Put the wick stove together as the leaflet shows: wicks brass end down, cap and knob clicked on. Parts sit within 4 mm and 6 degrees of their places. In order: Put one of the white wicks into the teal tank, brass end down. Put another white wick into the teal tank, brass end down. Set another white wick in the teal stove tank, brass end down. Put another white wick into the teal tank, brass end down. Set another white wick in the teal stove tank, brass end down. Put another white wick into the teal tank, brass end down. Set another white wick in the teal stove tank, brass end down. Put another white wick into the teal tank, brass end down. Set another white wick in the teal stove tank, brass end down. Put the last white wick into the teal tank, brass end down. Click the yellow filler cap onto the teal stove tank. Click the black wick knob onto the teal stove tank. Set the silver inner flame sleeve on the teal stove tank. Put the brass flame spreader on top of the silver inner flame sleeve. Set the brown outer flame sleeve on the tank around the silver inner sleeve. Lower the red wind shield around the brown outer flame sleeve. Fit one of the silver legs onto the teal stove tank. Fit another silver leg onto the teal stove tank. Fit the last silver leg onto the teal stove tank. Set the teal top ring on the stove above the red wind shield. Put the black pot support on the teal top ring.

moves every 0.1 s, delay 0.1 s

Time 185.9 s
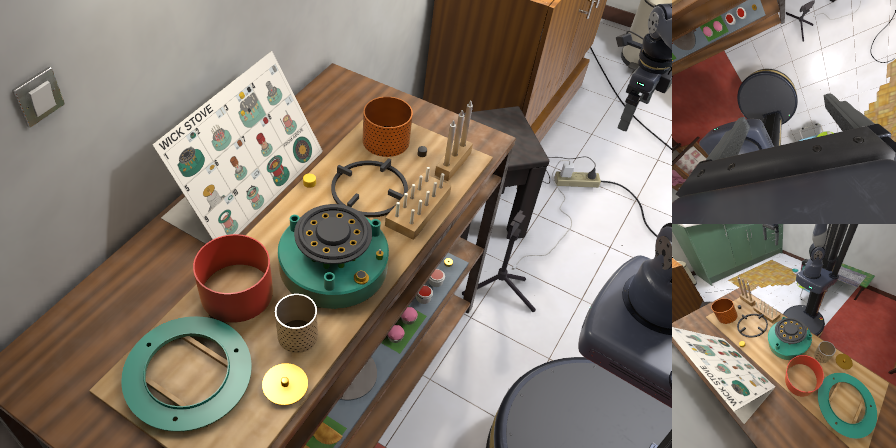C548 R666750552499600501562500579110e674671470

hold
B503503501
B509509502
B518518504
B528528506
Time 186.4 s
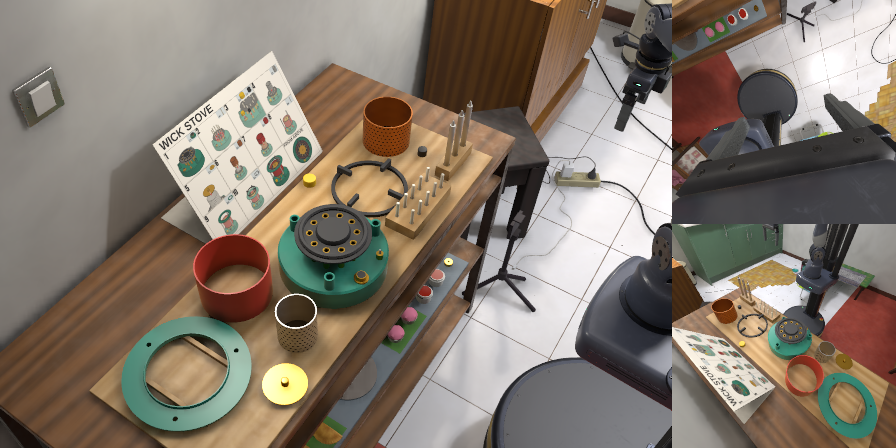C548 R662750551499600500562500579110e671671469

B535535508
B540540509
B543543510
B544545510
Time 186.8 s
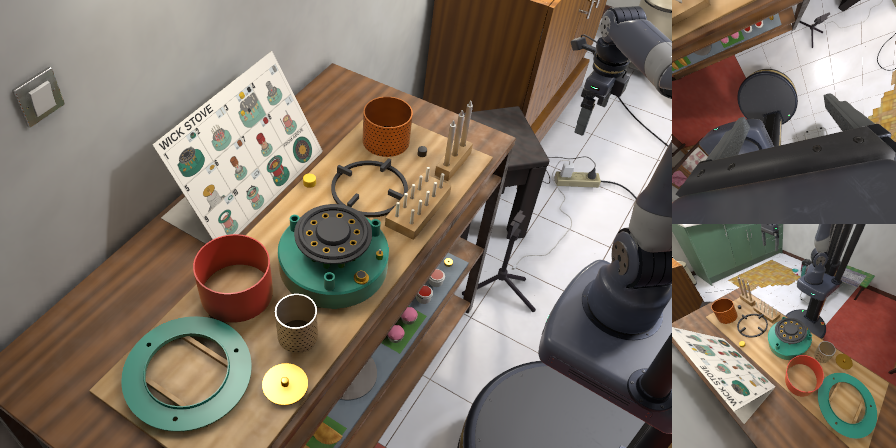C548 R638750548499600500560500580110e651671467

B544545510
B541541510
B536536508
B529529507
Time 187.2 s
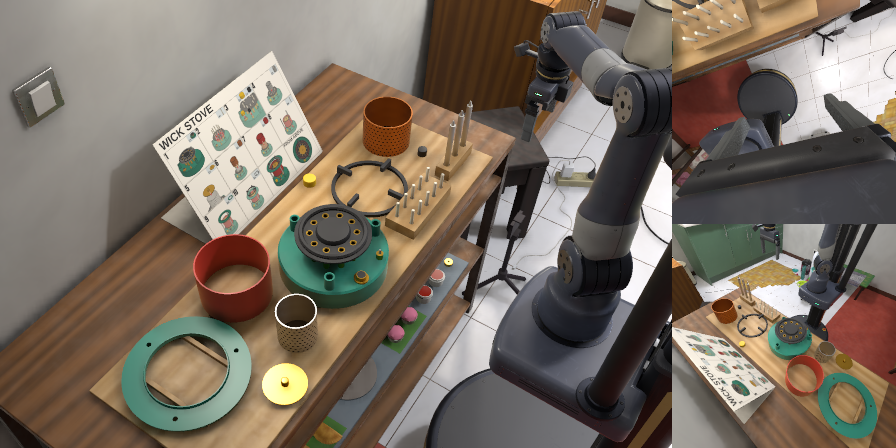C548 R608750543499600501557500582110e624671462

B521521505
B512512503
hold
hold
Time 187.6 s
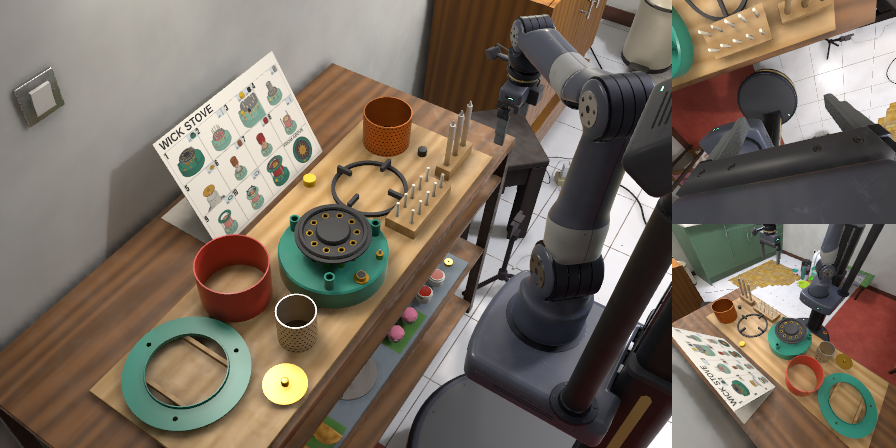C548 R596750541500600501556500583110e610671460

hold
hold
hold
R489498498
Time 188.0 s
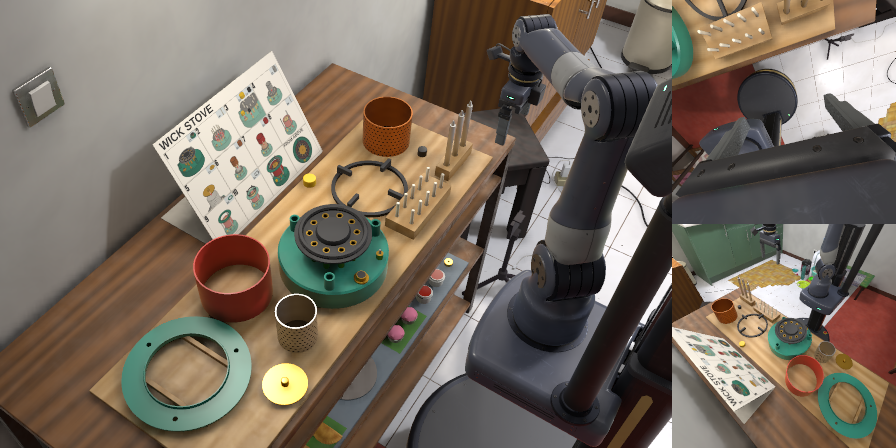C548 R596750541499600500556500583110e610671460

R477498496500500500460
R465501495500500500460
R456506494500500500460
R451511492500500500460
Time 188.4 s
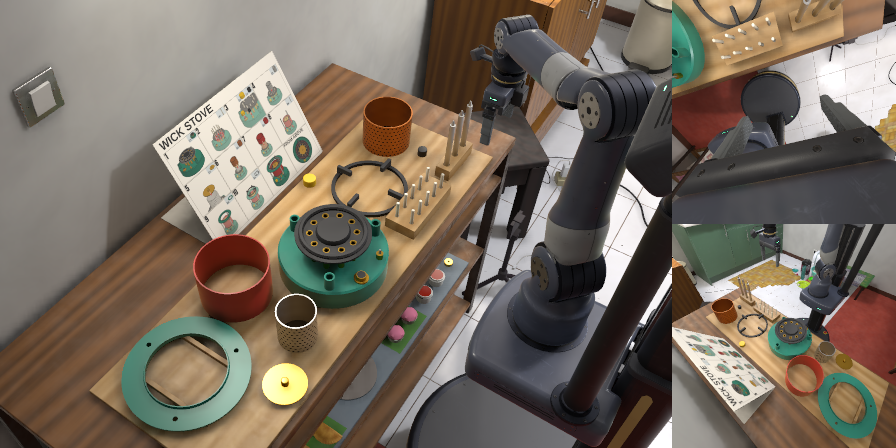C548 R582751539500600500556500583090e609671461

R451516492500500500460
R453521493500500500460
R454525493500500501460
R457528493500500501460
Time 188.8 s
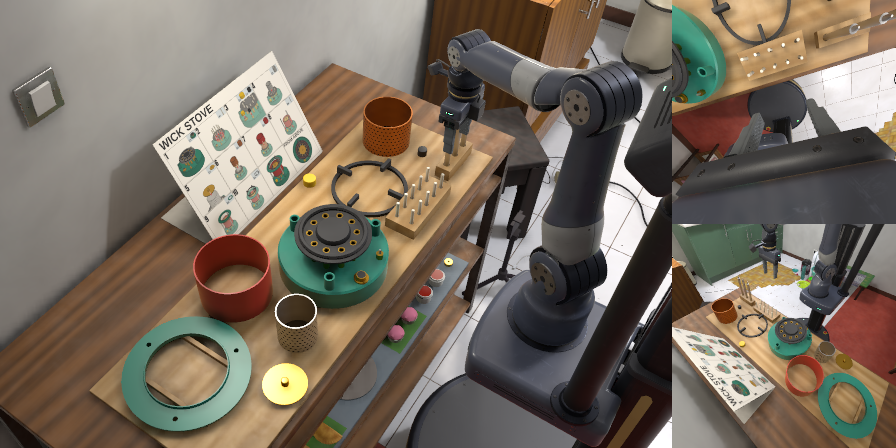C548 R564758536500600500556500583059e605671465

R460532494500500501467
R463537495
R467539495
R473542495500500500500
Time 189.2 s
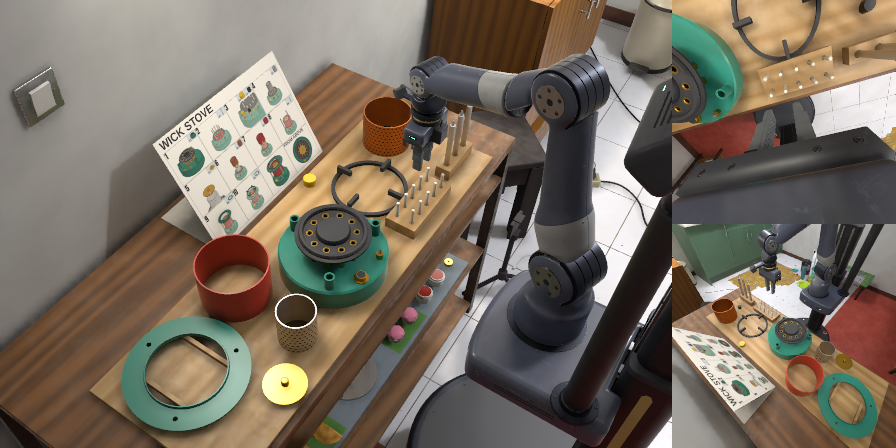C548 R545775533500600500556500583021e592675476

R479541496
R487534498
R494524499
R499512500
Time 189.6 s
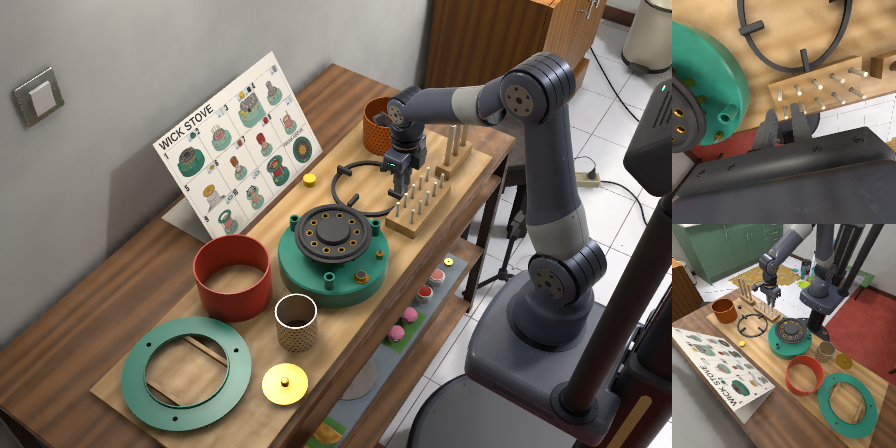C548 R538789532501600500556500583021e585679482

R500504500
hold
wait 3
R501499500
R502498500
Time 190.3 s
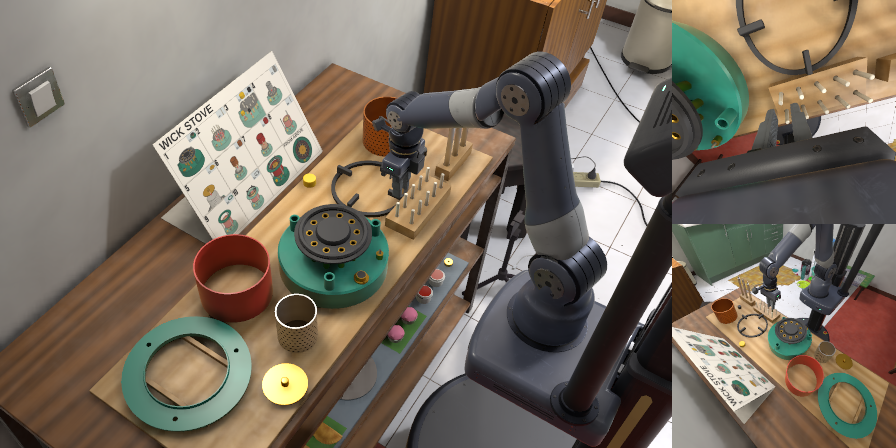C548 R538791532500600500556500583021e584680483

hold
hold
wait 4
R499507499
R498514498
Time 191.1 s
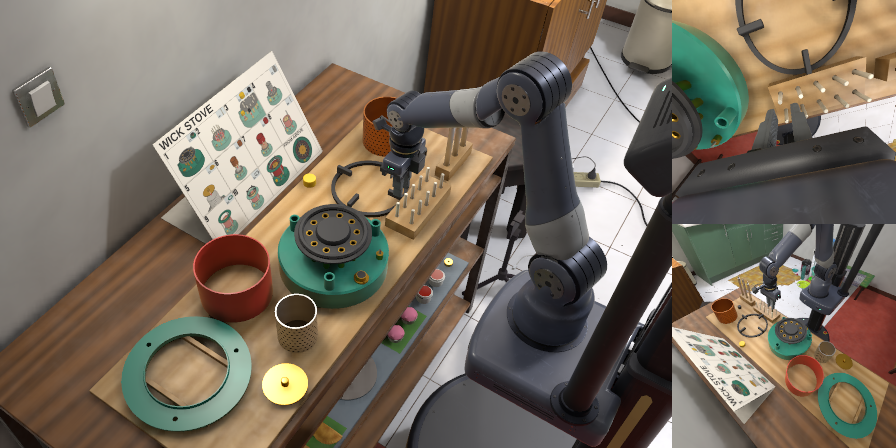C548 R538791532500600500556500583021e583680483

R498517497
R498516497
R499516498
R500516499
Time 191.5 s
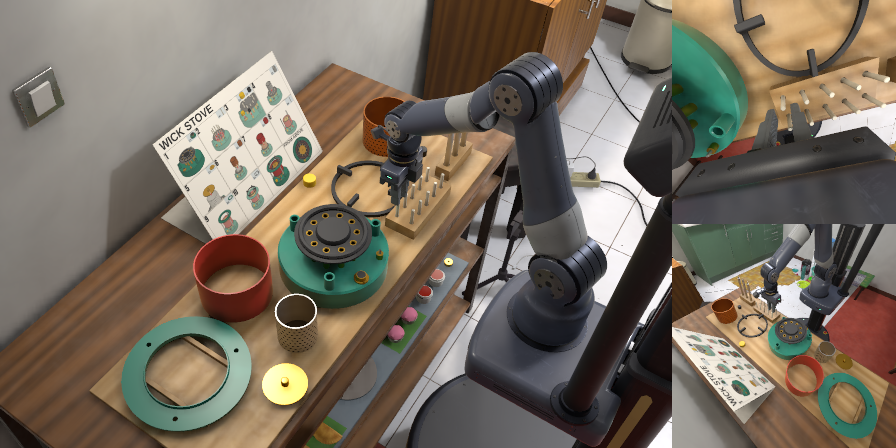C548 R537798531500600500556500583021e581682485

R500510500
hold
R501499500
R501499499500500500478
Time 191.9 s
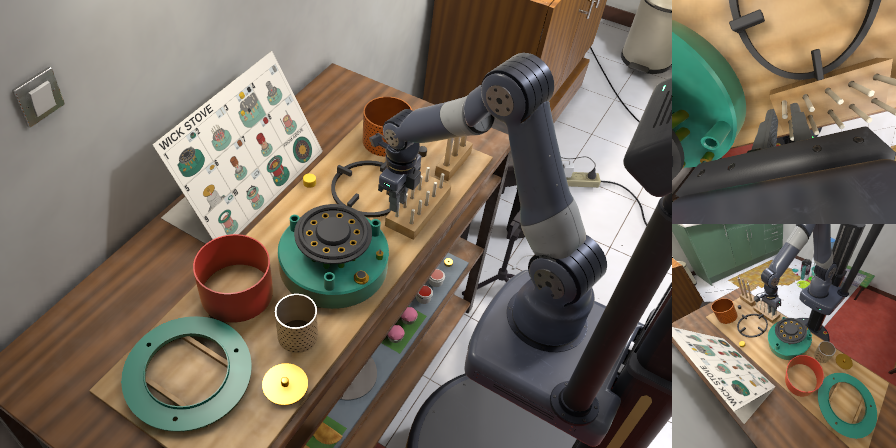C548 R537802531500600500556500583021e579684487

hold
R501499500
hold
hold
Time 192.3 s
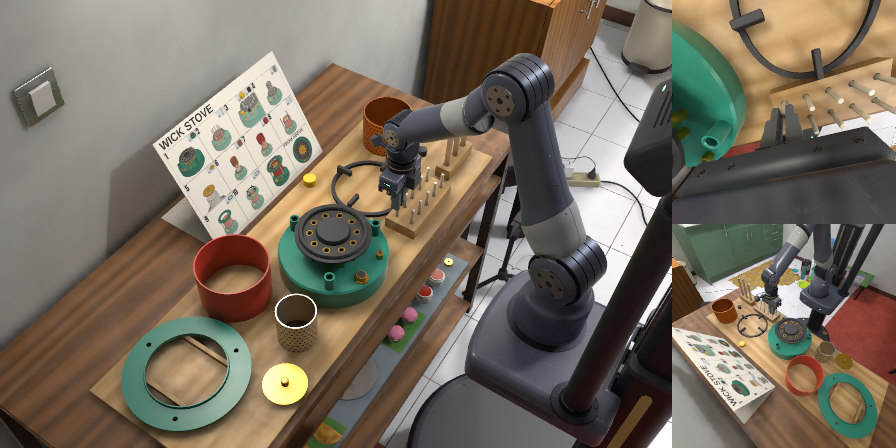C548 R537802531500600500556500583007e579684487

hold
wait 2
R500489500
R500476499
R499463498
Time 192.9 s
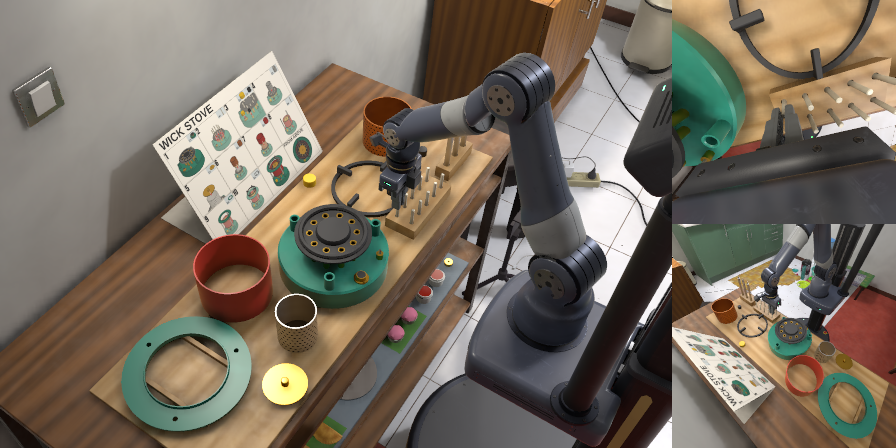C548 R537801531500600500556500583006e579683487

R496456496
R488455490
R481458484
R474463478
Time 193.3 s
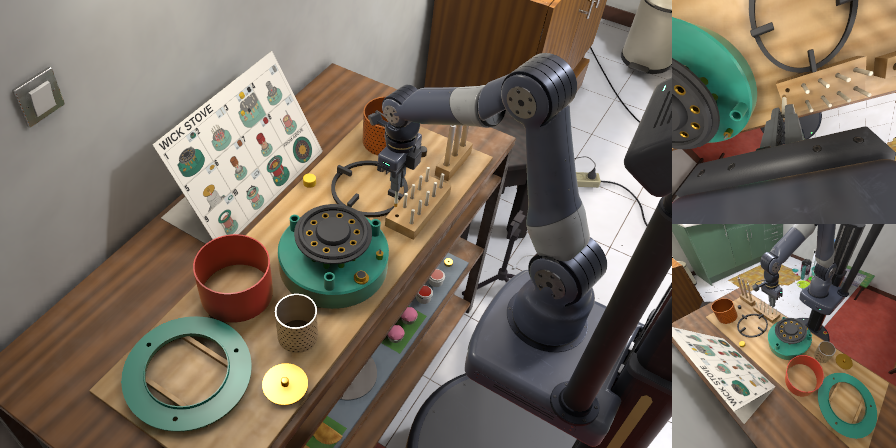C548 R533781528500600500556500583006e586677477

R469469475
R465475472500500501500
R463481470
R463486469
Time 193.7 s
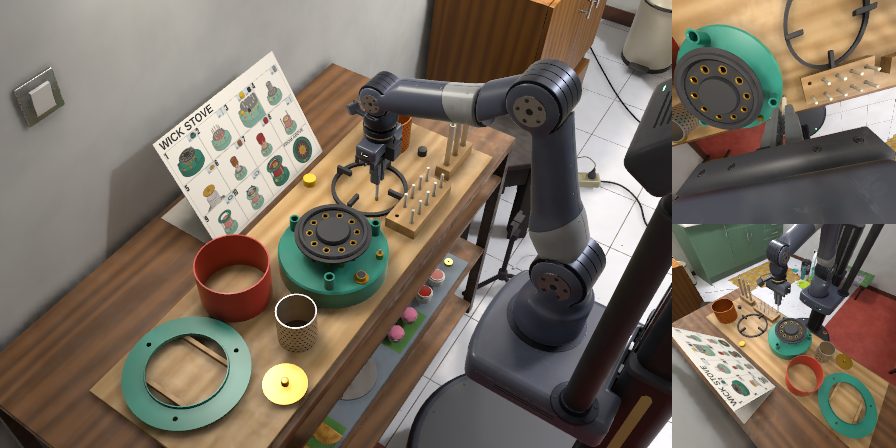C548 R521769518500600500556500583006e585676472

R462490468
R460494467
R461498468
R462503470
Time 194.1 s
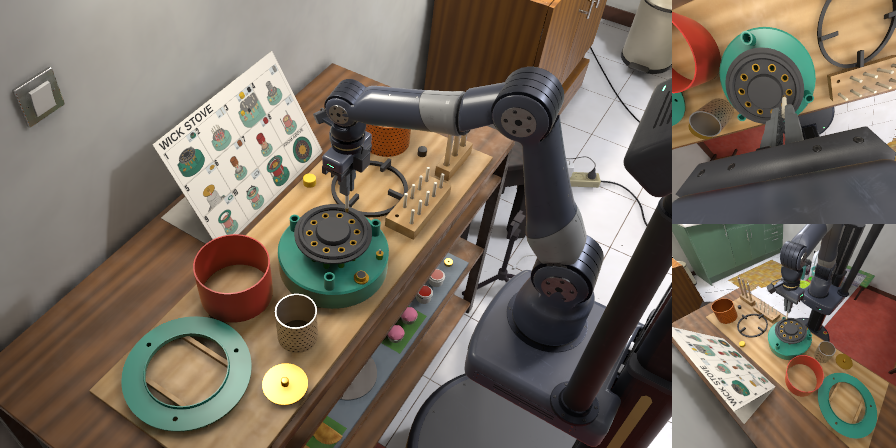C548 R504764504500600500556500583006e577679469

R466508472
R477513481
R489514490
R497509496
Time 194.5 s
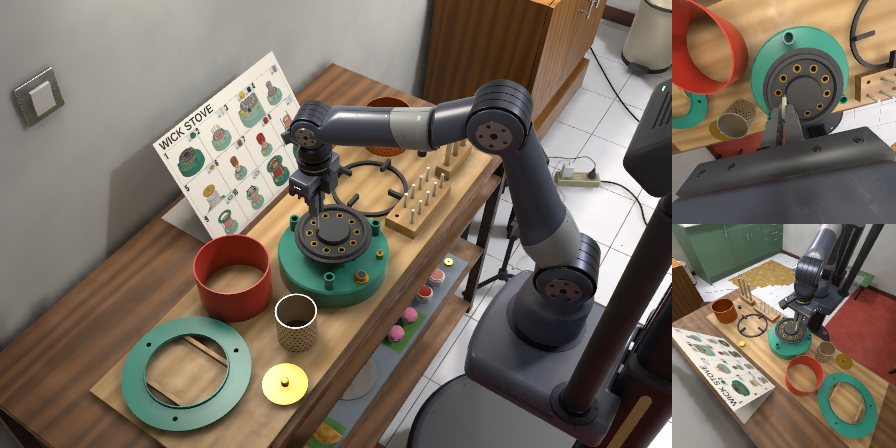C548 R490768492500600500556500583006e567683467

R500503499500500501500
hold
hold
hold
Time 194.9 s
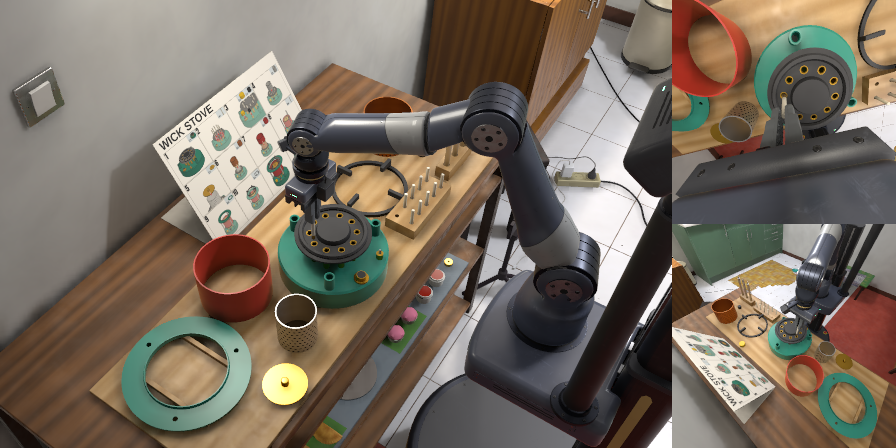C548 R489770491499600500556500583006e566684467

hold
R502499501
hold
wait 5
R502504498
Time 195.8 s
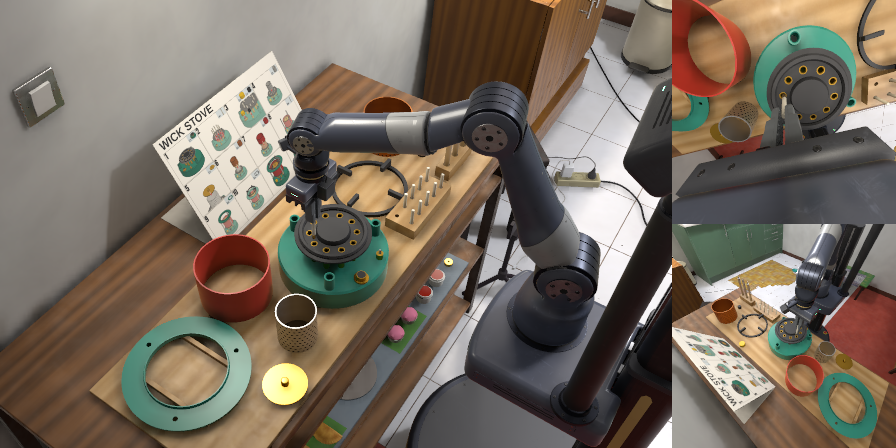C548 R489770491499600500556500583006e566684467

R502510497499500500500
R501516497
R500518499
R501521500
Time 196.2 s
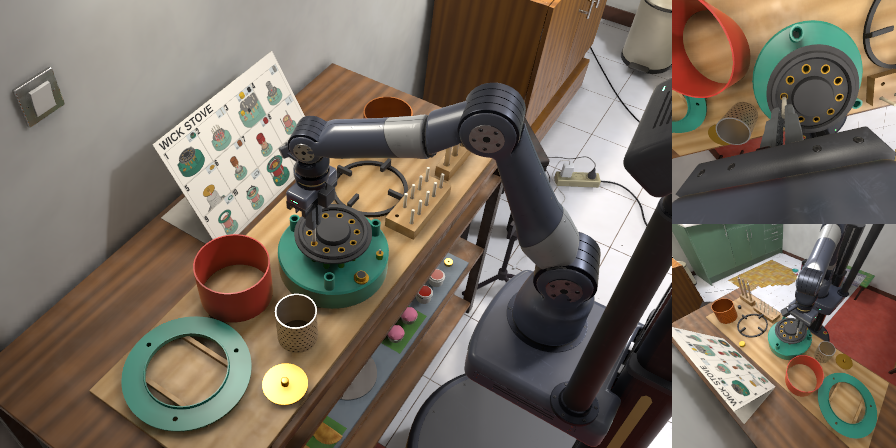C548 R489775490499600499556501583006e565684468

R502522500
R501521500
R501517500500500501510
R501510500500500501508
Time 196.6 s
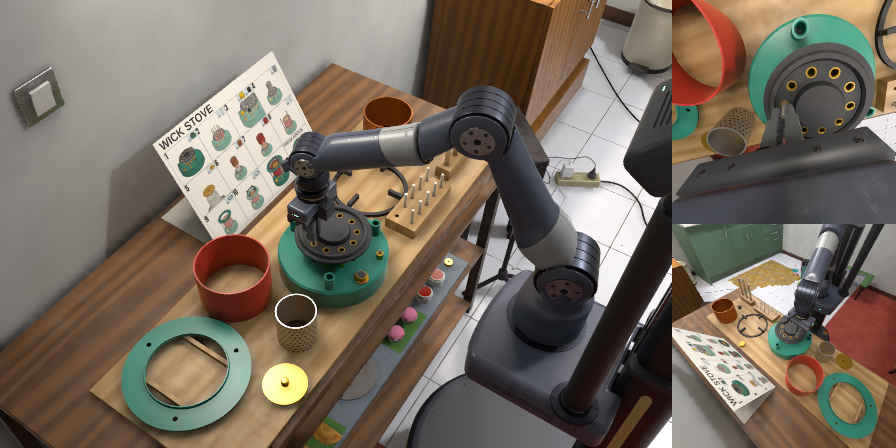C548 R489786490499600499556501583009e561687469

hold
hold
hold
hold
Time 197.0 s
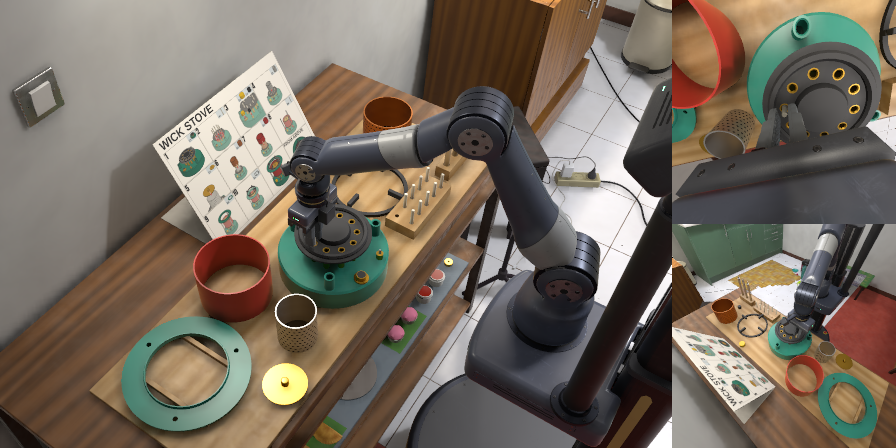C548 R489787490499600499556501583014e561687469

hold
hold
R502489501
R505479503500500500507
R515478509
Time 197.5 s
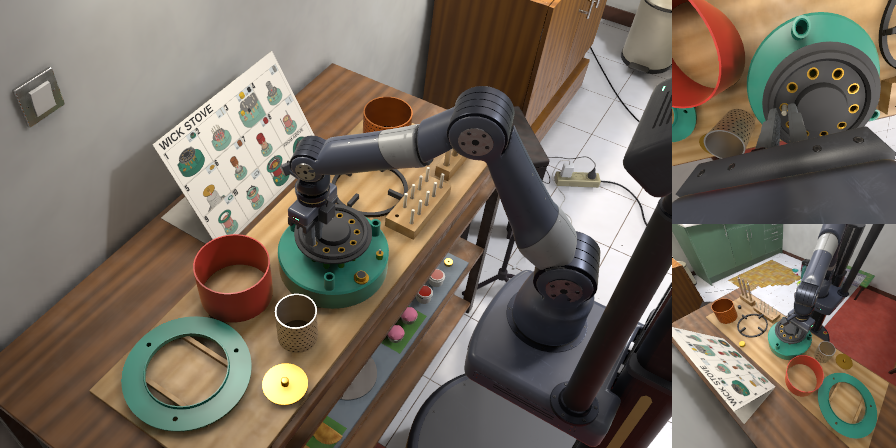C548 R489785490499600499556501583014e562687469

R526485516
R536494521
R542501525500500499500
R544507526
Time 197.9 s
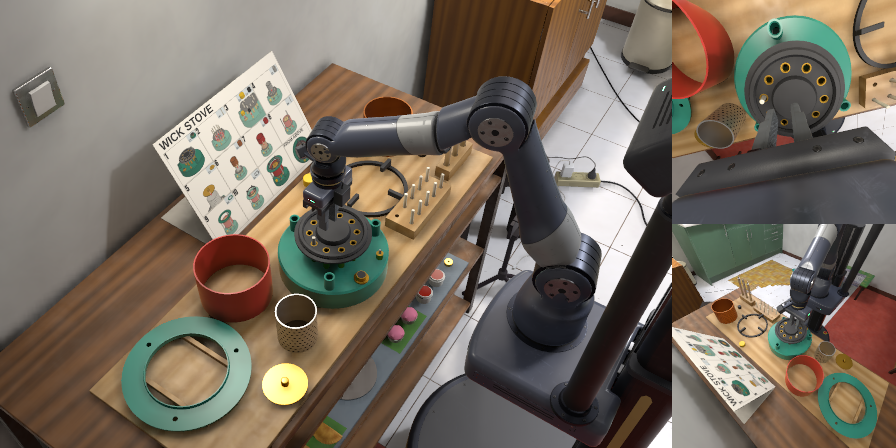C548 R499779496498600499556501583021e570682469

R543510526
R543512525
R542512525
R542514525
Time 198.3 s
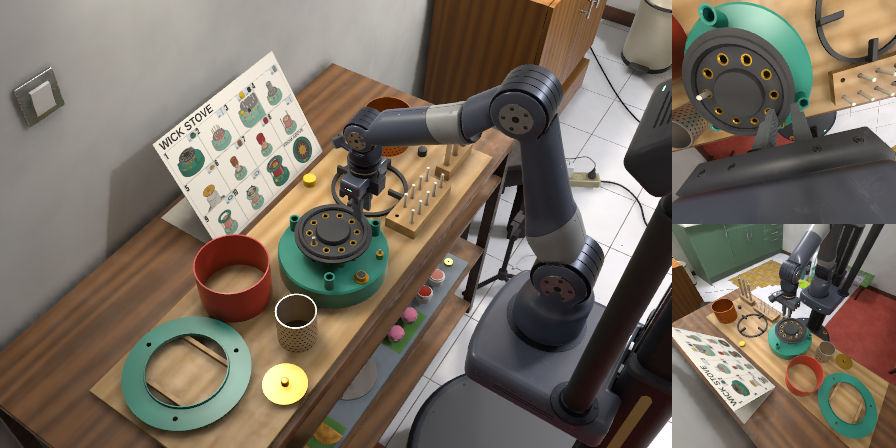C548 R519784509499600499556501583021e581678473

R542516525
R541518524
R539519523
R532521519
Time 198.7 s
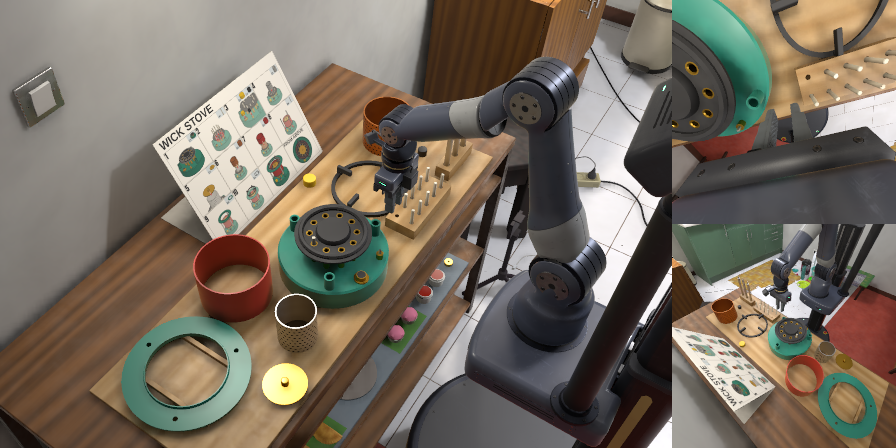C548 R537791520499600499556501583021e586677477

R524522514
R513521507
R504518502
R501511500
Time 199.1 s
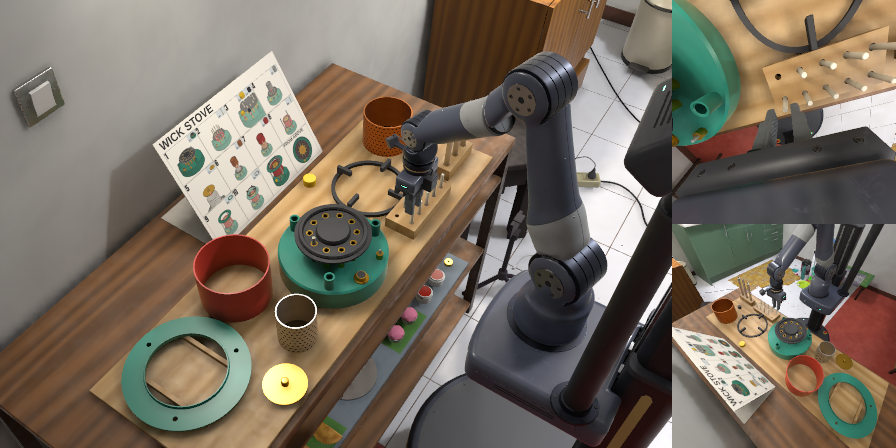C548 R545799525499600500557501582021e585679482

hold
hold
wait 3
R499500500
hold
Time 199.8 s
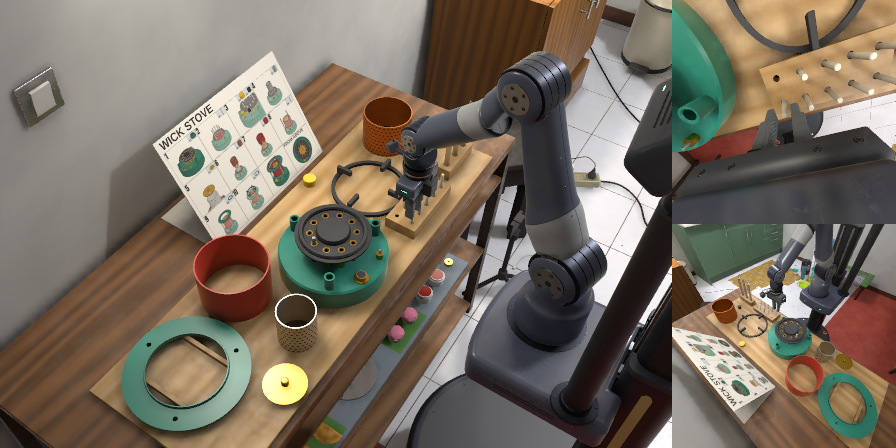C548 R545802525499600500557500582021e584680483

hold
hold
R501499500500500500478
hold
hold
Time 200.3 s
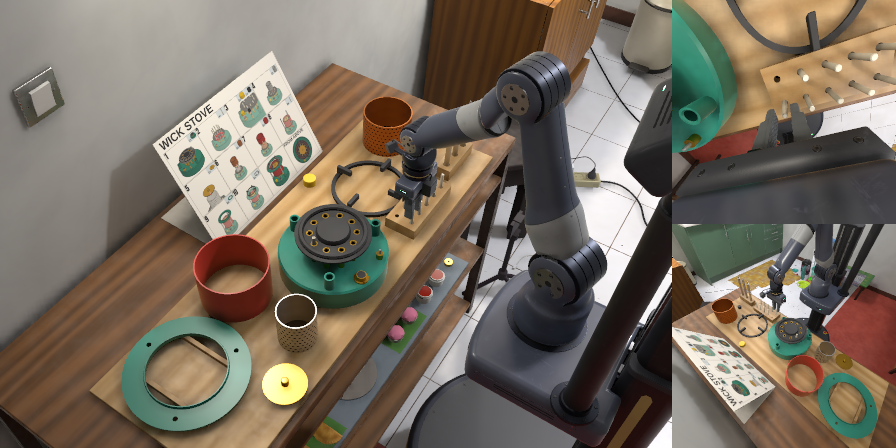C548 R545802525500600500557500582016e584680484

hold
hold
hold
R500494499
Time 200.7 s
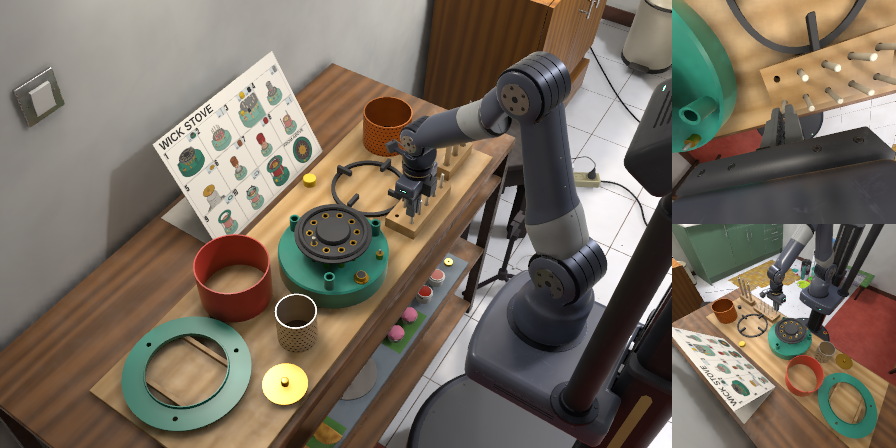C548 R545802525500600500557500582006e584680483

R500483499
R500470499
R498459498
R492455493
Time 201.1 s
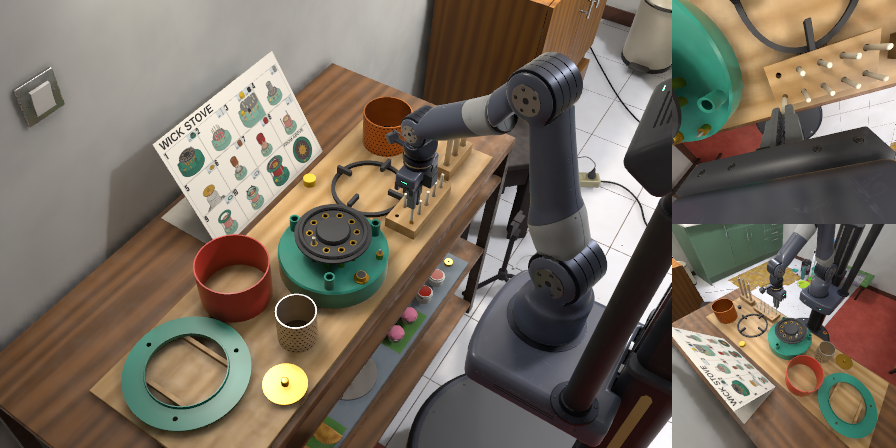C548 R545793525499600500556500583006e587678480

R483455487
R476460481
R470467476
R466473473
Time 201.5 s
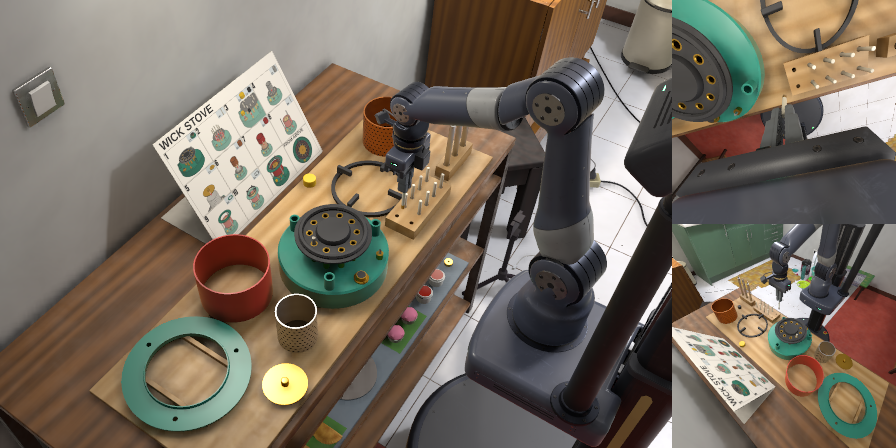C548 R537774518500600500556500583006e592674470

R463479471
R462484470
R461488469
R460492468
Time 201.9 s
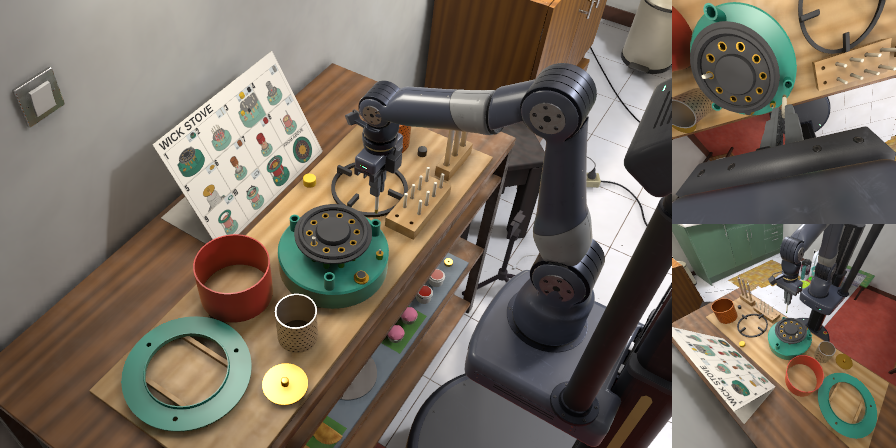C548 R520766505500600500556500583006e589674467

R460496468500500501500
R460501469
R462506471
R471511477
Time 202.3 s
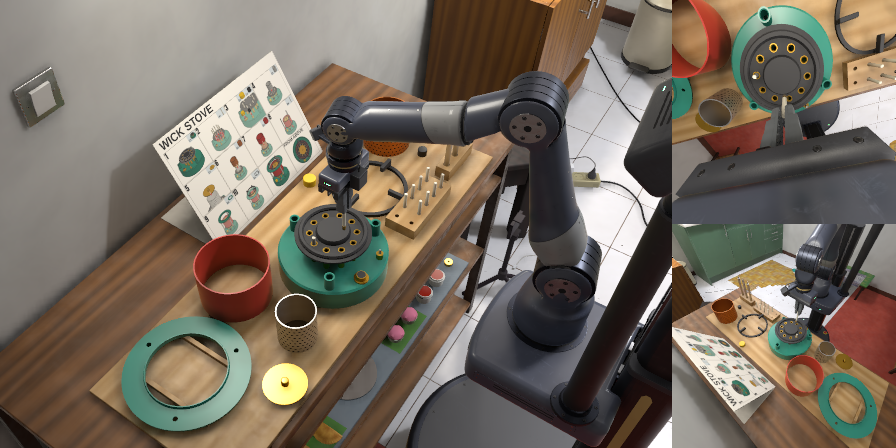C548 R503765491500600500556500583006e580677465

R483514486
R493512494
R498506498
hold
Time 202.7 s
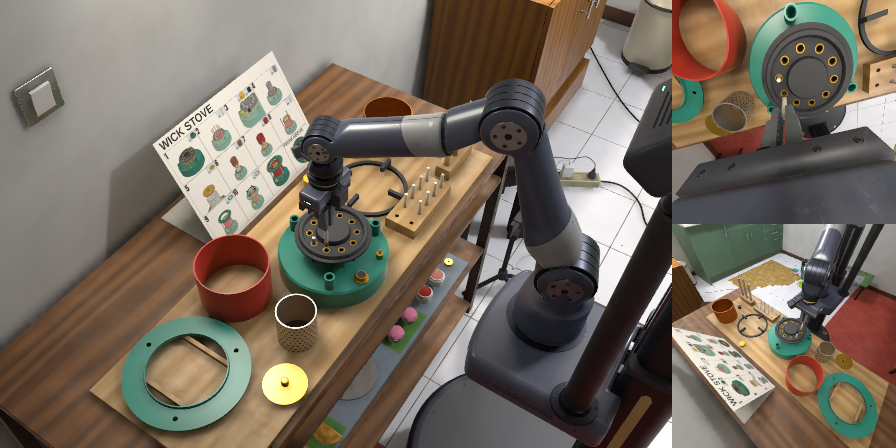C548 R495770486499600500556501583006e572680464

hold
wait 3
R502499501
hold
hold
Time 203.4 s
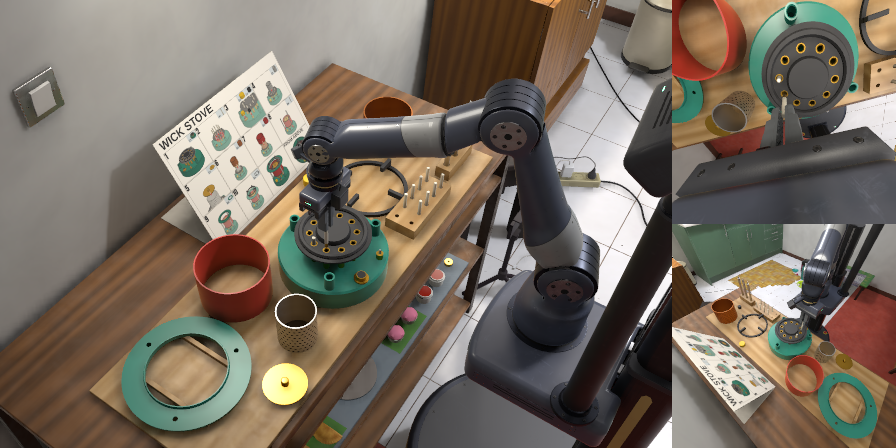C548 R496770486499600500556501583006e572680464

hold
R501505500
R501512500500500501500
R501516500
R501518501
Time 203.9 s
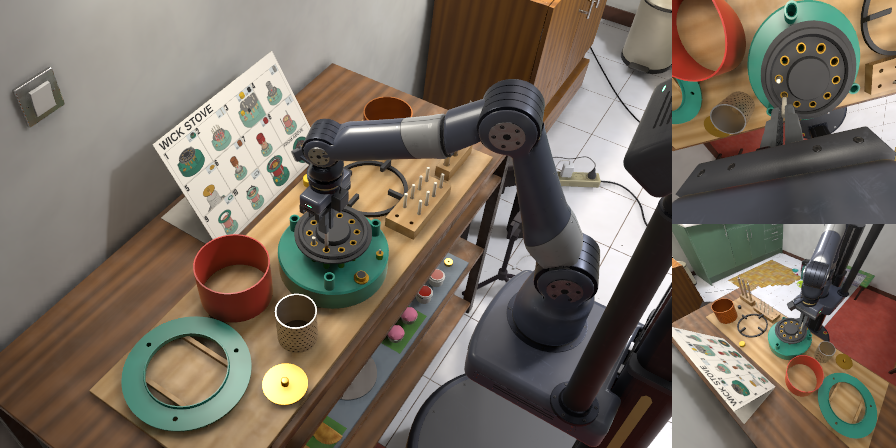C548 R496774486499600500556501583006e571681465

R501520501
R501522500
R501520500
R501516500500500500510
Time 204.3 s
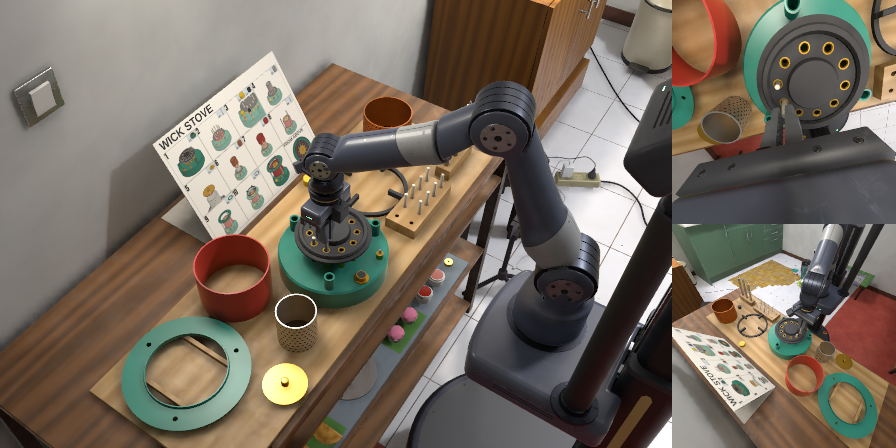C548 R495782486499600500556501583006e568682466

R501509500500500500508
hold
hold
hold
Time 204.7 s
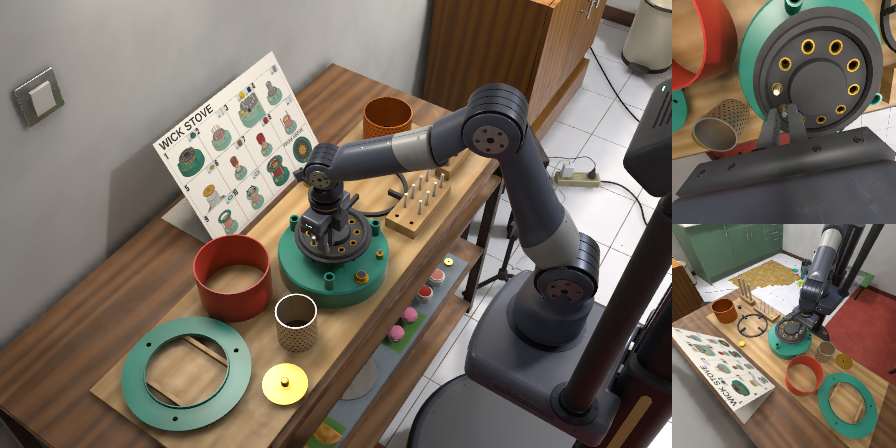C548 R495787486499600500556501583014e566683466

hold
hold
R502489501
R504479504500500500507
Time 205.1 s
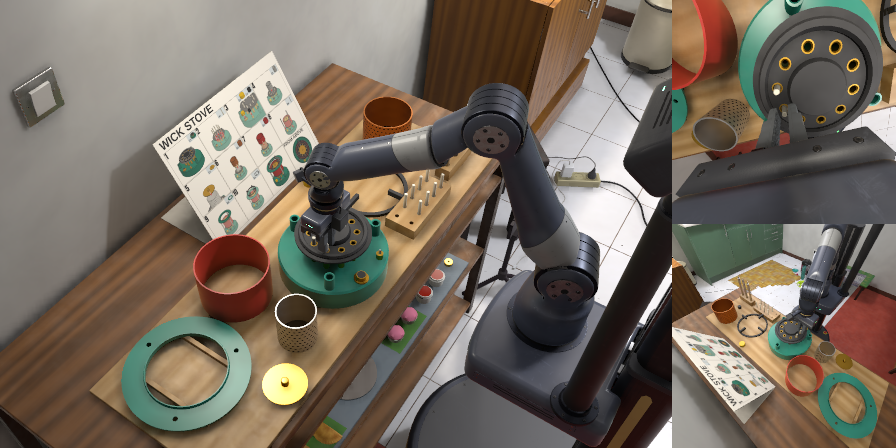C548 R495787486499600500556501583014e566683466

R513479514
R523487525
R531496533
R534504537
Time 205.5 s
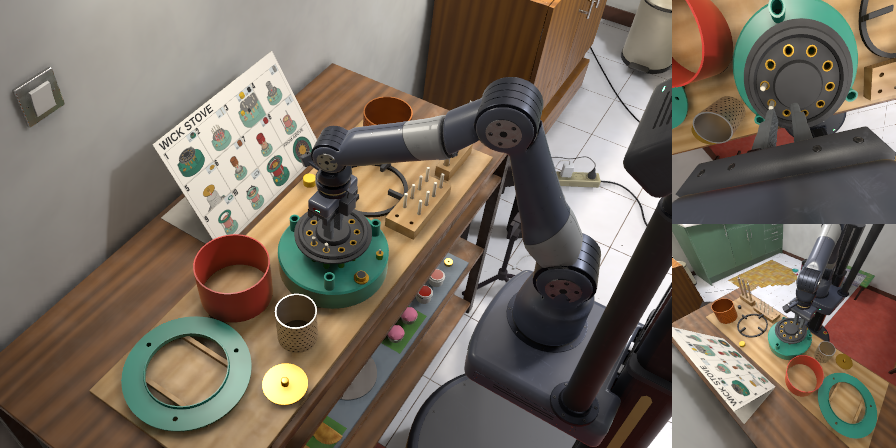C548 R502779493498600500556501583021e574680468

R536509539
R536512539
R535513538500500499500
R534514538
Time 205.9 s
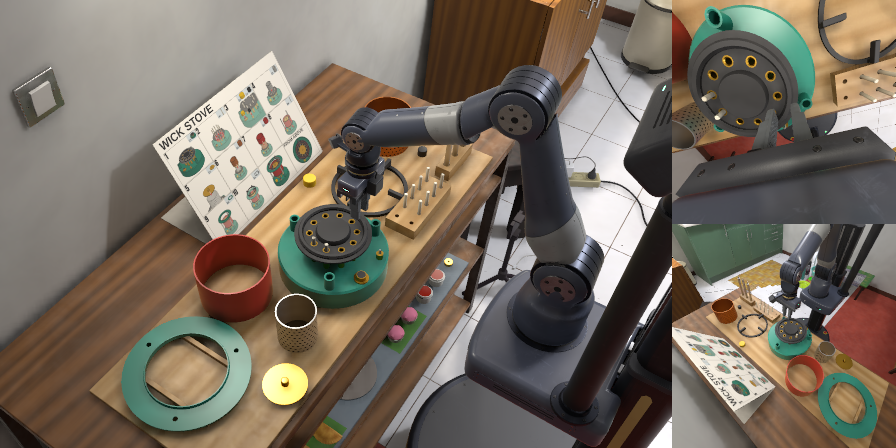C548 R517783510499600499556501583021e579679474

R534516537
R534517536
R533517536
R531518535
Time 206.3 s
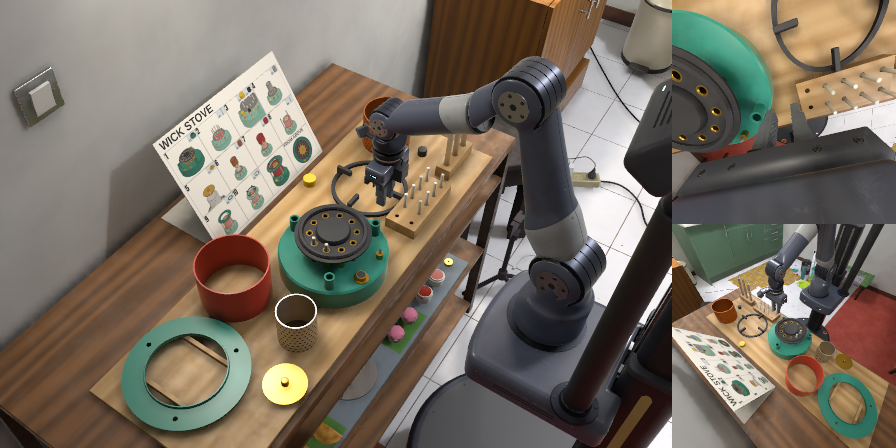C548 R530790524499600499556501583021e581680480

R527518529
R520517522
R511517511
R504517503
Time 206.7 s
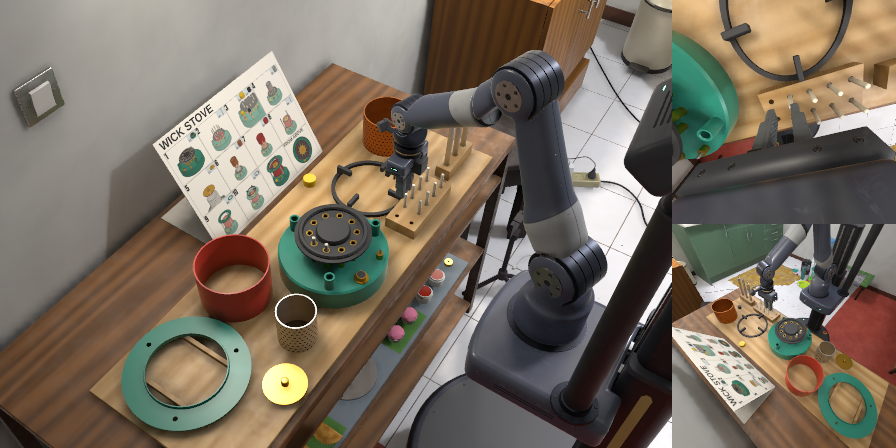C548 R541797537499600499556501583021e582683488

R501510500
R500503500
hold
hold
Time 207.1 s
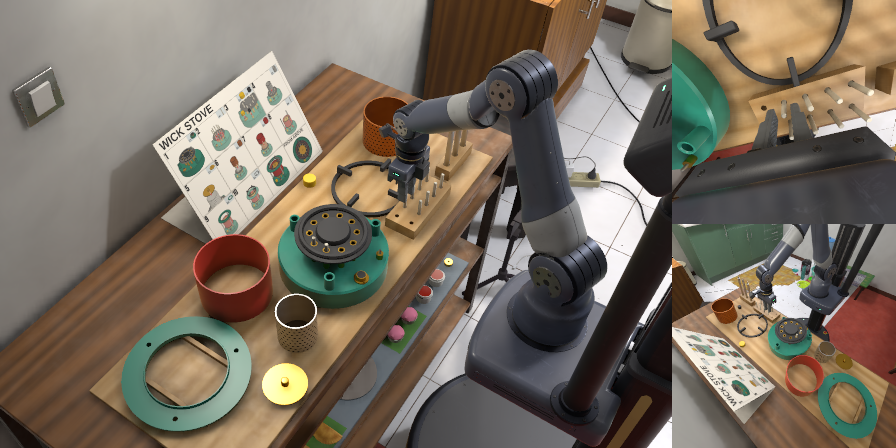C548 R542802538499600500557500583021e581684491

hold
hold
R500499499
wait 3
R501500499500500500478
hold
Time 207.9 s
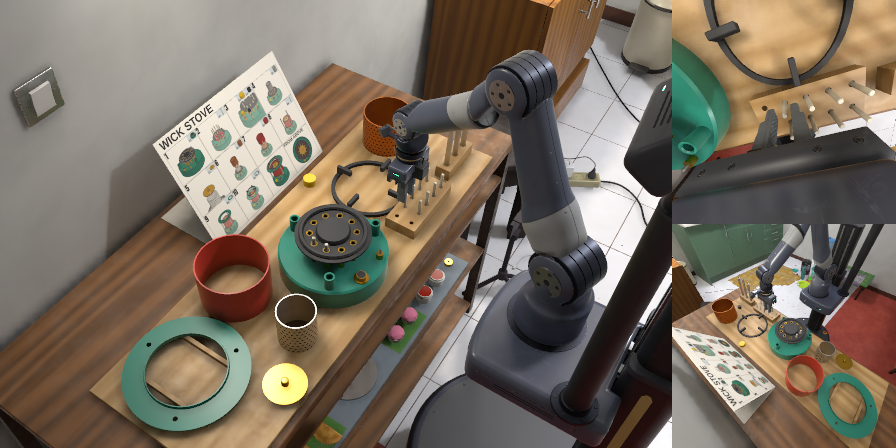C548 R542802538499600500557500582021e581684491

hold
R500499500
hold
hold
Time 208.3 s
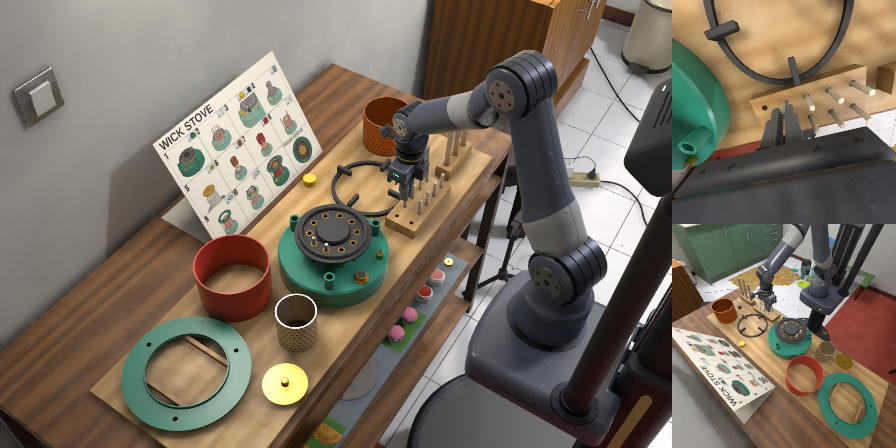C548 R542802538499600500557500582006e581684491

R501494500
R501484500
R500471499
R498460498
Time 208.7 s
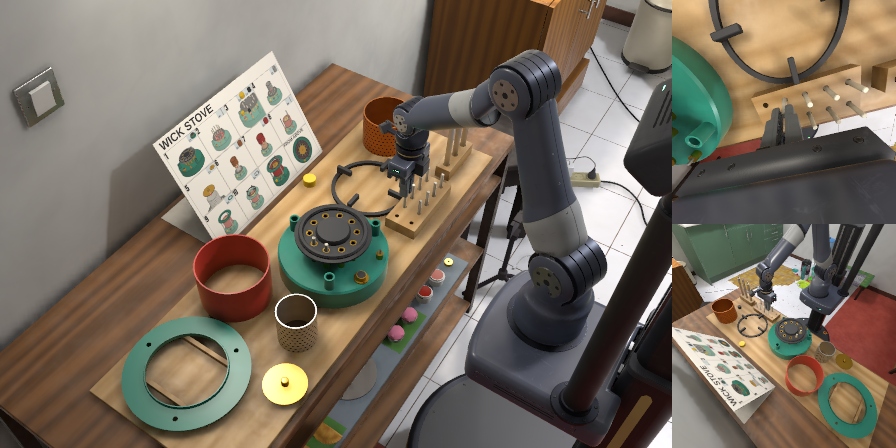C548 R542798538499600500557500583006e582683490

R494455495
R488454491
R480458486
R474463481
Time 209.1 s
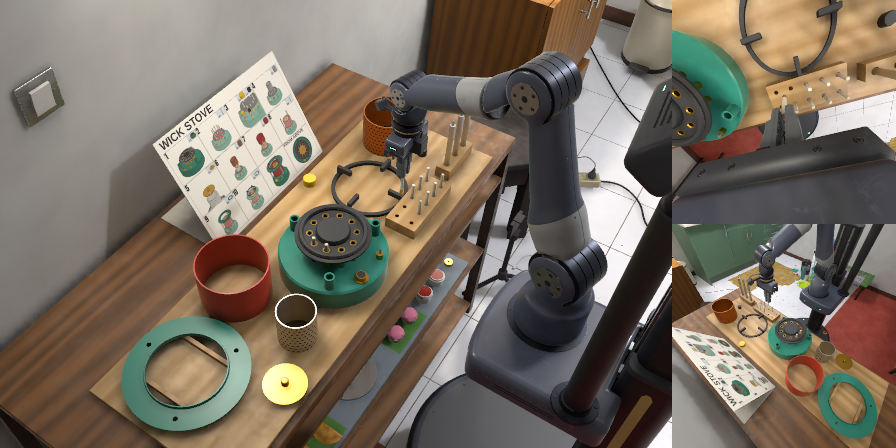C548 R538779535499600500556500583006e587678481

R469469477
R466476475
R462481473
R461485472
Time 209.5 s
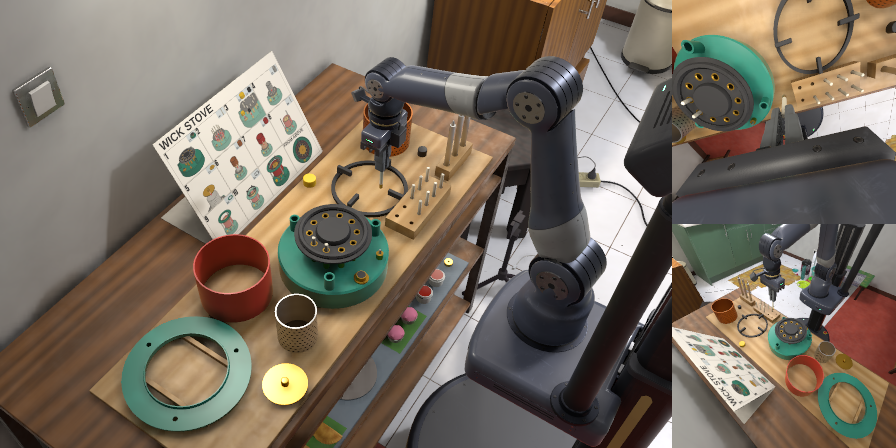C548 R524766525500600500556500583006e586677475

R461490471
R460494471
R460498471
R460502471500500501500
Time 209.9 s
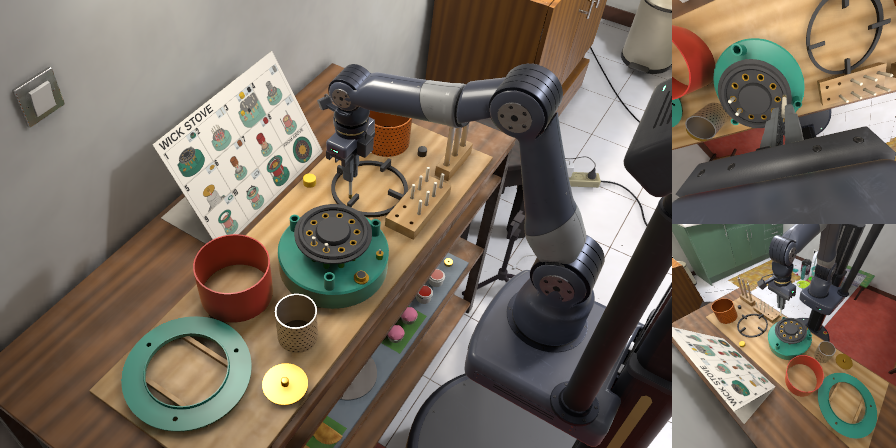C548 R506762512500600500556500583006e578679473

R461507472
R464511474
R472514479
R483516487
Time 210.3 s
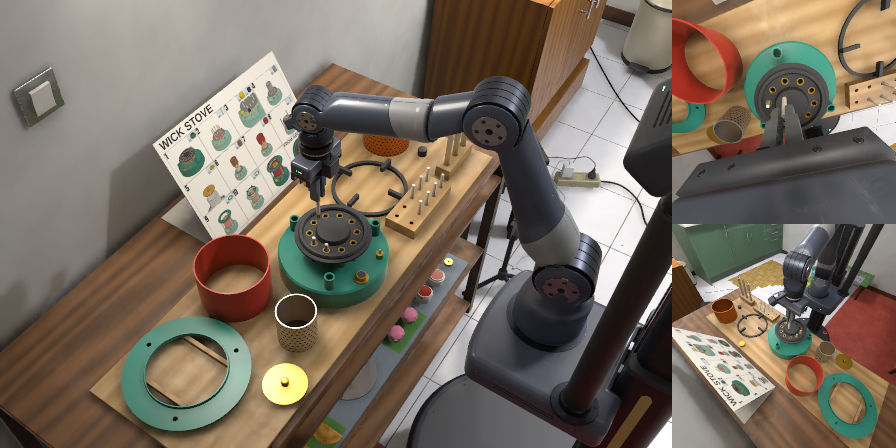C548 R488767499500600500556500583006e565685471

R493513494
hold
hold
hold
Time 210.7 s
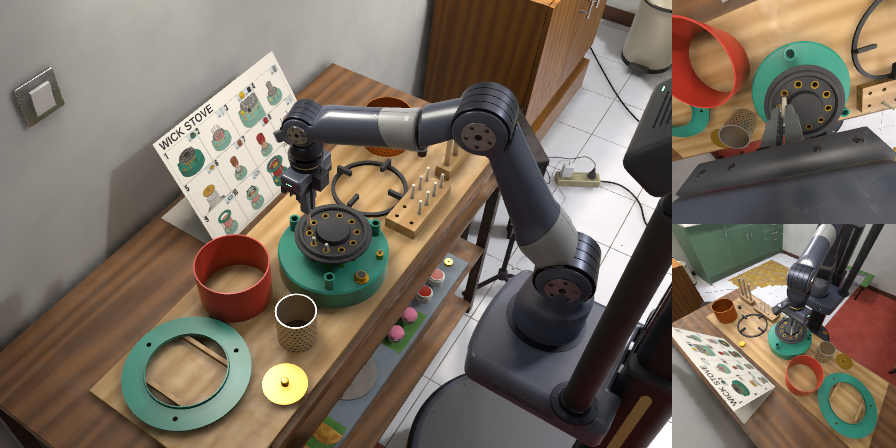C548 R486770498499600500556501583006e563686471

hold
hold
R502499501
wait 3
R501506500
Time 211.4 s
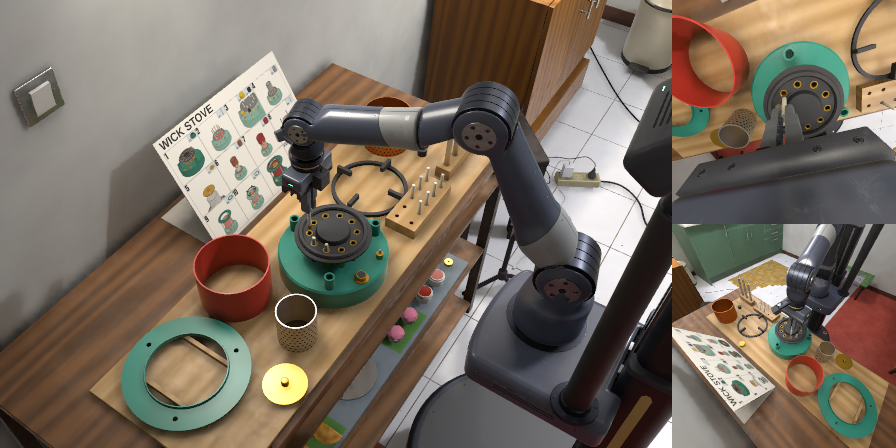C548 R486770498499600500556501583006e563686471

R501512500500500501500
R500516500
R501517500
R501520500
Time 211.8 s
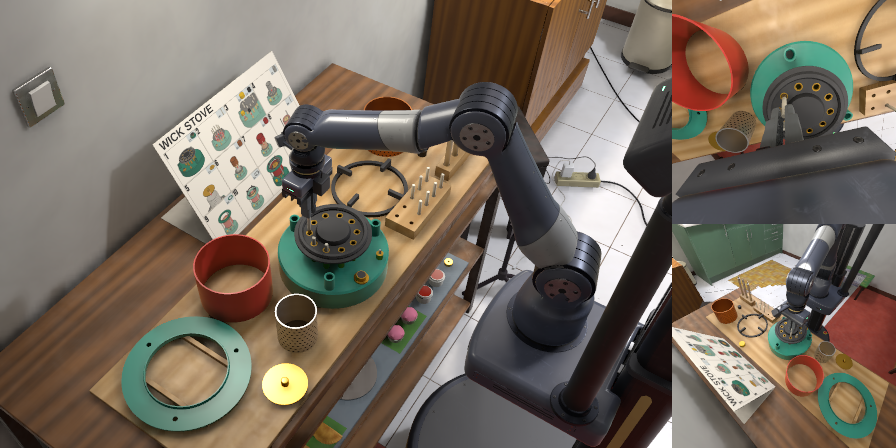C548 R486775498499600500556501583006e562687471

R501522500
R501521500
R501516500500500500510
R502509500500500500508
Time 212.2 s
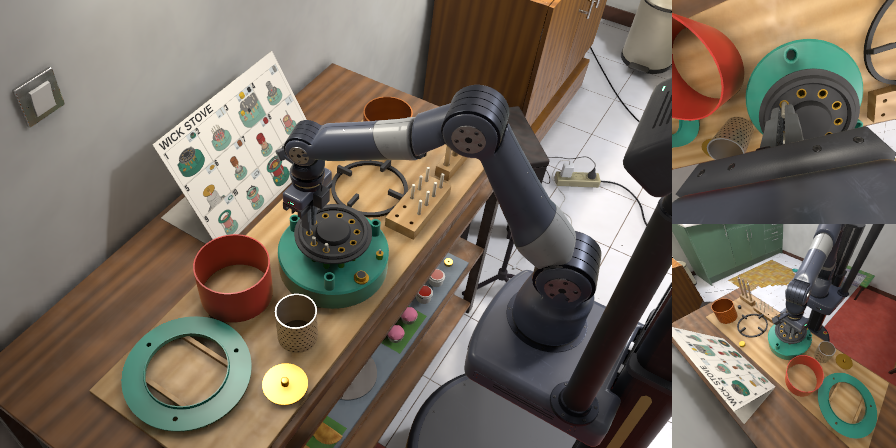C548 R486784498499600500556501583006e559689472

hold
R501499500
hold
hold
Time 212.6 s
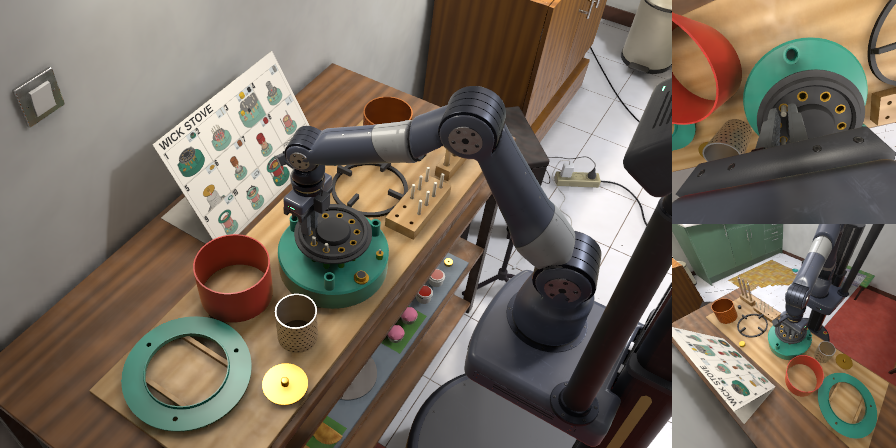C548 R486787498499600500556501583014e559690472

hold
R502489500
R503478501500500500507
R511473505
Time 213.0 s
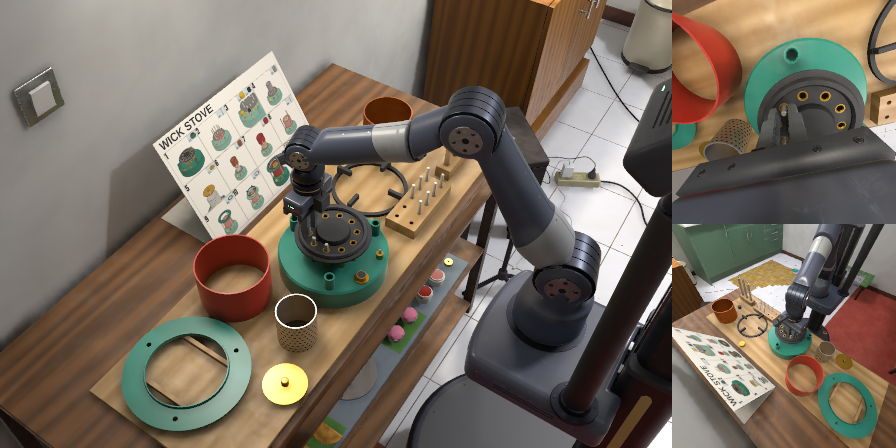C548 R486785498499600500556501583014e559689472

R521476511
R533486517
R542498522
R545507524
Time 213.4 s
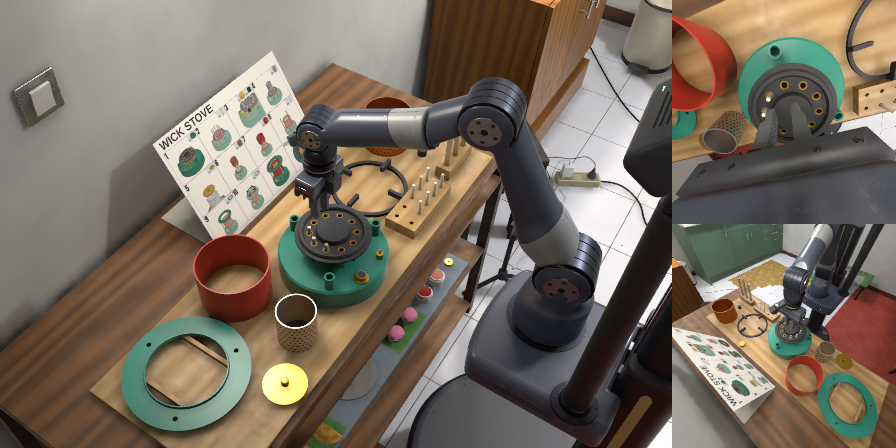C548 R494776502499600500556501583021e567684472

R544511523
R544514523
R545515523
R543516523500500499500
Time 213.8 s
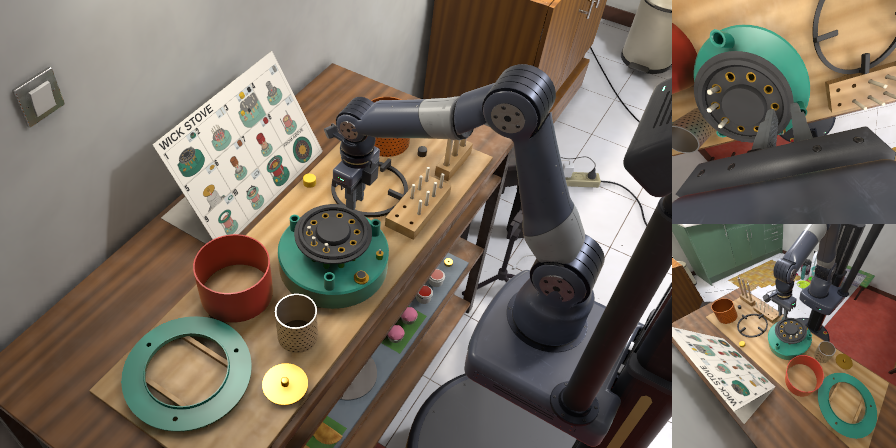C548 R513780513498600500556501583021e577680474

R543517523
R542519522
R542519521
R541519521
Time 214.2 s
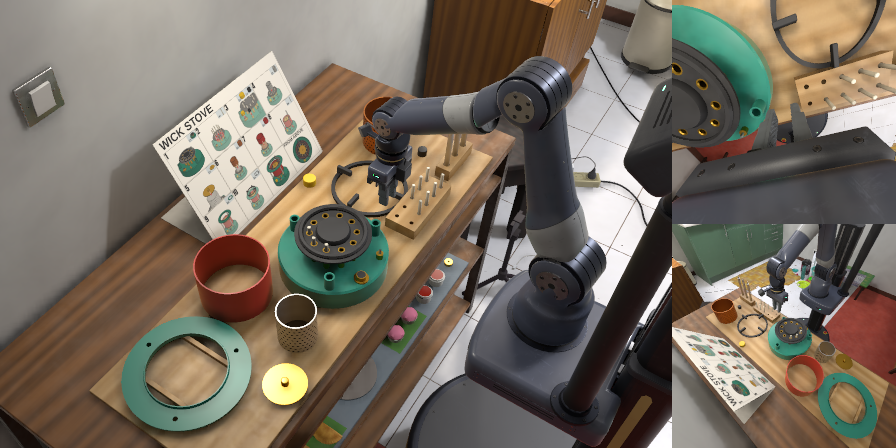C548 R532788523499600499556501583021e583678478

R538519520
R530517516
R521514511
R511514506
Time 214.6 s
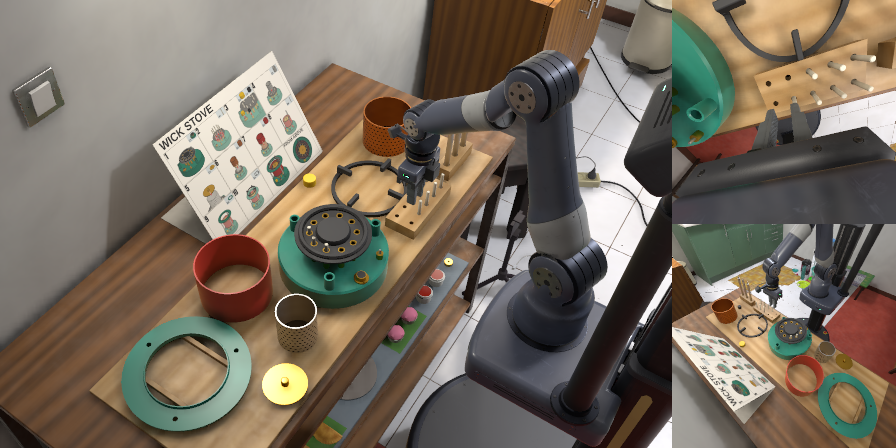C548 R548796531499600500556501583021e587679484

R504515501
R501509500
R500502500
hold
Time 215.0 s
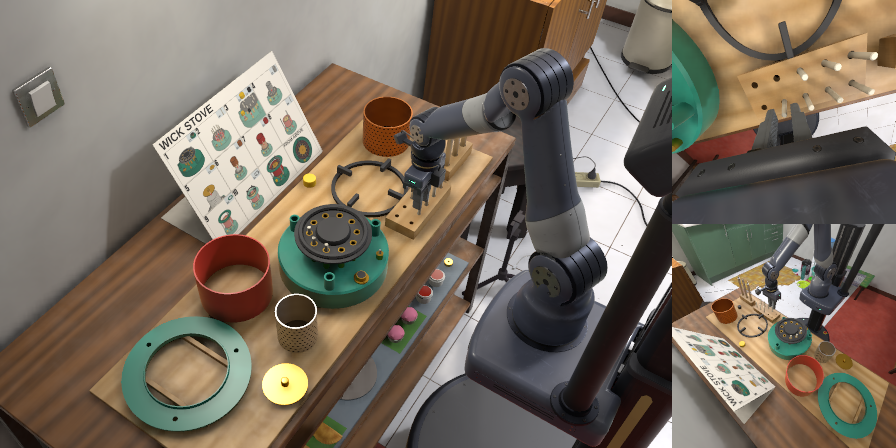C548 R550802533499600500556501583021e586681487

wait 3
R500500499
hold
hold
R500500500
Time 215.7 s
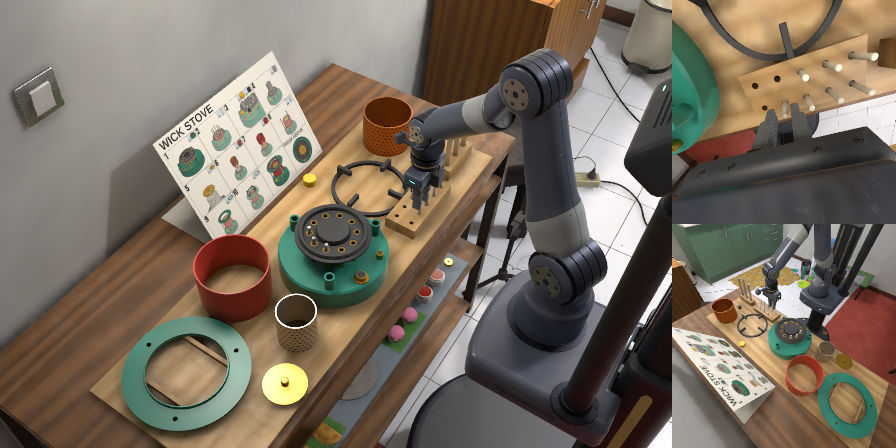C548 R550802533499600500557500582021e586681487

hold
hold
R500499500500500500478
hold
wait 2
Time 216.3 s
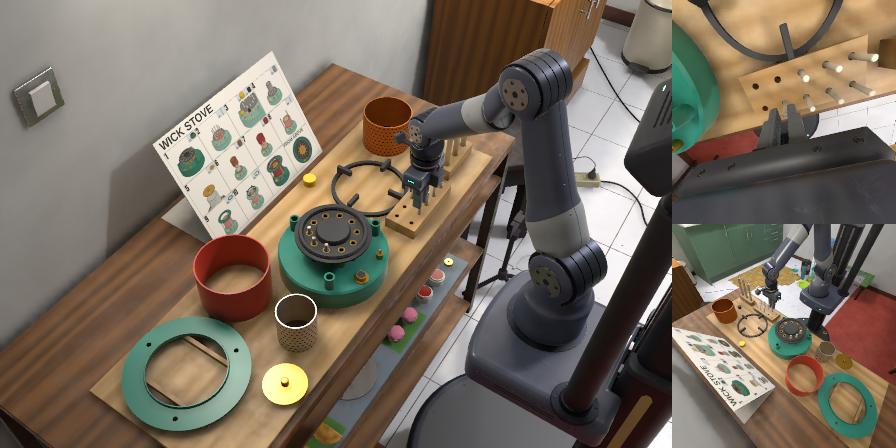C548 R550802533499600500557500582008e585681487

hold
hold
R501494500
R501483500
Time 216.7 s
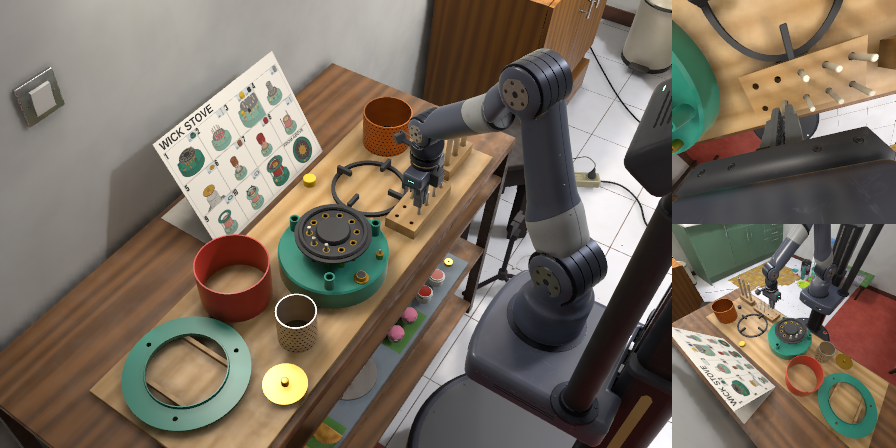C548 R550802533500600500557500582006e585681487

R499471498
R496460495
R490456489
R482459481
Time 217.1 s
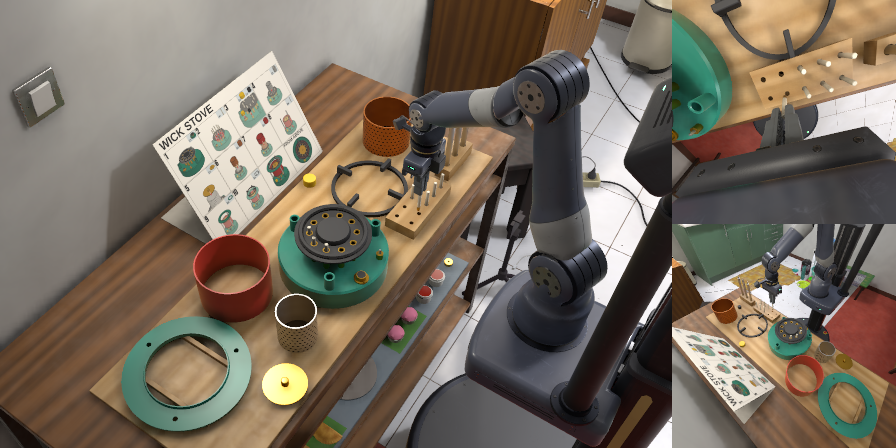C548 R549788531499600500557500582006e590677481

R474466474
R470473470
R467477467
R466481466
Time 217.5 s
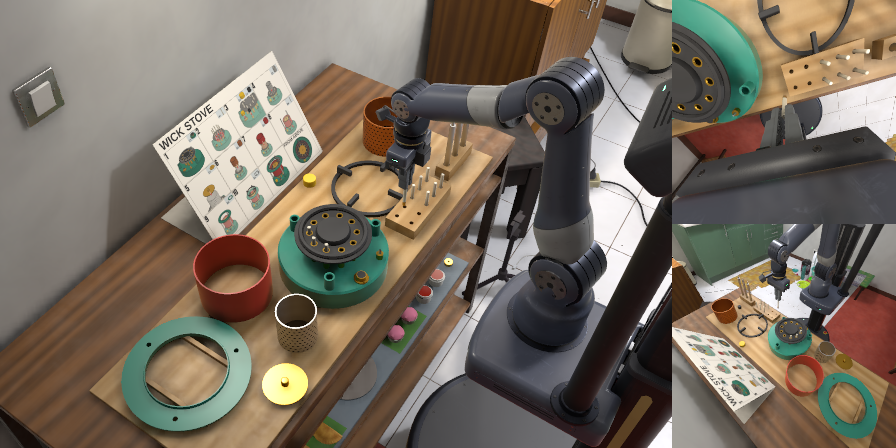C548 R537774520500600500556500583006e593674471

R465484465
R465487465
R464490465
R464492464
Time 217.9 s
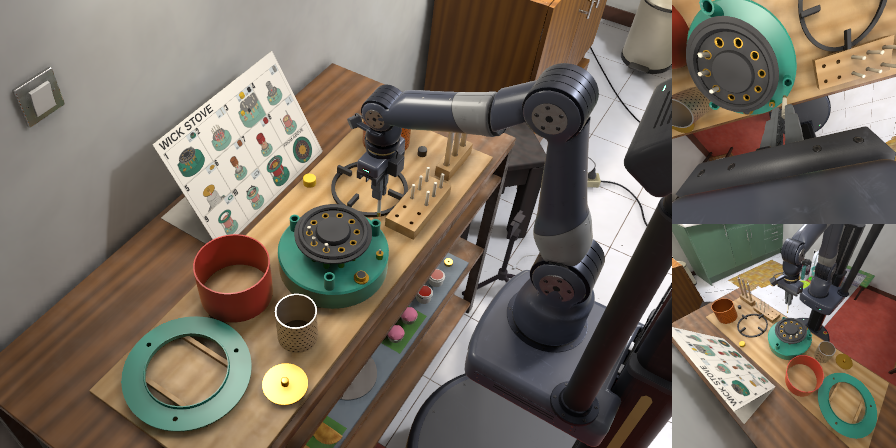C548 R519767502500600500556500583006e588674465

R464495465500500501500
R466500466
R474507474
R484513484
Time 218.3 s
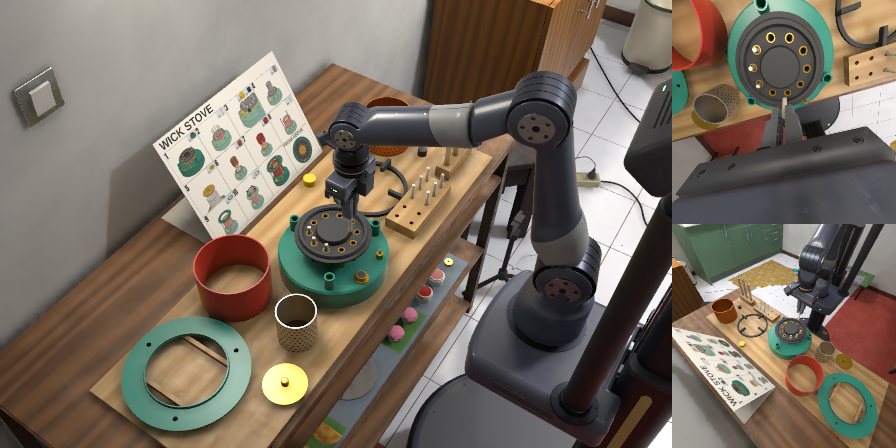C548 R506766489500600500556500583006e582676464

R494513494
R499507498
hold
hold
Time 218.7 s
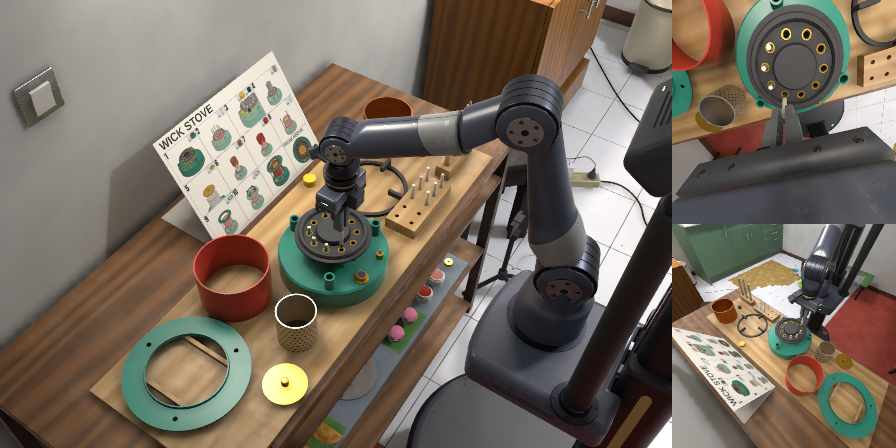C548 R503771486499600500556501583006e578677463

hold
hold
hold
R502499501
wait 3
R501505501
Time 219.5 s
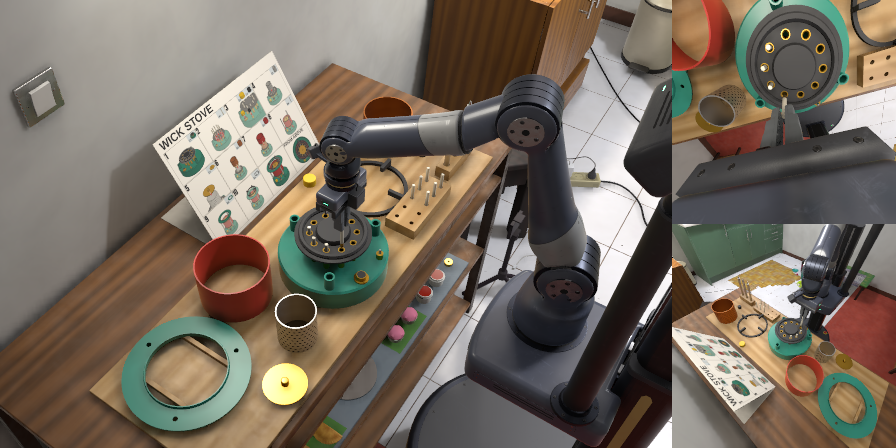C548 R503771486499600500556501583006e578677463

R500512501500500501500
R500516501
R501518500
R501521500
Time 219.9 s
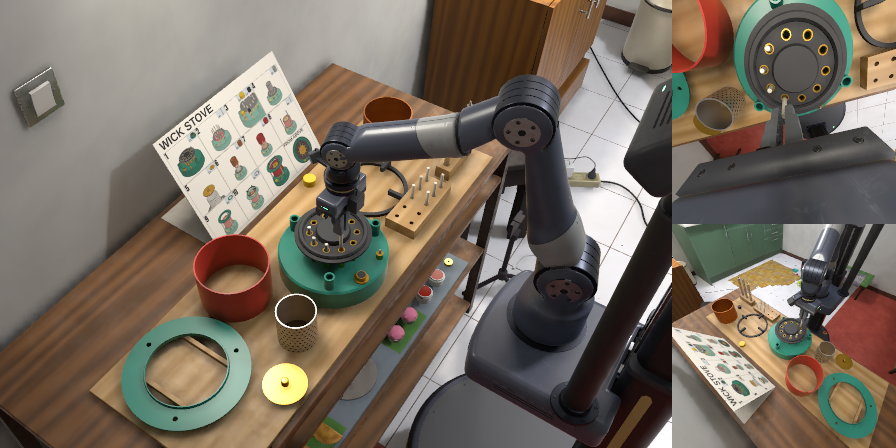C548 R503776486498600500556501583006e576678464

R501522500
R501520500
R501516500499499500510
R501509500499499500508
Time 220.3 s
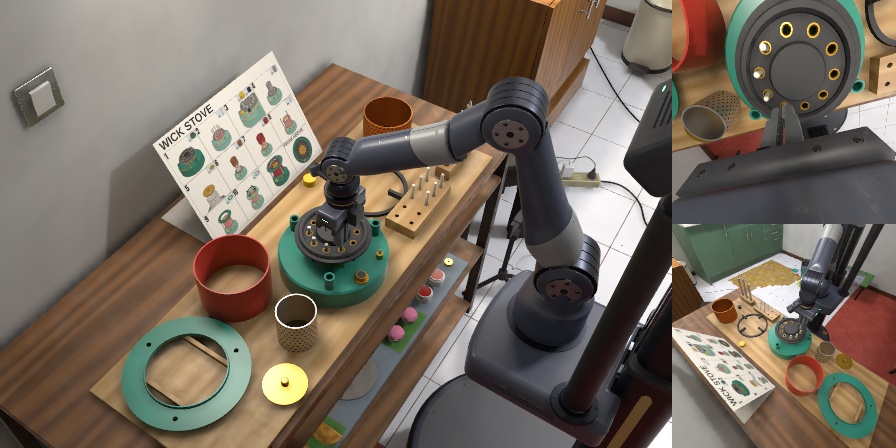C548 R503784486498600500556501583006e573680465

R501503501500500500500
hold
R501499500
hold
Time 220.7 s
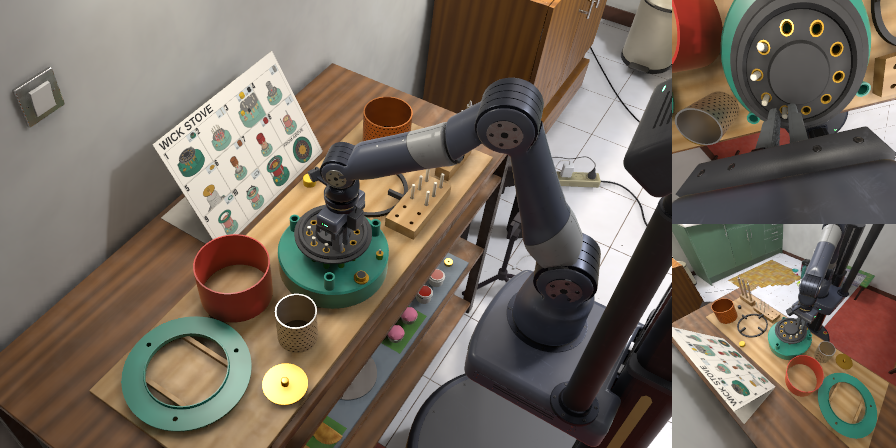C548 R503787487499600499556501583014e571681466

hold
R501488501
R503478502500500500507
R508474509
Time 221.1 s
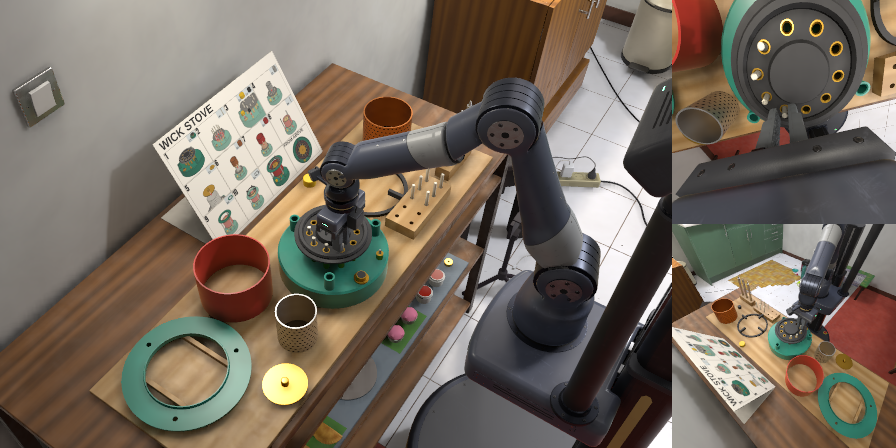C548 R503785487499600499556501583014e572680466

R515476519
R523486530
R528498537
R530507540
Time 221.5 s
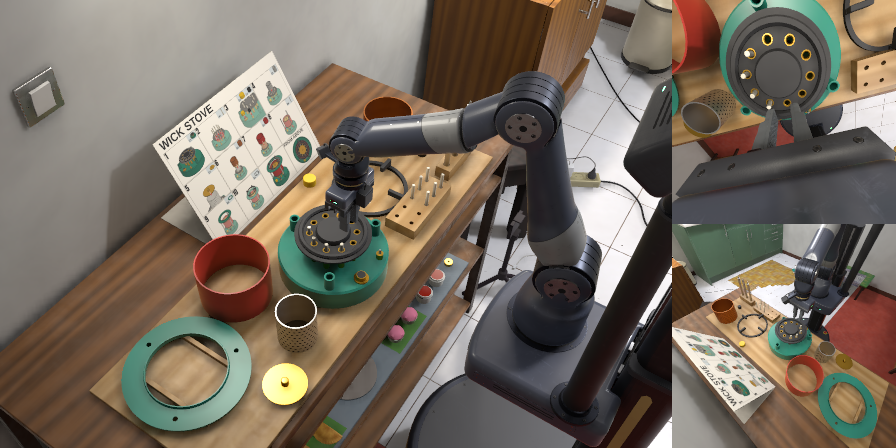C548 R509776494498600499556501583021e579677466

R530511540
R531514539
R530516539
R529517539
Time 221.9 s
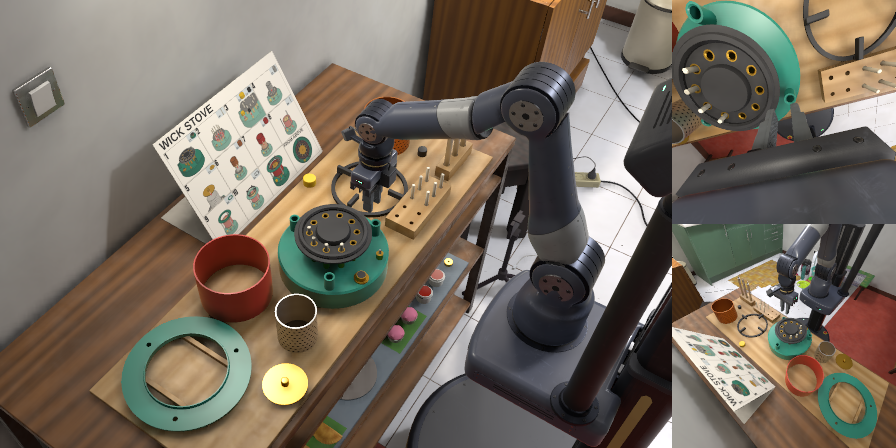C548 R522780512498600499556502583021e583677472

R529517539501500499500
R530518538
R529519538
R528519536
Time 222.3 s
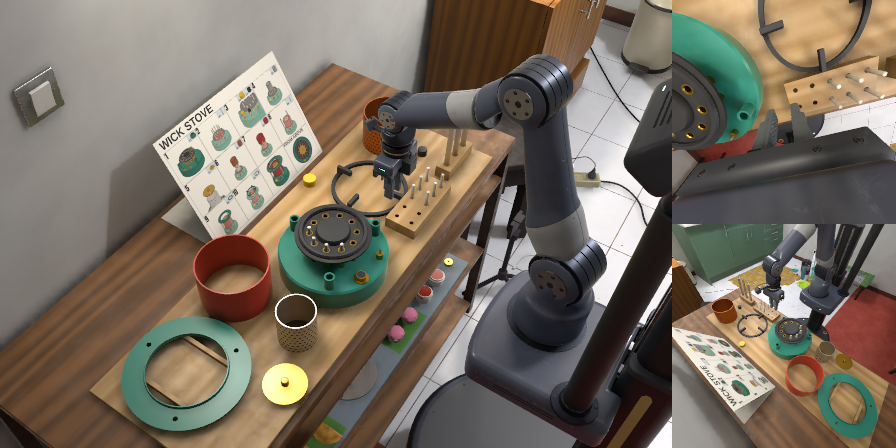C548 R534788529499600500556501583021e584679481

R526519534
R521517528
R515514519500500499500
R507514509
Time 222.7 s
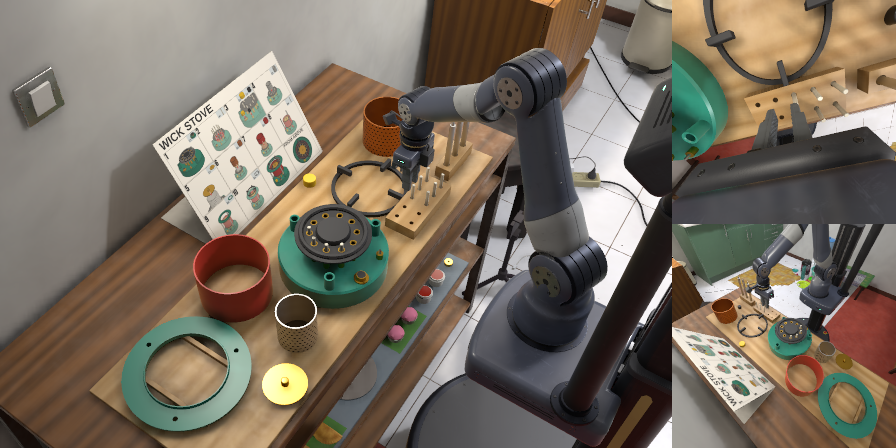C548 R545797543499600500556501583021e584683491

R502514503
R501509500
hold
R500500499
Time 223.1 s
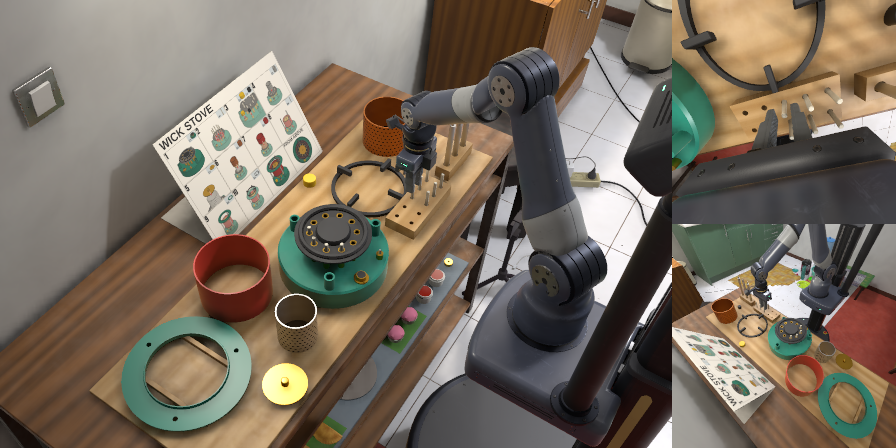C548 R547802546500600500556500583021e583686495

hold
hold
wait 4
R500500499500500500478
R500498499
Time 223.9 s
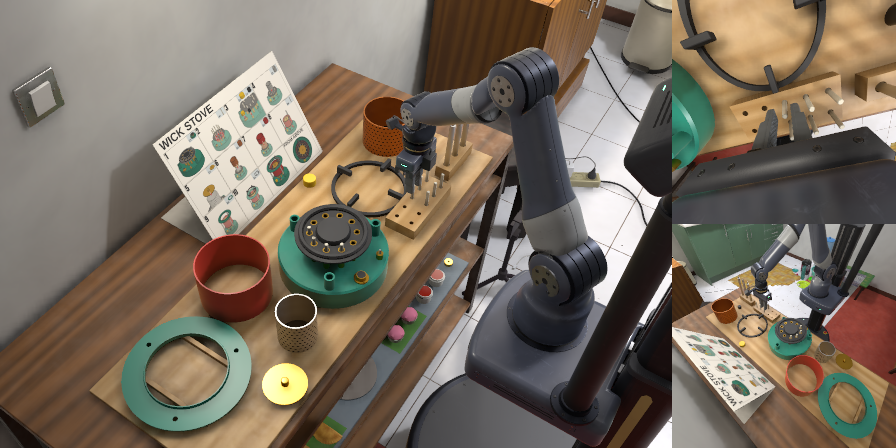C548 R547802546500600500556500583021e583686495

R501489499
R501478500
R499466499
R496457497
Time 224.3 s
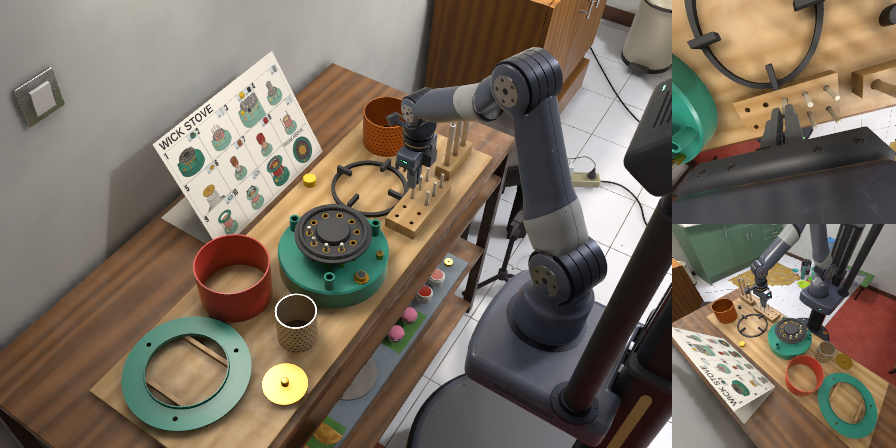C548 R547796546500600500556500583006e585683491

R489454491
R481458486
R473464481500501500500
R467471478
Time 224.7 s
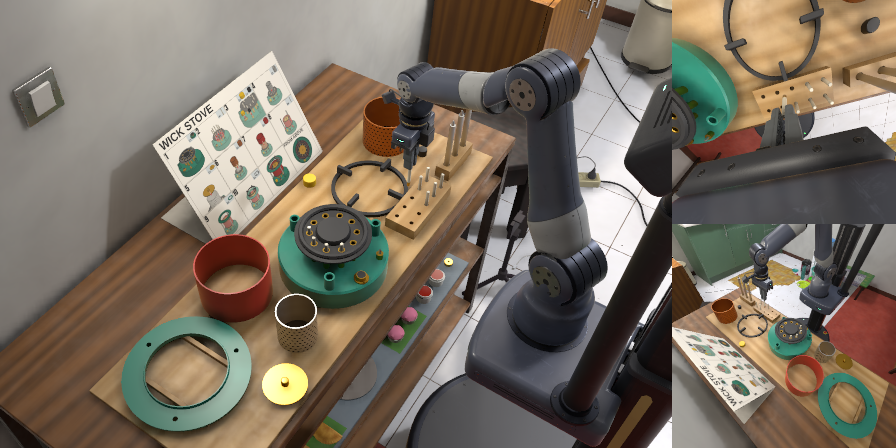C548 R542779542500600500556500583006e588679484

R464477476500500501500
R462481474
R461485473
R460489473
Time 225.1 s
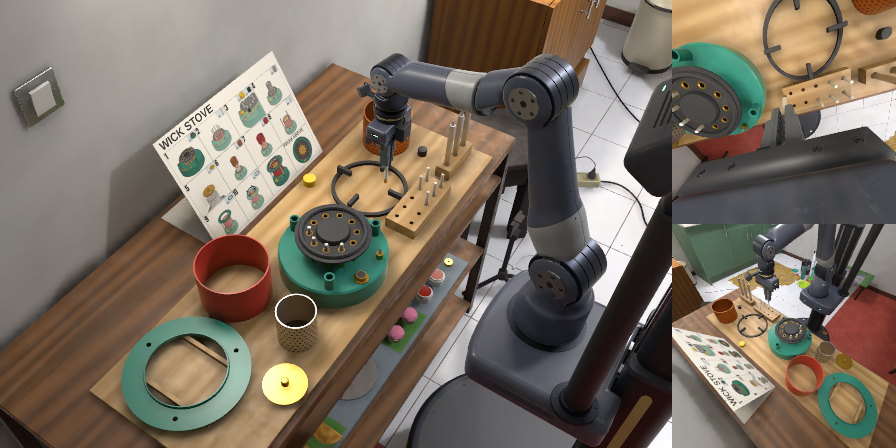C548 R527768532499600500556500583006e585678478

R460492473
R459494472
R459497472
R459499472
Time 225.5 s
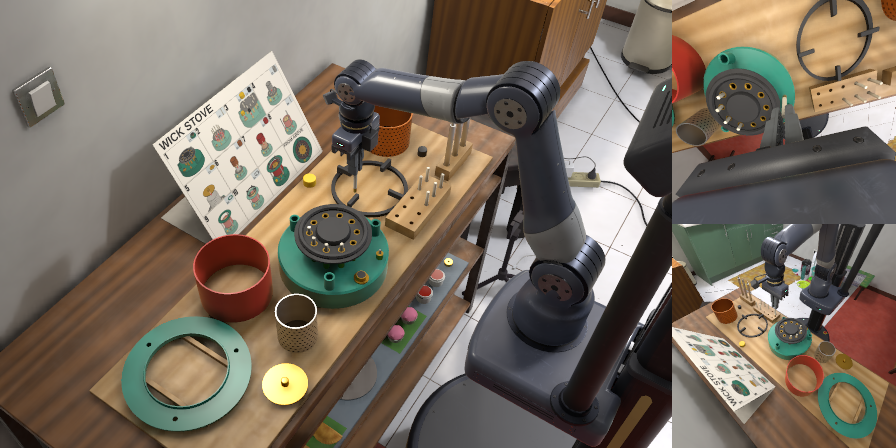C548 R509764520500600500556500583006e577680476

R461503473
R465508475
R477513483
R489515492
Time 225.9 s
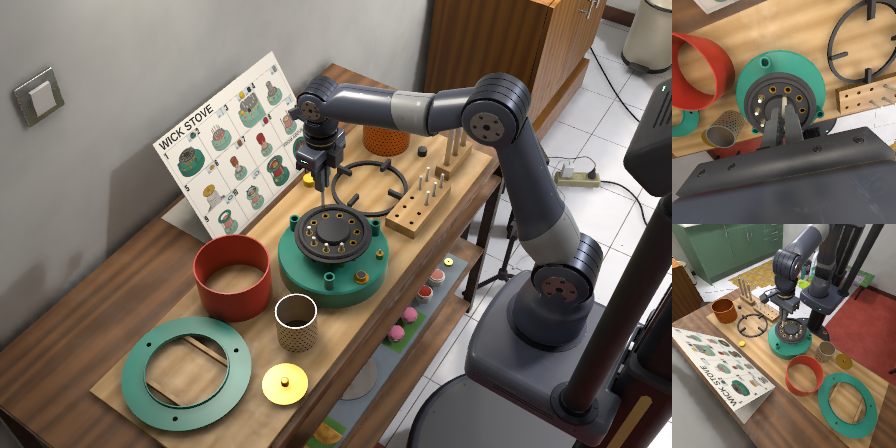C548 R490767507500600500556500583006e565686474

R497510498500500501500
hold
hold
hold
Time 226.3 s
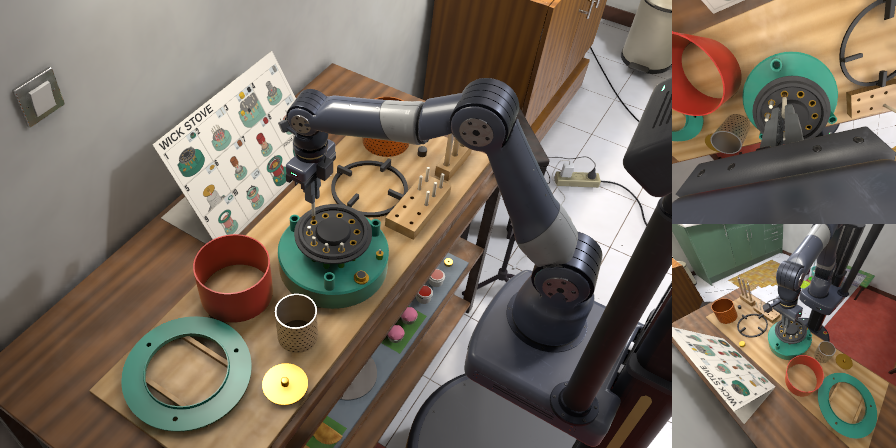C548 R488771506499600500556501583006e563687474

hold
hold
hold
R502499501
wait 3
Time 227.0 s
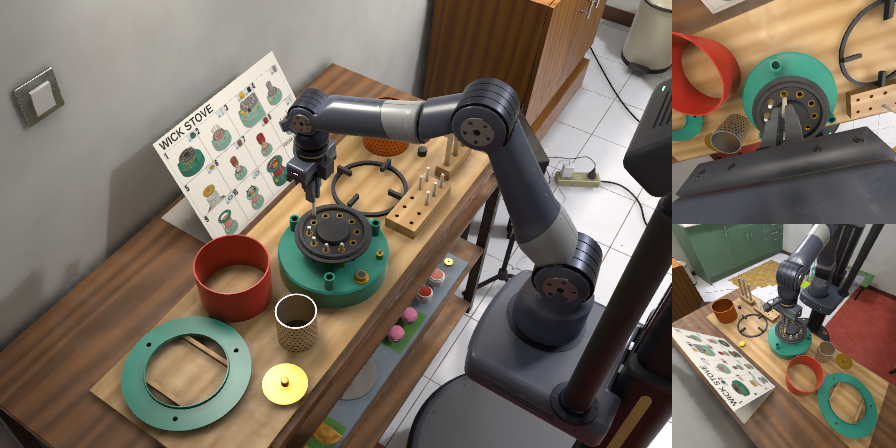C548 R488770506499600500556501583006e564687474

R501505499
R501511499
R501516499499500501500
R500518500
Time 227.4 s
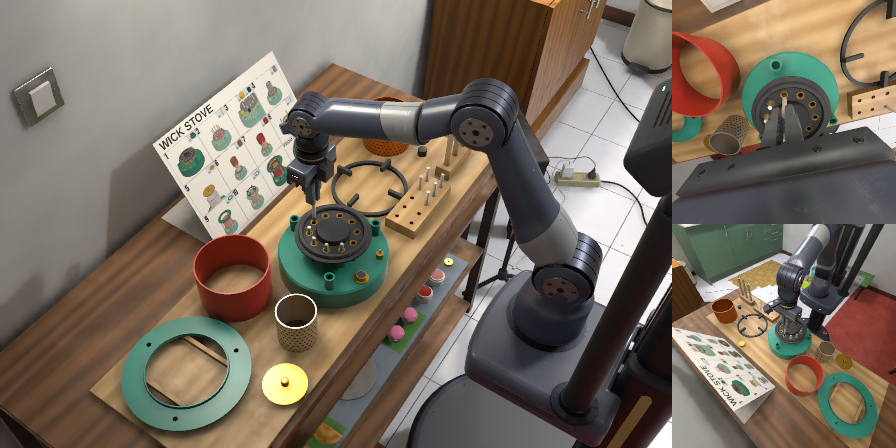C548 R488773506499600500556501583006e563687474

R501520500
R501522500
R501520500
R501517500500500500510
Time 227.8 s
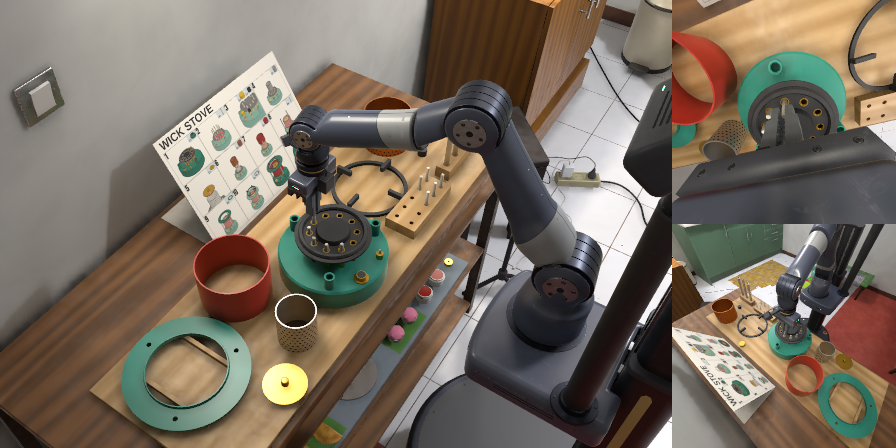C548 R488782506498600499556502583006e561689475

R501509500500500500508
hold
hold
hold
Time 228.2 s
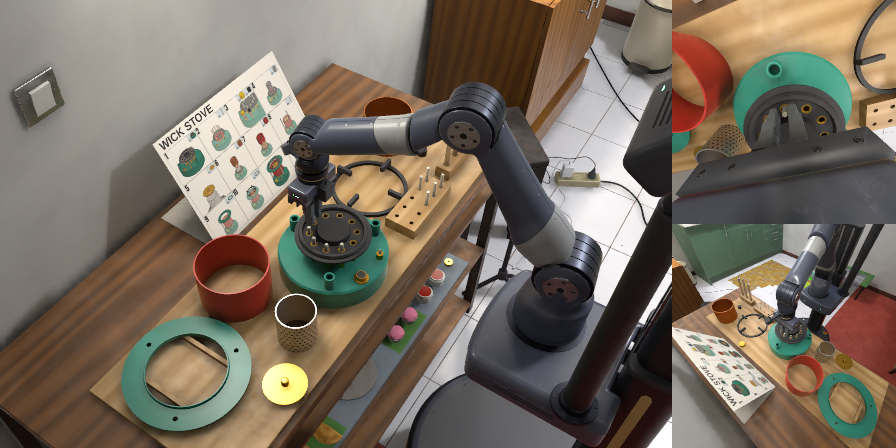C548 R488787506498600499556502583014e559690476

hold
hold
hold
R502489500
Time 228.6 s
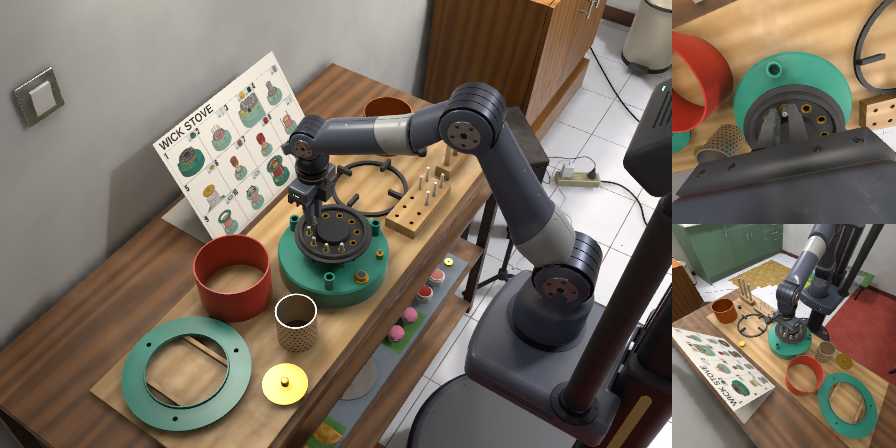C548 R488786506498600499556502583014e559690476

R505480501500500500507
R516479503
R529485505
R540492509
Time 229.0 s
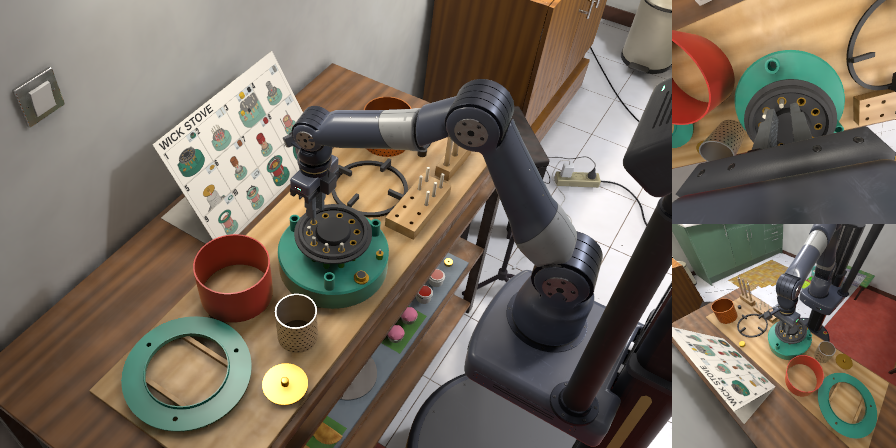C548 R491780506499600499556502583021e563687475

R547500513
R549506516
R549509517
R546512519500500499500
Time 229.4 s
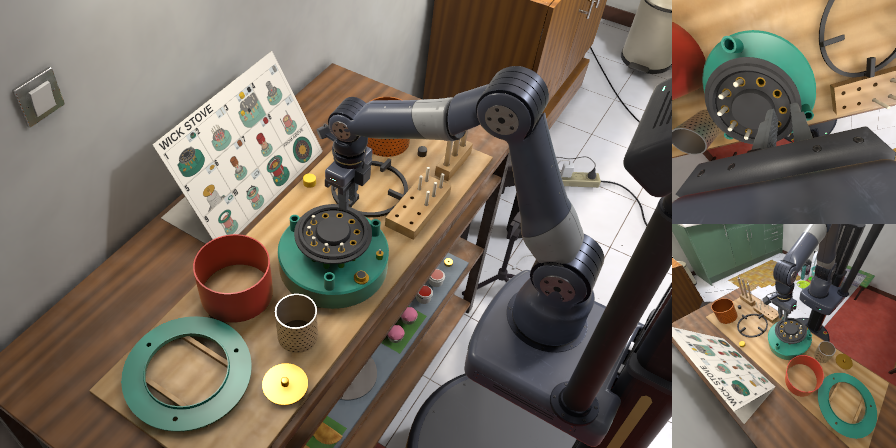C548 R510780512498600499556502583021e575681474

R546513521
R544514522
R542515523
R541516525501500499500
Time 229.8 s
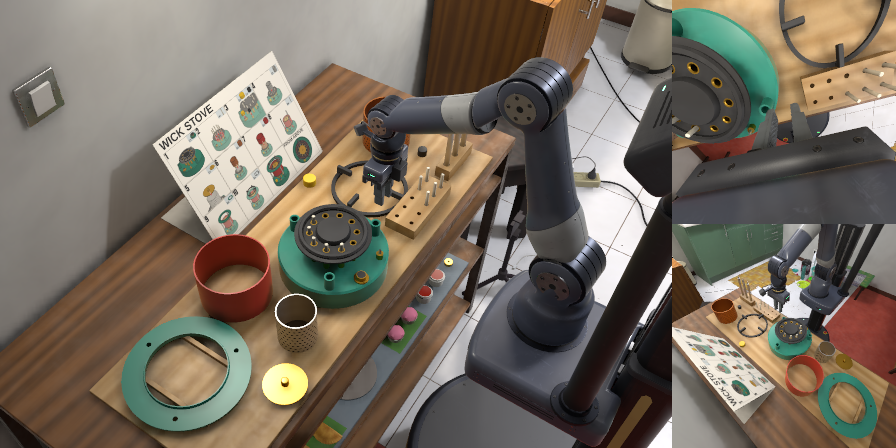C548 R529785521499600499556502583021e583678477

R540516526
R539517528
R535517527
R528515524
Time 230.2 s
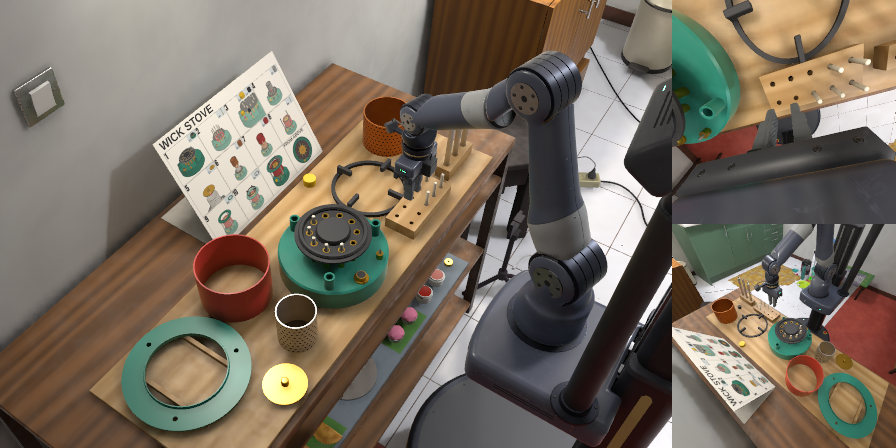C548 R546793532499600500556501583021e588679482

R520514517
R510514509
R503515503
R500510500
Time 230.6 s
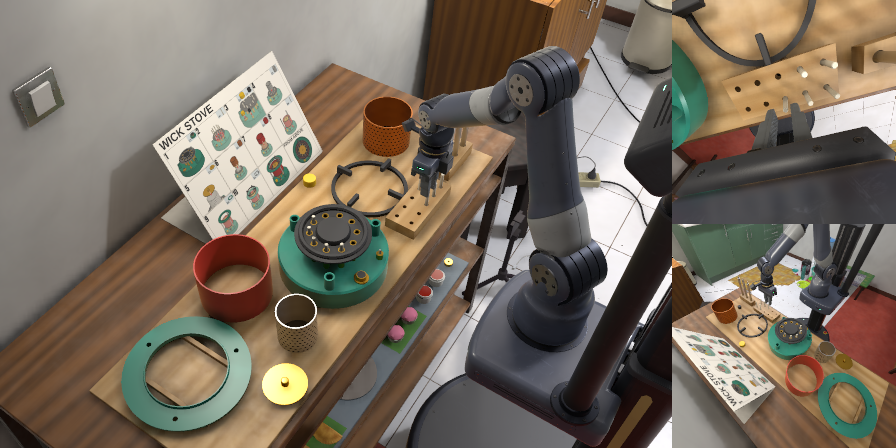C548 R555800540499600500556500583021e588682490

hold
hold
hold
hold
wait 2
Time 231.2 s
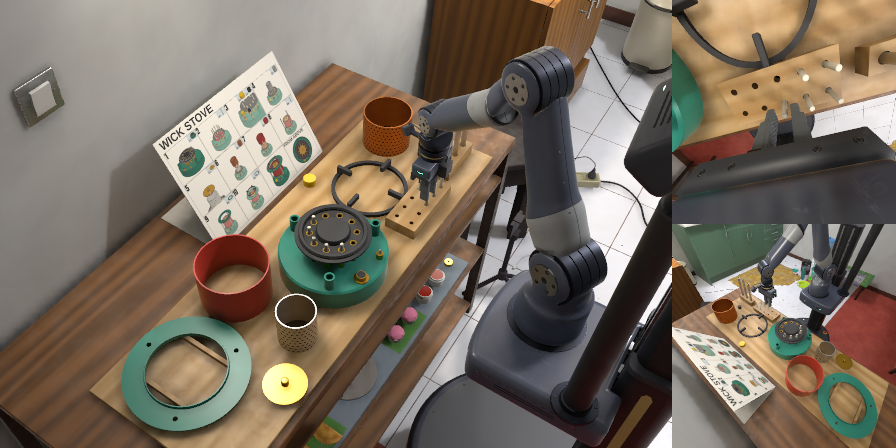C548 R555802540500600500557500582021e587682491

hold
R500500500500500500478
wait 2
R500499499
hold
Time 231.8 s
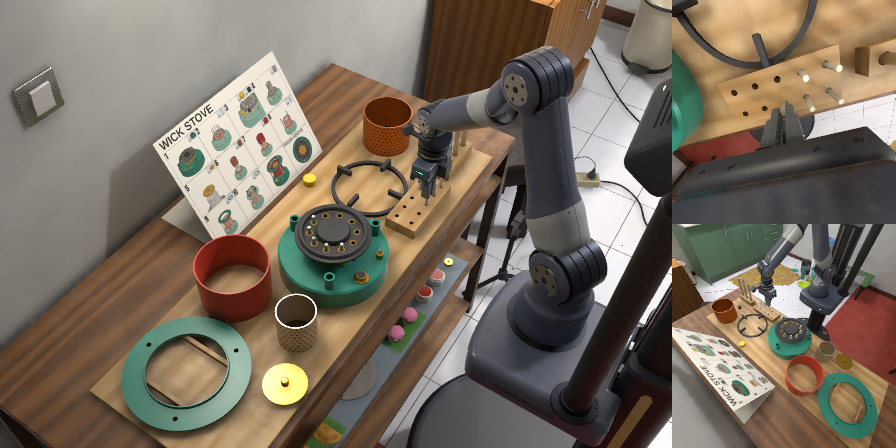C548 R555802540500600500557500582007e587682491

hold
R501494500
R501483500
R499470498
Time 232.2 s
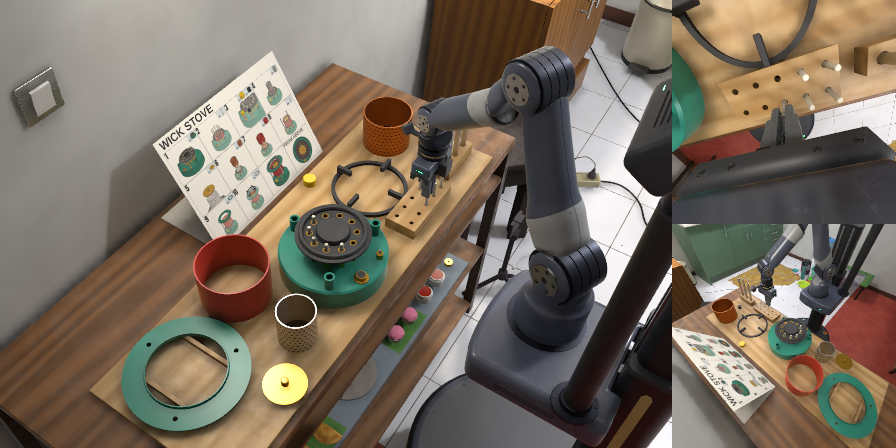C548 R555800540500600500556500583006e588682490

R496460495
R489456488
R482460479
R475465472
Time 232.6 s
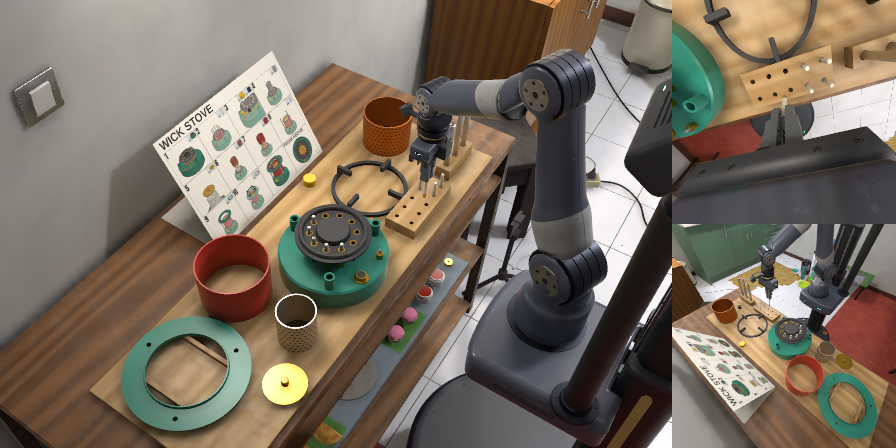C548 R552784536500600500556500583006e592677481

R471472468
R469478466
R467481465
R467484464
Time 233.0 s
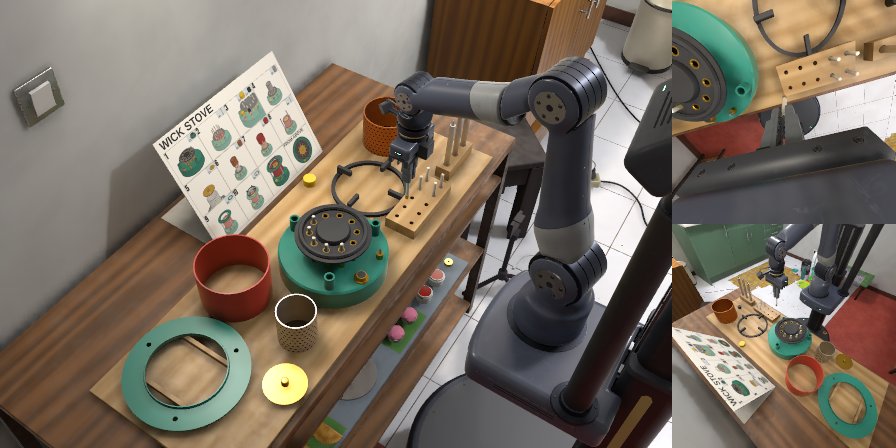C548 R539772522500600500556500583006e593674471

R466487463
R465489463
R465492462
R466496463500500501500
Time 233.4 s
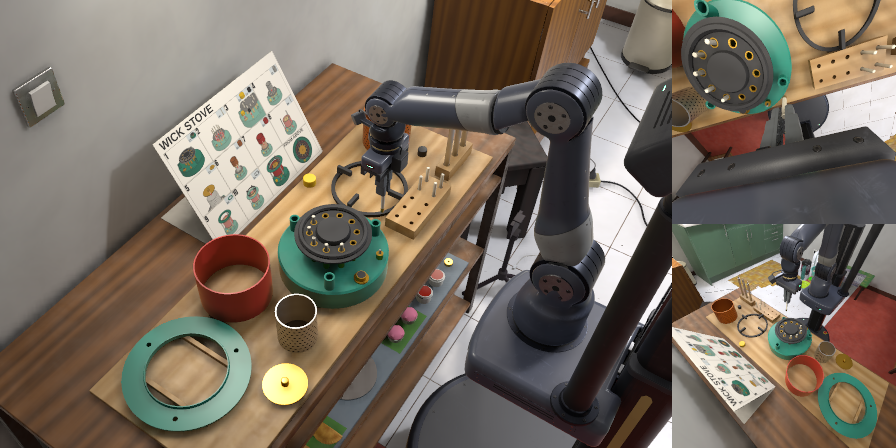C548 R523766506500600500556500583006e591674466

R468501465
R474507472
R484513483
R494512493
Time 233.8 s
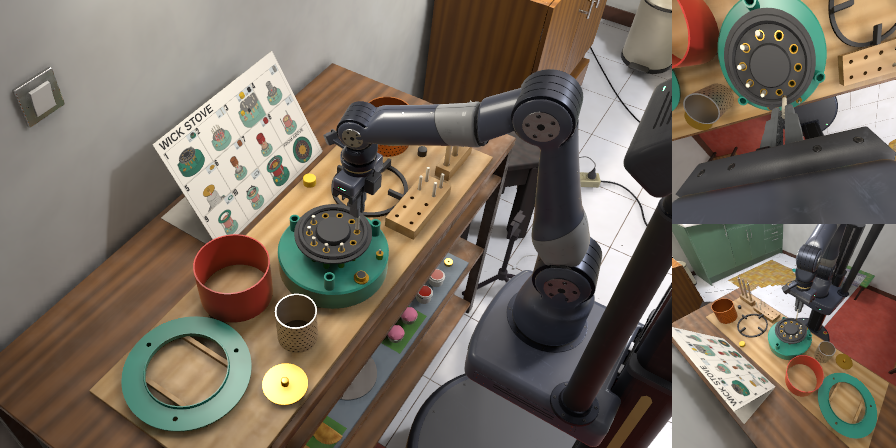C548 R511768492500600500556500583006e584675464

R499506498
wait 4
R501500501
hold
R501499501
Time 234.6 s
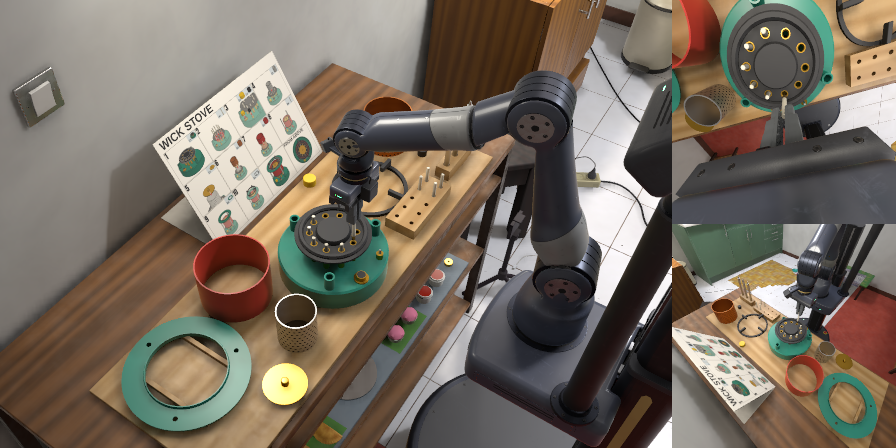C548 R510771491499600500556500583006e582676464

R501499501
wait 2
R501506500500500501500
R501512500
R501516500
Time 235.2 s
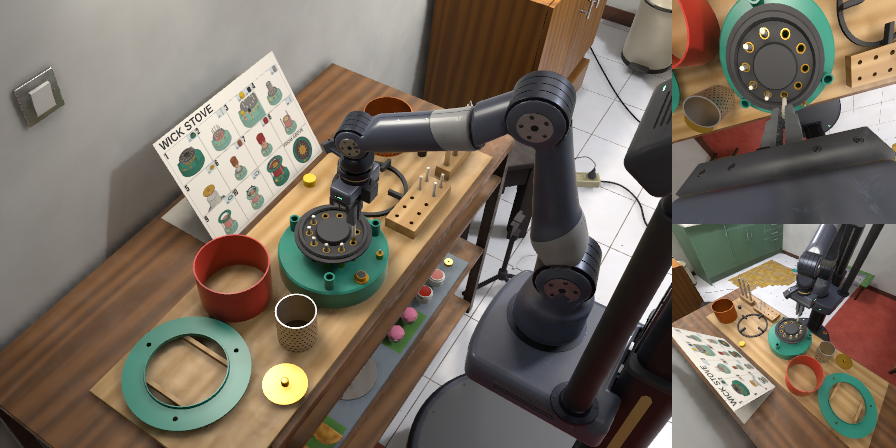C548 R510772491499600500556501583006e582676464

R501517500
R501520500
R501522500
R501521501
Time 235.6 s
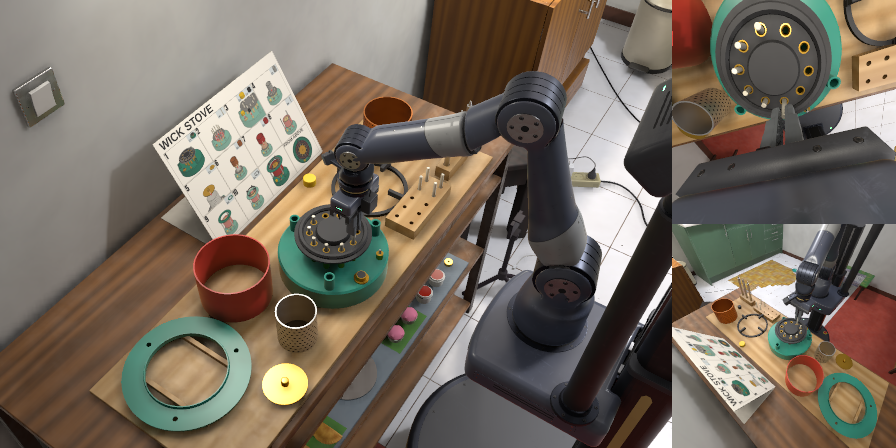C548 R510782491499600500556501583006e578678466

R501517500499500500510
R501509500499500500508
hold
hold
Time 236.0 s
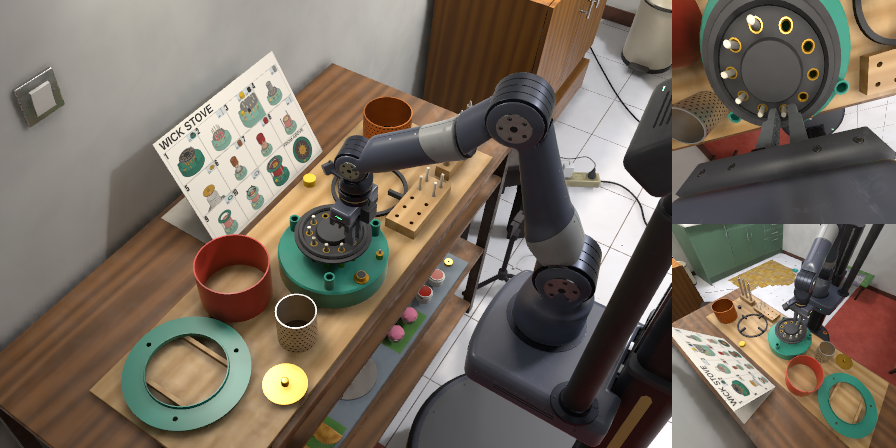C548 R510787491499600499556501583014e575679467

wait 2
R501500500
R501495501
R501485502
R503479508500500501507
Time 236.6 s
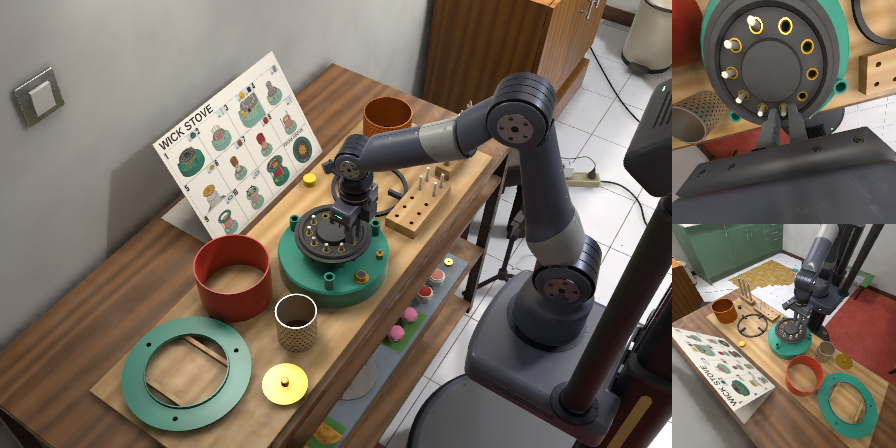C548 R510785492499600499556501583014e576679467

R507481519
R512488532500500500500
R517497541
R521504545
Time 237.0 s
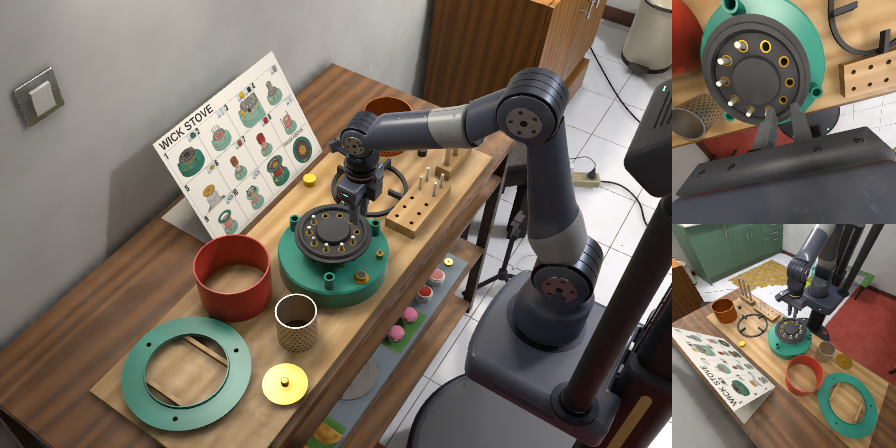C548 R513779502498600499556502583021e580677468

R524508545
R525510543501500499500
R526512542
R527514540
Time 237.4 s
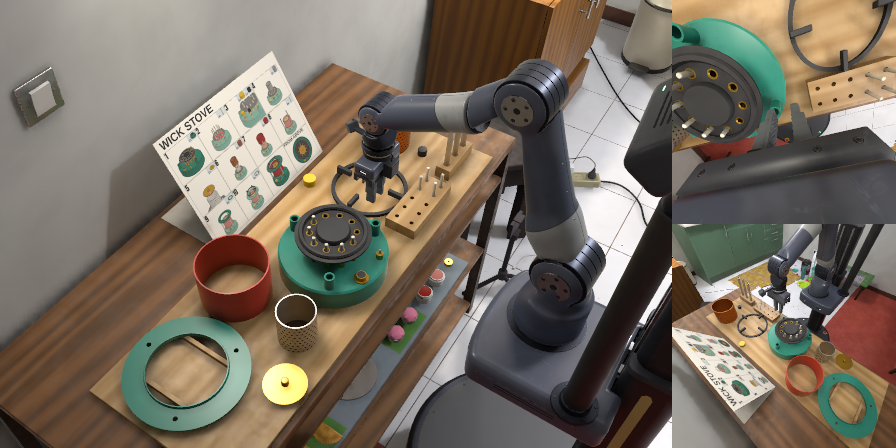C548 R523782521499600499556501583021e581679476

R529515539
R530515538
R531515536
R532516535
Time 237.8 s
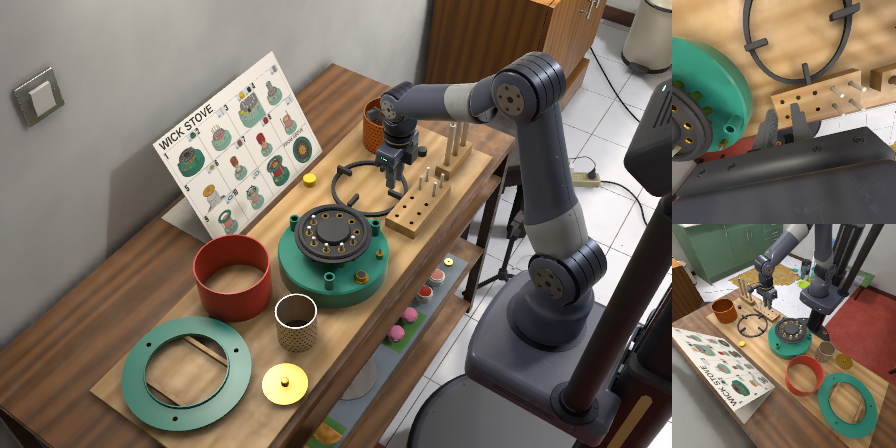C548 R536789538499600500556501583021e582681485

R533517532500500499500
R531517527
R525514520
R517514513
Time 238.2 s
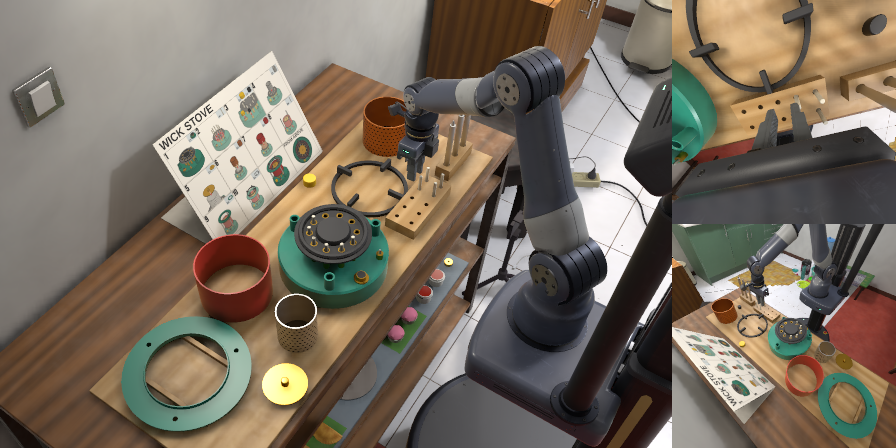C548 R549797551500600499556501583021e585685494

R507515505
R501513500
hold
hold
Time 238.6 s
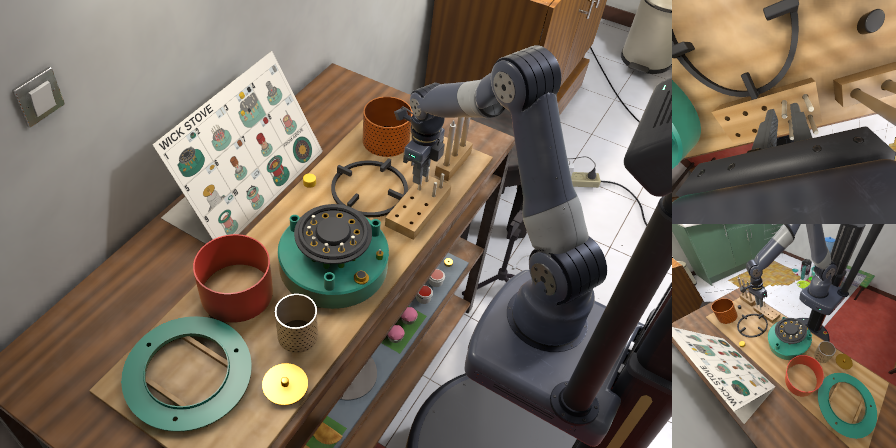C548 R552802554500600500556500583021e585687499

hold
hold
hold
R500500499
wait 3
R501499499500500500478
hold
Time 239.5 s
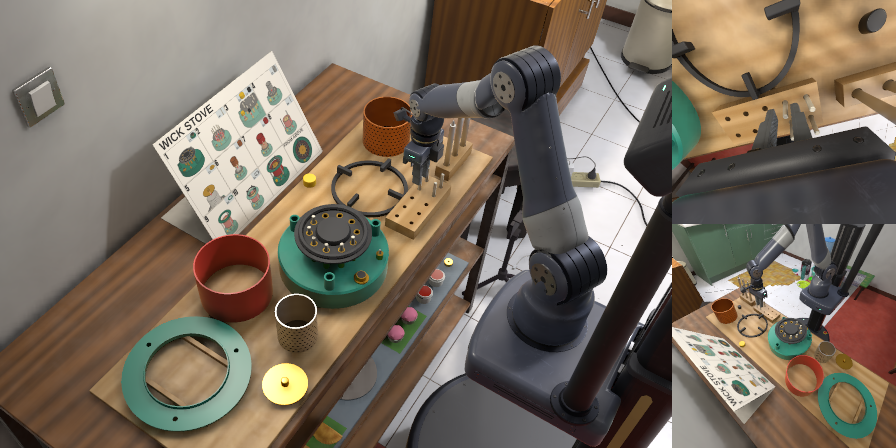C548 R552802553500600500556500583021e585687499

hold
hold
hold
hold
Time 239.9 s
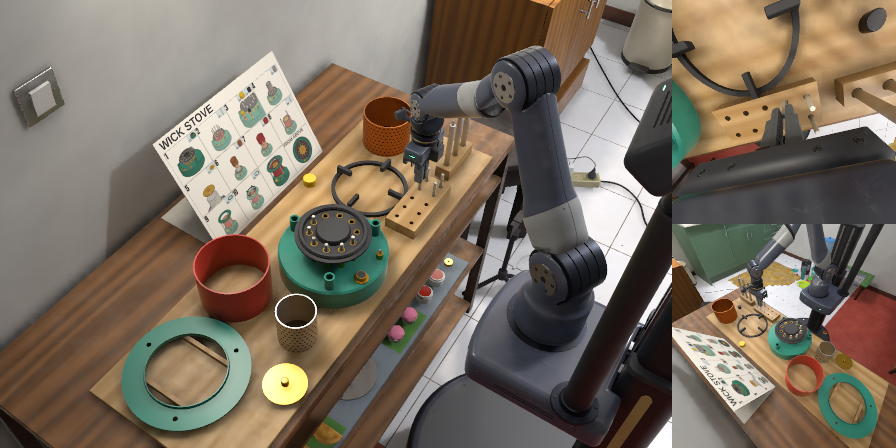C548 R552802553500600500556500583006e585687499

R500494500
R500484500
R500472499
R498460498
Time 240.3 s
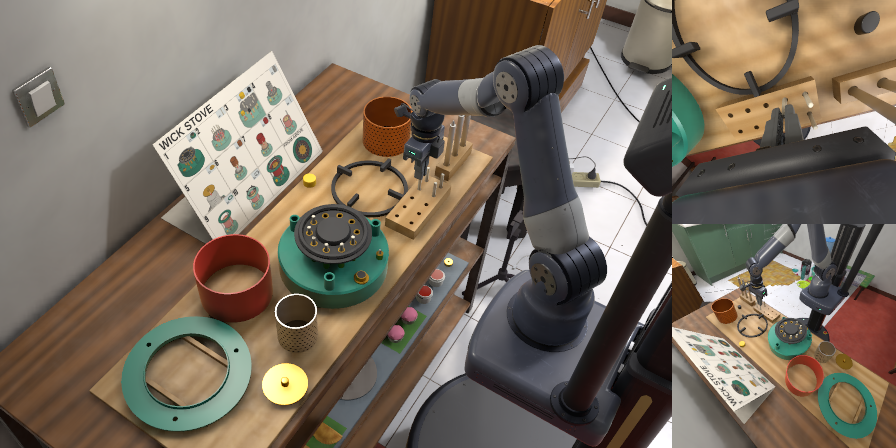C548 R552798553500600500556500583006e585686497

R492455494
R485456488
R477460482
R471467478
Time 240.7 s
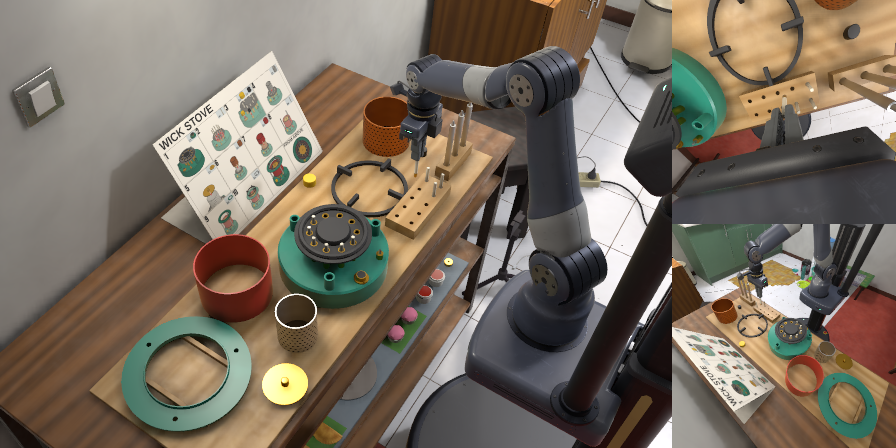C548 R547779549500600500556500583006e589681488

R467473475
R464479473
R462484471500500501500
R461488471
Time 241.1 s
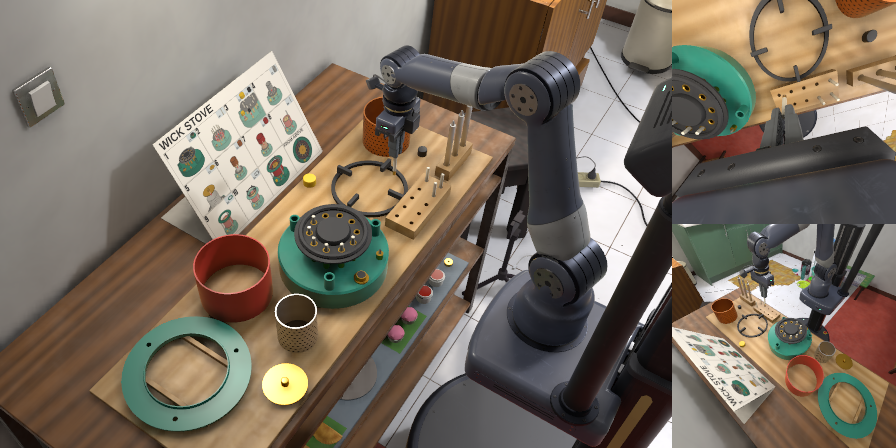C548 R532768538500600500556500583006e586678481

R461490470
R461492471
R460495470
R460498471
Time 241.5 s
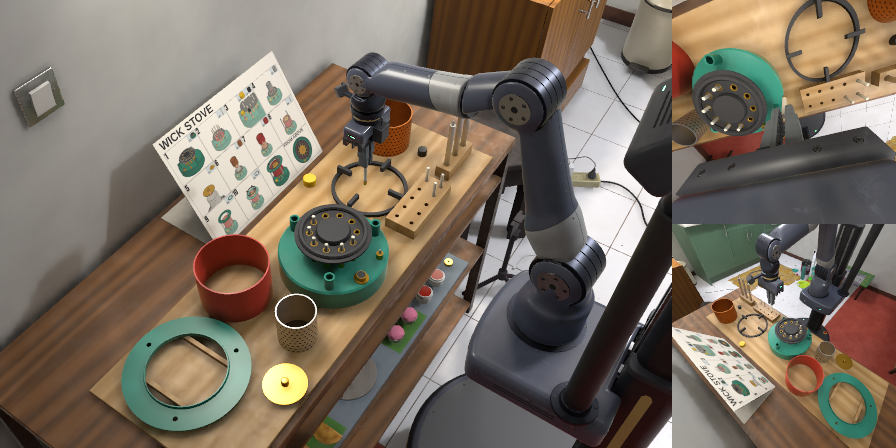C548 R515764525500600500556500583006e581679477

R461501471
R463506472
R472511479
R484515488
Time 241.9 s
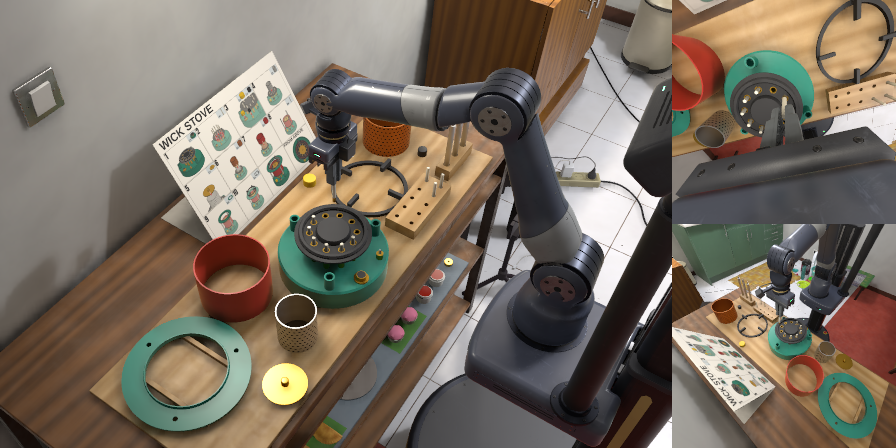C548 R498766513500600500556500583006e571683475

R494513495
R499506498
hold
hold
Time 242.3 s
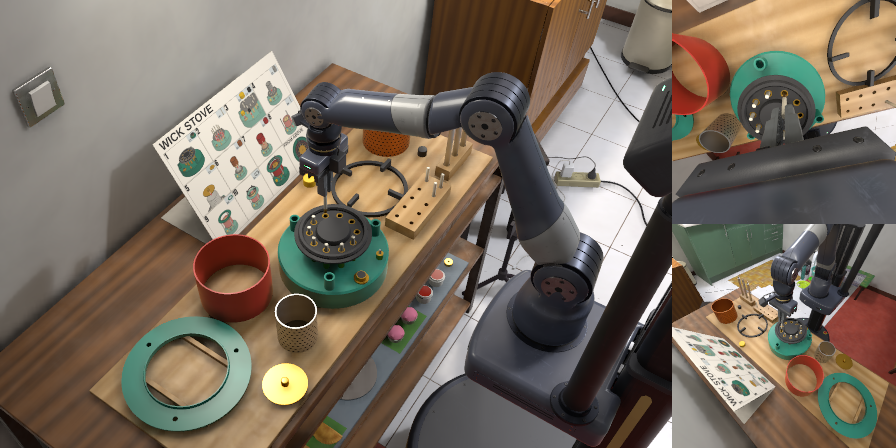C548 R495770511499600500556501583006e567685475

hold
hold
hold
R502499501
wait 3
R501506500
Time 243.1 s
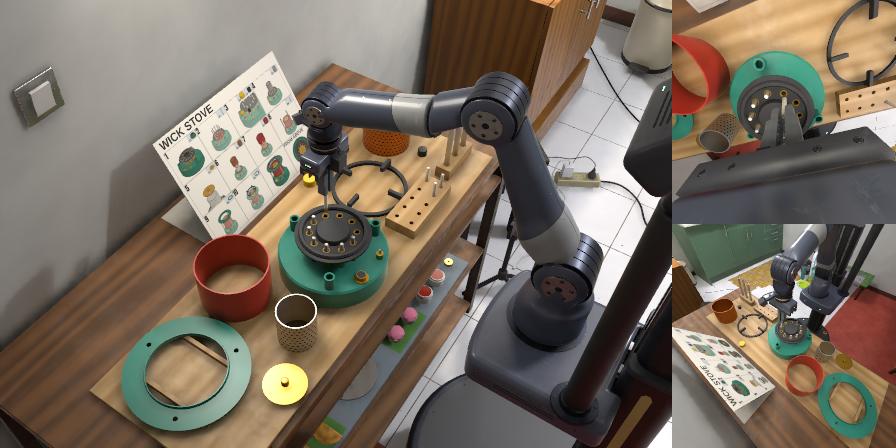C548 R495770511499600500556501583006e568685475

R500512500500500501500
R500516500
R501517500
R501520500
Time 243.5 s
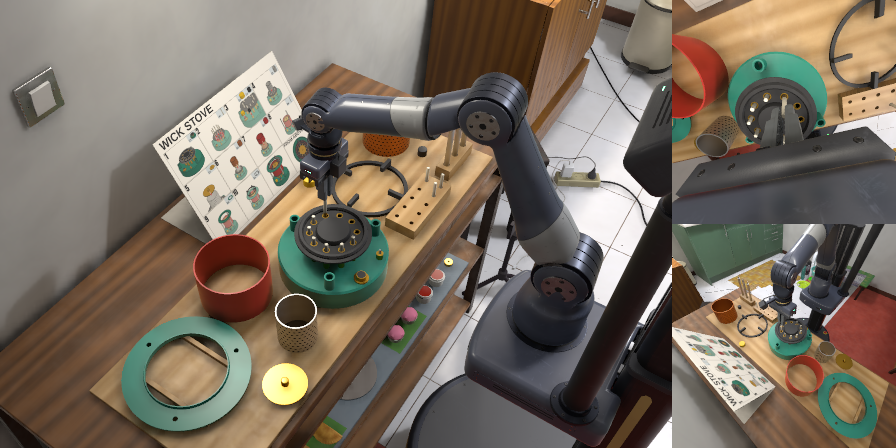C548 R495775511498600500556501583006e567685476

R501522500
R501520500
R501516500500500500510
R501510499500500500508
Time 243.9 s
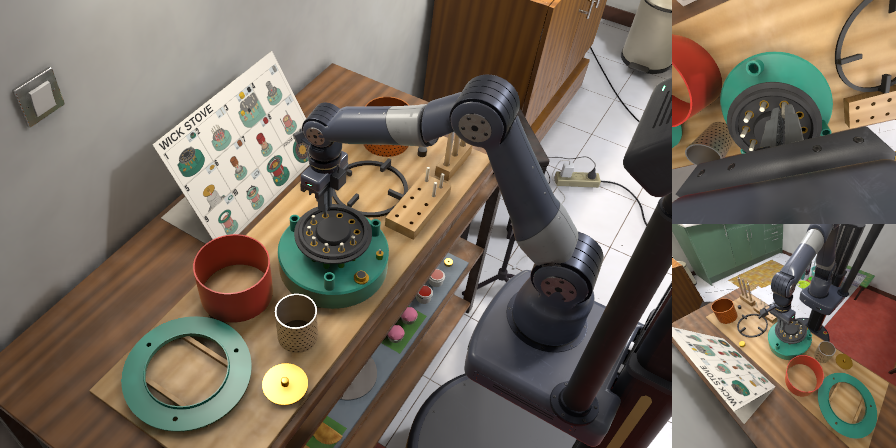C548 R495785511499600500556501583007e563688477

R501503500
hold
hold
hold
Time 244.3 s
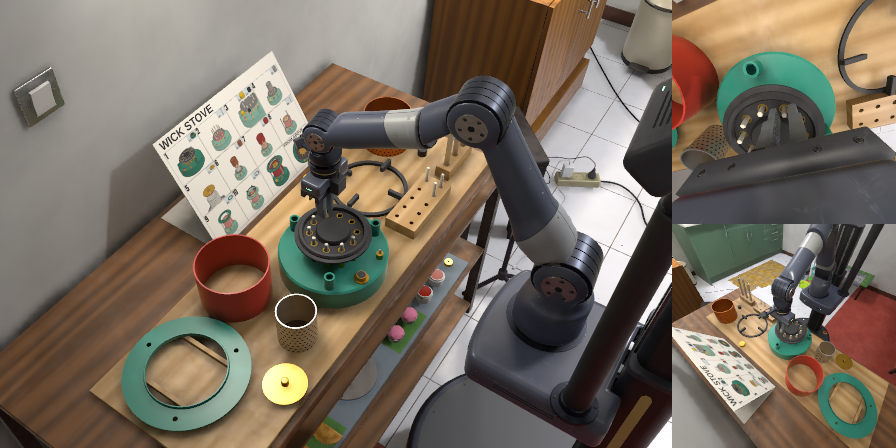C548 R495787511499600500556501583014e563688478

hold
R502489500
R505480500500500500507
R516479503
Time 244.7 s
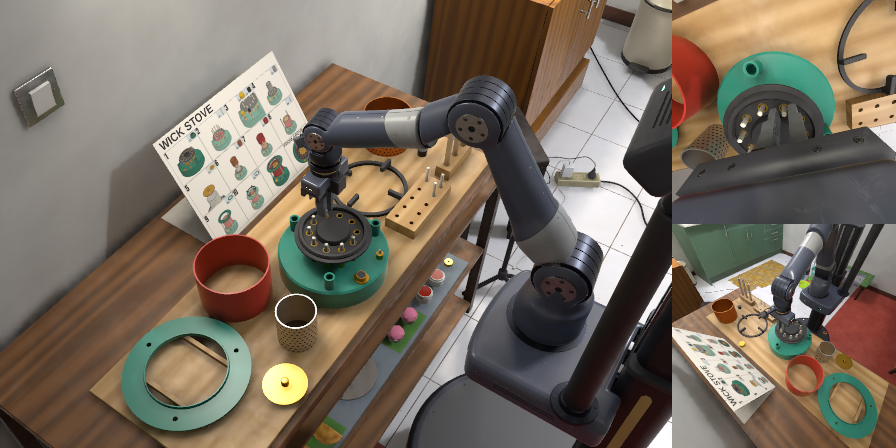C548 R495785511499600500556501583014e563688477

R528484506
R540492511
R547501515
R548507517
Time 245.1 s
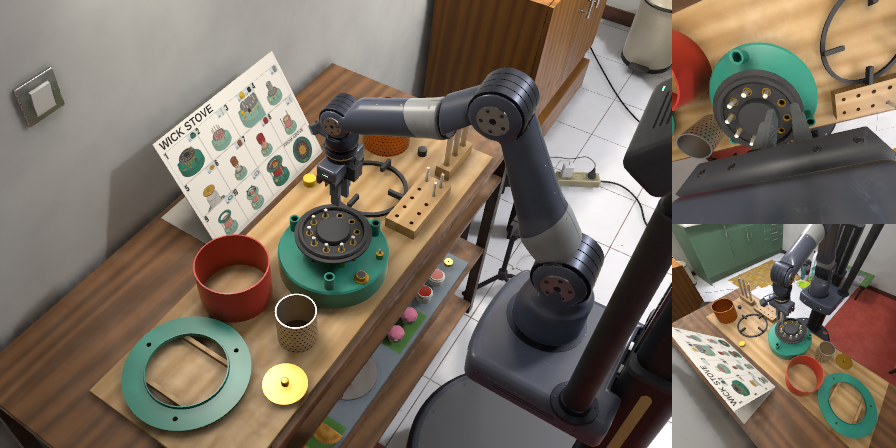C548 R505778514498600500556501583021e572682476

R547509519
R545511520
R545513522500500499500
R544515524
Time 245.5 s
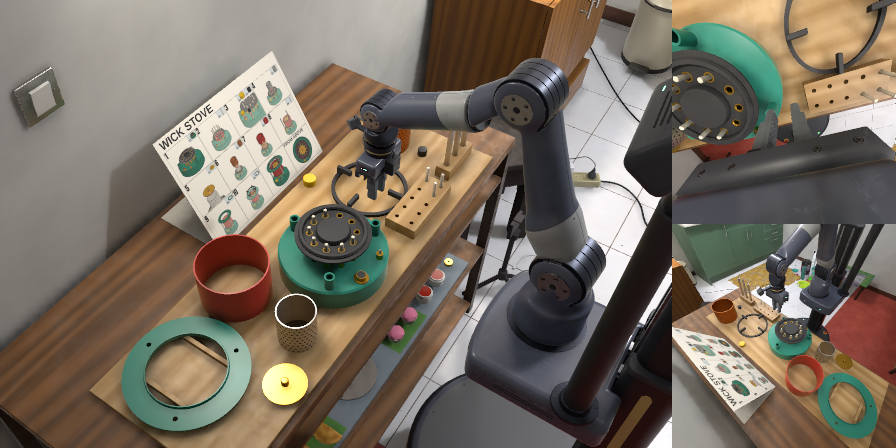C548 R525782522498600500556501583021e582678477

R542515525
R540515526
R539516528
R537517529
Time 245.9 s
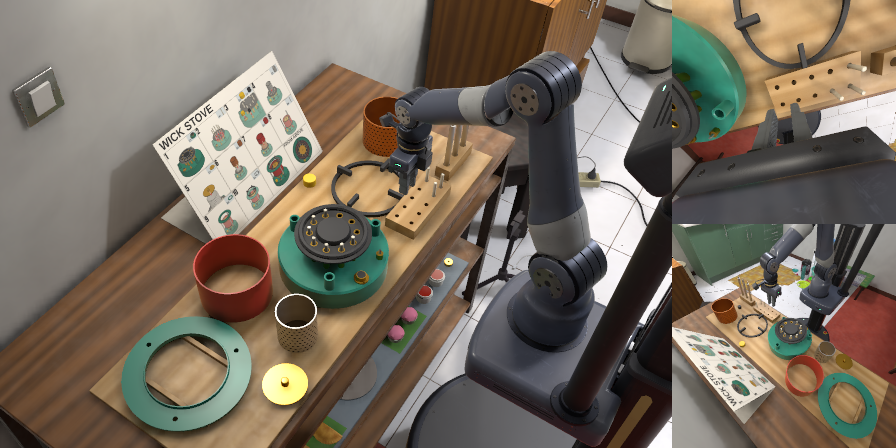C548 R546790534499600499556501583021e588679484

R534517529
R527515525
R519514518
R510515510
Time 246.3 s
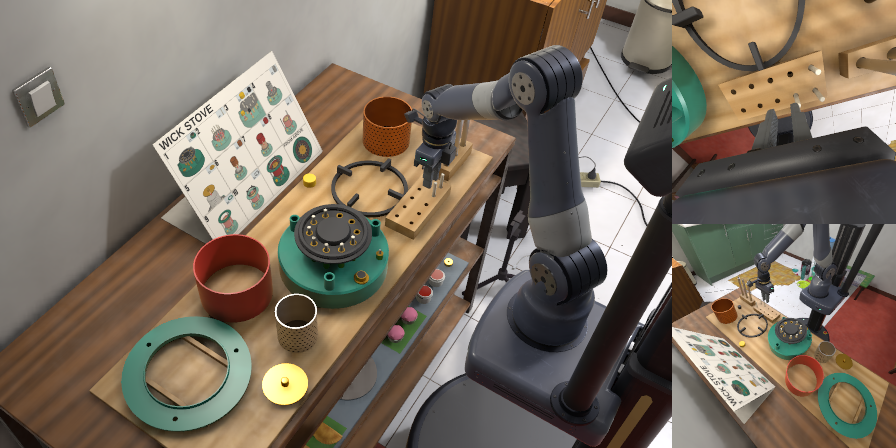C548 R558796545499600499556501583021e590681490

R503515503
R501509499
R500503499
hold
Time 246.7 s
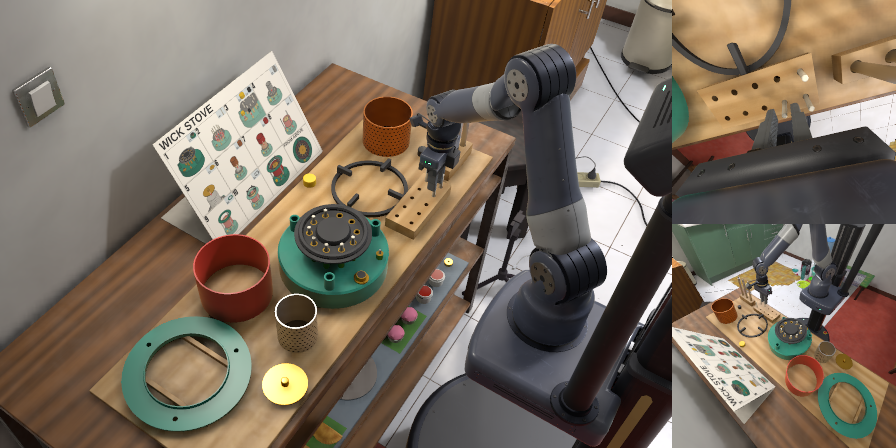C548 R561802548499600500556501583021e589684495

R500499500
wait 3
R500500499
hold
hold
R500499500
hold
R500499500500500500478
hold
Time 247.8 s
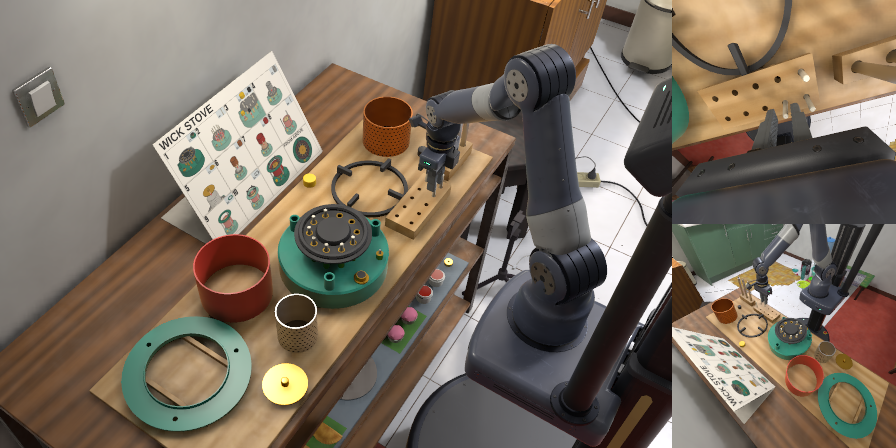C548 R560802548499600500556500583021e589684495

R501494499
R501482499
R499468498
R497456496
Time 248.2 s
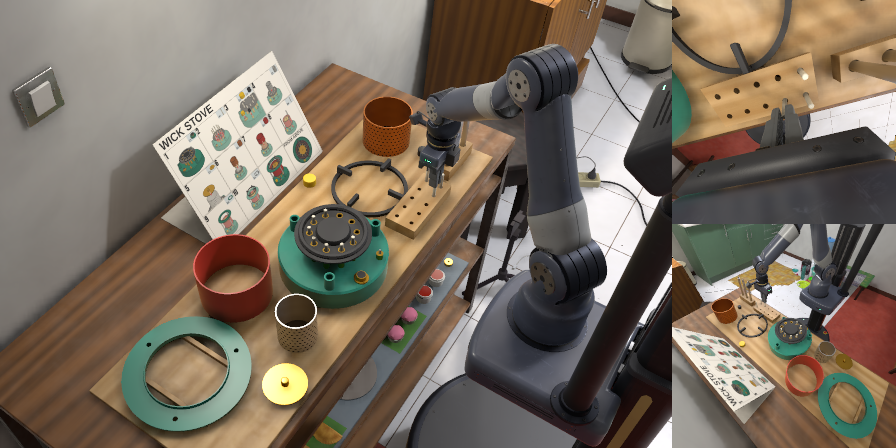C548 R560799548499600500556500583006e590682493

R491451490
R483454483
R476460475
R471468470
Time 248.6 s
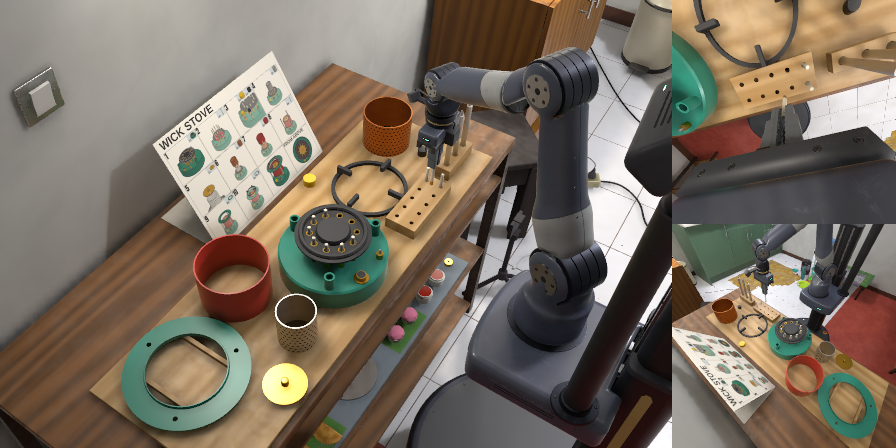C548 R556779543499600500556500583006e594677481

R467476466
R464481464
R463485463
R463489463
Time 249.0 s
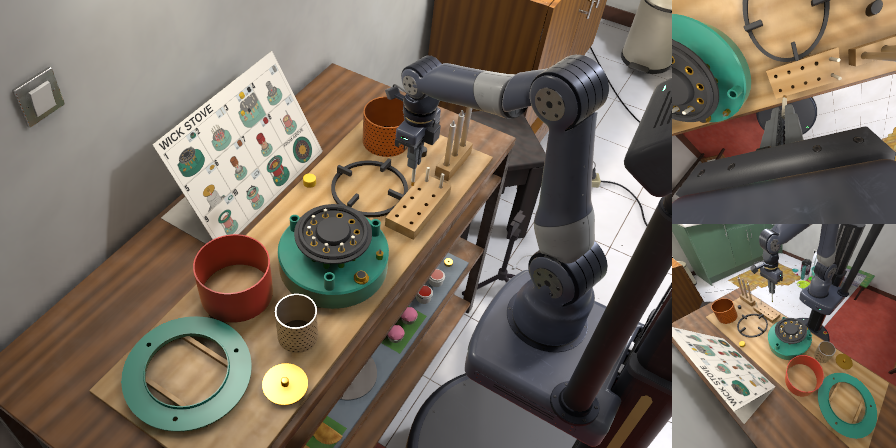C548 R542768529500600500556500583006e594674472

R462493462
R462496461
R463501462500500501500
R464505464
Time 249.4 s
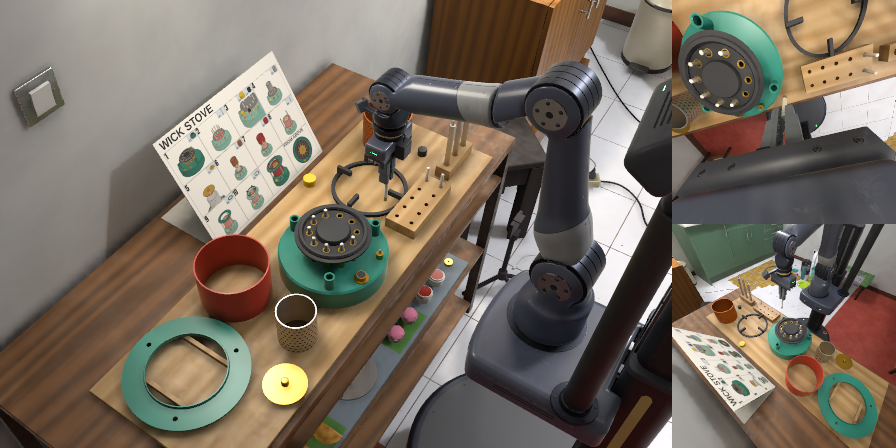C548 R525764512500600500556500583006e590674467

R470510471
R483516483
R493515492
R499507498
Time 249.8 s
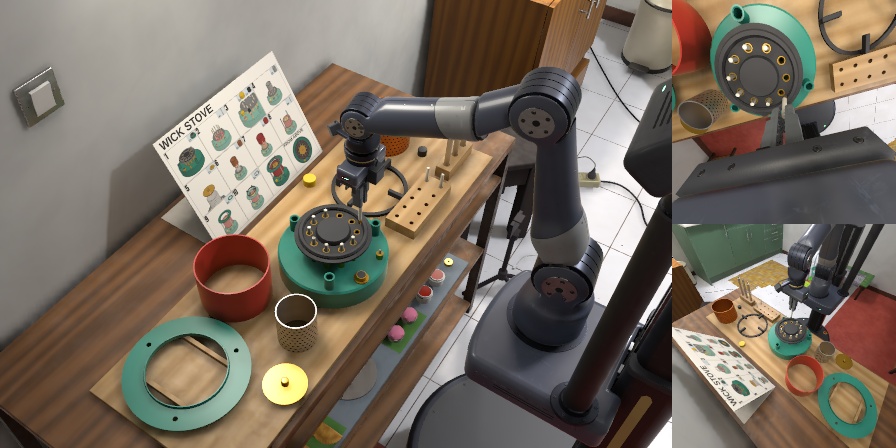C548 R513769500499600500556500583006e584676466

hold
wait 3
R501500501
hold
hold
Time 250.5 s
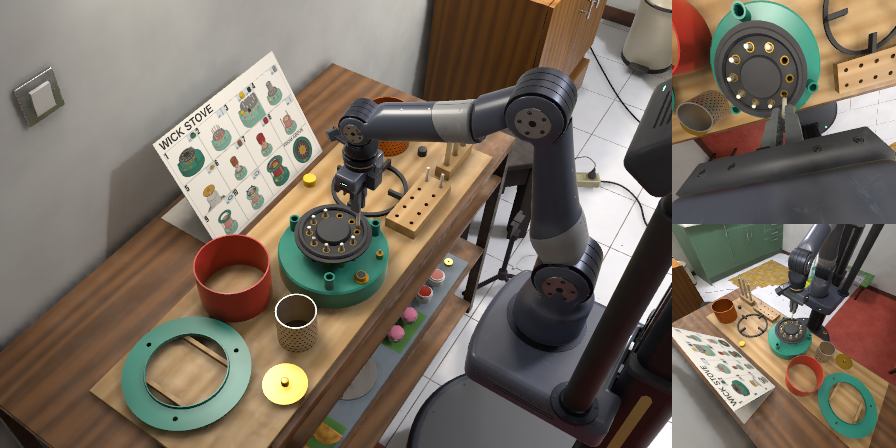C548 R512771499499600500556501583006e583676467

hold
R501505500
R500511500500500501500
R500516500
R500518500
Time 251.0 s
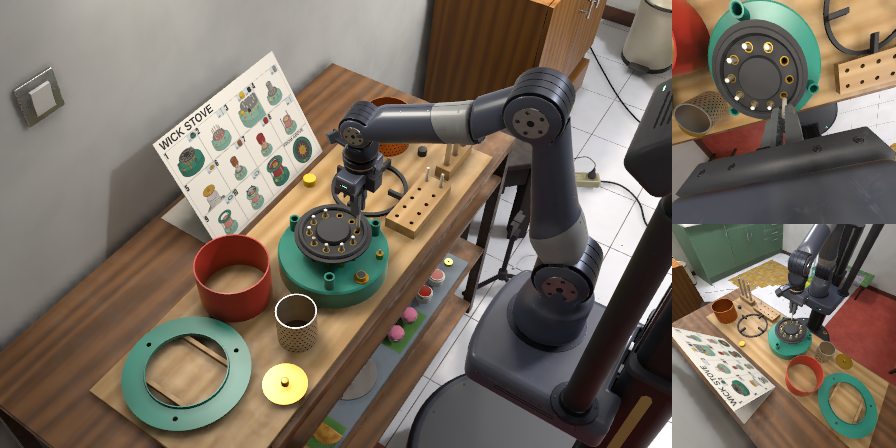C548 R512774499498600500556501583006e581677467

R501521500
R501522500
R501520500
R501516500499500500510
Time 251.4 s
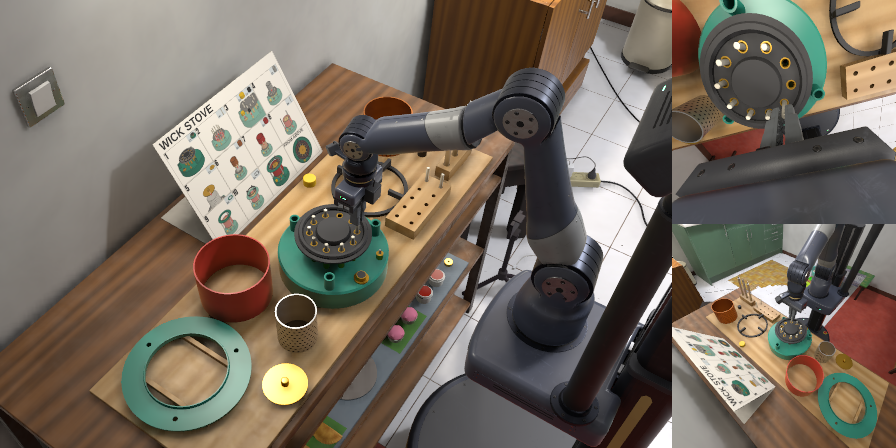C548 R512782499498600500556501583006e578678469

R501508500499500500508
R501503501500500500500
hold
hold
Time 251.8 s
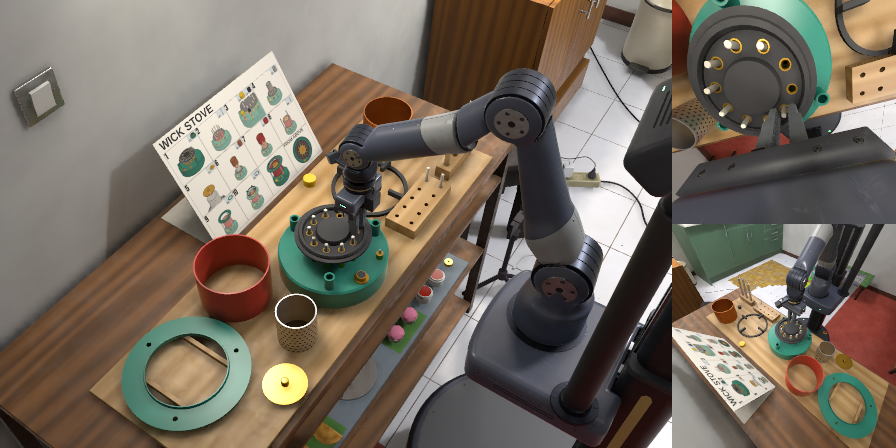C548 R512787499498600499556502583014e576679470

hold
hold
hold
R501489501
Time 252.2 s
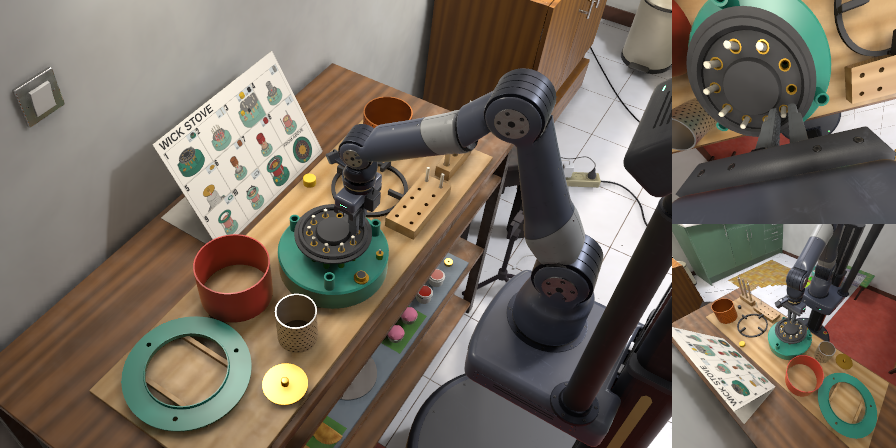C548 R512787499498600499556501583014e576679470

R503480503500500500507
R511480514
R520487525
R527495534
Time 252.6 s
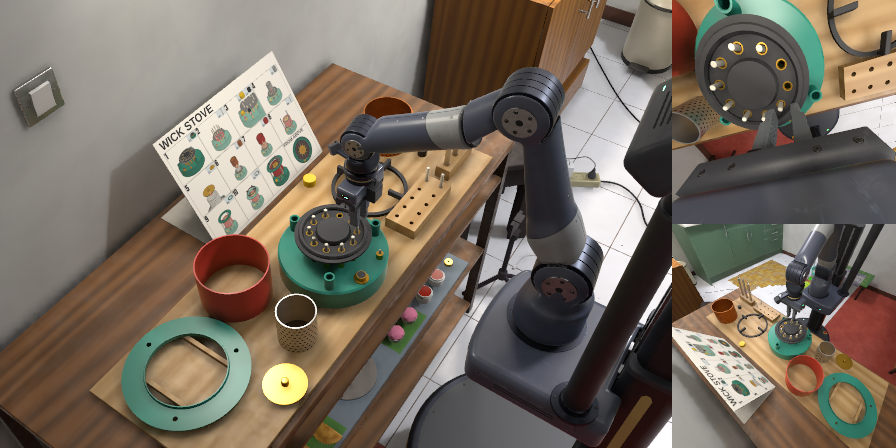C548 R514781502498600499556501583021e579678469

R529503538
R530508541
R530511540
R530512539
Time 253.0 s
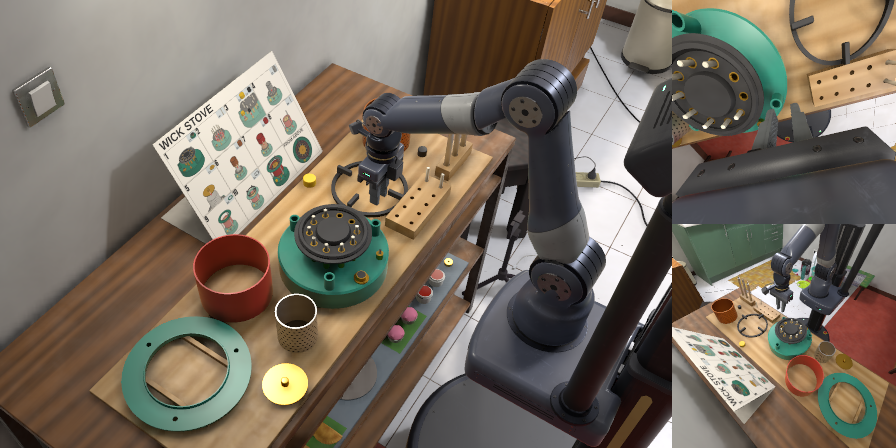C548 R525781518498600499556502583021e584677474

R529513539501500499500
R529514539
R529515539
R529514538
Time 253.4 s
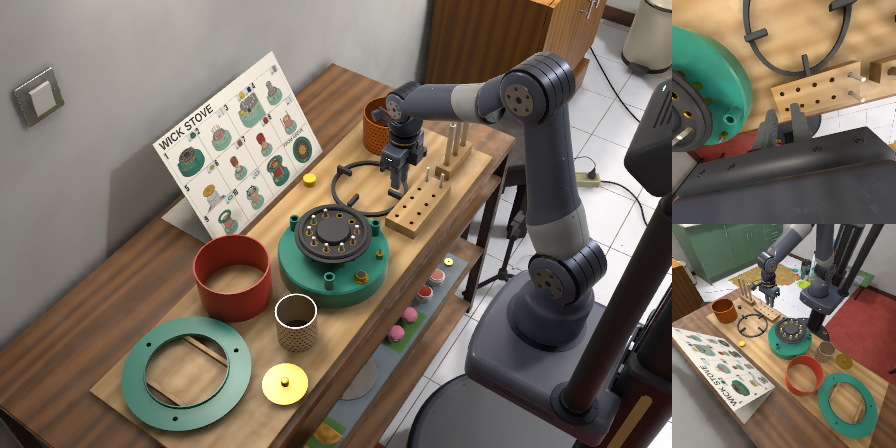C548 R538787535499600500556501583021e585680483

R529515537500500499500
R528516537
R526516535
R520513527
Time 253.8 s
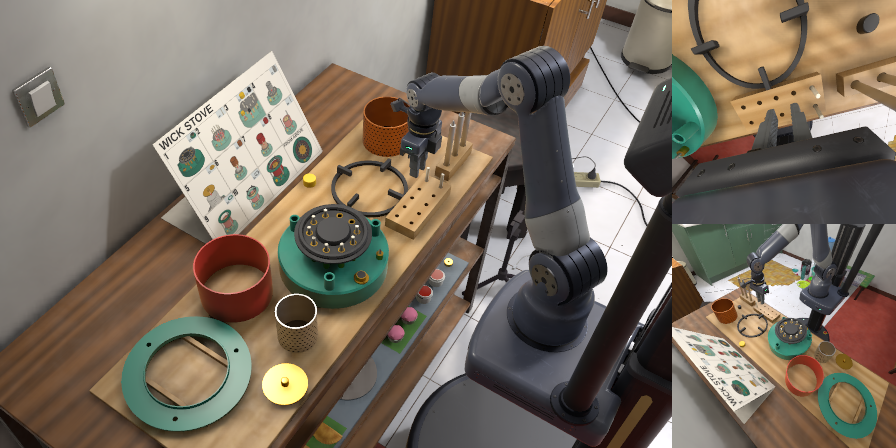C548 R551794552500600499556501583021e586684494

R514512519
R507513509
R503514502
R501509499
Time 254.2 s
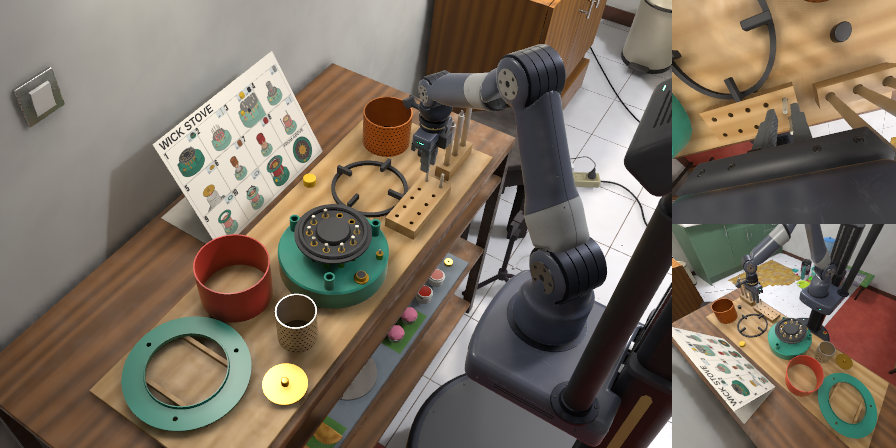C548 R557800561500600499556501583021e587688502

hold
hold
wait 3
R499499499
hold
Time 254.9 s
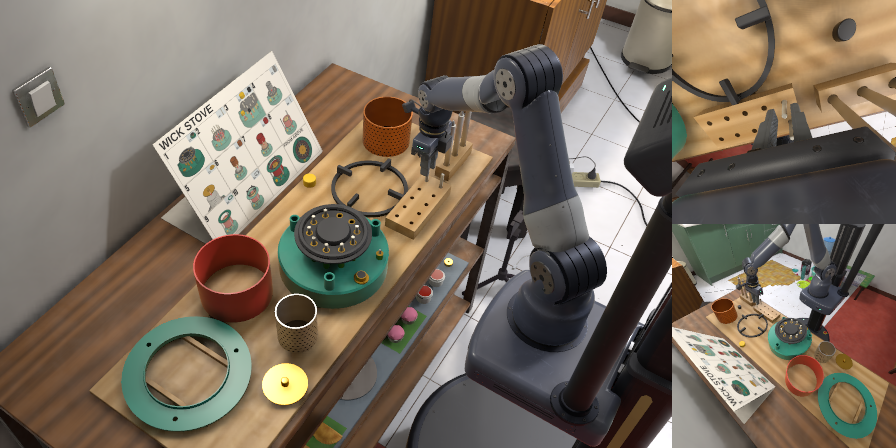C548 R557802561500600500556500583021e587689503

hold
hold
R501500499500500500478
hold
hold
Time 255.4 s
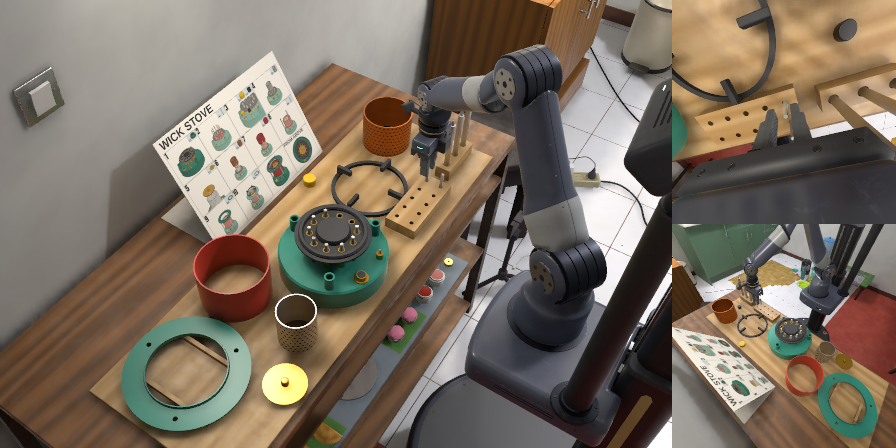C548 R557802561500600500556500583016e587689503

hold
hold
hold
R500493500
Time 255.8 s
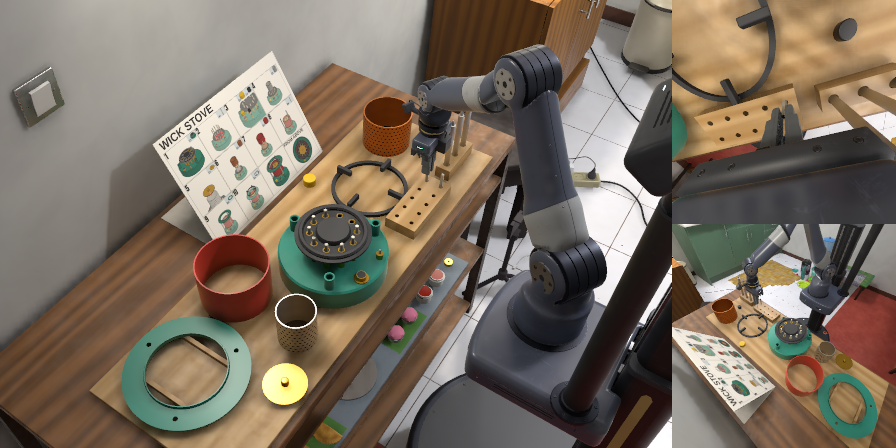C548 R557802561500600500556500583006e587689503

R500483500
R500471497
R500460494
R496454487
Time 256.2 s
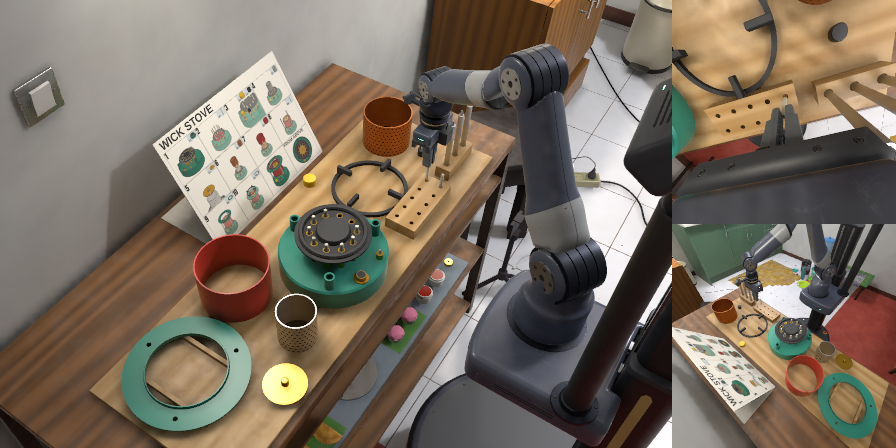C548 R557793560500600500556500583006e588687499

R491457478
R484462471
R478468467
R473474466
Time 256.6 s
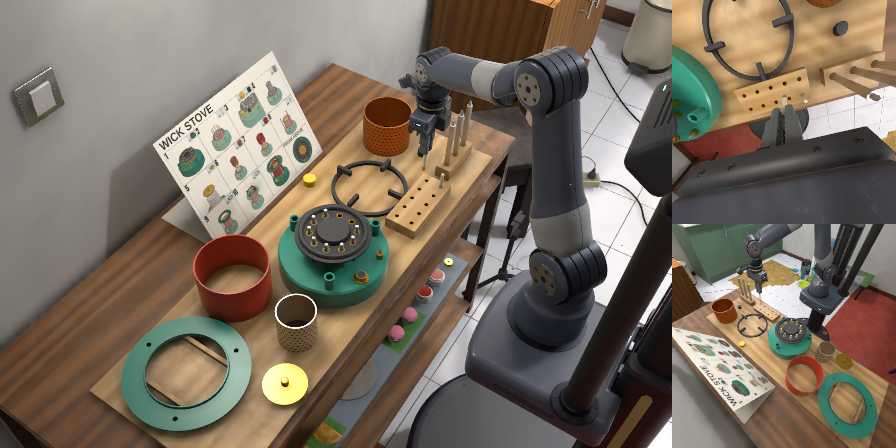C548 R552776550500600500556500583006e591679487

R469479466
R466483467
R463486468
R462490468500500501500
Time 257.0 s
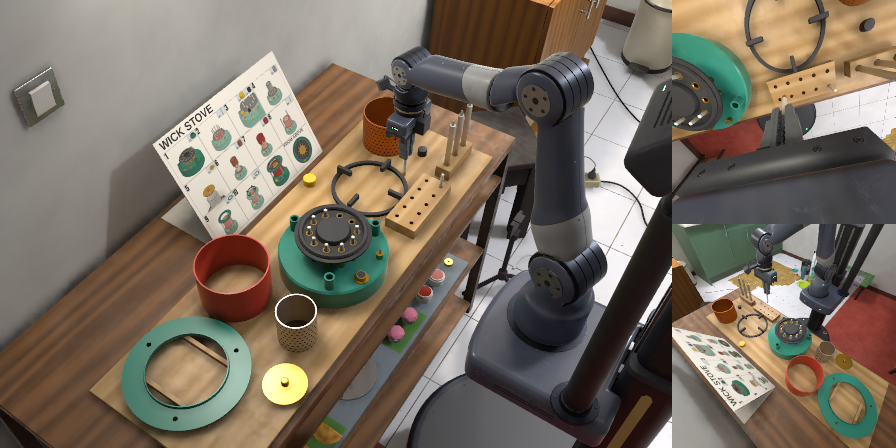C548 R537767535500600500556500583006e590676477

R461493469
R459495470
R458498471
R459503472
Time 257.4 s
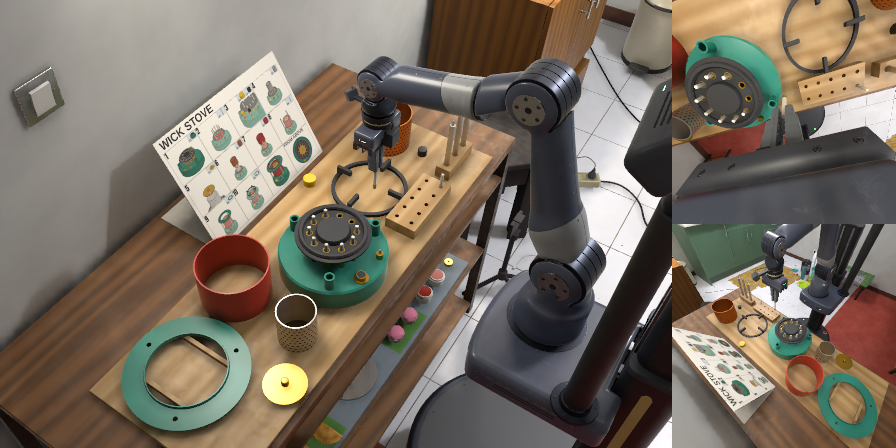C548 R520764522500600500556500583006e585677474

R461507475
R468511481
R480514488
R491512495
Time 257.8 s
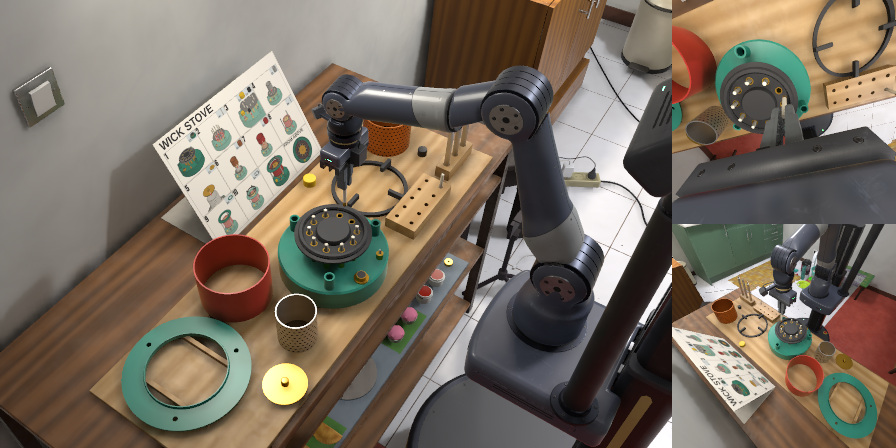C548 R504768512500600500556500583006e575680473

R498505498
hold
R502499500
hold
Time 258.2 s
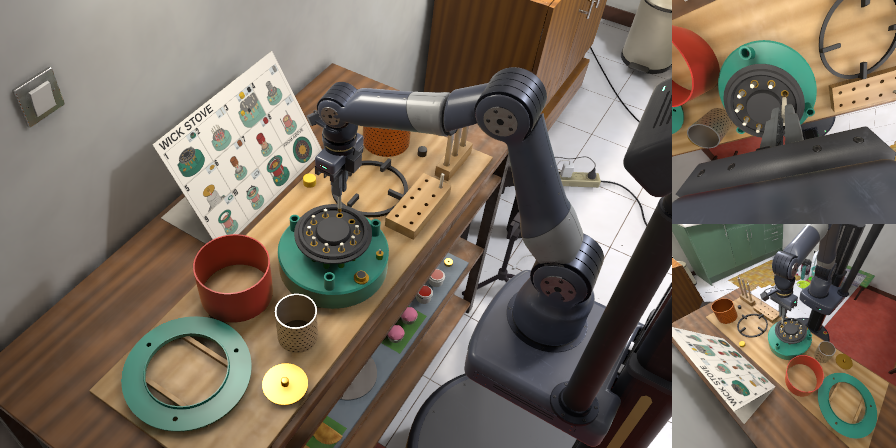C548 R503770511499600500556501583006e573681474

hold
hold
R502499501
hold
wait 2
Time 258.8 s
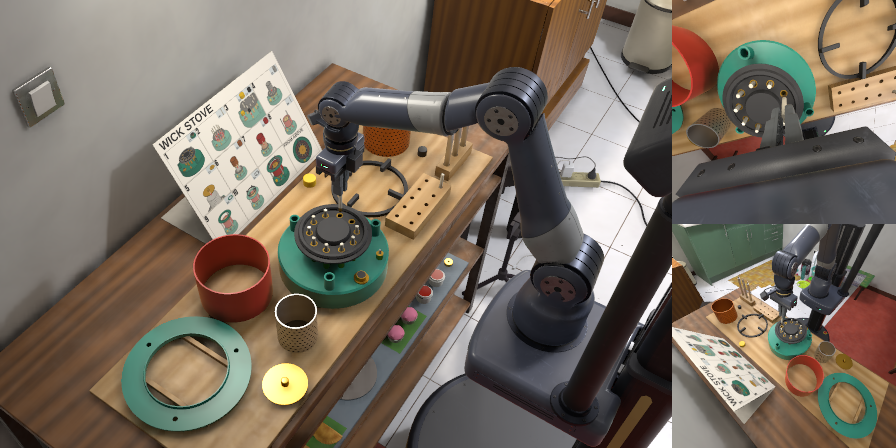C548 R503770511499600500556501583006e573681474

R500506500500500501500
R500512500
R500516500
R501518500
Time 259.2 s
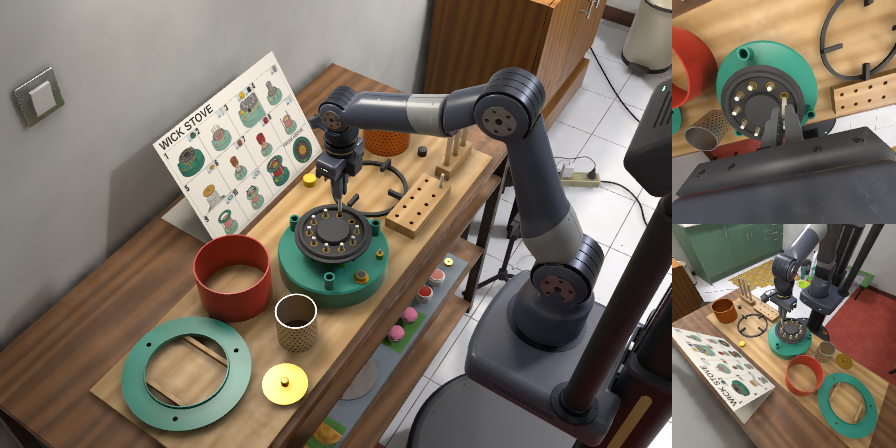C548 R503775511499600500556501583006e572682474

R501521500
R501521500
R501520500
R501517500500500501510
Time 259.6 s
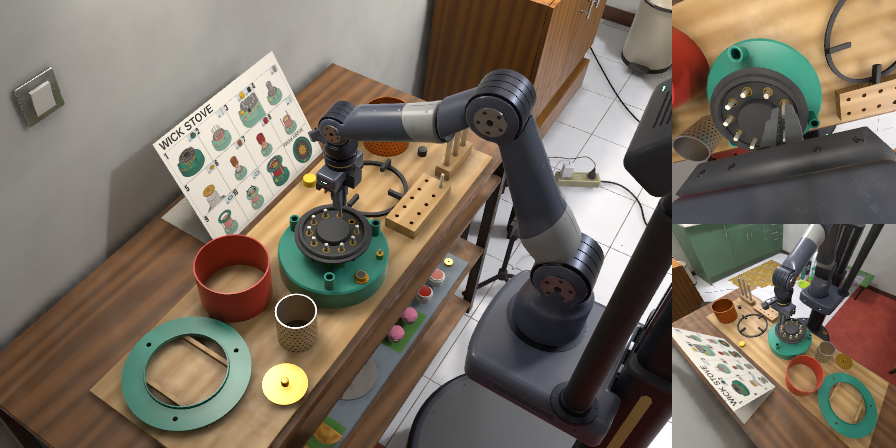C548 R503783511499600500556501583006e570684476

R501510500500500500508
hold
hold
hold
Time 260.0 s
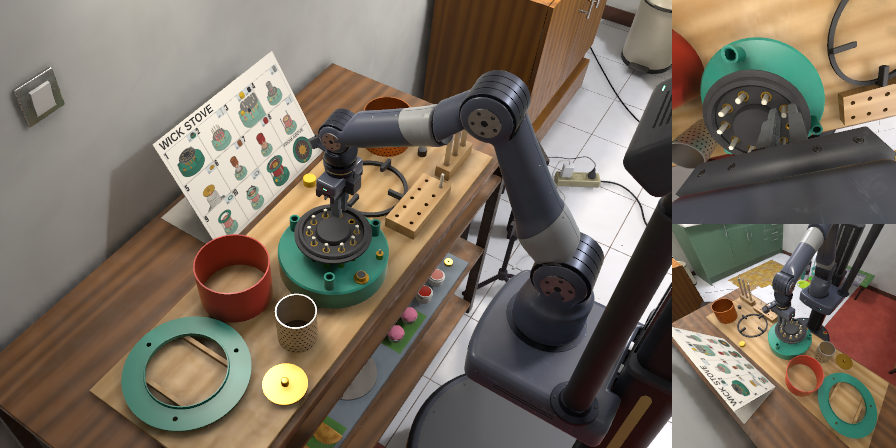C548 R502787511499600500556501583014e568685477

hold
hold
hold
hold
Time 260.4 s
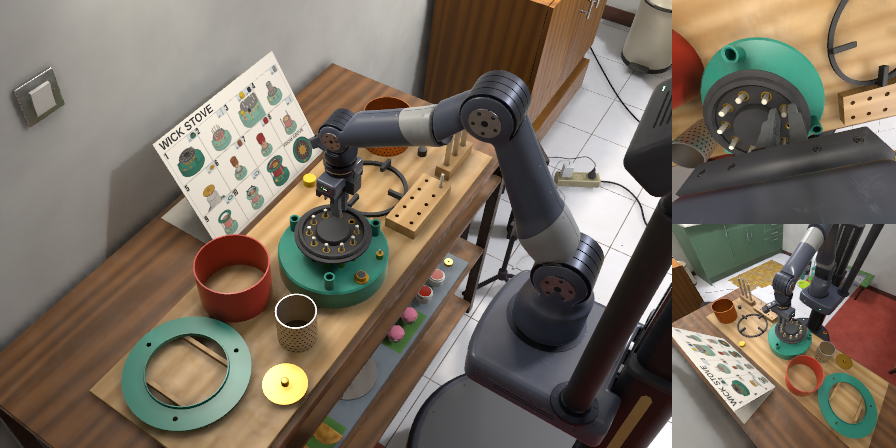C548 R502787511499600500556501583014e568685477

R502489500
R505479502500500500507
R516479510
R527487518
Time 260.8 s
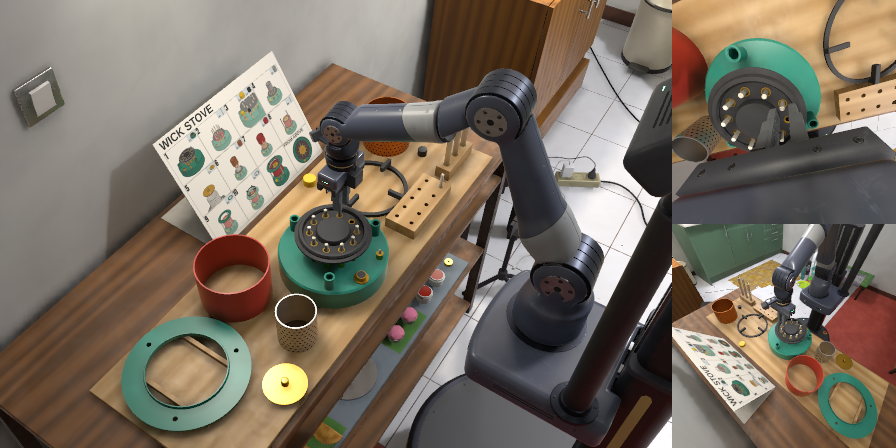C548 R504781512499600500556501583020e570684476

R536496525
R540503527
R542509529
R541511528
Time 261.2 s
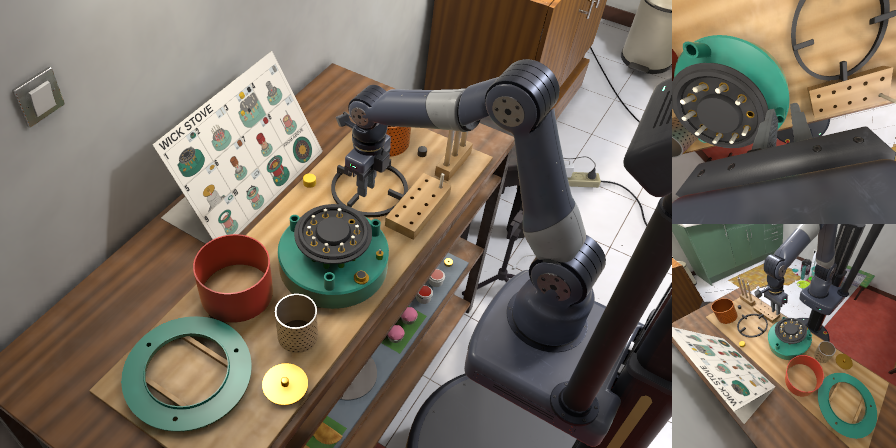C548 R519780523498600500556501583021e578680478

R541512527
R542512528
R540513527
R540514527500500499500
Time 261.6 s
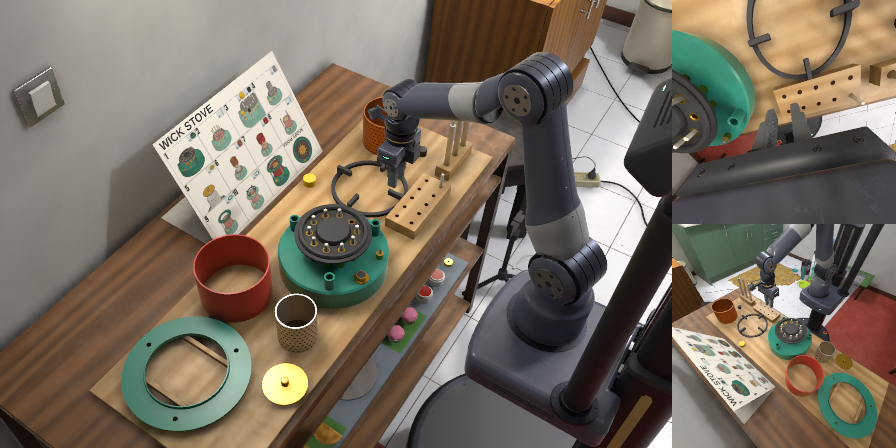C548 R537786535498600500556501583021e584680482

R540515527
R540516527
R539516526
R536515524
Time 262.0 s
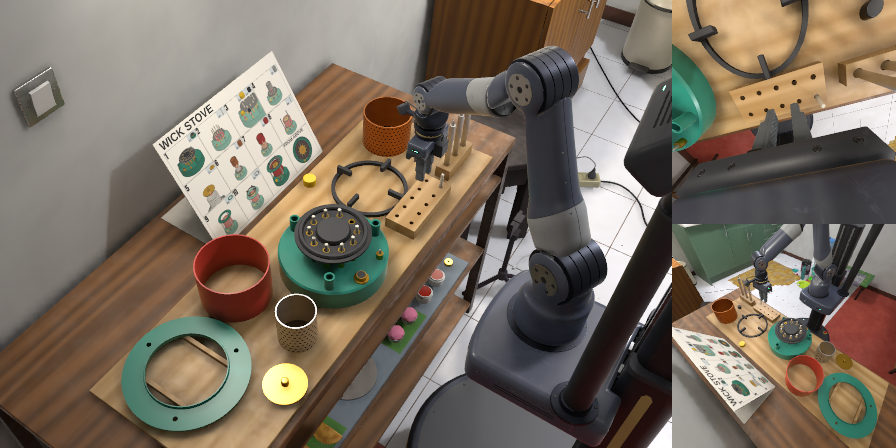C548 R554793547499600499556501583021e589681490

R529514520
R520512514
R510513506
R503514501
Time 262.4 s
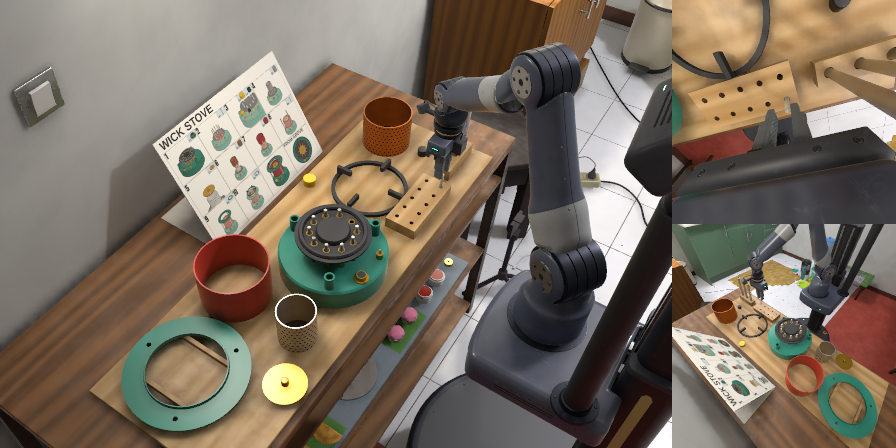C548 R565799555499600500556501583021e592684497

R500509499
hold
hold
R500500500
hold
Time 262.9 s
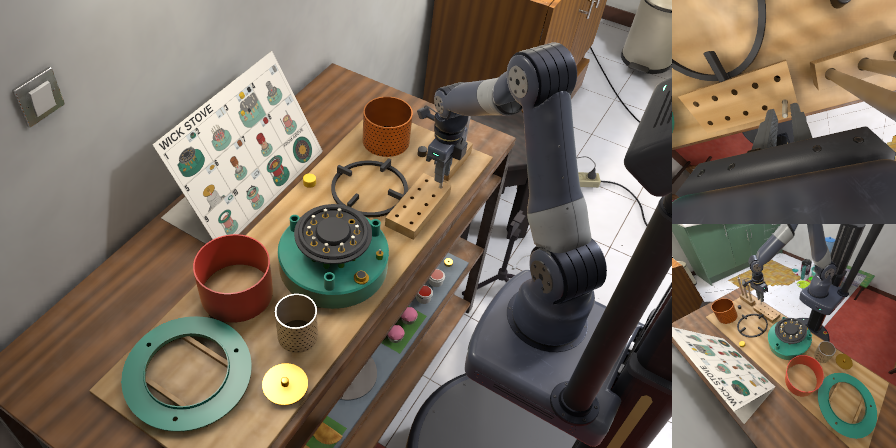C548 R566802555499600500556500583021e591685499

R500500500500500500478
hold
R501499499
hold
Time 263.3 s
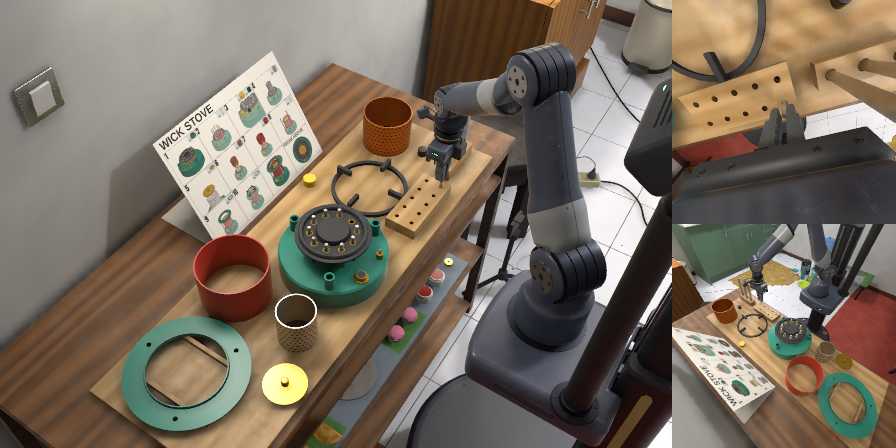C548 R565802555499600500556500583008e591685499

hold
hold
R500494500
R500483500
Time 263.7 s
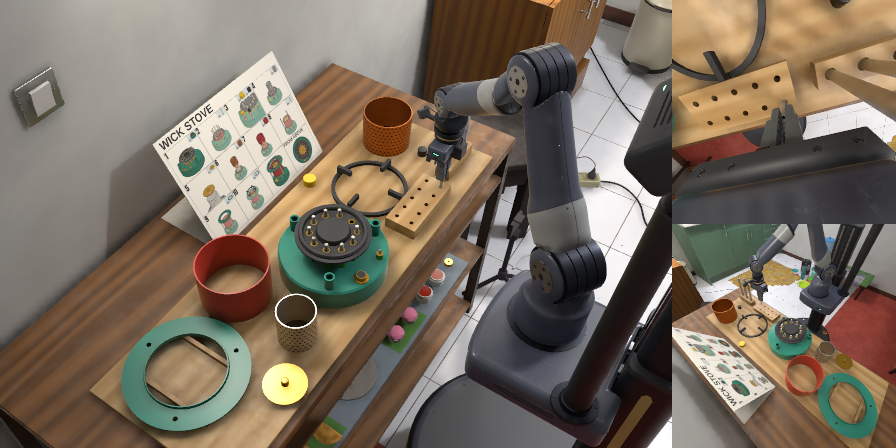C548 R566802555500600500556501583006e591685499

R500470498
R500460494
R496455487
R490457478
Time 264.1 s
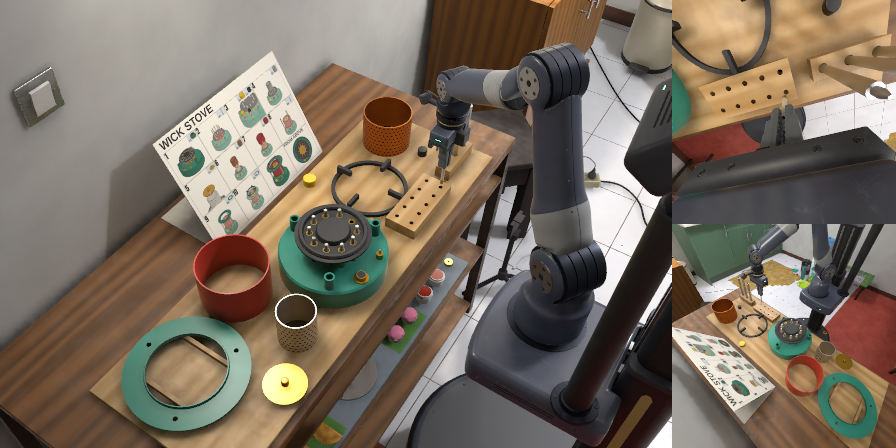C548 R565788554499600500556500583006e594681492

R483462471
R476468467
R471475467
R467479466500500500500
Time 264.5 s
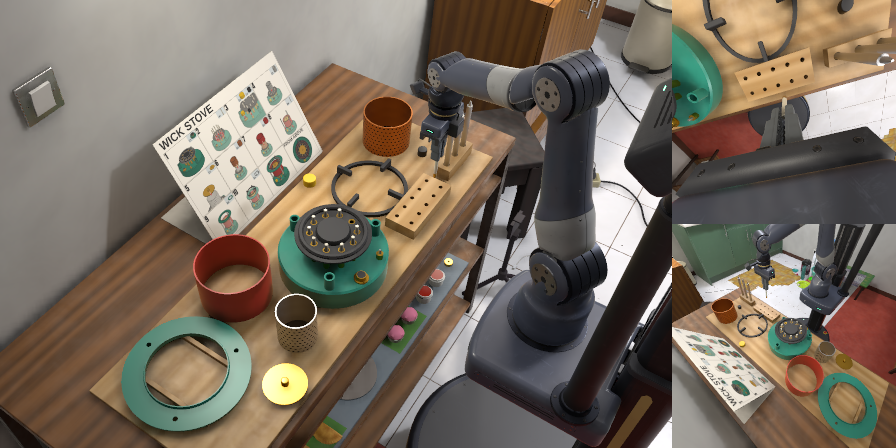C548 R556773541500600500556500583006e597675478

R465484468
R462487468
R461491470
R459493471
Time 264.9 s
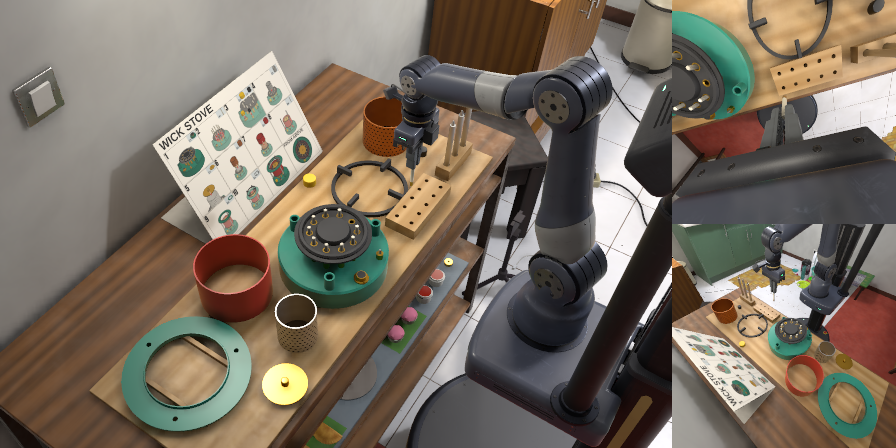C548 R541766527500600500556500583006e595674471

R458496471
R457499472500500501500
R458502474
R459506475
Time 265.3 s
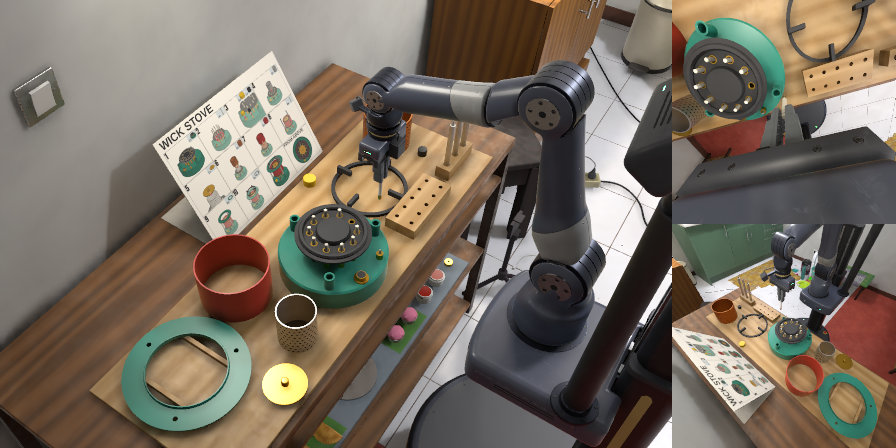C548 R520765513500600500556500583006e586675469

R467511481
R480514488
R491512495
hold
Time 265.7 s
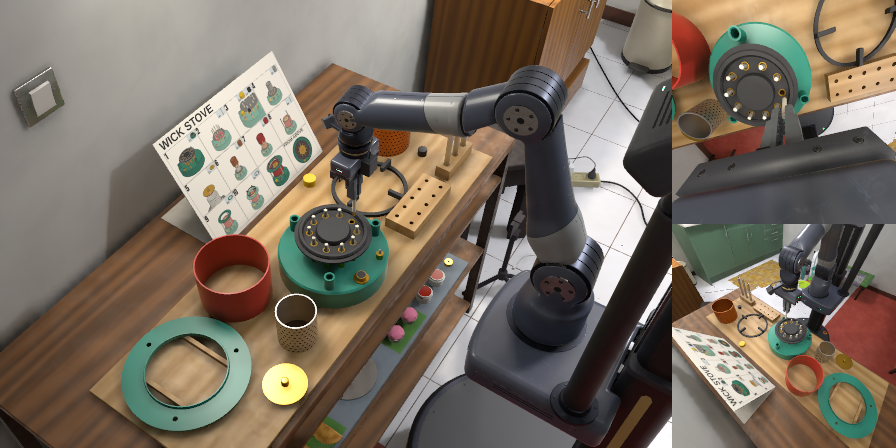C548 R510770507500600500556500583006e580678470

R501501500
hold
hold
R501505501500500501500
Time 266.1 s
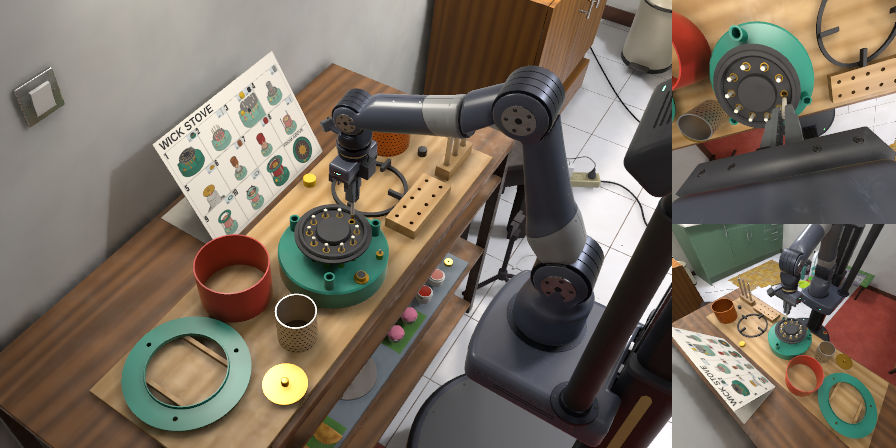C548 R509771507499600500556500583006e579678470

R501511501
R500516501499500501500
R500518500
R501521500
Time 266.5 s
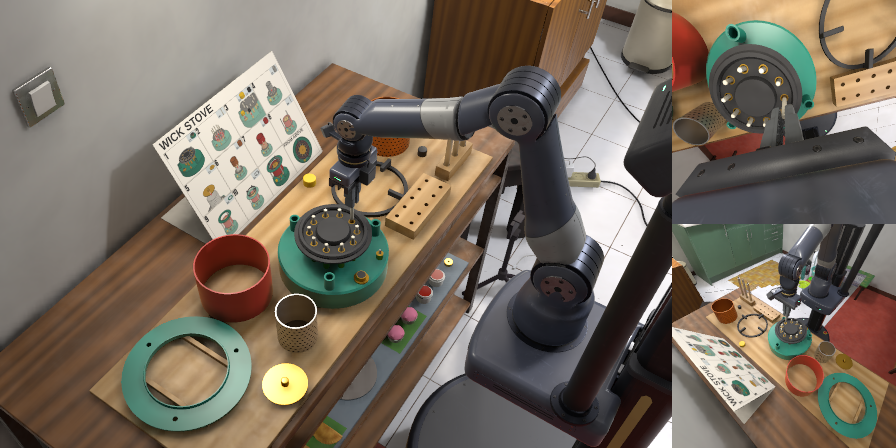C548 R509776507498600499556502583006e578679471

R501522500
R501520500
R501516500500500500510
R501509500500500500508
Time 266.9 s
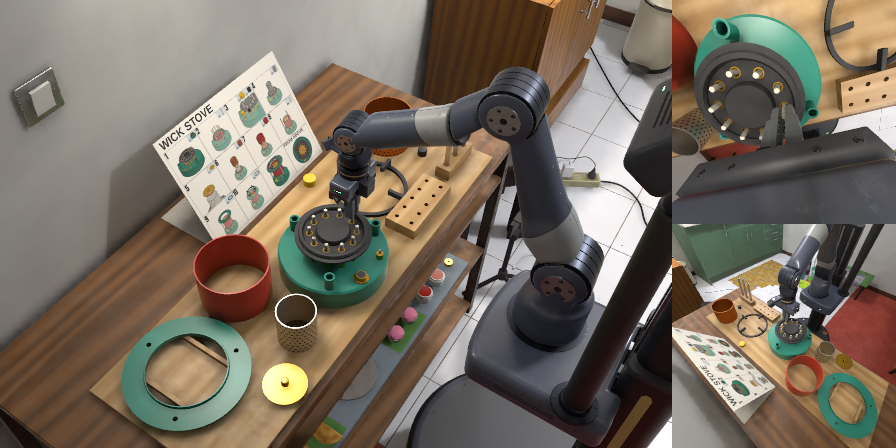C548 R509786507498600499556502583010e573681474

R501503500
hold
hold
hold
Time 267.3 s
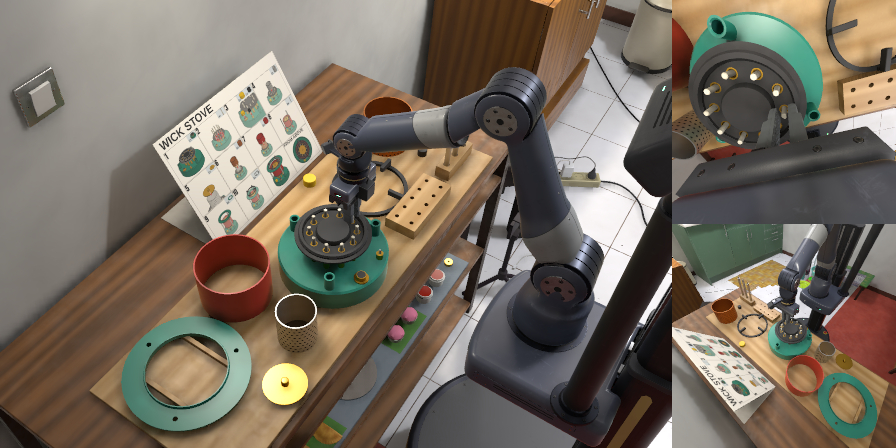C548 R509787507498600499556502583014e573681474

hold
hold
hold
R500488501
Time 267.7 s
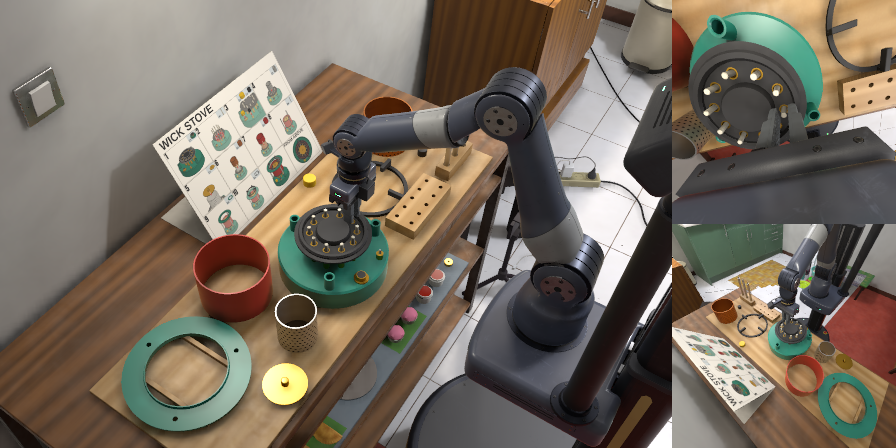C548 R509787507498600499556502583014e573681474

R499477506500502500536
R493478520501504500500
R485488535500505500500
R480499545500507500500
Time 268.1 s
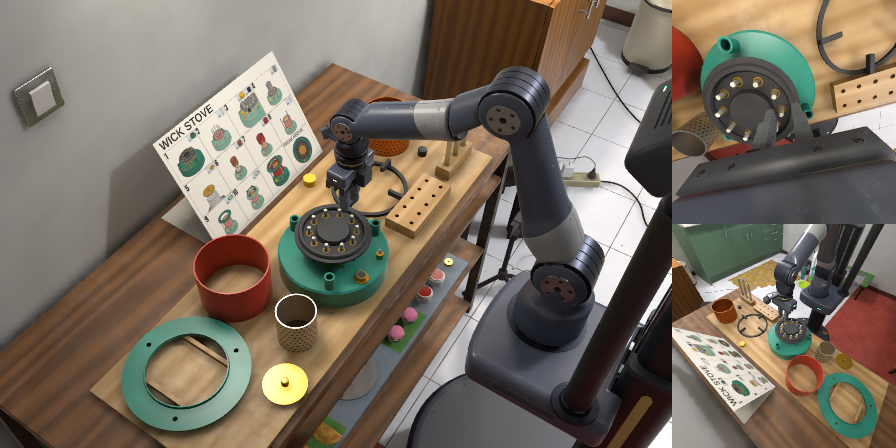C548 R507779512498600500559501581028e574681474

R479507550500507500500
R479512550500507500500
R480516549501507500500
R480519548501507500500
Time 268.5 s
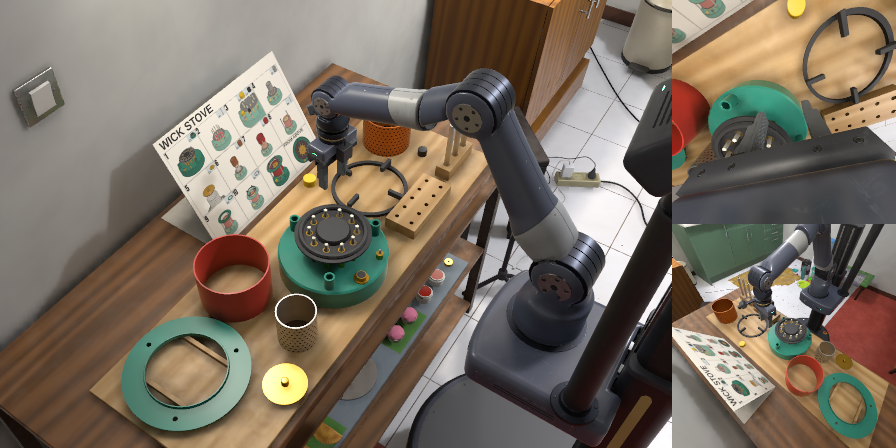C548 R497783534499600499567501574050e564691486

R480521547500507500500
R481524545500508500500
R482528543501507500500
R484533538501507500500
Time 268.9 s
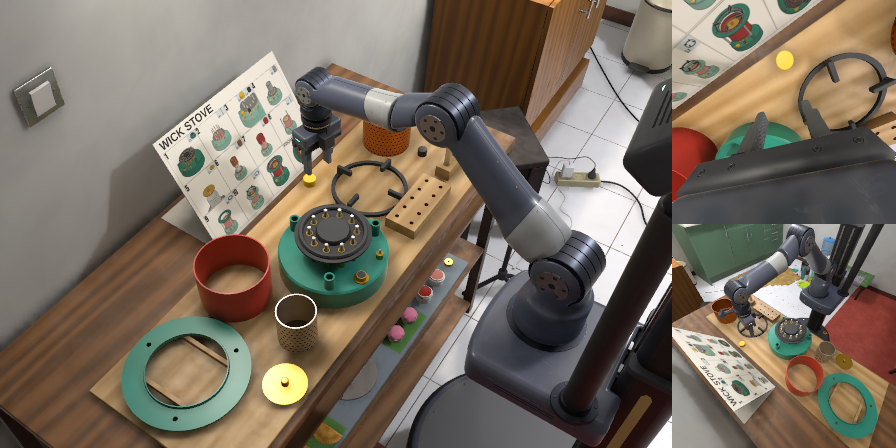C548 R489793554500600499575501566050e554709501

R487535531501507500500
R491532521501505500500
R496524509501503501500
R499513502
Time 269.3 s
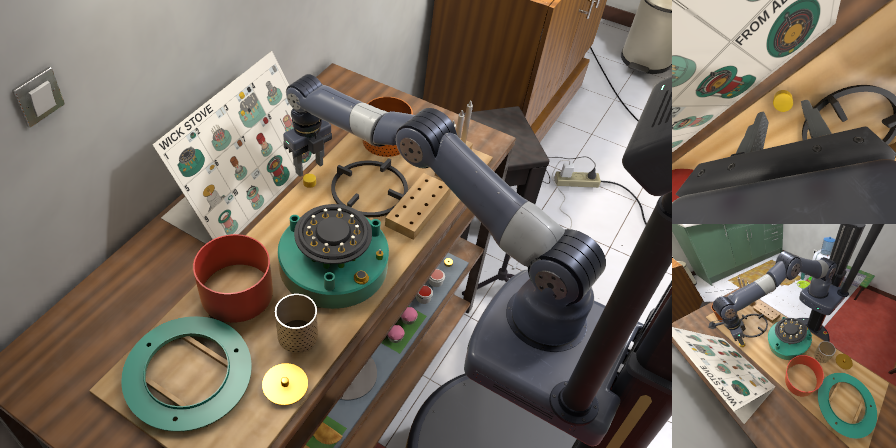C548 R484809566500600500581500559050e547733511

hold
R500499500500500500500
hold
hold
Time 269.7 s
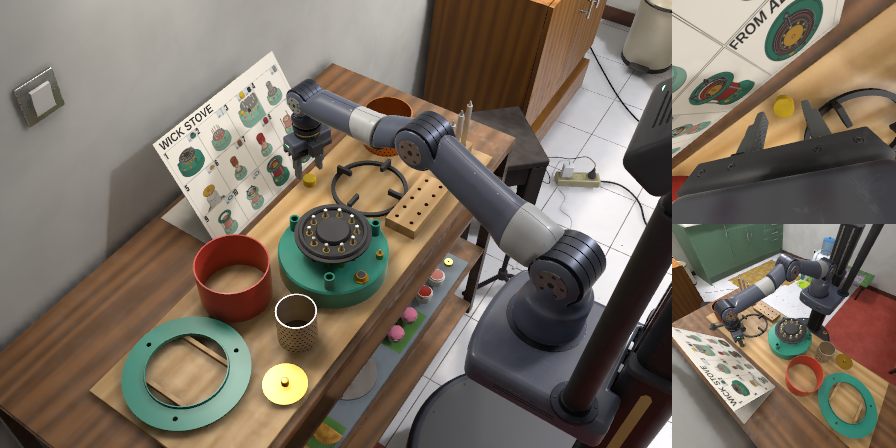C548 R484810566500600500581500558050e547734511

hold
hold
R501499499
hold
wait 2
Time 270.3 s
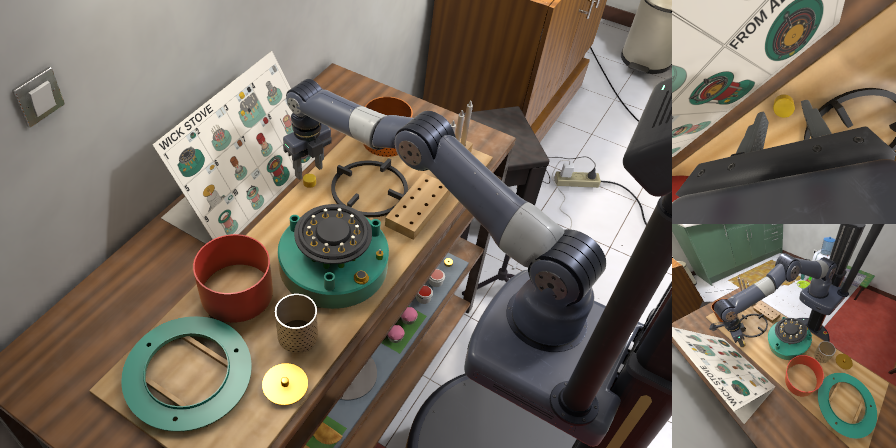C548 R484810566500600500581500559050e546734511

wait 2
R501506498
R501514497
R501517497
R501515498
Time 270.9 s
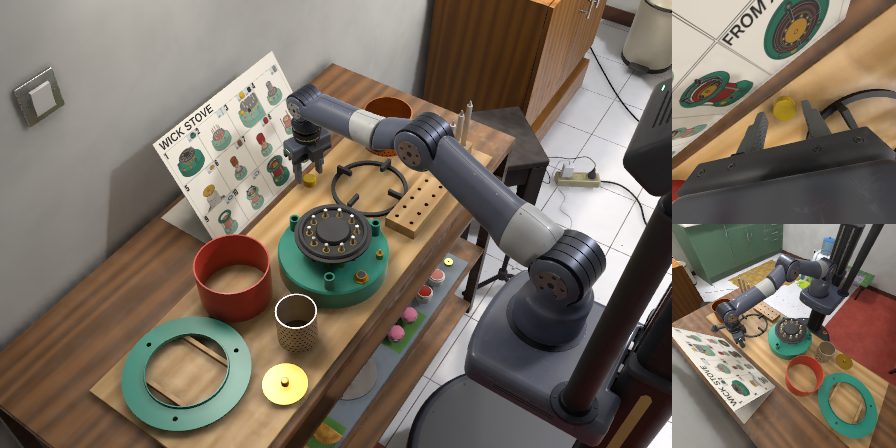C548 R484814565500600500581500558050e546735511

R501508500
R501503500
hold
R501499499500500500460
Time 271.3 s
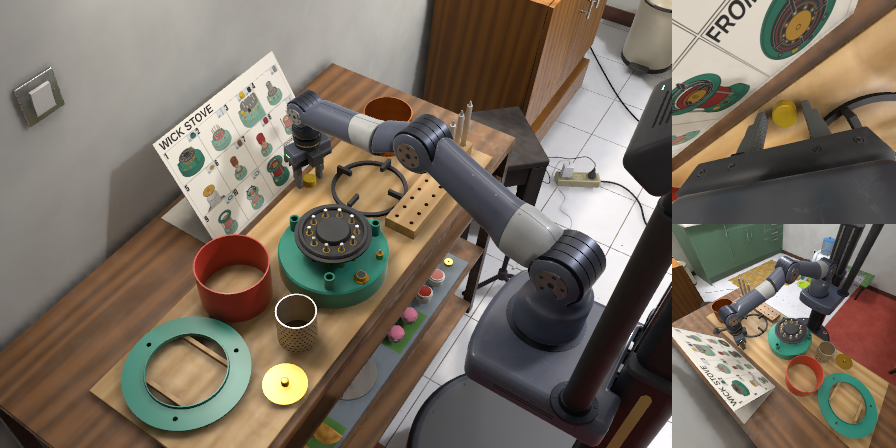C548 R484817565500600500581500558050e546736511

R501499499500500500460
R501499500500500500460
R501499500500500500463
hold
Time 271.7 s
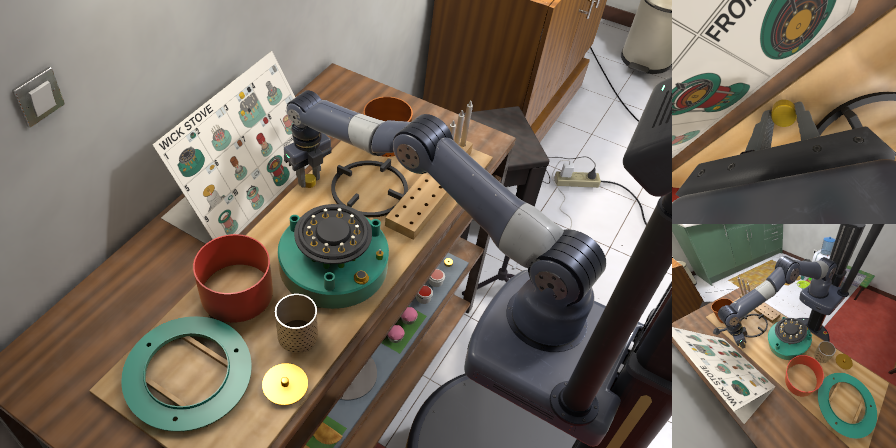C548 R484817565500600500581500558033e546736511

hold
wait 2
R501487499
R502474498
R506461493
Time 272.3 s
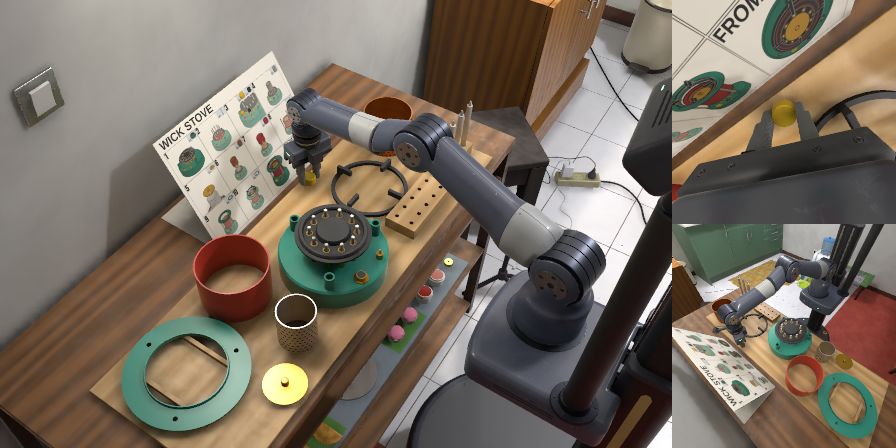C548 R484814565500600500581500558032e546735511

R510454487
R515454478
R520459470
R523465463
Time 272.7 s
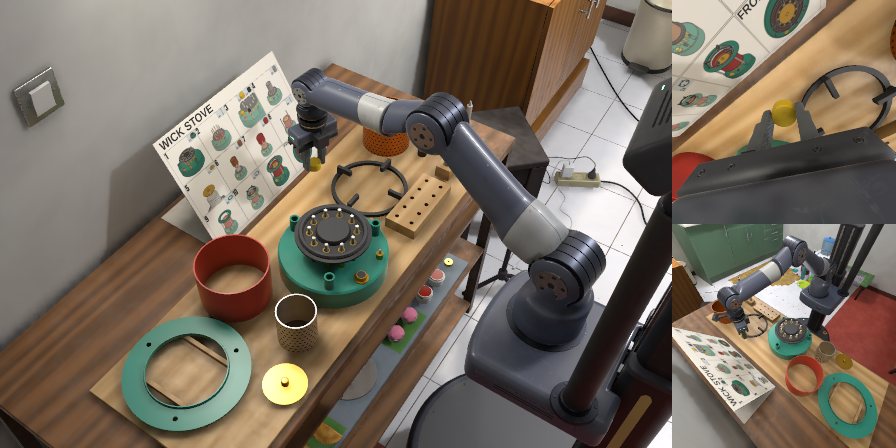C548 R488795558500600500581500559032e551719506

R524471459
R525477456
R525482454
R524486452
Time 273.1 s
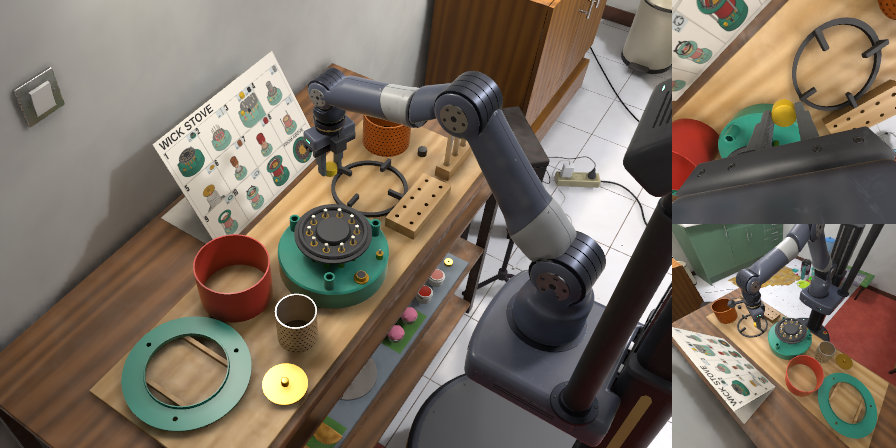C548 R498784540500600501581500558032e561697493

R523488451
R522491450
R522493449
R520496449
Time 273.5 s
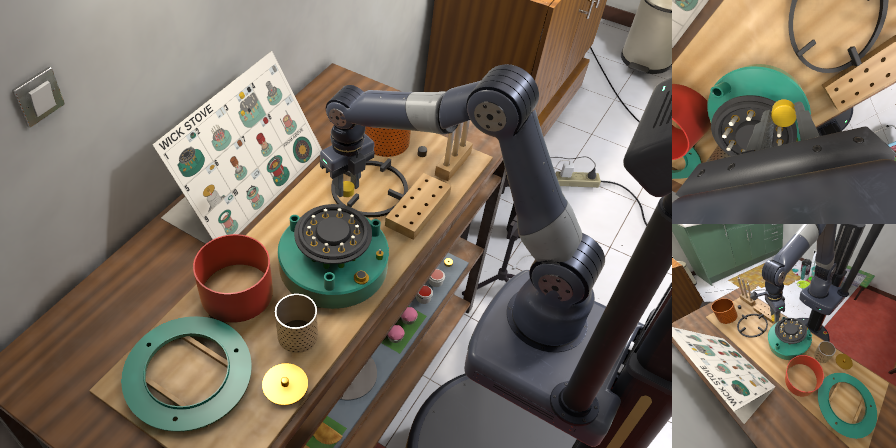C548 R508779519500600500581500558032e571684479

R518499449
R516502448499500501500
R515505448
R512510449
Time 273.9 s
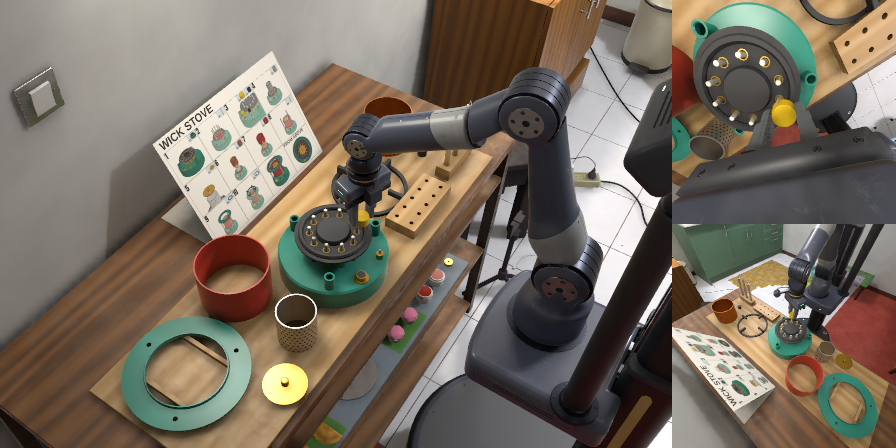C548 R516780493499600500581501558032e583676465

R508516452
R501524463500500500500
R495530476
R492529492
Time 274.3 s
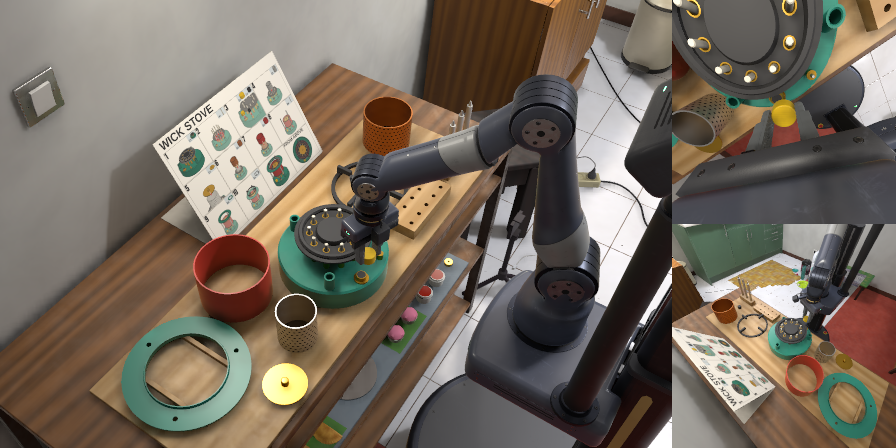C548 R517788477499600501581500558032e582675461

R492523503
R496512505
hold
hold
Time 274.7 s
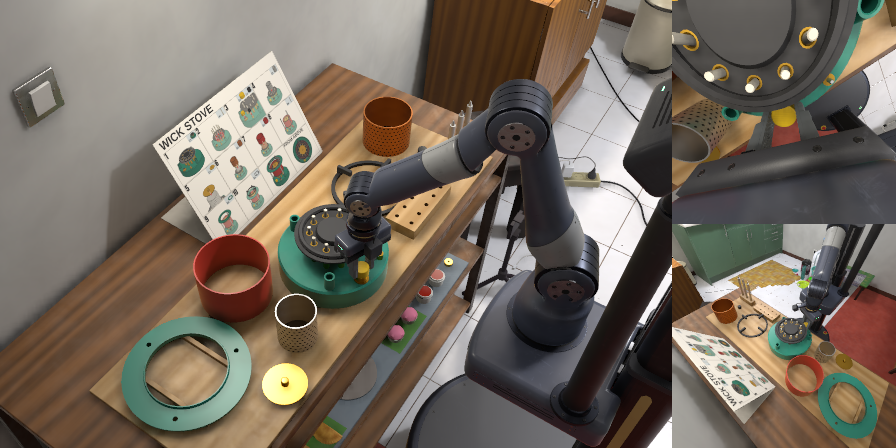C548 R514796477499600500581501558032e574679462

hold
hold
hold
R500500501
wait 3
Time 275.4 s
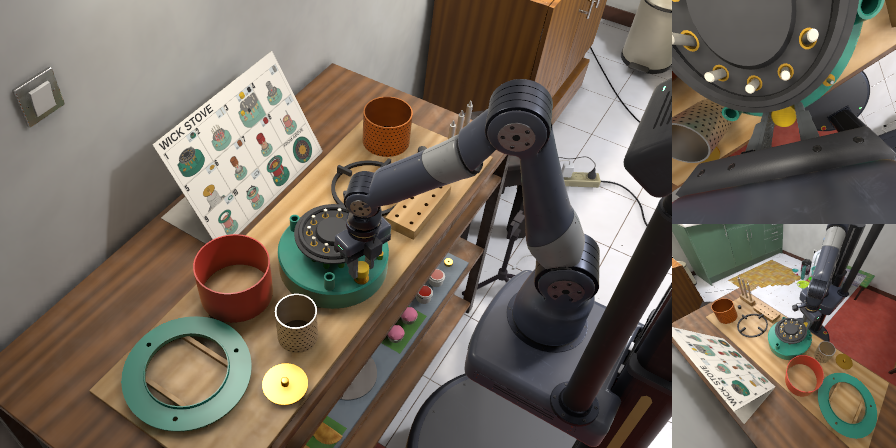C548 R514797478499600500581501558032e574679463

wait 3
R502501500
R502503500
R501506501
R501509501
R501510500
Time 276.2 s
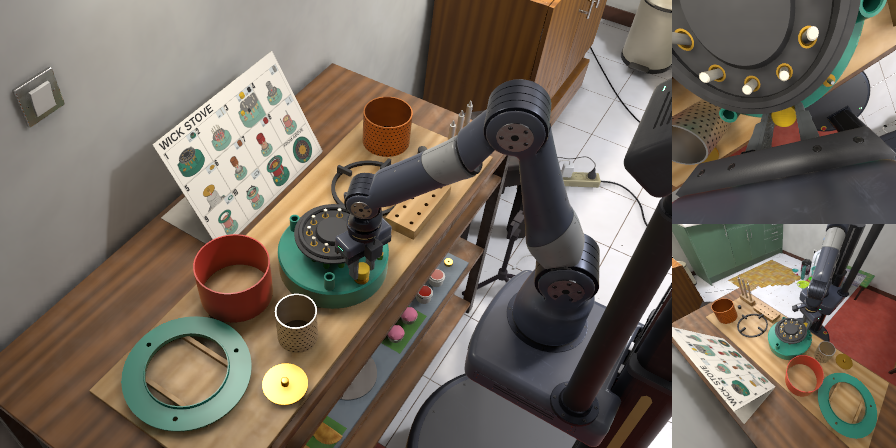C548 R514798478499600500581501558032e573679463

R501509500500499500500
R501509501
R501511501
hold
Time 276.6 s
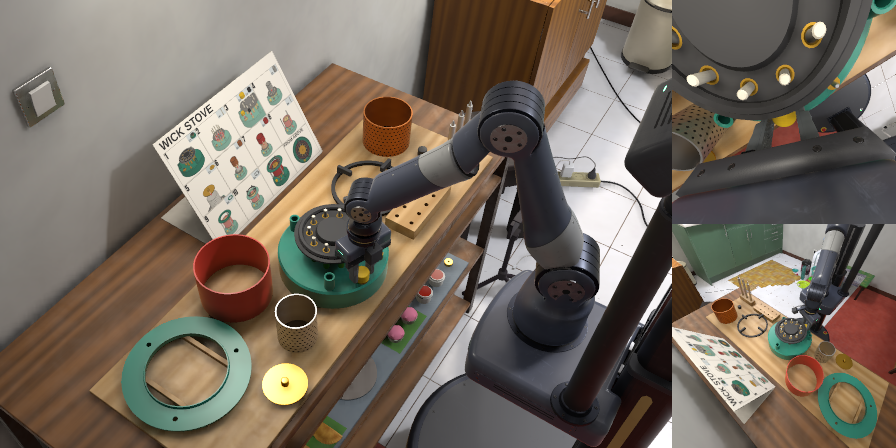C548 R514801478499600500581501559032e571680463

R501510501
R501506501
R501503501
hold
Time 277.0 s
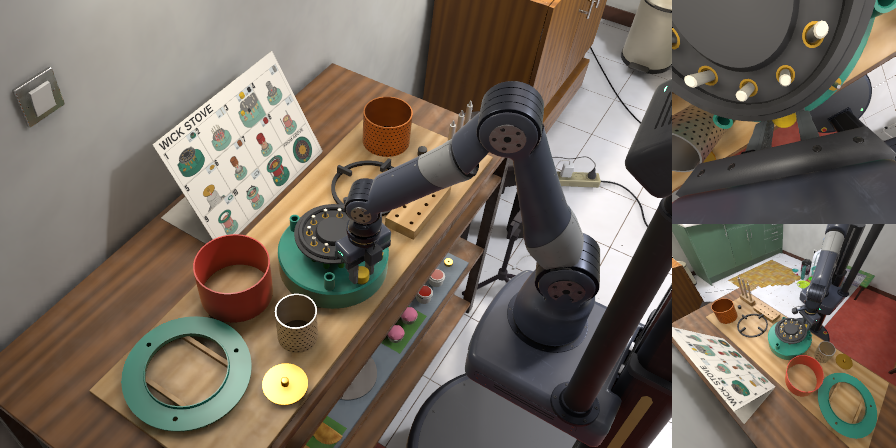C548 R514801477499600500581501559032e571680463

R501502501
hold
hold
R501500501
R501498501
hold
hold
R501499500
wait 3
R501499500500500500512
hold
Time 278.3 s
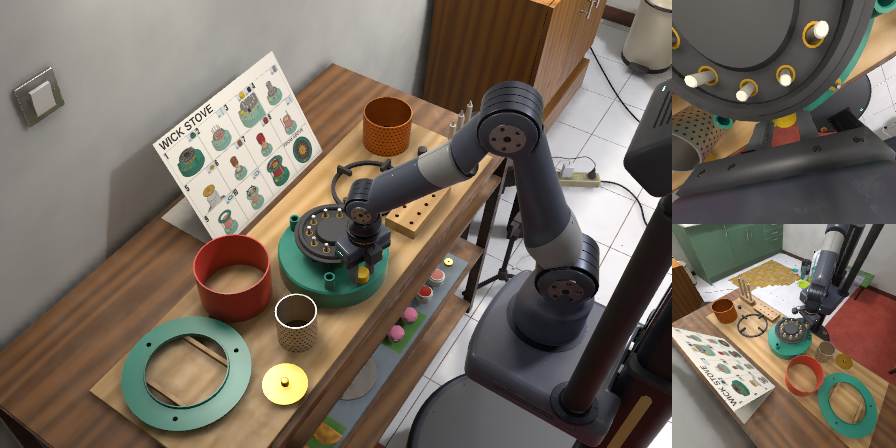C548 R514801478499600500581501559032e571680463

hold
hold
R501495501
R501483501
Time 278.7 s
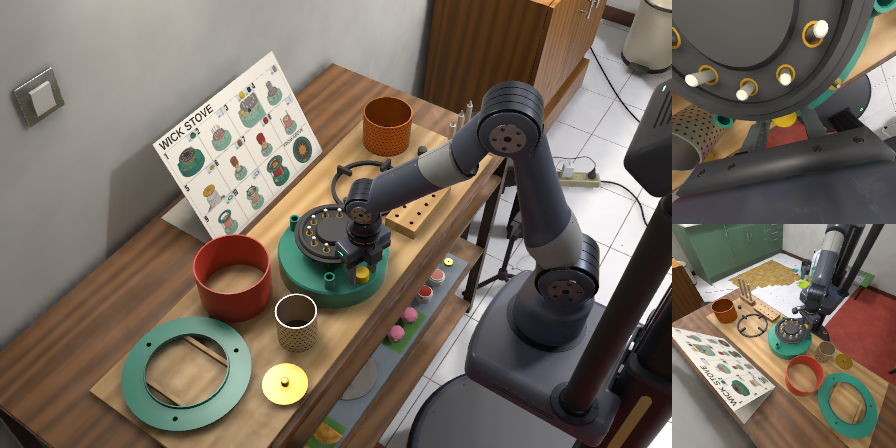C548 R514801477499600500581501559044e571680463

R503470502500501500500
R506458505
R511454513501502501497
R519458525502502501500
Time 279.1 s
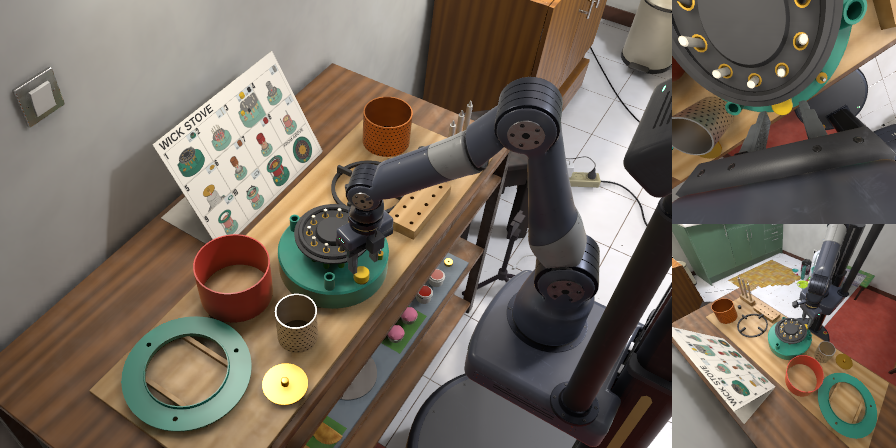C548 R516787479499600500581501558044e583675461

R524467535502502501500
R525478543501502500500
R525486548501502500500
R524493550502502501500
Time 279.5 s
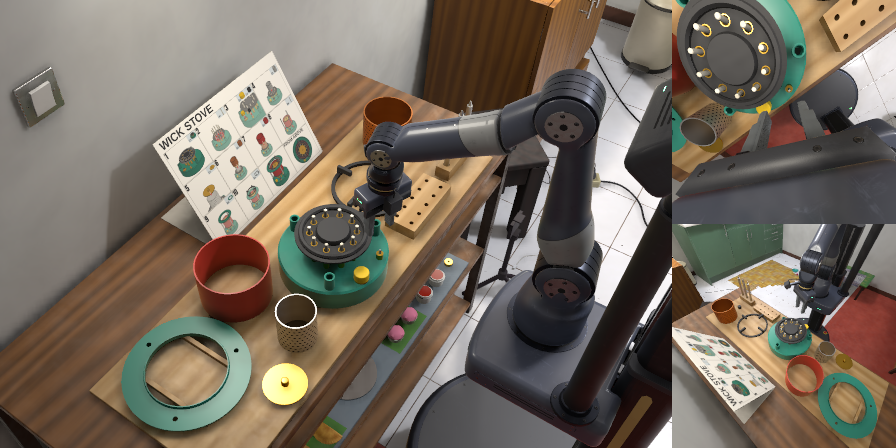C548 R524775492497600502583501556041e593673461

R524497551502502501500
R522500552502502500500
R521503553502502500500
R520505553502502500500
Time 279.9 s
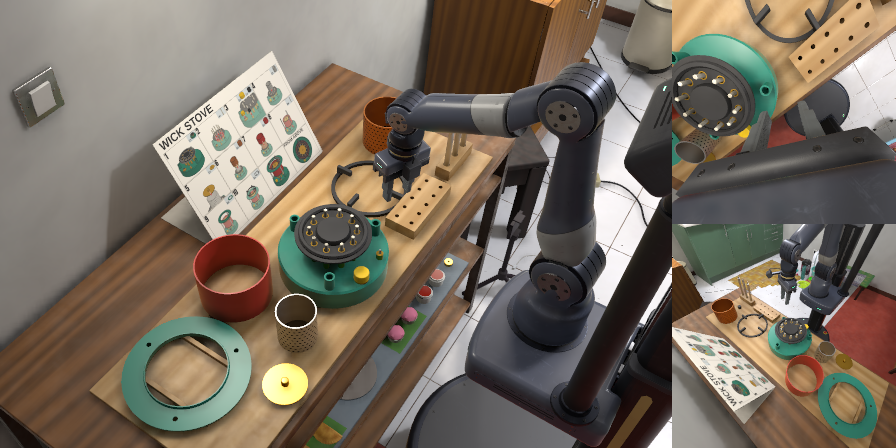C548 R535773517496600505585501553041e595673468

R519507553502502500500
R518508554503502501500
R517509554
R517511553502501501500
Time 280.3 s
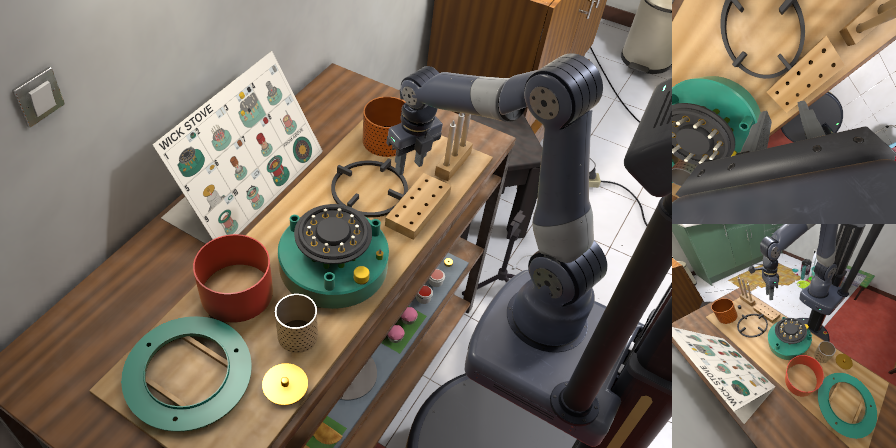C548 R543775537495600507586501551041e593675476

R515514552502502501500
R515516553502502501500
R514517551502502501500
R514520550502502501500
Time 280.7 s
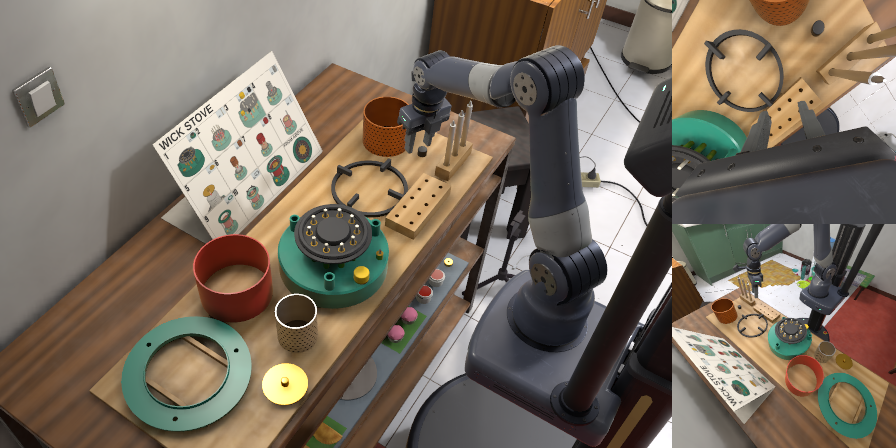C548 R550782563494599509587501548041e590683494

R513524549503502500500
R512528547503502500500
R510533542502502501500
R508539535502502501500
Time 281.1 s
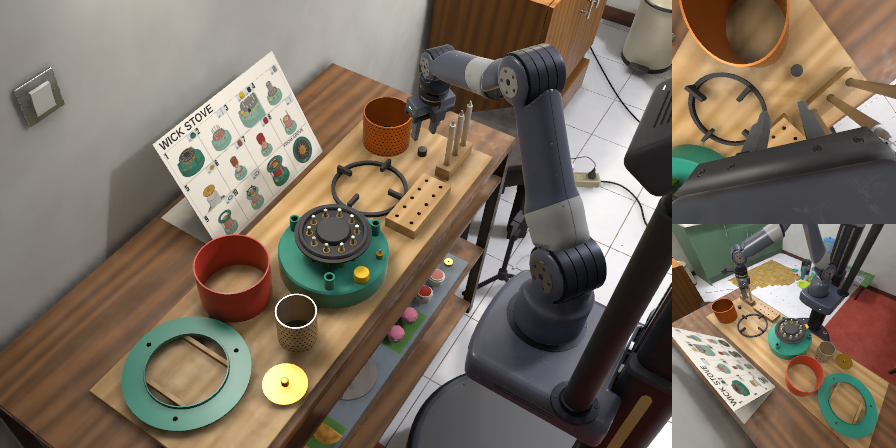C548 R555791582494599512589500546041e589691506

R506539524502502501500
R503533513
R501522505
R500510500
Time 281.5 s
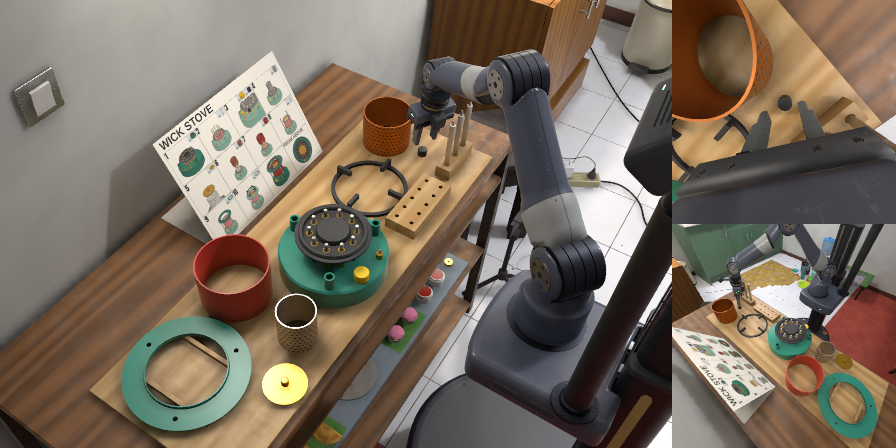C548 R558807593493599514590501544041e588702518

R500502499501500500500
R500499499
hold
hold
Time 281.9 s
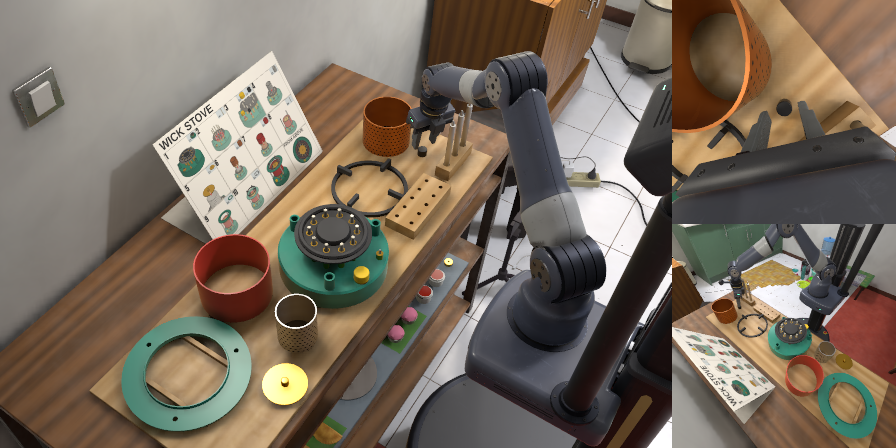C548 R558810594493599515590500544041e587704519

hold
R500499498
hold
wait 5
R500507500
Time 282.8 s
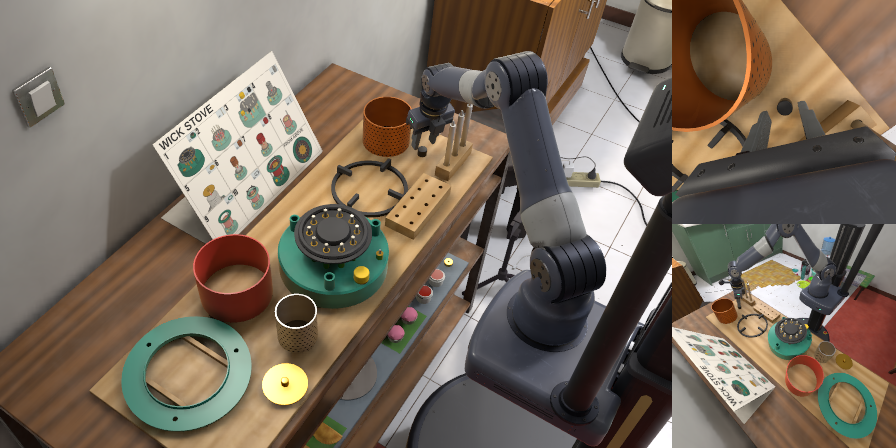C548 R558810593493599515590500544041e587703519

R500514501
R500517501
R500514500
R501508499
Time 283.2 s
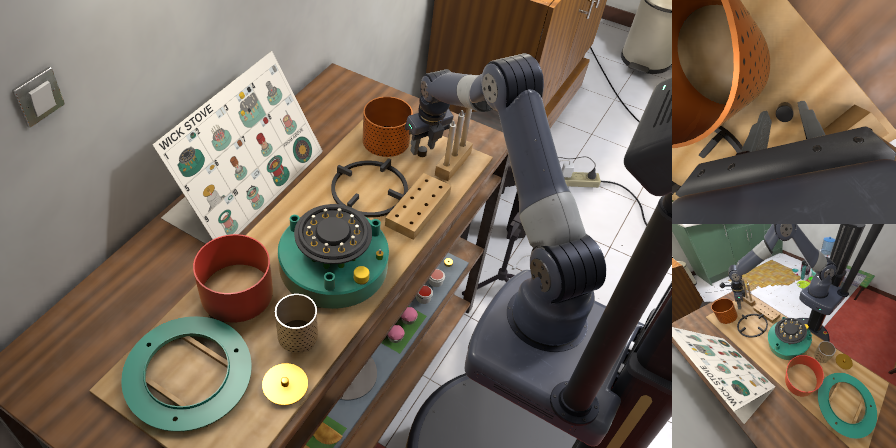C548 R558816594493599515590500544041e586707522

hold
hold
R500499499500501501460
hold
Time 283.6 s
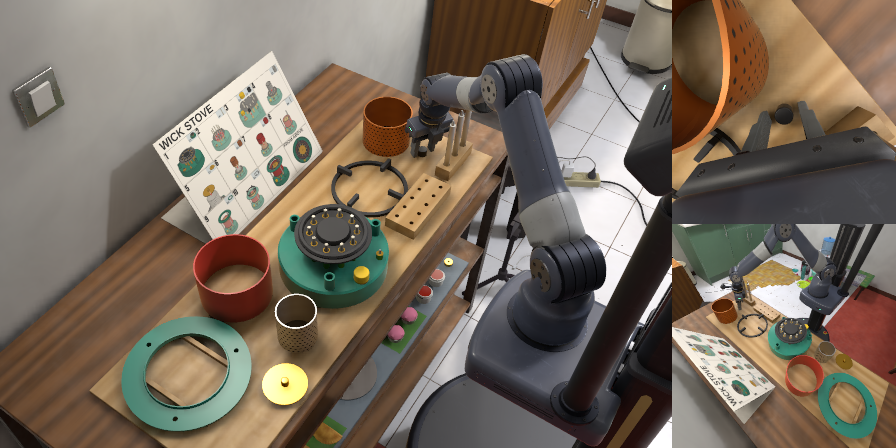C548 R558817594493599515590500544041e586707522

R500499499501500500500
hold
hold
R501499500
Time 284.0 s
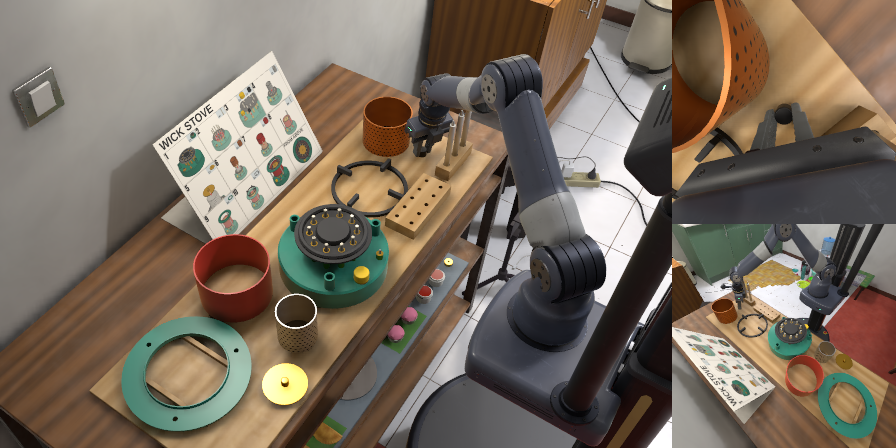C548 R558817593492598516590500543024e586707521

hold
hold
hold
R500489499500499500500
R498477497500497500500
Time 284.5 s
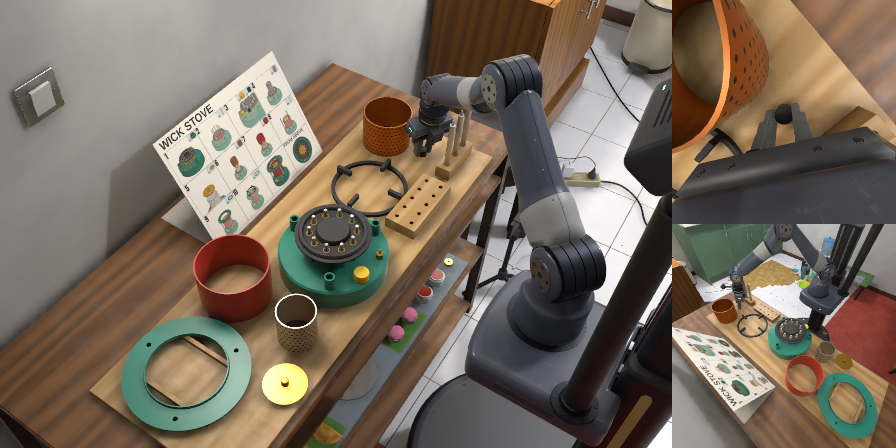C548 R558817594492598516590500543024e586707522

R493466489500494500500
R488461480500491500500
R484462470500489500500
R482469462499489500500
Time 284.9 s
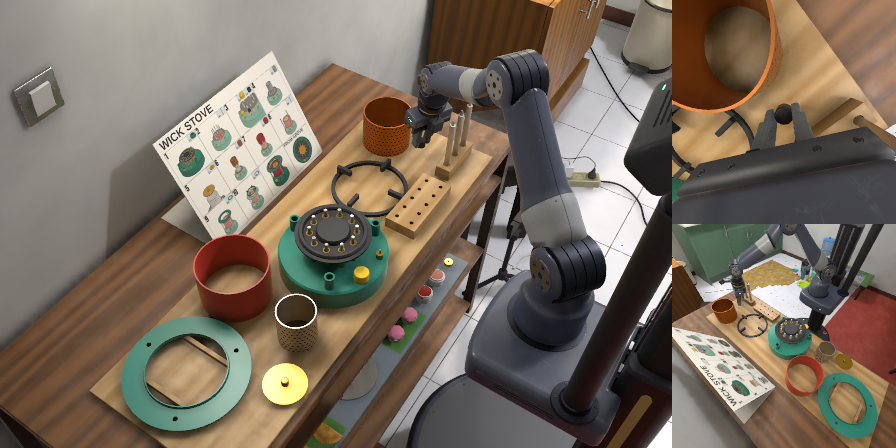C548 R555804590491598515586500551024e587699515

R483475457499489500500
R483479455500489500500
R484483453500489500500
R485486451499489500500
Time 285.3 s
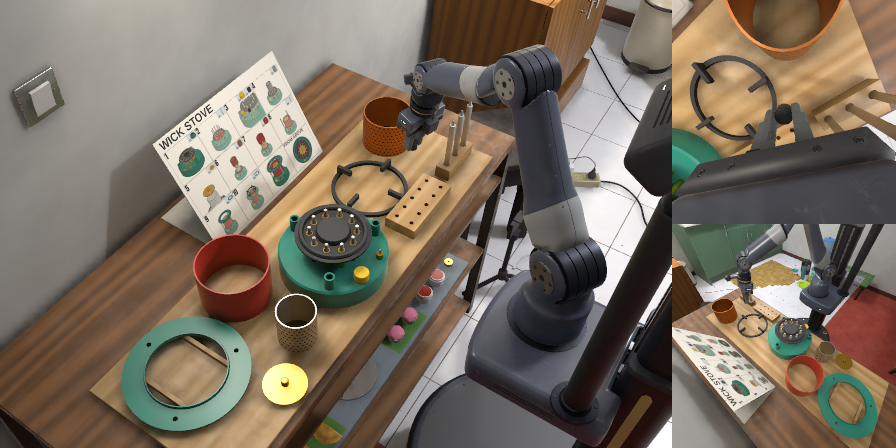C548 R547793572489598514577500564024e587688501

R486488451499489501500
R486490451500489501500
R487493450500489500500
R488494449499489500500
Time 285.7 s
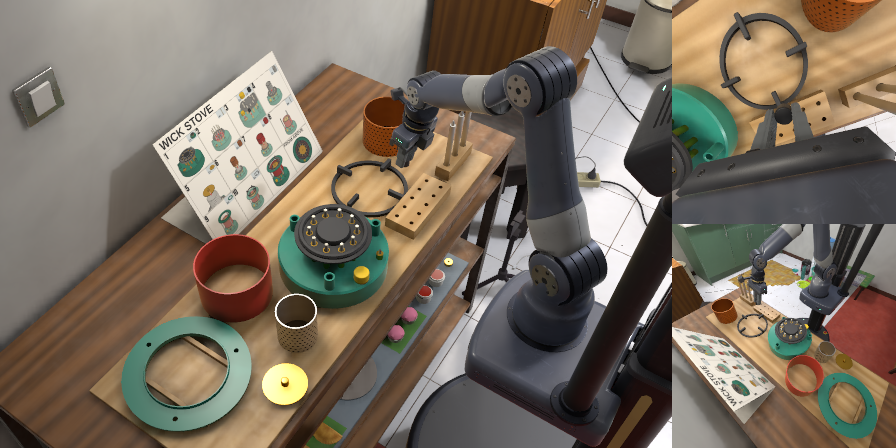C548 R540787551486598512565500576024e588680487

R488496450499489500500
R488497449499489500500
R489499449500489500500
R489500449500489501500
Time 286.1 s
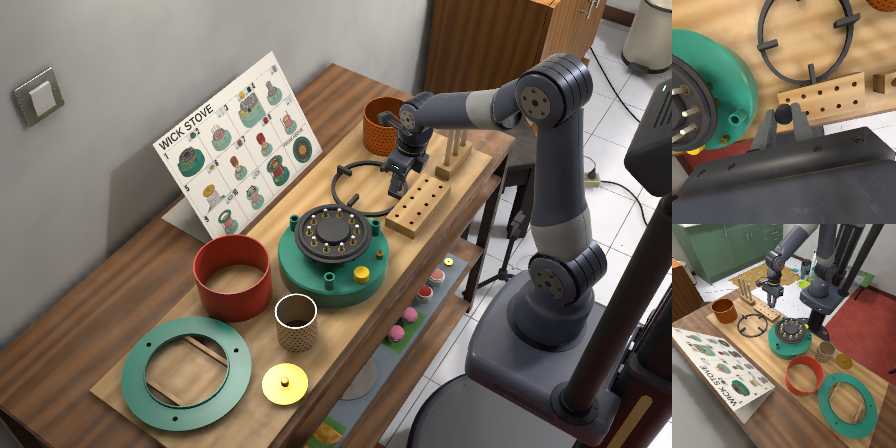C548 R535786528485598509551500586024e590676475

R489502450499490501500
R489505451499490500500
R488509453500489500500
R488512457500490500500
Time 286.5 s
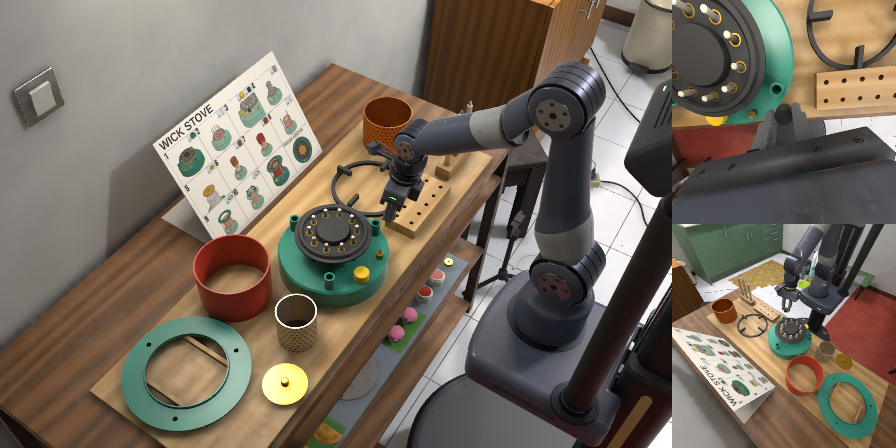C548 R530787506484598507537500593024e592673466

R490514470499492500500
R492514483499495501500
R496509493499497501500
hold
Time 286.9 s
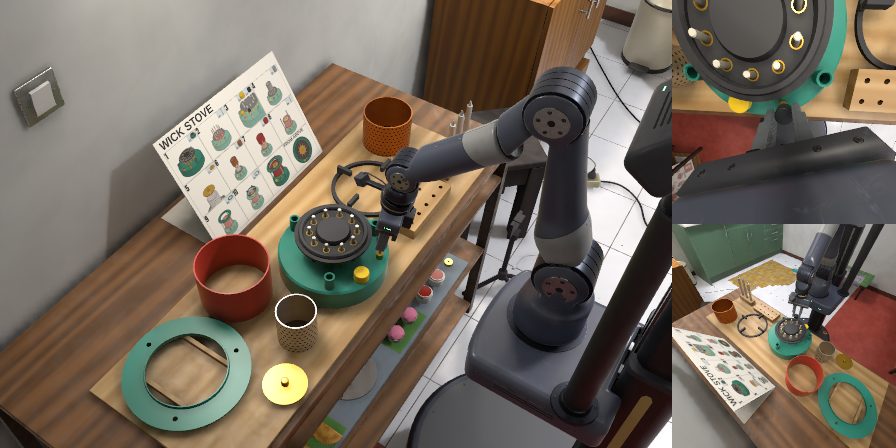C548 R525793492483598505526500597024e588674464

hold
hold
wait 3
R500500501
hold
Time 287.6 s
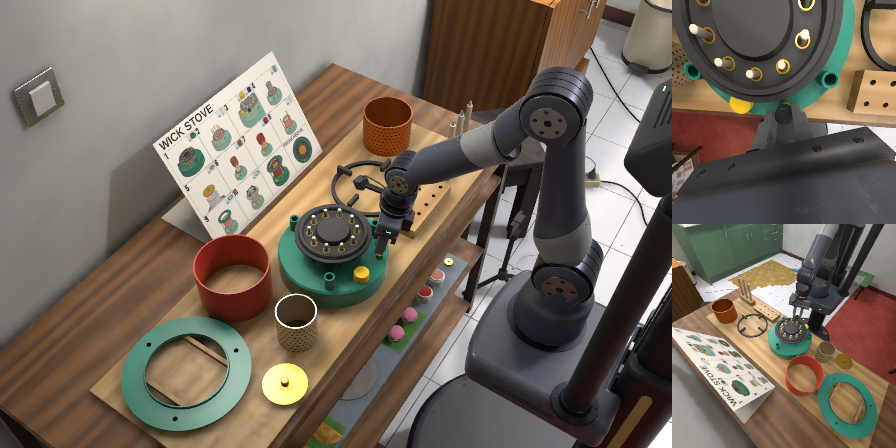C548 R525793492482598504525501597024e588674464

R501499501
hold
hold
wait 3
R500502501
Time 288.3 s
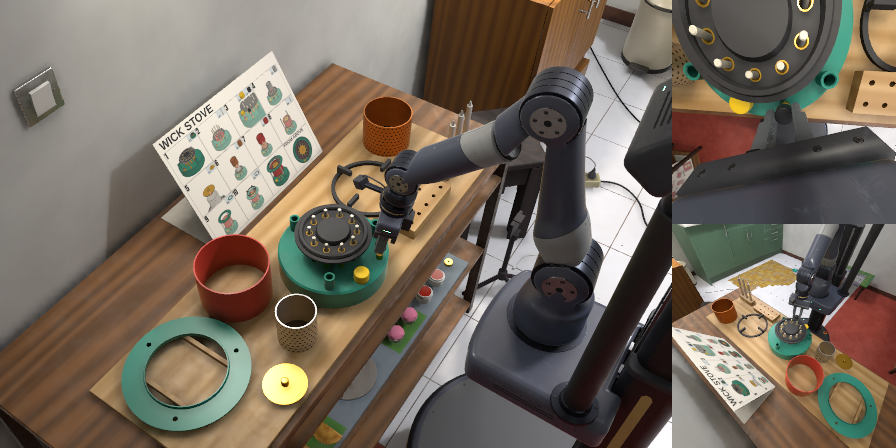C548 R525793492482598504525501597024e588674464

R500505501
R500508501
R501509500
R501510500
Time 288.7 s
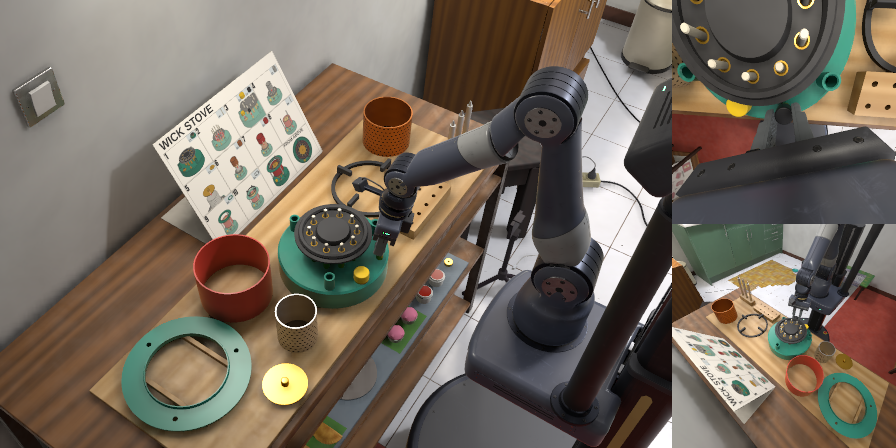C548 R524796493482598504525501597024e585675466

R500509500
R500509500
R500510500
R500511500500500499500
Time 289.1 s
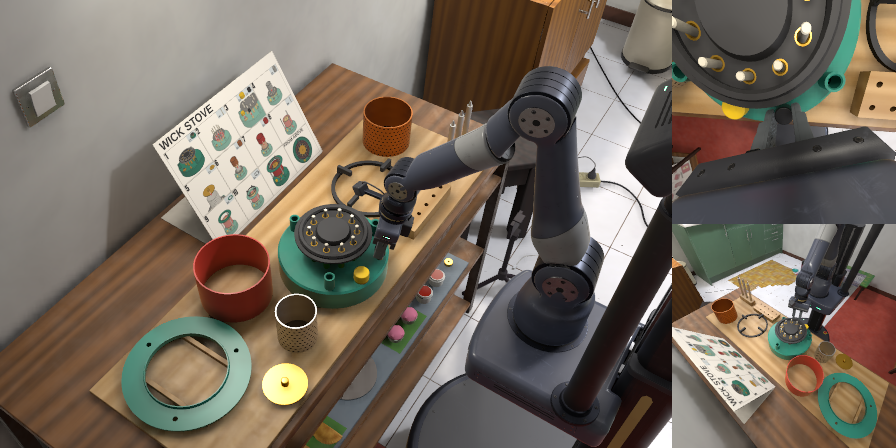C548 R524798493482598504525500597024e584675466

hold
R501507500
R501504500
R501503500
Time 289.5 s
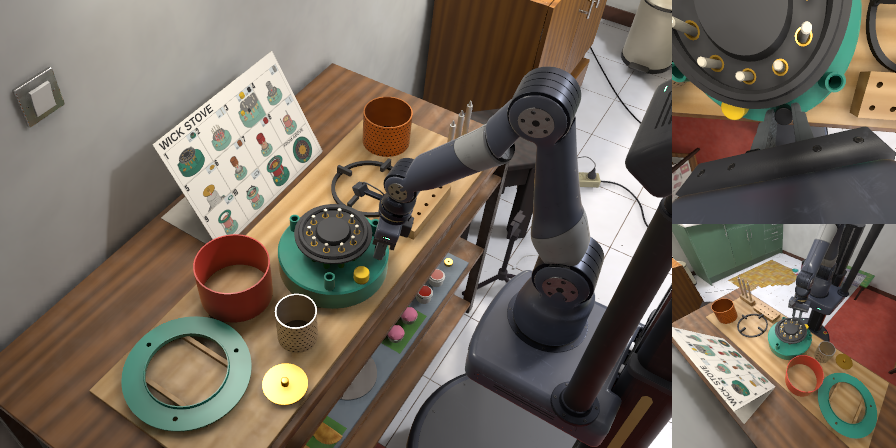C548 R524798493482598505525500597024e584676466

hold
hold
R501500500
R501498500
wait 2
R501498500500500500512
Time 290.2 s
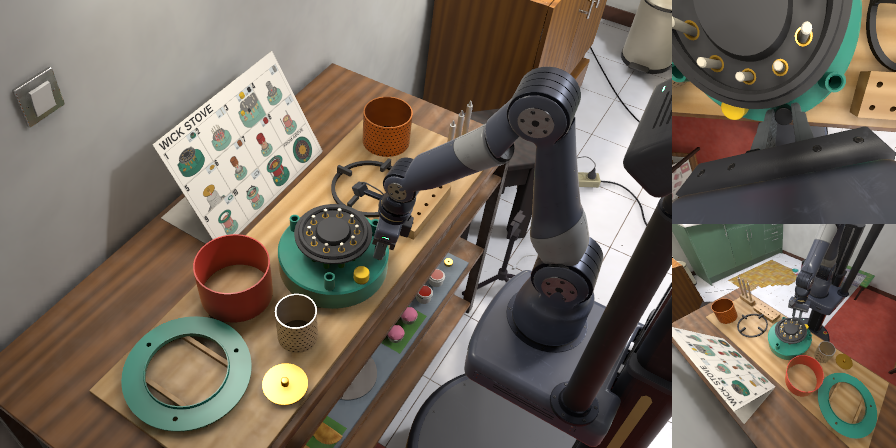C548 R524798493483598504525500597023e584676466

hold
hold
hold
R500498500
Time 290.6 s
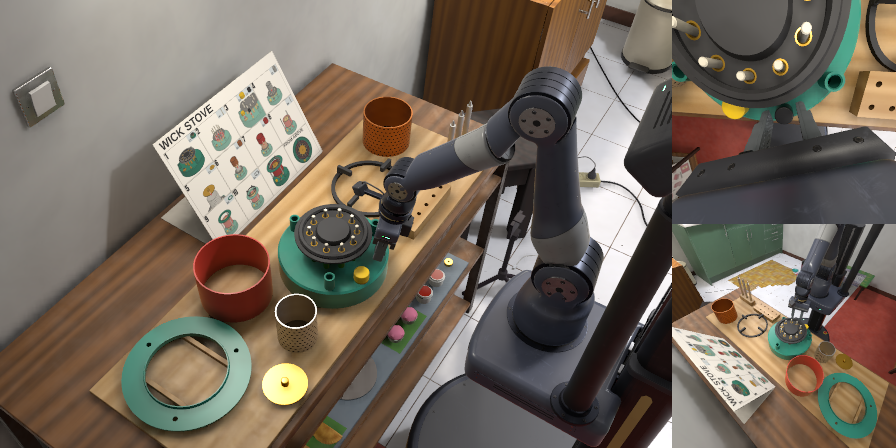C548 R524798492483598504525500597035e584675466

R500489500
R500478499500501500500
R498472493500503499500
R493473485499505498540
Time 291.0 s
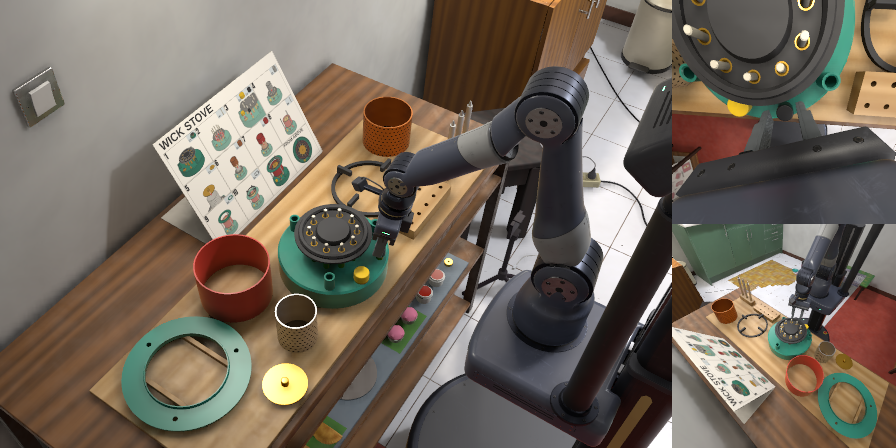C548 R524793492483598504525500597035e588674464

R484478473498506497540
R476485464498507496540
R470493460499507496540
R467498461499508497540
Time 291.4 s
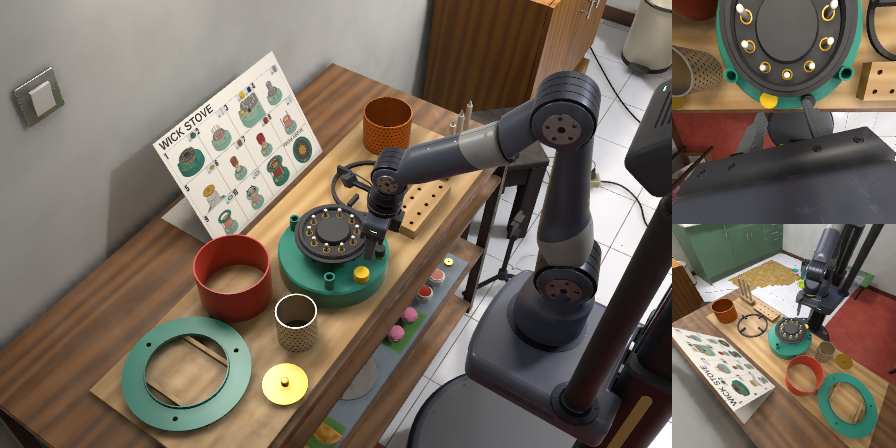C548 R518783481488599504534501594057e589673460

R465501463498508497537
R463503466498508497500
R460506469498508497500
R459507471498507497500
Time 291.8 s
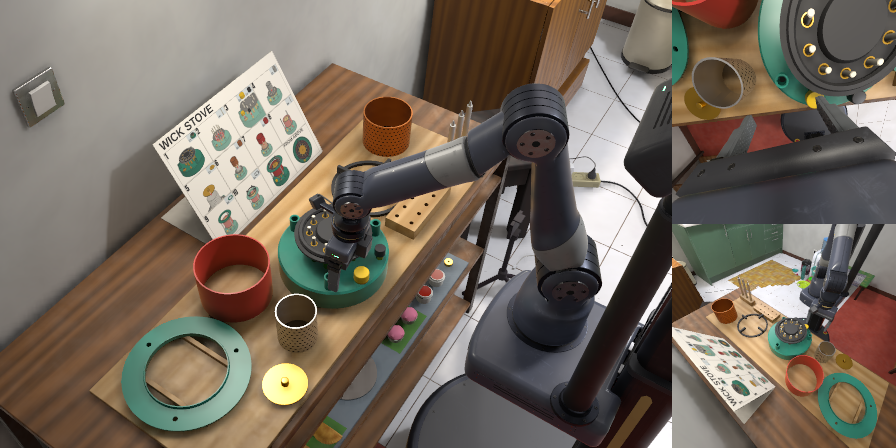C548 R500784463494600503546500589097e572679456

R460509475498507497500
R462511480498507497500
R472513487498505498500
R484513493499503499500
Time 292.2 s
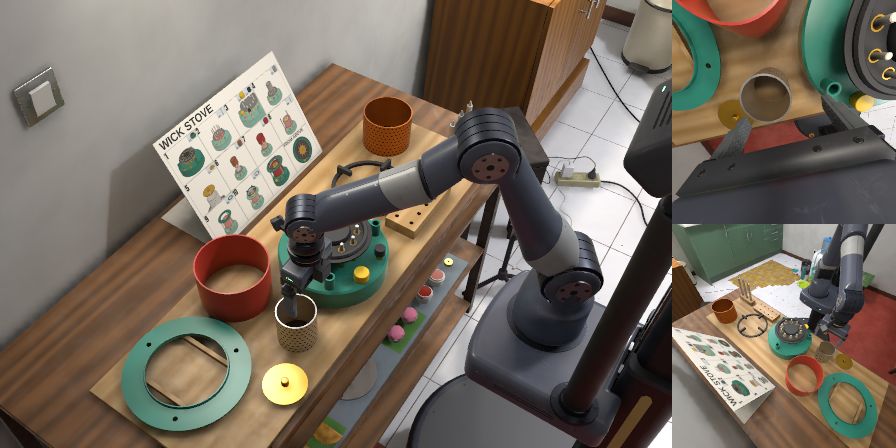C548 R483789453500600501555499584103e556689453

R493507498
R499502500
hold
hold
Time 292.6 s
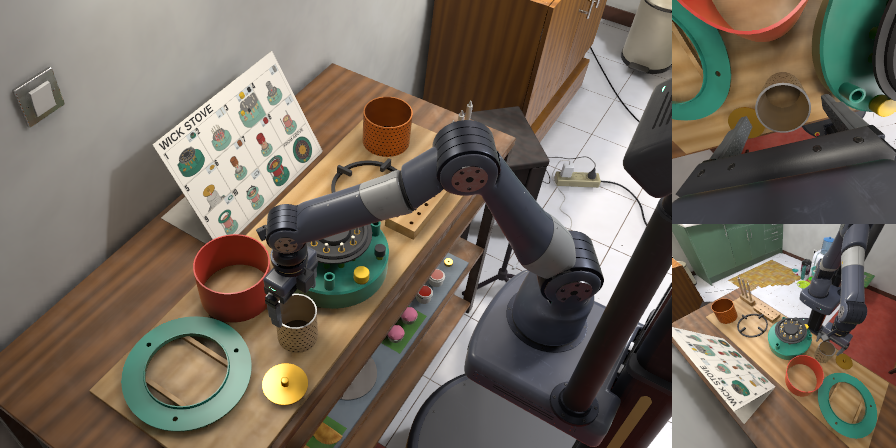C548 R480792452501600500556499583103e554691453

hold
hold
hold
R501498501
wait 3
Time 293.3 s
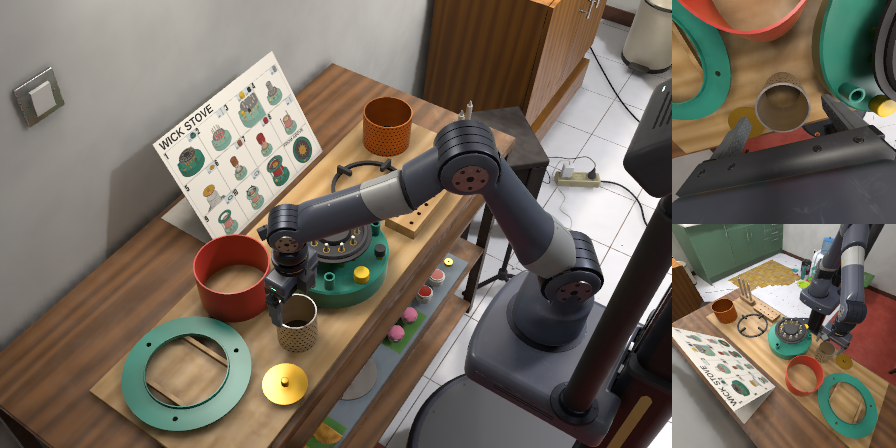C548 R480791452500600500556499583103e554691453

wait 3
R503504498
R503510496499500501500
R502514497
R502516499
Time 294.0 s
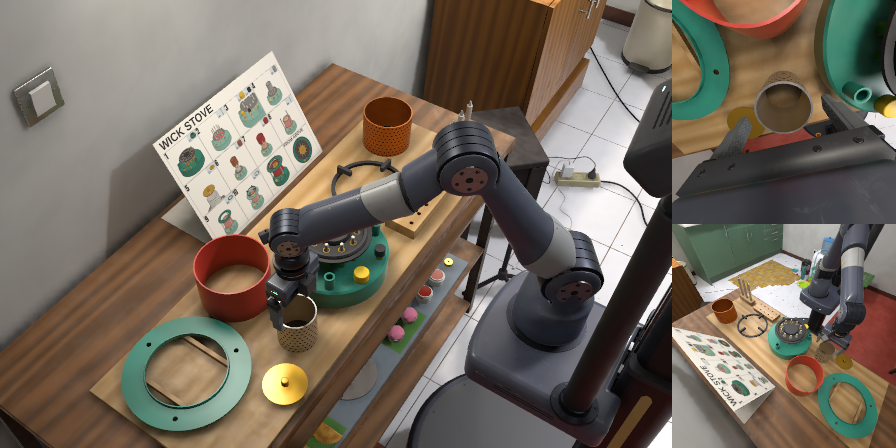C548 R480794451500600500556500583103e554691452

R502515499
R501513500
R501508501
hold
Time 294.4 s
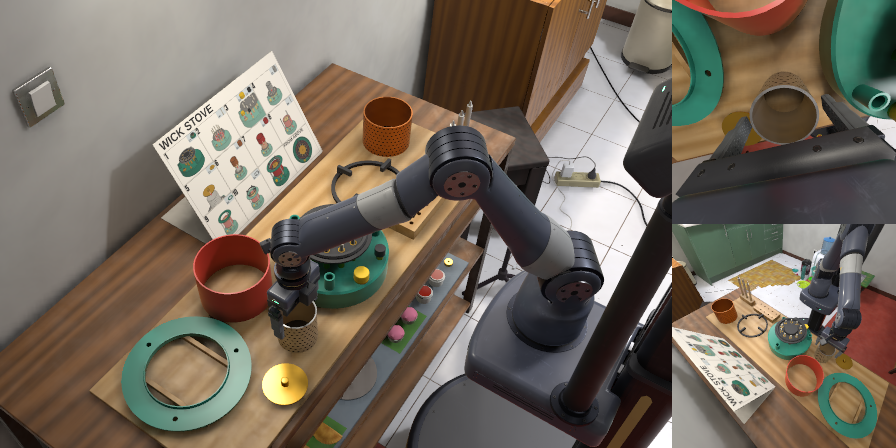C548 R481801450500600500556500583103e551693452

hold
R501499500500500500460
R501499500500500500460
R501499500500500500460
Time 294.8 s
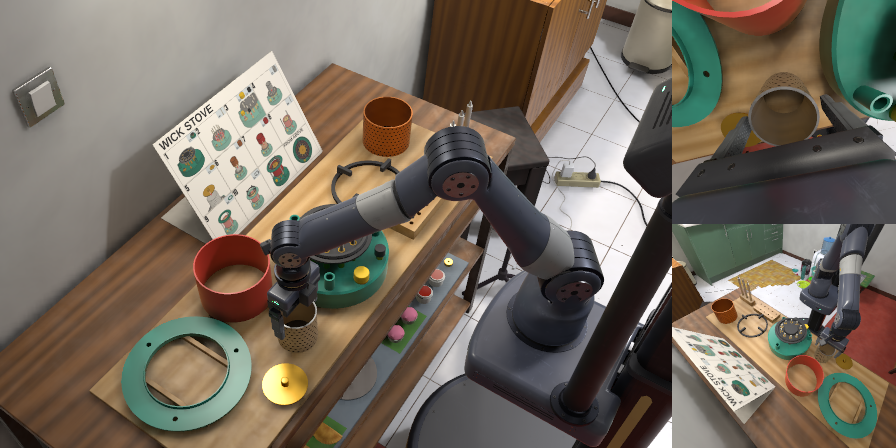C548 R481801450500600500556500583096e550694452

R502498500500500500460
R501499500500500501460
R501499501500500501490
R501499501500500500490
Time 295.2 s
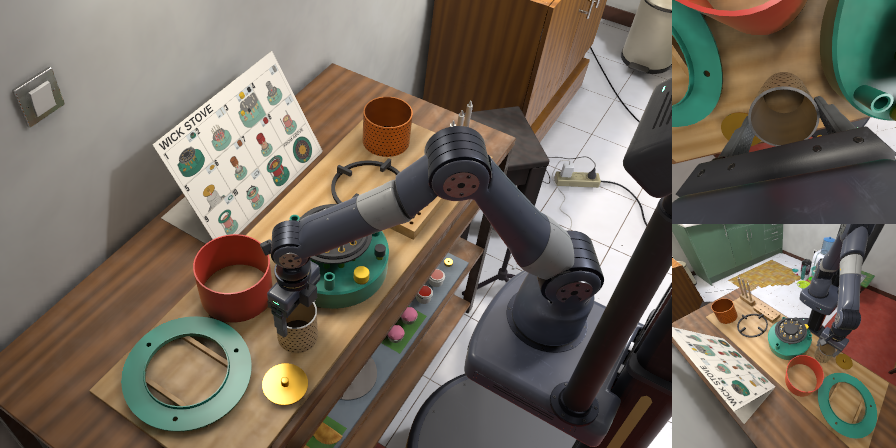C548 R481801450499600500556501583084e551693452

R501499501500500500490
R501499500
hold
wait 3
R502488502
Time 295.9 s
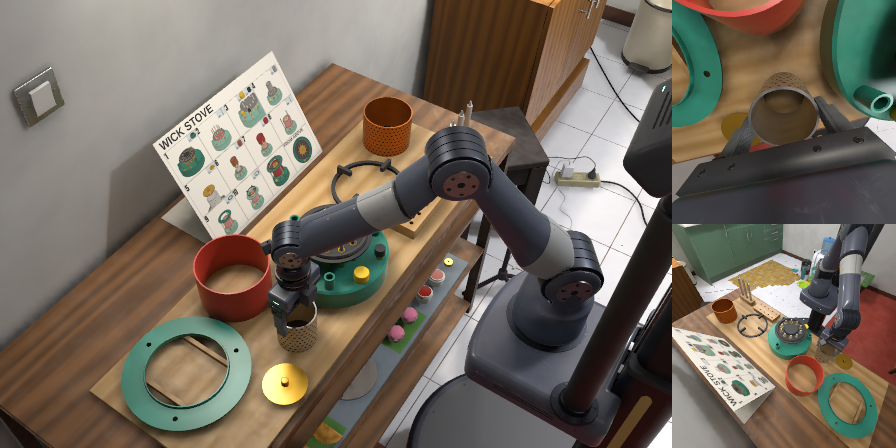C548 R481801450499600500556501583084e551693452

R503476504
R505464509
R507456515
R509455522
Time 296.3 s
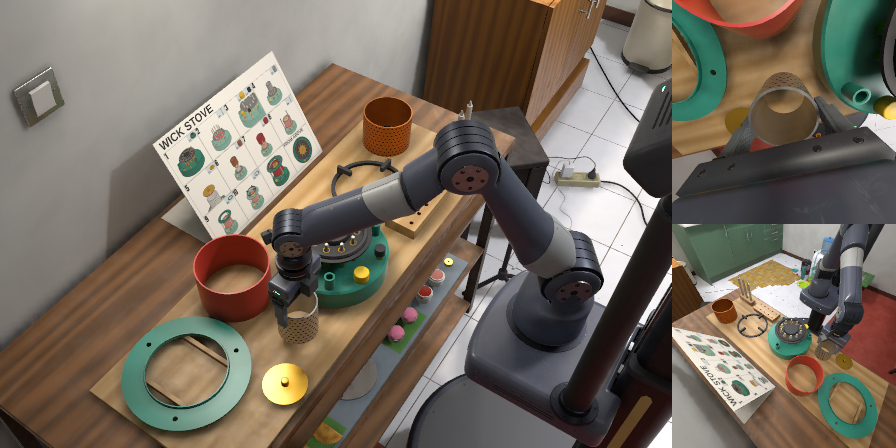C548 R481792452499600500556501583084e555690453

R511455527
R513459531
R514463534
R516468539
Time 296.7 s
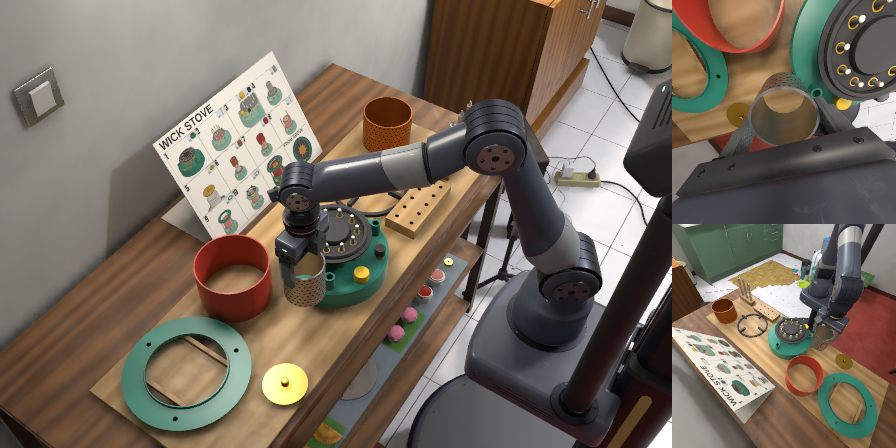C548 R486774463499600500556501583084e565683457

R517473541
R518478544
R518484546500501500500
R518494545
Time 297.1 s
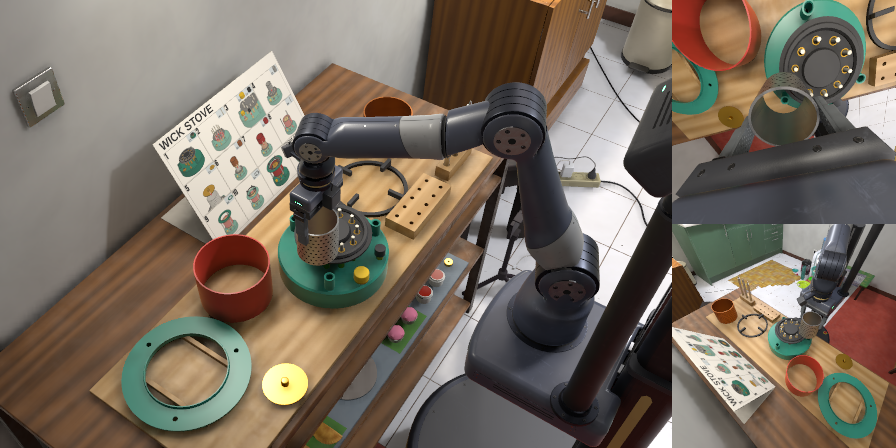C548 R493762481499600500556501583084e573679462

R517503541
R512510529
R507514515
R503510505
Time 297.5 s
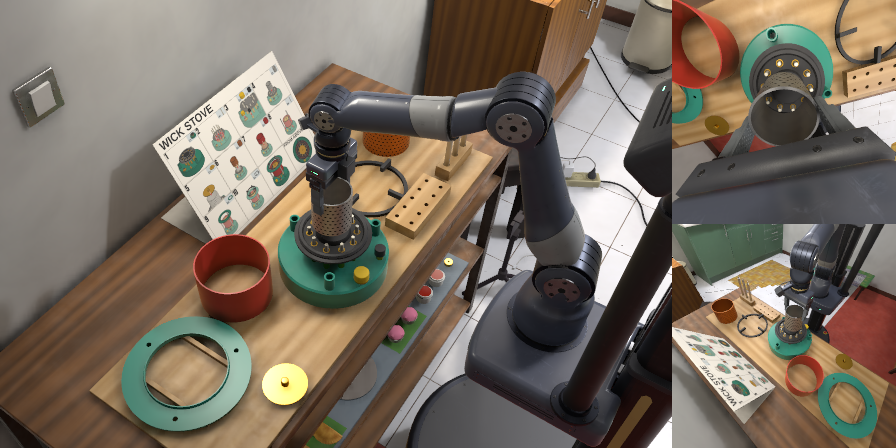C548 R499762498499600499557501582084e575679468

hold
hold
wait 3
R501499499
hold
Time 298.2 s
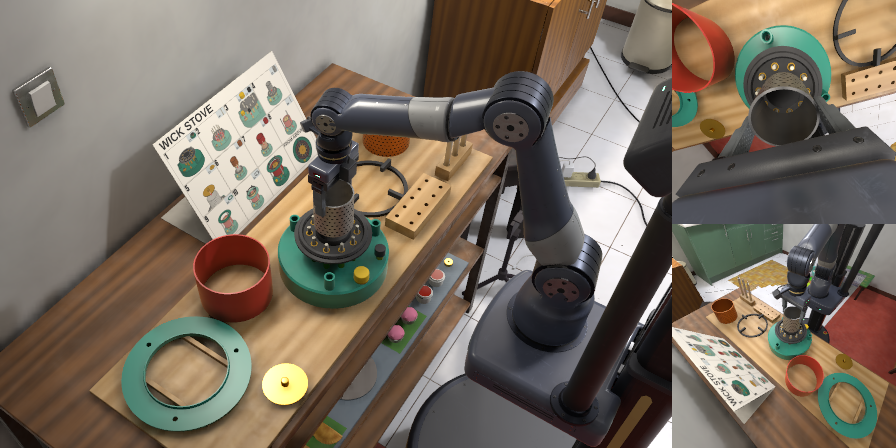C548 R499765499499600500557501582084e575679468

hold
hold
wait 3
R500505500
R500510499
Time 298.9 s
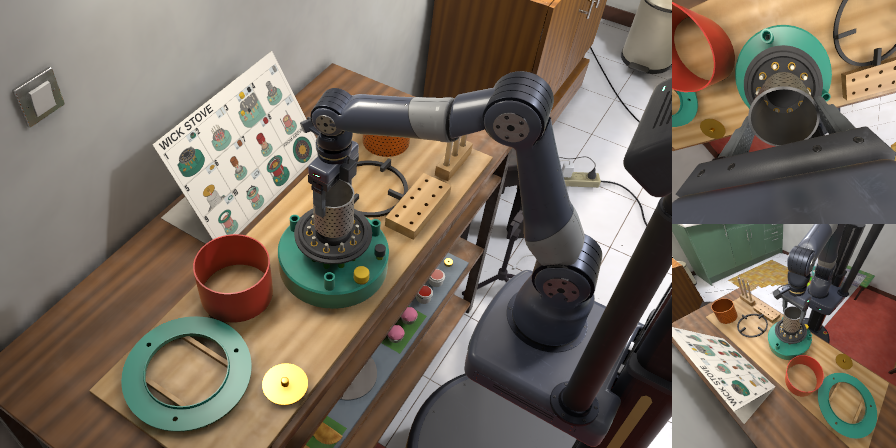C548 R499765499499600500557501582084e575679468

R500512499
R501511500
R501511500
R501509500
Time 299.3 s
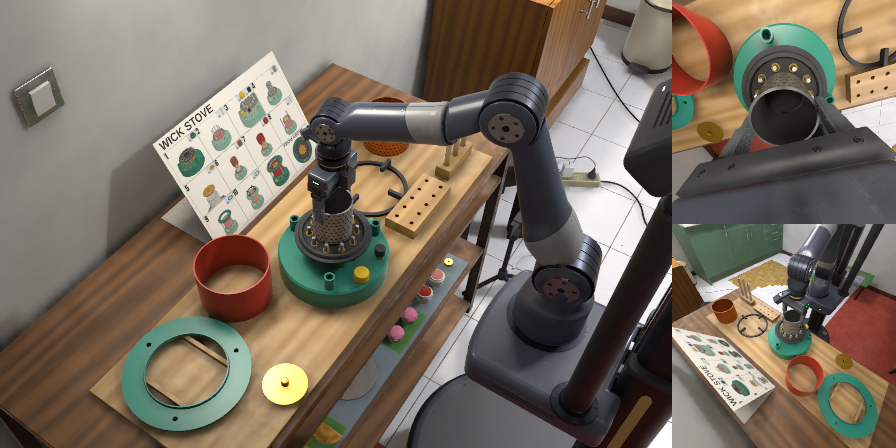C548 R499770499499600500557501582084e573680469

R501505500
hold
hold
R501500500500500500511
hold
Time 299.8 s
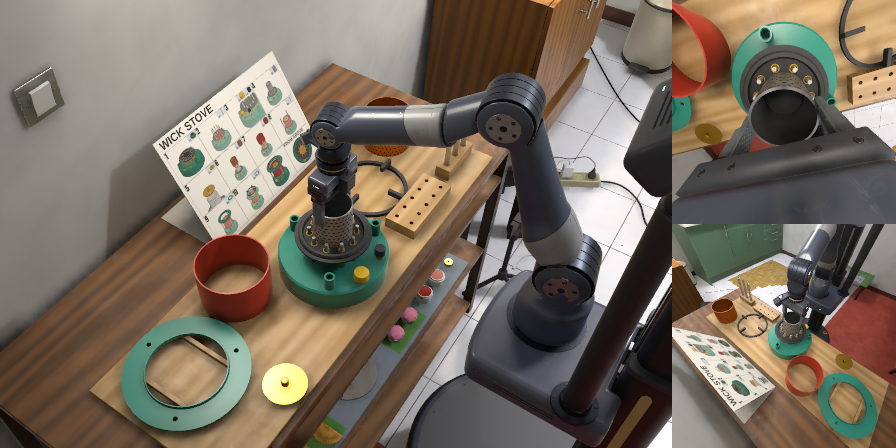C548 R499772499499600500557501582084e572681469

hold
hold
R501493500
R501483500
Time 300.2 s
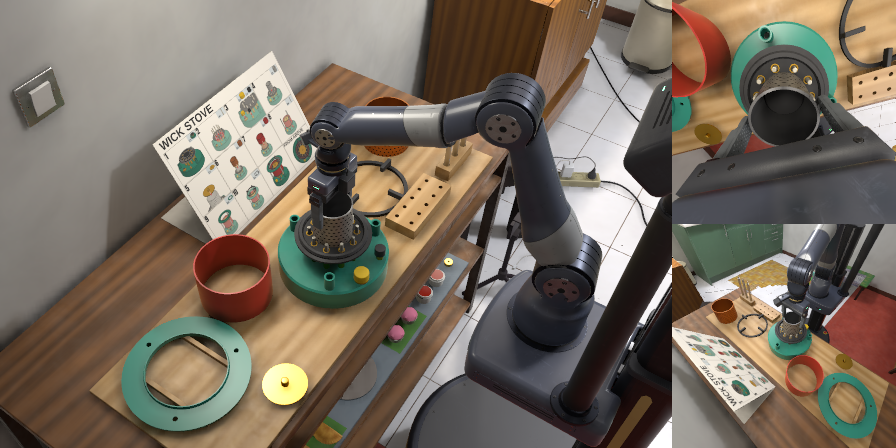C548 R499773499499600500557501582095e572681469

R499475494
R496473483
R492479470500499500460
R488490459500499500460
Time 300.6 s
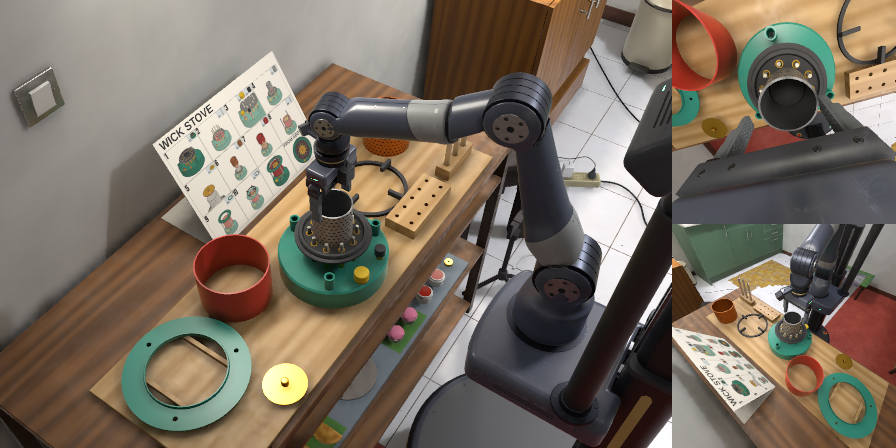C548 R498764495499600500557501582095e575679467

R485502453500500500460
R485508451500500500460
R485512451500500500461
R485514452
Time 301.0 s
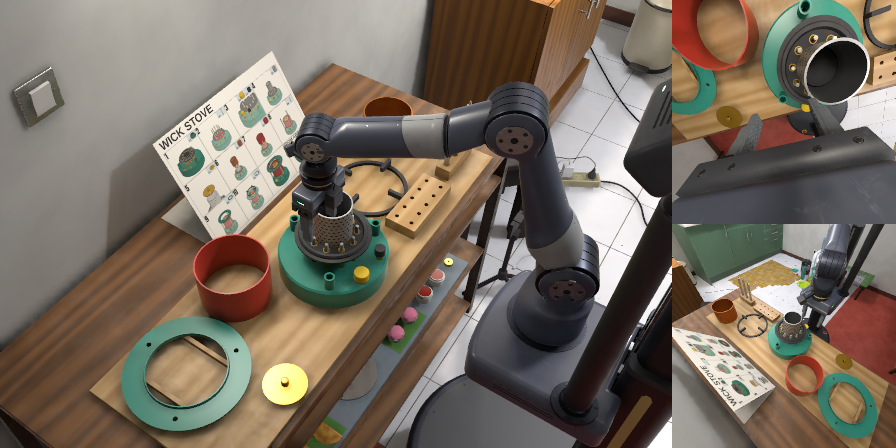C548 R491764473500600500556500583060e571680459

R486516453
R486518453
R486521455
R487523456
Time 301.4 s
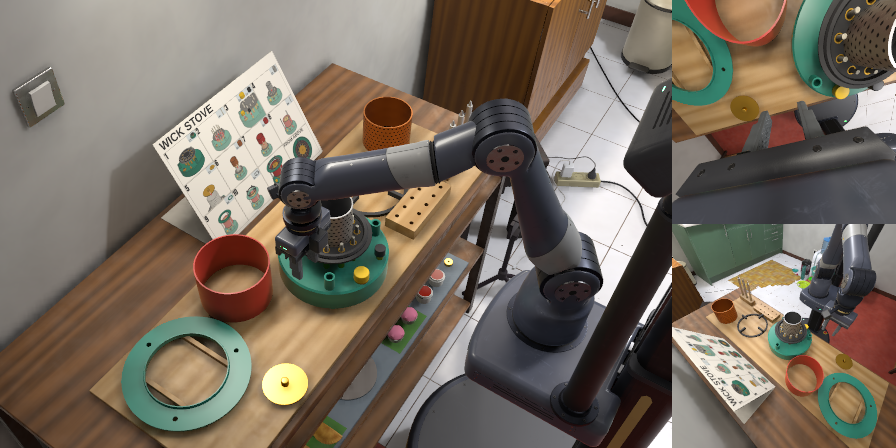C548 R485770455500600500556500583035e566683454

R488525459
R488528461
R488533463
R490537466500499500500
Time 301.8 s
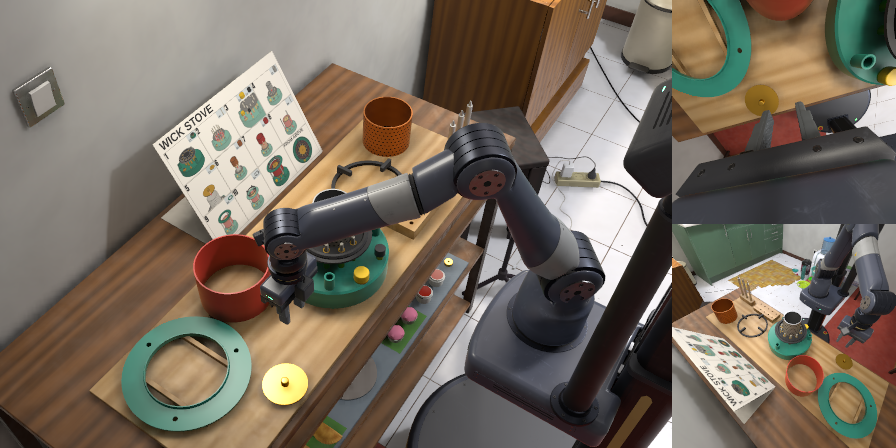C548 R479782436500600500556500583034e557689446

R492540472
R494543479
R497539487
R499529494499500501500
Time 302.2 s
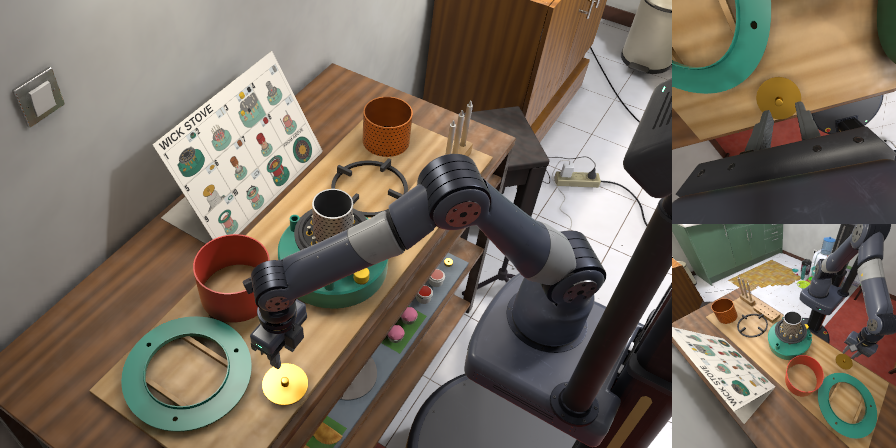C548 R475799423500600501556499583034e547698439

R501517499
R502508501
R501501500
hold
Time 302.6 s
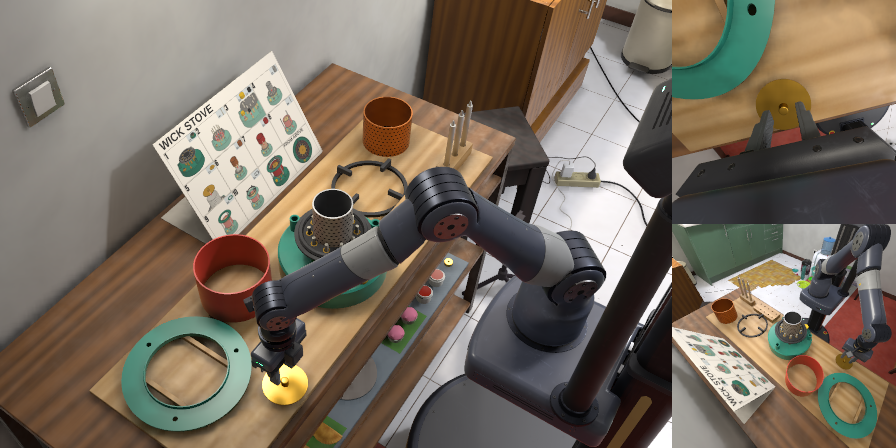C548 R475809422500600500556500583034e544702438

hold
hold
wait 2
R503505499
R504511497
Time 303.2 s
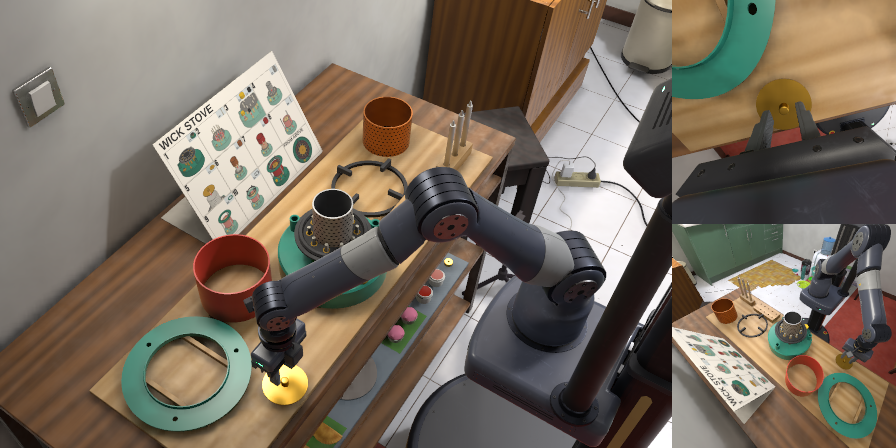C548 R475809422500600500556500583034e544702438

R503515497
R502514498
R502509500
R501502501500500500500
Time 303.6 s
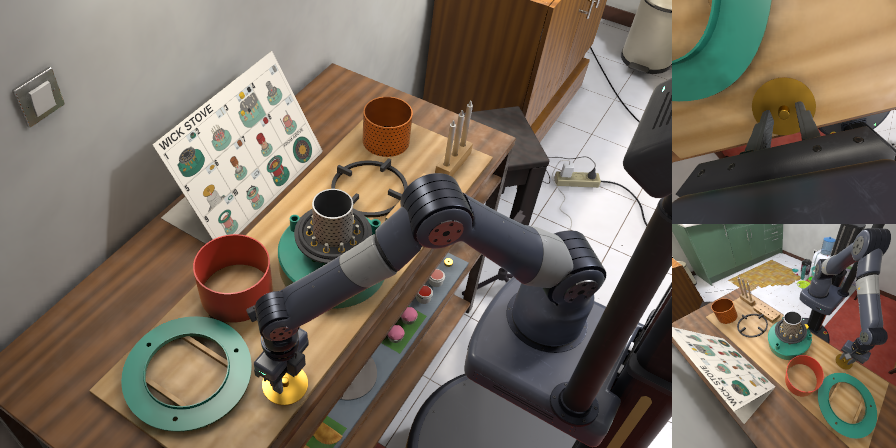C548 R476815420500600500556500583034e542704437

hold
R501499500500500500466
hold
hold
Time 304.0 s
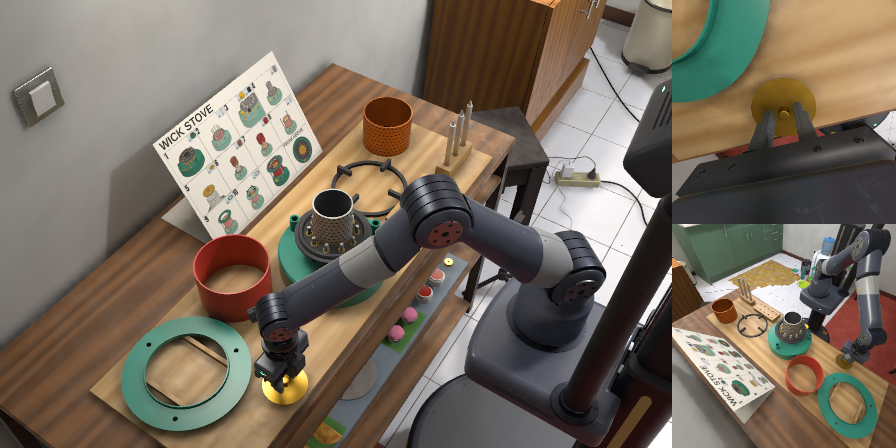C548 R476815420500600500556500583020e542705437

hold
hold
hold
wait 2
R501488501
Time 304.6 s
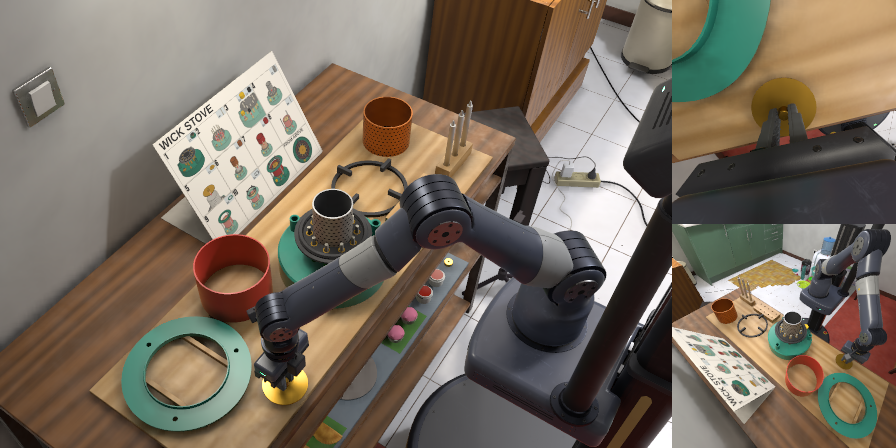C548 R476815420500600500556500583014e542705437

R501476503
R503464510
R506458518
R509457525
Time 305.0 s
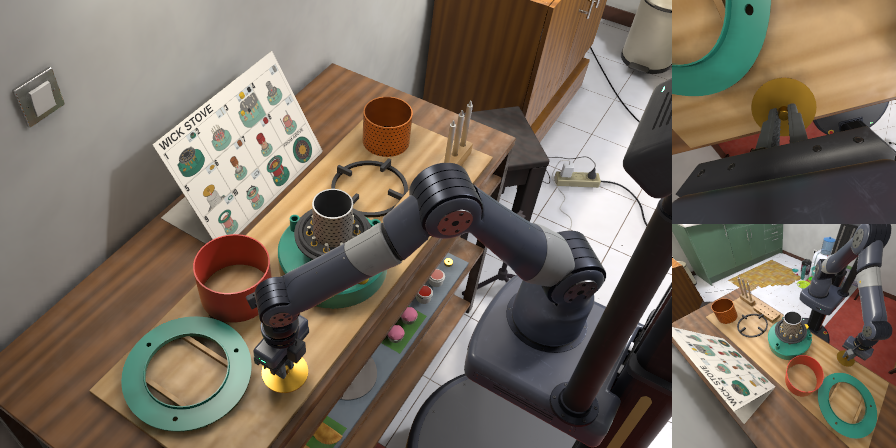C548 R476804423500600500556500583014e545700438

R511459530
R512461534
R512464537
R512467538
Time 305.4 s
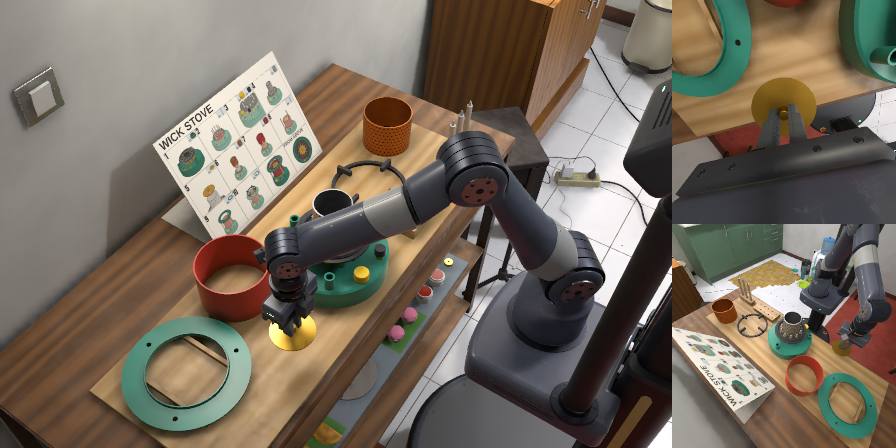C548 R481785439499600500556501583014e557688447

R513468539
R514469541
R514471542
R514472544
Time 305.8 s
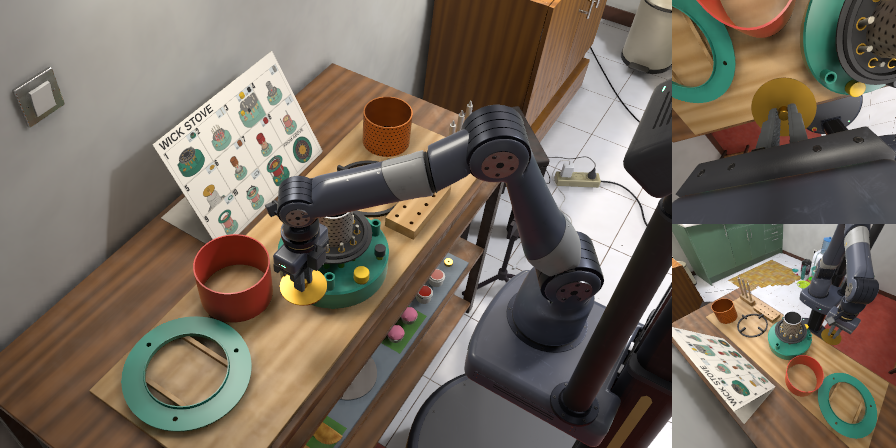C548 R486773454500600500556500583014e564683453

R514473544
R514476544
R515477545
R515479546
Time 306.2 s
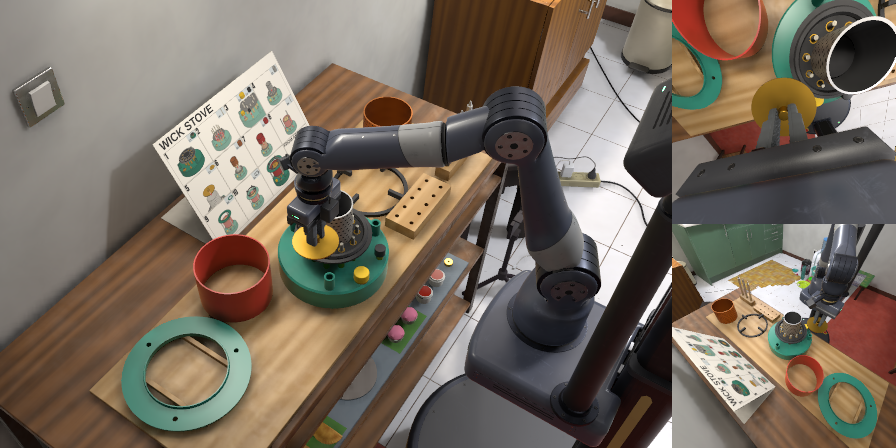C548 R492762473500600500556500583014e572680459

R515482547
R515489546
R514497542
R509508528
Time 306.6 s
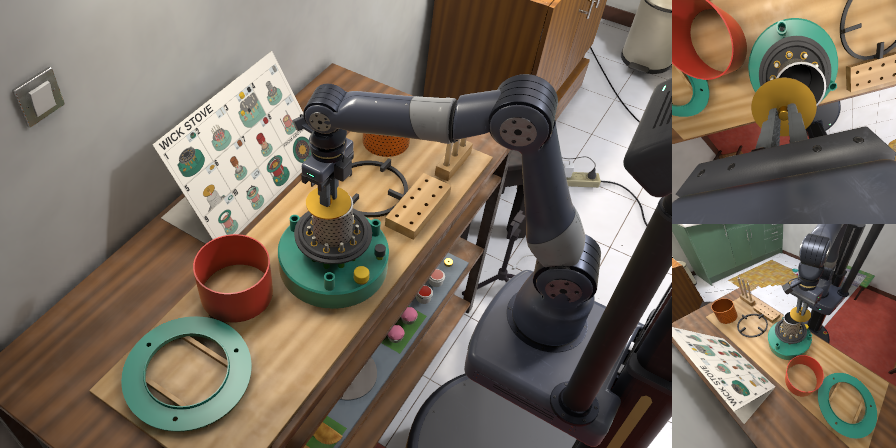C548 R498756493499600500556500583014e576678465

R505515513
R502511504
hold
R501500500
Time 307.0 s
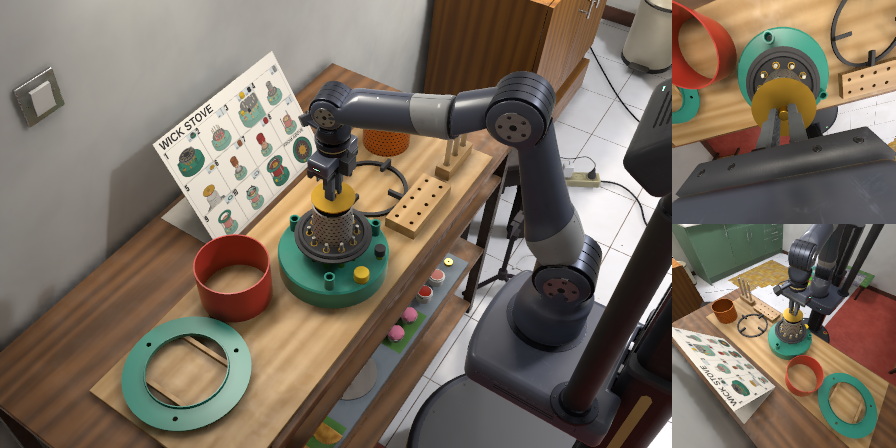C548 R499761499500600500556500583014e575679468

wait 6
R501503499
R500508499
R500510499
R501508500
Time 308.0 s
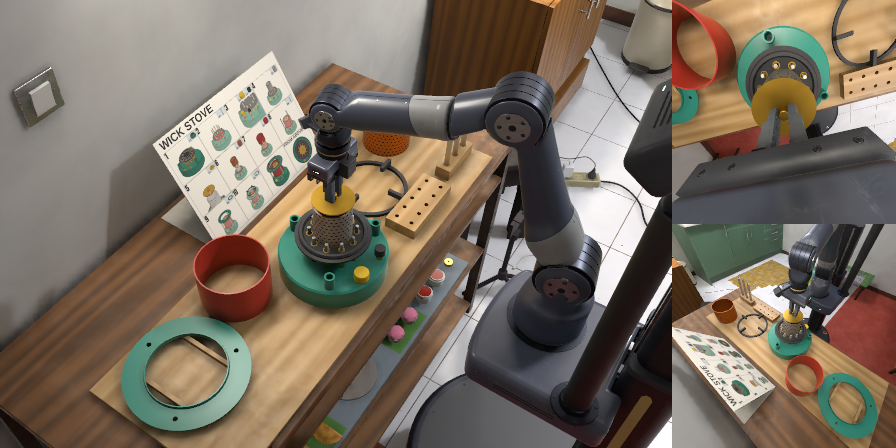C548 R499763498500600500556500583014e574679468

R501504500500500501500
hold
hold
R501500500500500500512
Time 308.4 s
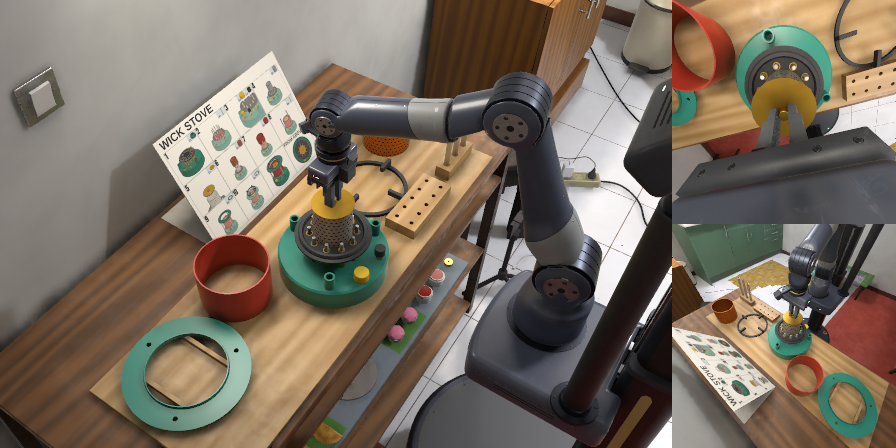C548 R499765498499600500556500583014e574679468

hold
hold
hold
R501497501
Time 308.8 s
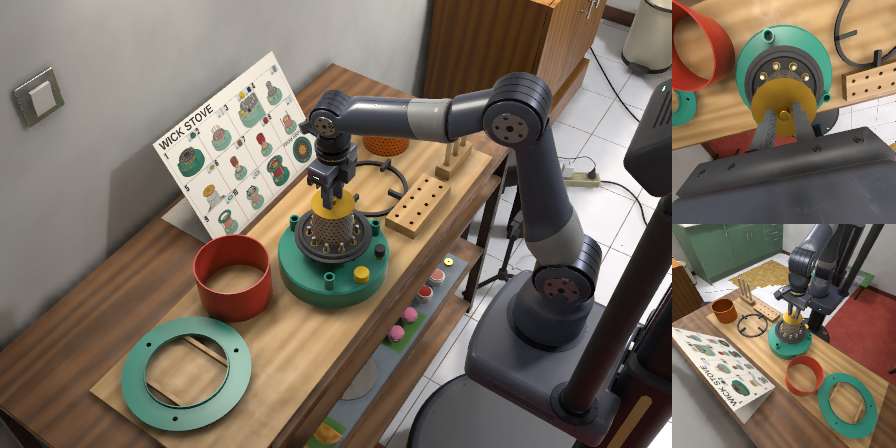C548 R499765498499600500556500583026e574680468

R501488501
R502479504500500500496
R507480518
R511487535
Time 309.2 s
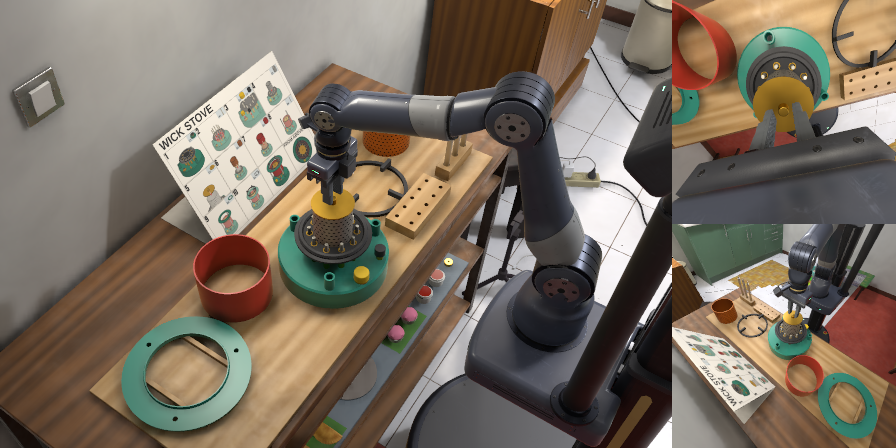C548 R499759500499600500556500583022e576679469

R514498545
R515506549
R515510550500501500500
R515513549
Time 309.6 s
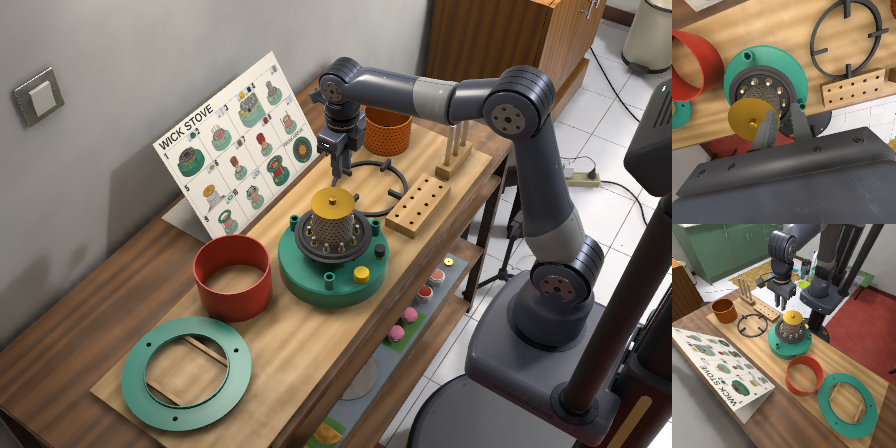C548 R504759517499600500556500583022e576680474

R514514549500500500500
R514515548
R515515548
R515515547
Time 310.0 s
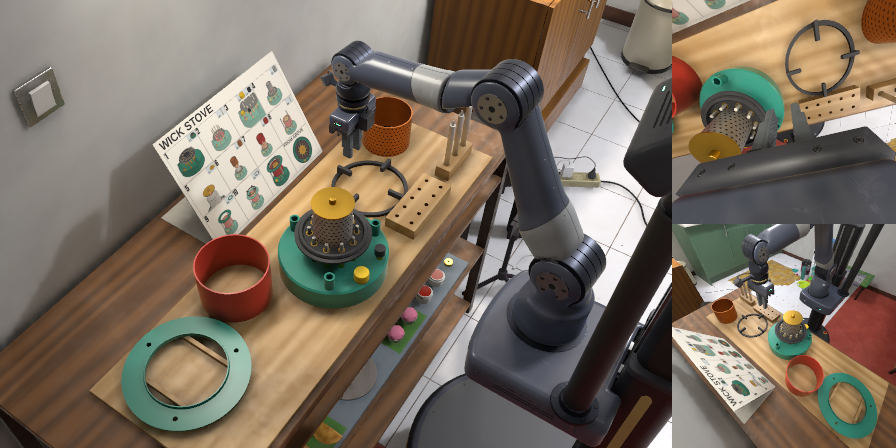C548 R511766541499600499556501583022e573687488

R514517547
R514518548
R514518547500500500500
R514518547
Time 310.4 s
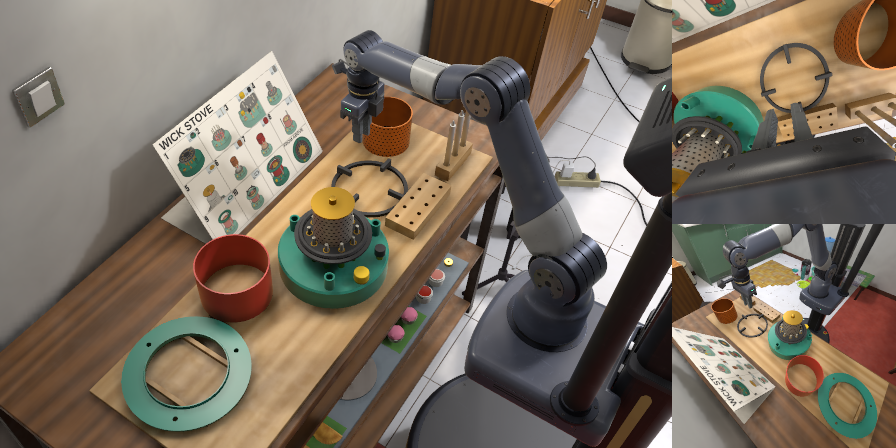C548 R516772559499600500556501583022e572693498

R514518546
R514519546
R513520544
R512520540
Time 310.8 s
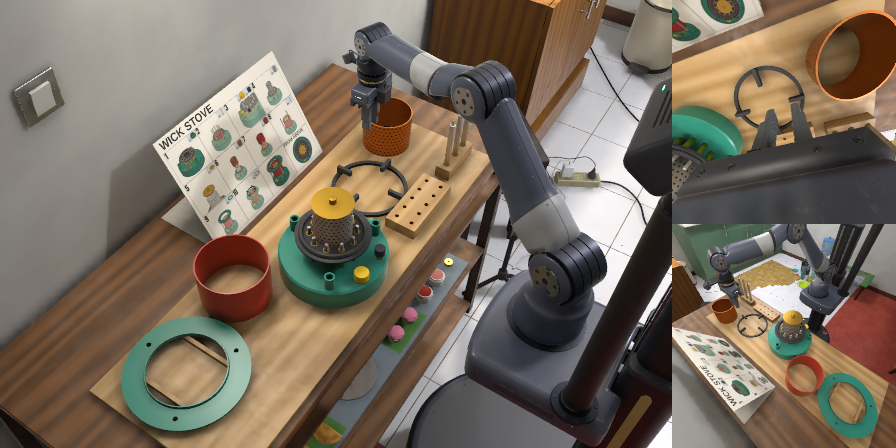C548 R522781579499600499556501583022e570705512

R509518529
R506515518
R502508508
hold
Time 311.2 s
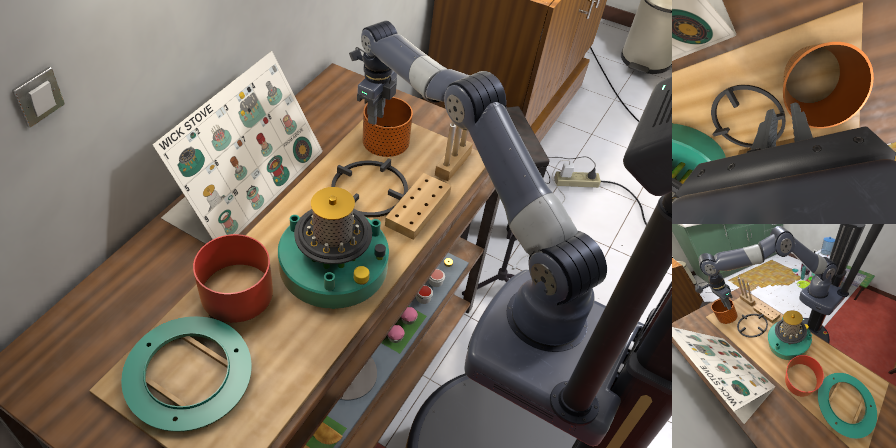C548 R526789593499600499556501583022e570718522

hold
hold
hold
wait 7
R500508498
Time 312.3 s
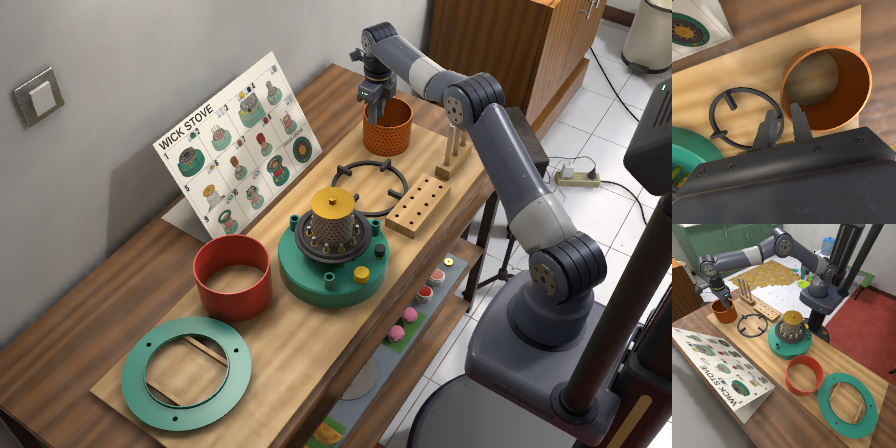C548 R526790594499600500556501583022e570719522

R500516497
R500519498
R501516499500501500500
R501510499
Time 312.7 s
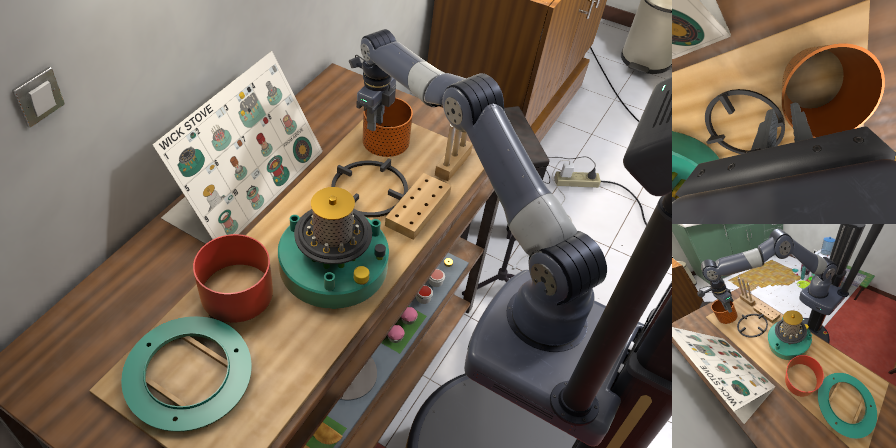C548 R526796593500600500556501583022e569720523

hold
hold
R501499499500500500478
hold
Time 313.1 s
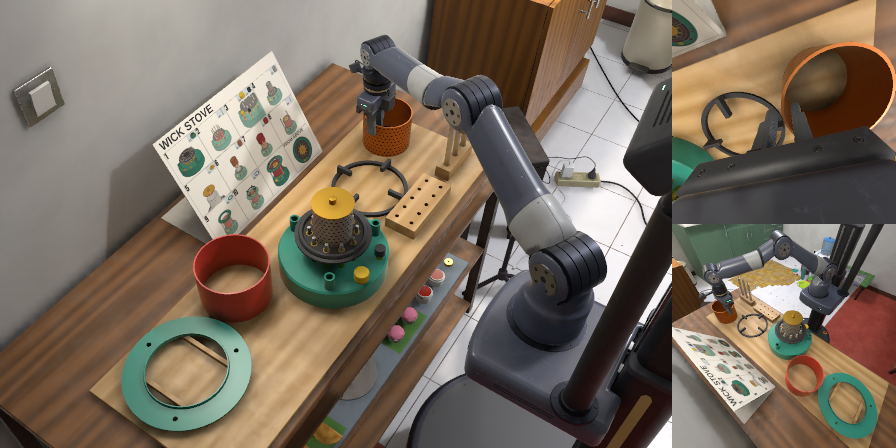C548 R526798593500600500557501582022e569721523

hold
hold
hold
hold
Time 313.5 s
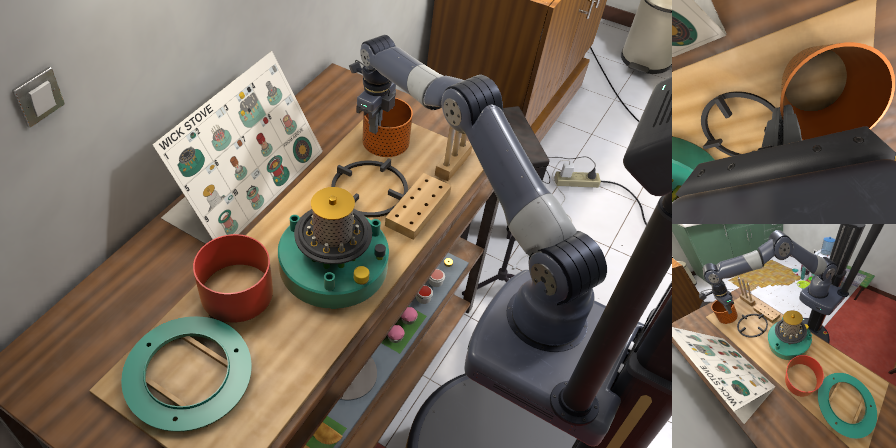C548 R526798593500600499557501582003e569721523

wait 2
R500487498
R499475496
R496464487
R493460476
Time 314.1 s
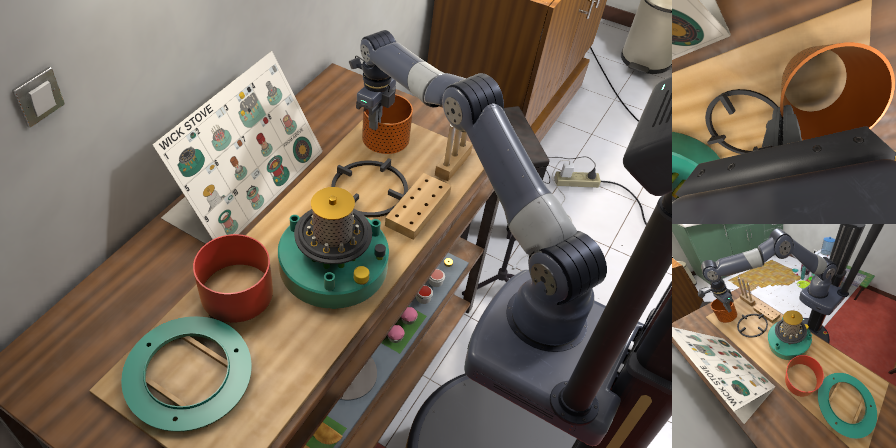C548 R525791592500600499557501582003e570716520

R490458467
R489462462
R488465458
R487468457
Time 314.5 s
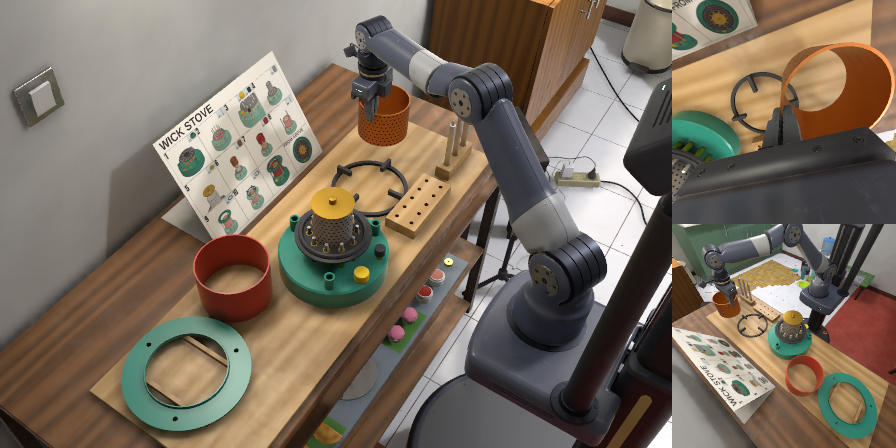C548 R521777580499600499557501582003e570705512

R486470456
R487471456
R487472455
R486473454
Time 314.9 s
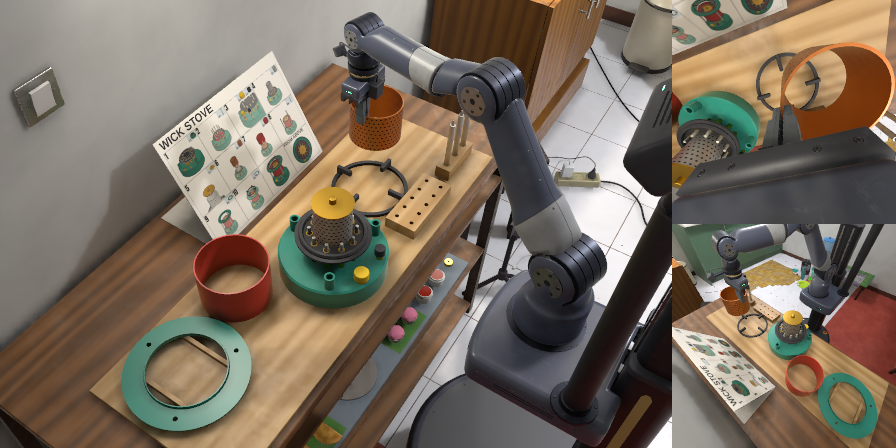C548 R515764561500600499557501582003e571693498

R486474454
R486475455
R486476454
R486476453
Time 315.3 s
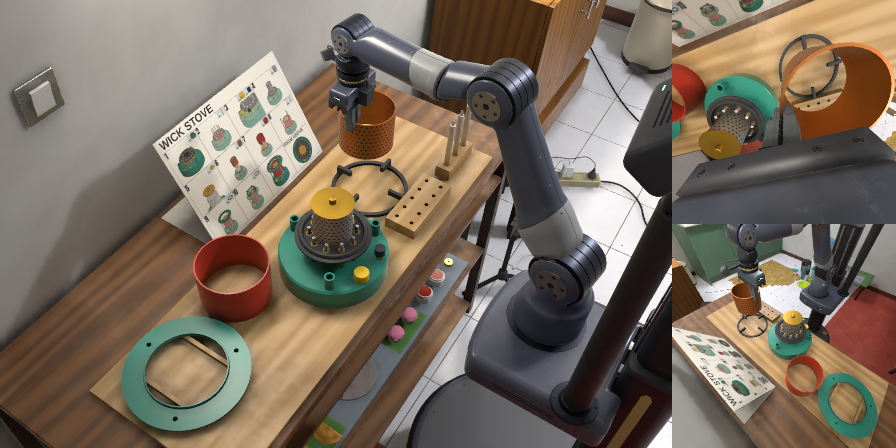C548 R509753541500600499557501582003e573686486

R486477453
R486478453
R486480453
R485480452501500501500
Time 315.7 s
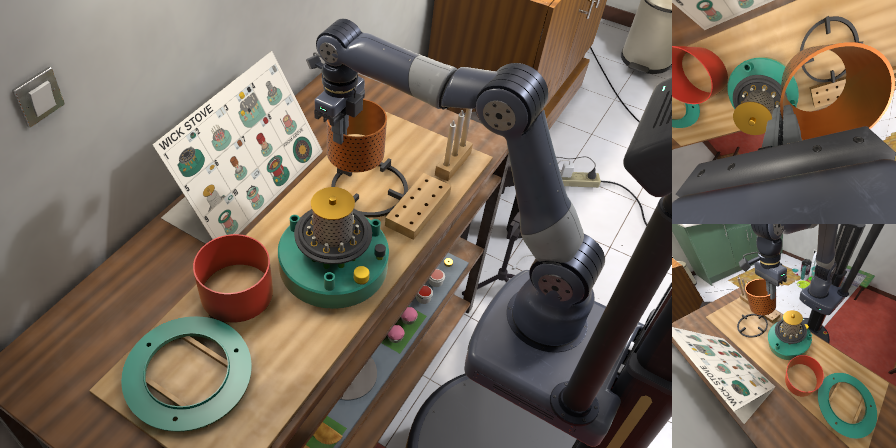C548 R502743521500600499557501582003e574681476

R485482453
R485484452
R485490452
R487496456
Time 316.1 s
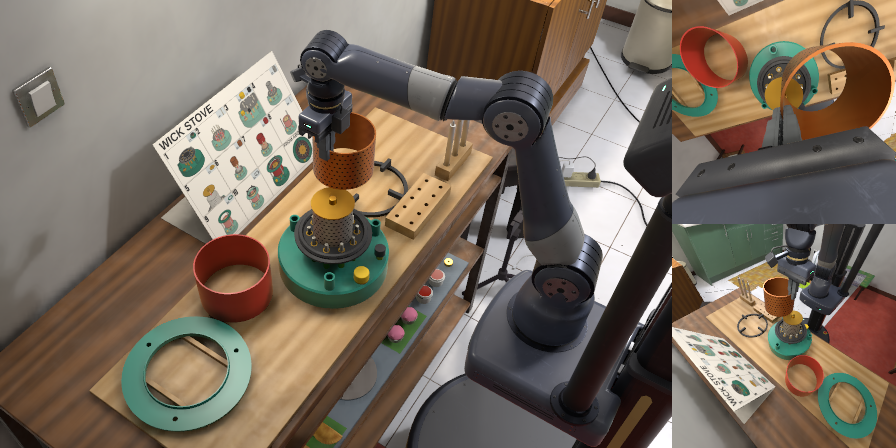C548 R495736500499600500557500582003e575679468

R492506469
R496513485
R499510495
hold
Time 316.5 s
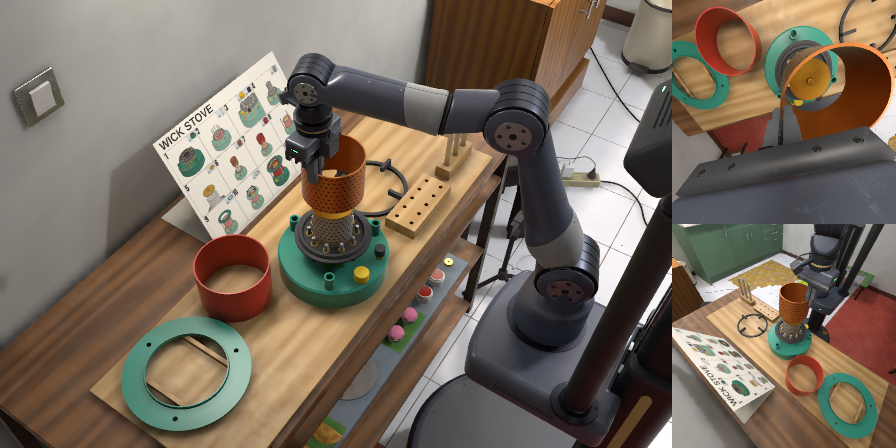C548 R490738486499600500557501582003e573679463

hold
hold
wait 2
R502499502
hold
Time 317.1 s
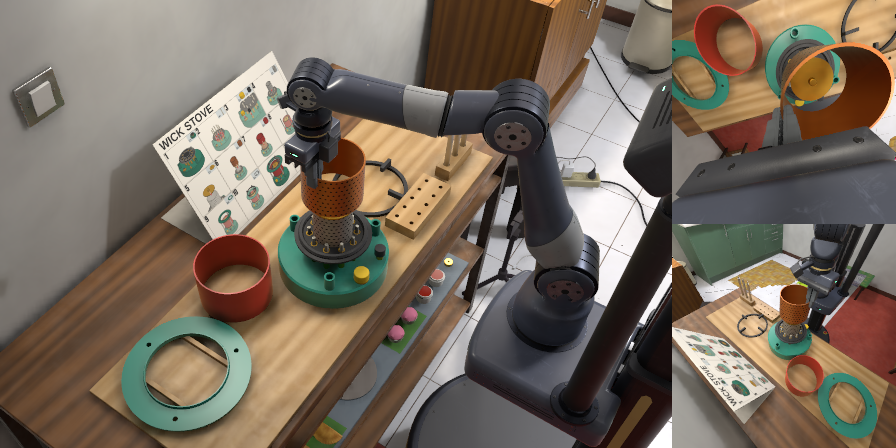C548 R490739485499600500557501582003e573679463

hold
hold
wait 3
R501510500500500499500
R501523499
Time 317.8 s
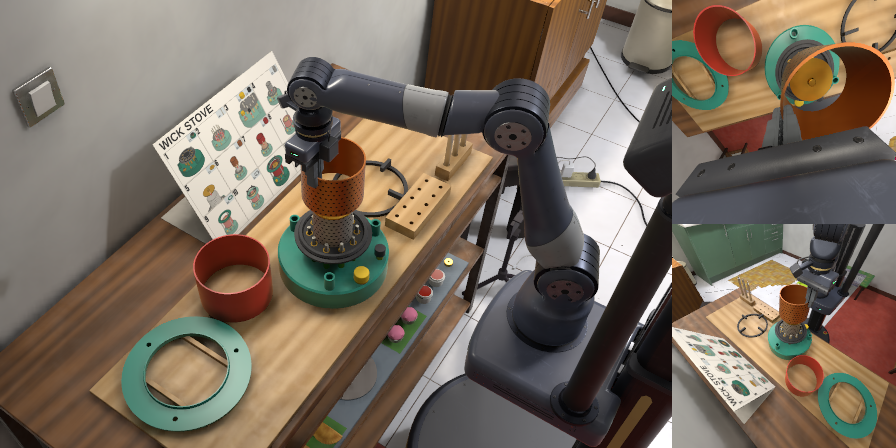C548 R491739486499600500557501582003e573679464

R501536499
R502542500
R502542500
R501535500
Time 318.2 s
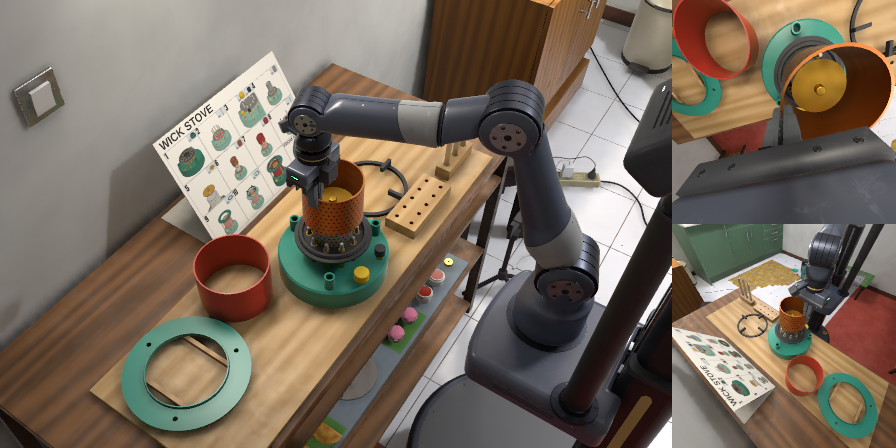C548 R490756485500600499557501582003e572680464

R501525500
R501517500500499499500
R501513500
R501512500
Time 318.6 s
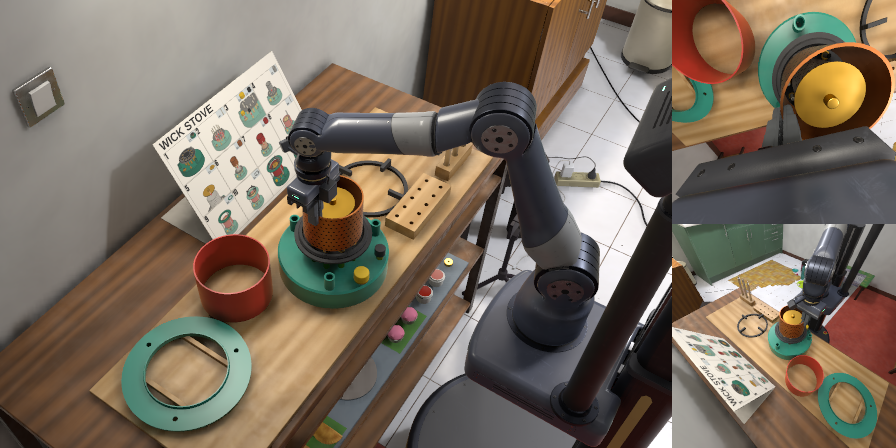C548 R490767485501600499556500583003e568682465

R502507500
hold
hold
hold
R501500501500500500510
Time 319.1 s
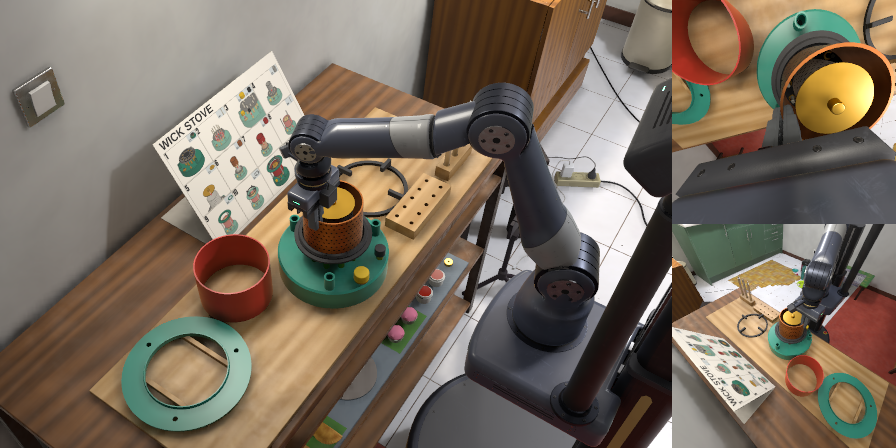C548 R490769485500600499556500583003e568682465

R501500501500500500505
R501493500
R501481500
R499474500
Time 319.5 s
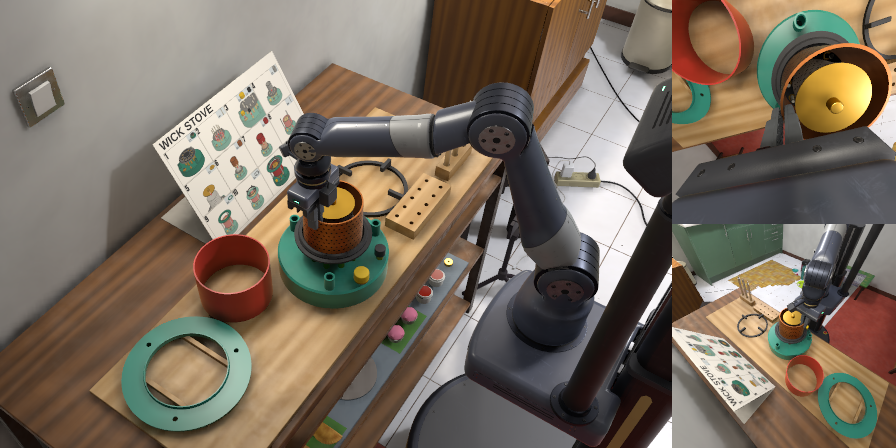C548 R490767485501600499556500583006e568682465

R495472499
R485482497500500500516
R473499497
R464515500
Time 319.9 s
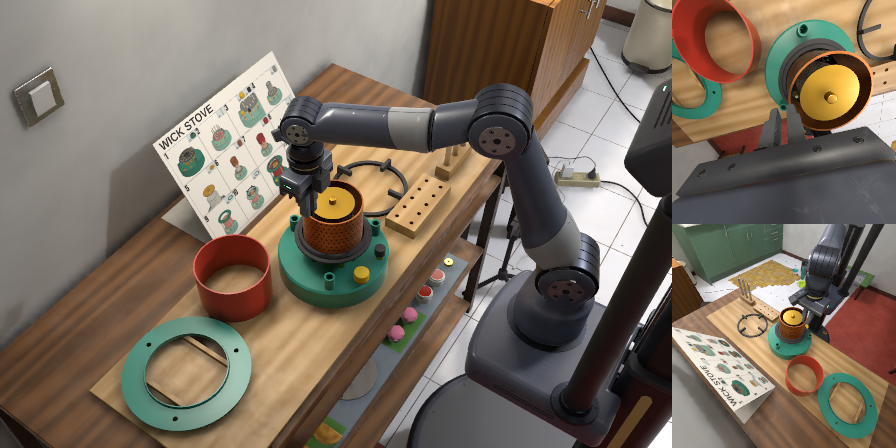C548 R486758484500600499556500583015e567682464

R460527504
R461534510500500501500
R464537514
R468536518
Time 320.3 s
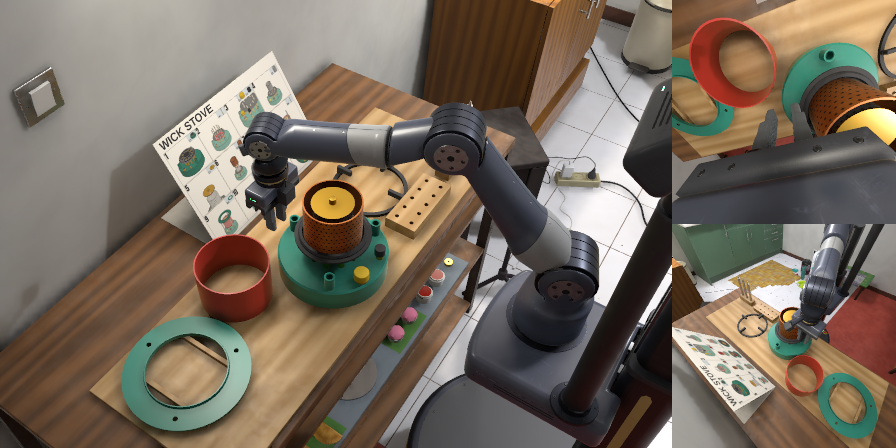C548 R469771487501600499556500583022e551694467

R471536522
R478532521
R487525515
R494515508501499501500
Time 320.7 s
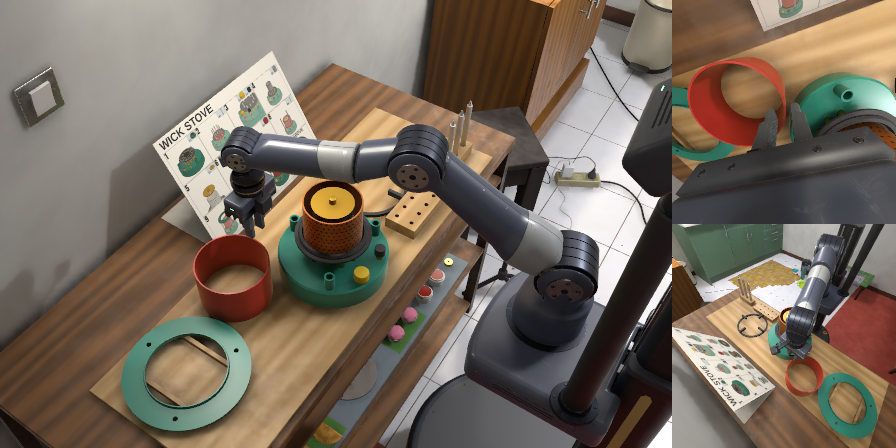C548 R457786495501600499556500583022e538711473

R498506504
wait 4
R502499500
hold
hold
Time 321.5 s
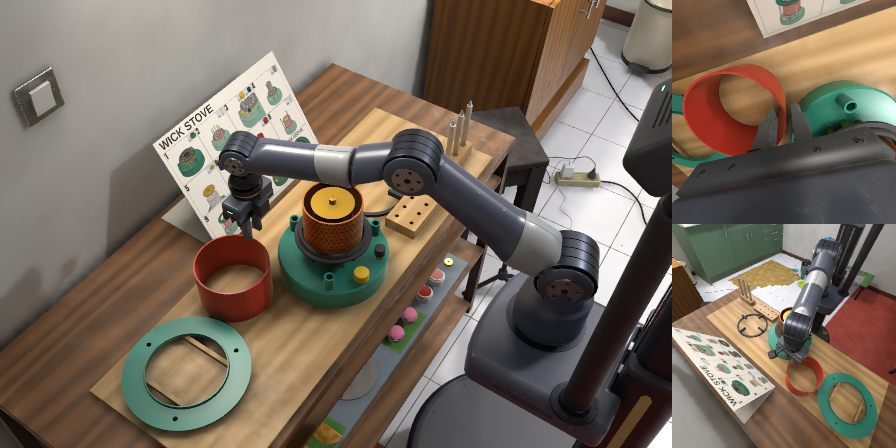C548 R456789497500600500555500583022e536714474

hold
R503505497500501500500
R504512495
R503517496
R502518499
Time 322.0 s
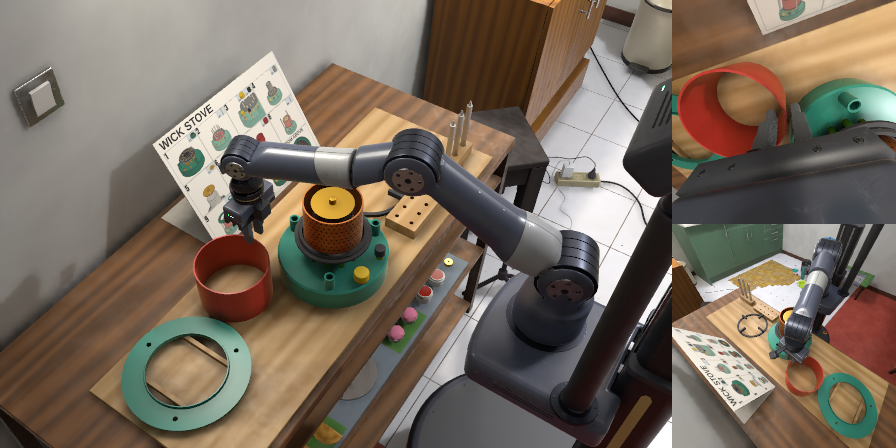C548 R456791495500600500556500583022e537714474

R501511500
hold
hold
R501499501499500500478
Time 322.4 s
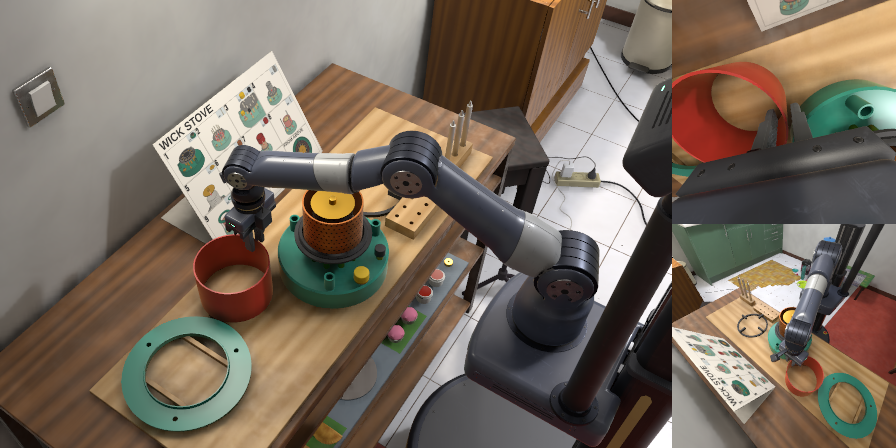C548 R457796495500600500556500583022e536715474

hold
hold
hold
hold
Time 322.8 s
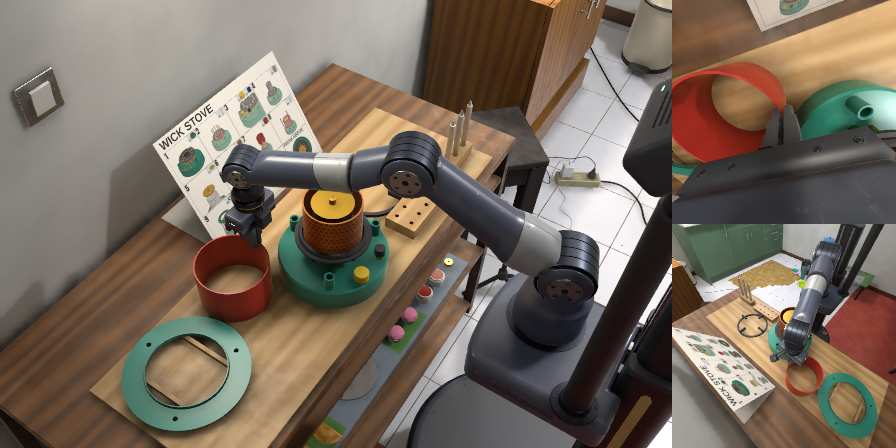C548 R456796495500600499556500583003e536715474

hold
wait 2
R502487500
R502473500
R502458500500500501500
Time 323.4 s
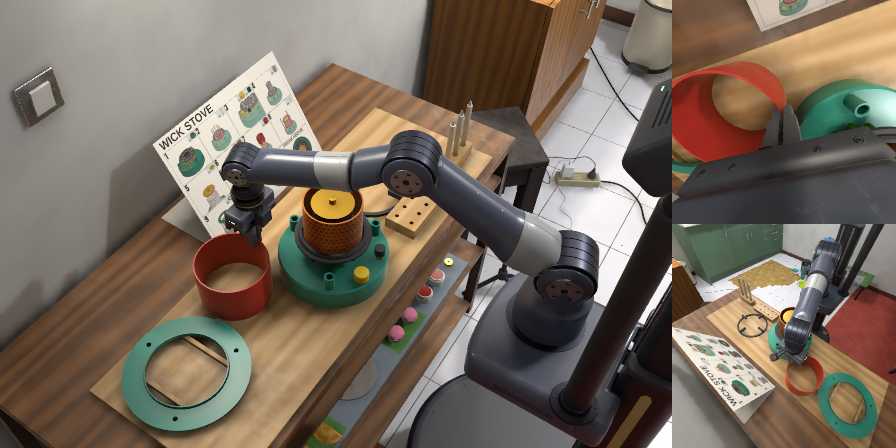C548 R457793495501600500556500583003e536715474

R503449501
R506444502
R509443504
R513445505
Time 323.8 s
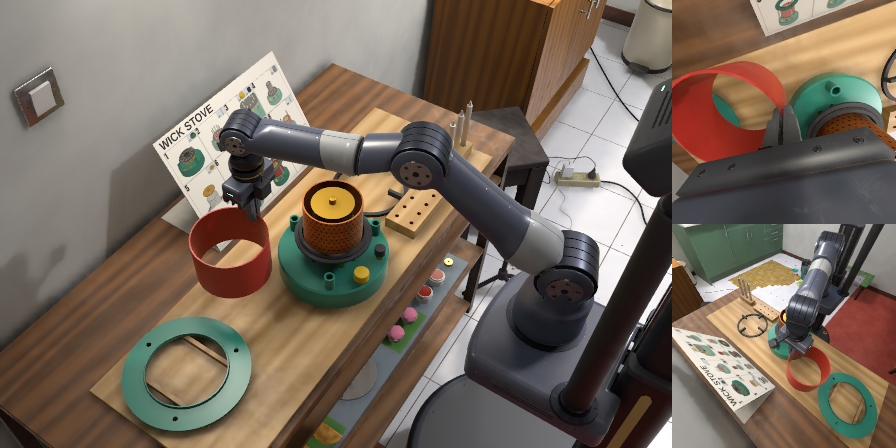C548 R458772496500600500556500583003e540709473

R516446506
R521448507
R526451509
R533455512
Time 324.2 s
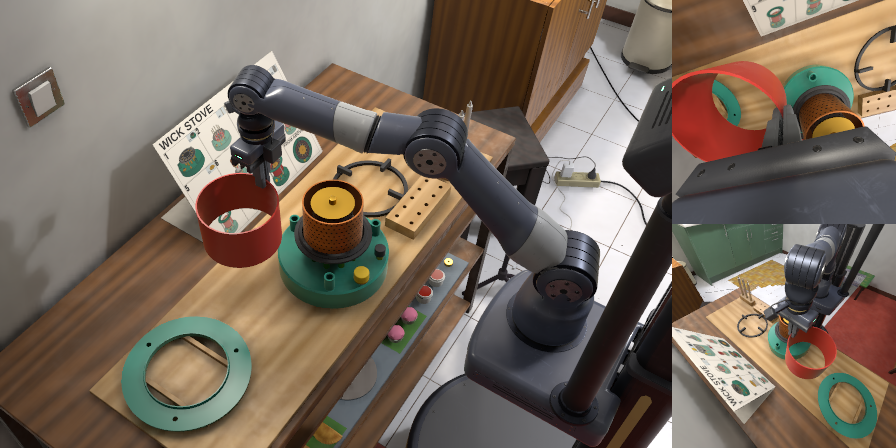C548 R466749498500600500556500583003e545702474

R539461513
R545469515
R548477517
R550485518
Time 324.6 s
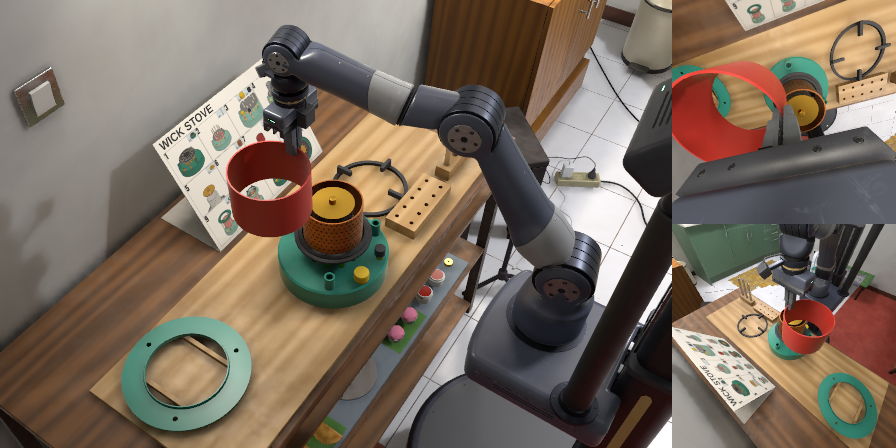C548 R483734505500600500556500583003e559690474

R552492518
R551500517
R546508515
R533515511
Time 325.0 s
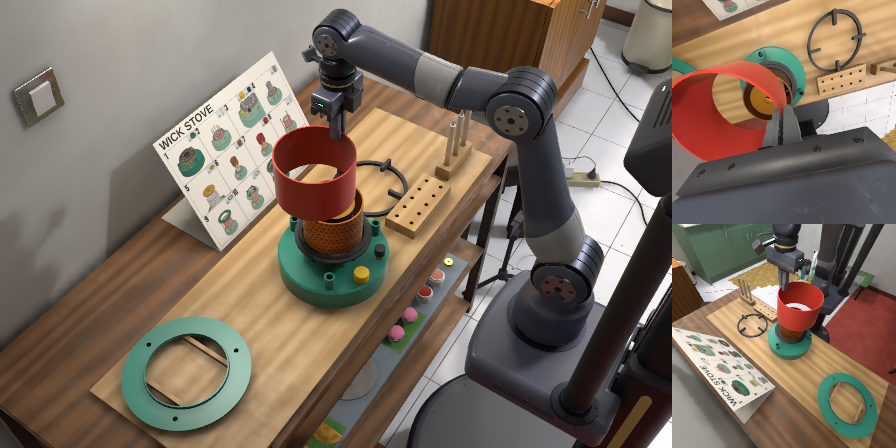C548 R506733513500600500556500583003e580678471

R517517505
R506511501
hold
hold
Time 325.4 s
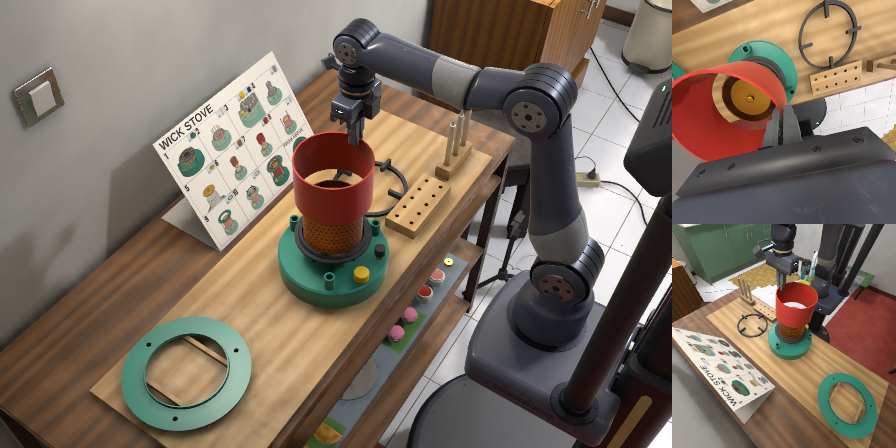C548 R511738515500600500556500583003e583676470

R501499500499500501500
R501499500
hold
hold
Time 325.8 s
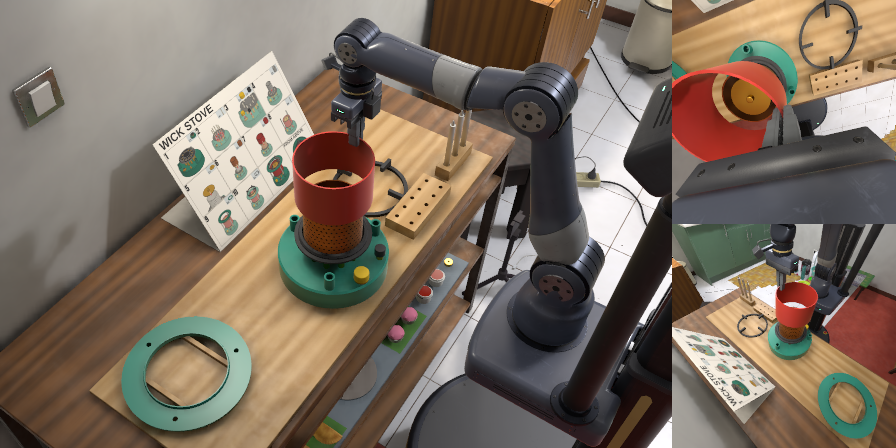C548 R511738515499600500556501583003e583676470

hold
hold
R500499499
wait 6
R501509501
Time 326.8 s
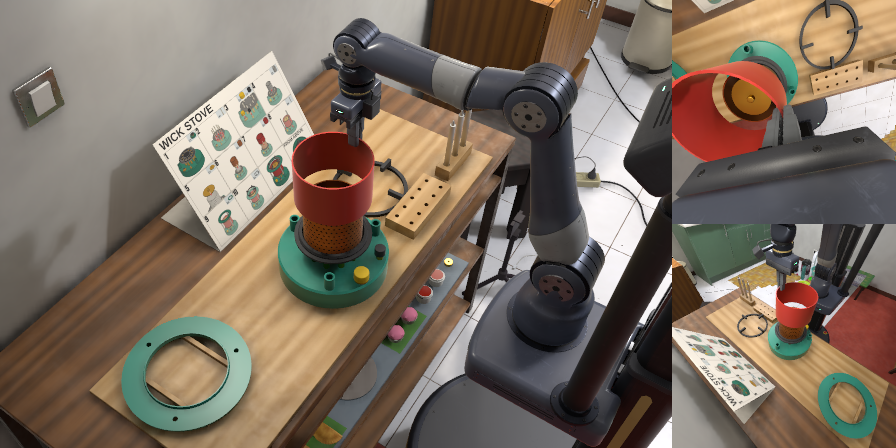C548 R510738514499600500556501583003e583676470

R501521502498500500500
R501534501
R501541500
R501539499500500501500
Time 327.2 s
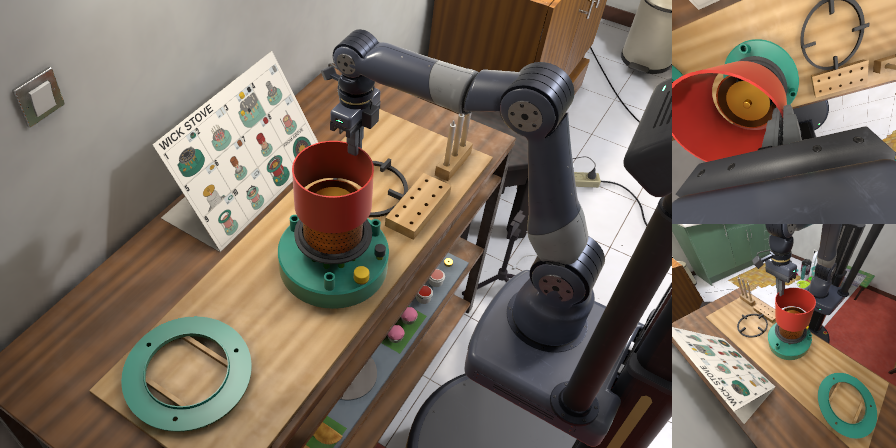C548 R510750515500600498556502583003e581677472

R501533500
R501524500
R501516500
R501513499
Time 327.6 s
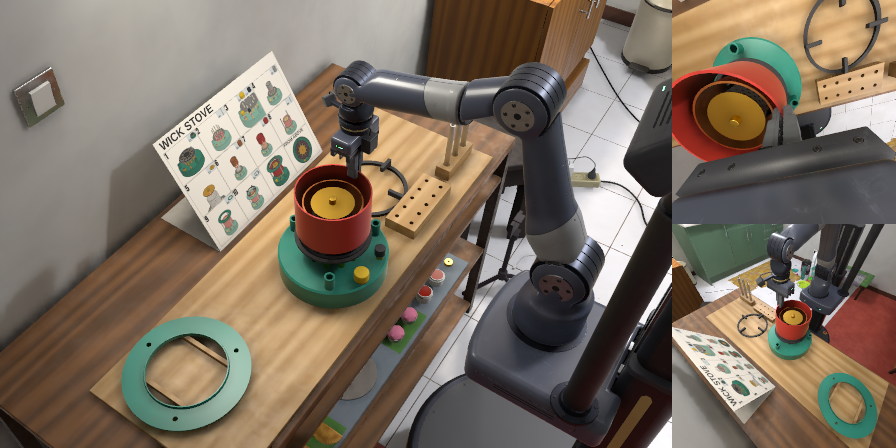C548 R510762515499600499556501583003e580678473

R501512499
R501506500
R501501500
hold
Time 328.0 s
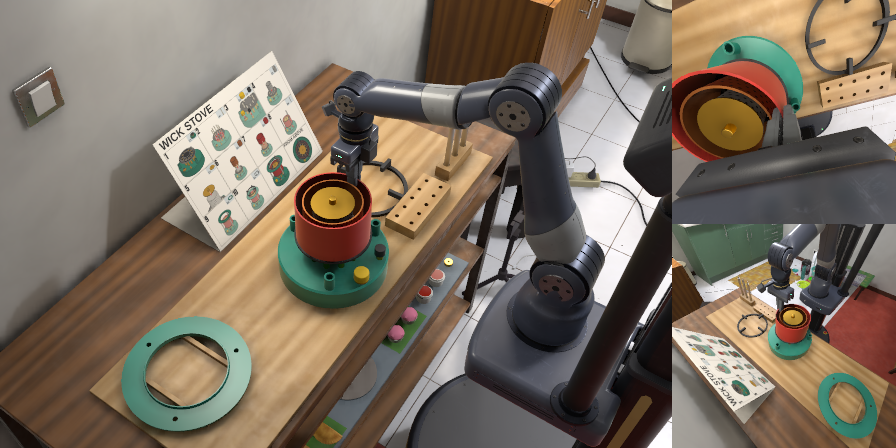C548 R510768515499600499556502583003e578679474

hold
R501499500500500500510
R501499500500500500505
R501493500
R501482500
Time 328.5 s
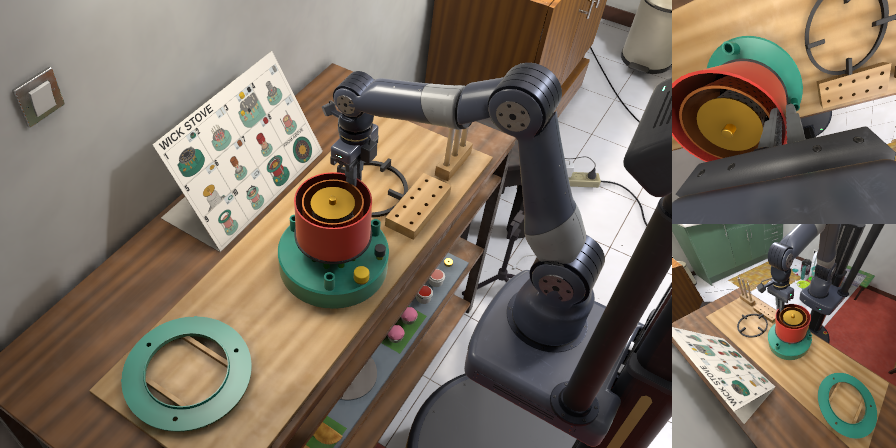C548 R510767515500600499556501583011e578679474

R503469502500502500500
R507459506500506500500
R515460514500508500523
R526470524500510500500
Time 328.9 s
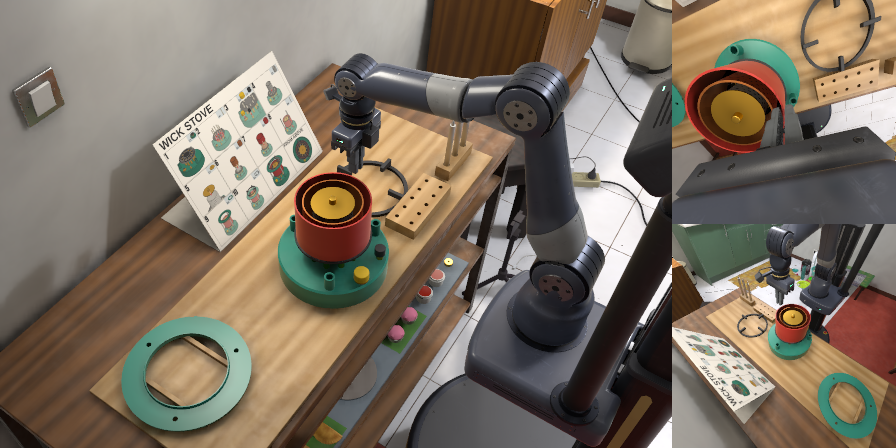C548 R511755516500600499559501580006e582677472

R535483533500511500500
R539495537500511500500
R540504538500510500500
R540509537500510499500
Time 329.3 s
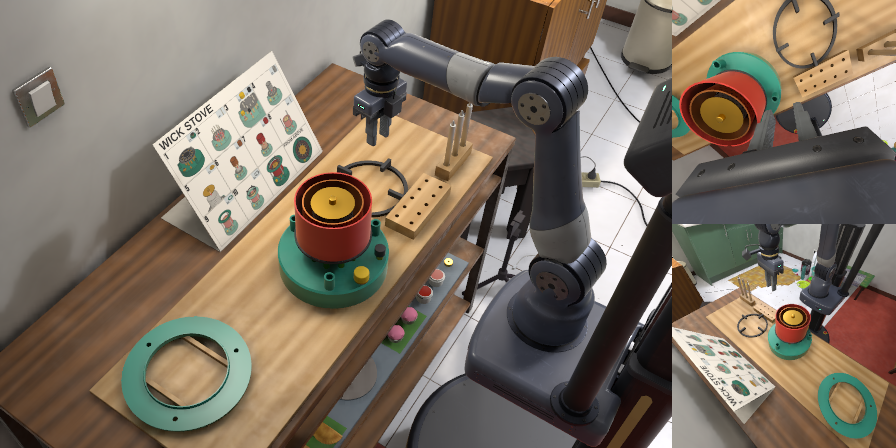C548 R527747531499600499572502569029e589676475

R539512536501511499500
R538515536501511500500
R539516536501511500500
R539517537500511499500
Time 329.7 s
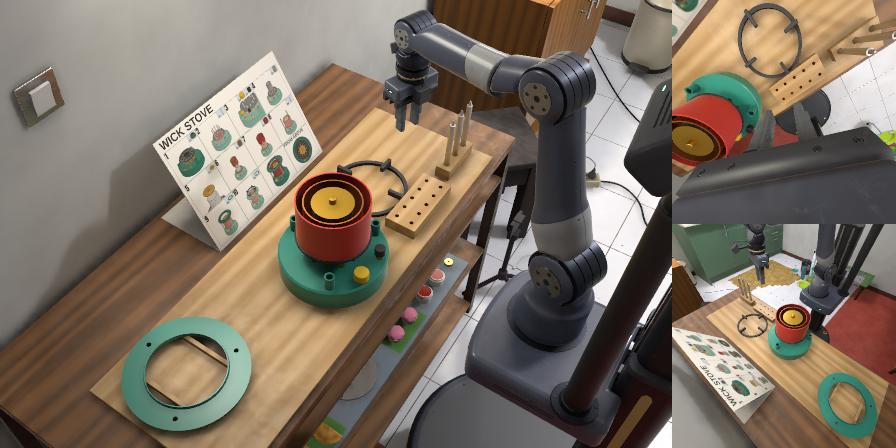C548 R544753547499600499583502556029e593677481

R538519536500511499500
R536520535501511500500
R536520534501510500500
R535520533501510499500
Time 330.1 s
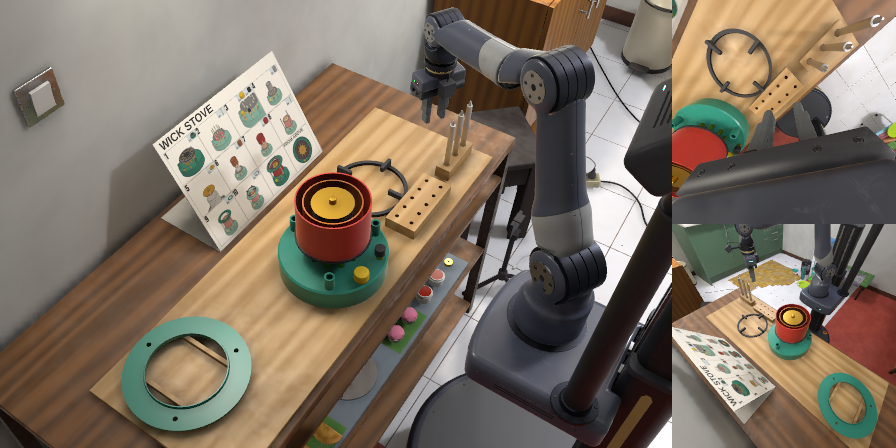C548 R558761561499600499590501544029e594679488

R530520527501509499500
R520517519501506500500
R511511510500503500500
hold
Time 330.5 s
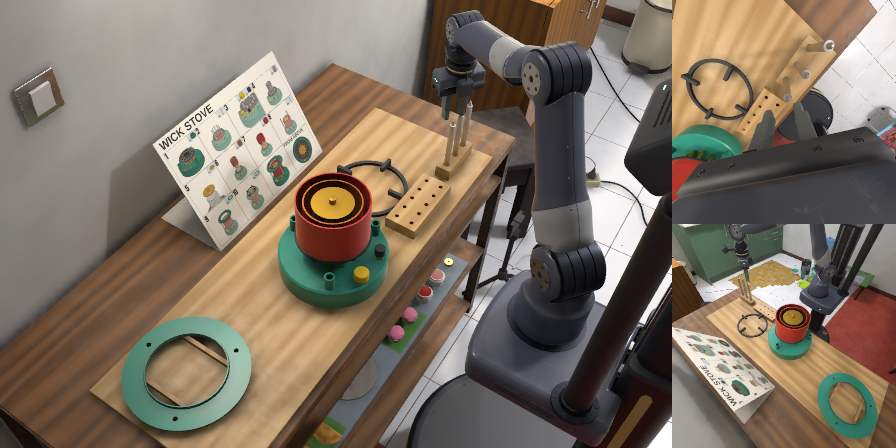C548 R570769573500600500595501532029e597683497

R501500500
hold
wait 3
R499499499
hold
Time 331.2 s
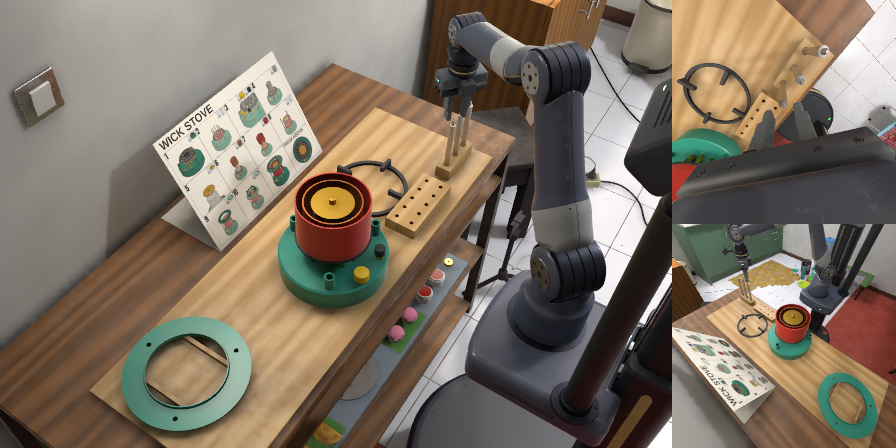C548 R572770574500600500595500531029e597684498

R500500499
hold
hold
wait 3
R500508501501501500500
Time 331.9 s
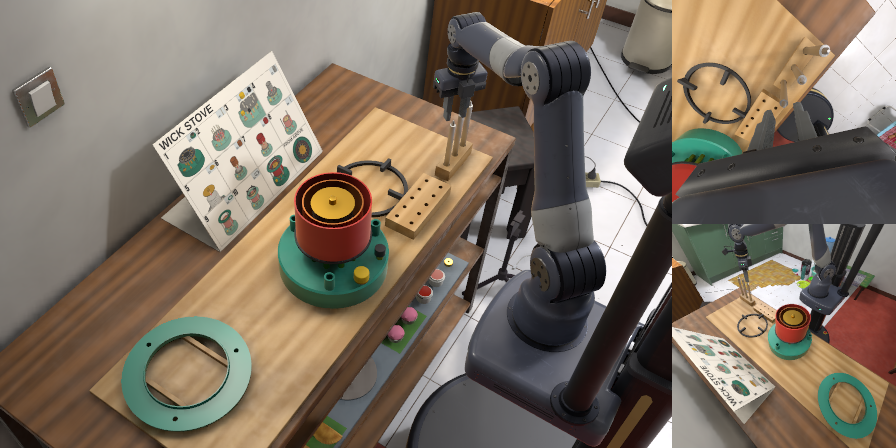C548 R571771574500600500595500531029e597684498

R500517502
R500523501
R500524500
R500522499
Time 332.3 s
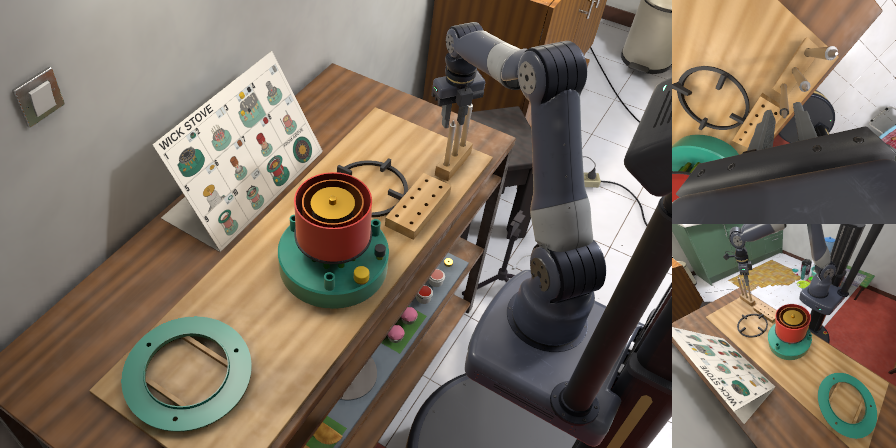C548 R571778575500600500595500530029e596685500

R500518499
R500511500
hold
hold
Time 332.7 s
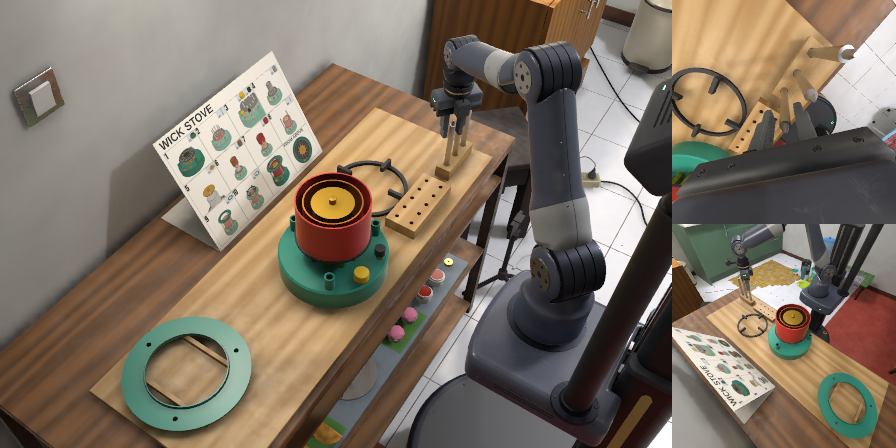C548 R571785575500600500595500530029e595687503

R501499499500500500471
hold
hold
hold
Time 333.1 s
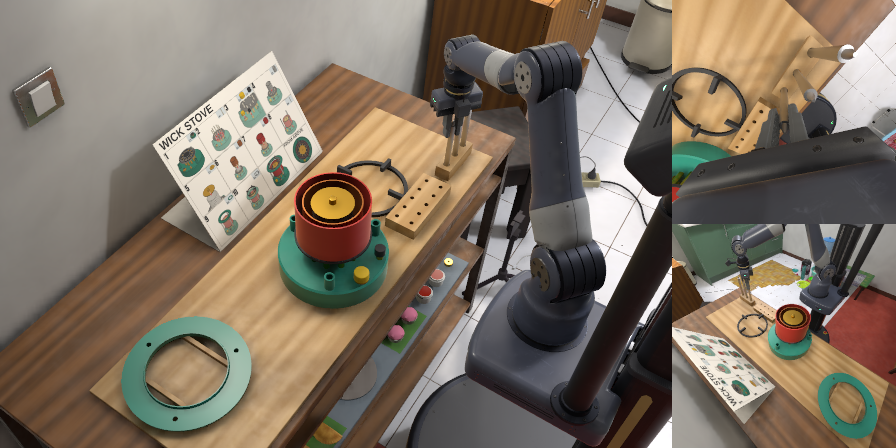C548 R571785575500600500595500530013e595687503

hold
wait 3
R500488499
R500475499
R500462498
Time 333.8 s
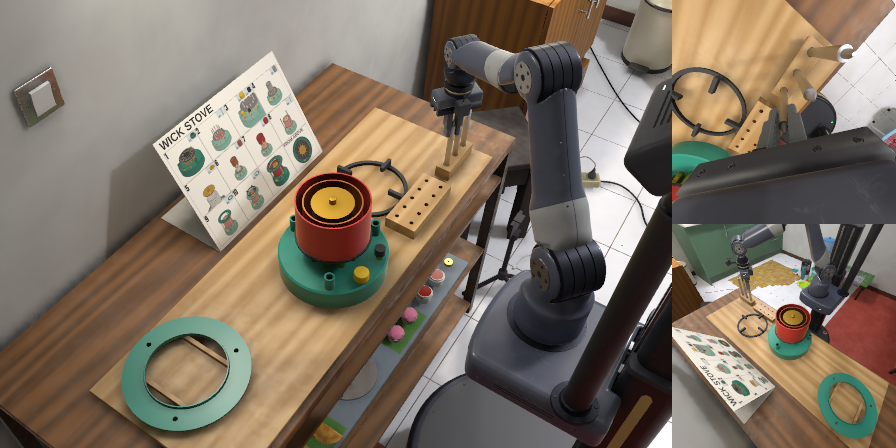C548 R571783575500600500595500530013e595687502

R500454495
R498450487
R496452478
R494458469
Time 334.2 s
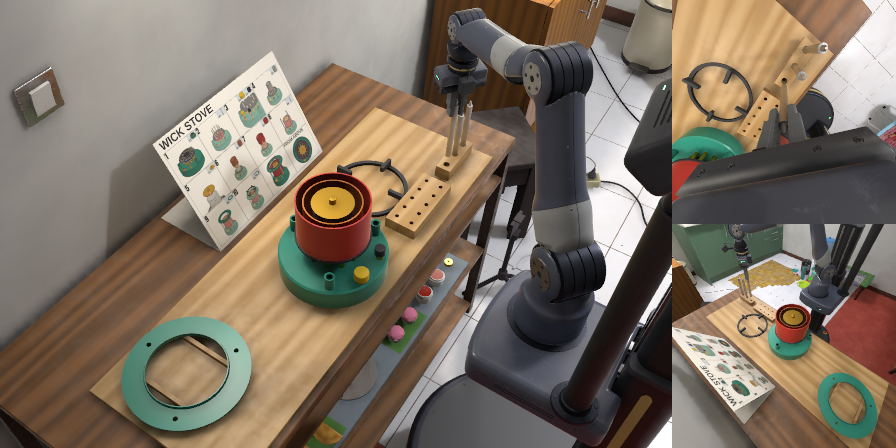C548 R571765572500600500595500530013e597682495

R492464463
R490468458
R489472456
R488477454
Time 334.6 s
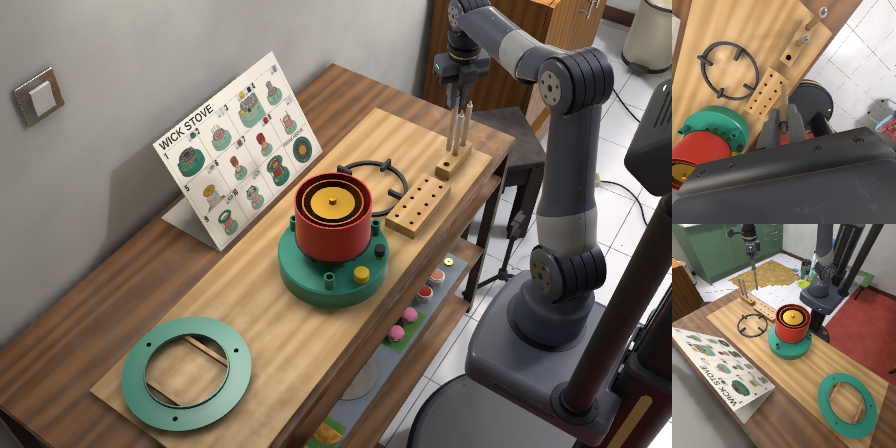C548 R567748557500600501595500531013e600675480

R486481453
R484485453
R482487452
R481489452
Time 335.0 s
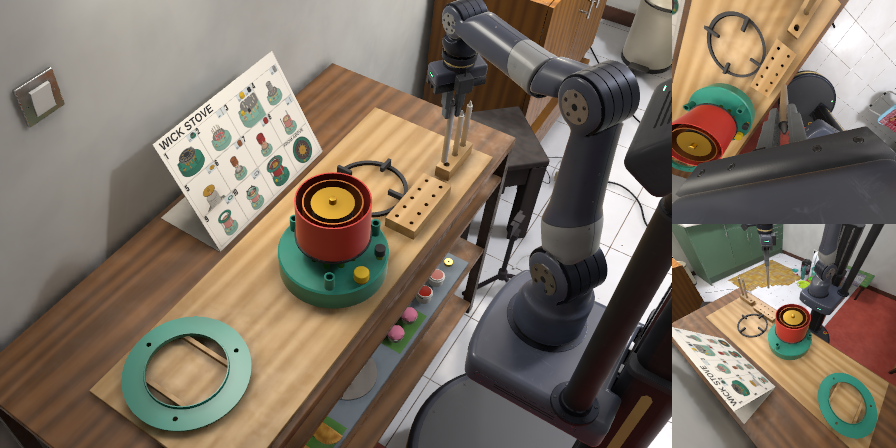C548 R561740537500600501595500530013e605671464

R480491453
R478494453
R476496454
R474498455500500501500
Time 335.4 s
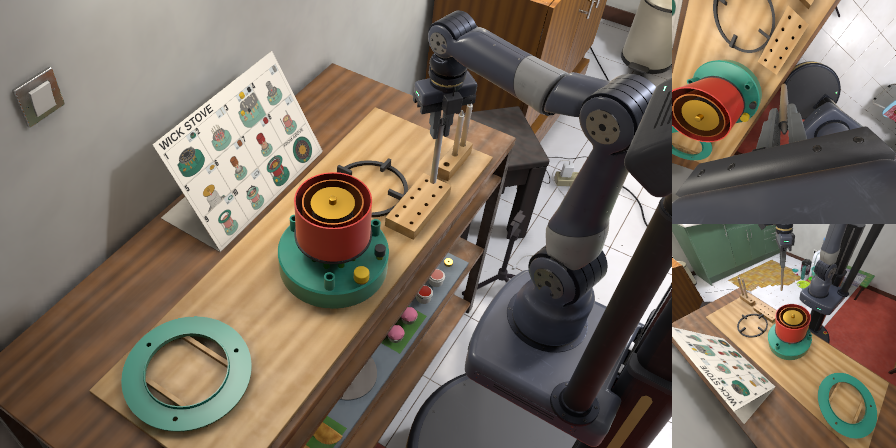C548 R551736513500600500595500531013e611670453

R472500456
R469503457
R467505459
R464507462
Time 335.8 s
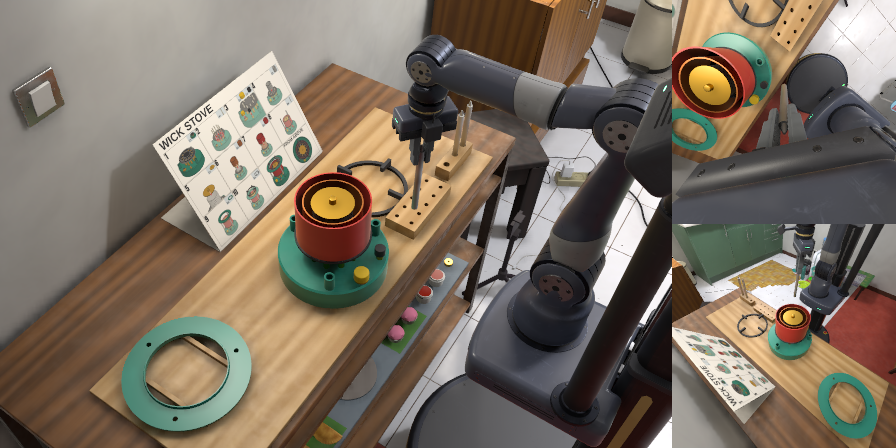C548 R540736496500600501595500531013e613670452

R462509464
R460512469
R457515472
R455518477
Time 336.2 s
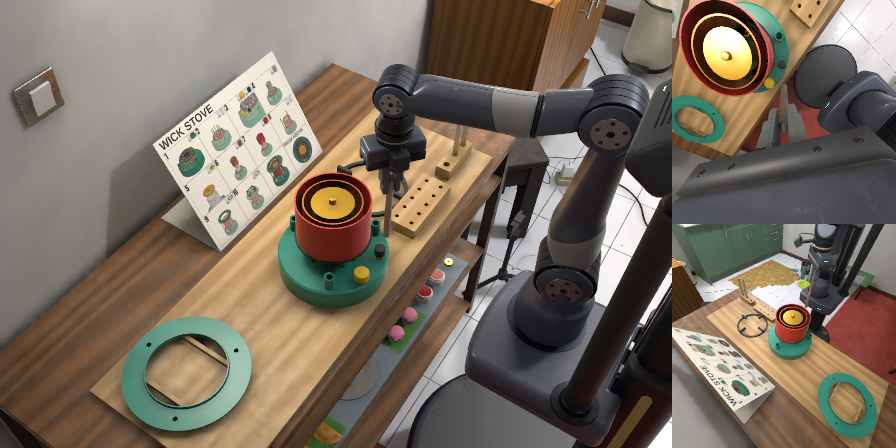C548 R524740480500600501595500531013e605671455

R454521483500500501500
R455524490
R459526496
R472525500
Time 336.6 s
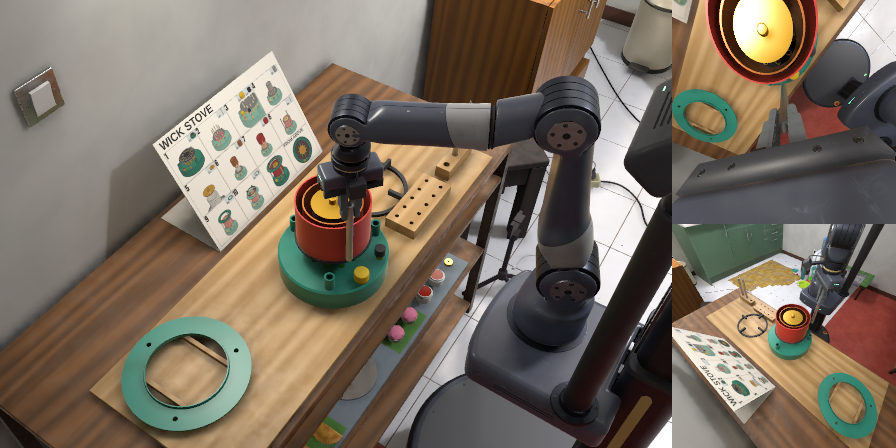C548 R505748472500600501595500531013e587674457

R485521502
R495511502
hold
hold
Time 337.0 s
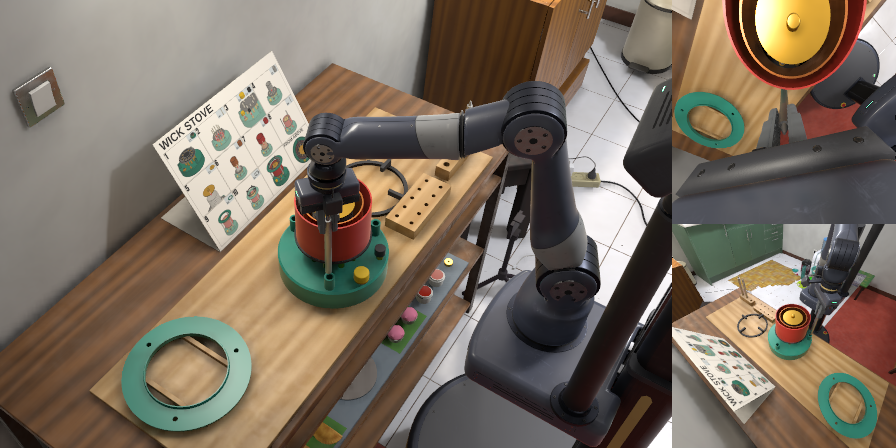C548 R497757472499600500595500530013e578677459

hold
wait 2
R502500502
hold
hold
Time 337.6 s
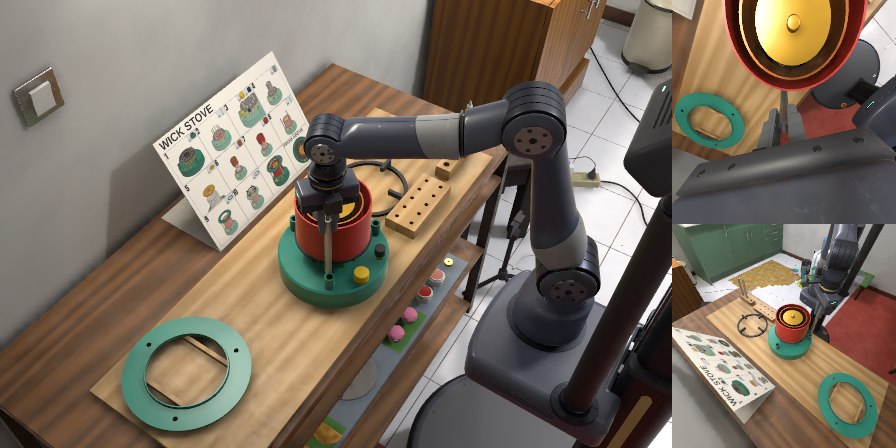C548 R497757472499600500595501531013e578677459

hold
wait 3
R502505499
R503511499499500500500
R503513499
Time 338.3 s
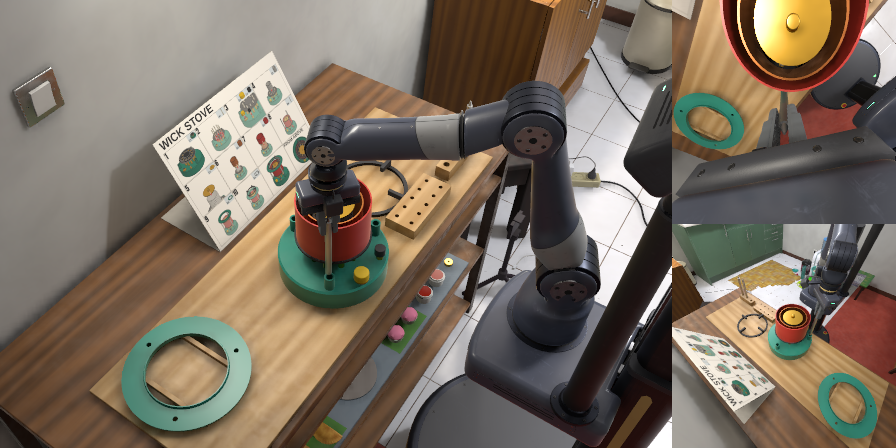C548 R497760472499600500595501531013e578677459

R501513500
R501513500
R501512500
R501512500
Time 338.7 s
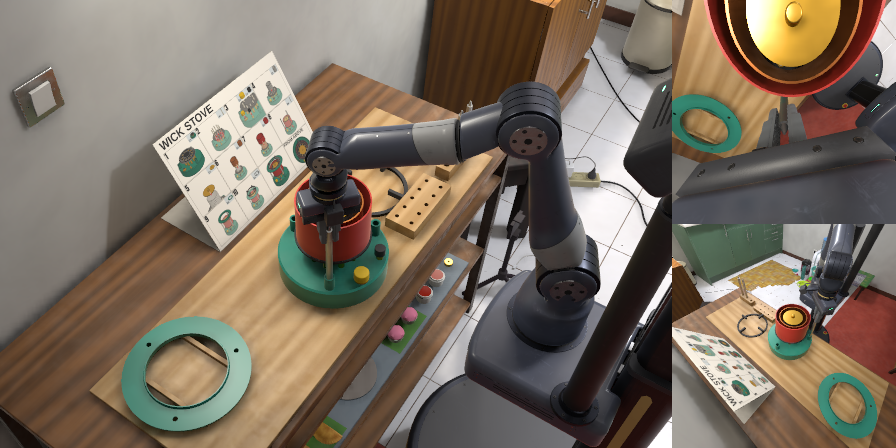C548 R497766472499600500595501530013e576677459

R501512500
R501507500
hold
hold
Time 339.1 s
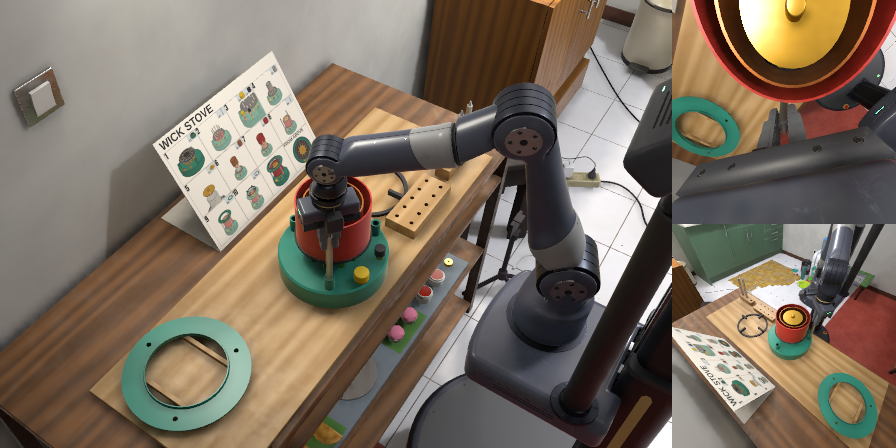C548 R497769472499600500595501530013e575678459

R501499501500500500510
R501499501500500500508
hold
hold
R501498500
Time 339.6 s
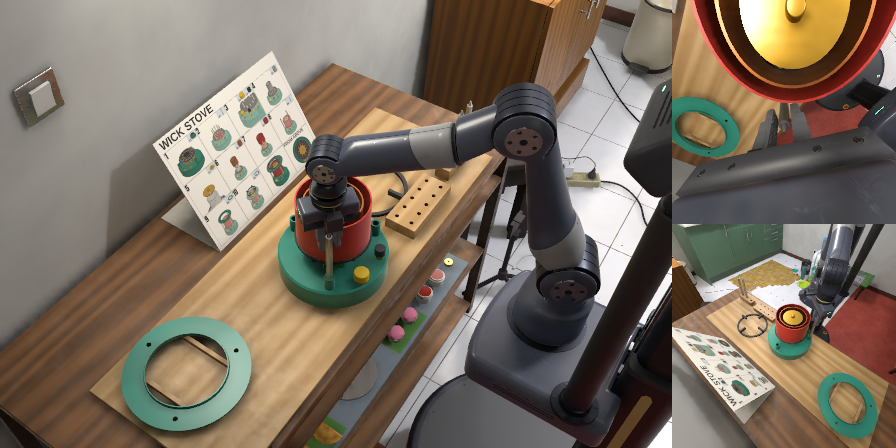C548 R497769472499600500595501530021e575678459

R501488500
R501478500
R502473501
R504475503500500500508
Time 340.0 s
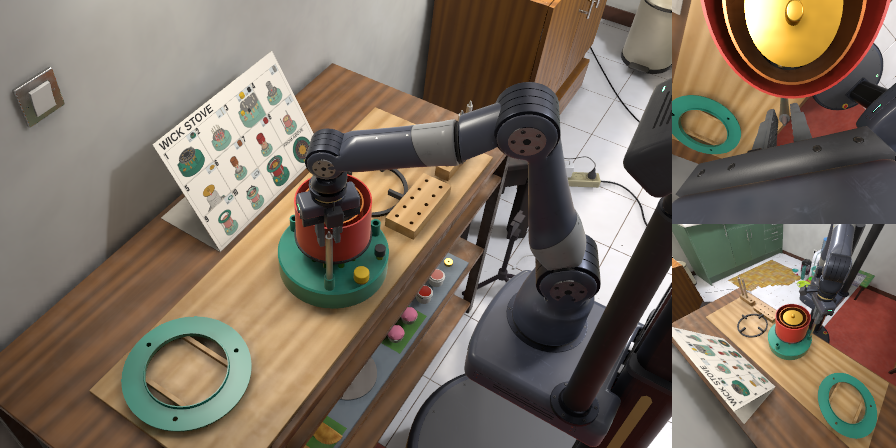C548 R497763472499600500595501530021e578677459

R512481510
R522489518500499500500
R532494527
R538497533500499500500
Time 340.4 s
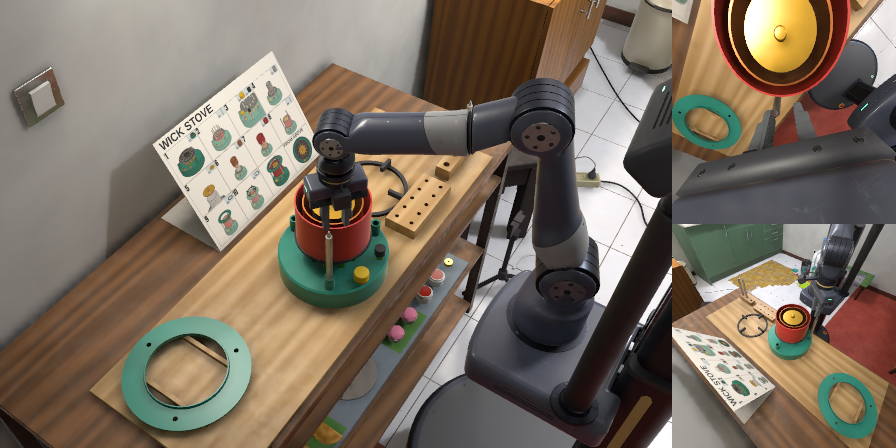C548 R502756476499600500595501531029e583675459

R541498536500498500500
R540499537
R539500537500499499500
R538501537500498499500
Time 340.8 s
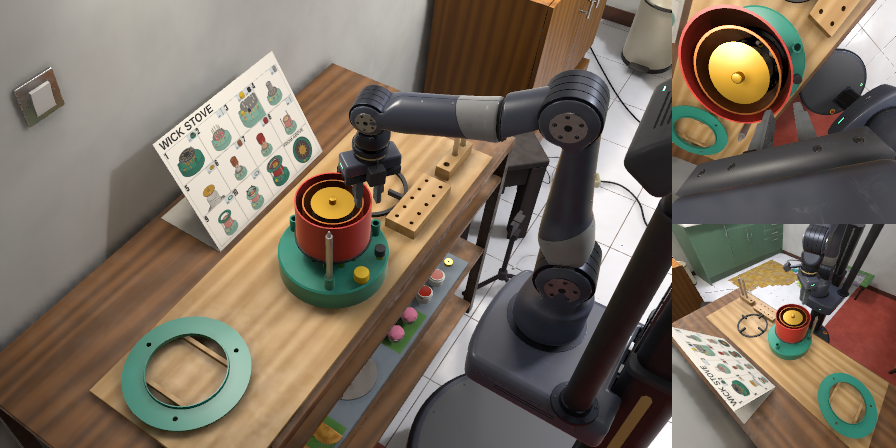C548 R518756491499600500594501533029e594672460

R538501538
R537501539
R537502540501499499500
R536503540501498499500
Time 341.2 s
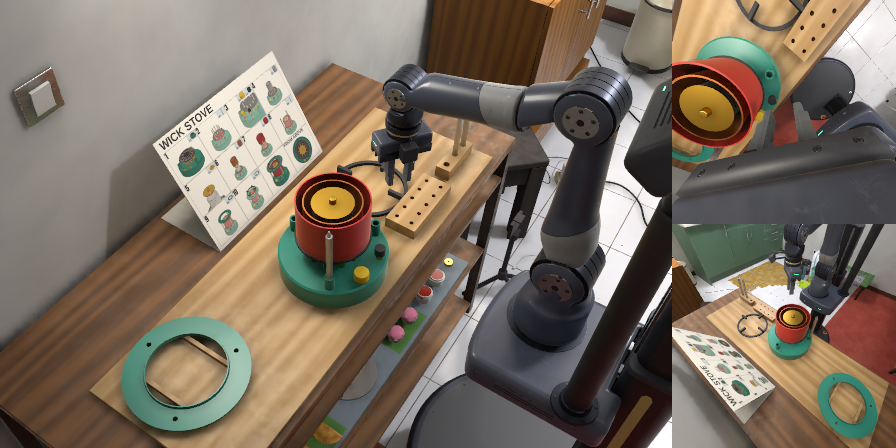C548 R535756508499600499594501535029e601671461

R535504540500498500500
R534505542500498500500
R533505543
R532506542501499499500
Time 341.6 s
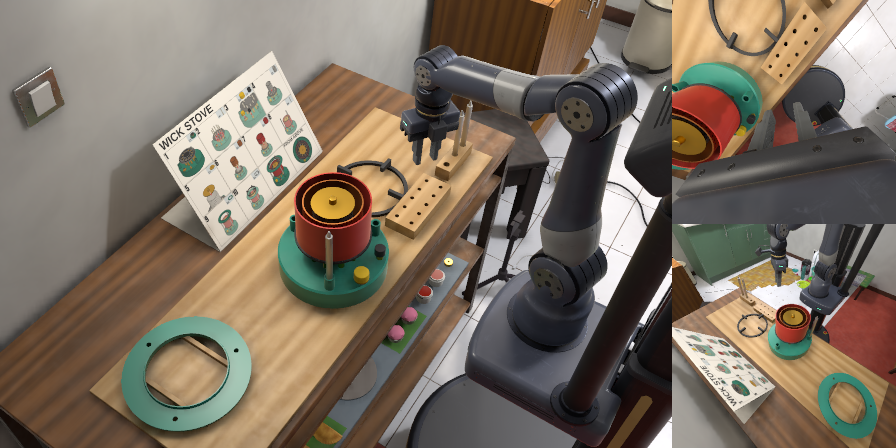C548 R552758528499600499593501538029e602672466

R530506543501499499500
R529507544500498500500
R528508544500498500500
R526509545
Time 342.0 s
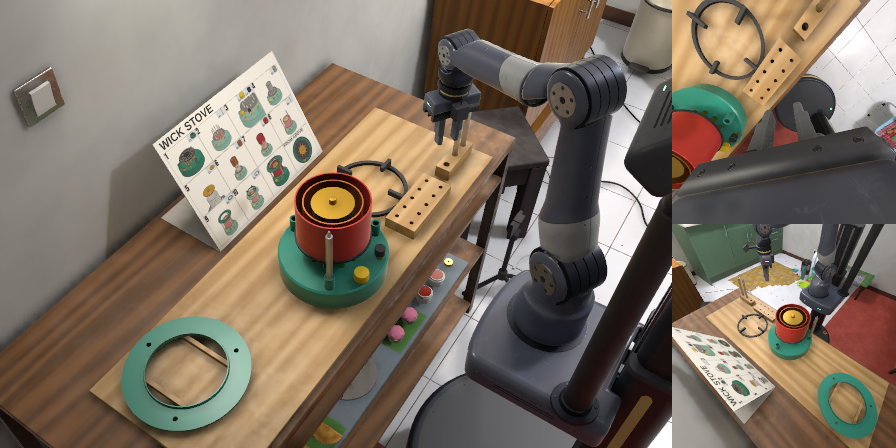C548 R563761544499600500592501539029e601673473

R523510546501499499500
R521512548
R518514548501498500500
R514516548
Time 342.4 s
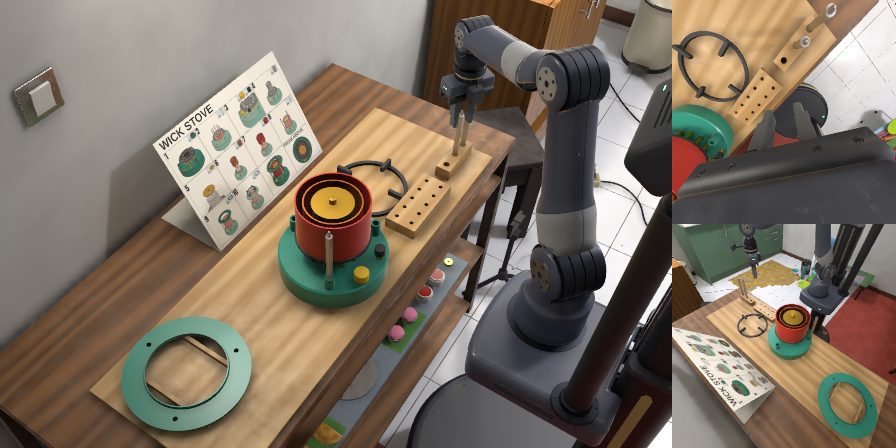C548 R575766567500600500591500541029e600680493

R507517543501499500500
R501518534
R499522520500499500500
R499526507
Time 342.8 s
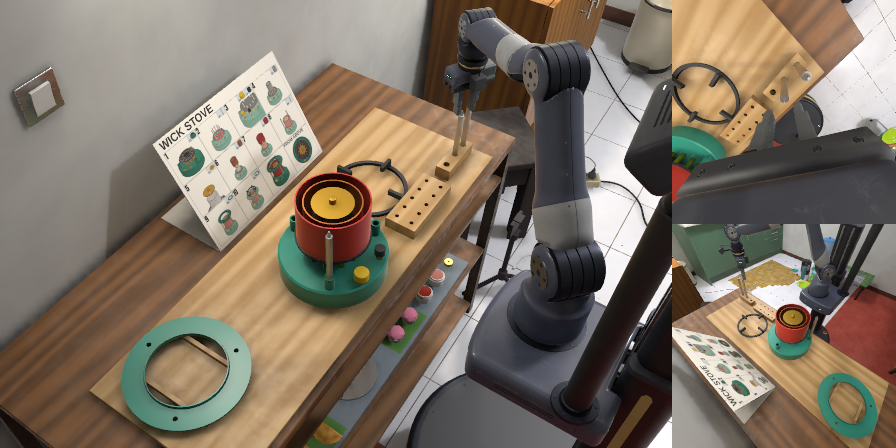C548 R578773583500600500590500543029e598687504

R499525501
R500522499
R500513499
R500504499
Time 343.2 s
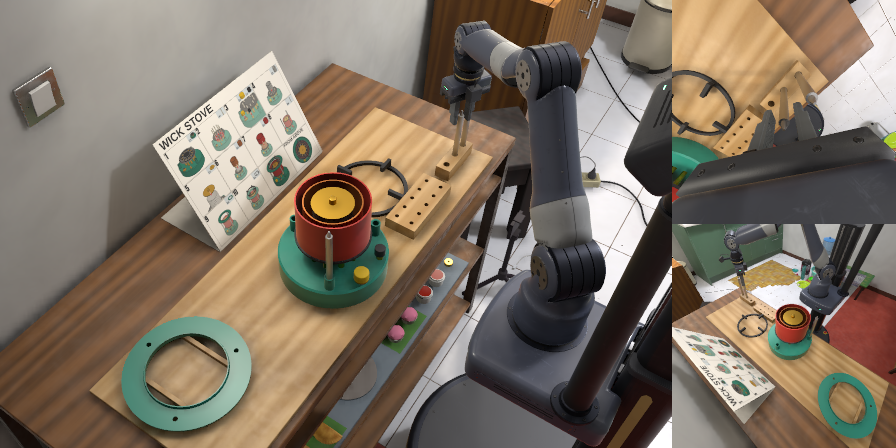C548 R578784585500600500590501543029e597691509

hold
hold
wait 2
R500499498
hold
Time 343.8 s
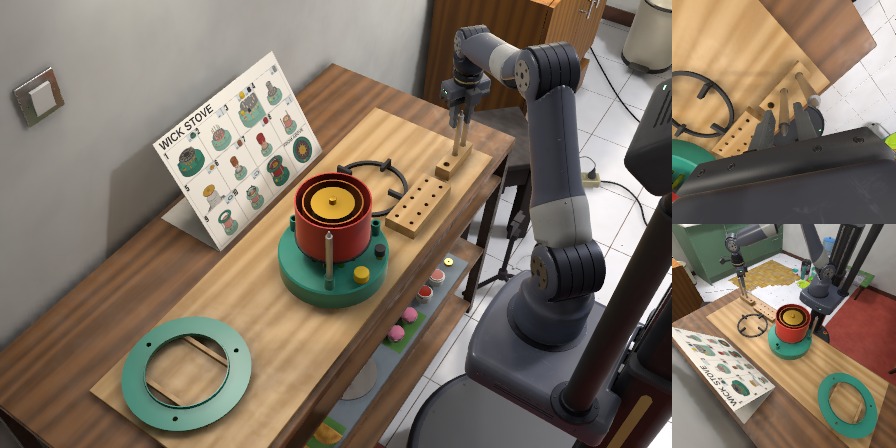C548 R577785585499600500590500543029e597691509

hold
hold
R500500499500500500471
R500498499
R500488499
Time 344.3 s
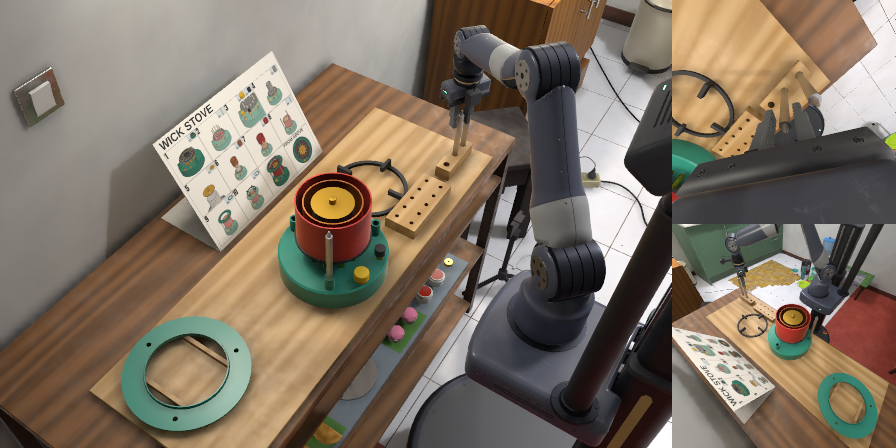C548 R577785584500600500590500543022e597691509

R500475500
R499461499
R496452499
R486451496
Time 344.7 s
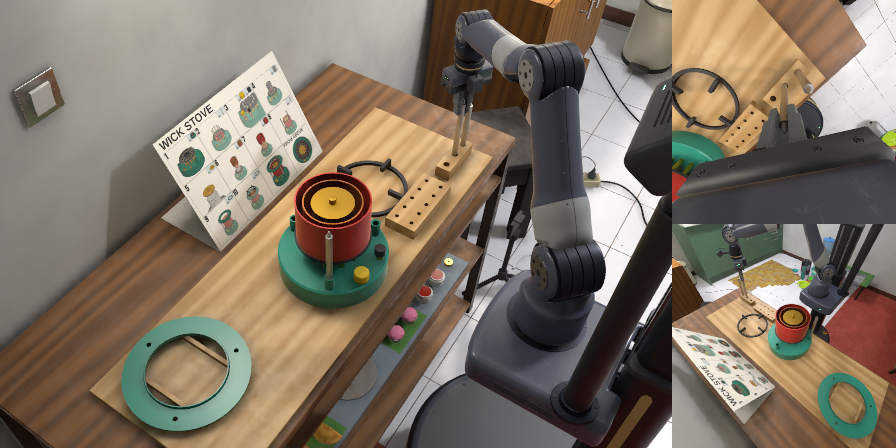C548 R577772584499600500590500543013e598689506

R476455492
R467462486
R461470481
R457479477
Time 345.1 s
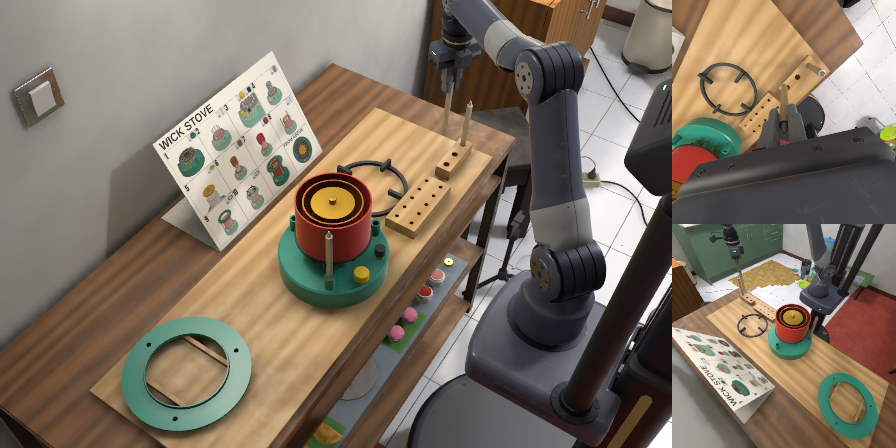C548 R565754580500600500590500543013e595686501

R456484474501500500500
R456488472
R456491471
R456494470
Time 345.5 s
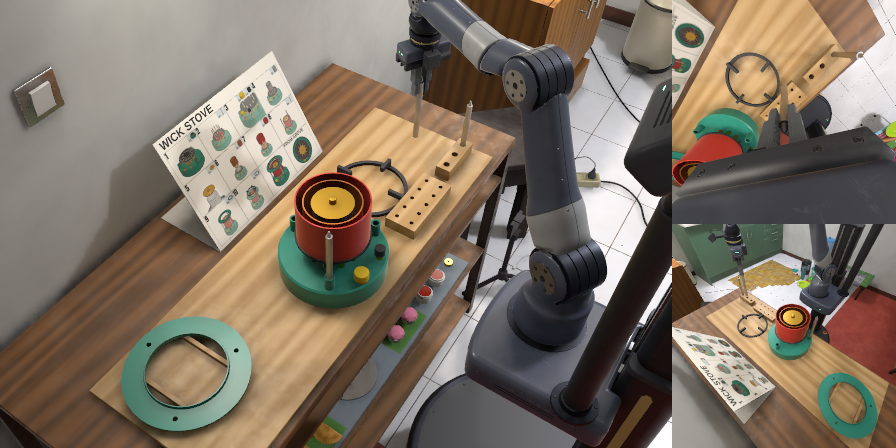C548 R546748569500600501590500543013e589684495

R457495468
R458496468
R457497468
R458499468
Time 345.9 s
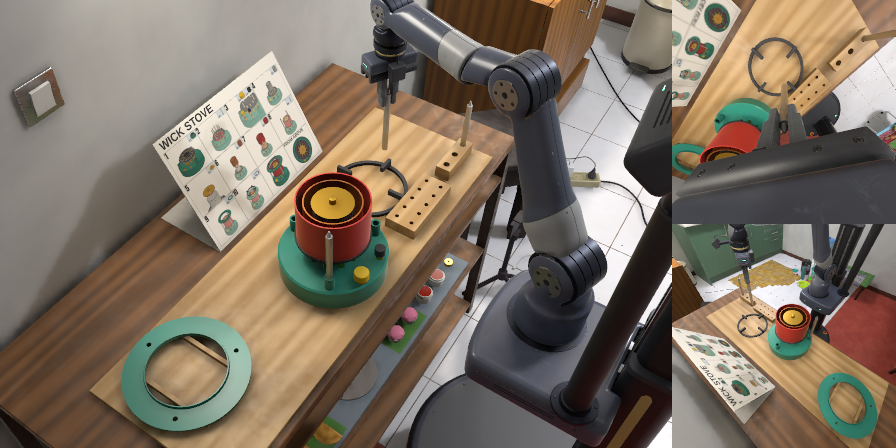C548 R527746555500600501590500543013e582683490

R458499466
R459501466
R459502466
R459503466
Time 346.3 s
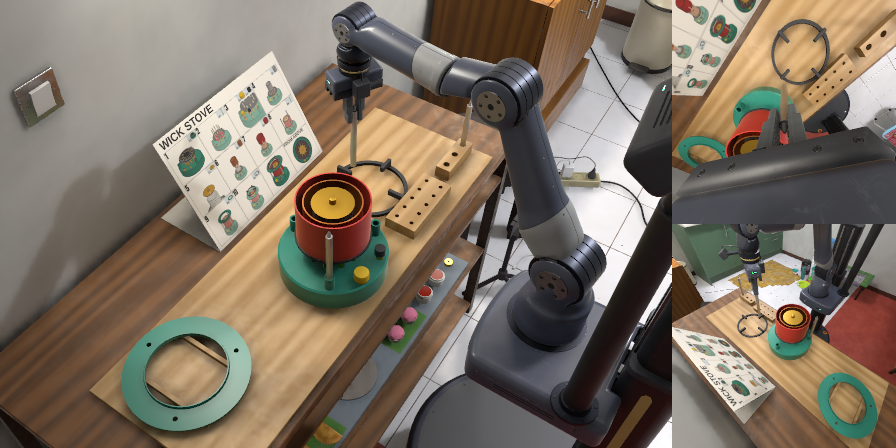C548 R508747540500600501590500543013e574685486

R459504464
R461506465
R461507465
R463510467
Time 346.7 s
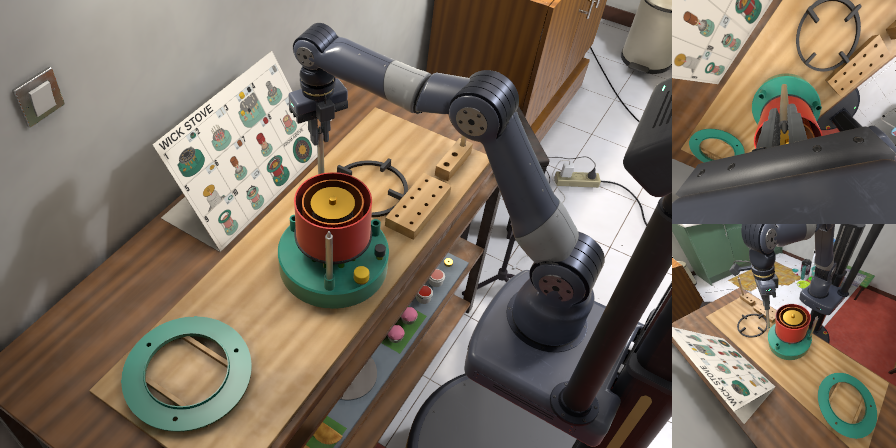C548 R488749523500600500590500543013e562690481

R467514469
R478517478
R489517488
R497510497
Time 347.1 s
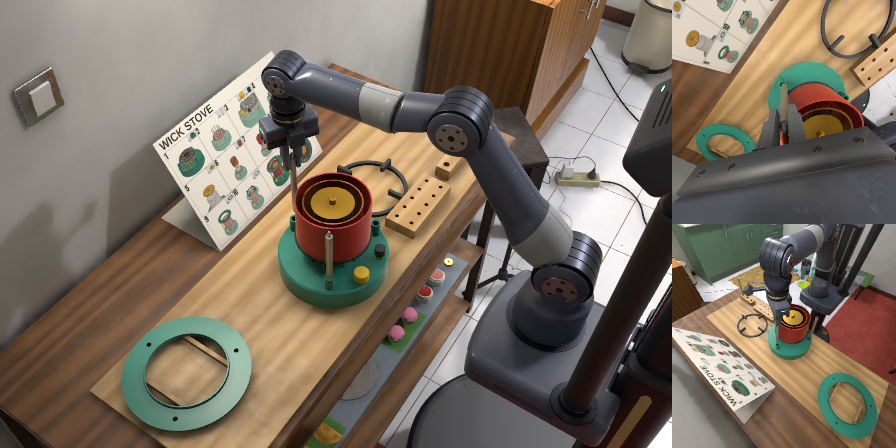C548 R477756514500600500590500543013e555694479

hold
hold
R502499500
hold
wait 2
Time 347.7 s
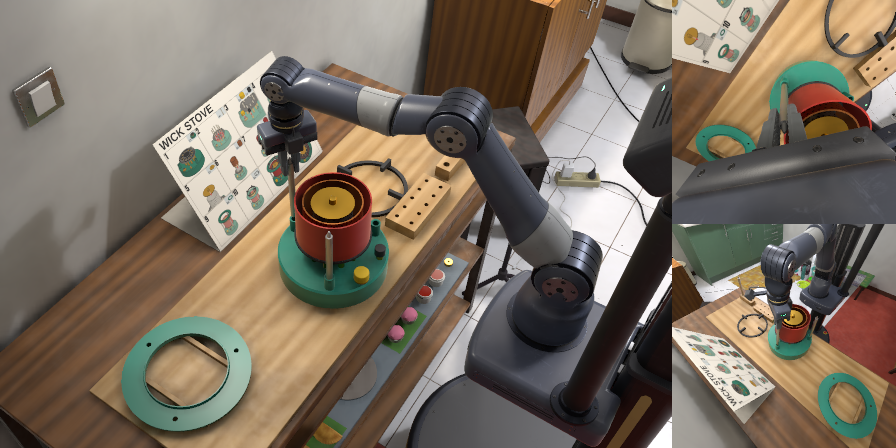C548 R477758513500600500590500543013e555695479

hold
hold
hold
R502499501
R503499501
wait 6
R501504500
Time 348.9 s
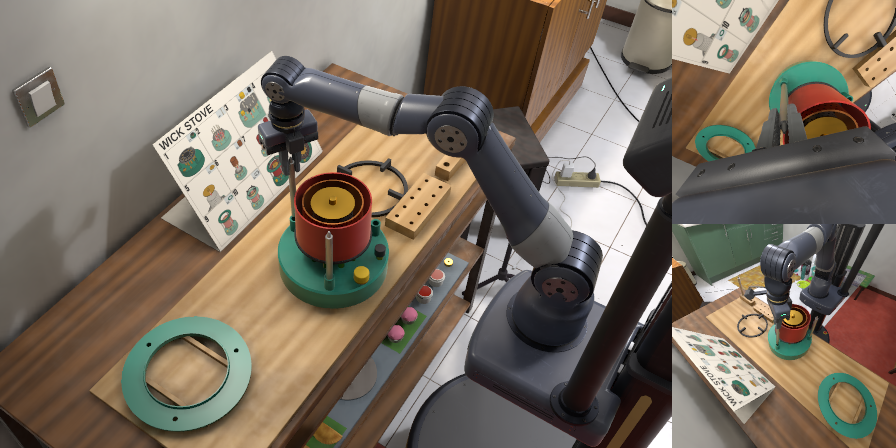C548 R477758513500600500590500543013e555695479

R501510500499500501500
R502513500
R502512500
R501511500
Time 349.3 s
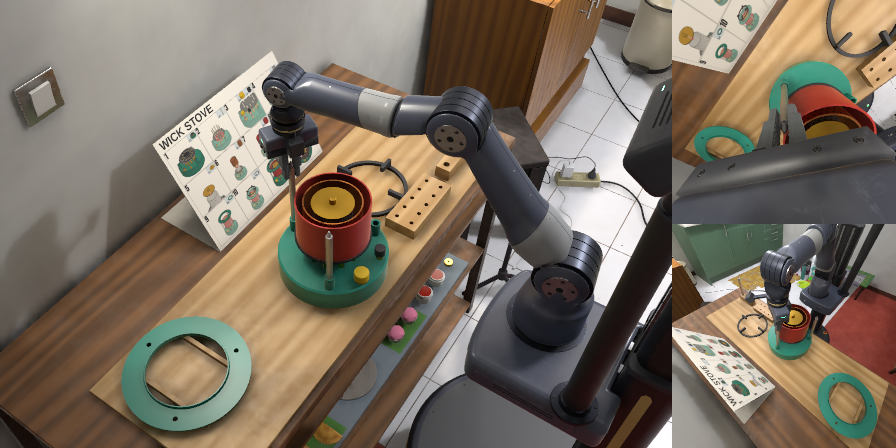C548 R477762514499600499590501543013e555695479

R501512500
R501511500
R501510500
R502506499
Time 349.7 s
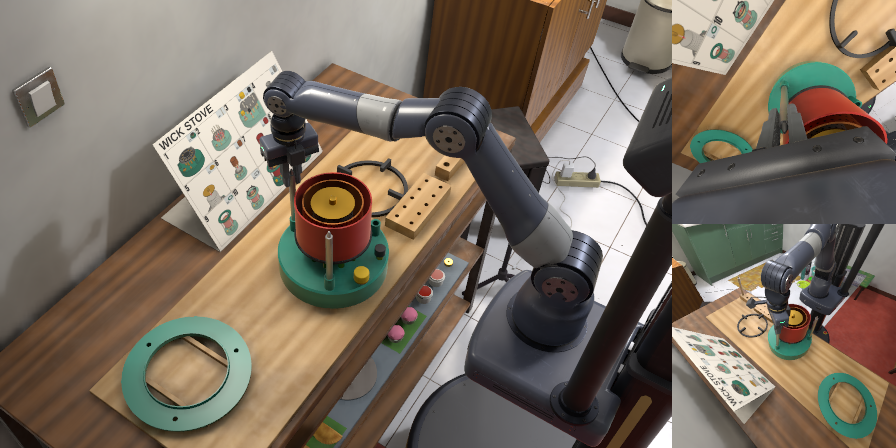C548 R477767514499600499590501543013e554696479

hold
R501498500
hold
R501499500500500500510
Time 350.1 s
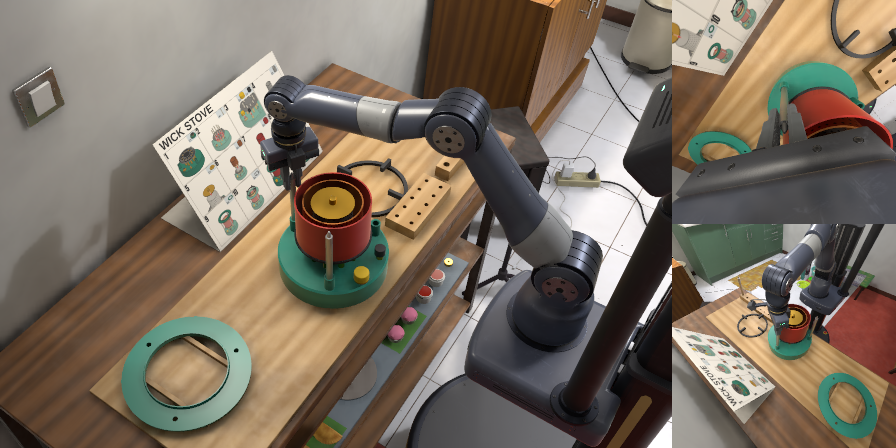C548 R477769513499600499590501543013e554696479

R501499500500500500508
hold
hold
R502497500
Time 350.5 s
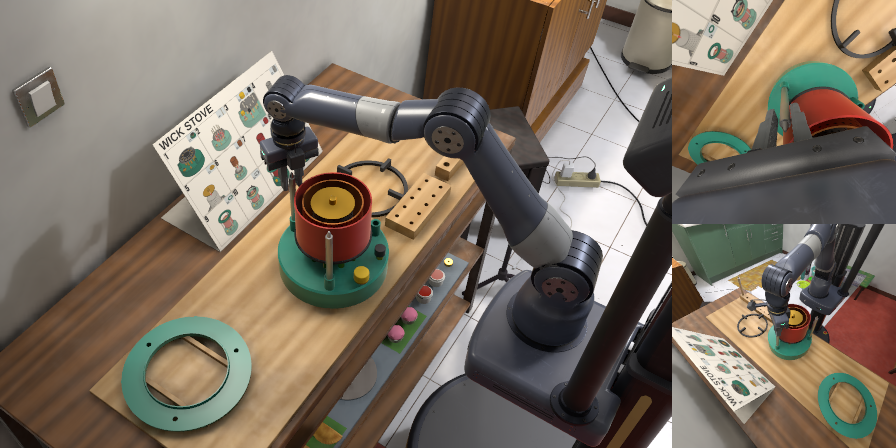C548 R477769513499600499590501543021e554696479

R502487500
R501477500
R502473500
R504474502500499500508
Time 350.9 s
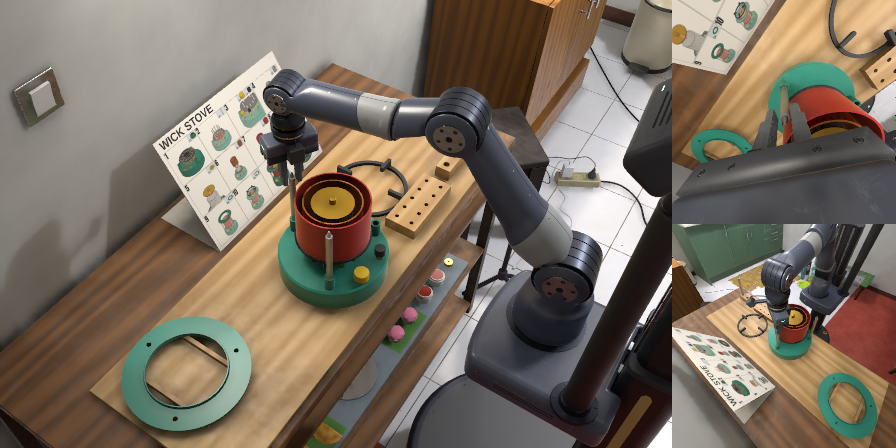C548 R477763514499600499590501543021e555695479

R514481509500496500500
R525490517500492500500
R535494525500489500500
R541495529500488500500
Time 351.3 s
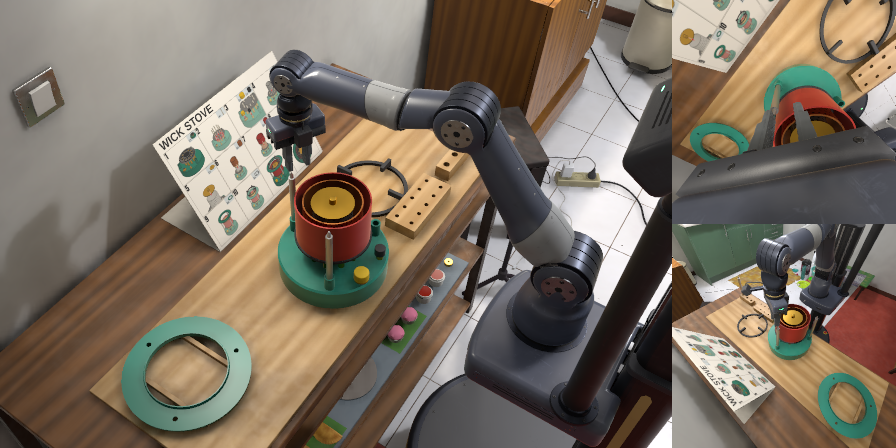C548 R482756517499600499587501549029e559692480

R544497532500487500500
R544498531500487500500
R544499531500487500500
R544499532500487499500
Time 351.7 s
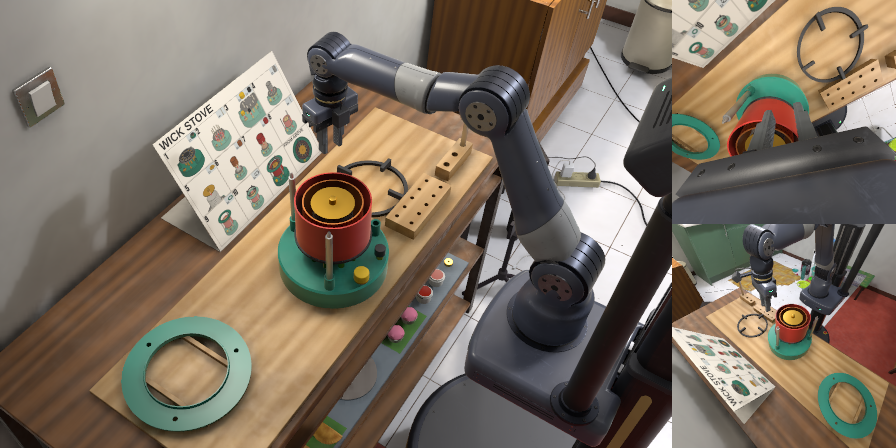C548 R500755531499600499576501565029e570686483

R544500532501487499500
R544501532501487500500
R543501531500487500500
R543502531500487499500
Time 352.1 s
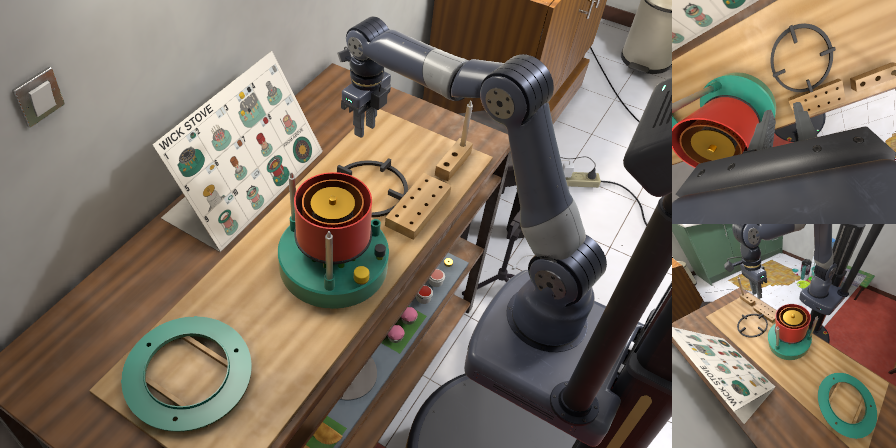C548 R519755545499600500562501578029e579683486

R543503531500487499500
R543503532500487500500
R543504532500487500500
R543505531501487500500
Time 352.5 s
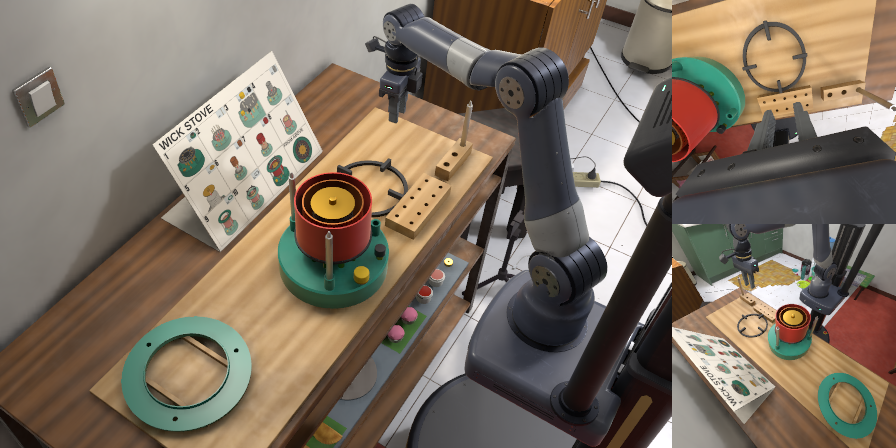C548 R537757559499600499546501589029e586683491

R543506531501487500500
R543506531500487499500
R541507531500487499500
R542509531500486500500
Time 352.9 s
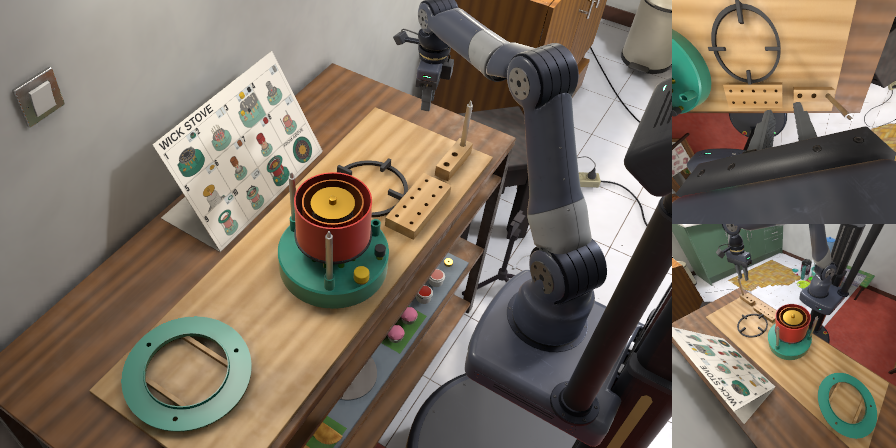C548 R556759573499600500528500596029e591684497

R542512531500487500500
R541514529501487500500
R538520528501487500500
R533525524501488500500
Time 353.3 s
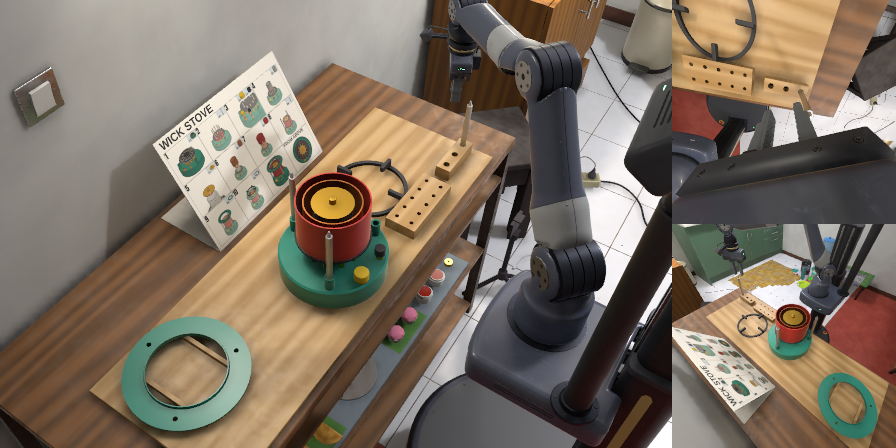C548 R574764586499600500508500600029e597689506

R521533515500491499500
R509535506500495499500
R502532501
R501524499501499500500
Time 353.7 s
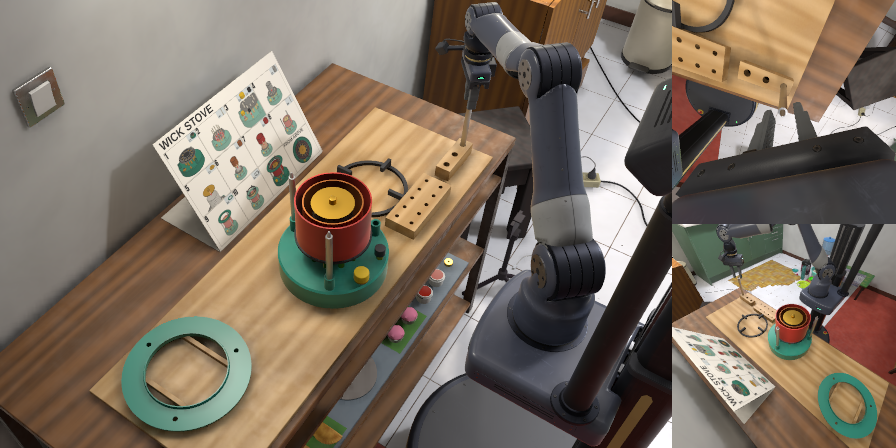C548 R584780594500600500494500600029e600696515

R500513498
hold
hold
hold
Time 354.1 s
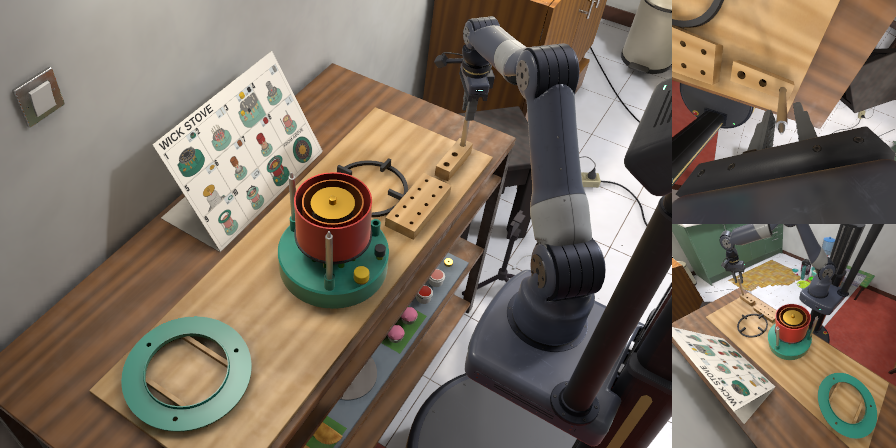C548 R584785594500600500493500600029e599696515

hold
hold
hold
R499499499
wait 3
R500500499500500500471
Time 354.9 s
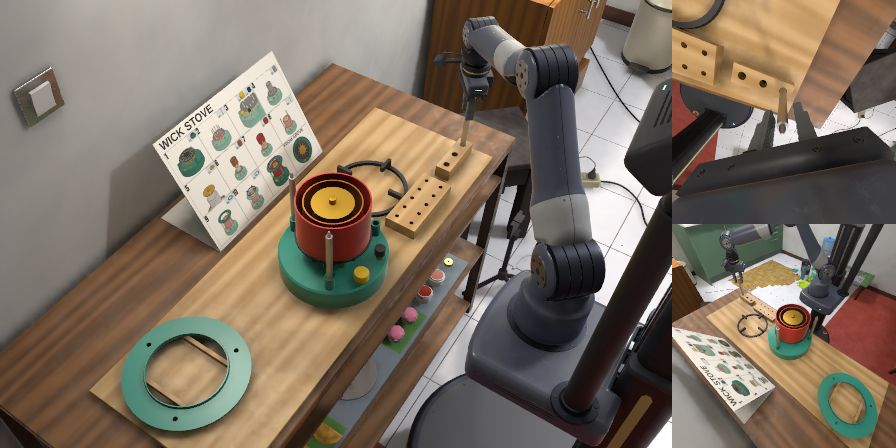C548 R584785594500600501493499600029e599696515

hold
hold
hold
hold
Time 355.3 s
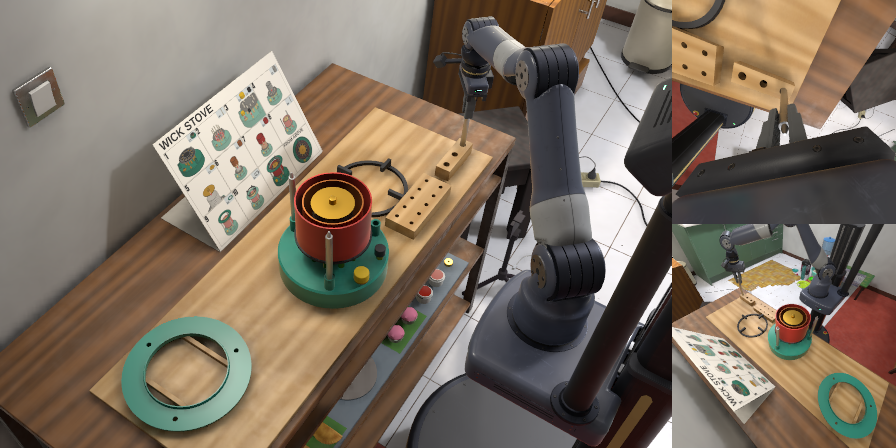C548 R583785594500600500493500600013e599696515

hold
R501493500
R501482500
R501468499
R500456499
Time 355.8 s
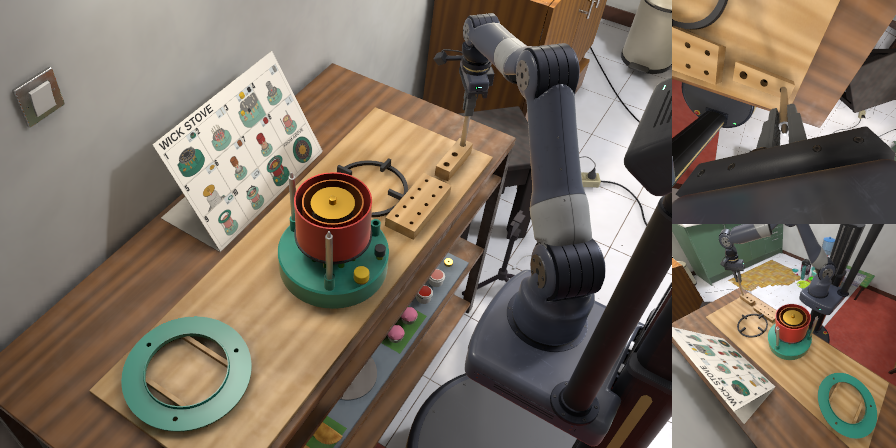C548 R584782594500600500493500600013e600696515

R499450498
R498446496
R494450490
R488454482
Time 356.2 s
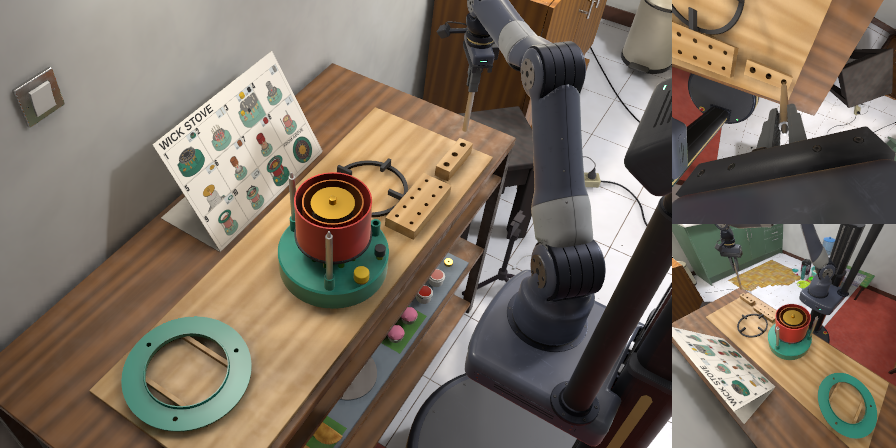C548 R583758593500600501493499600013e600690509

R481461472
R475470465
R472480460
R471487458
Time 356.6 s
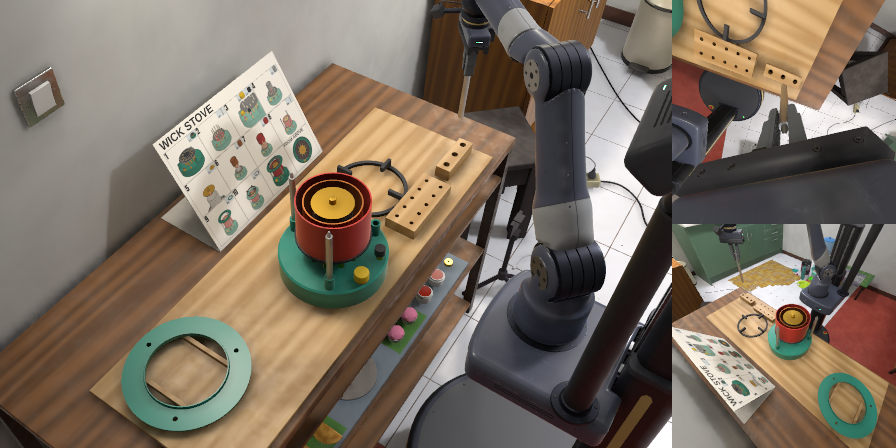C548 R575744582500600501493499600013e598685500

R470493457
R470497456
R469500456
R470502457
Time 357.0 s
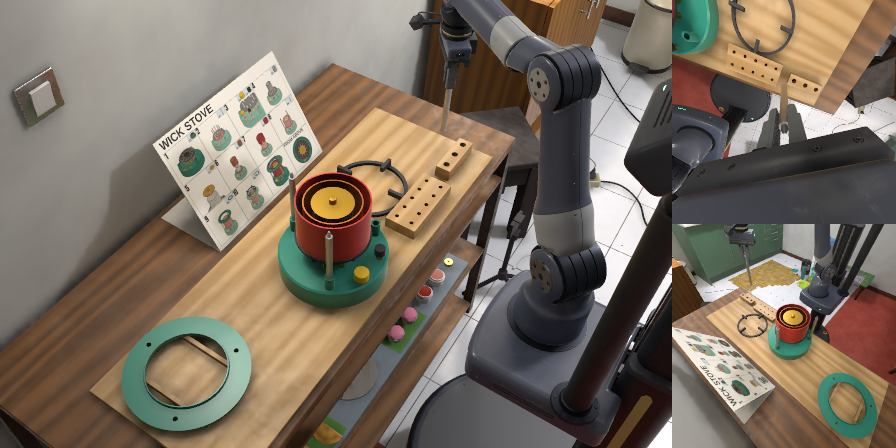C548 R562741564500600501493499600013e597678486

R470504457
R470505457
R469507457
R470508458
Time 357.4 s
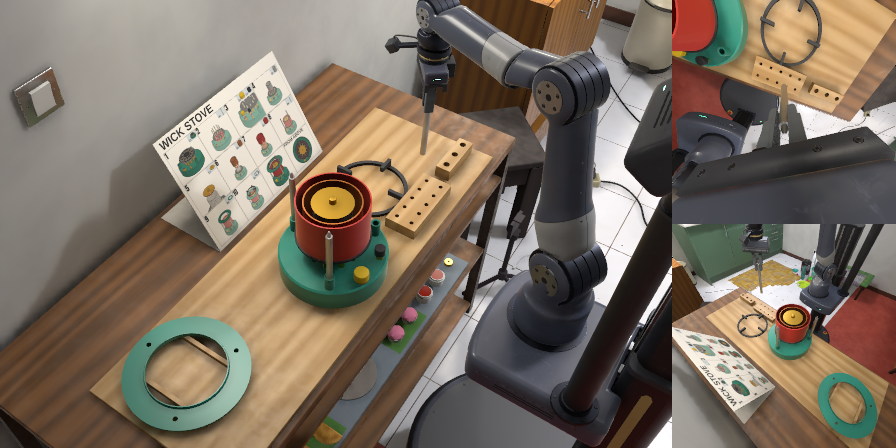C548 R549743545500600501493499600013e596674475

R471509458499500501500
R470510457
R471511459
R472512460
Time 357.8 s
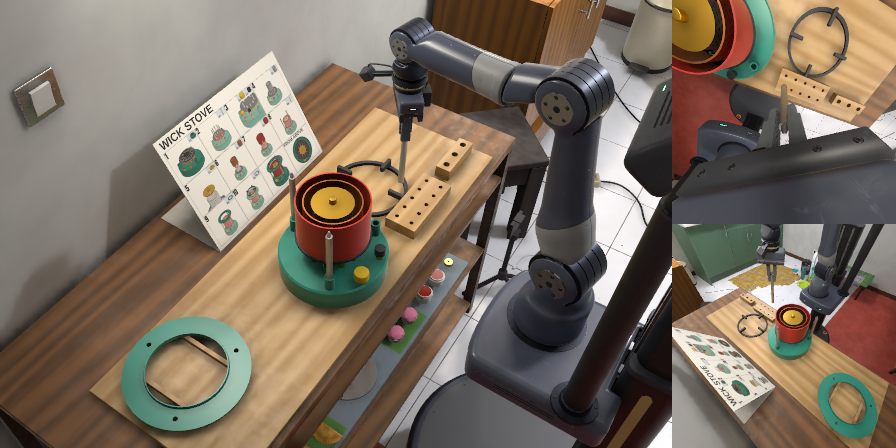C548 R535747526500600500493500600013e595673468

R476512466
R482512474
R489514485
R496517494
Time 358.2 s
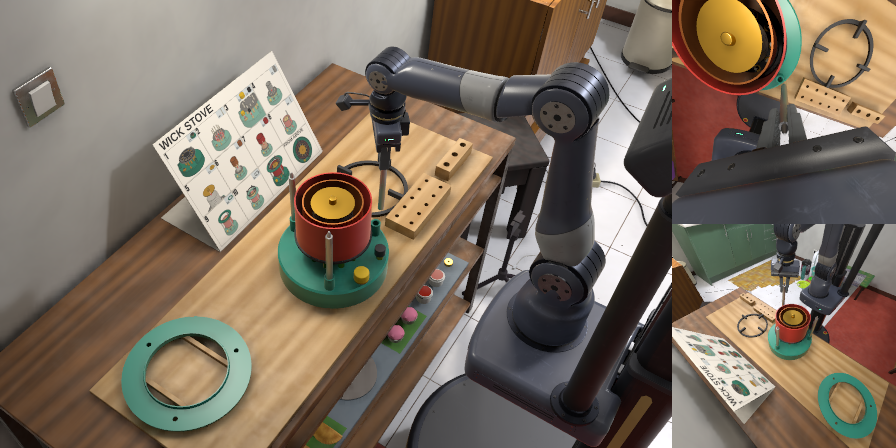C548 R524752511500600500493500600013e593673465

R500514499
R501506501
hold
hold
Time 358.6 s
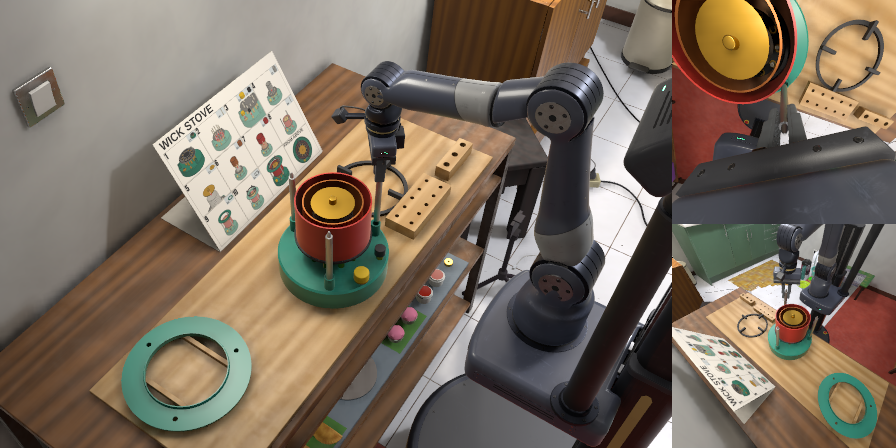C548 R523758510499600499493501600013e591674466

R501499500
hold
hold
R502500500
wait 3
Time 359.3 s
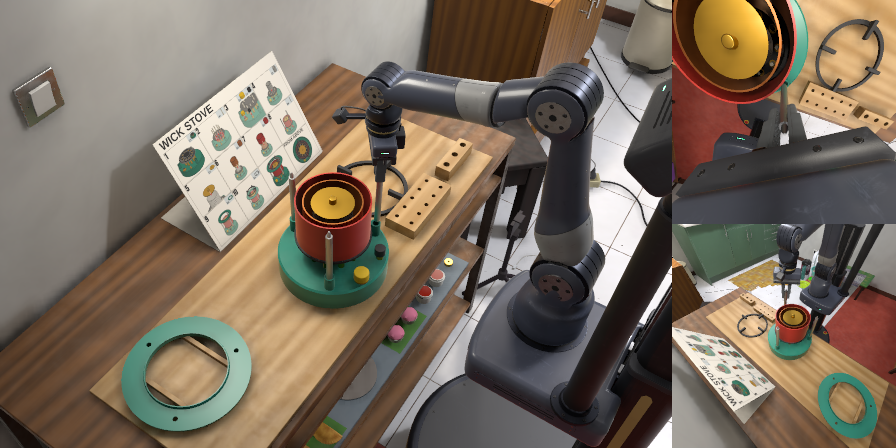C548 R523758510499600499493501600013e591673466

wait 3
R499505501
R498510501501500500500
R499513501
R500512500
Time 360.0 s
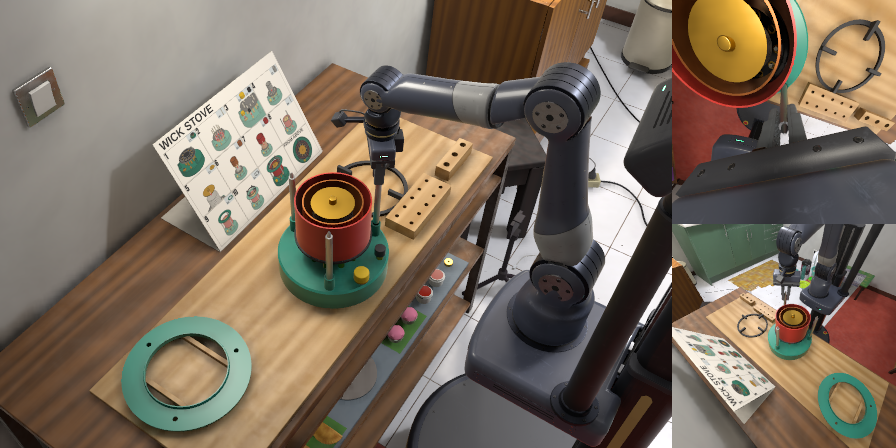C548 R523761510500600500493500600013e590674467

R501512500
R501512500
R501512500
R500511500
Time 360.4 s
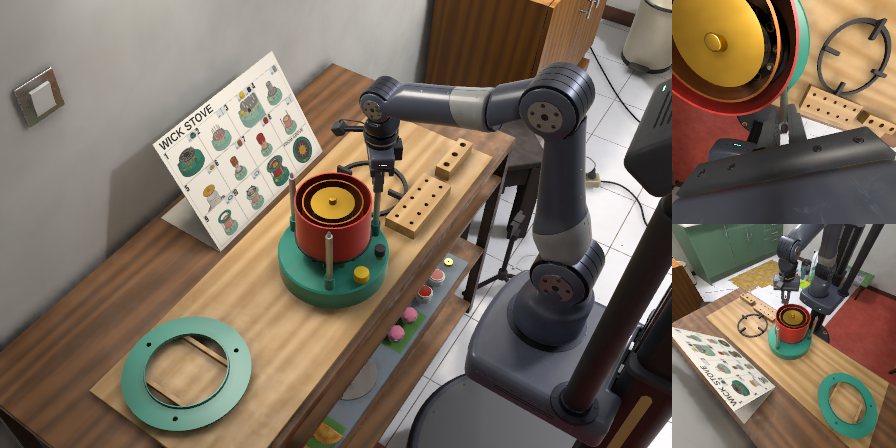C548 R523767510499600500493500600013e589674468

R501507500
hold
hold
hold
R500499500500500500510
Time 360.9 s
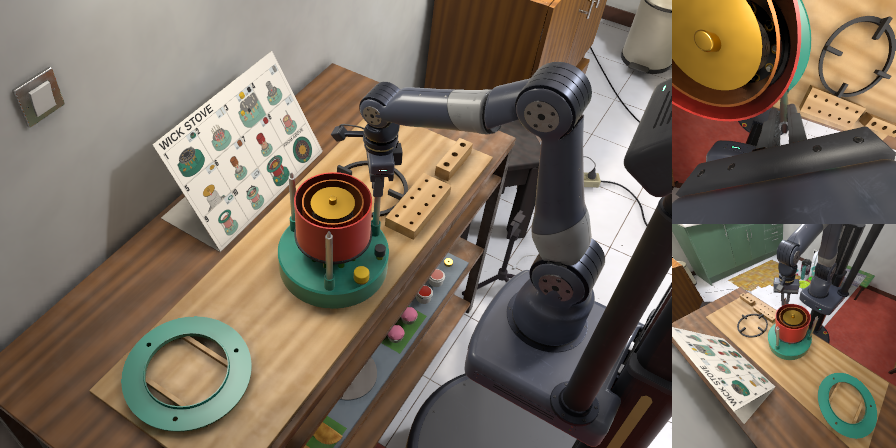C548 R523769510499600500493500600013e588675468

R500499500500500500508
hold
hold
R501498500
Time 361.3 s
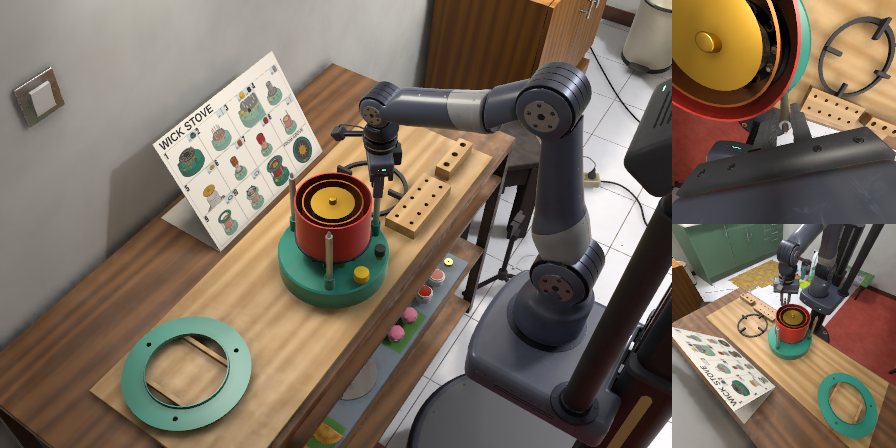C548 R522769510500600500493500600021e588675468

R501489500
R501476500
R500463500500502500500
R497455498500504500535
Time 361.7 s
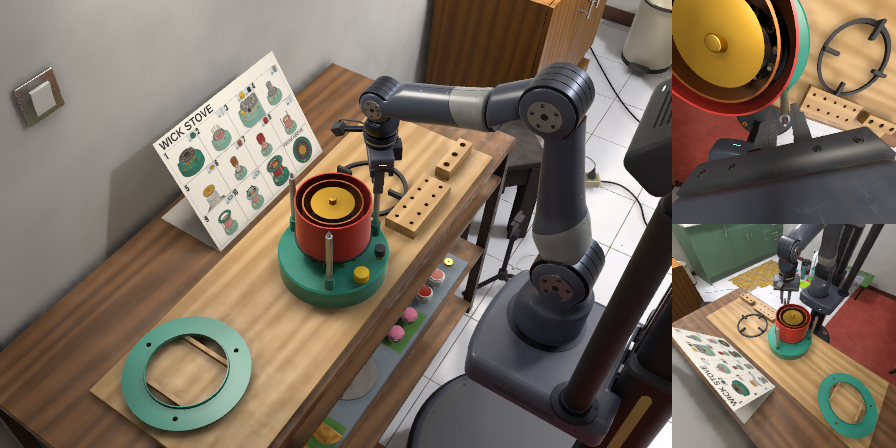C548 R523764510500600500493500600021e589674467

R487459490500506500500
R475469481500507500500
R466484475500508500500
R461497471500508500500
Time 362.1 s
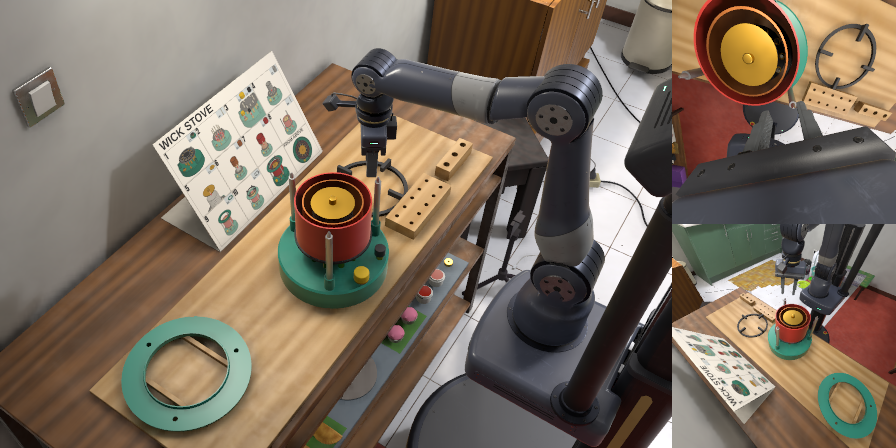C548 R517747506499600500501500600042e590674465

R459507469500508500500
R459512469500509501500
R460515470500509501500
R461517471499508501500
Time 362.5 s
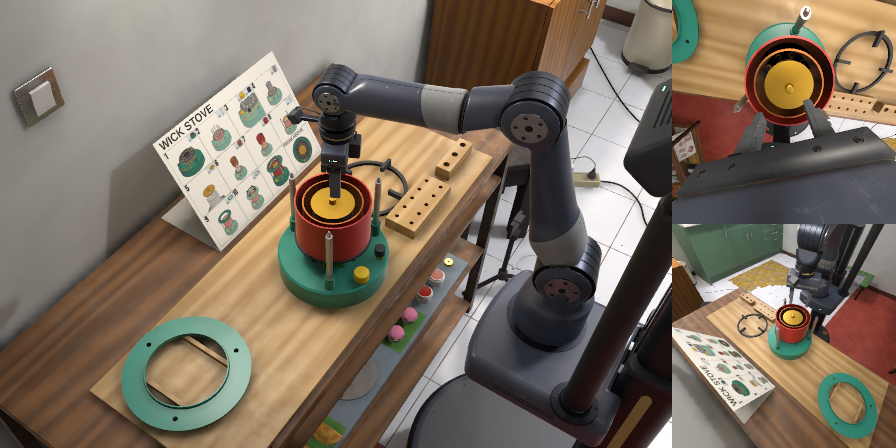C548 R497750491500600501516499599056e575679464

R462519472499508501500
R463521472500508501500
R463523472500508500500
R463524472500509500500
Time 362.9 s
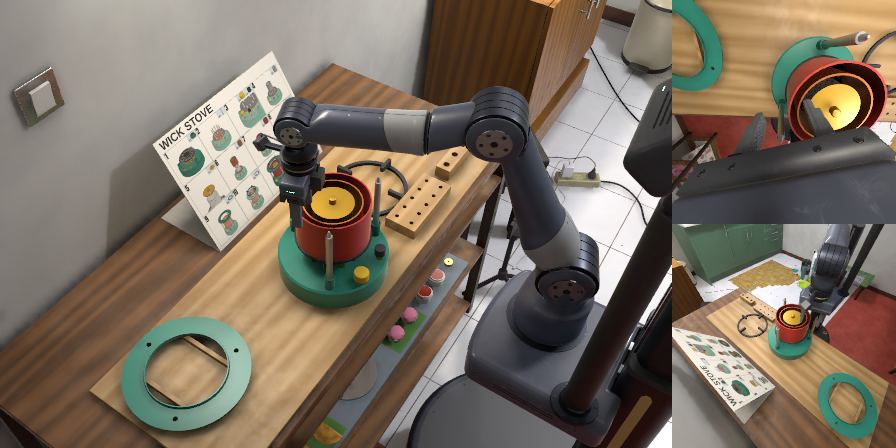C548 R482757480500600500526500596056e564684463

R464525473500509501500
R465526473500508501500
R466528474500508501500
R468530476500508501500
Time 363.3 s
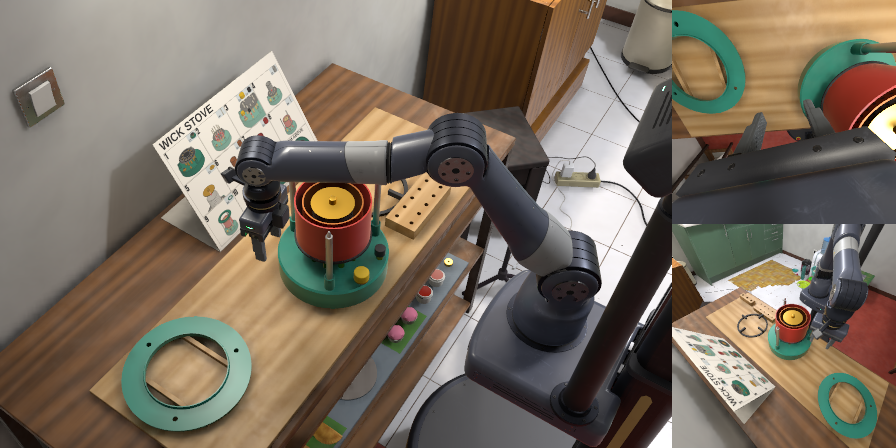C548 R464770466500600501540499592056e545699458

R469532477500508501500
R470534477499508501500
R473537479499508501500
R476541481500509501500
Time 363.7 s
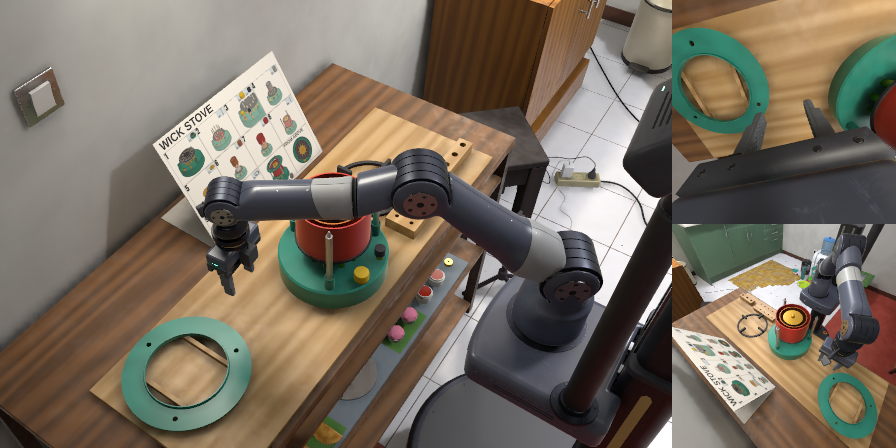C548 R452783457500600500550500587056e536711455

R480542485500508501500
R486541489500507500500
R492534494500506500500
R497524498500504501500
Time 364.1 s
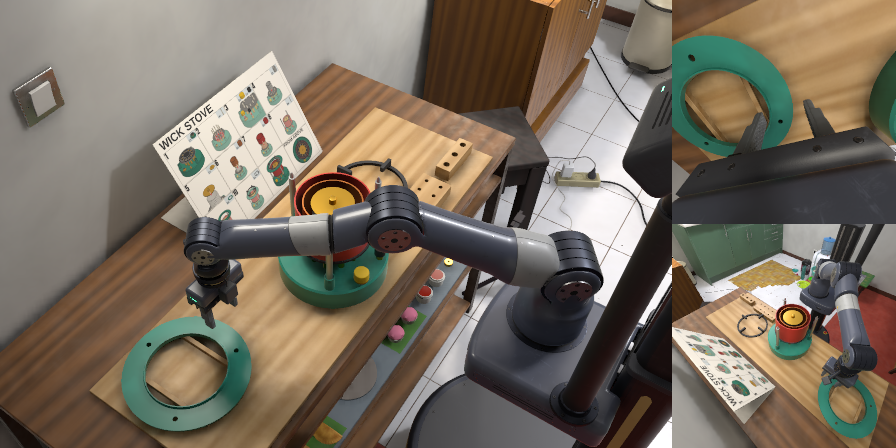C548 R442802450500600500560499580056e526729452

R500512500
hold
hold
R502499500
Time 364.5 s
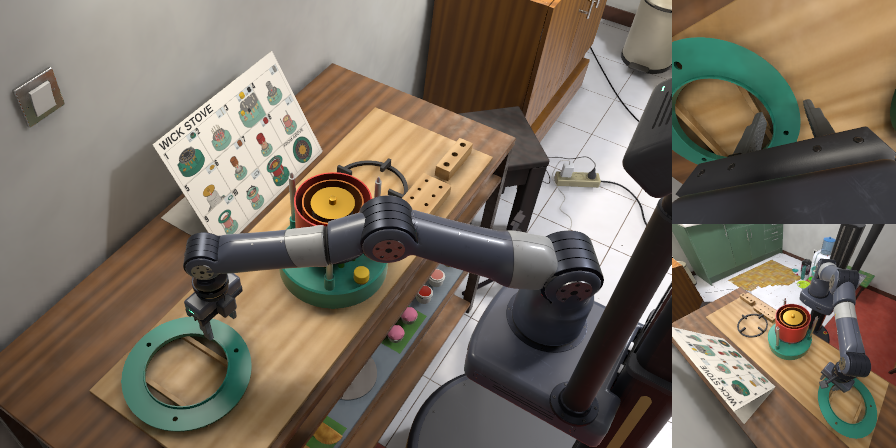C548 R441809450500600500563500578056e525732451

hold
hold
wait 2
R501498501
hold
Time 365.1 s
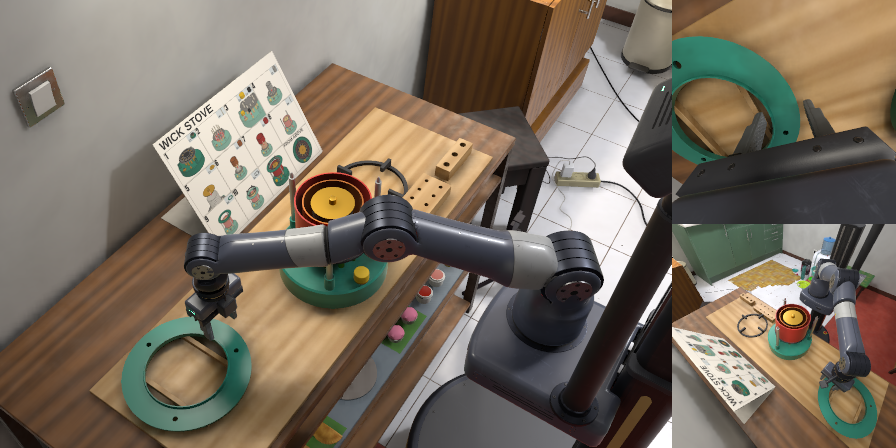C548 R442809449500600500563500578056e525732451

hold
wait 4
R503505497
R505511493
R505516494
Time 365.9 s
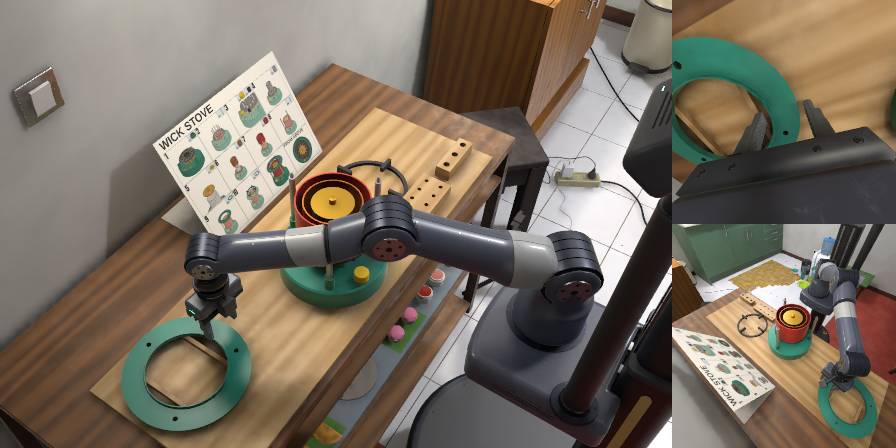C548 R442809449500600500563500578056e525732451

R503517498
R502511500
R501503500
R501499500499500500500
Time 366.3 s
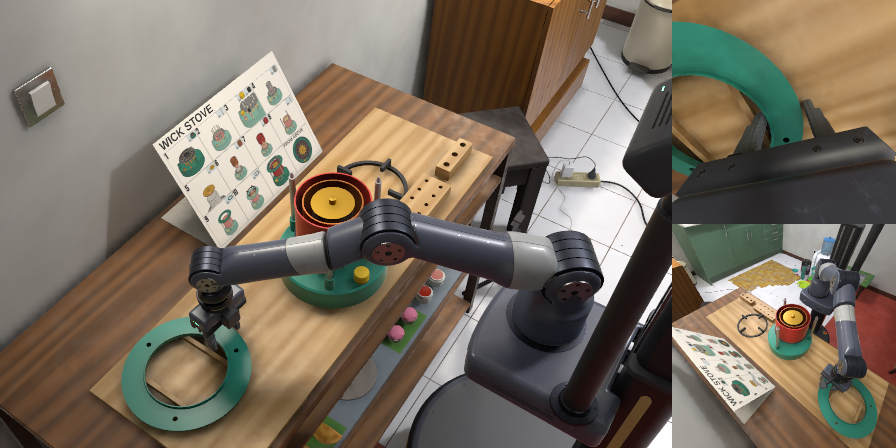C548 R443816448500600500563500578056e525733451

R502499500499500500460
R502499500500500500460
R501499500500500500460
R501499500
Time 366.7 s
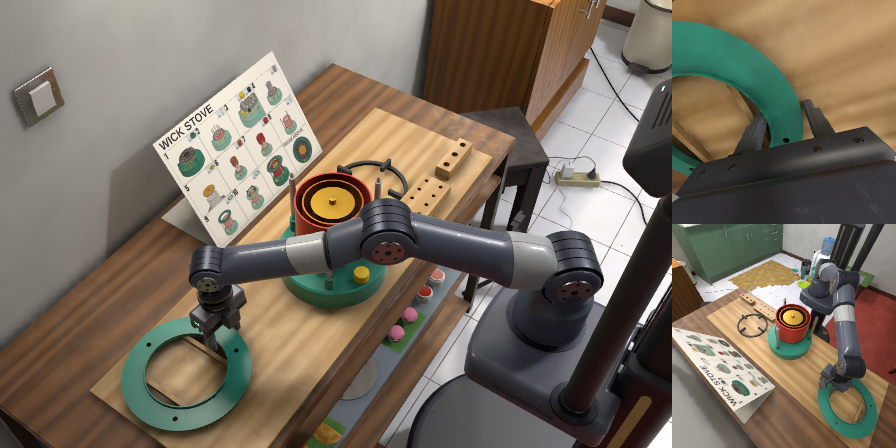C548 R443816448500600500563500578056e524733451

hold
hold
R501498500500500500460
R501498500500500500490
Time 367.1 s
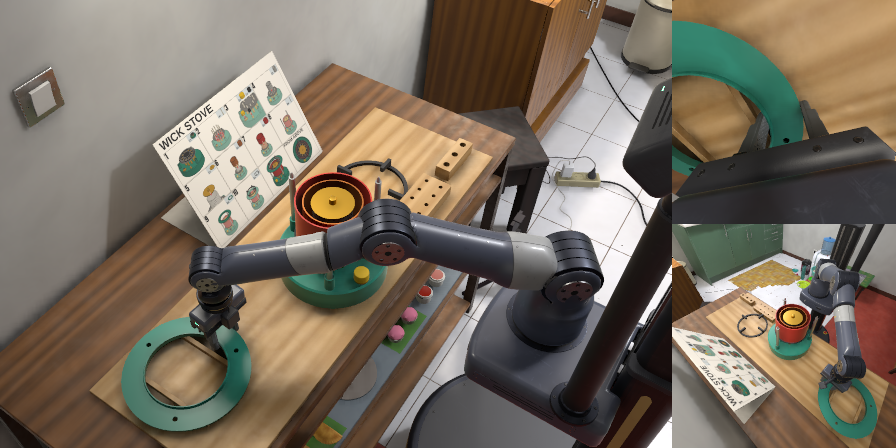C548 R443816448500600500563500578046e524734451

R501499500500500500490
R501499500500500500490
hold
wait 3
R503487501
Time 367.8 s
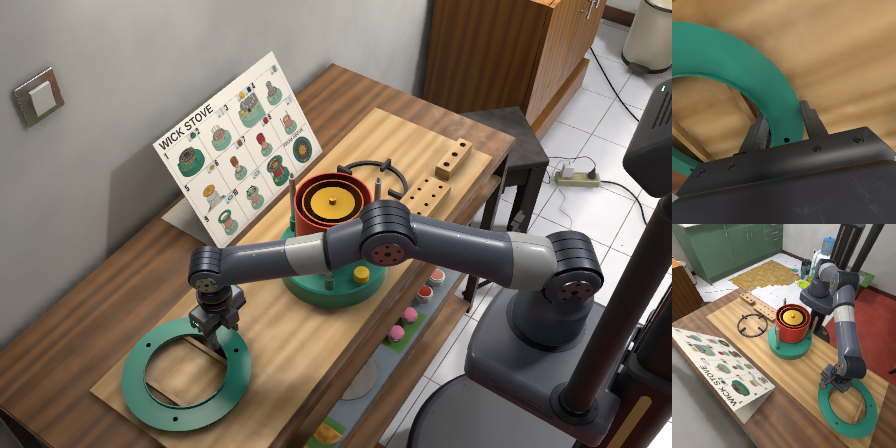C548 R443816448500600500563500578046e524734451

R505475503
R508461507
R513453512499500501500
R517450516
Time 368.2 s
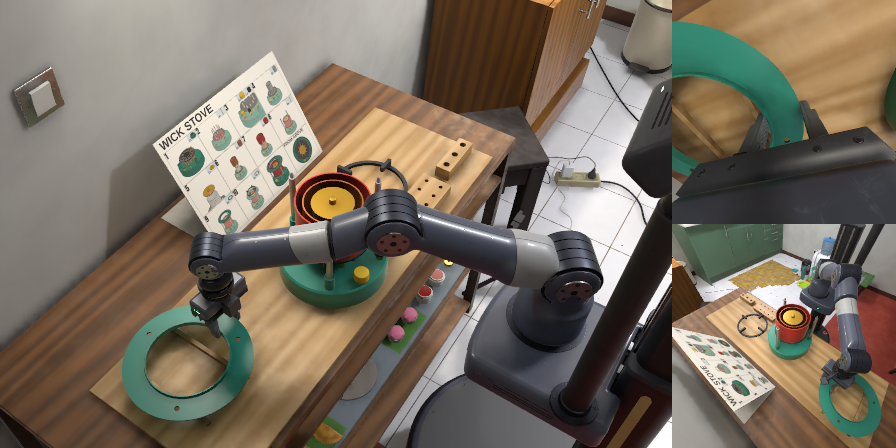C548 R445805450501600500563499578046e527728451

R520452519
R522455521
R524455523
R527458525
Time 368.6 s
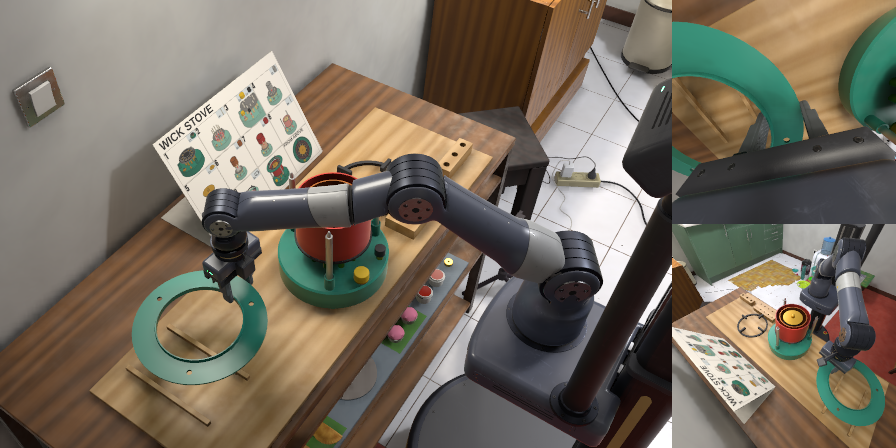C548 R453785458500600500563500578046e535711455

R528461526
R529463527
R531465528
R532468530
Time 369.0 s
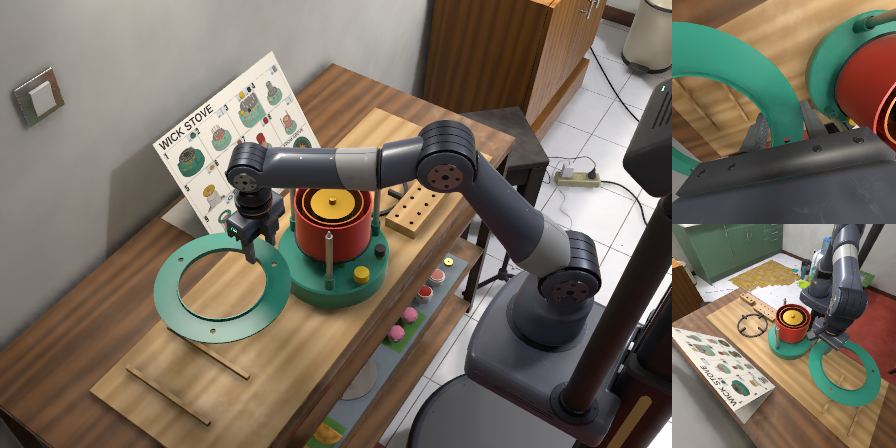C548 R465769470500600500563500578046e547697460

R534470532
R535474533
R536476534
R536479535
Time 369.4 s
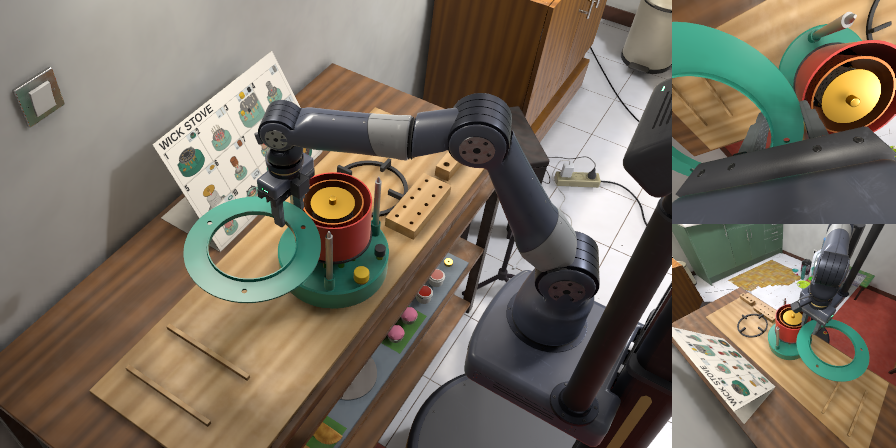C548 R481756485500600500563500578046e563685465

R538481536
R538485536
R539488536
R538493536
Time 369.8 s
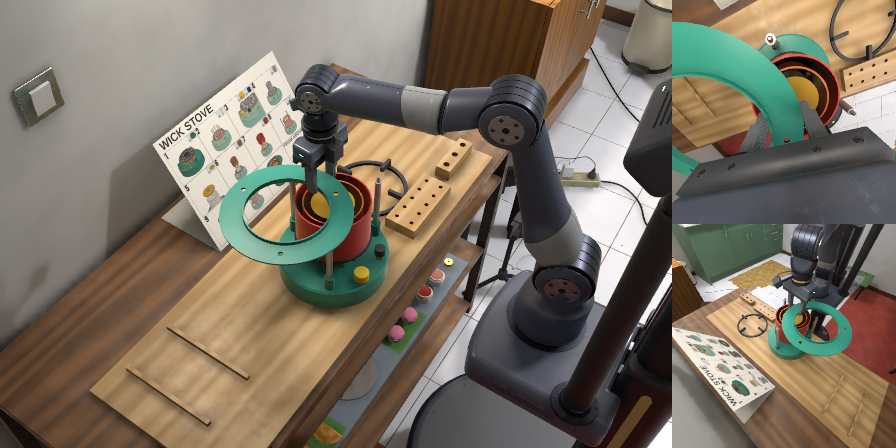C548 R496750499500600500563500578046e573680468

R538497536499501501500
R537504535
R534510532
R523515521
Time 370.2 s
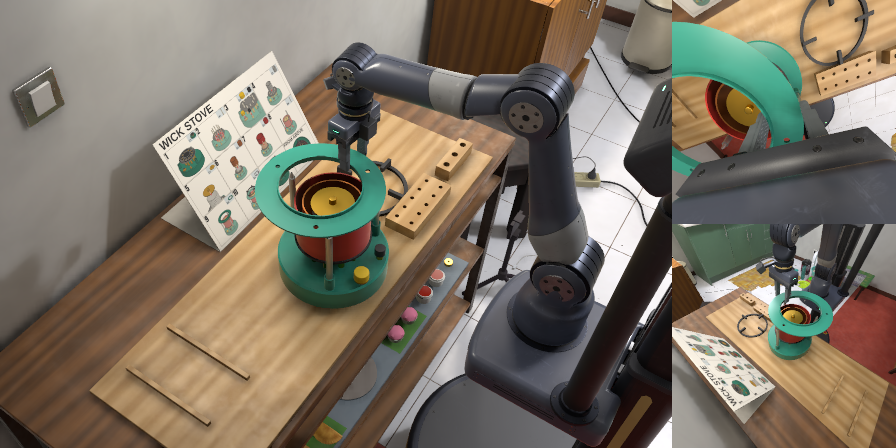C548 R511751515499600500563501577046e582677470

R512516510
R504510503
hold
hold
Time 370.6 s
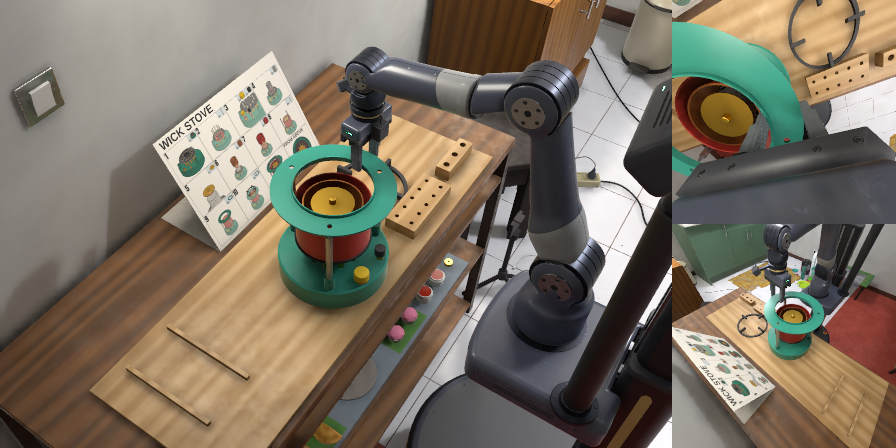C548 R516756519500600500563500577046e584677472

hold
hold
hold
R500500499
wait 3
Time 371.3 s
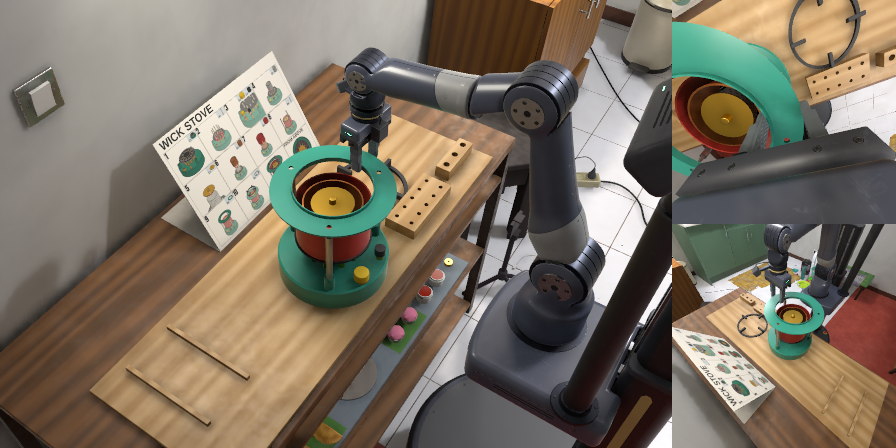C548 R516757519500600500564500577046e584677472

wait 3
R501505500
R501511501
R501513501
R501512500
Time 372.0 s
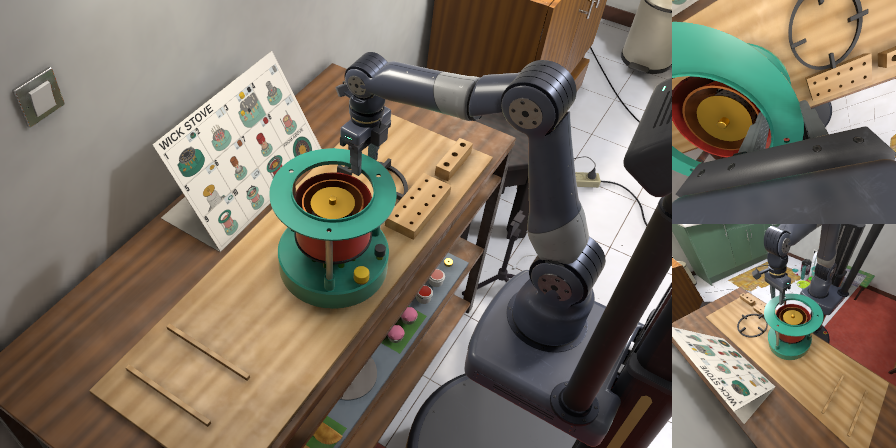C548 R516760519500600500564500577046e583677473

R501507499
hold
hold
hold
R501499500500500500510
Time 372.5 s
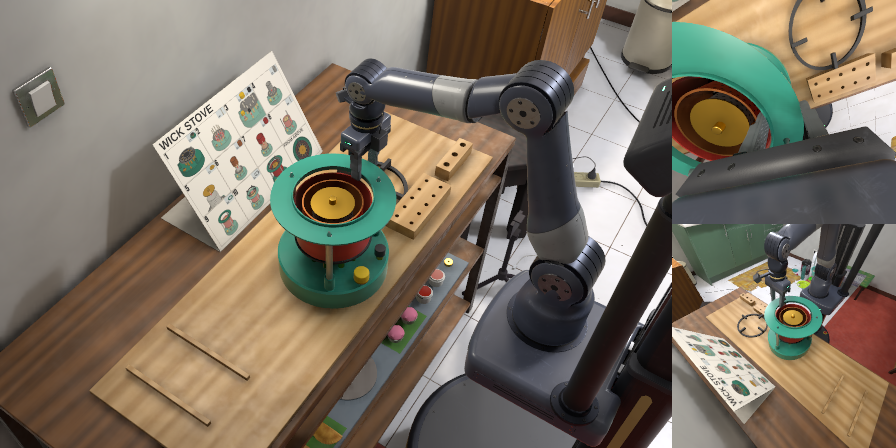C548 R516763519500600500564500577046e583677473

R501499500500500500508
hold
hold
R501495500
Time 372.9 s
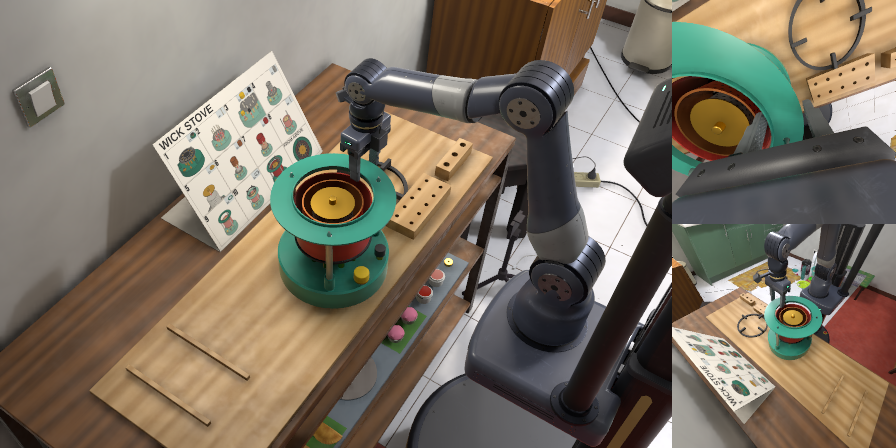C548 R516763519500600500564500577054e582677473

R501486500
R504482507500500500522
R510485518500499500500
R516492531
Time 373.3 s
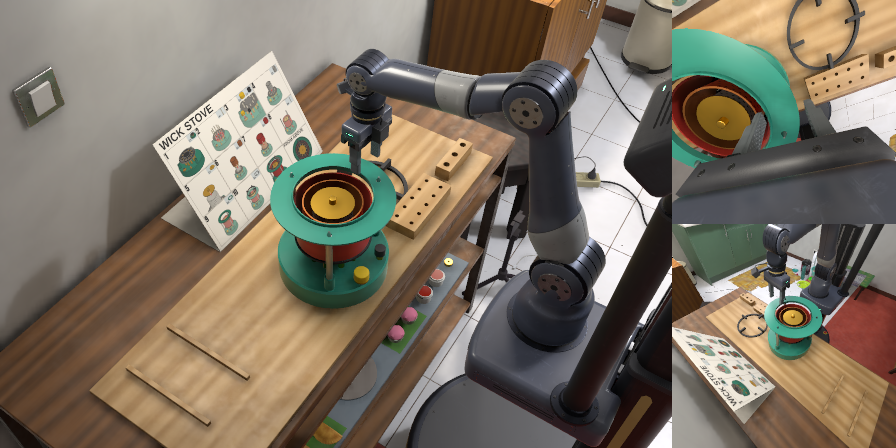C548 R517757521500600500563500577062e584677473

R518499541500499500500
R517508546500498500500
R514516546500498500500
R509524544500498500500
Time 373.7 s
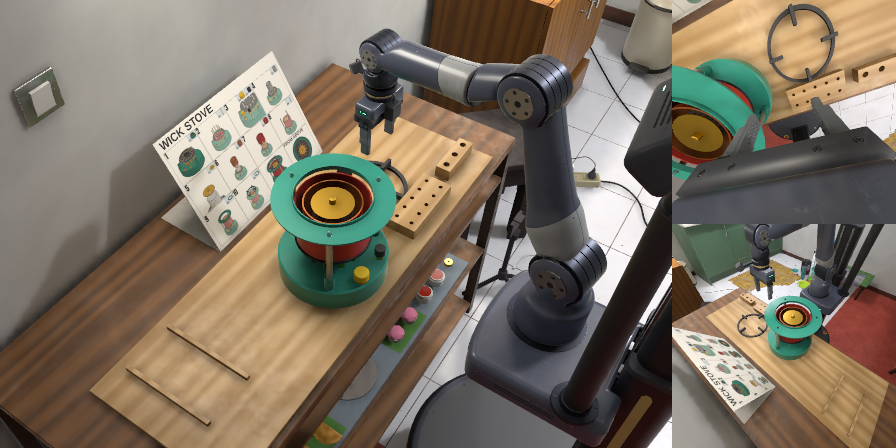C548 R524759539500600500561500579076e583679480

R503531538500498500500
R499538531
R496543525501498500500
R495546518
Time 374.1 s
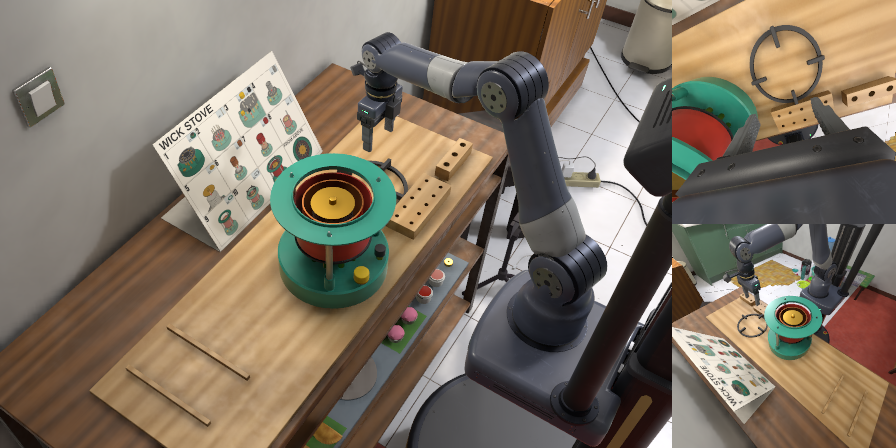C548 R524776556500600499559501581076e576689495

R495548512501498501500
R495548507500498501500
R497547504
R498540502500499500500
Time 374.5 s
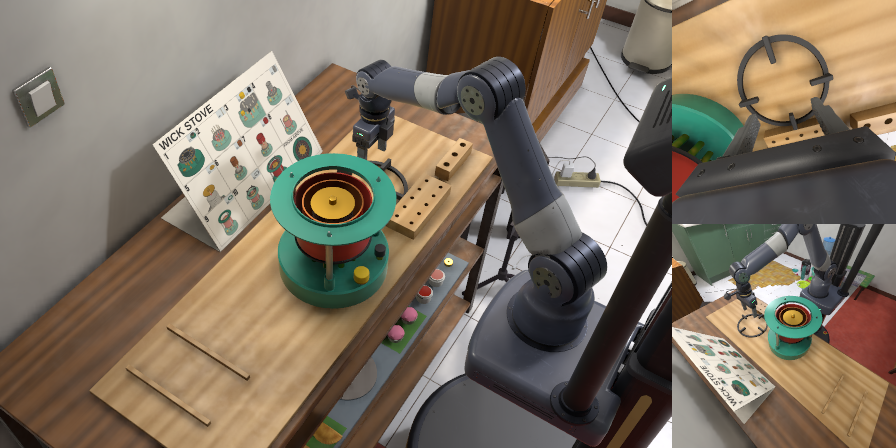C548 R522795560500600499557501582076e572695502

R500530500501499500500
R500518499501499500500
R500507499
hold
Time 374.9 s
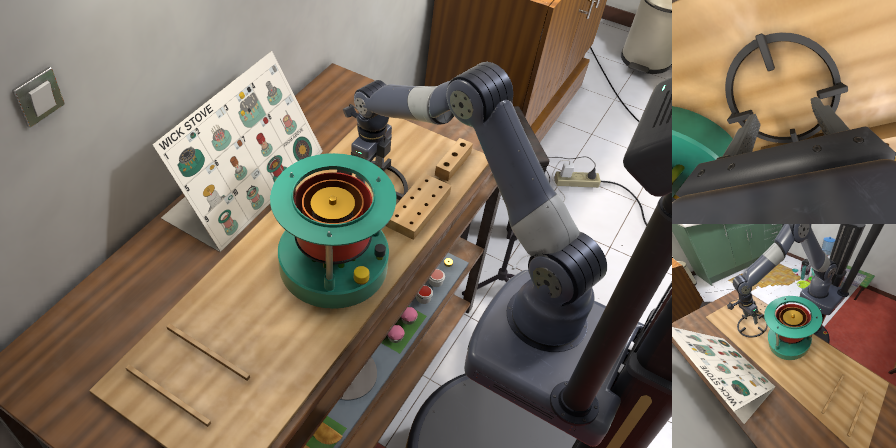C548 R522807560500600500556500583076e568701506

hold
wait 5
R501509499
R501519499
R501523499
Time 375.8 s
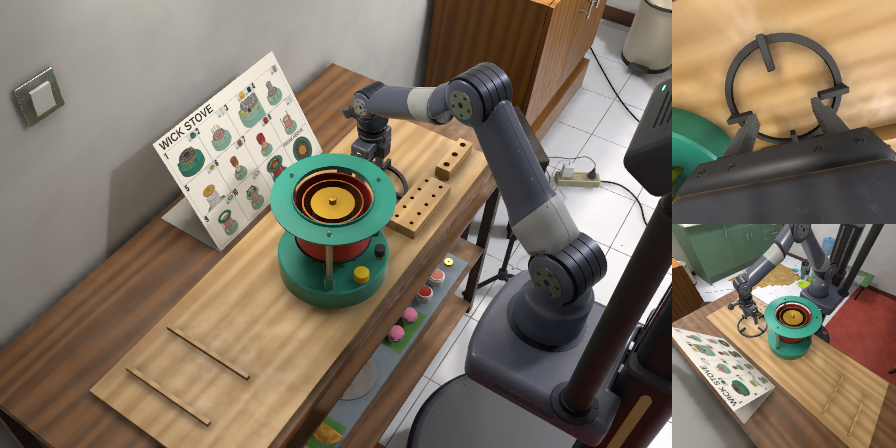C548 R522808560500600500556500583076e567702506

R500519500500500500517
R501511500
hold
hold
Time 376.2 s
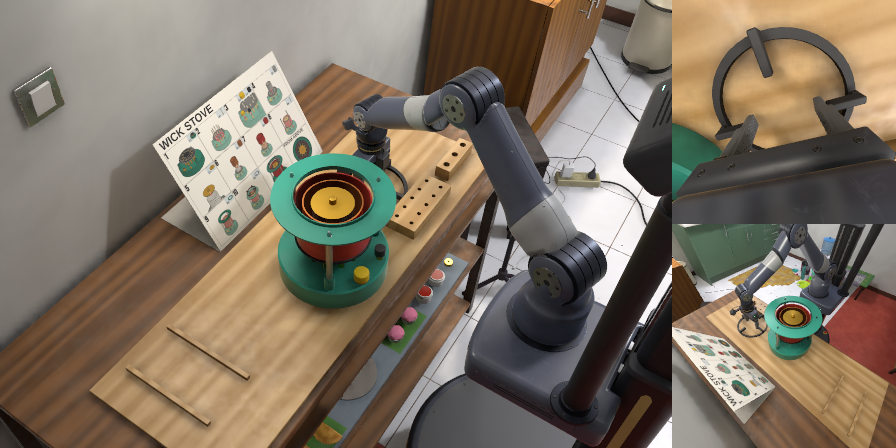C548 R522816560500600500556500583089e565706509

R501499499
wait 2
R501487499500500501513
R501473499
R501458499
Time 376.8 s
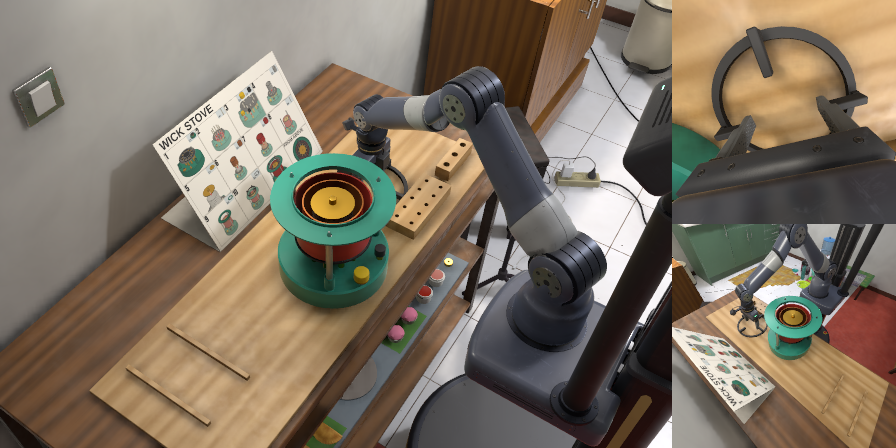C548 R522815560500600499556501583091e566705508

R500448499
R500443498
R499443496
R498444495
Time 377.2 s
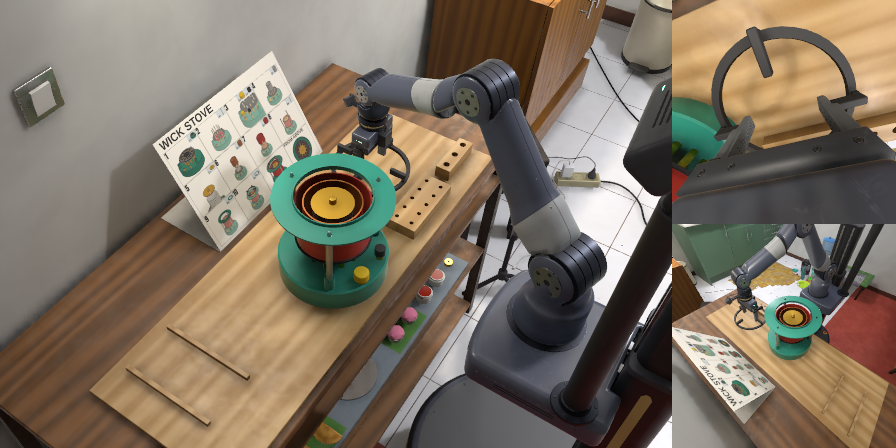C548 R522795560499600500556501583093e571696502

R498443493
R497444490
R495446486
R493448481
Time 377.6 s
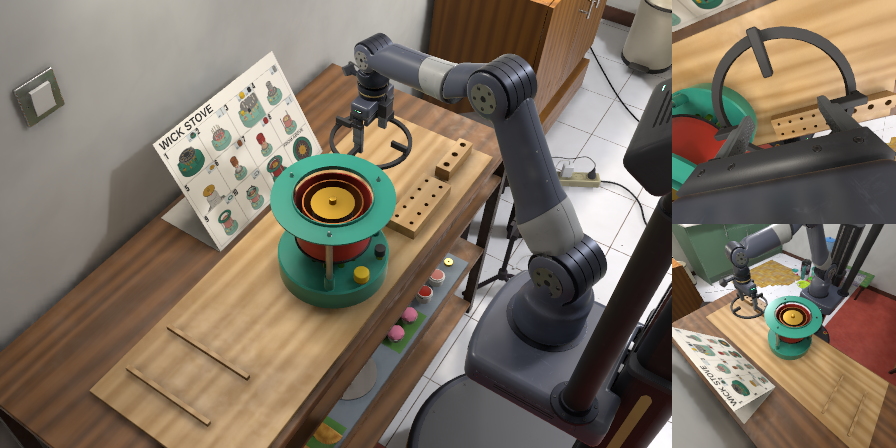C548 R521771557499600500556501583093e575689495

R492450475
R490455469
R488461464
R485468457
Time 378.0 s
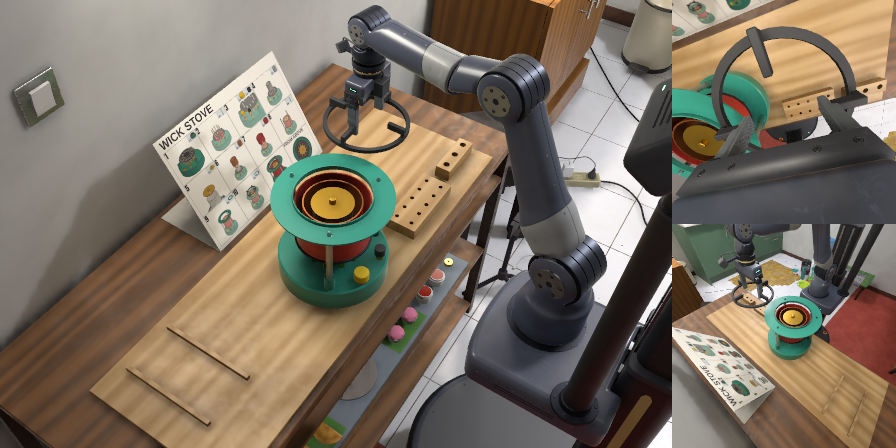C548 R516748544499600500556501583093e578683485

R484475453
R483484450
R482492449
R482501449
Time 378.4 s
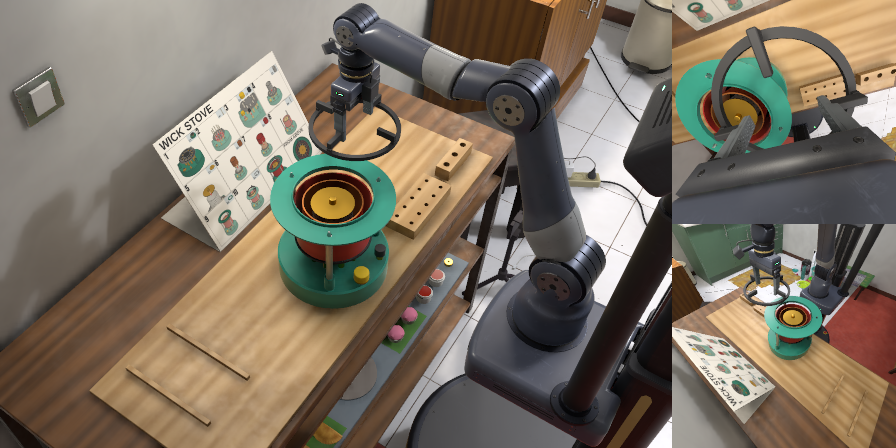C548 R509739526499600500556501583093e579680477

R483508451
R485518456500500501500
R488525462
R493526477
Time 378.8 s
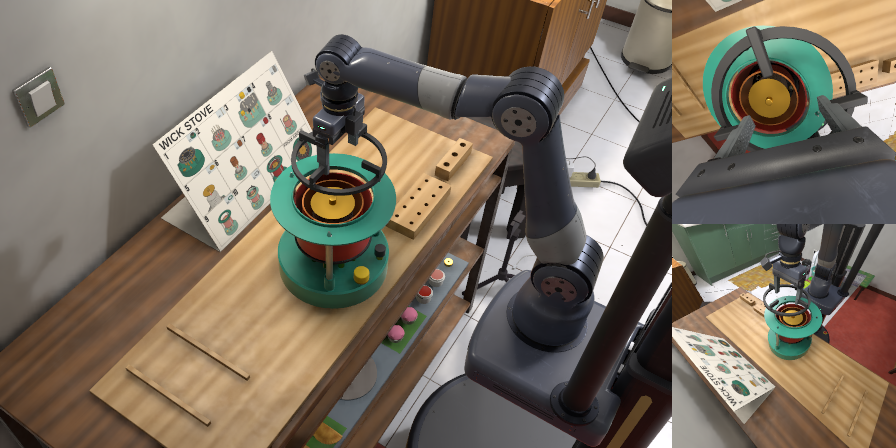C548 R501744505499600500556501583093e579678469

R498522490
R501513498
hold
R501498501
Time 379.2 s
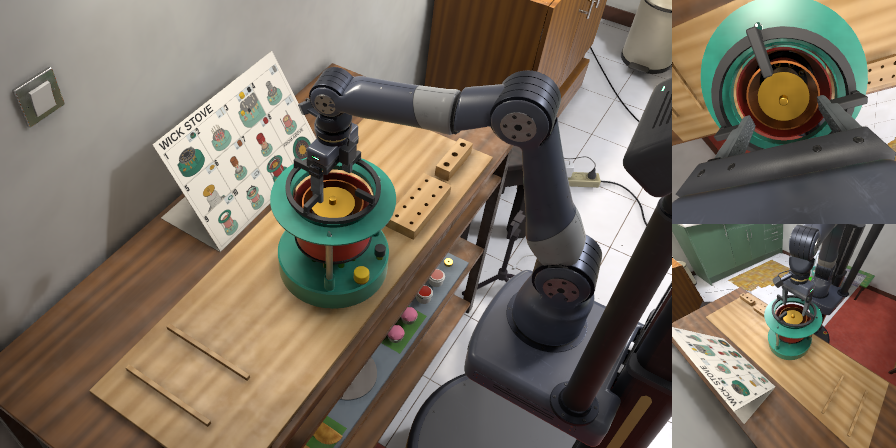C548 R499753498499600500556501583093e577678467

hold
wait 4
R501503500500500499500
R501509500500500498500
R501511499
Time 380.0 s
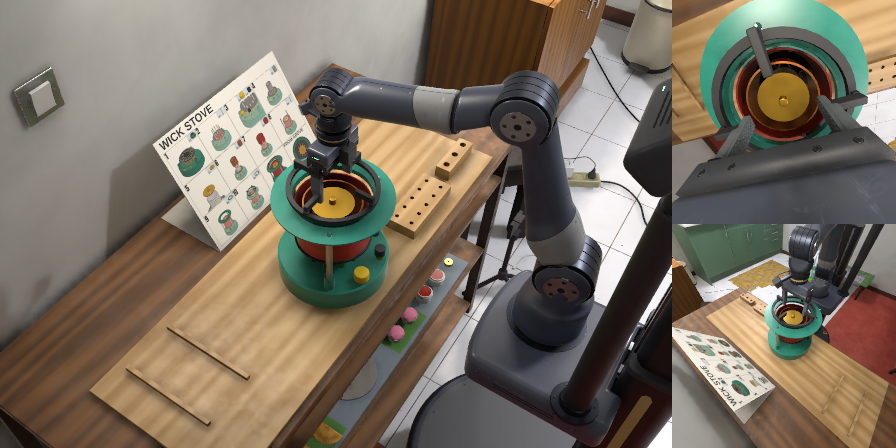C548 R499754499499600500556501583093e577678467

R501509499
R502504500
hold
hold
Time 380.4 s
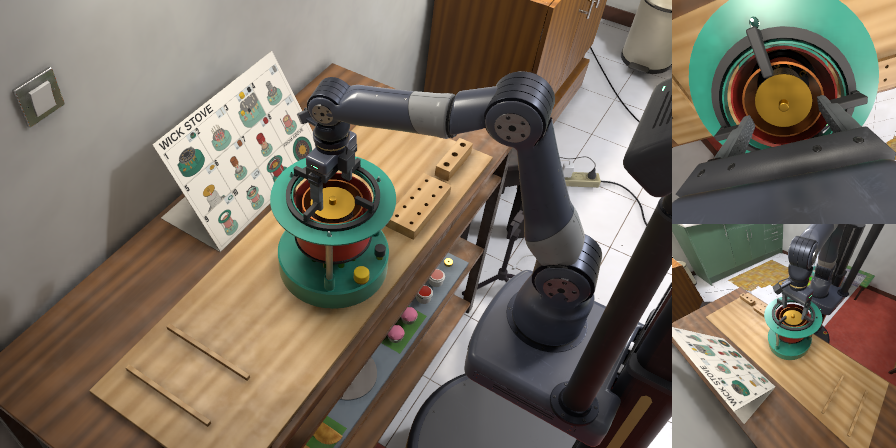C548 R499759498501600499556500583093e575679468

R501498500
R501498500500500500490
R501498500500500500490
hold
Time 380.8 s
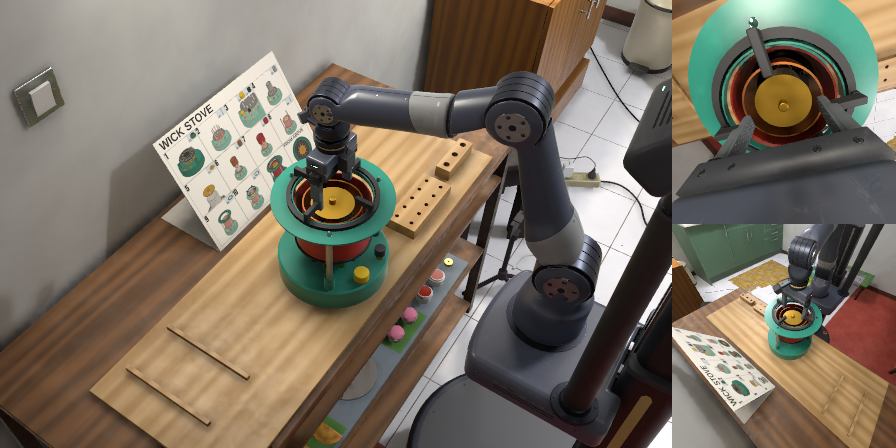C548 R499759499501600499556500583088e575679468

R501500500500500500497
R501498500
R501490500
R502479500
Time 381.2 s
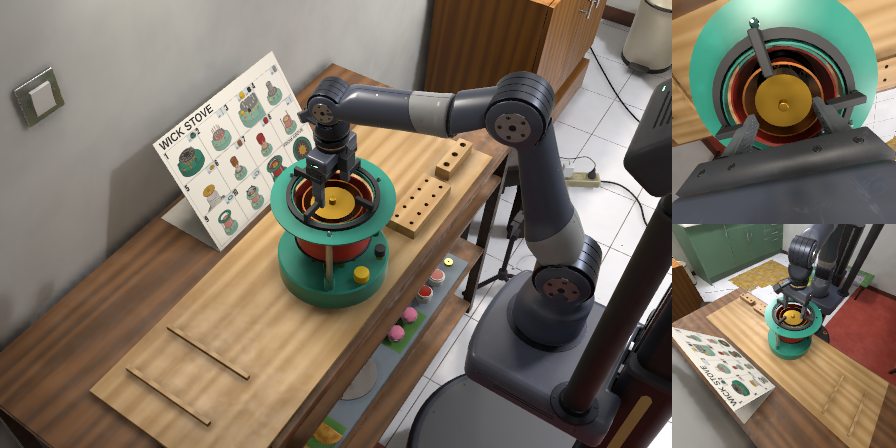C548 R499758499501600500556500583080e575679468

R504469498
R507463496500500500530
R518465489
R529472482
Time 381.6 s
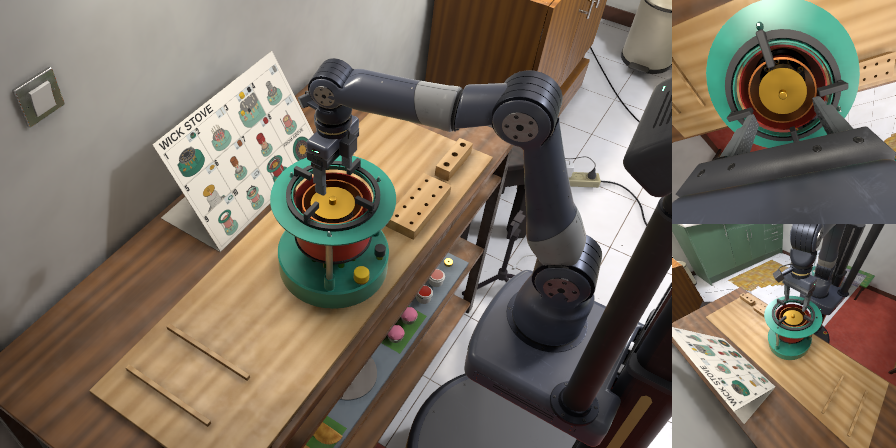C548 R500746498500600500556500583086e578678466

R537481476
R540488473
R540493473
R538496476
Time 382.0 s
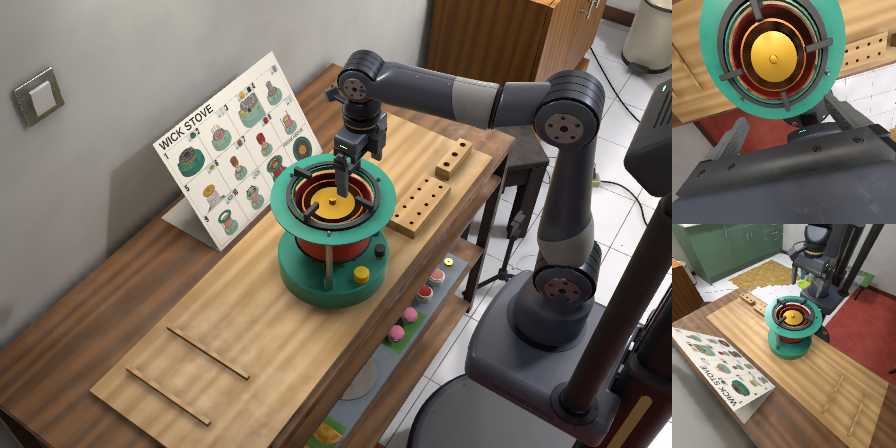C548 R515737488500600500556500583110e594672459

R530498481
R521498487
R510499494
R503499498
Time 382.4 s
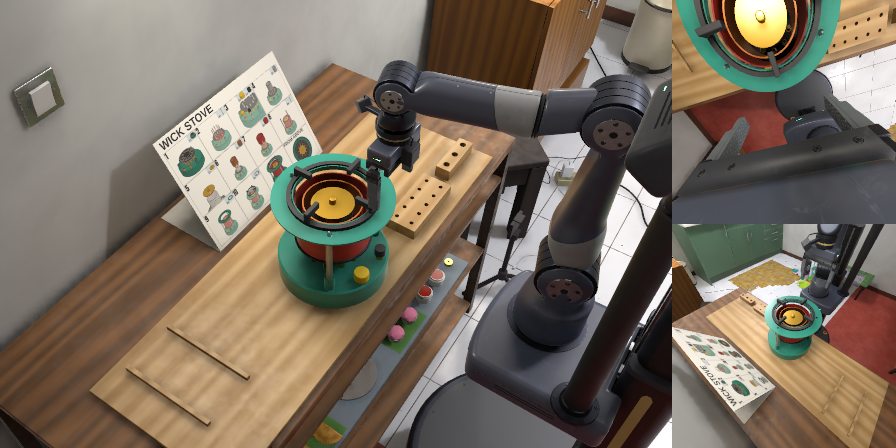C548 R528736479500600500556500583110e609670454

hold
hold
R501500501
hold
R501500501
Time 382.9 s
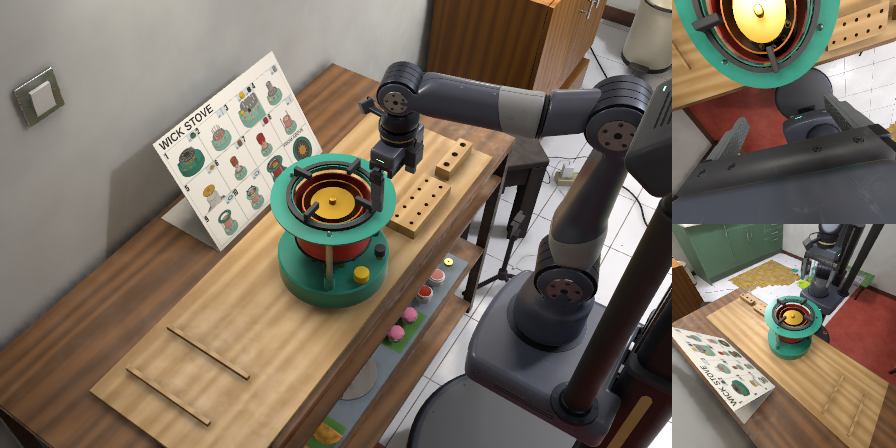C548 R528736479501600500556500583110e609670454

R501500502
hold
hold
hold
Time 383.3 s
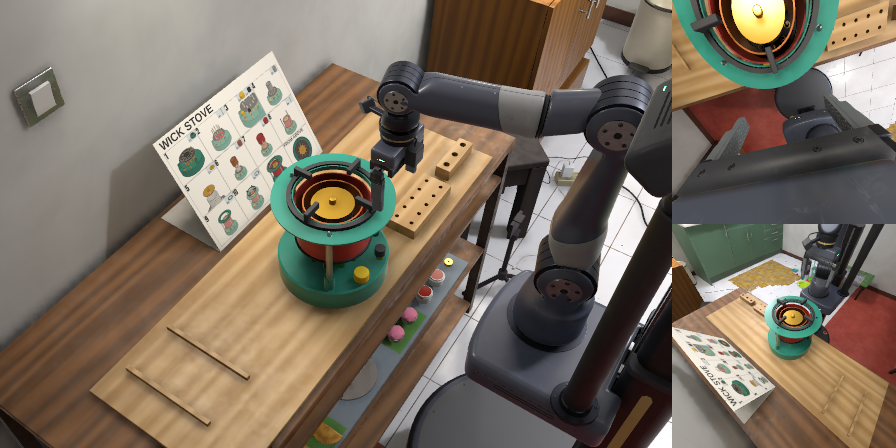C548 R528736479501600500556500583110e609670454

hold
hold
hold
hold
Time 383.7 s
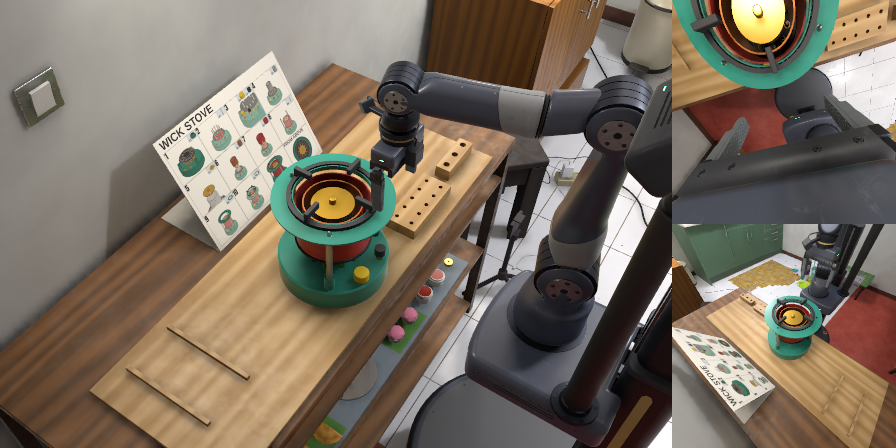C548 R528736479501600500556500583110e609670454

hold
hold
hold
hold
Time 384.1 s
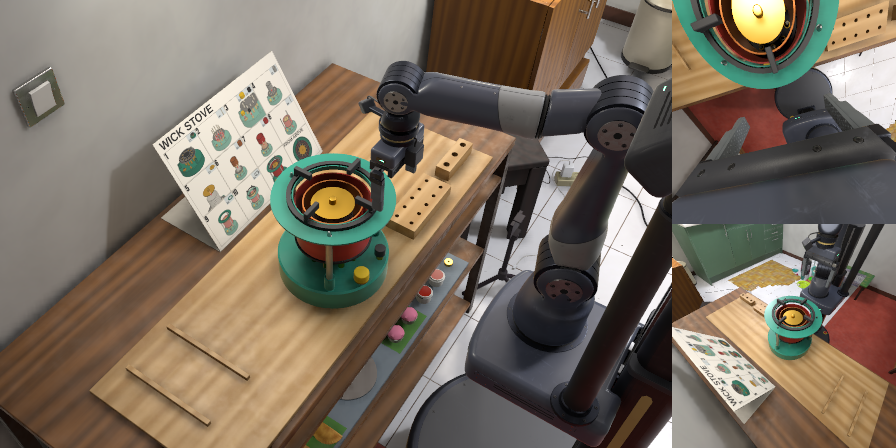C548 R528736479501600500556500583110e609670454

done
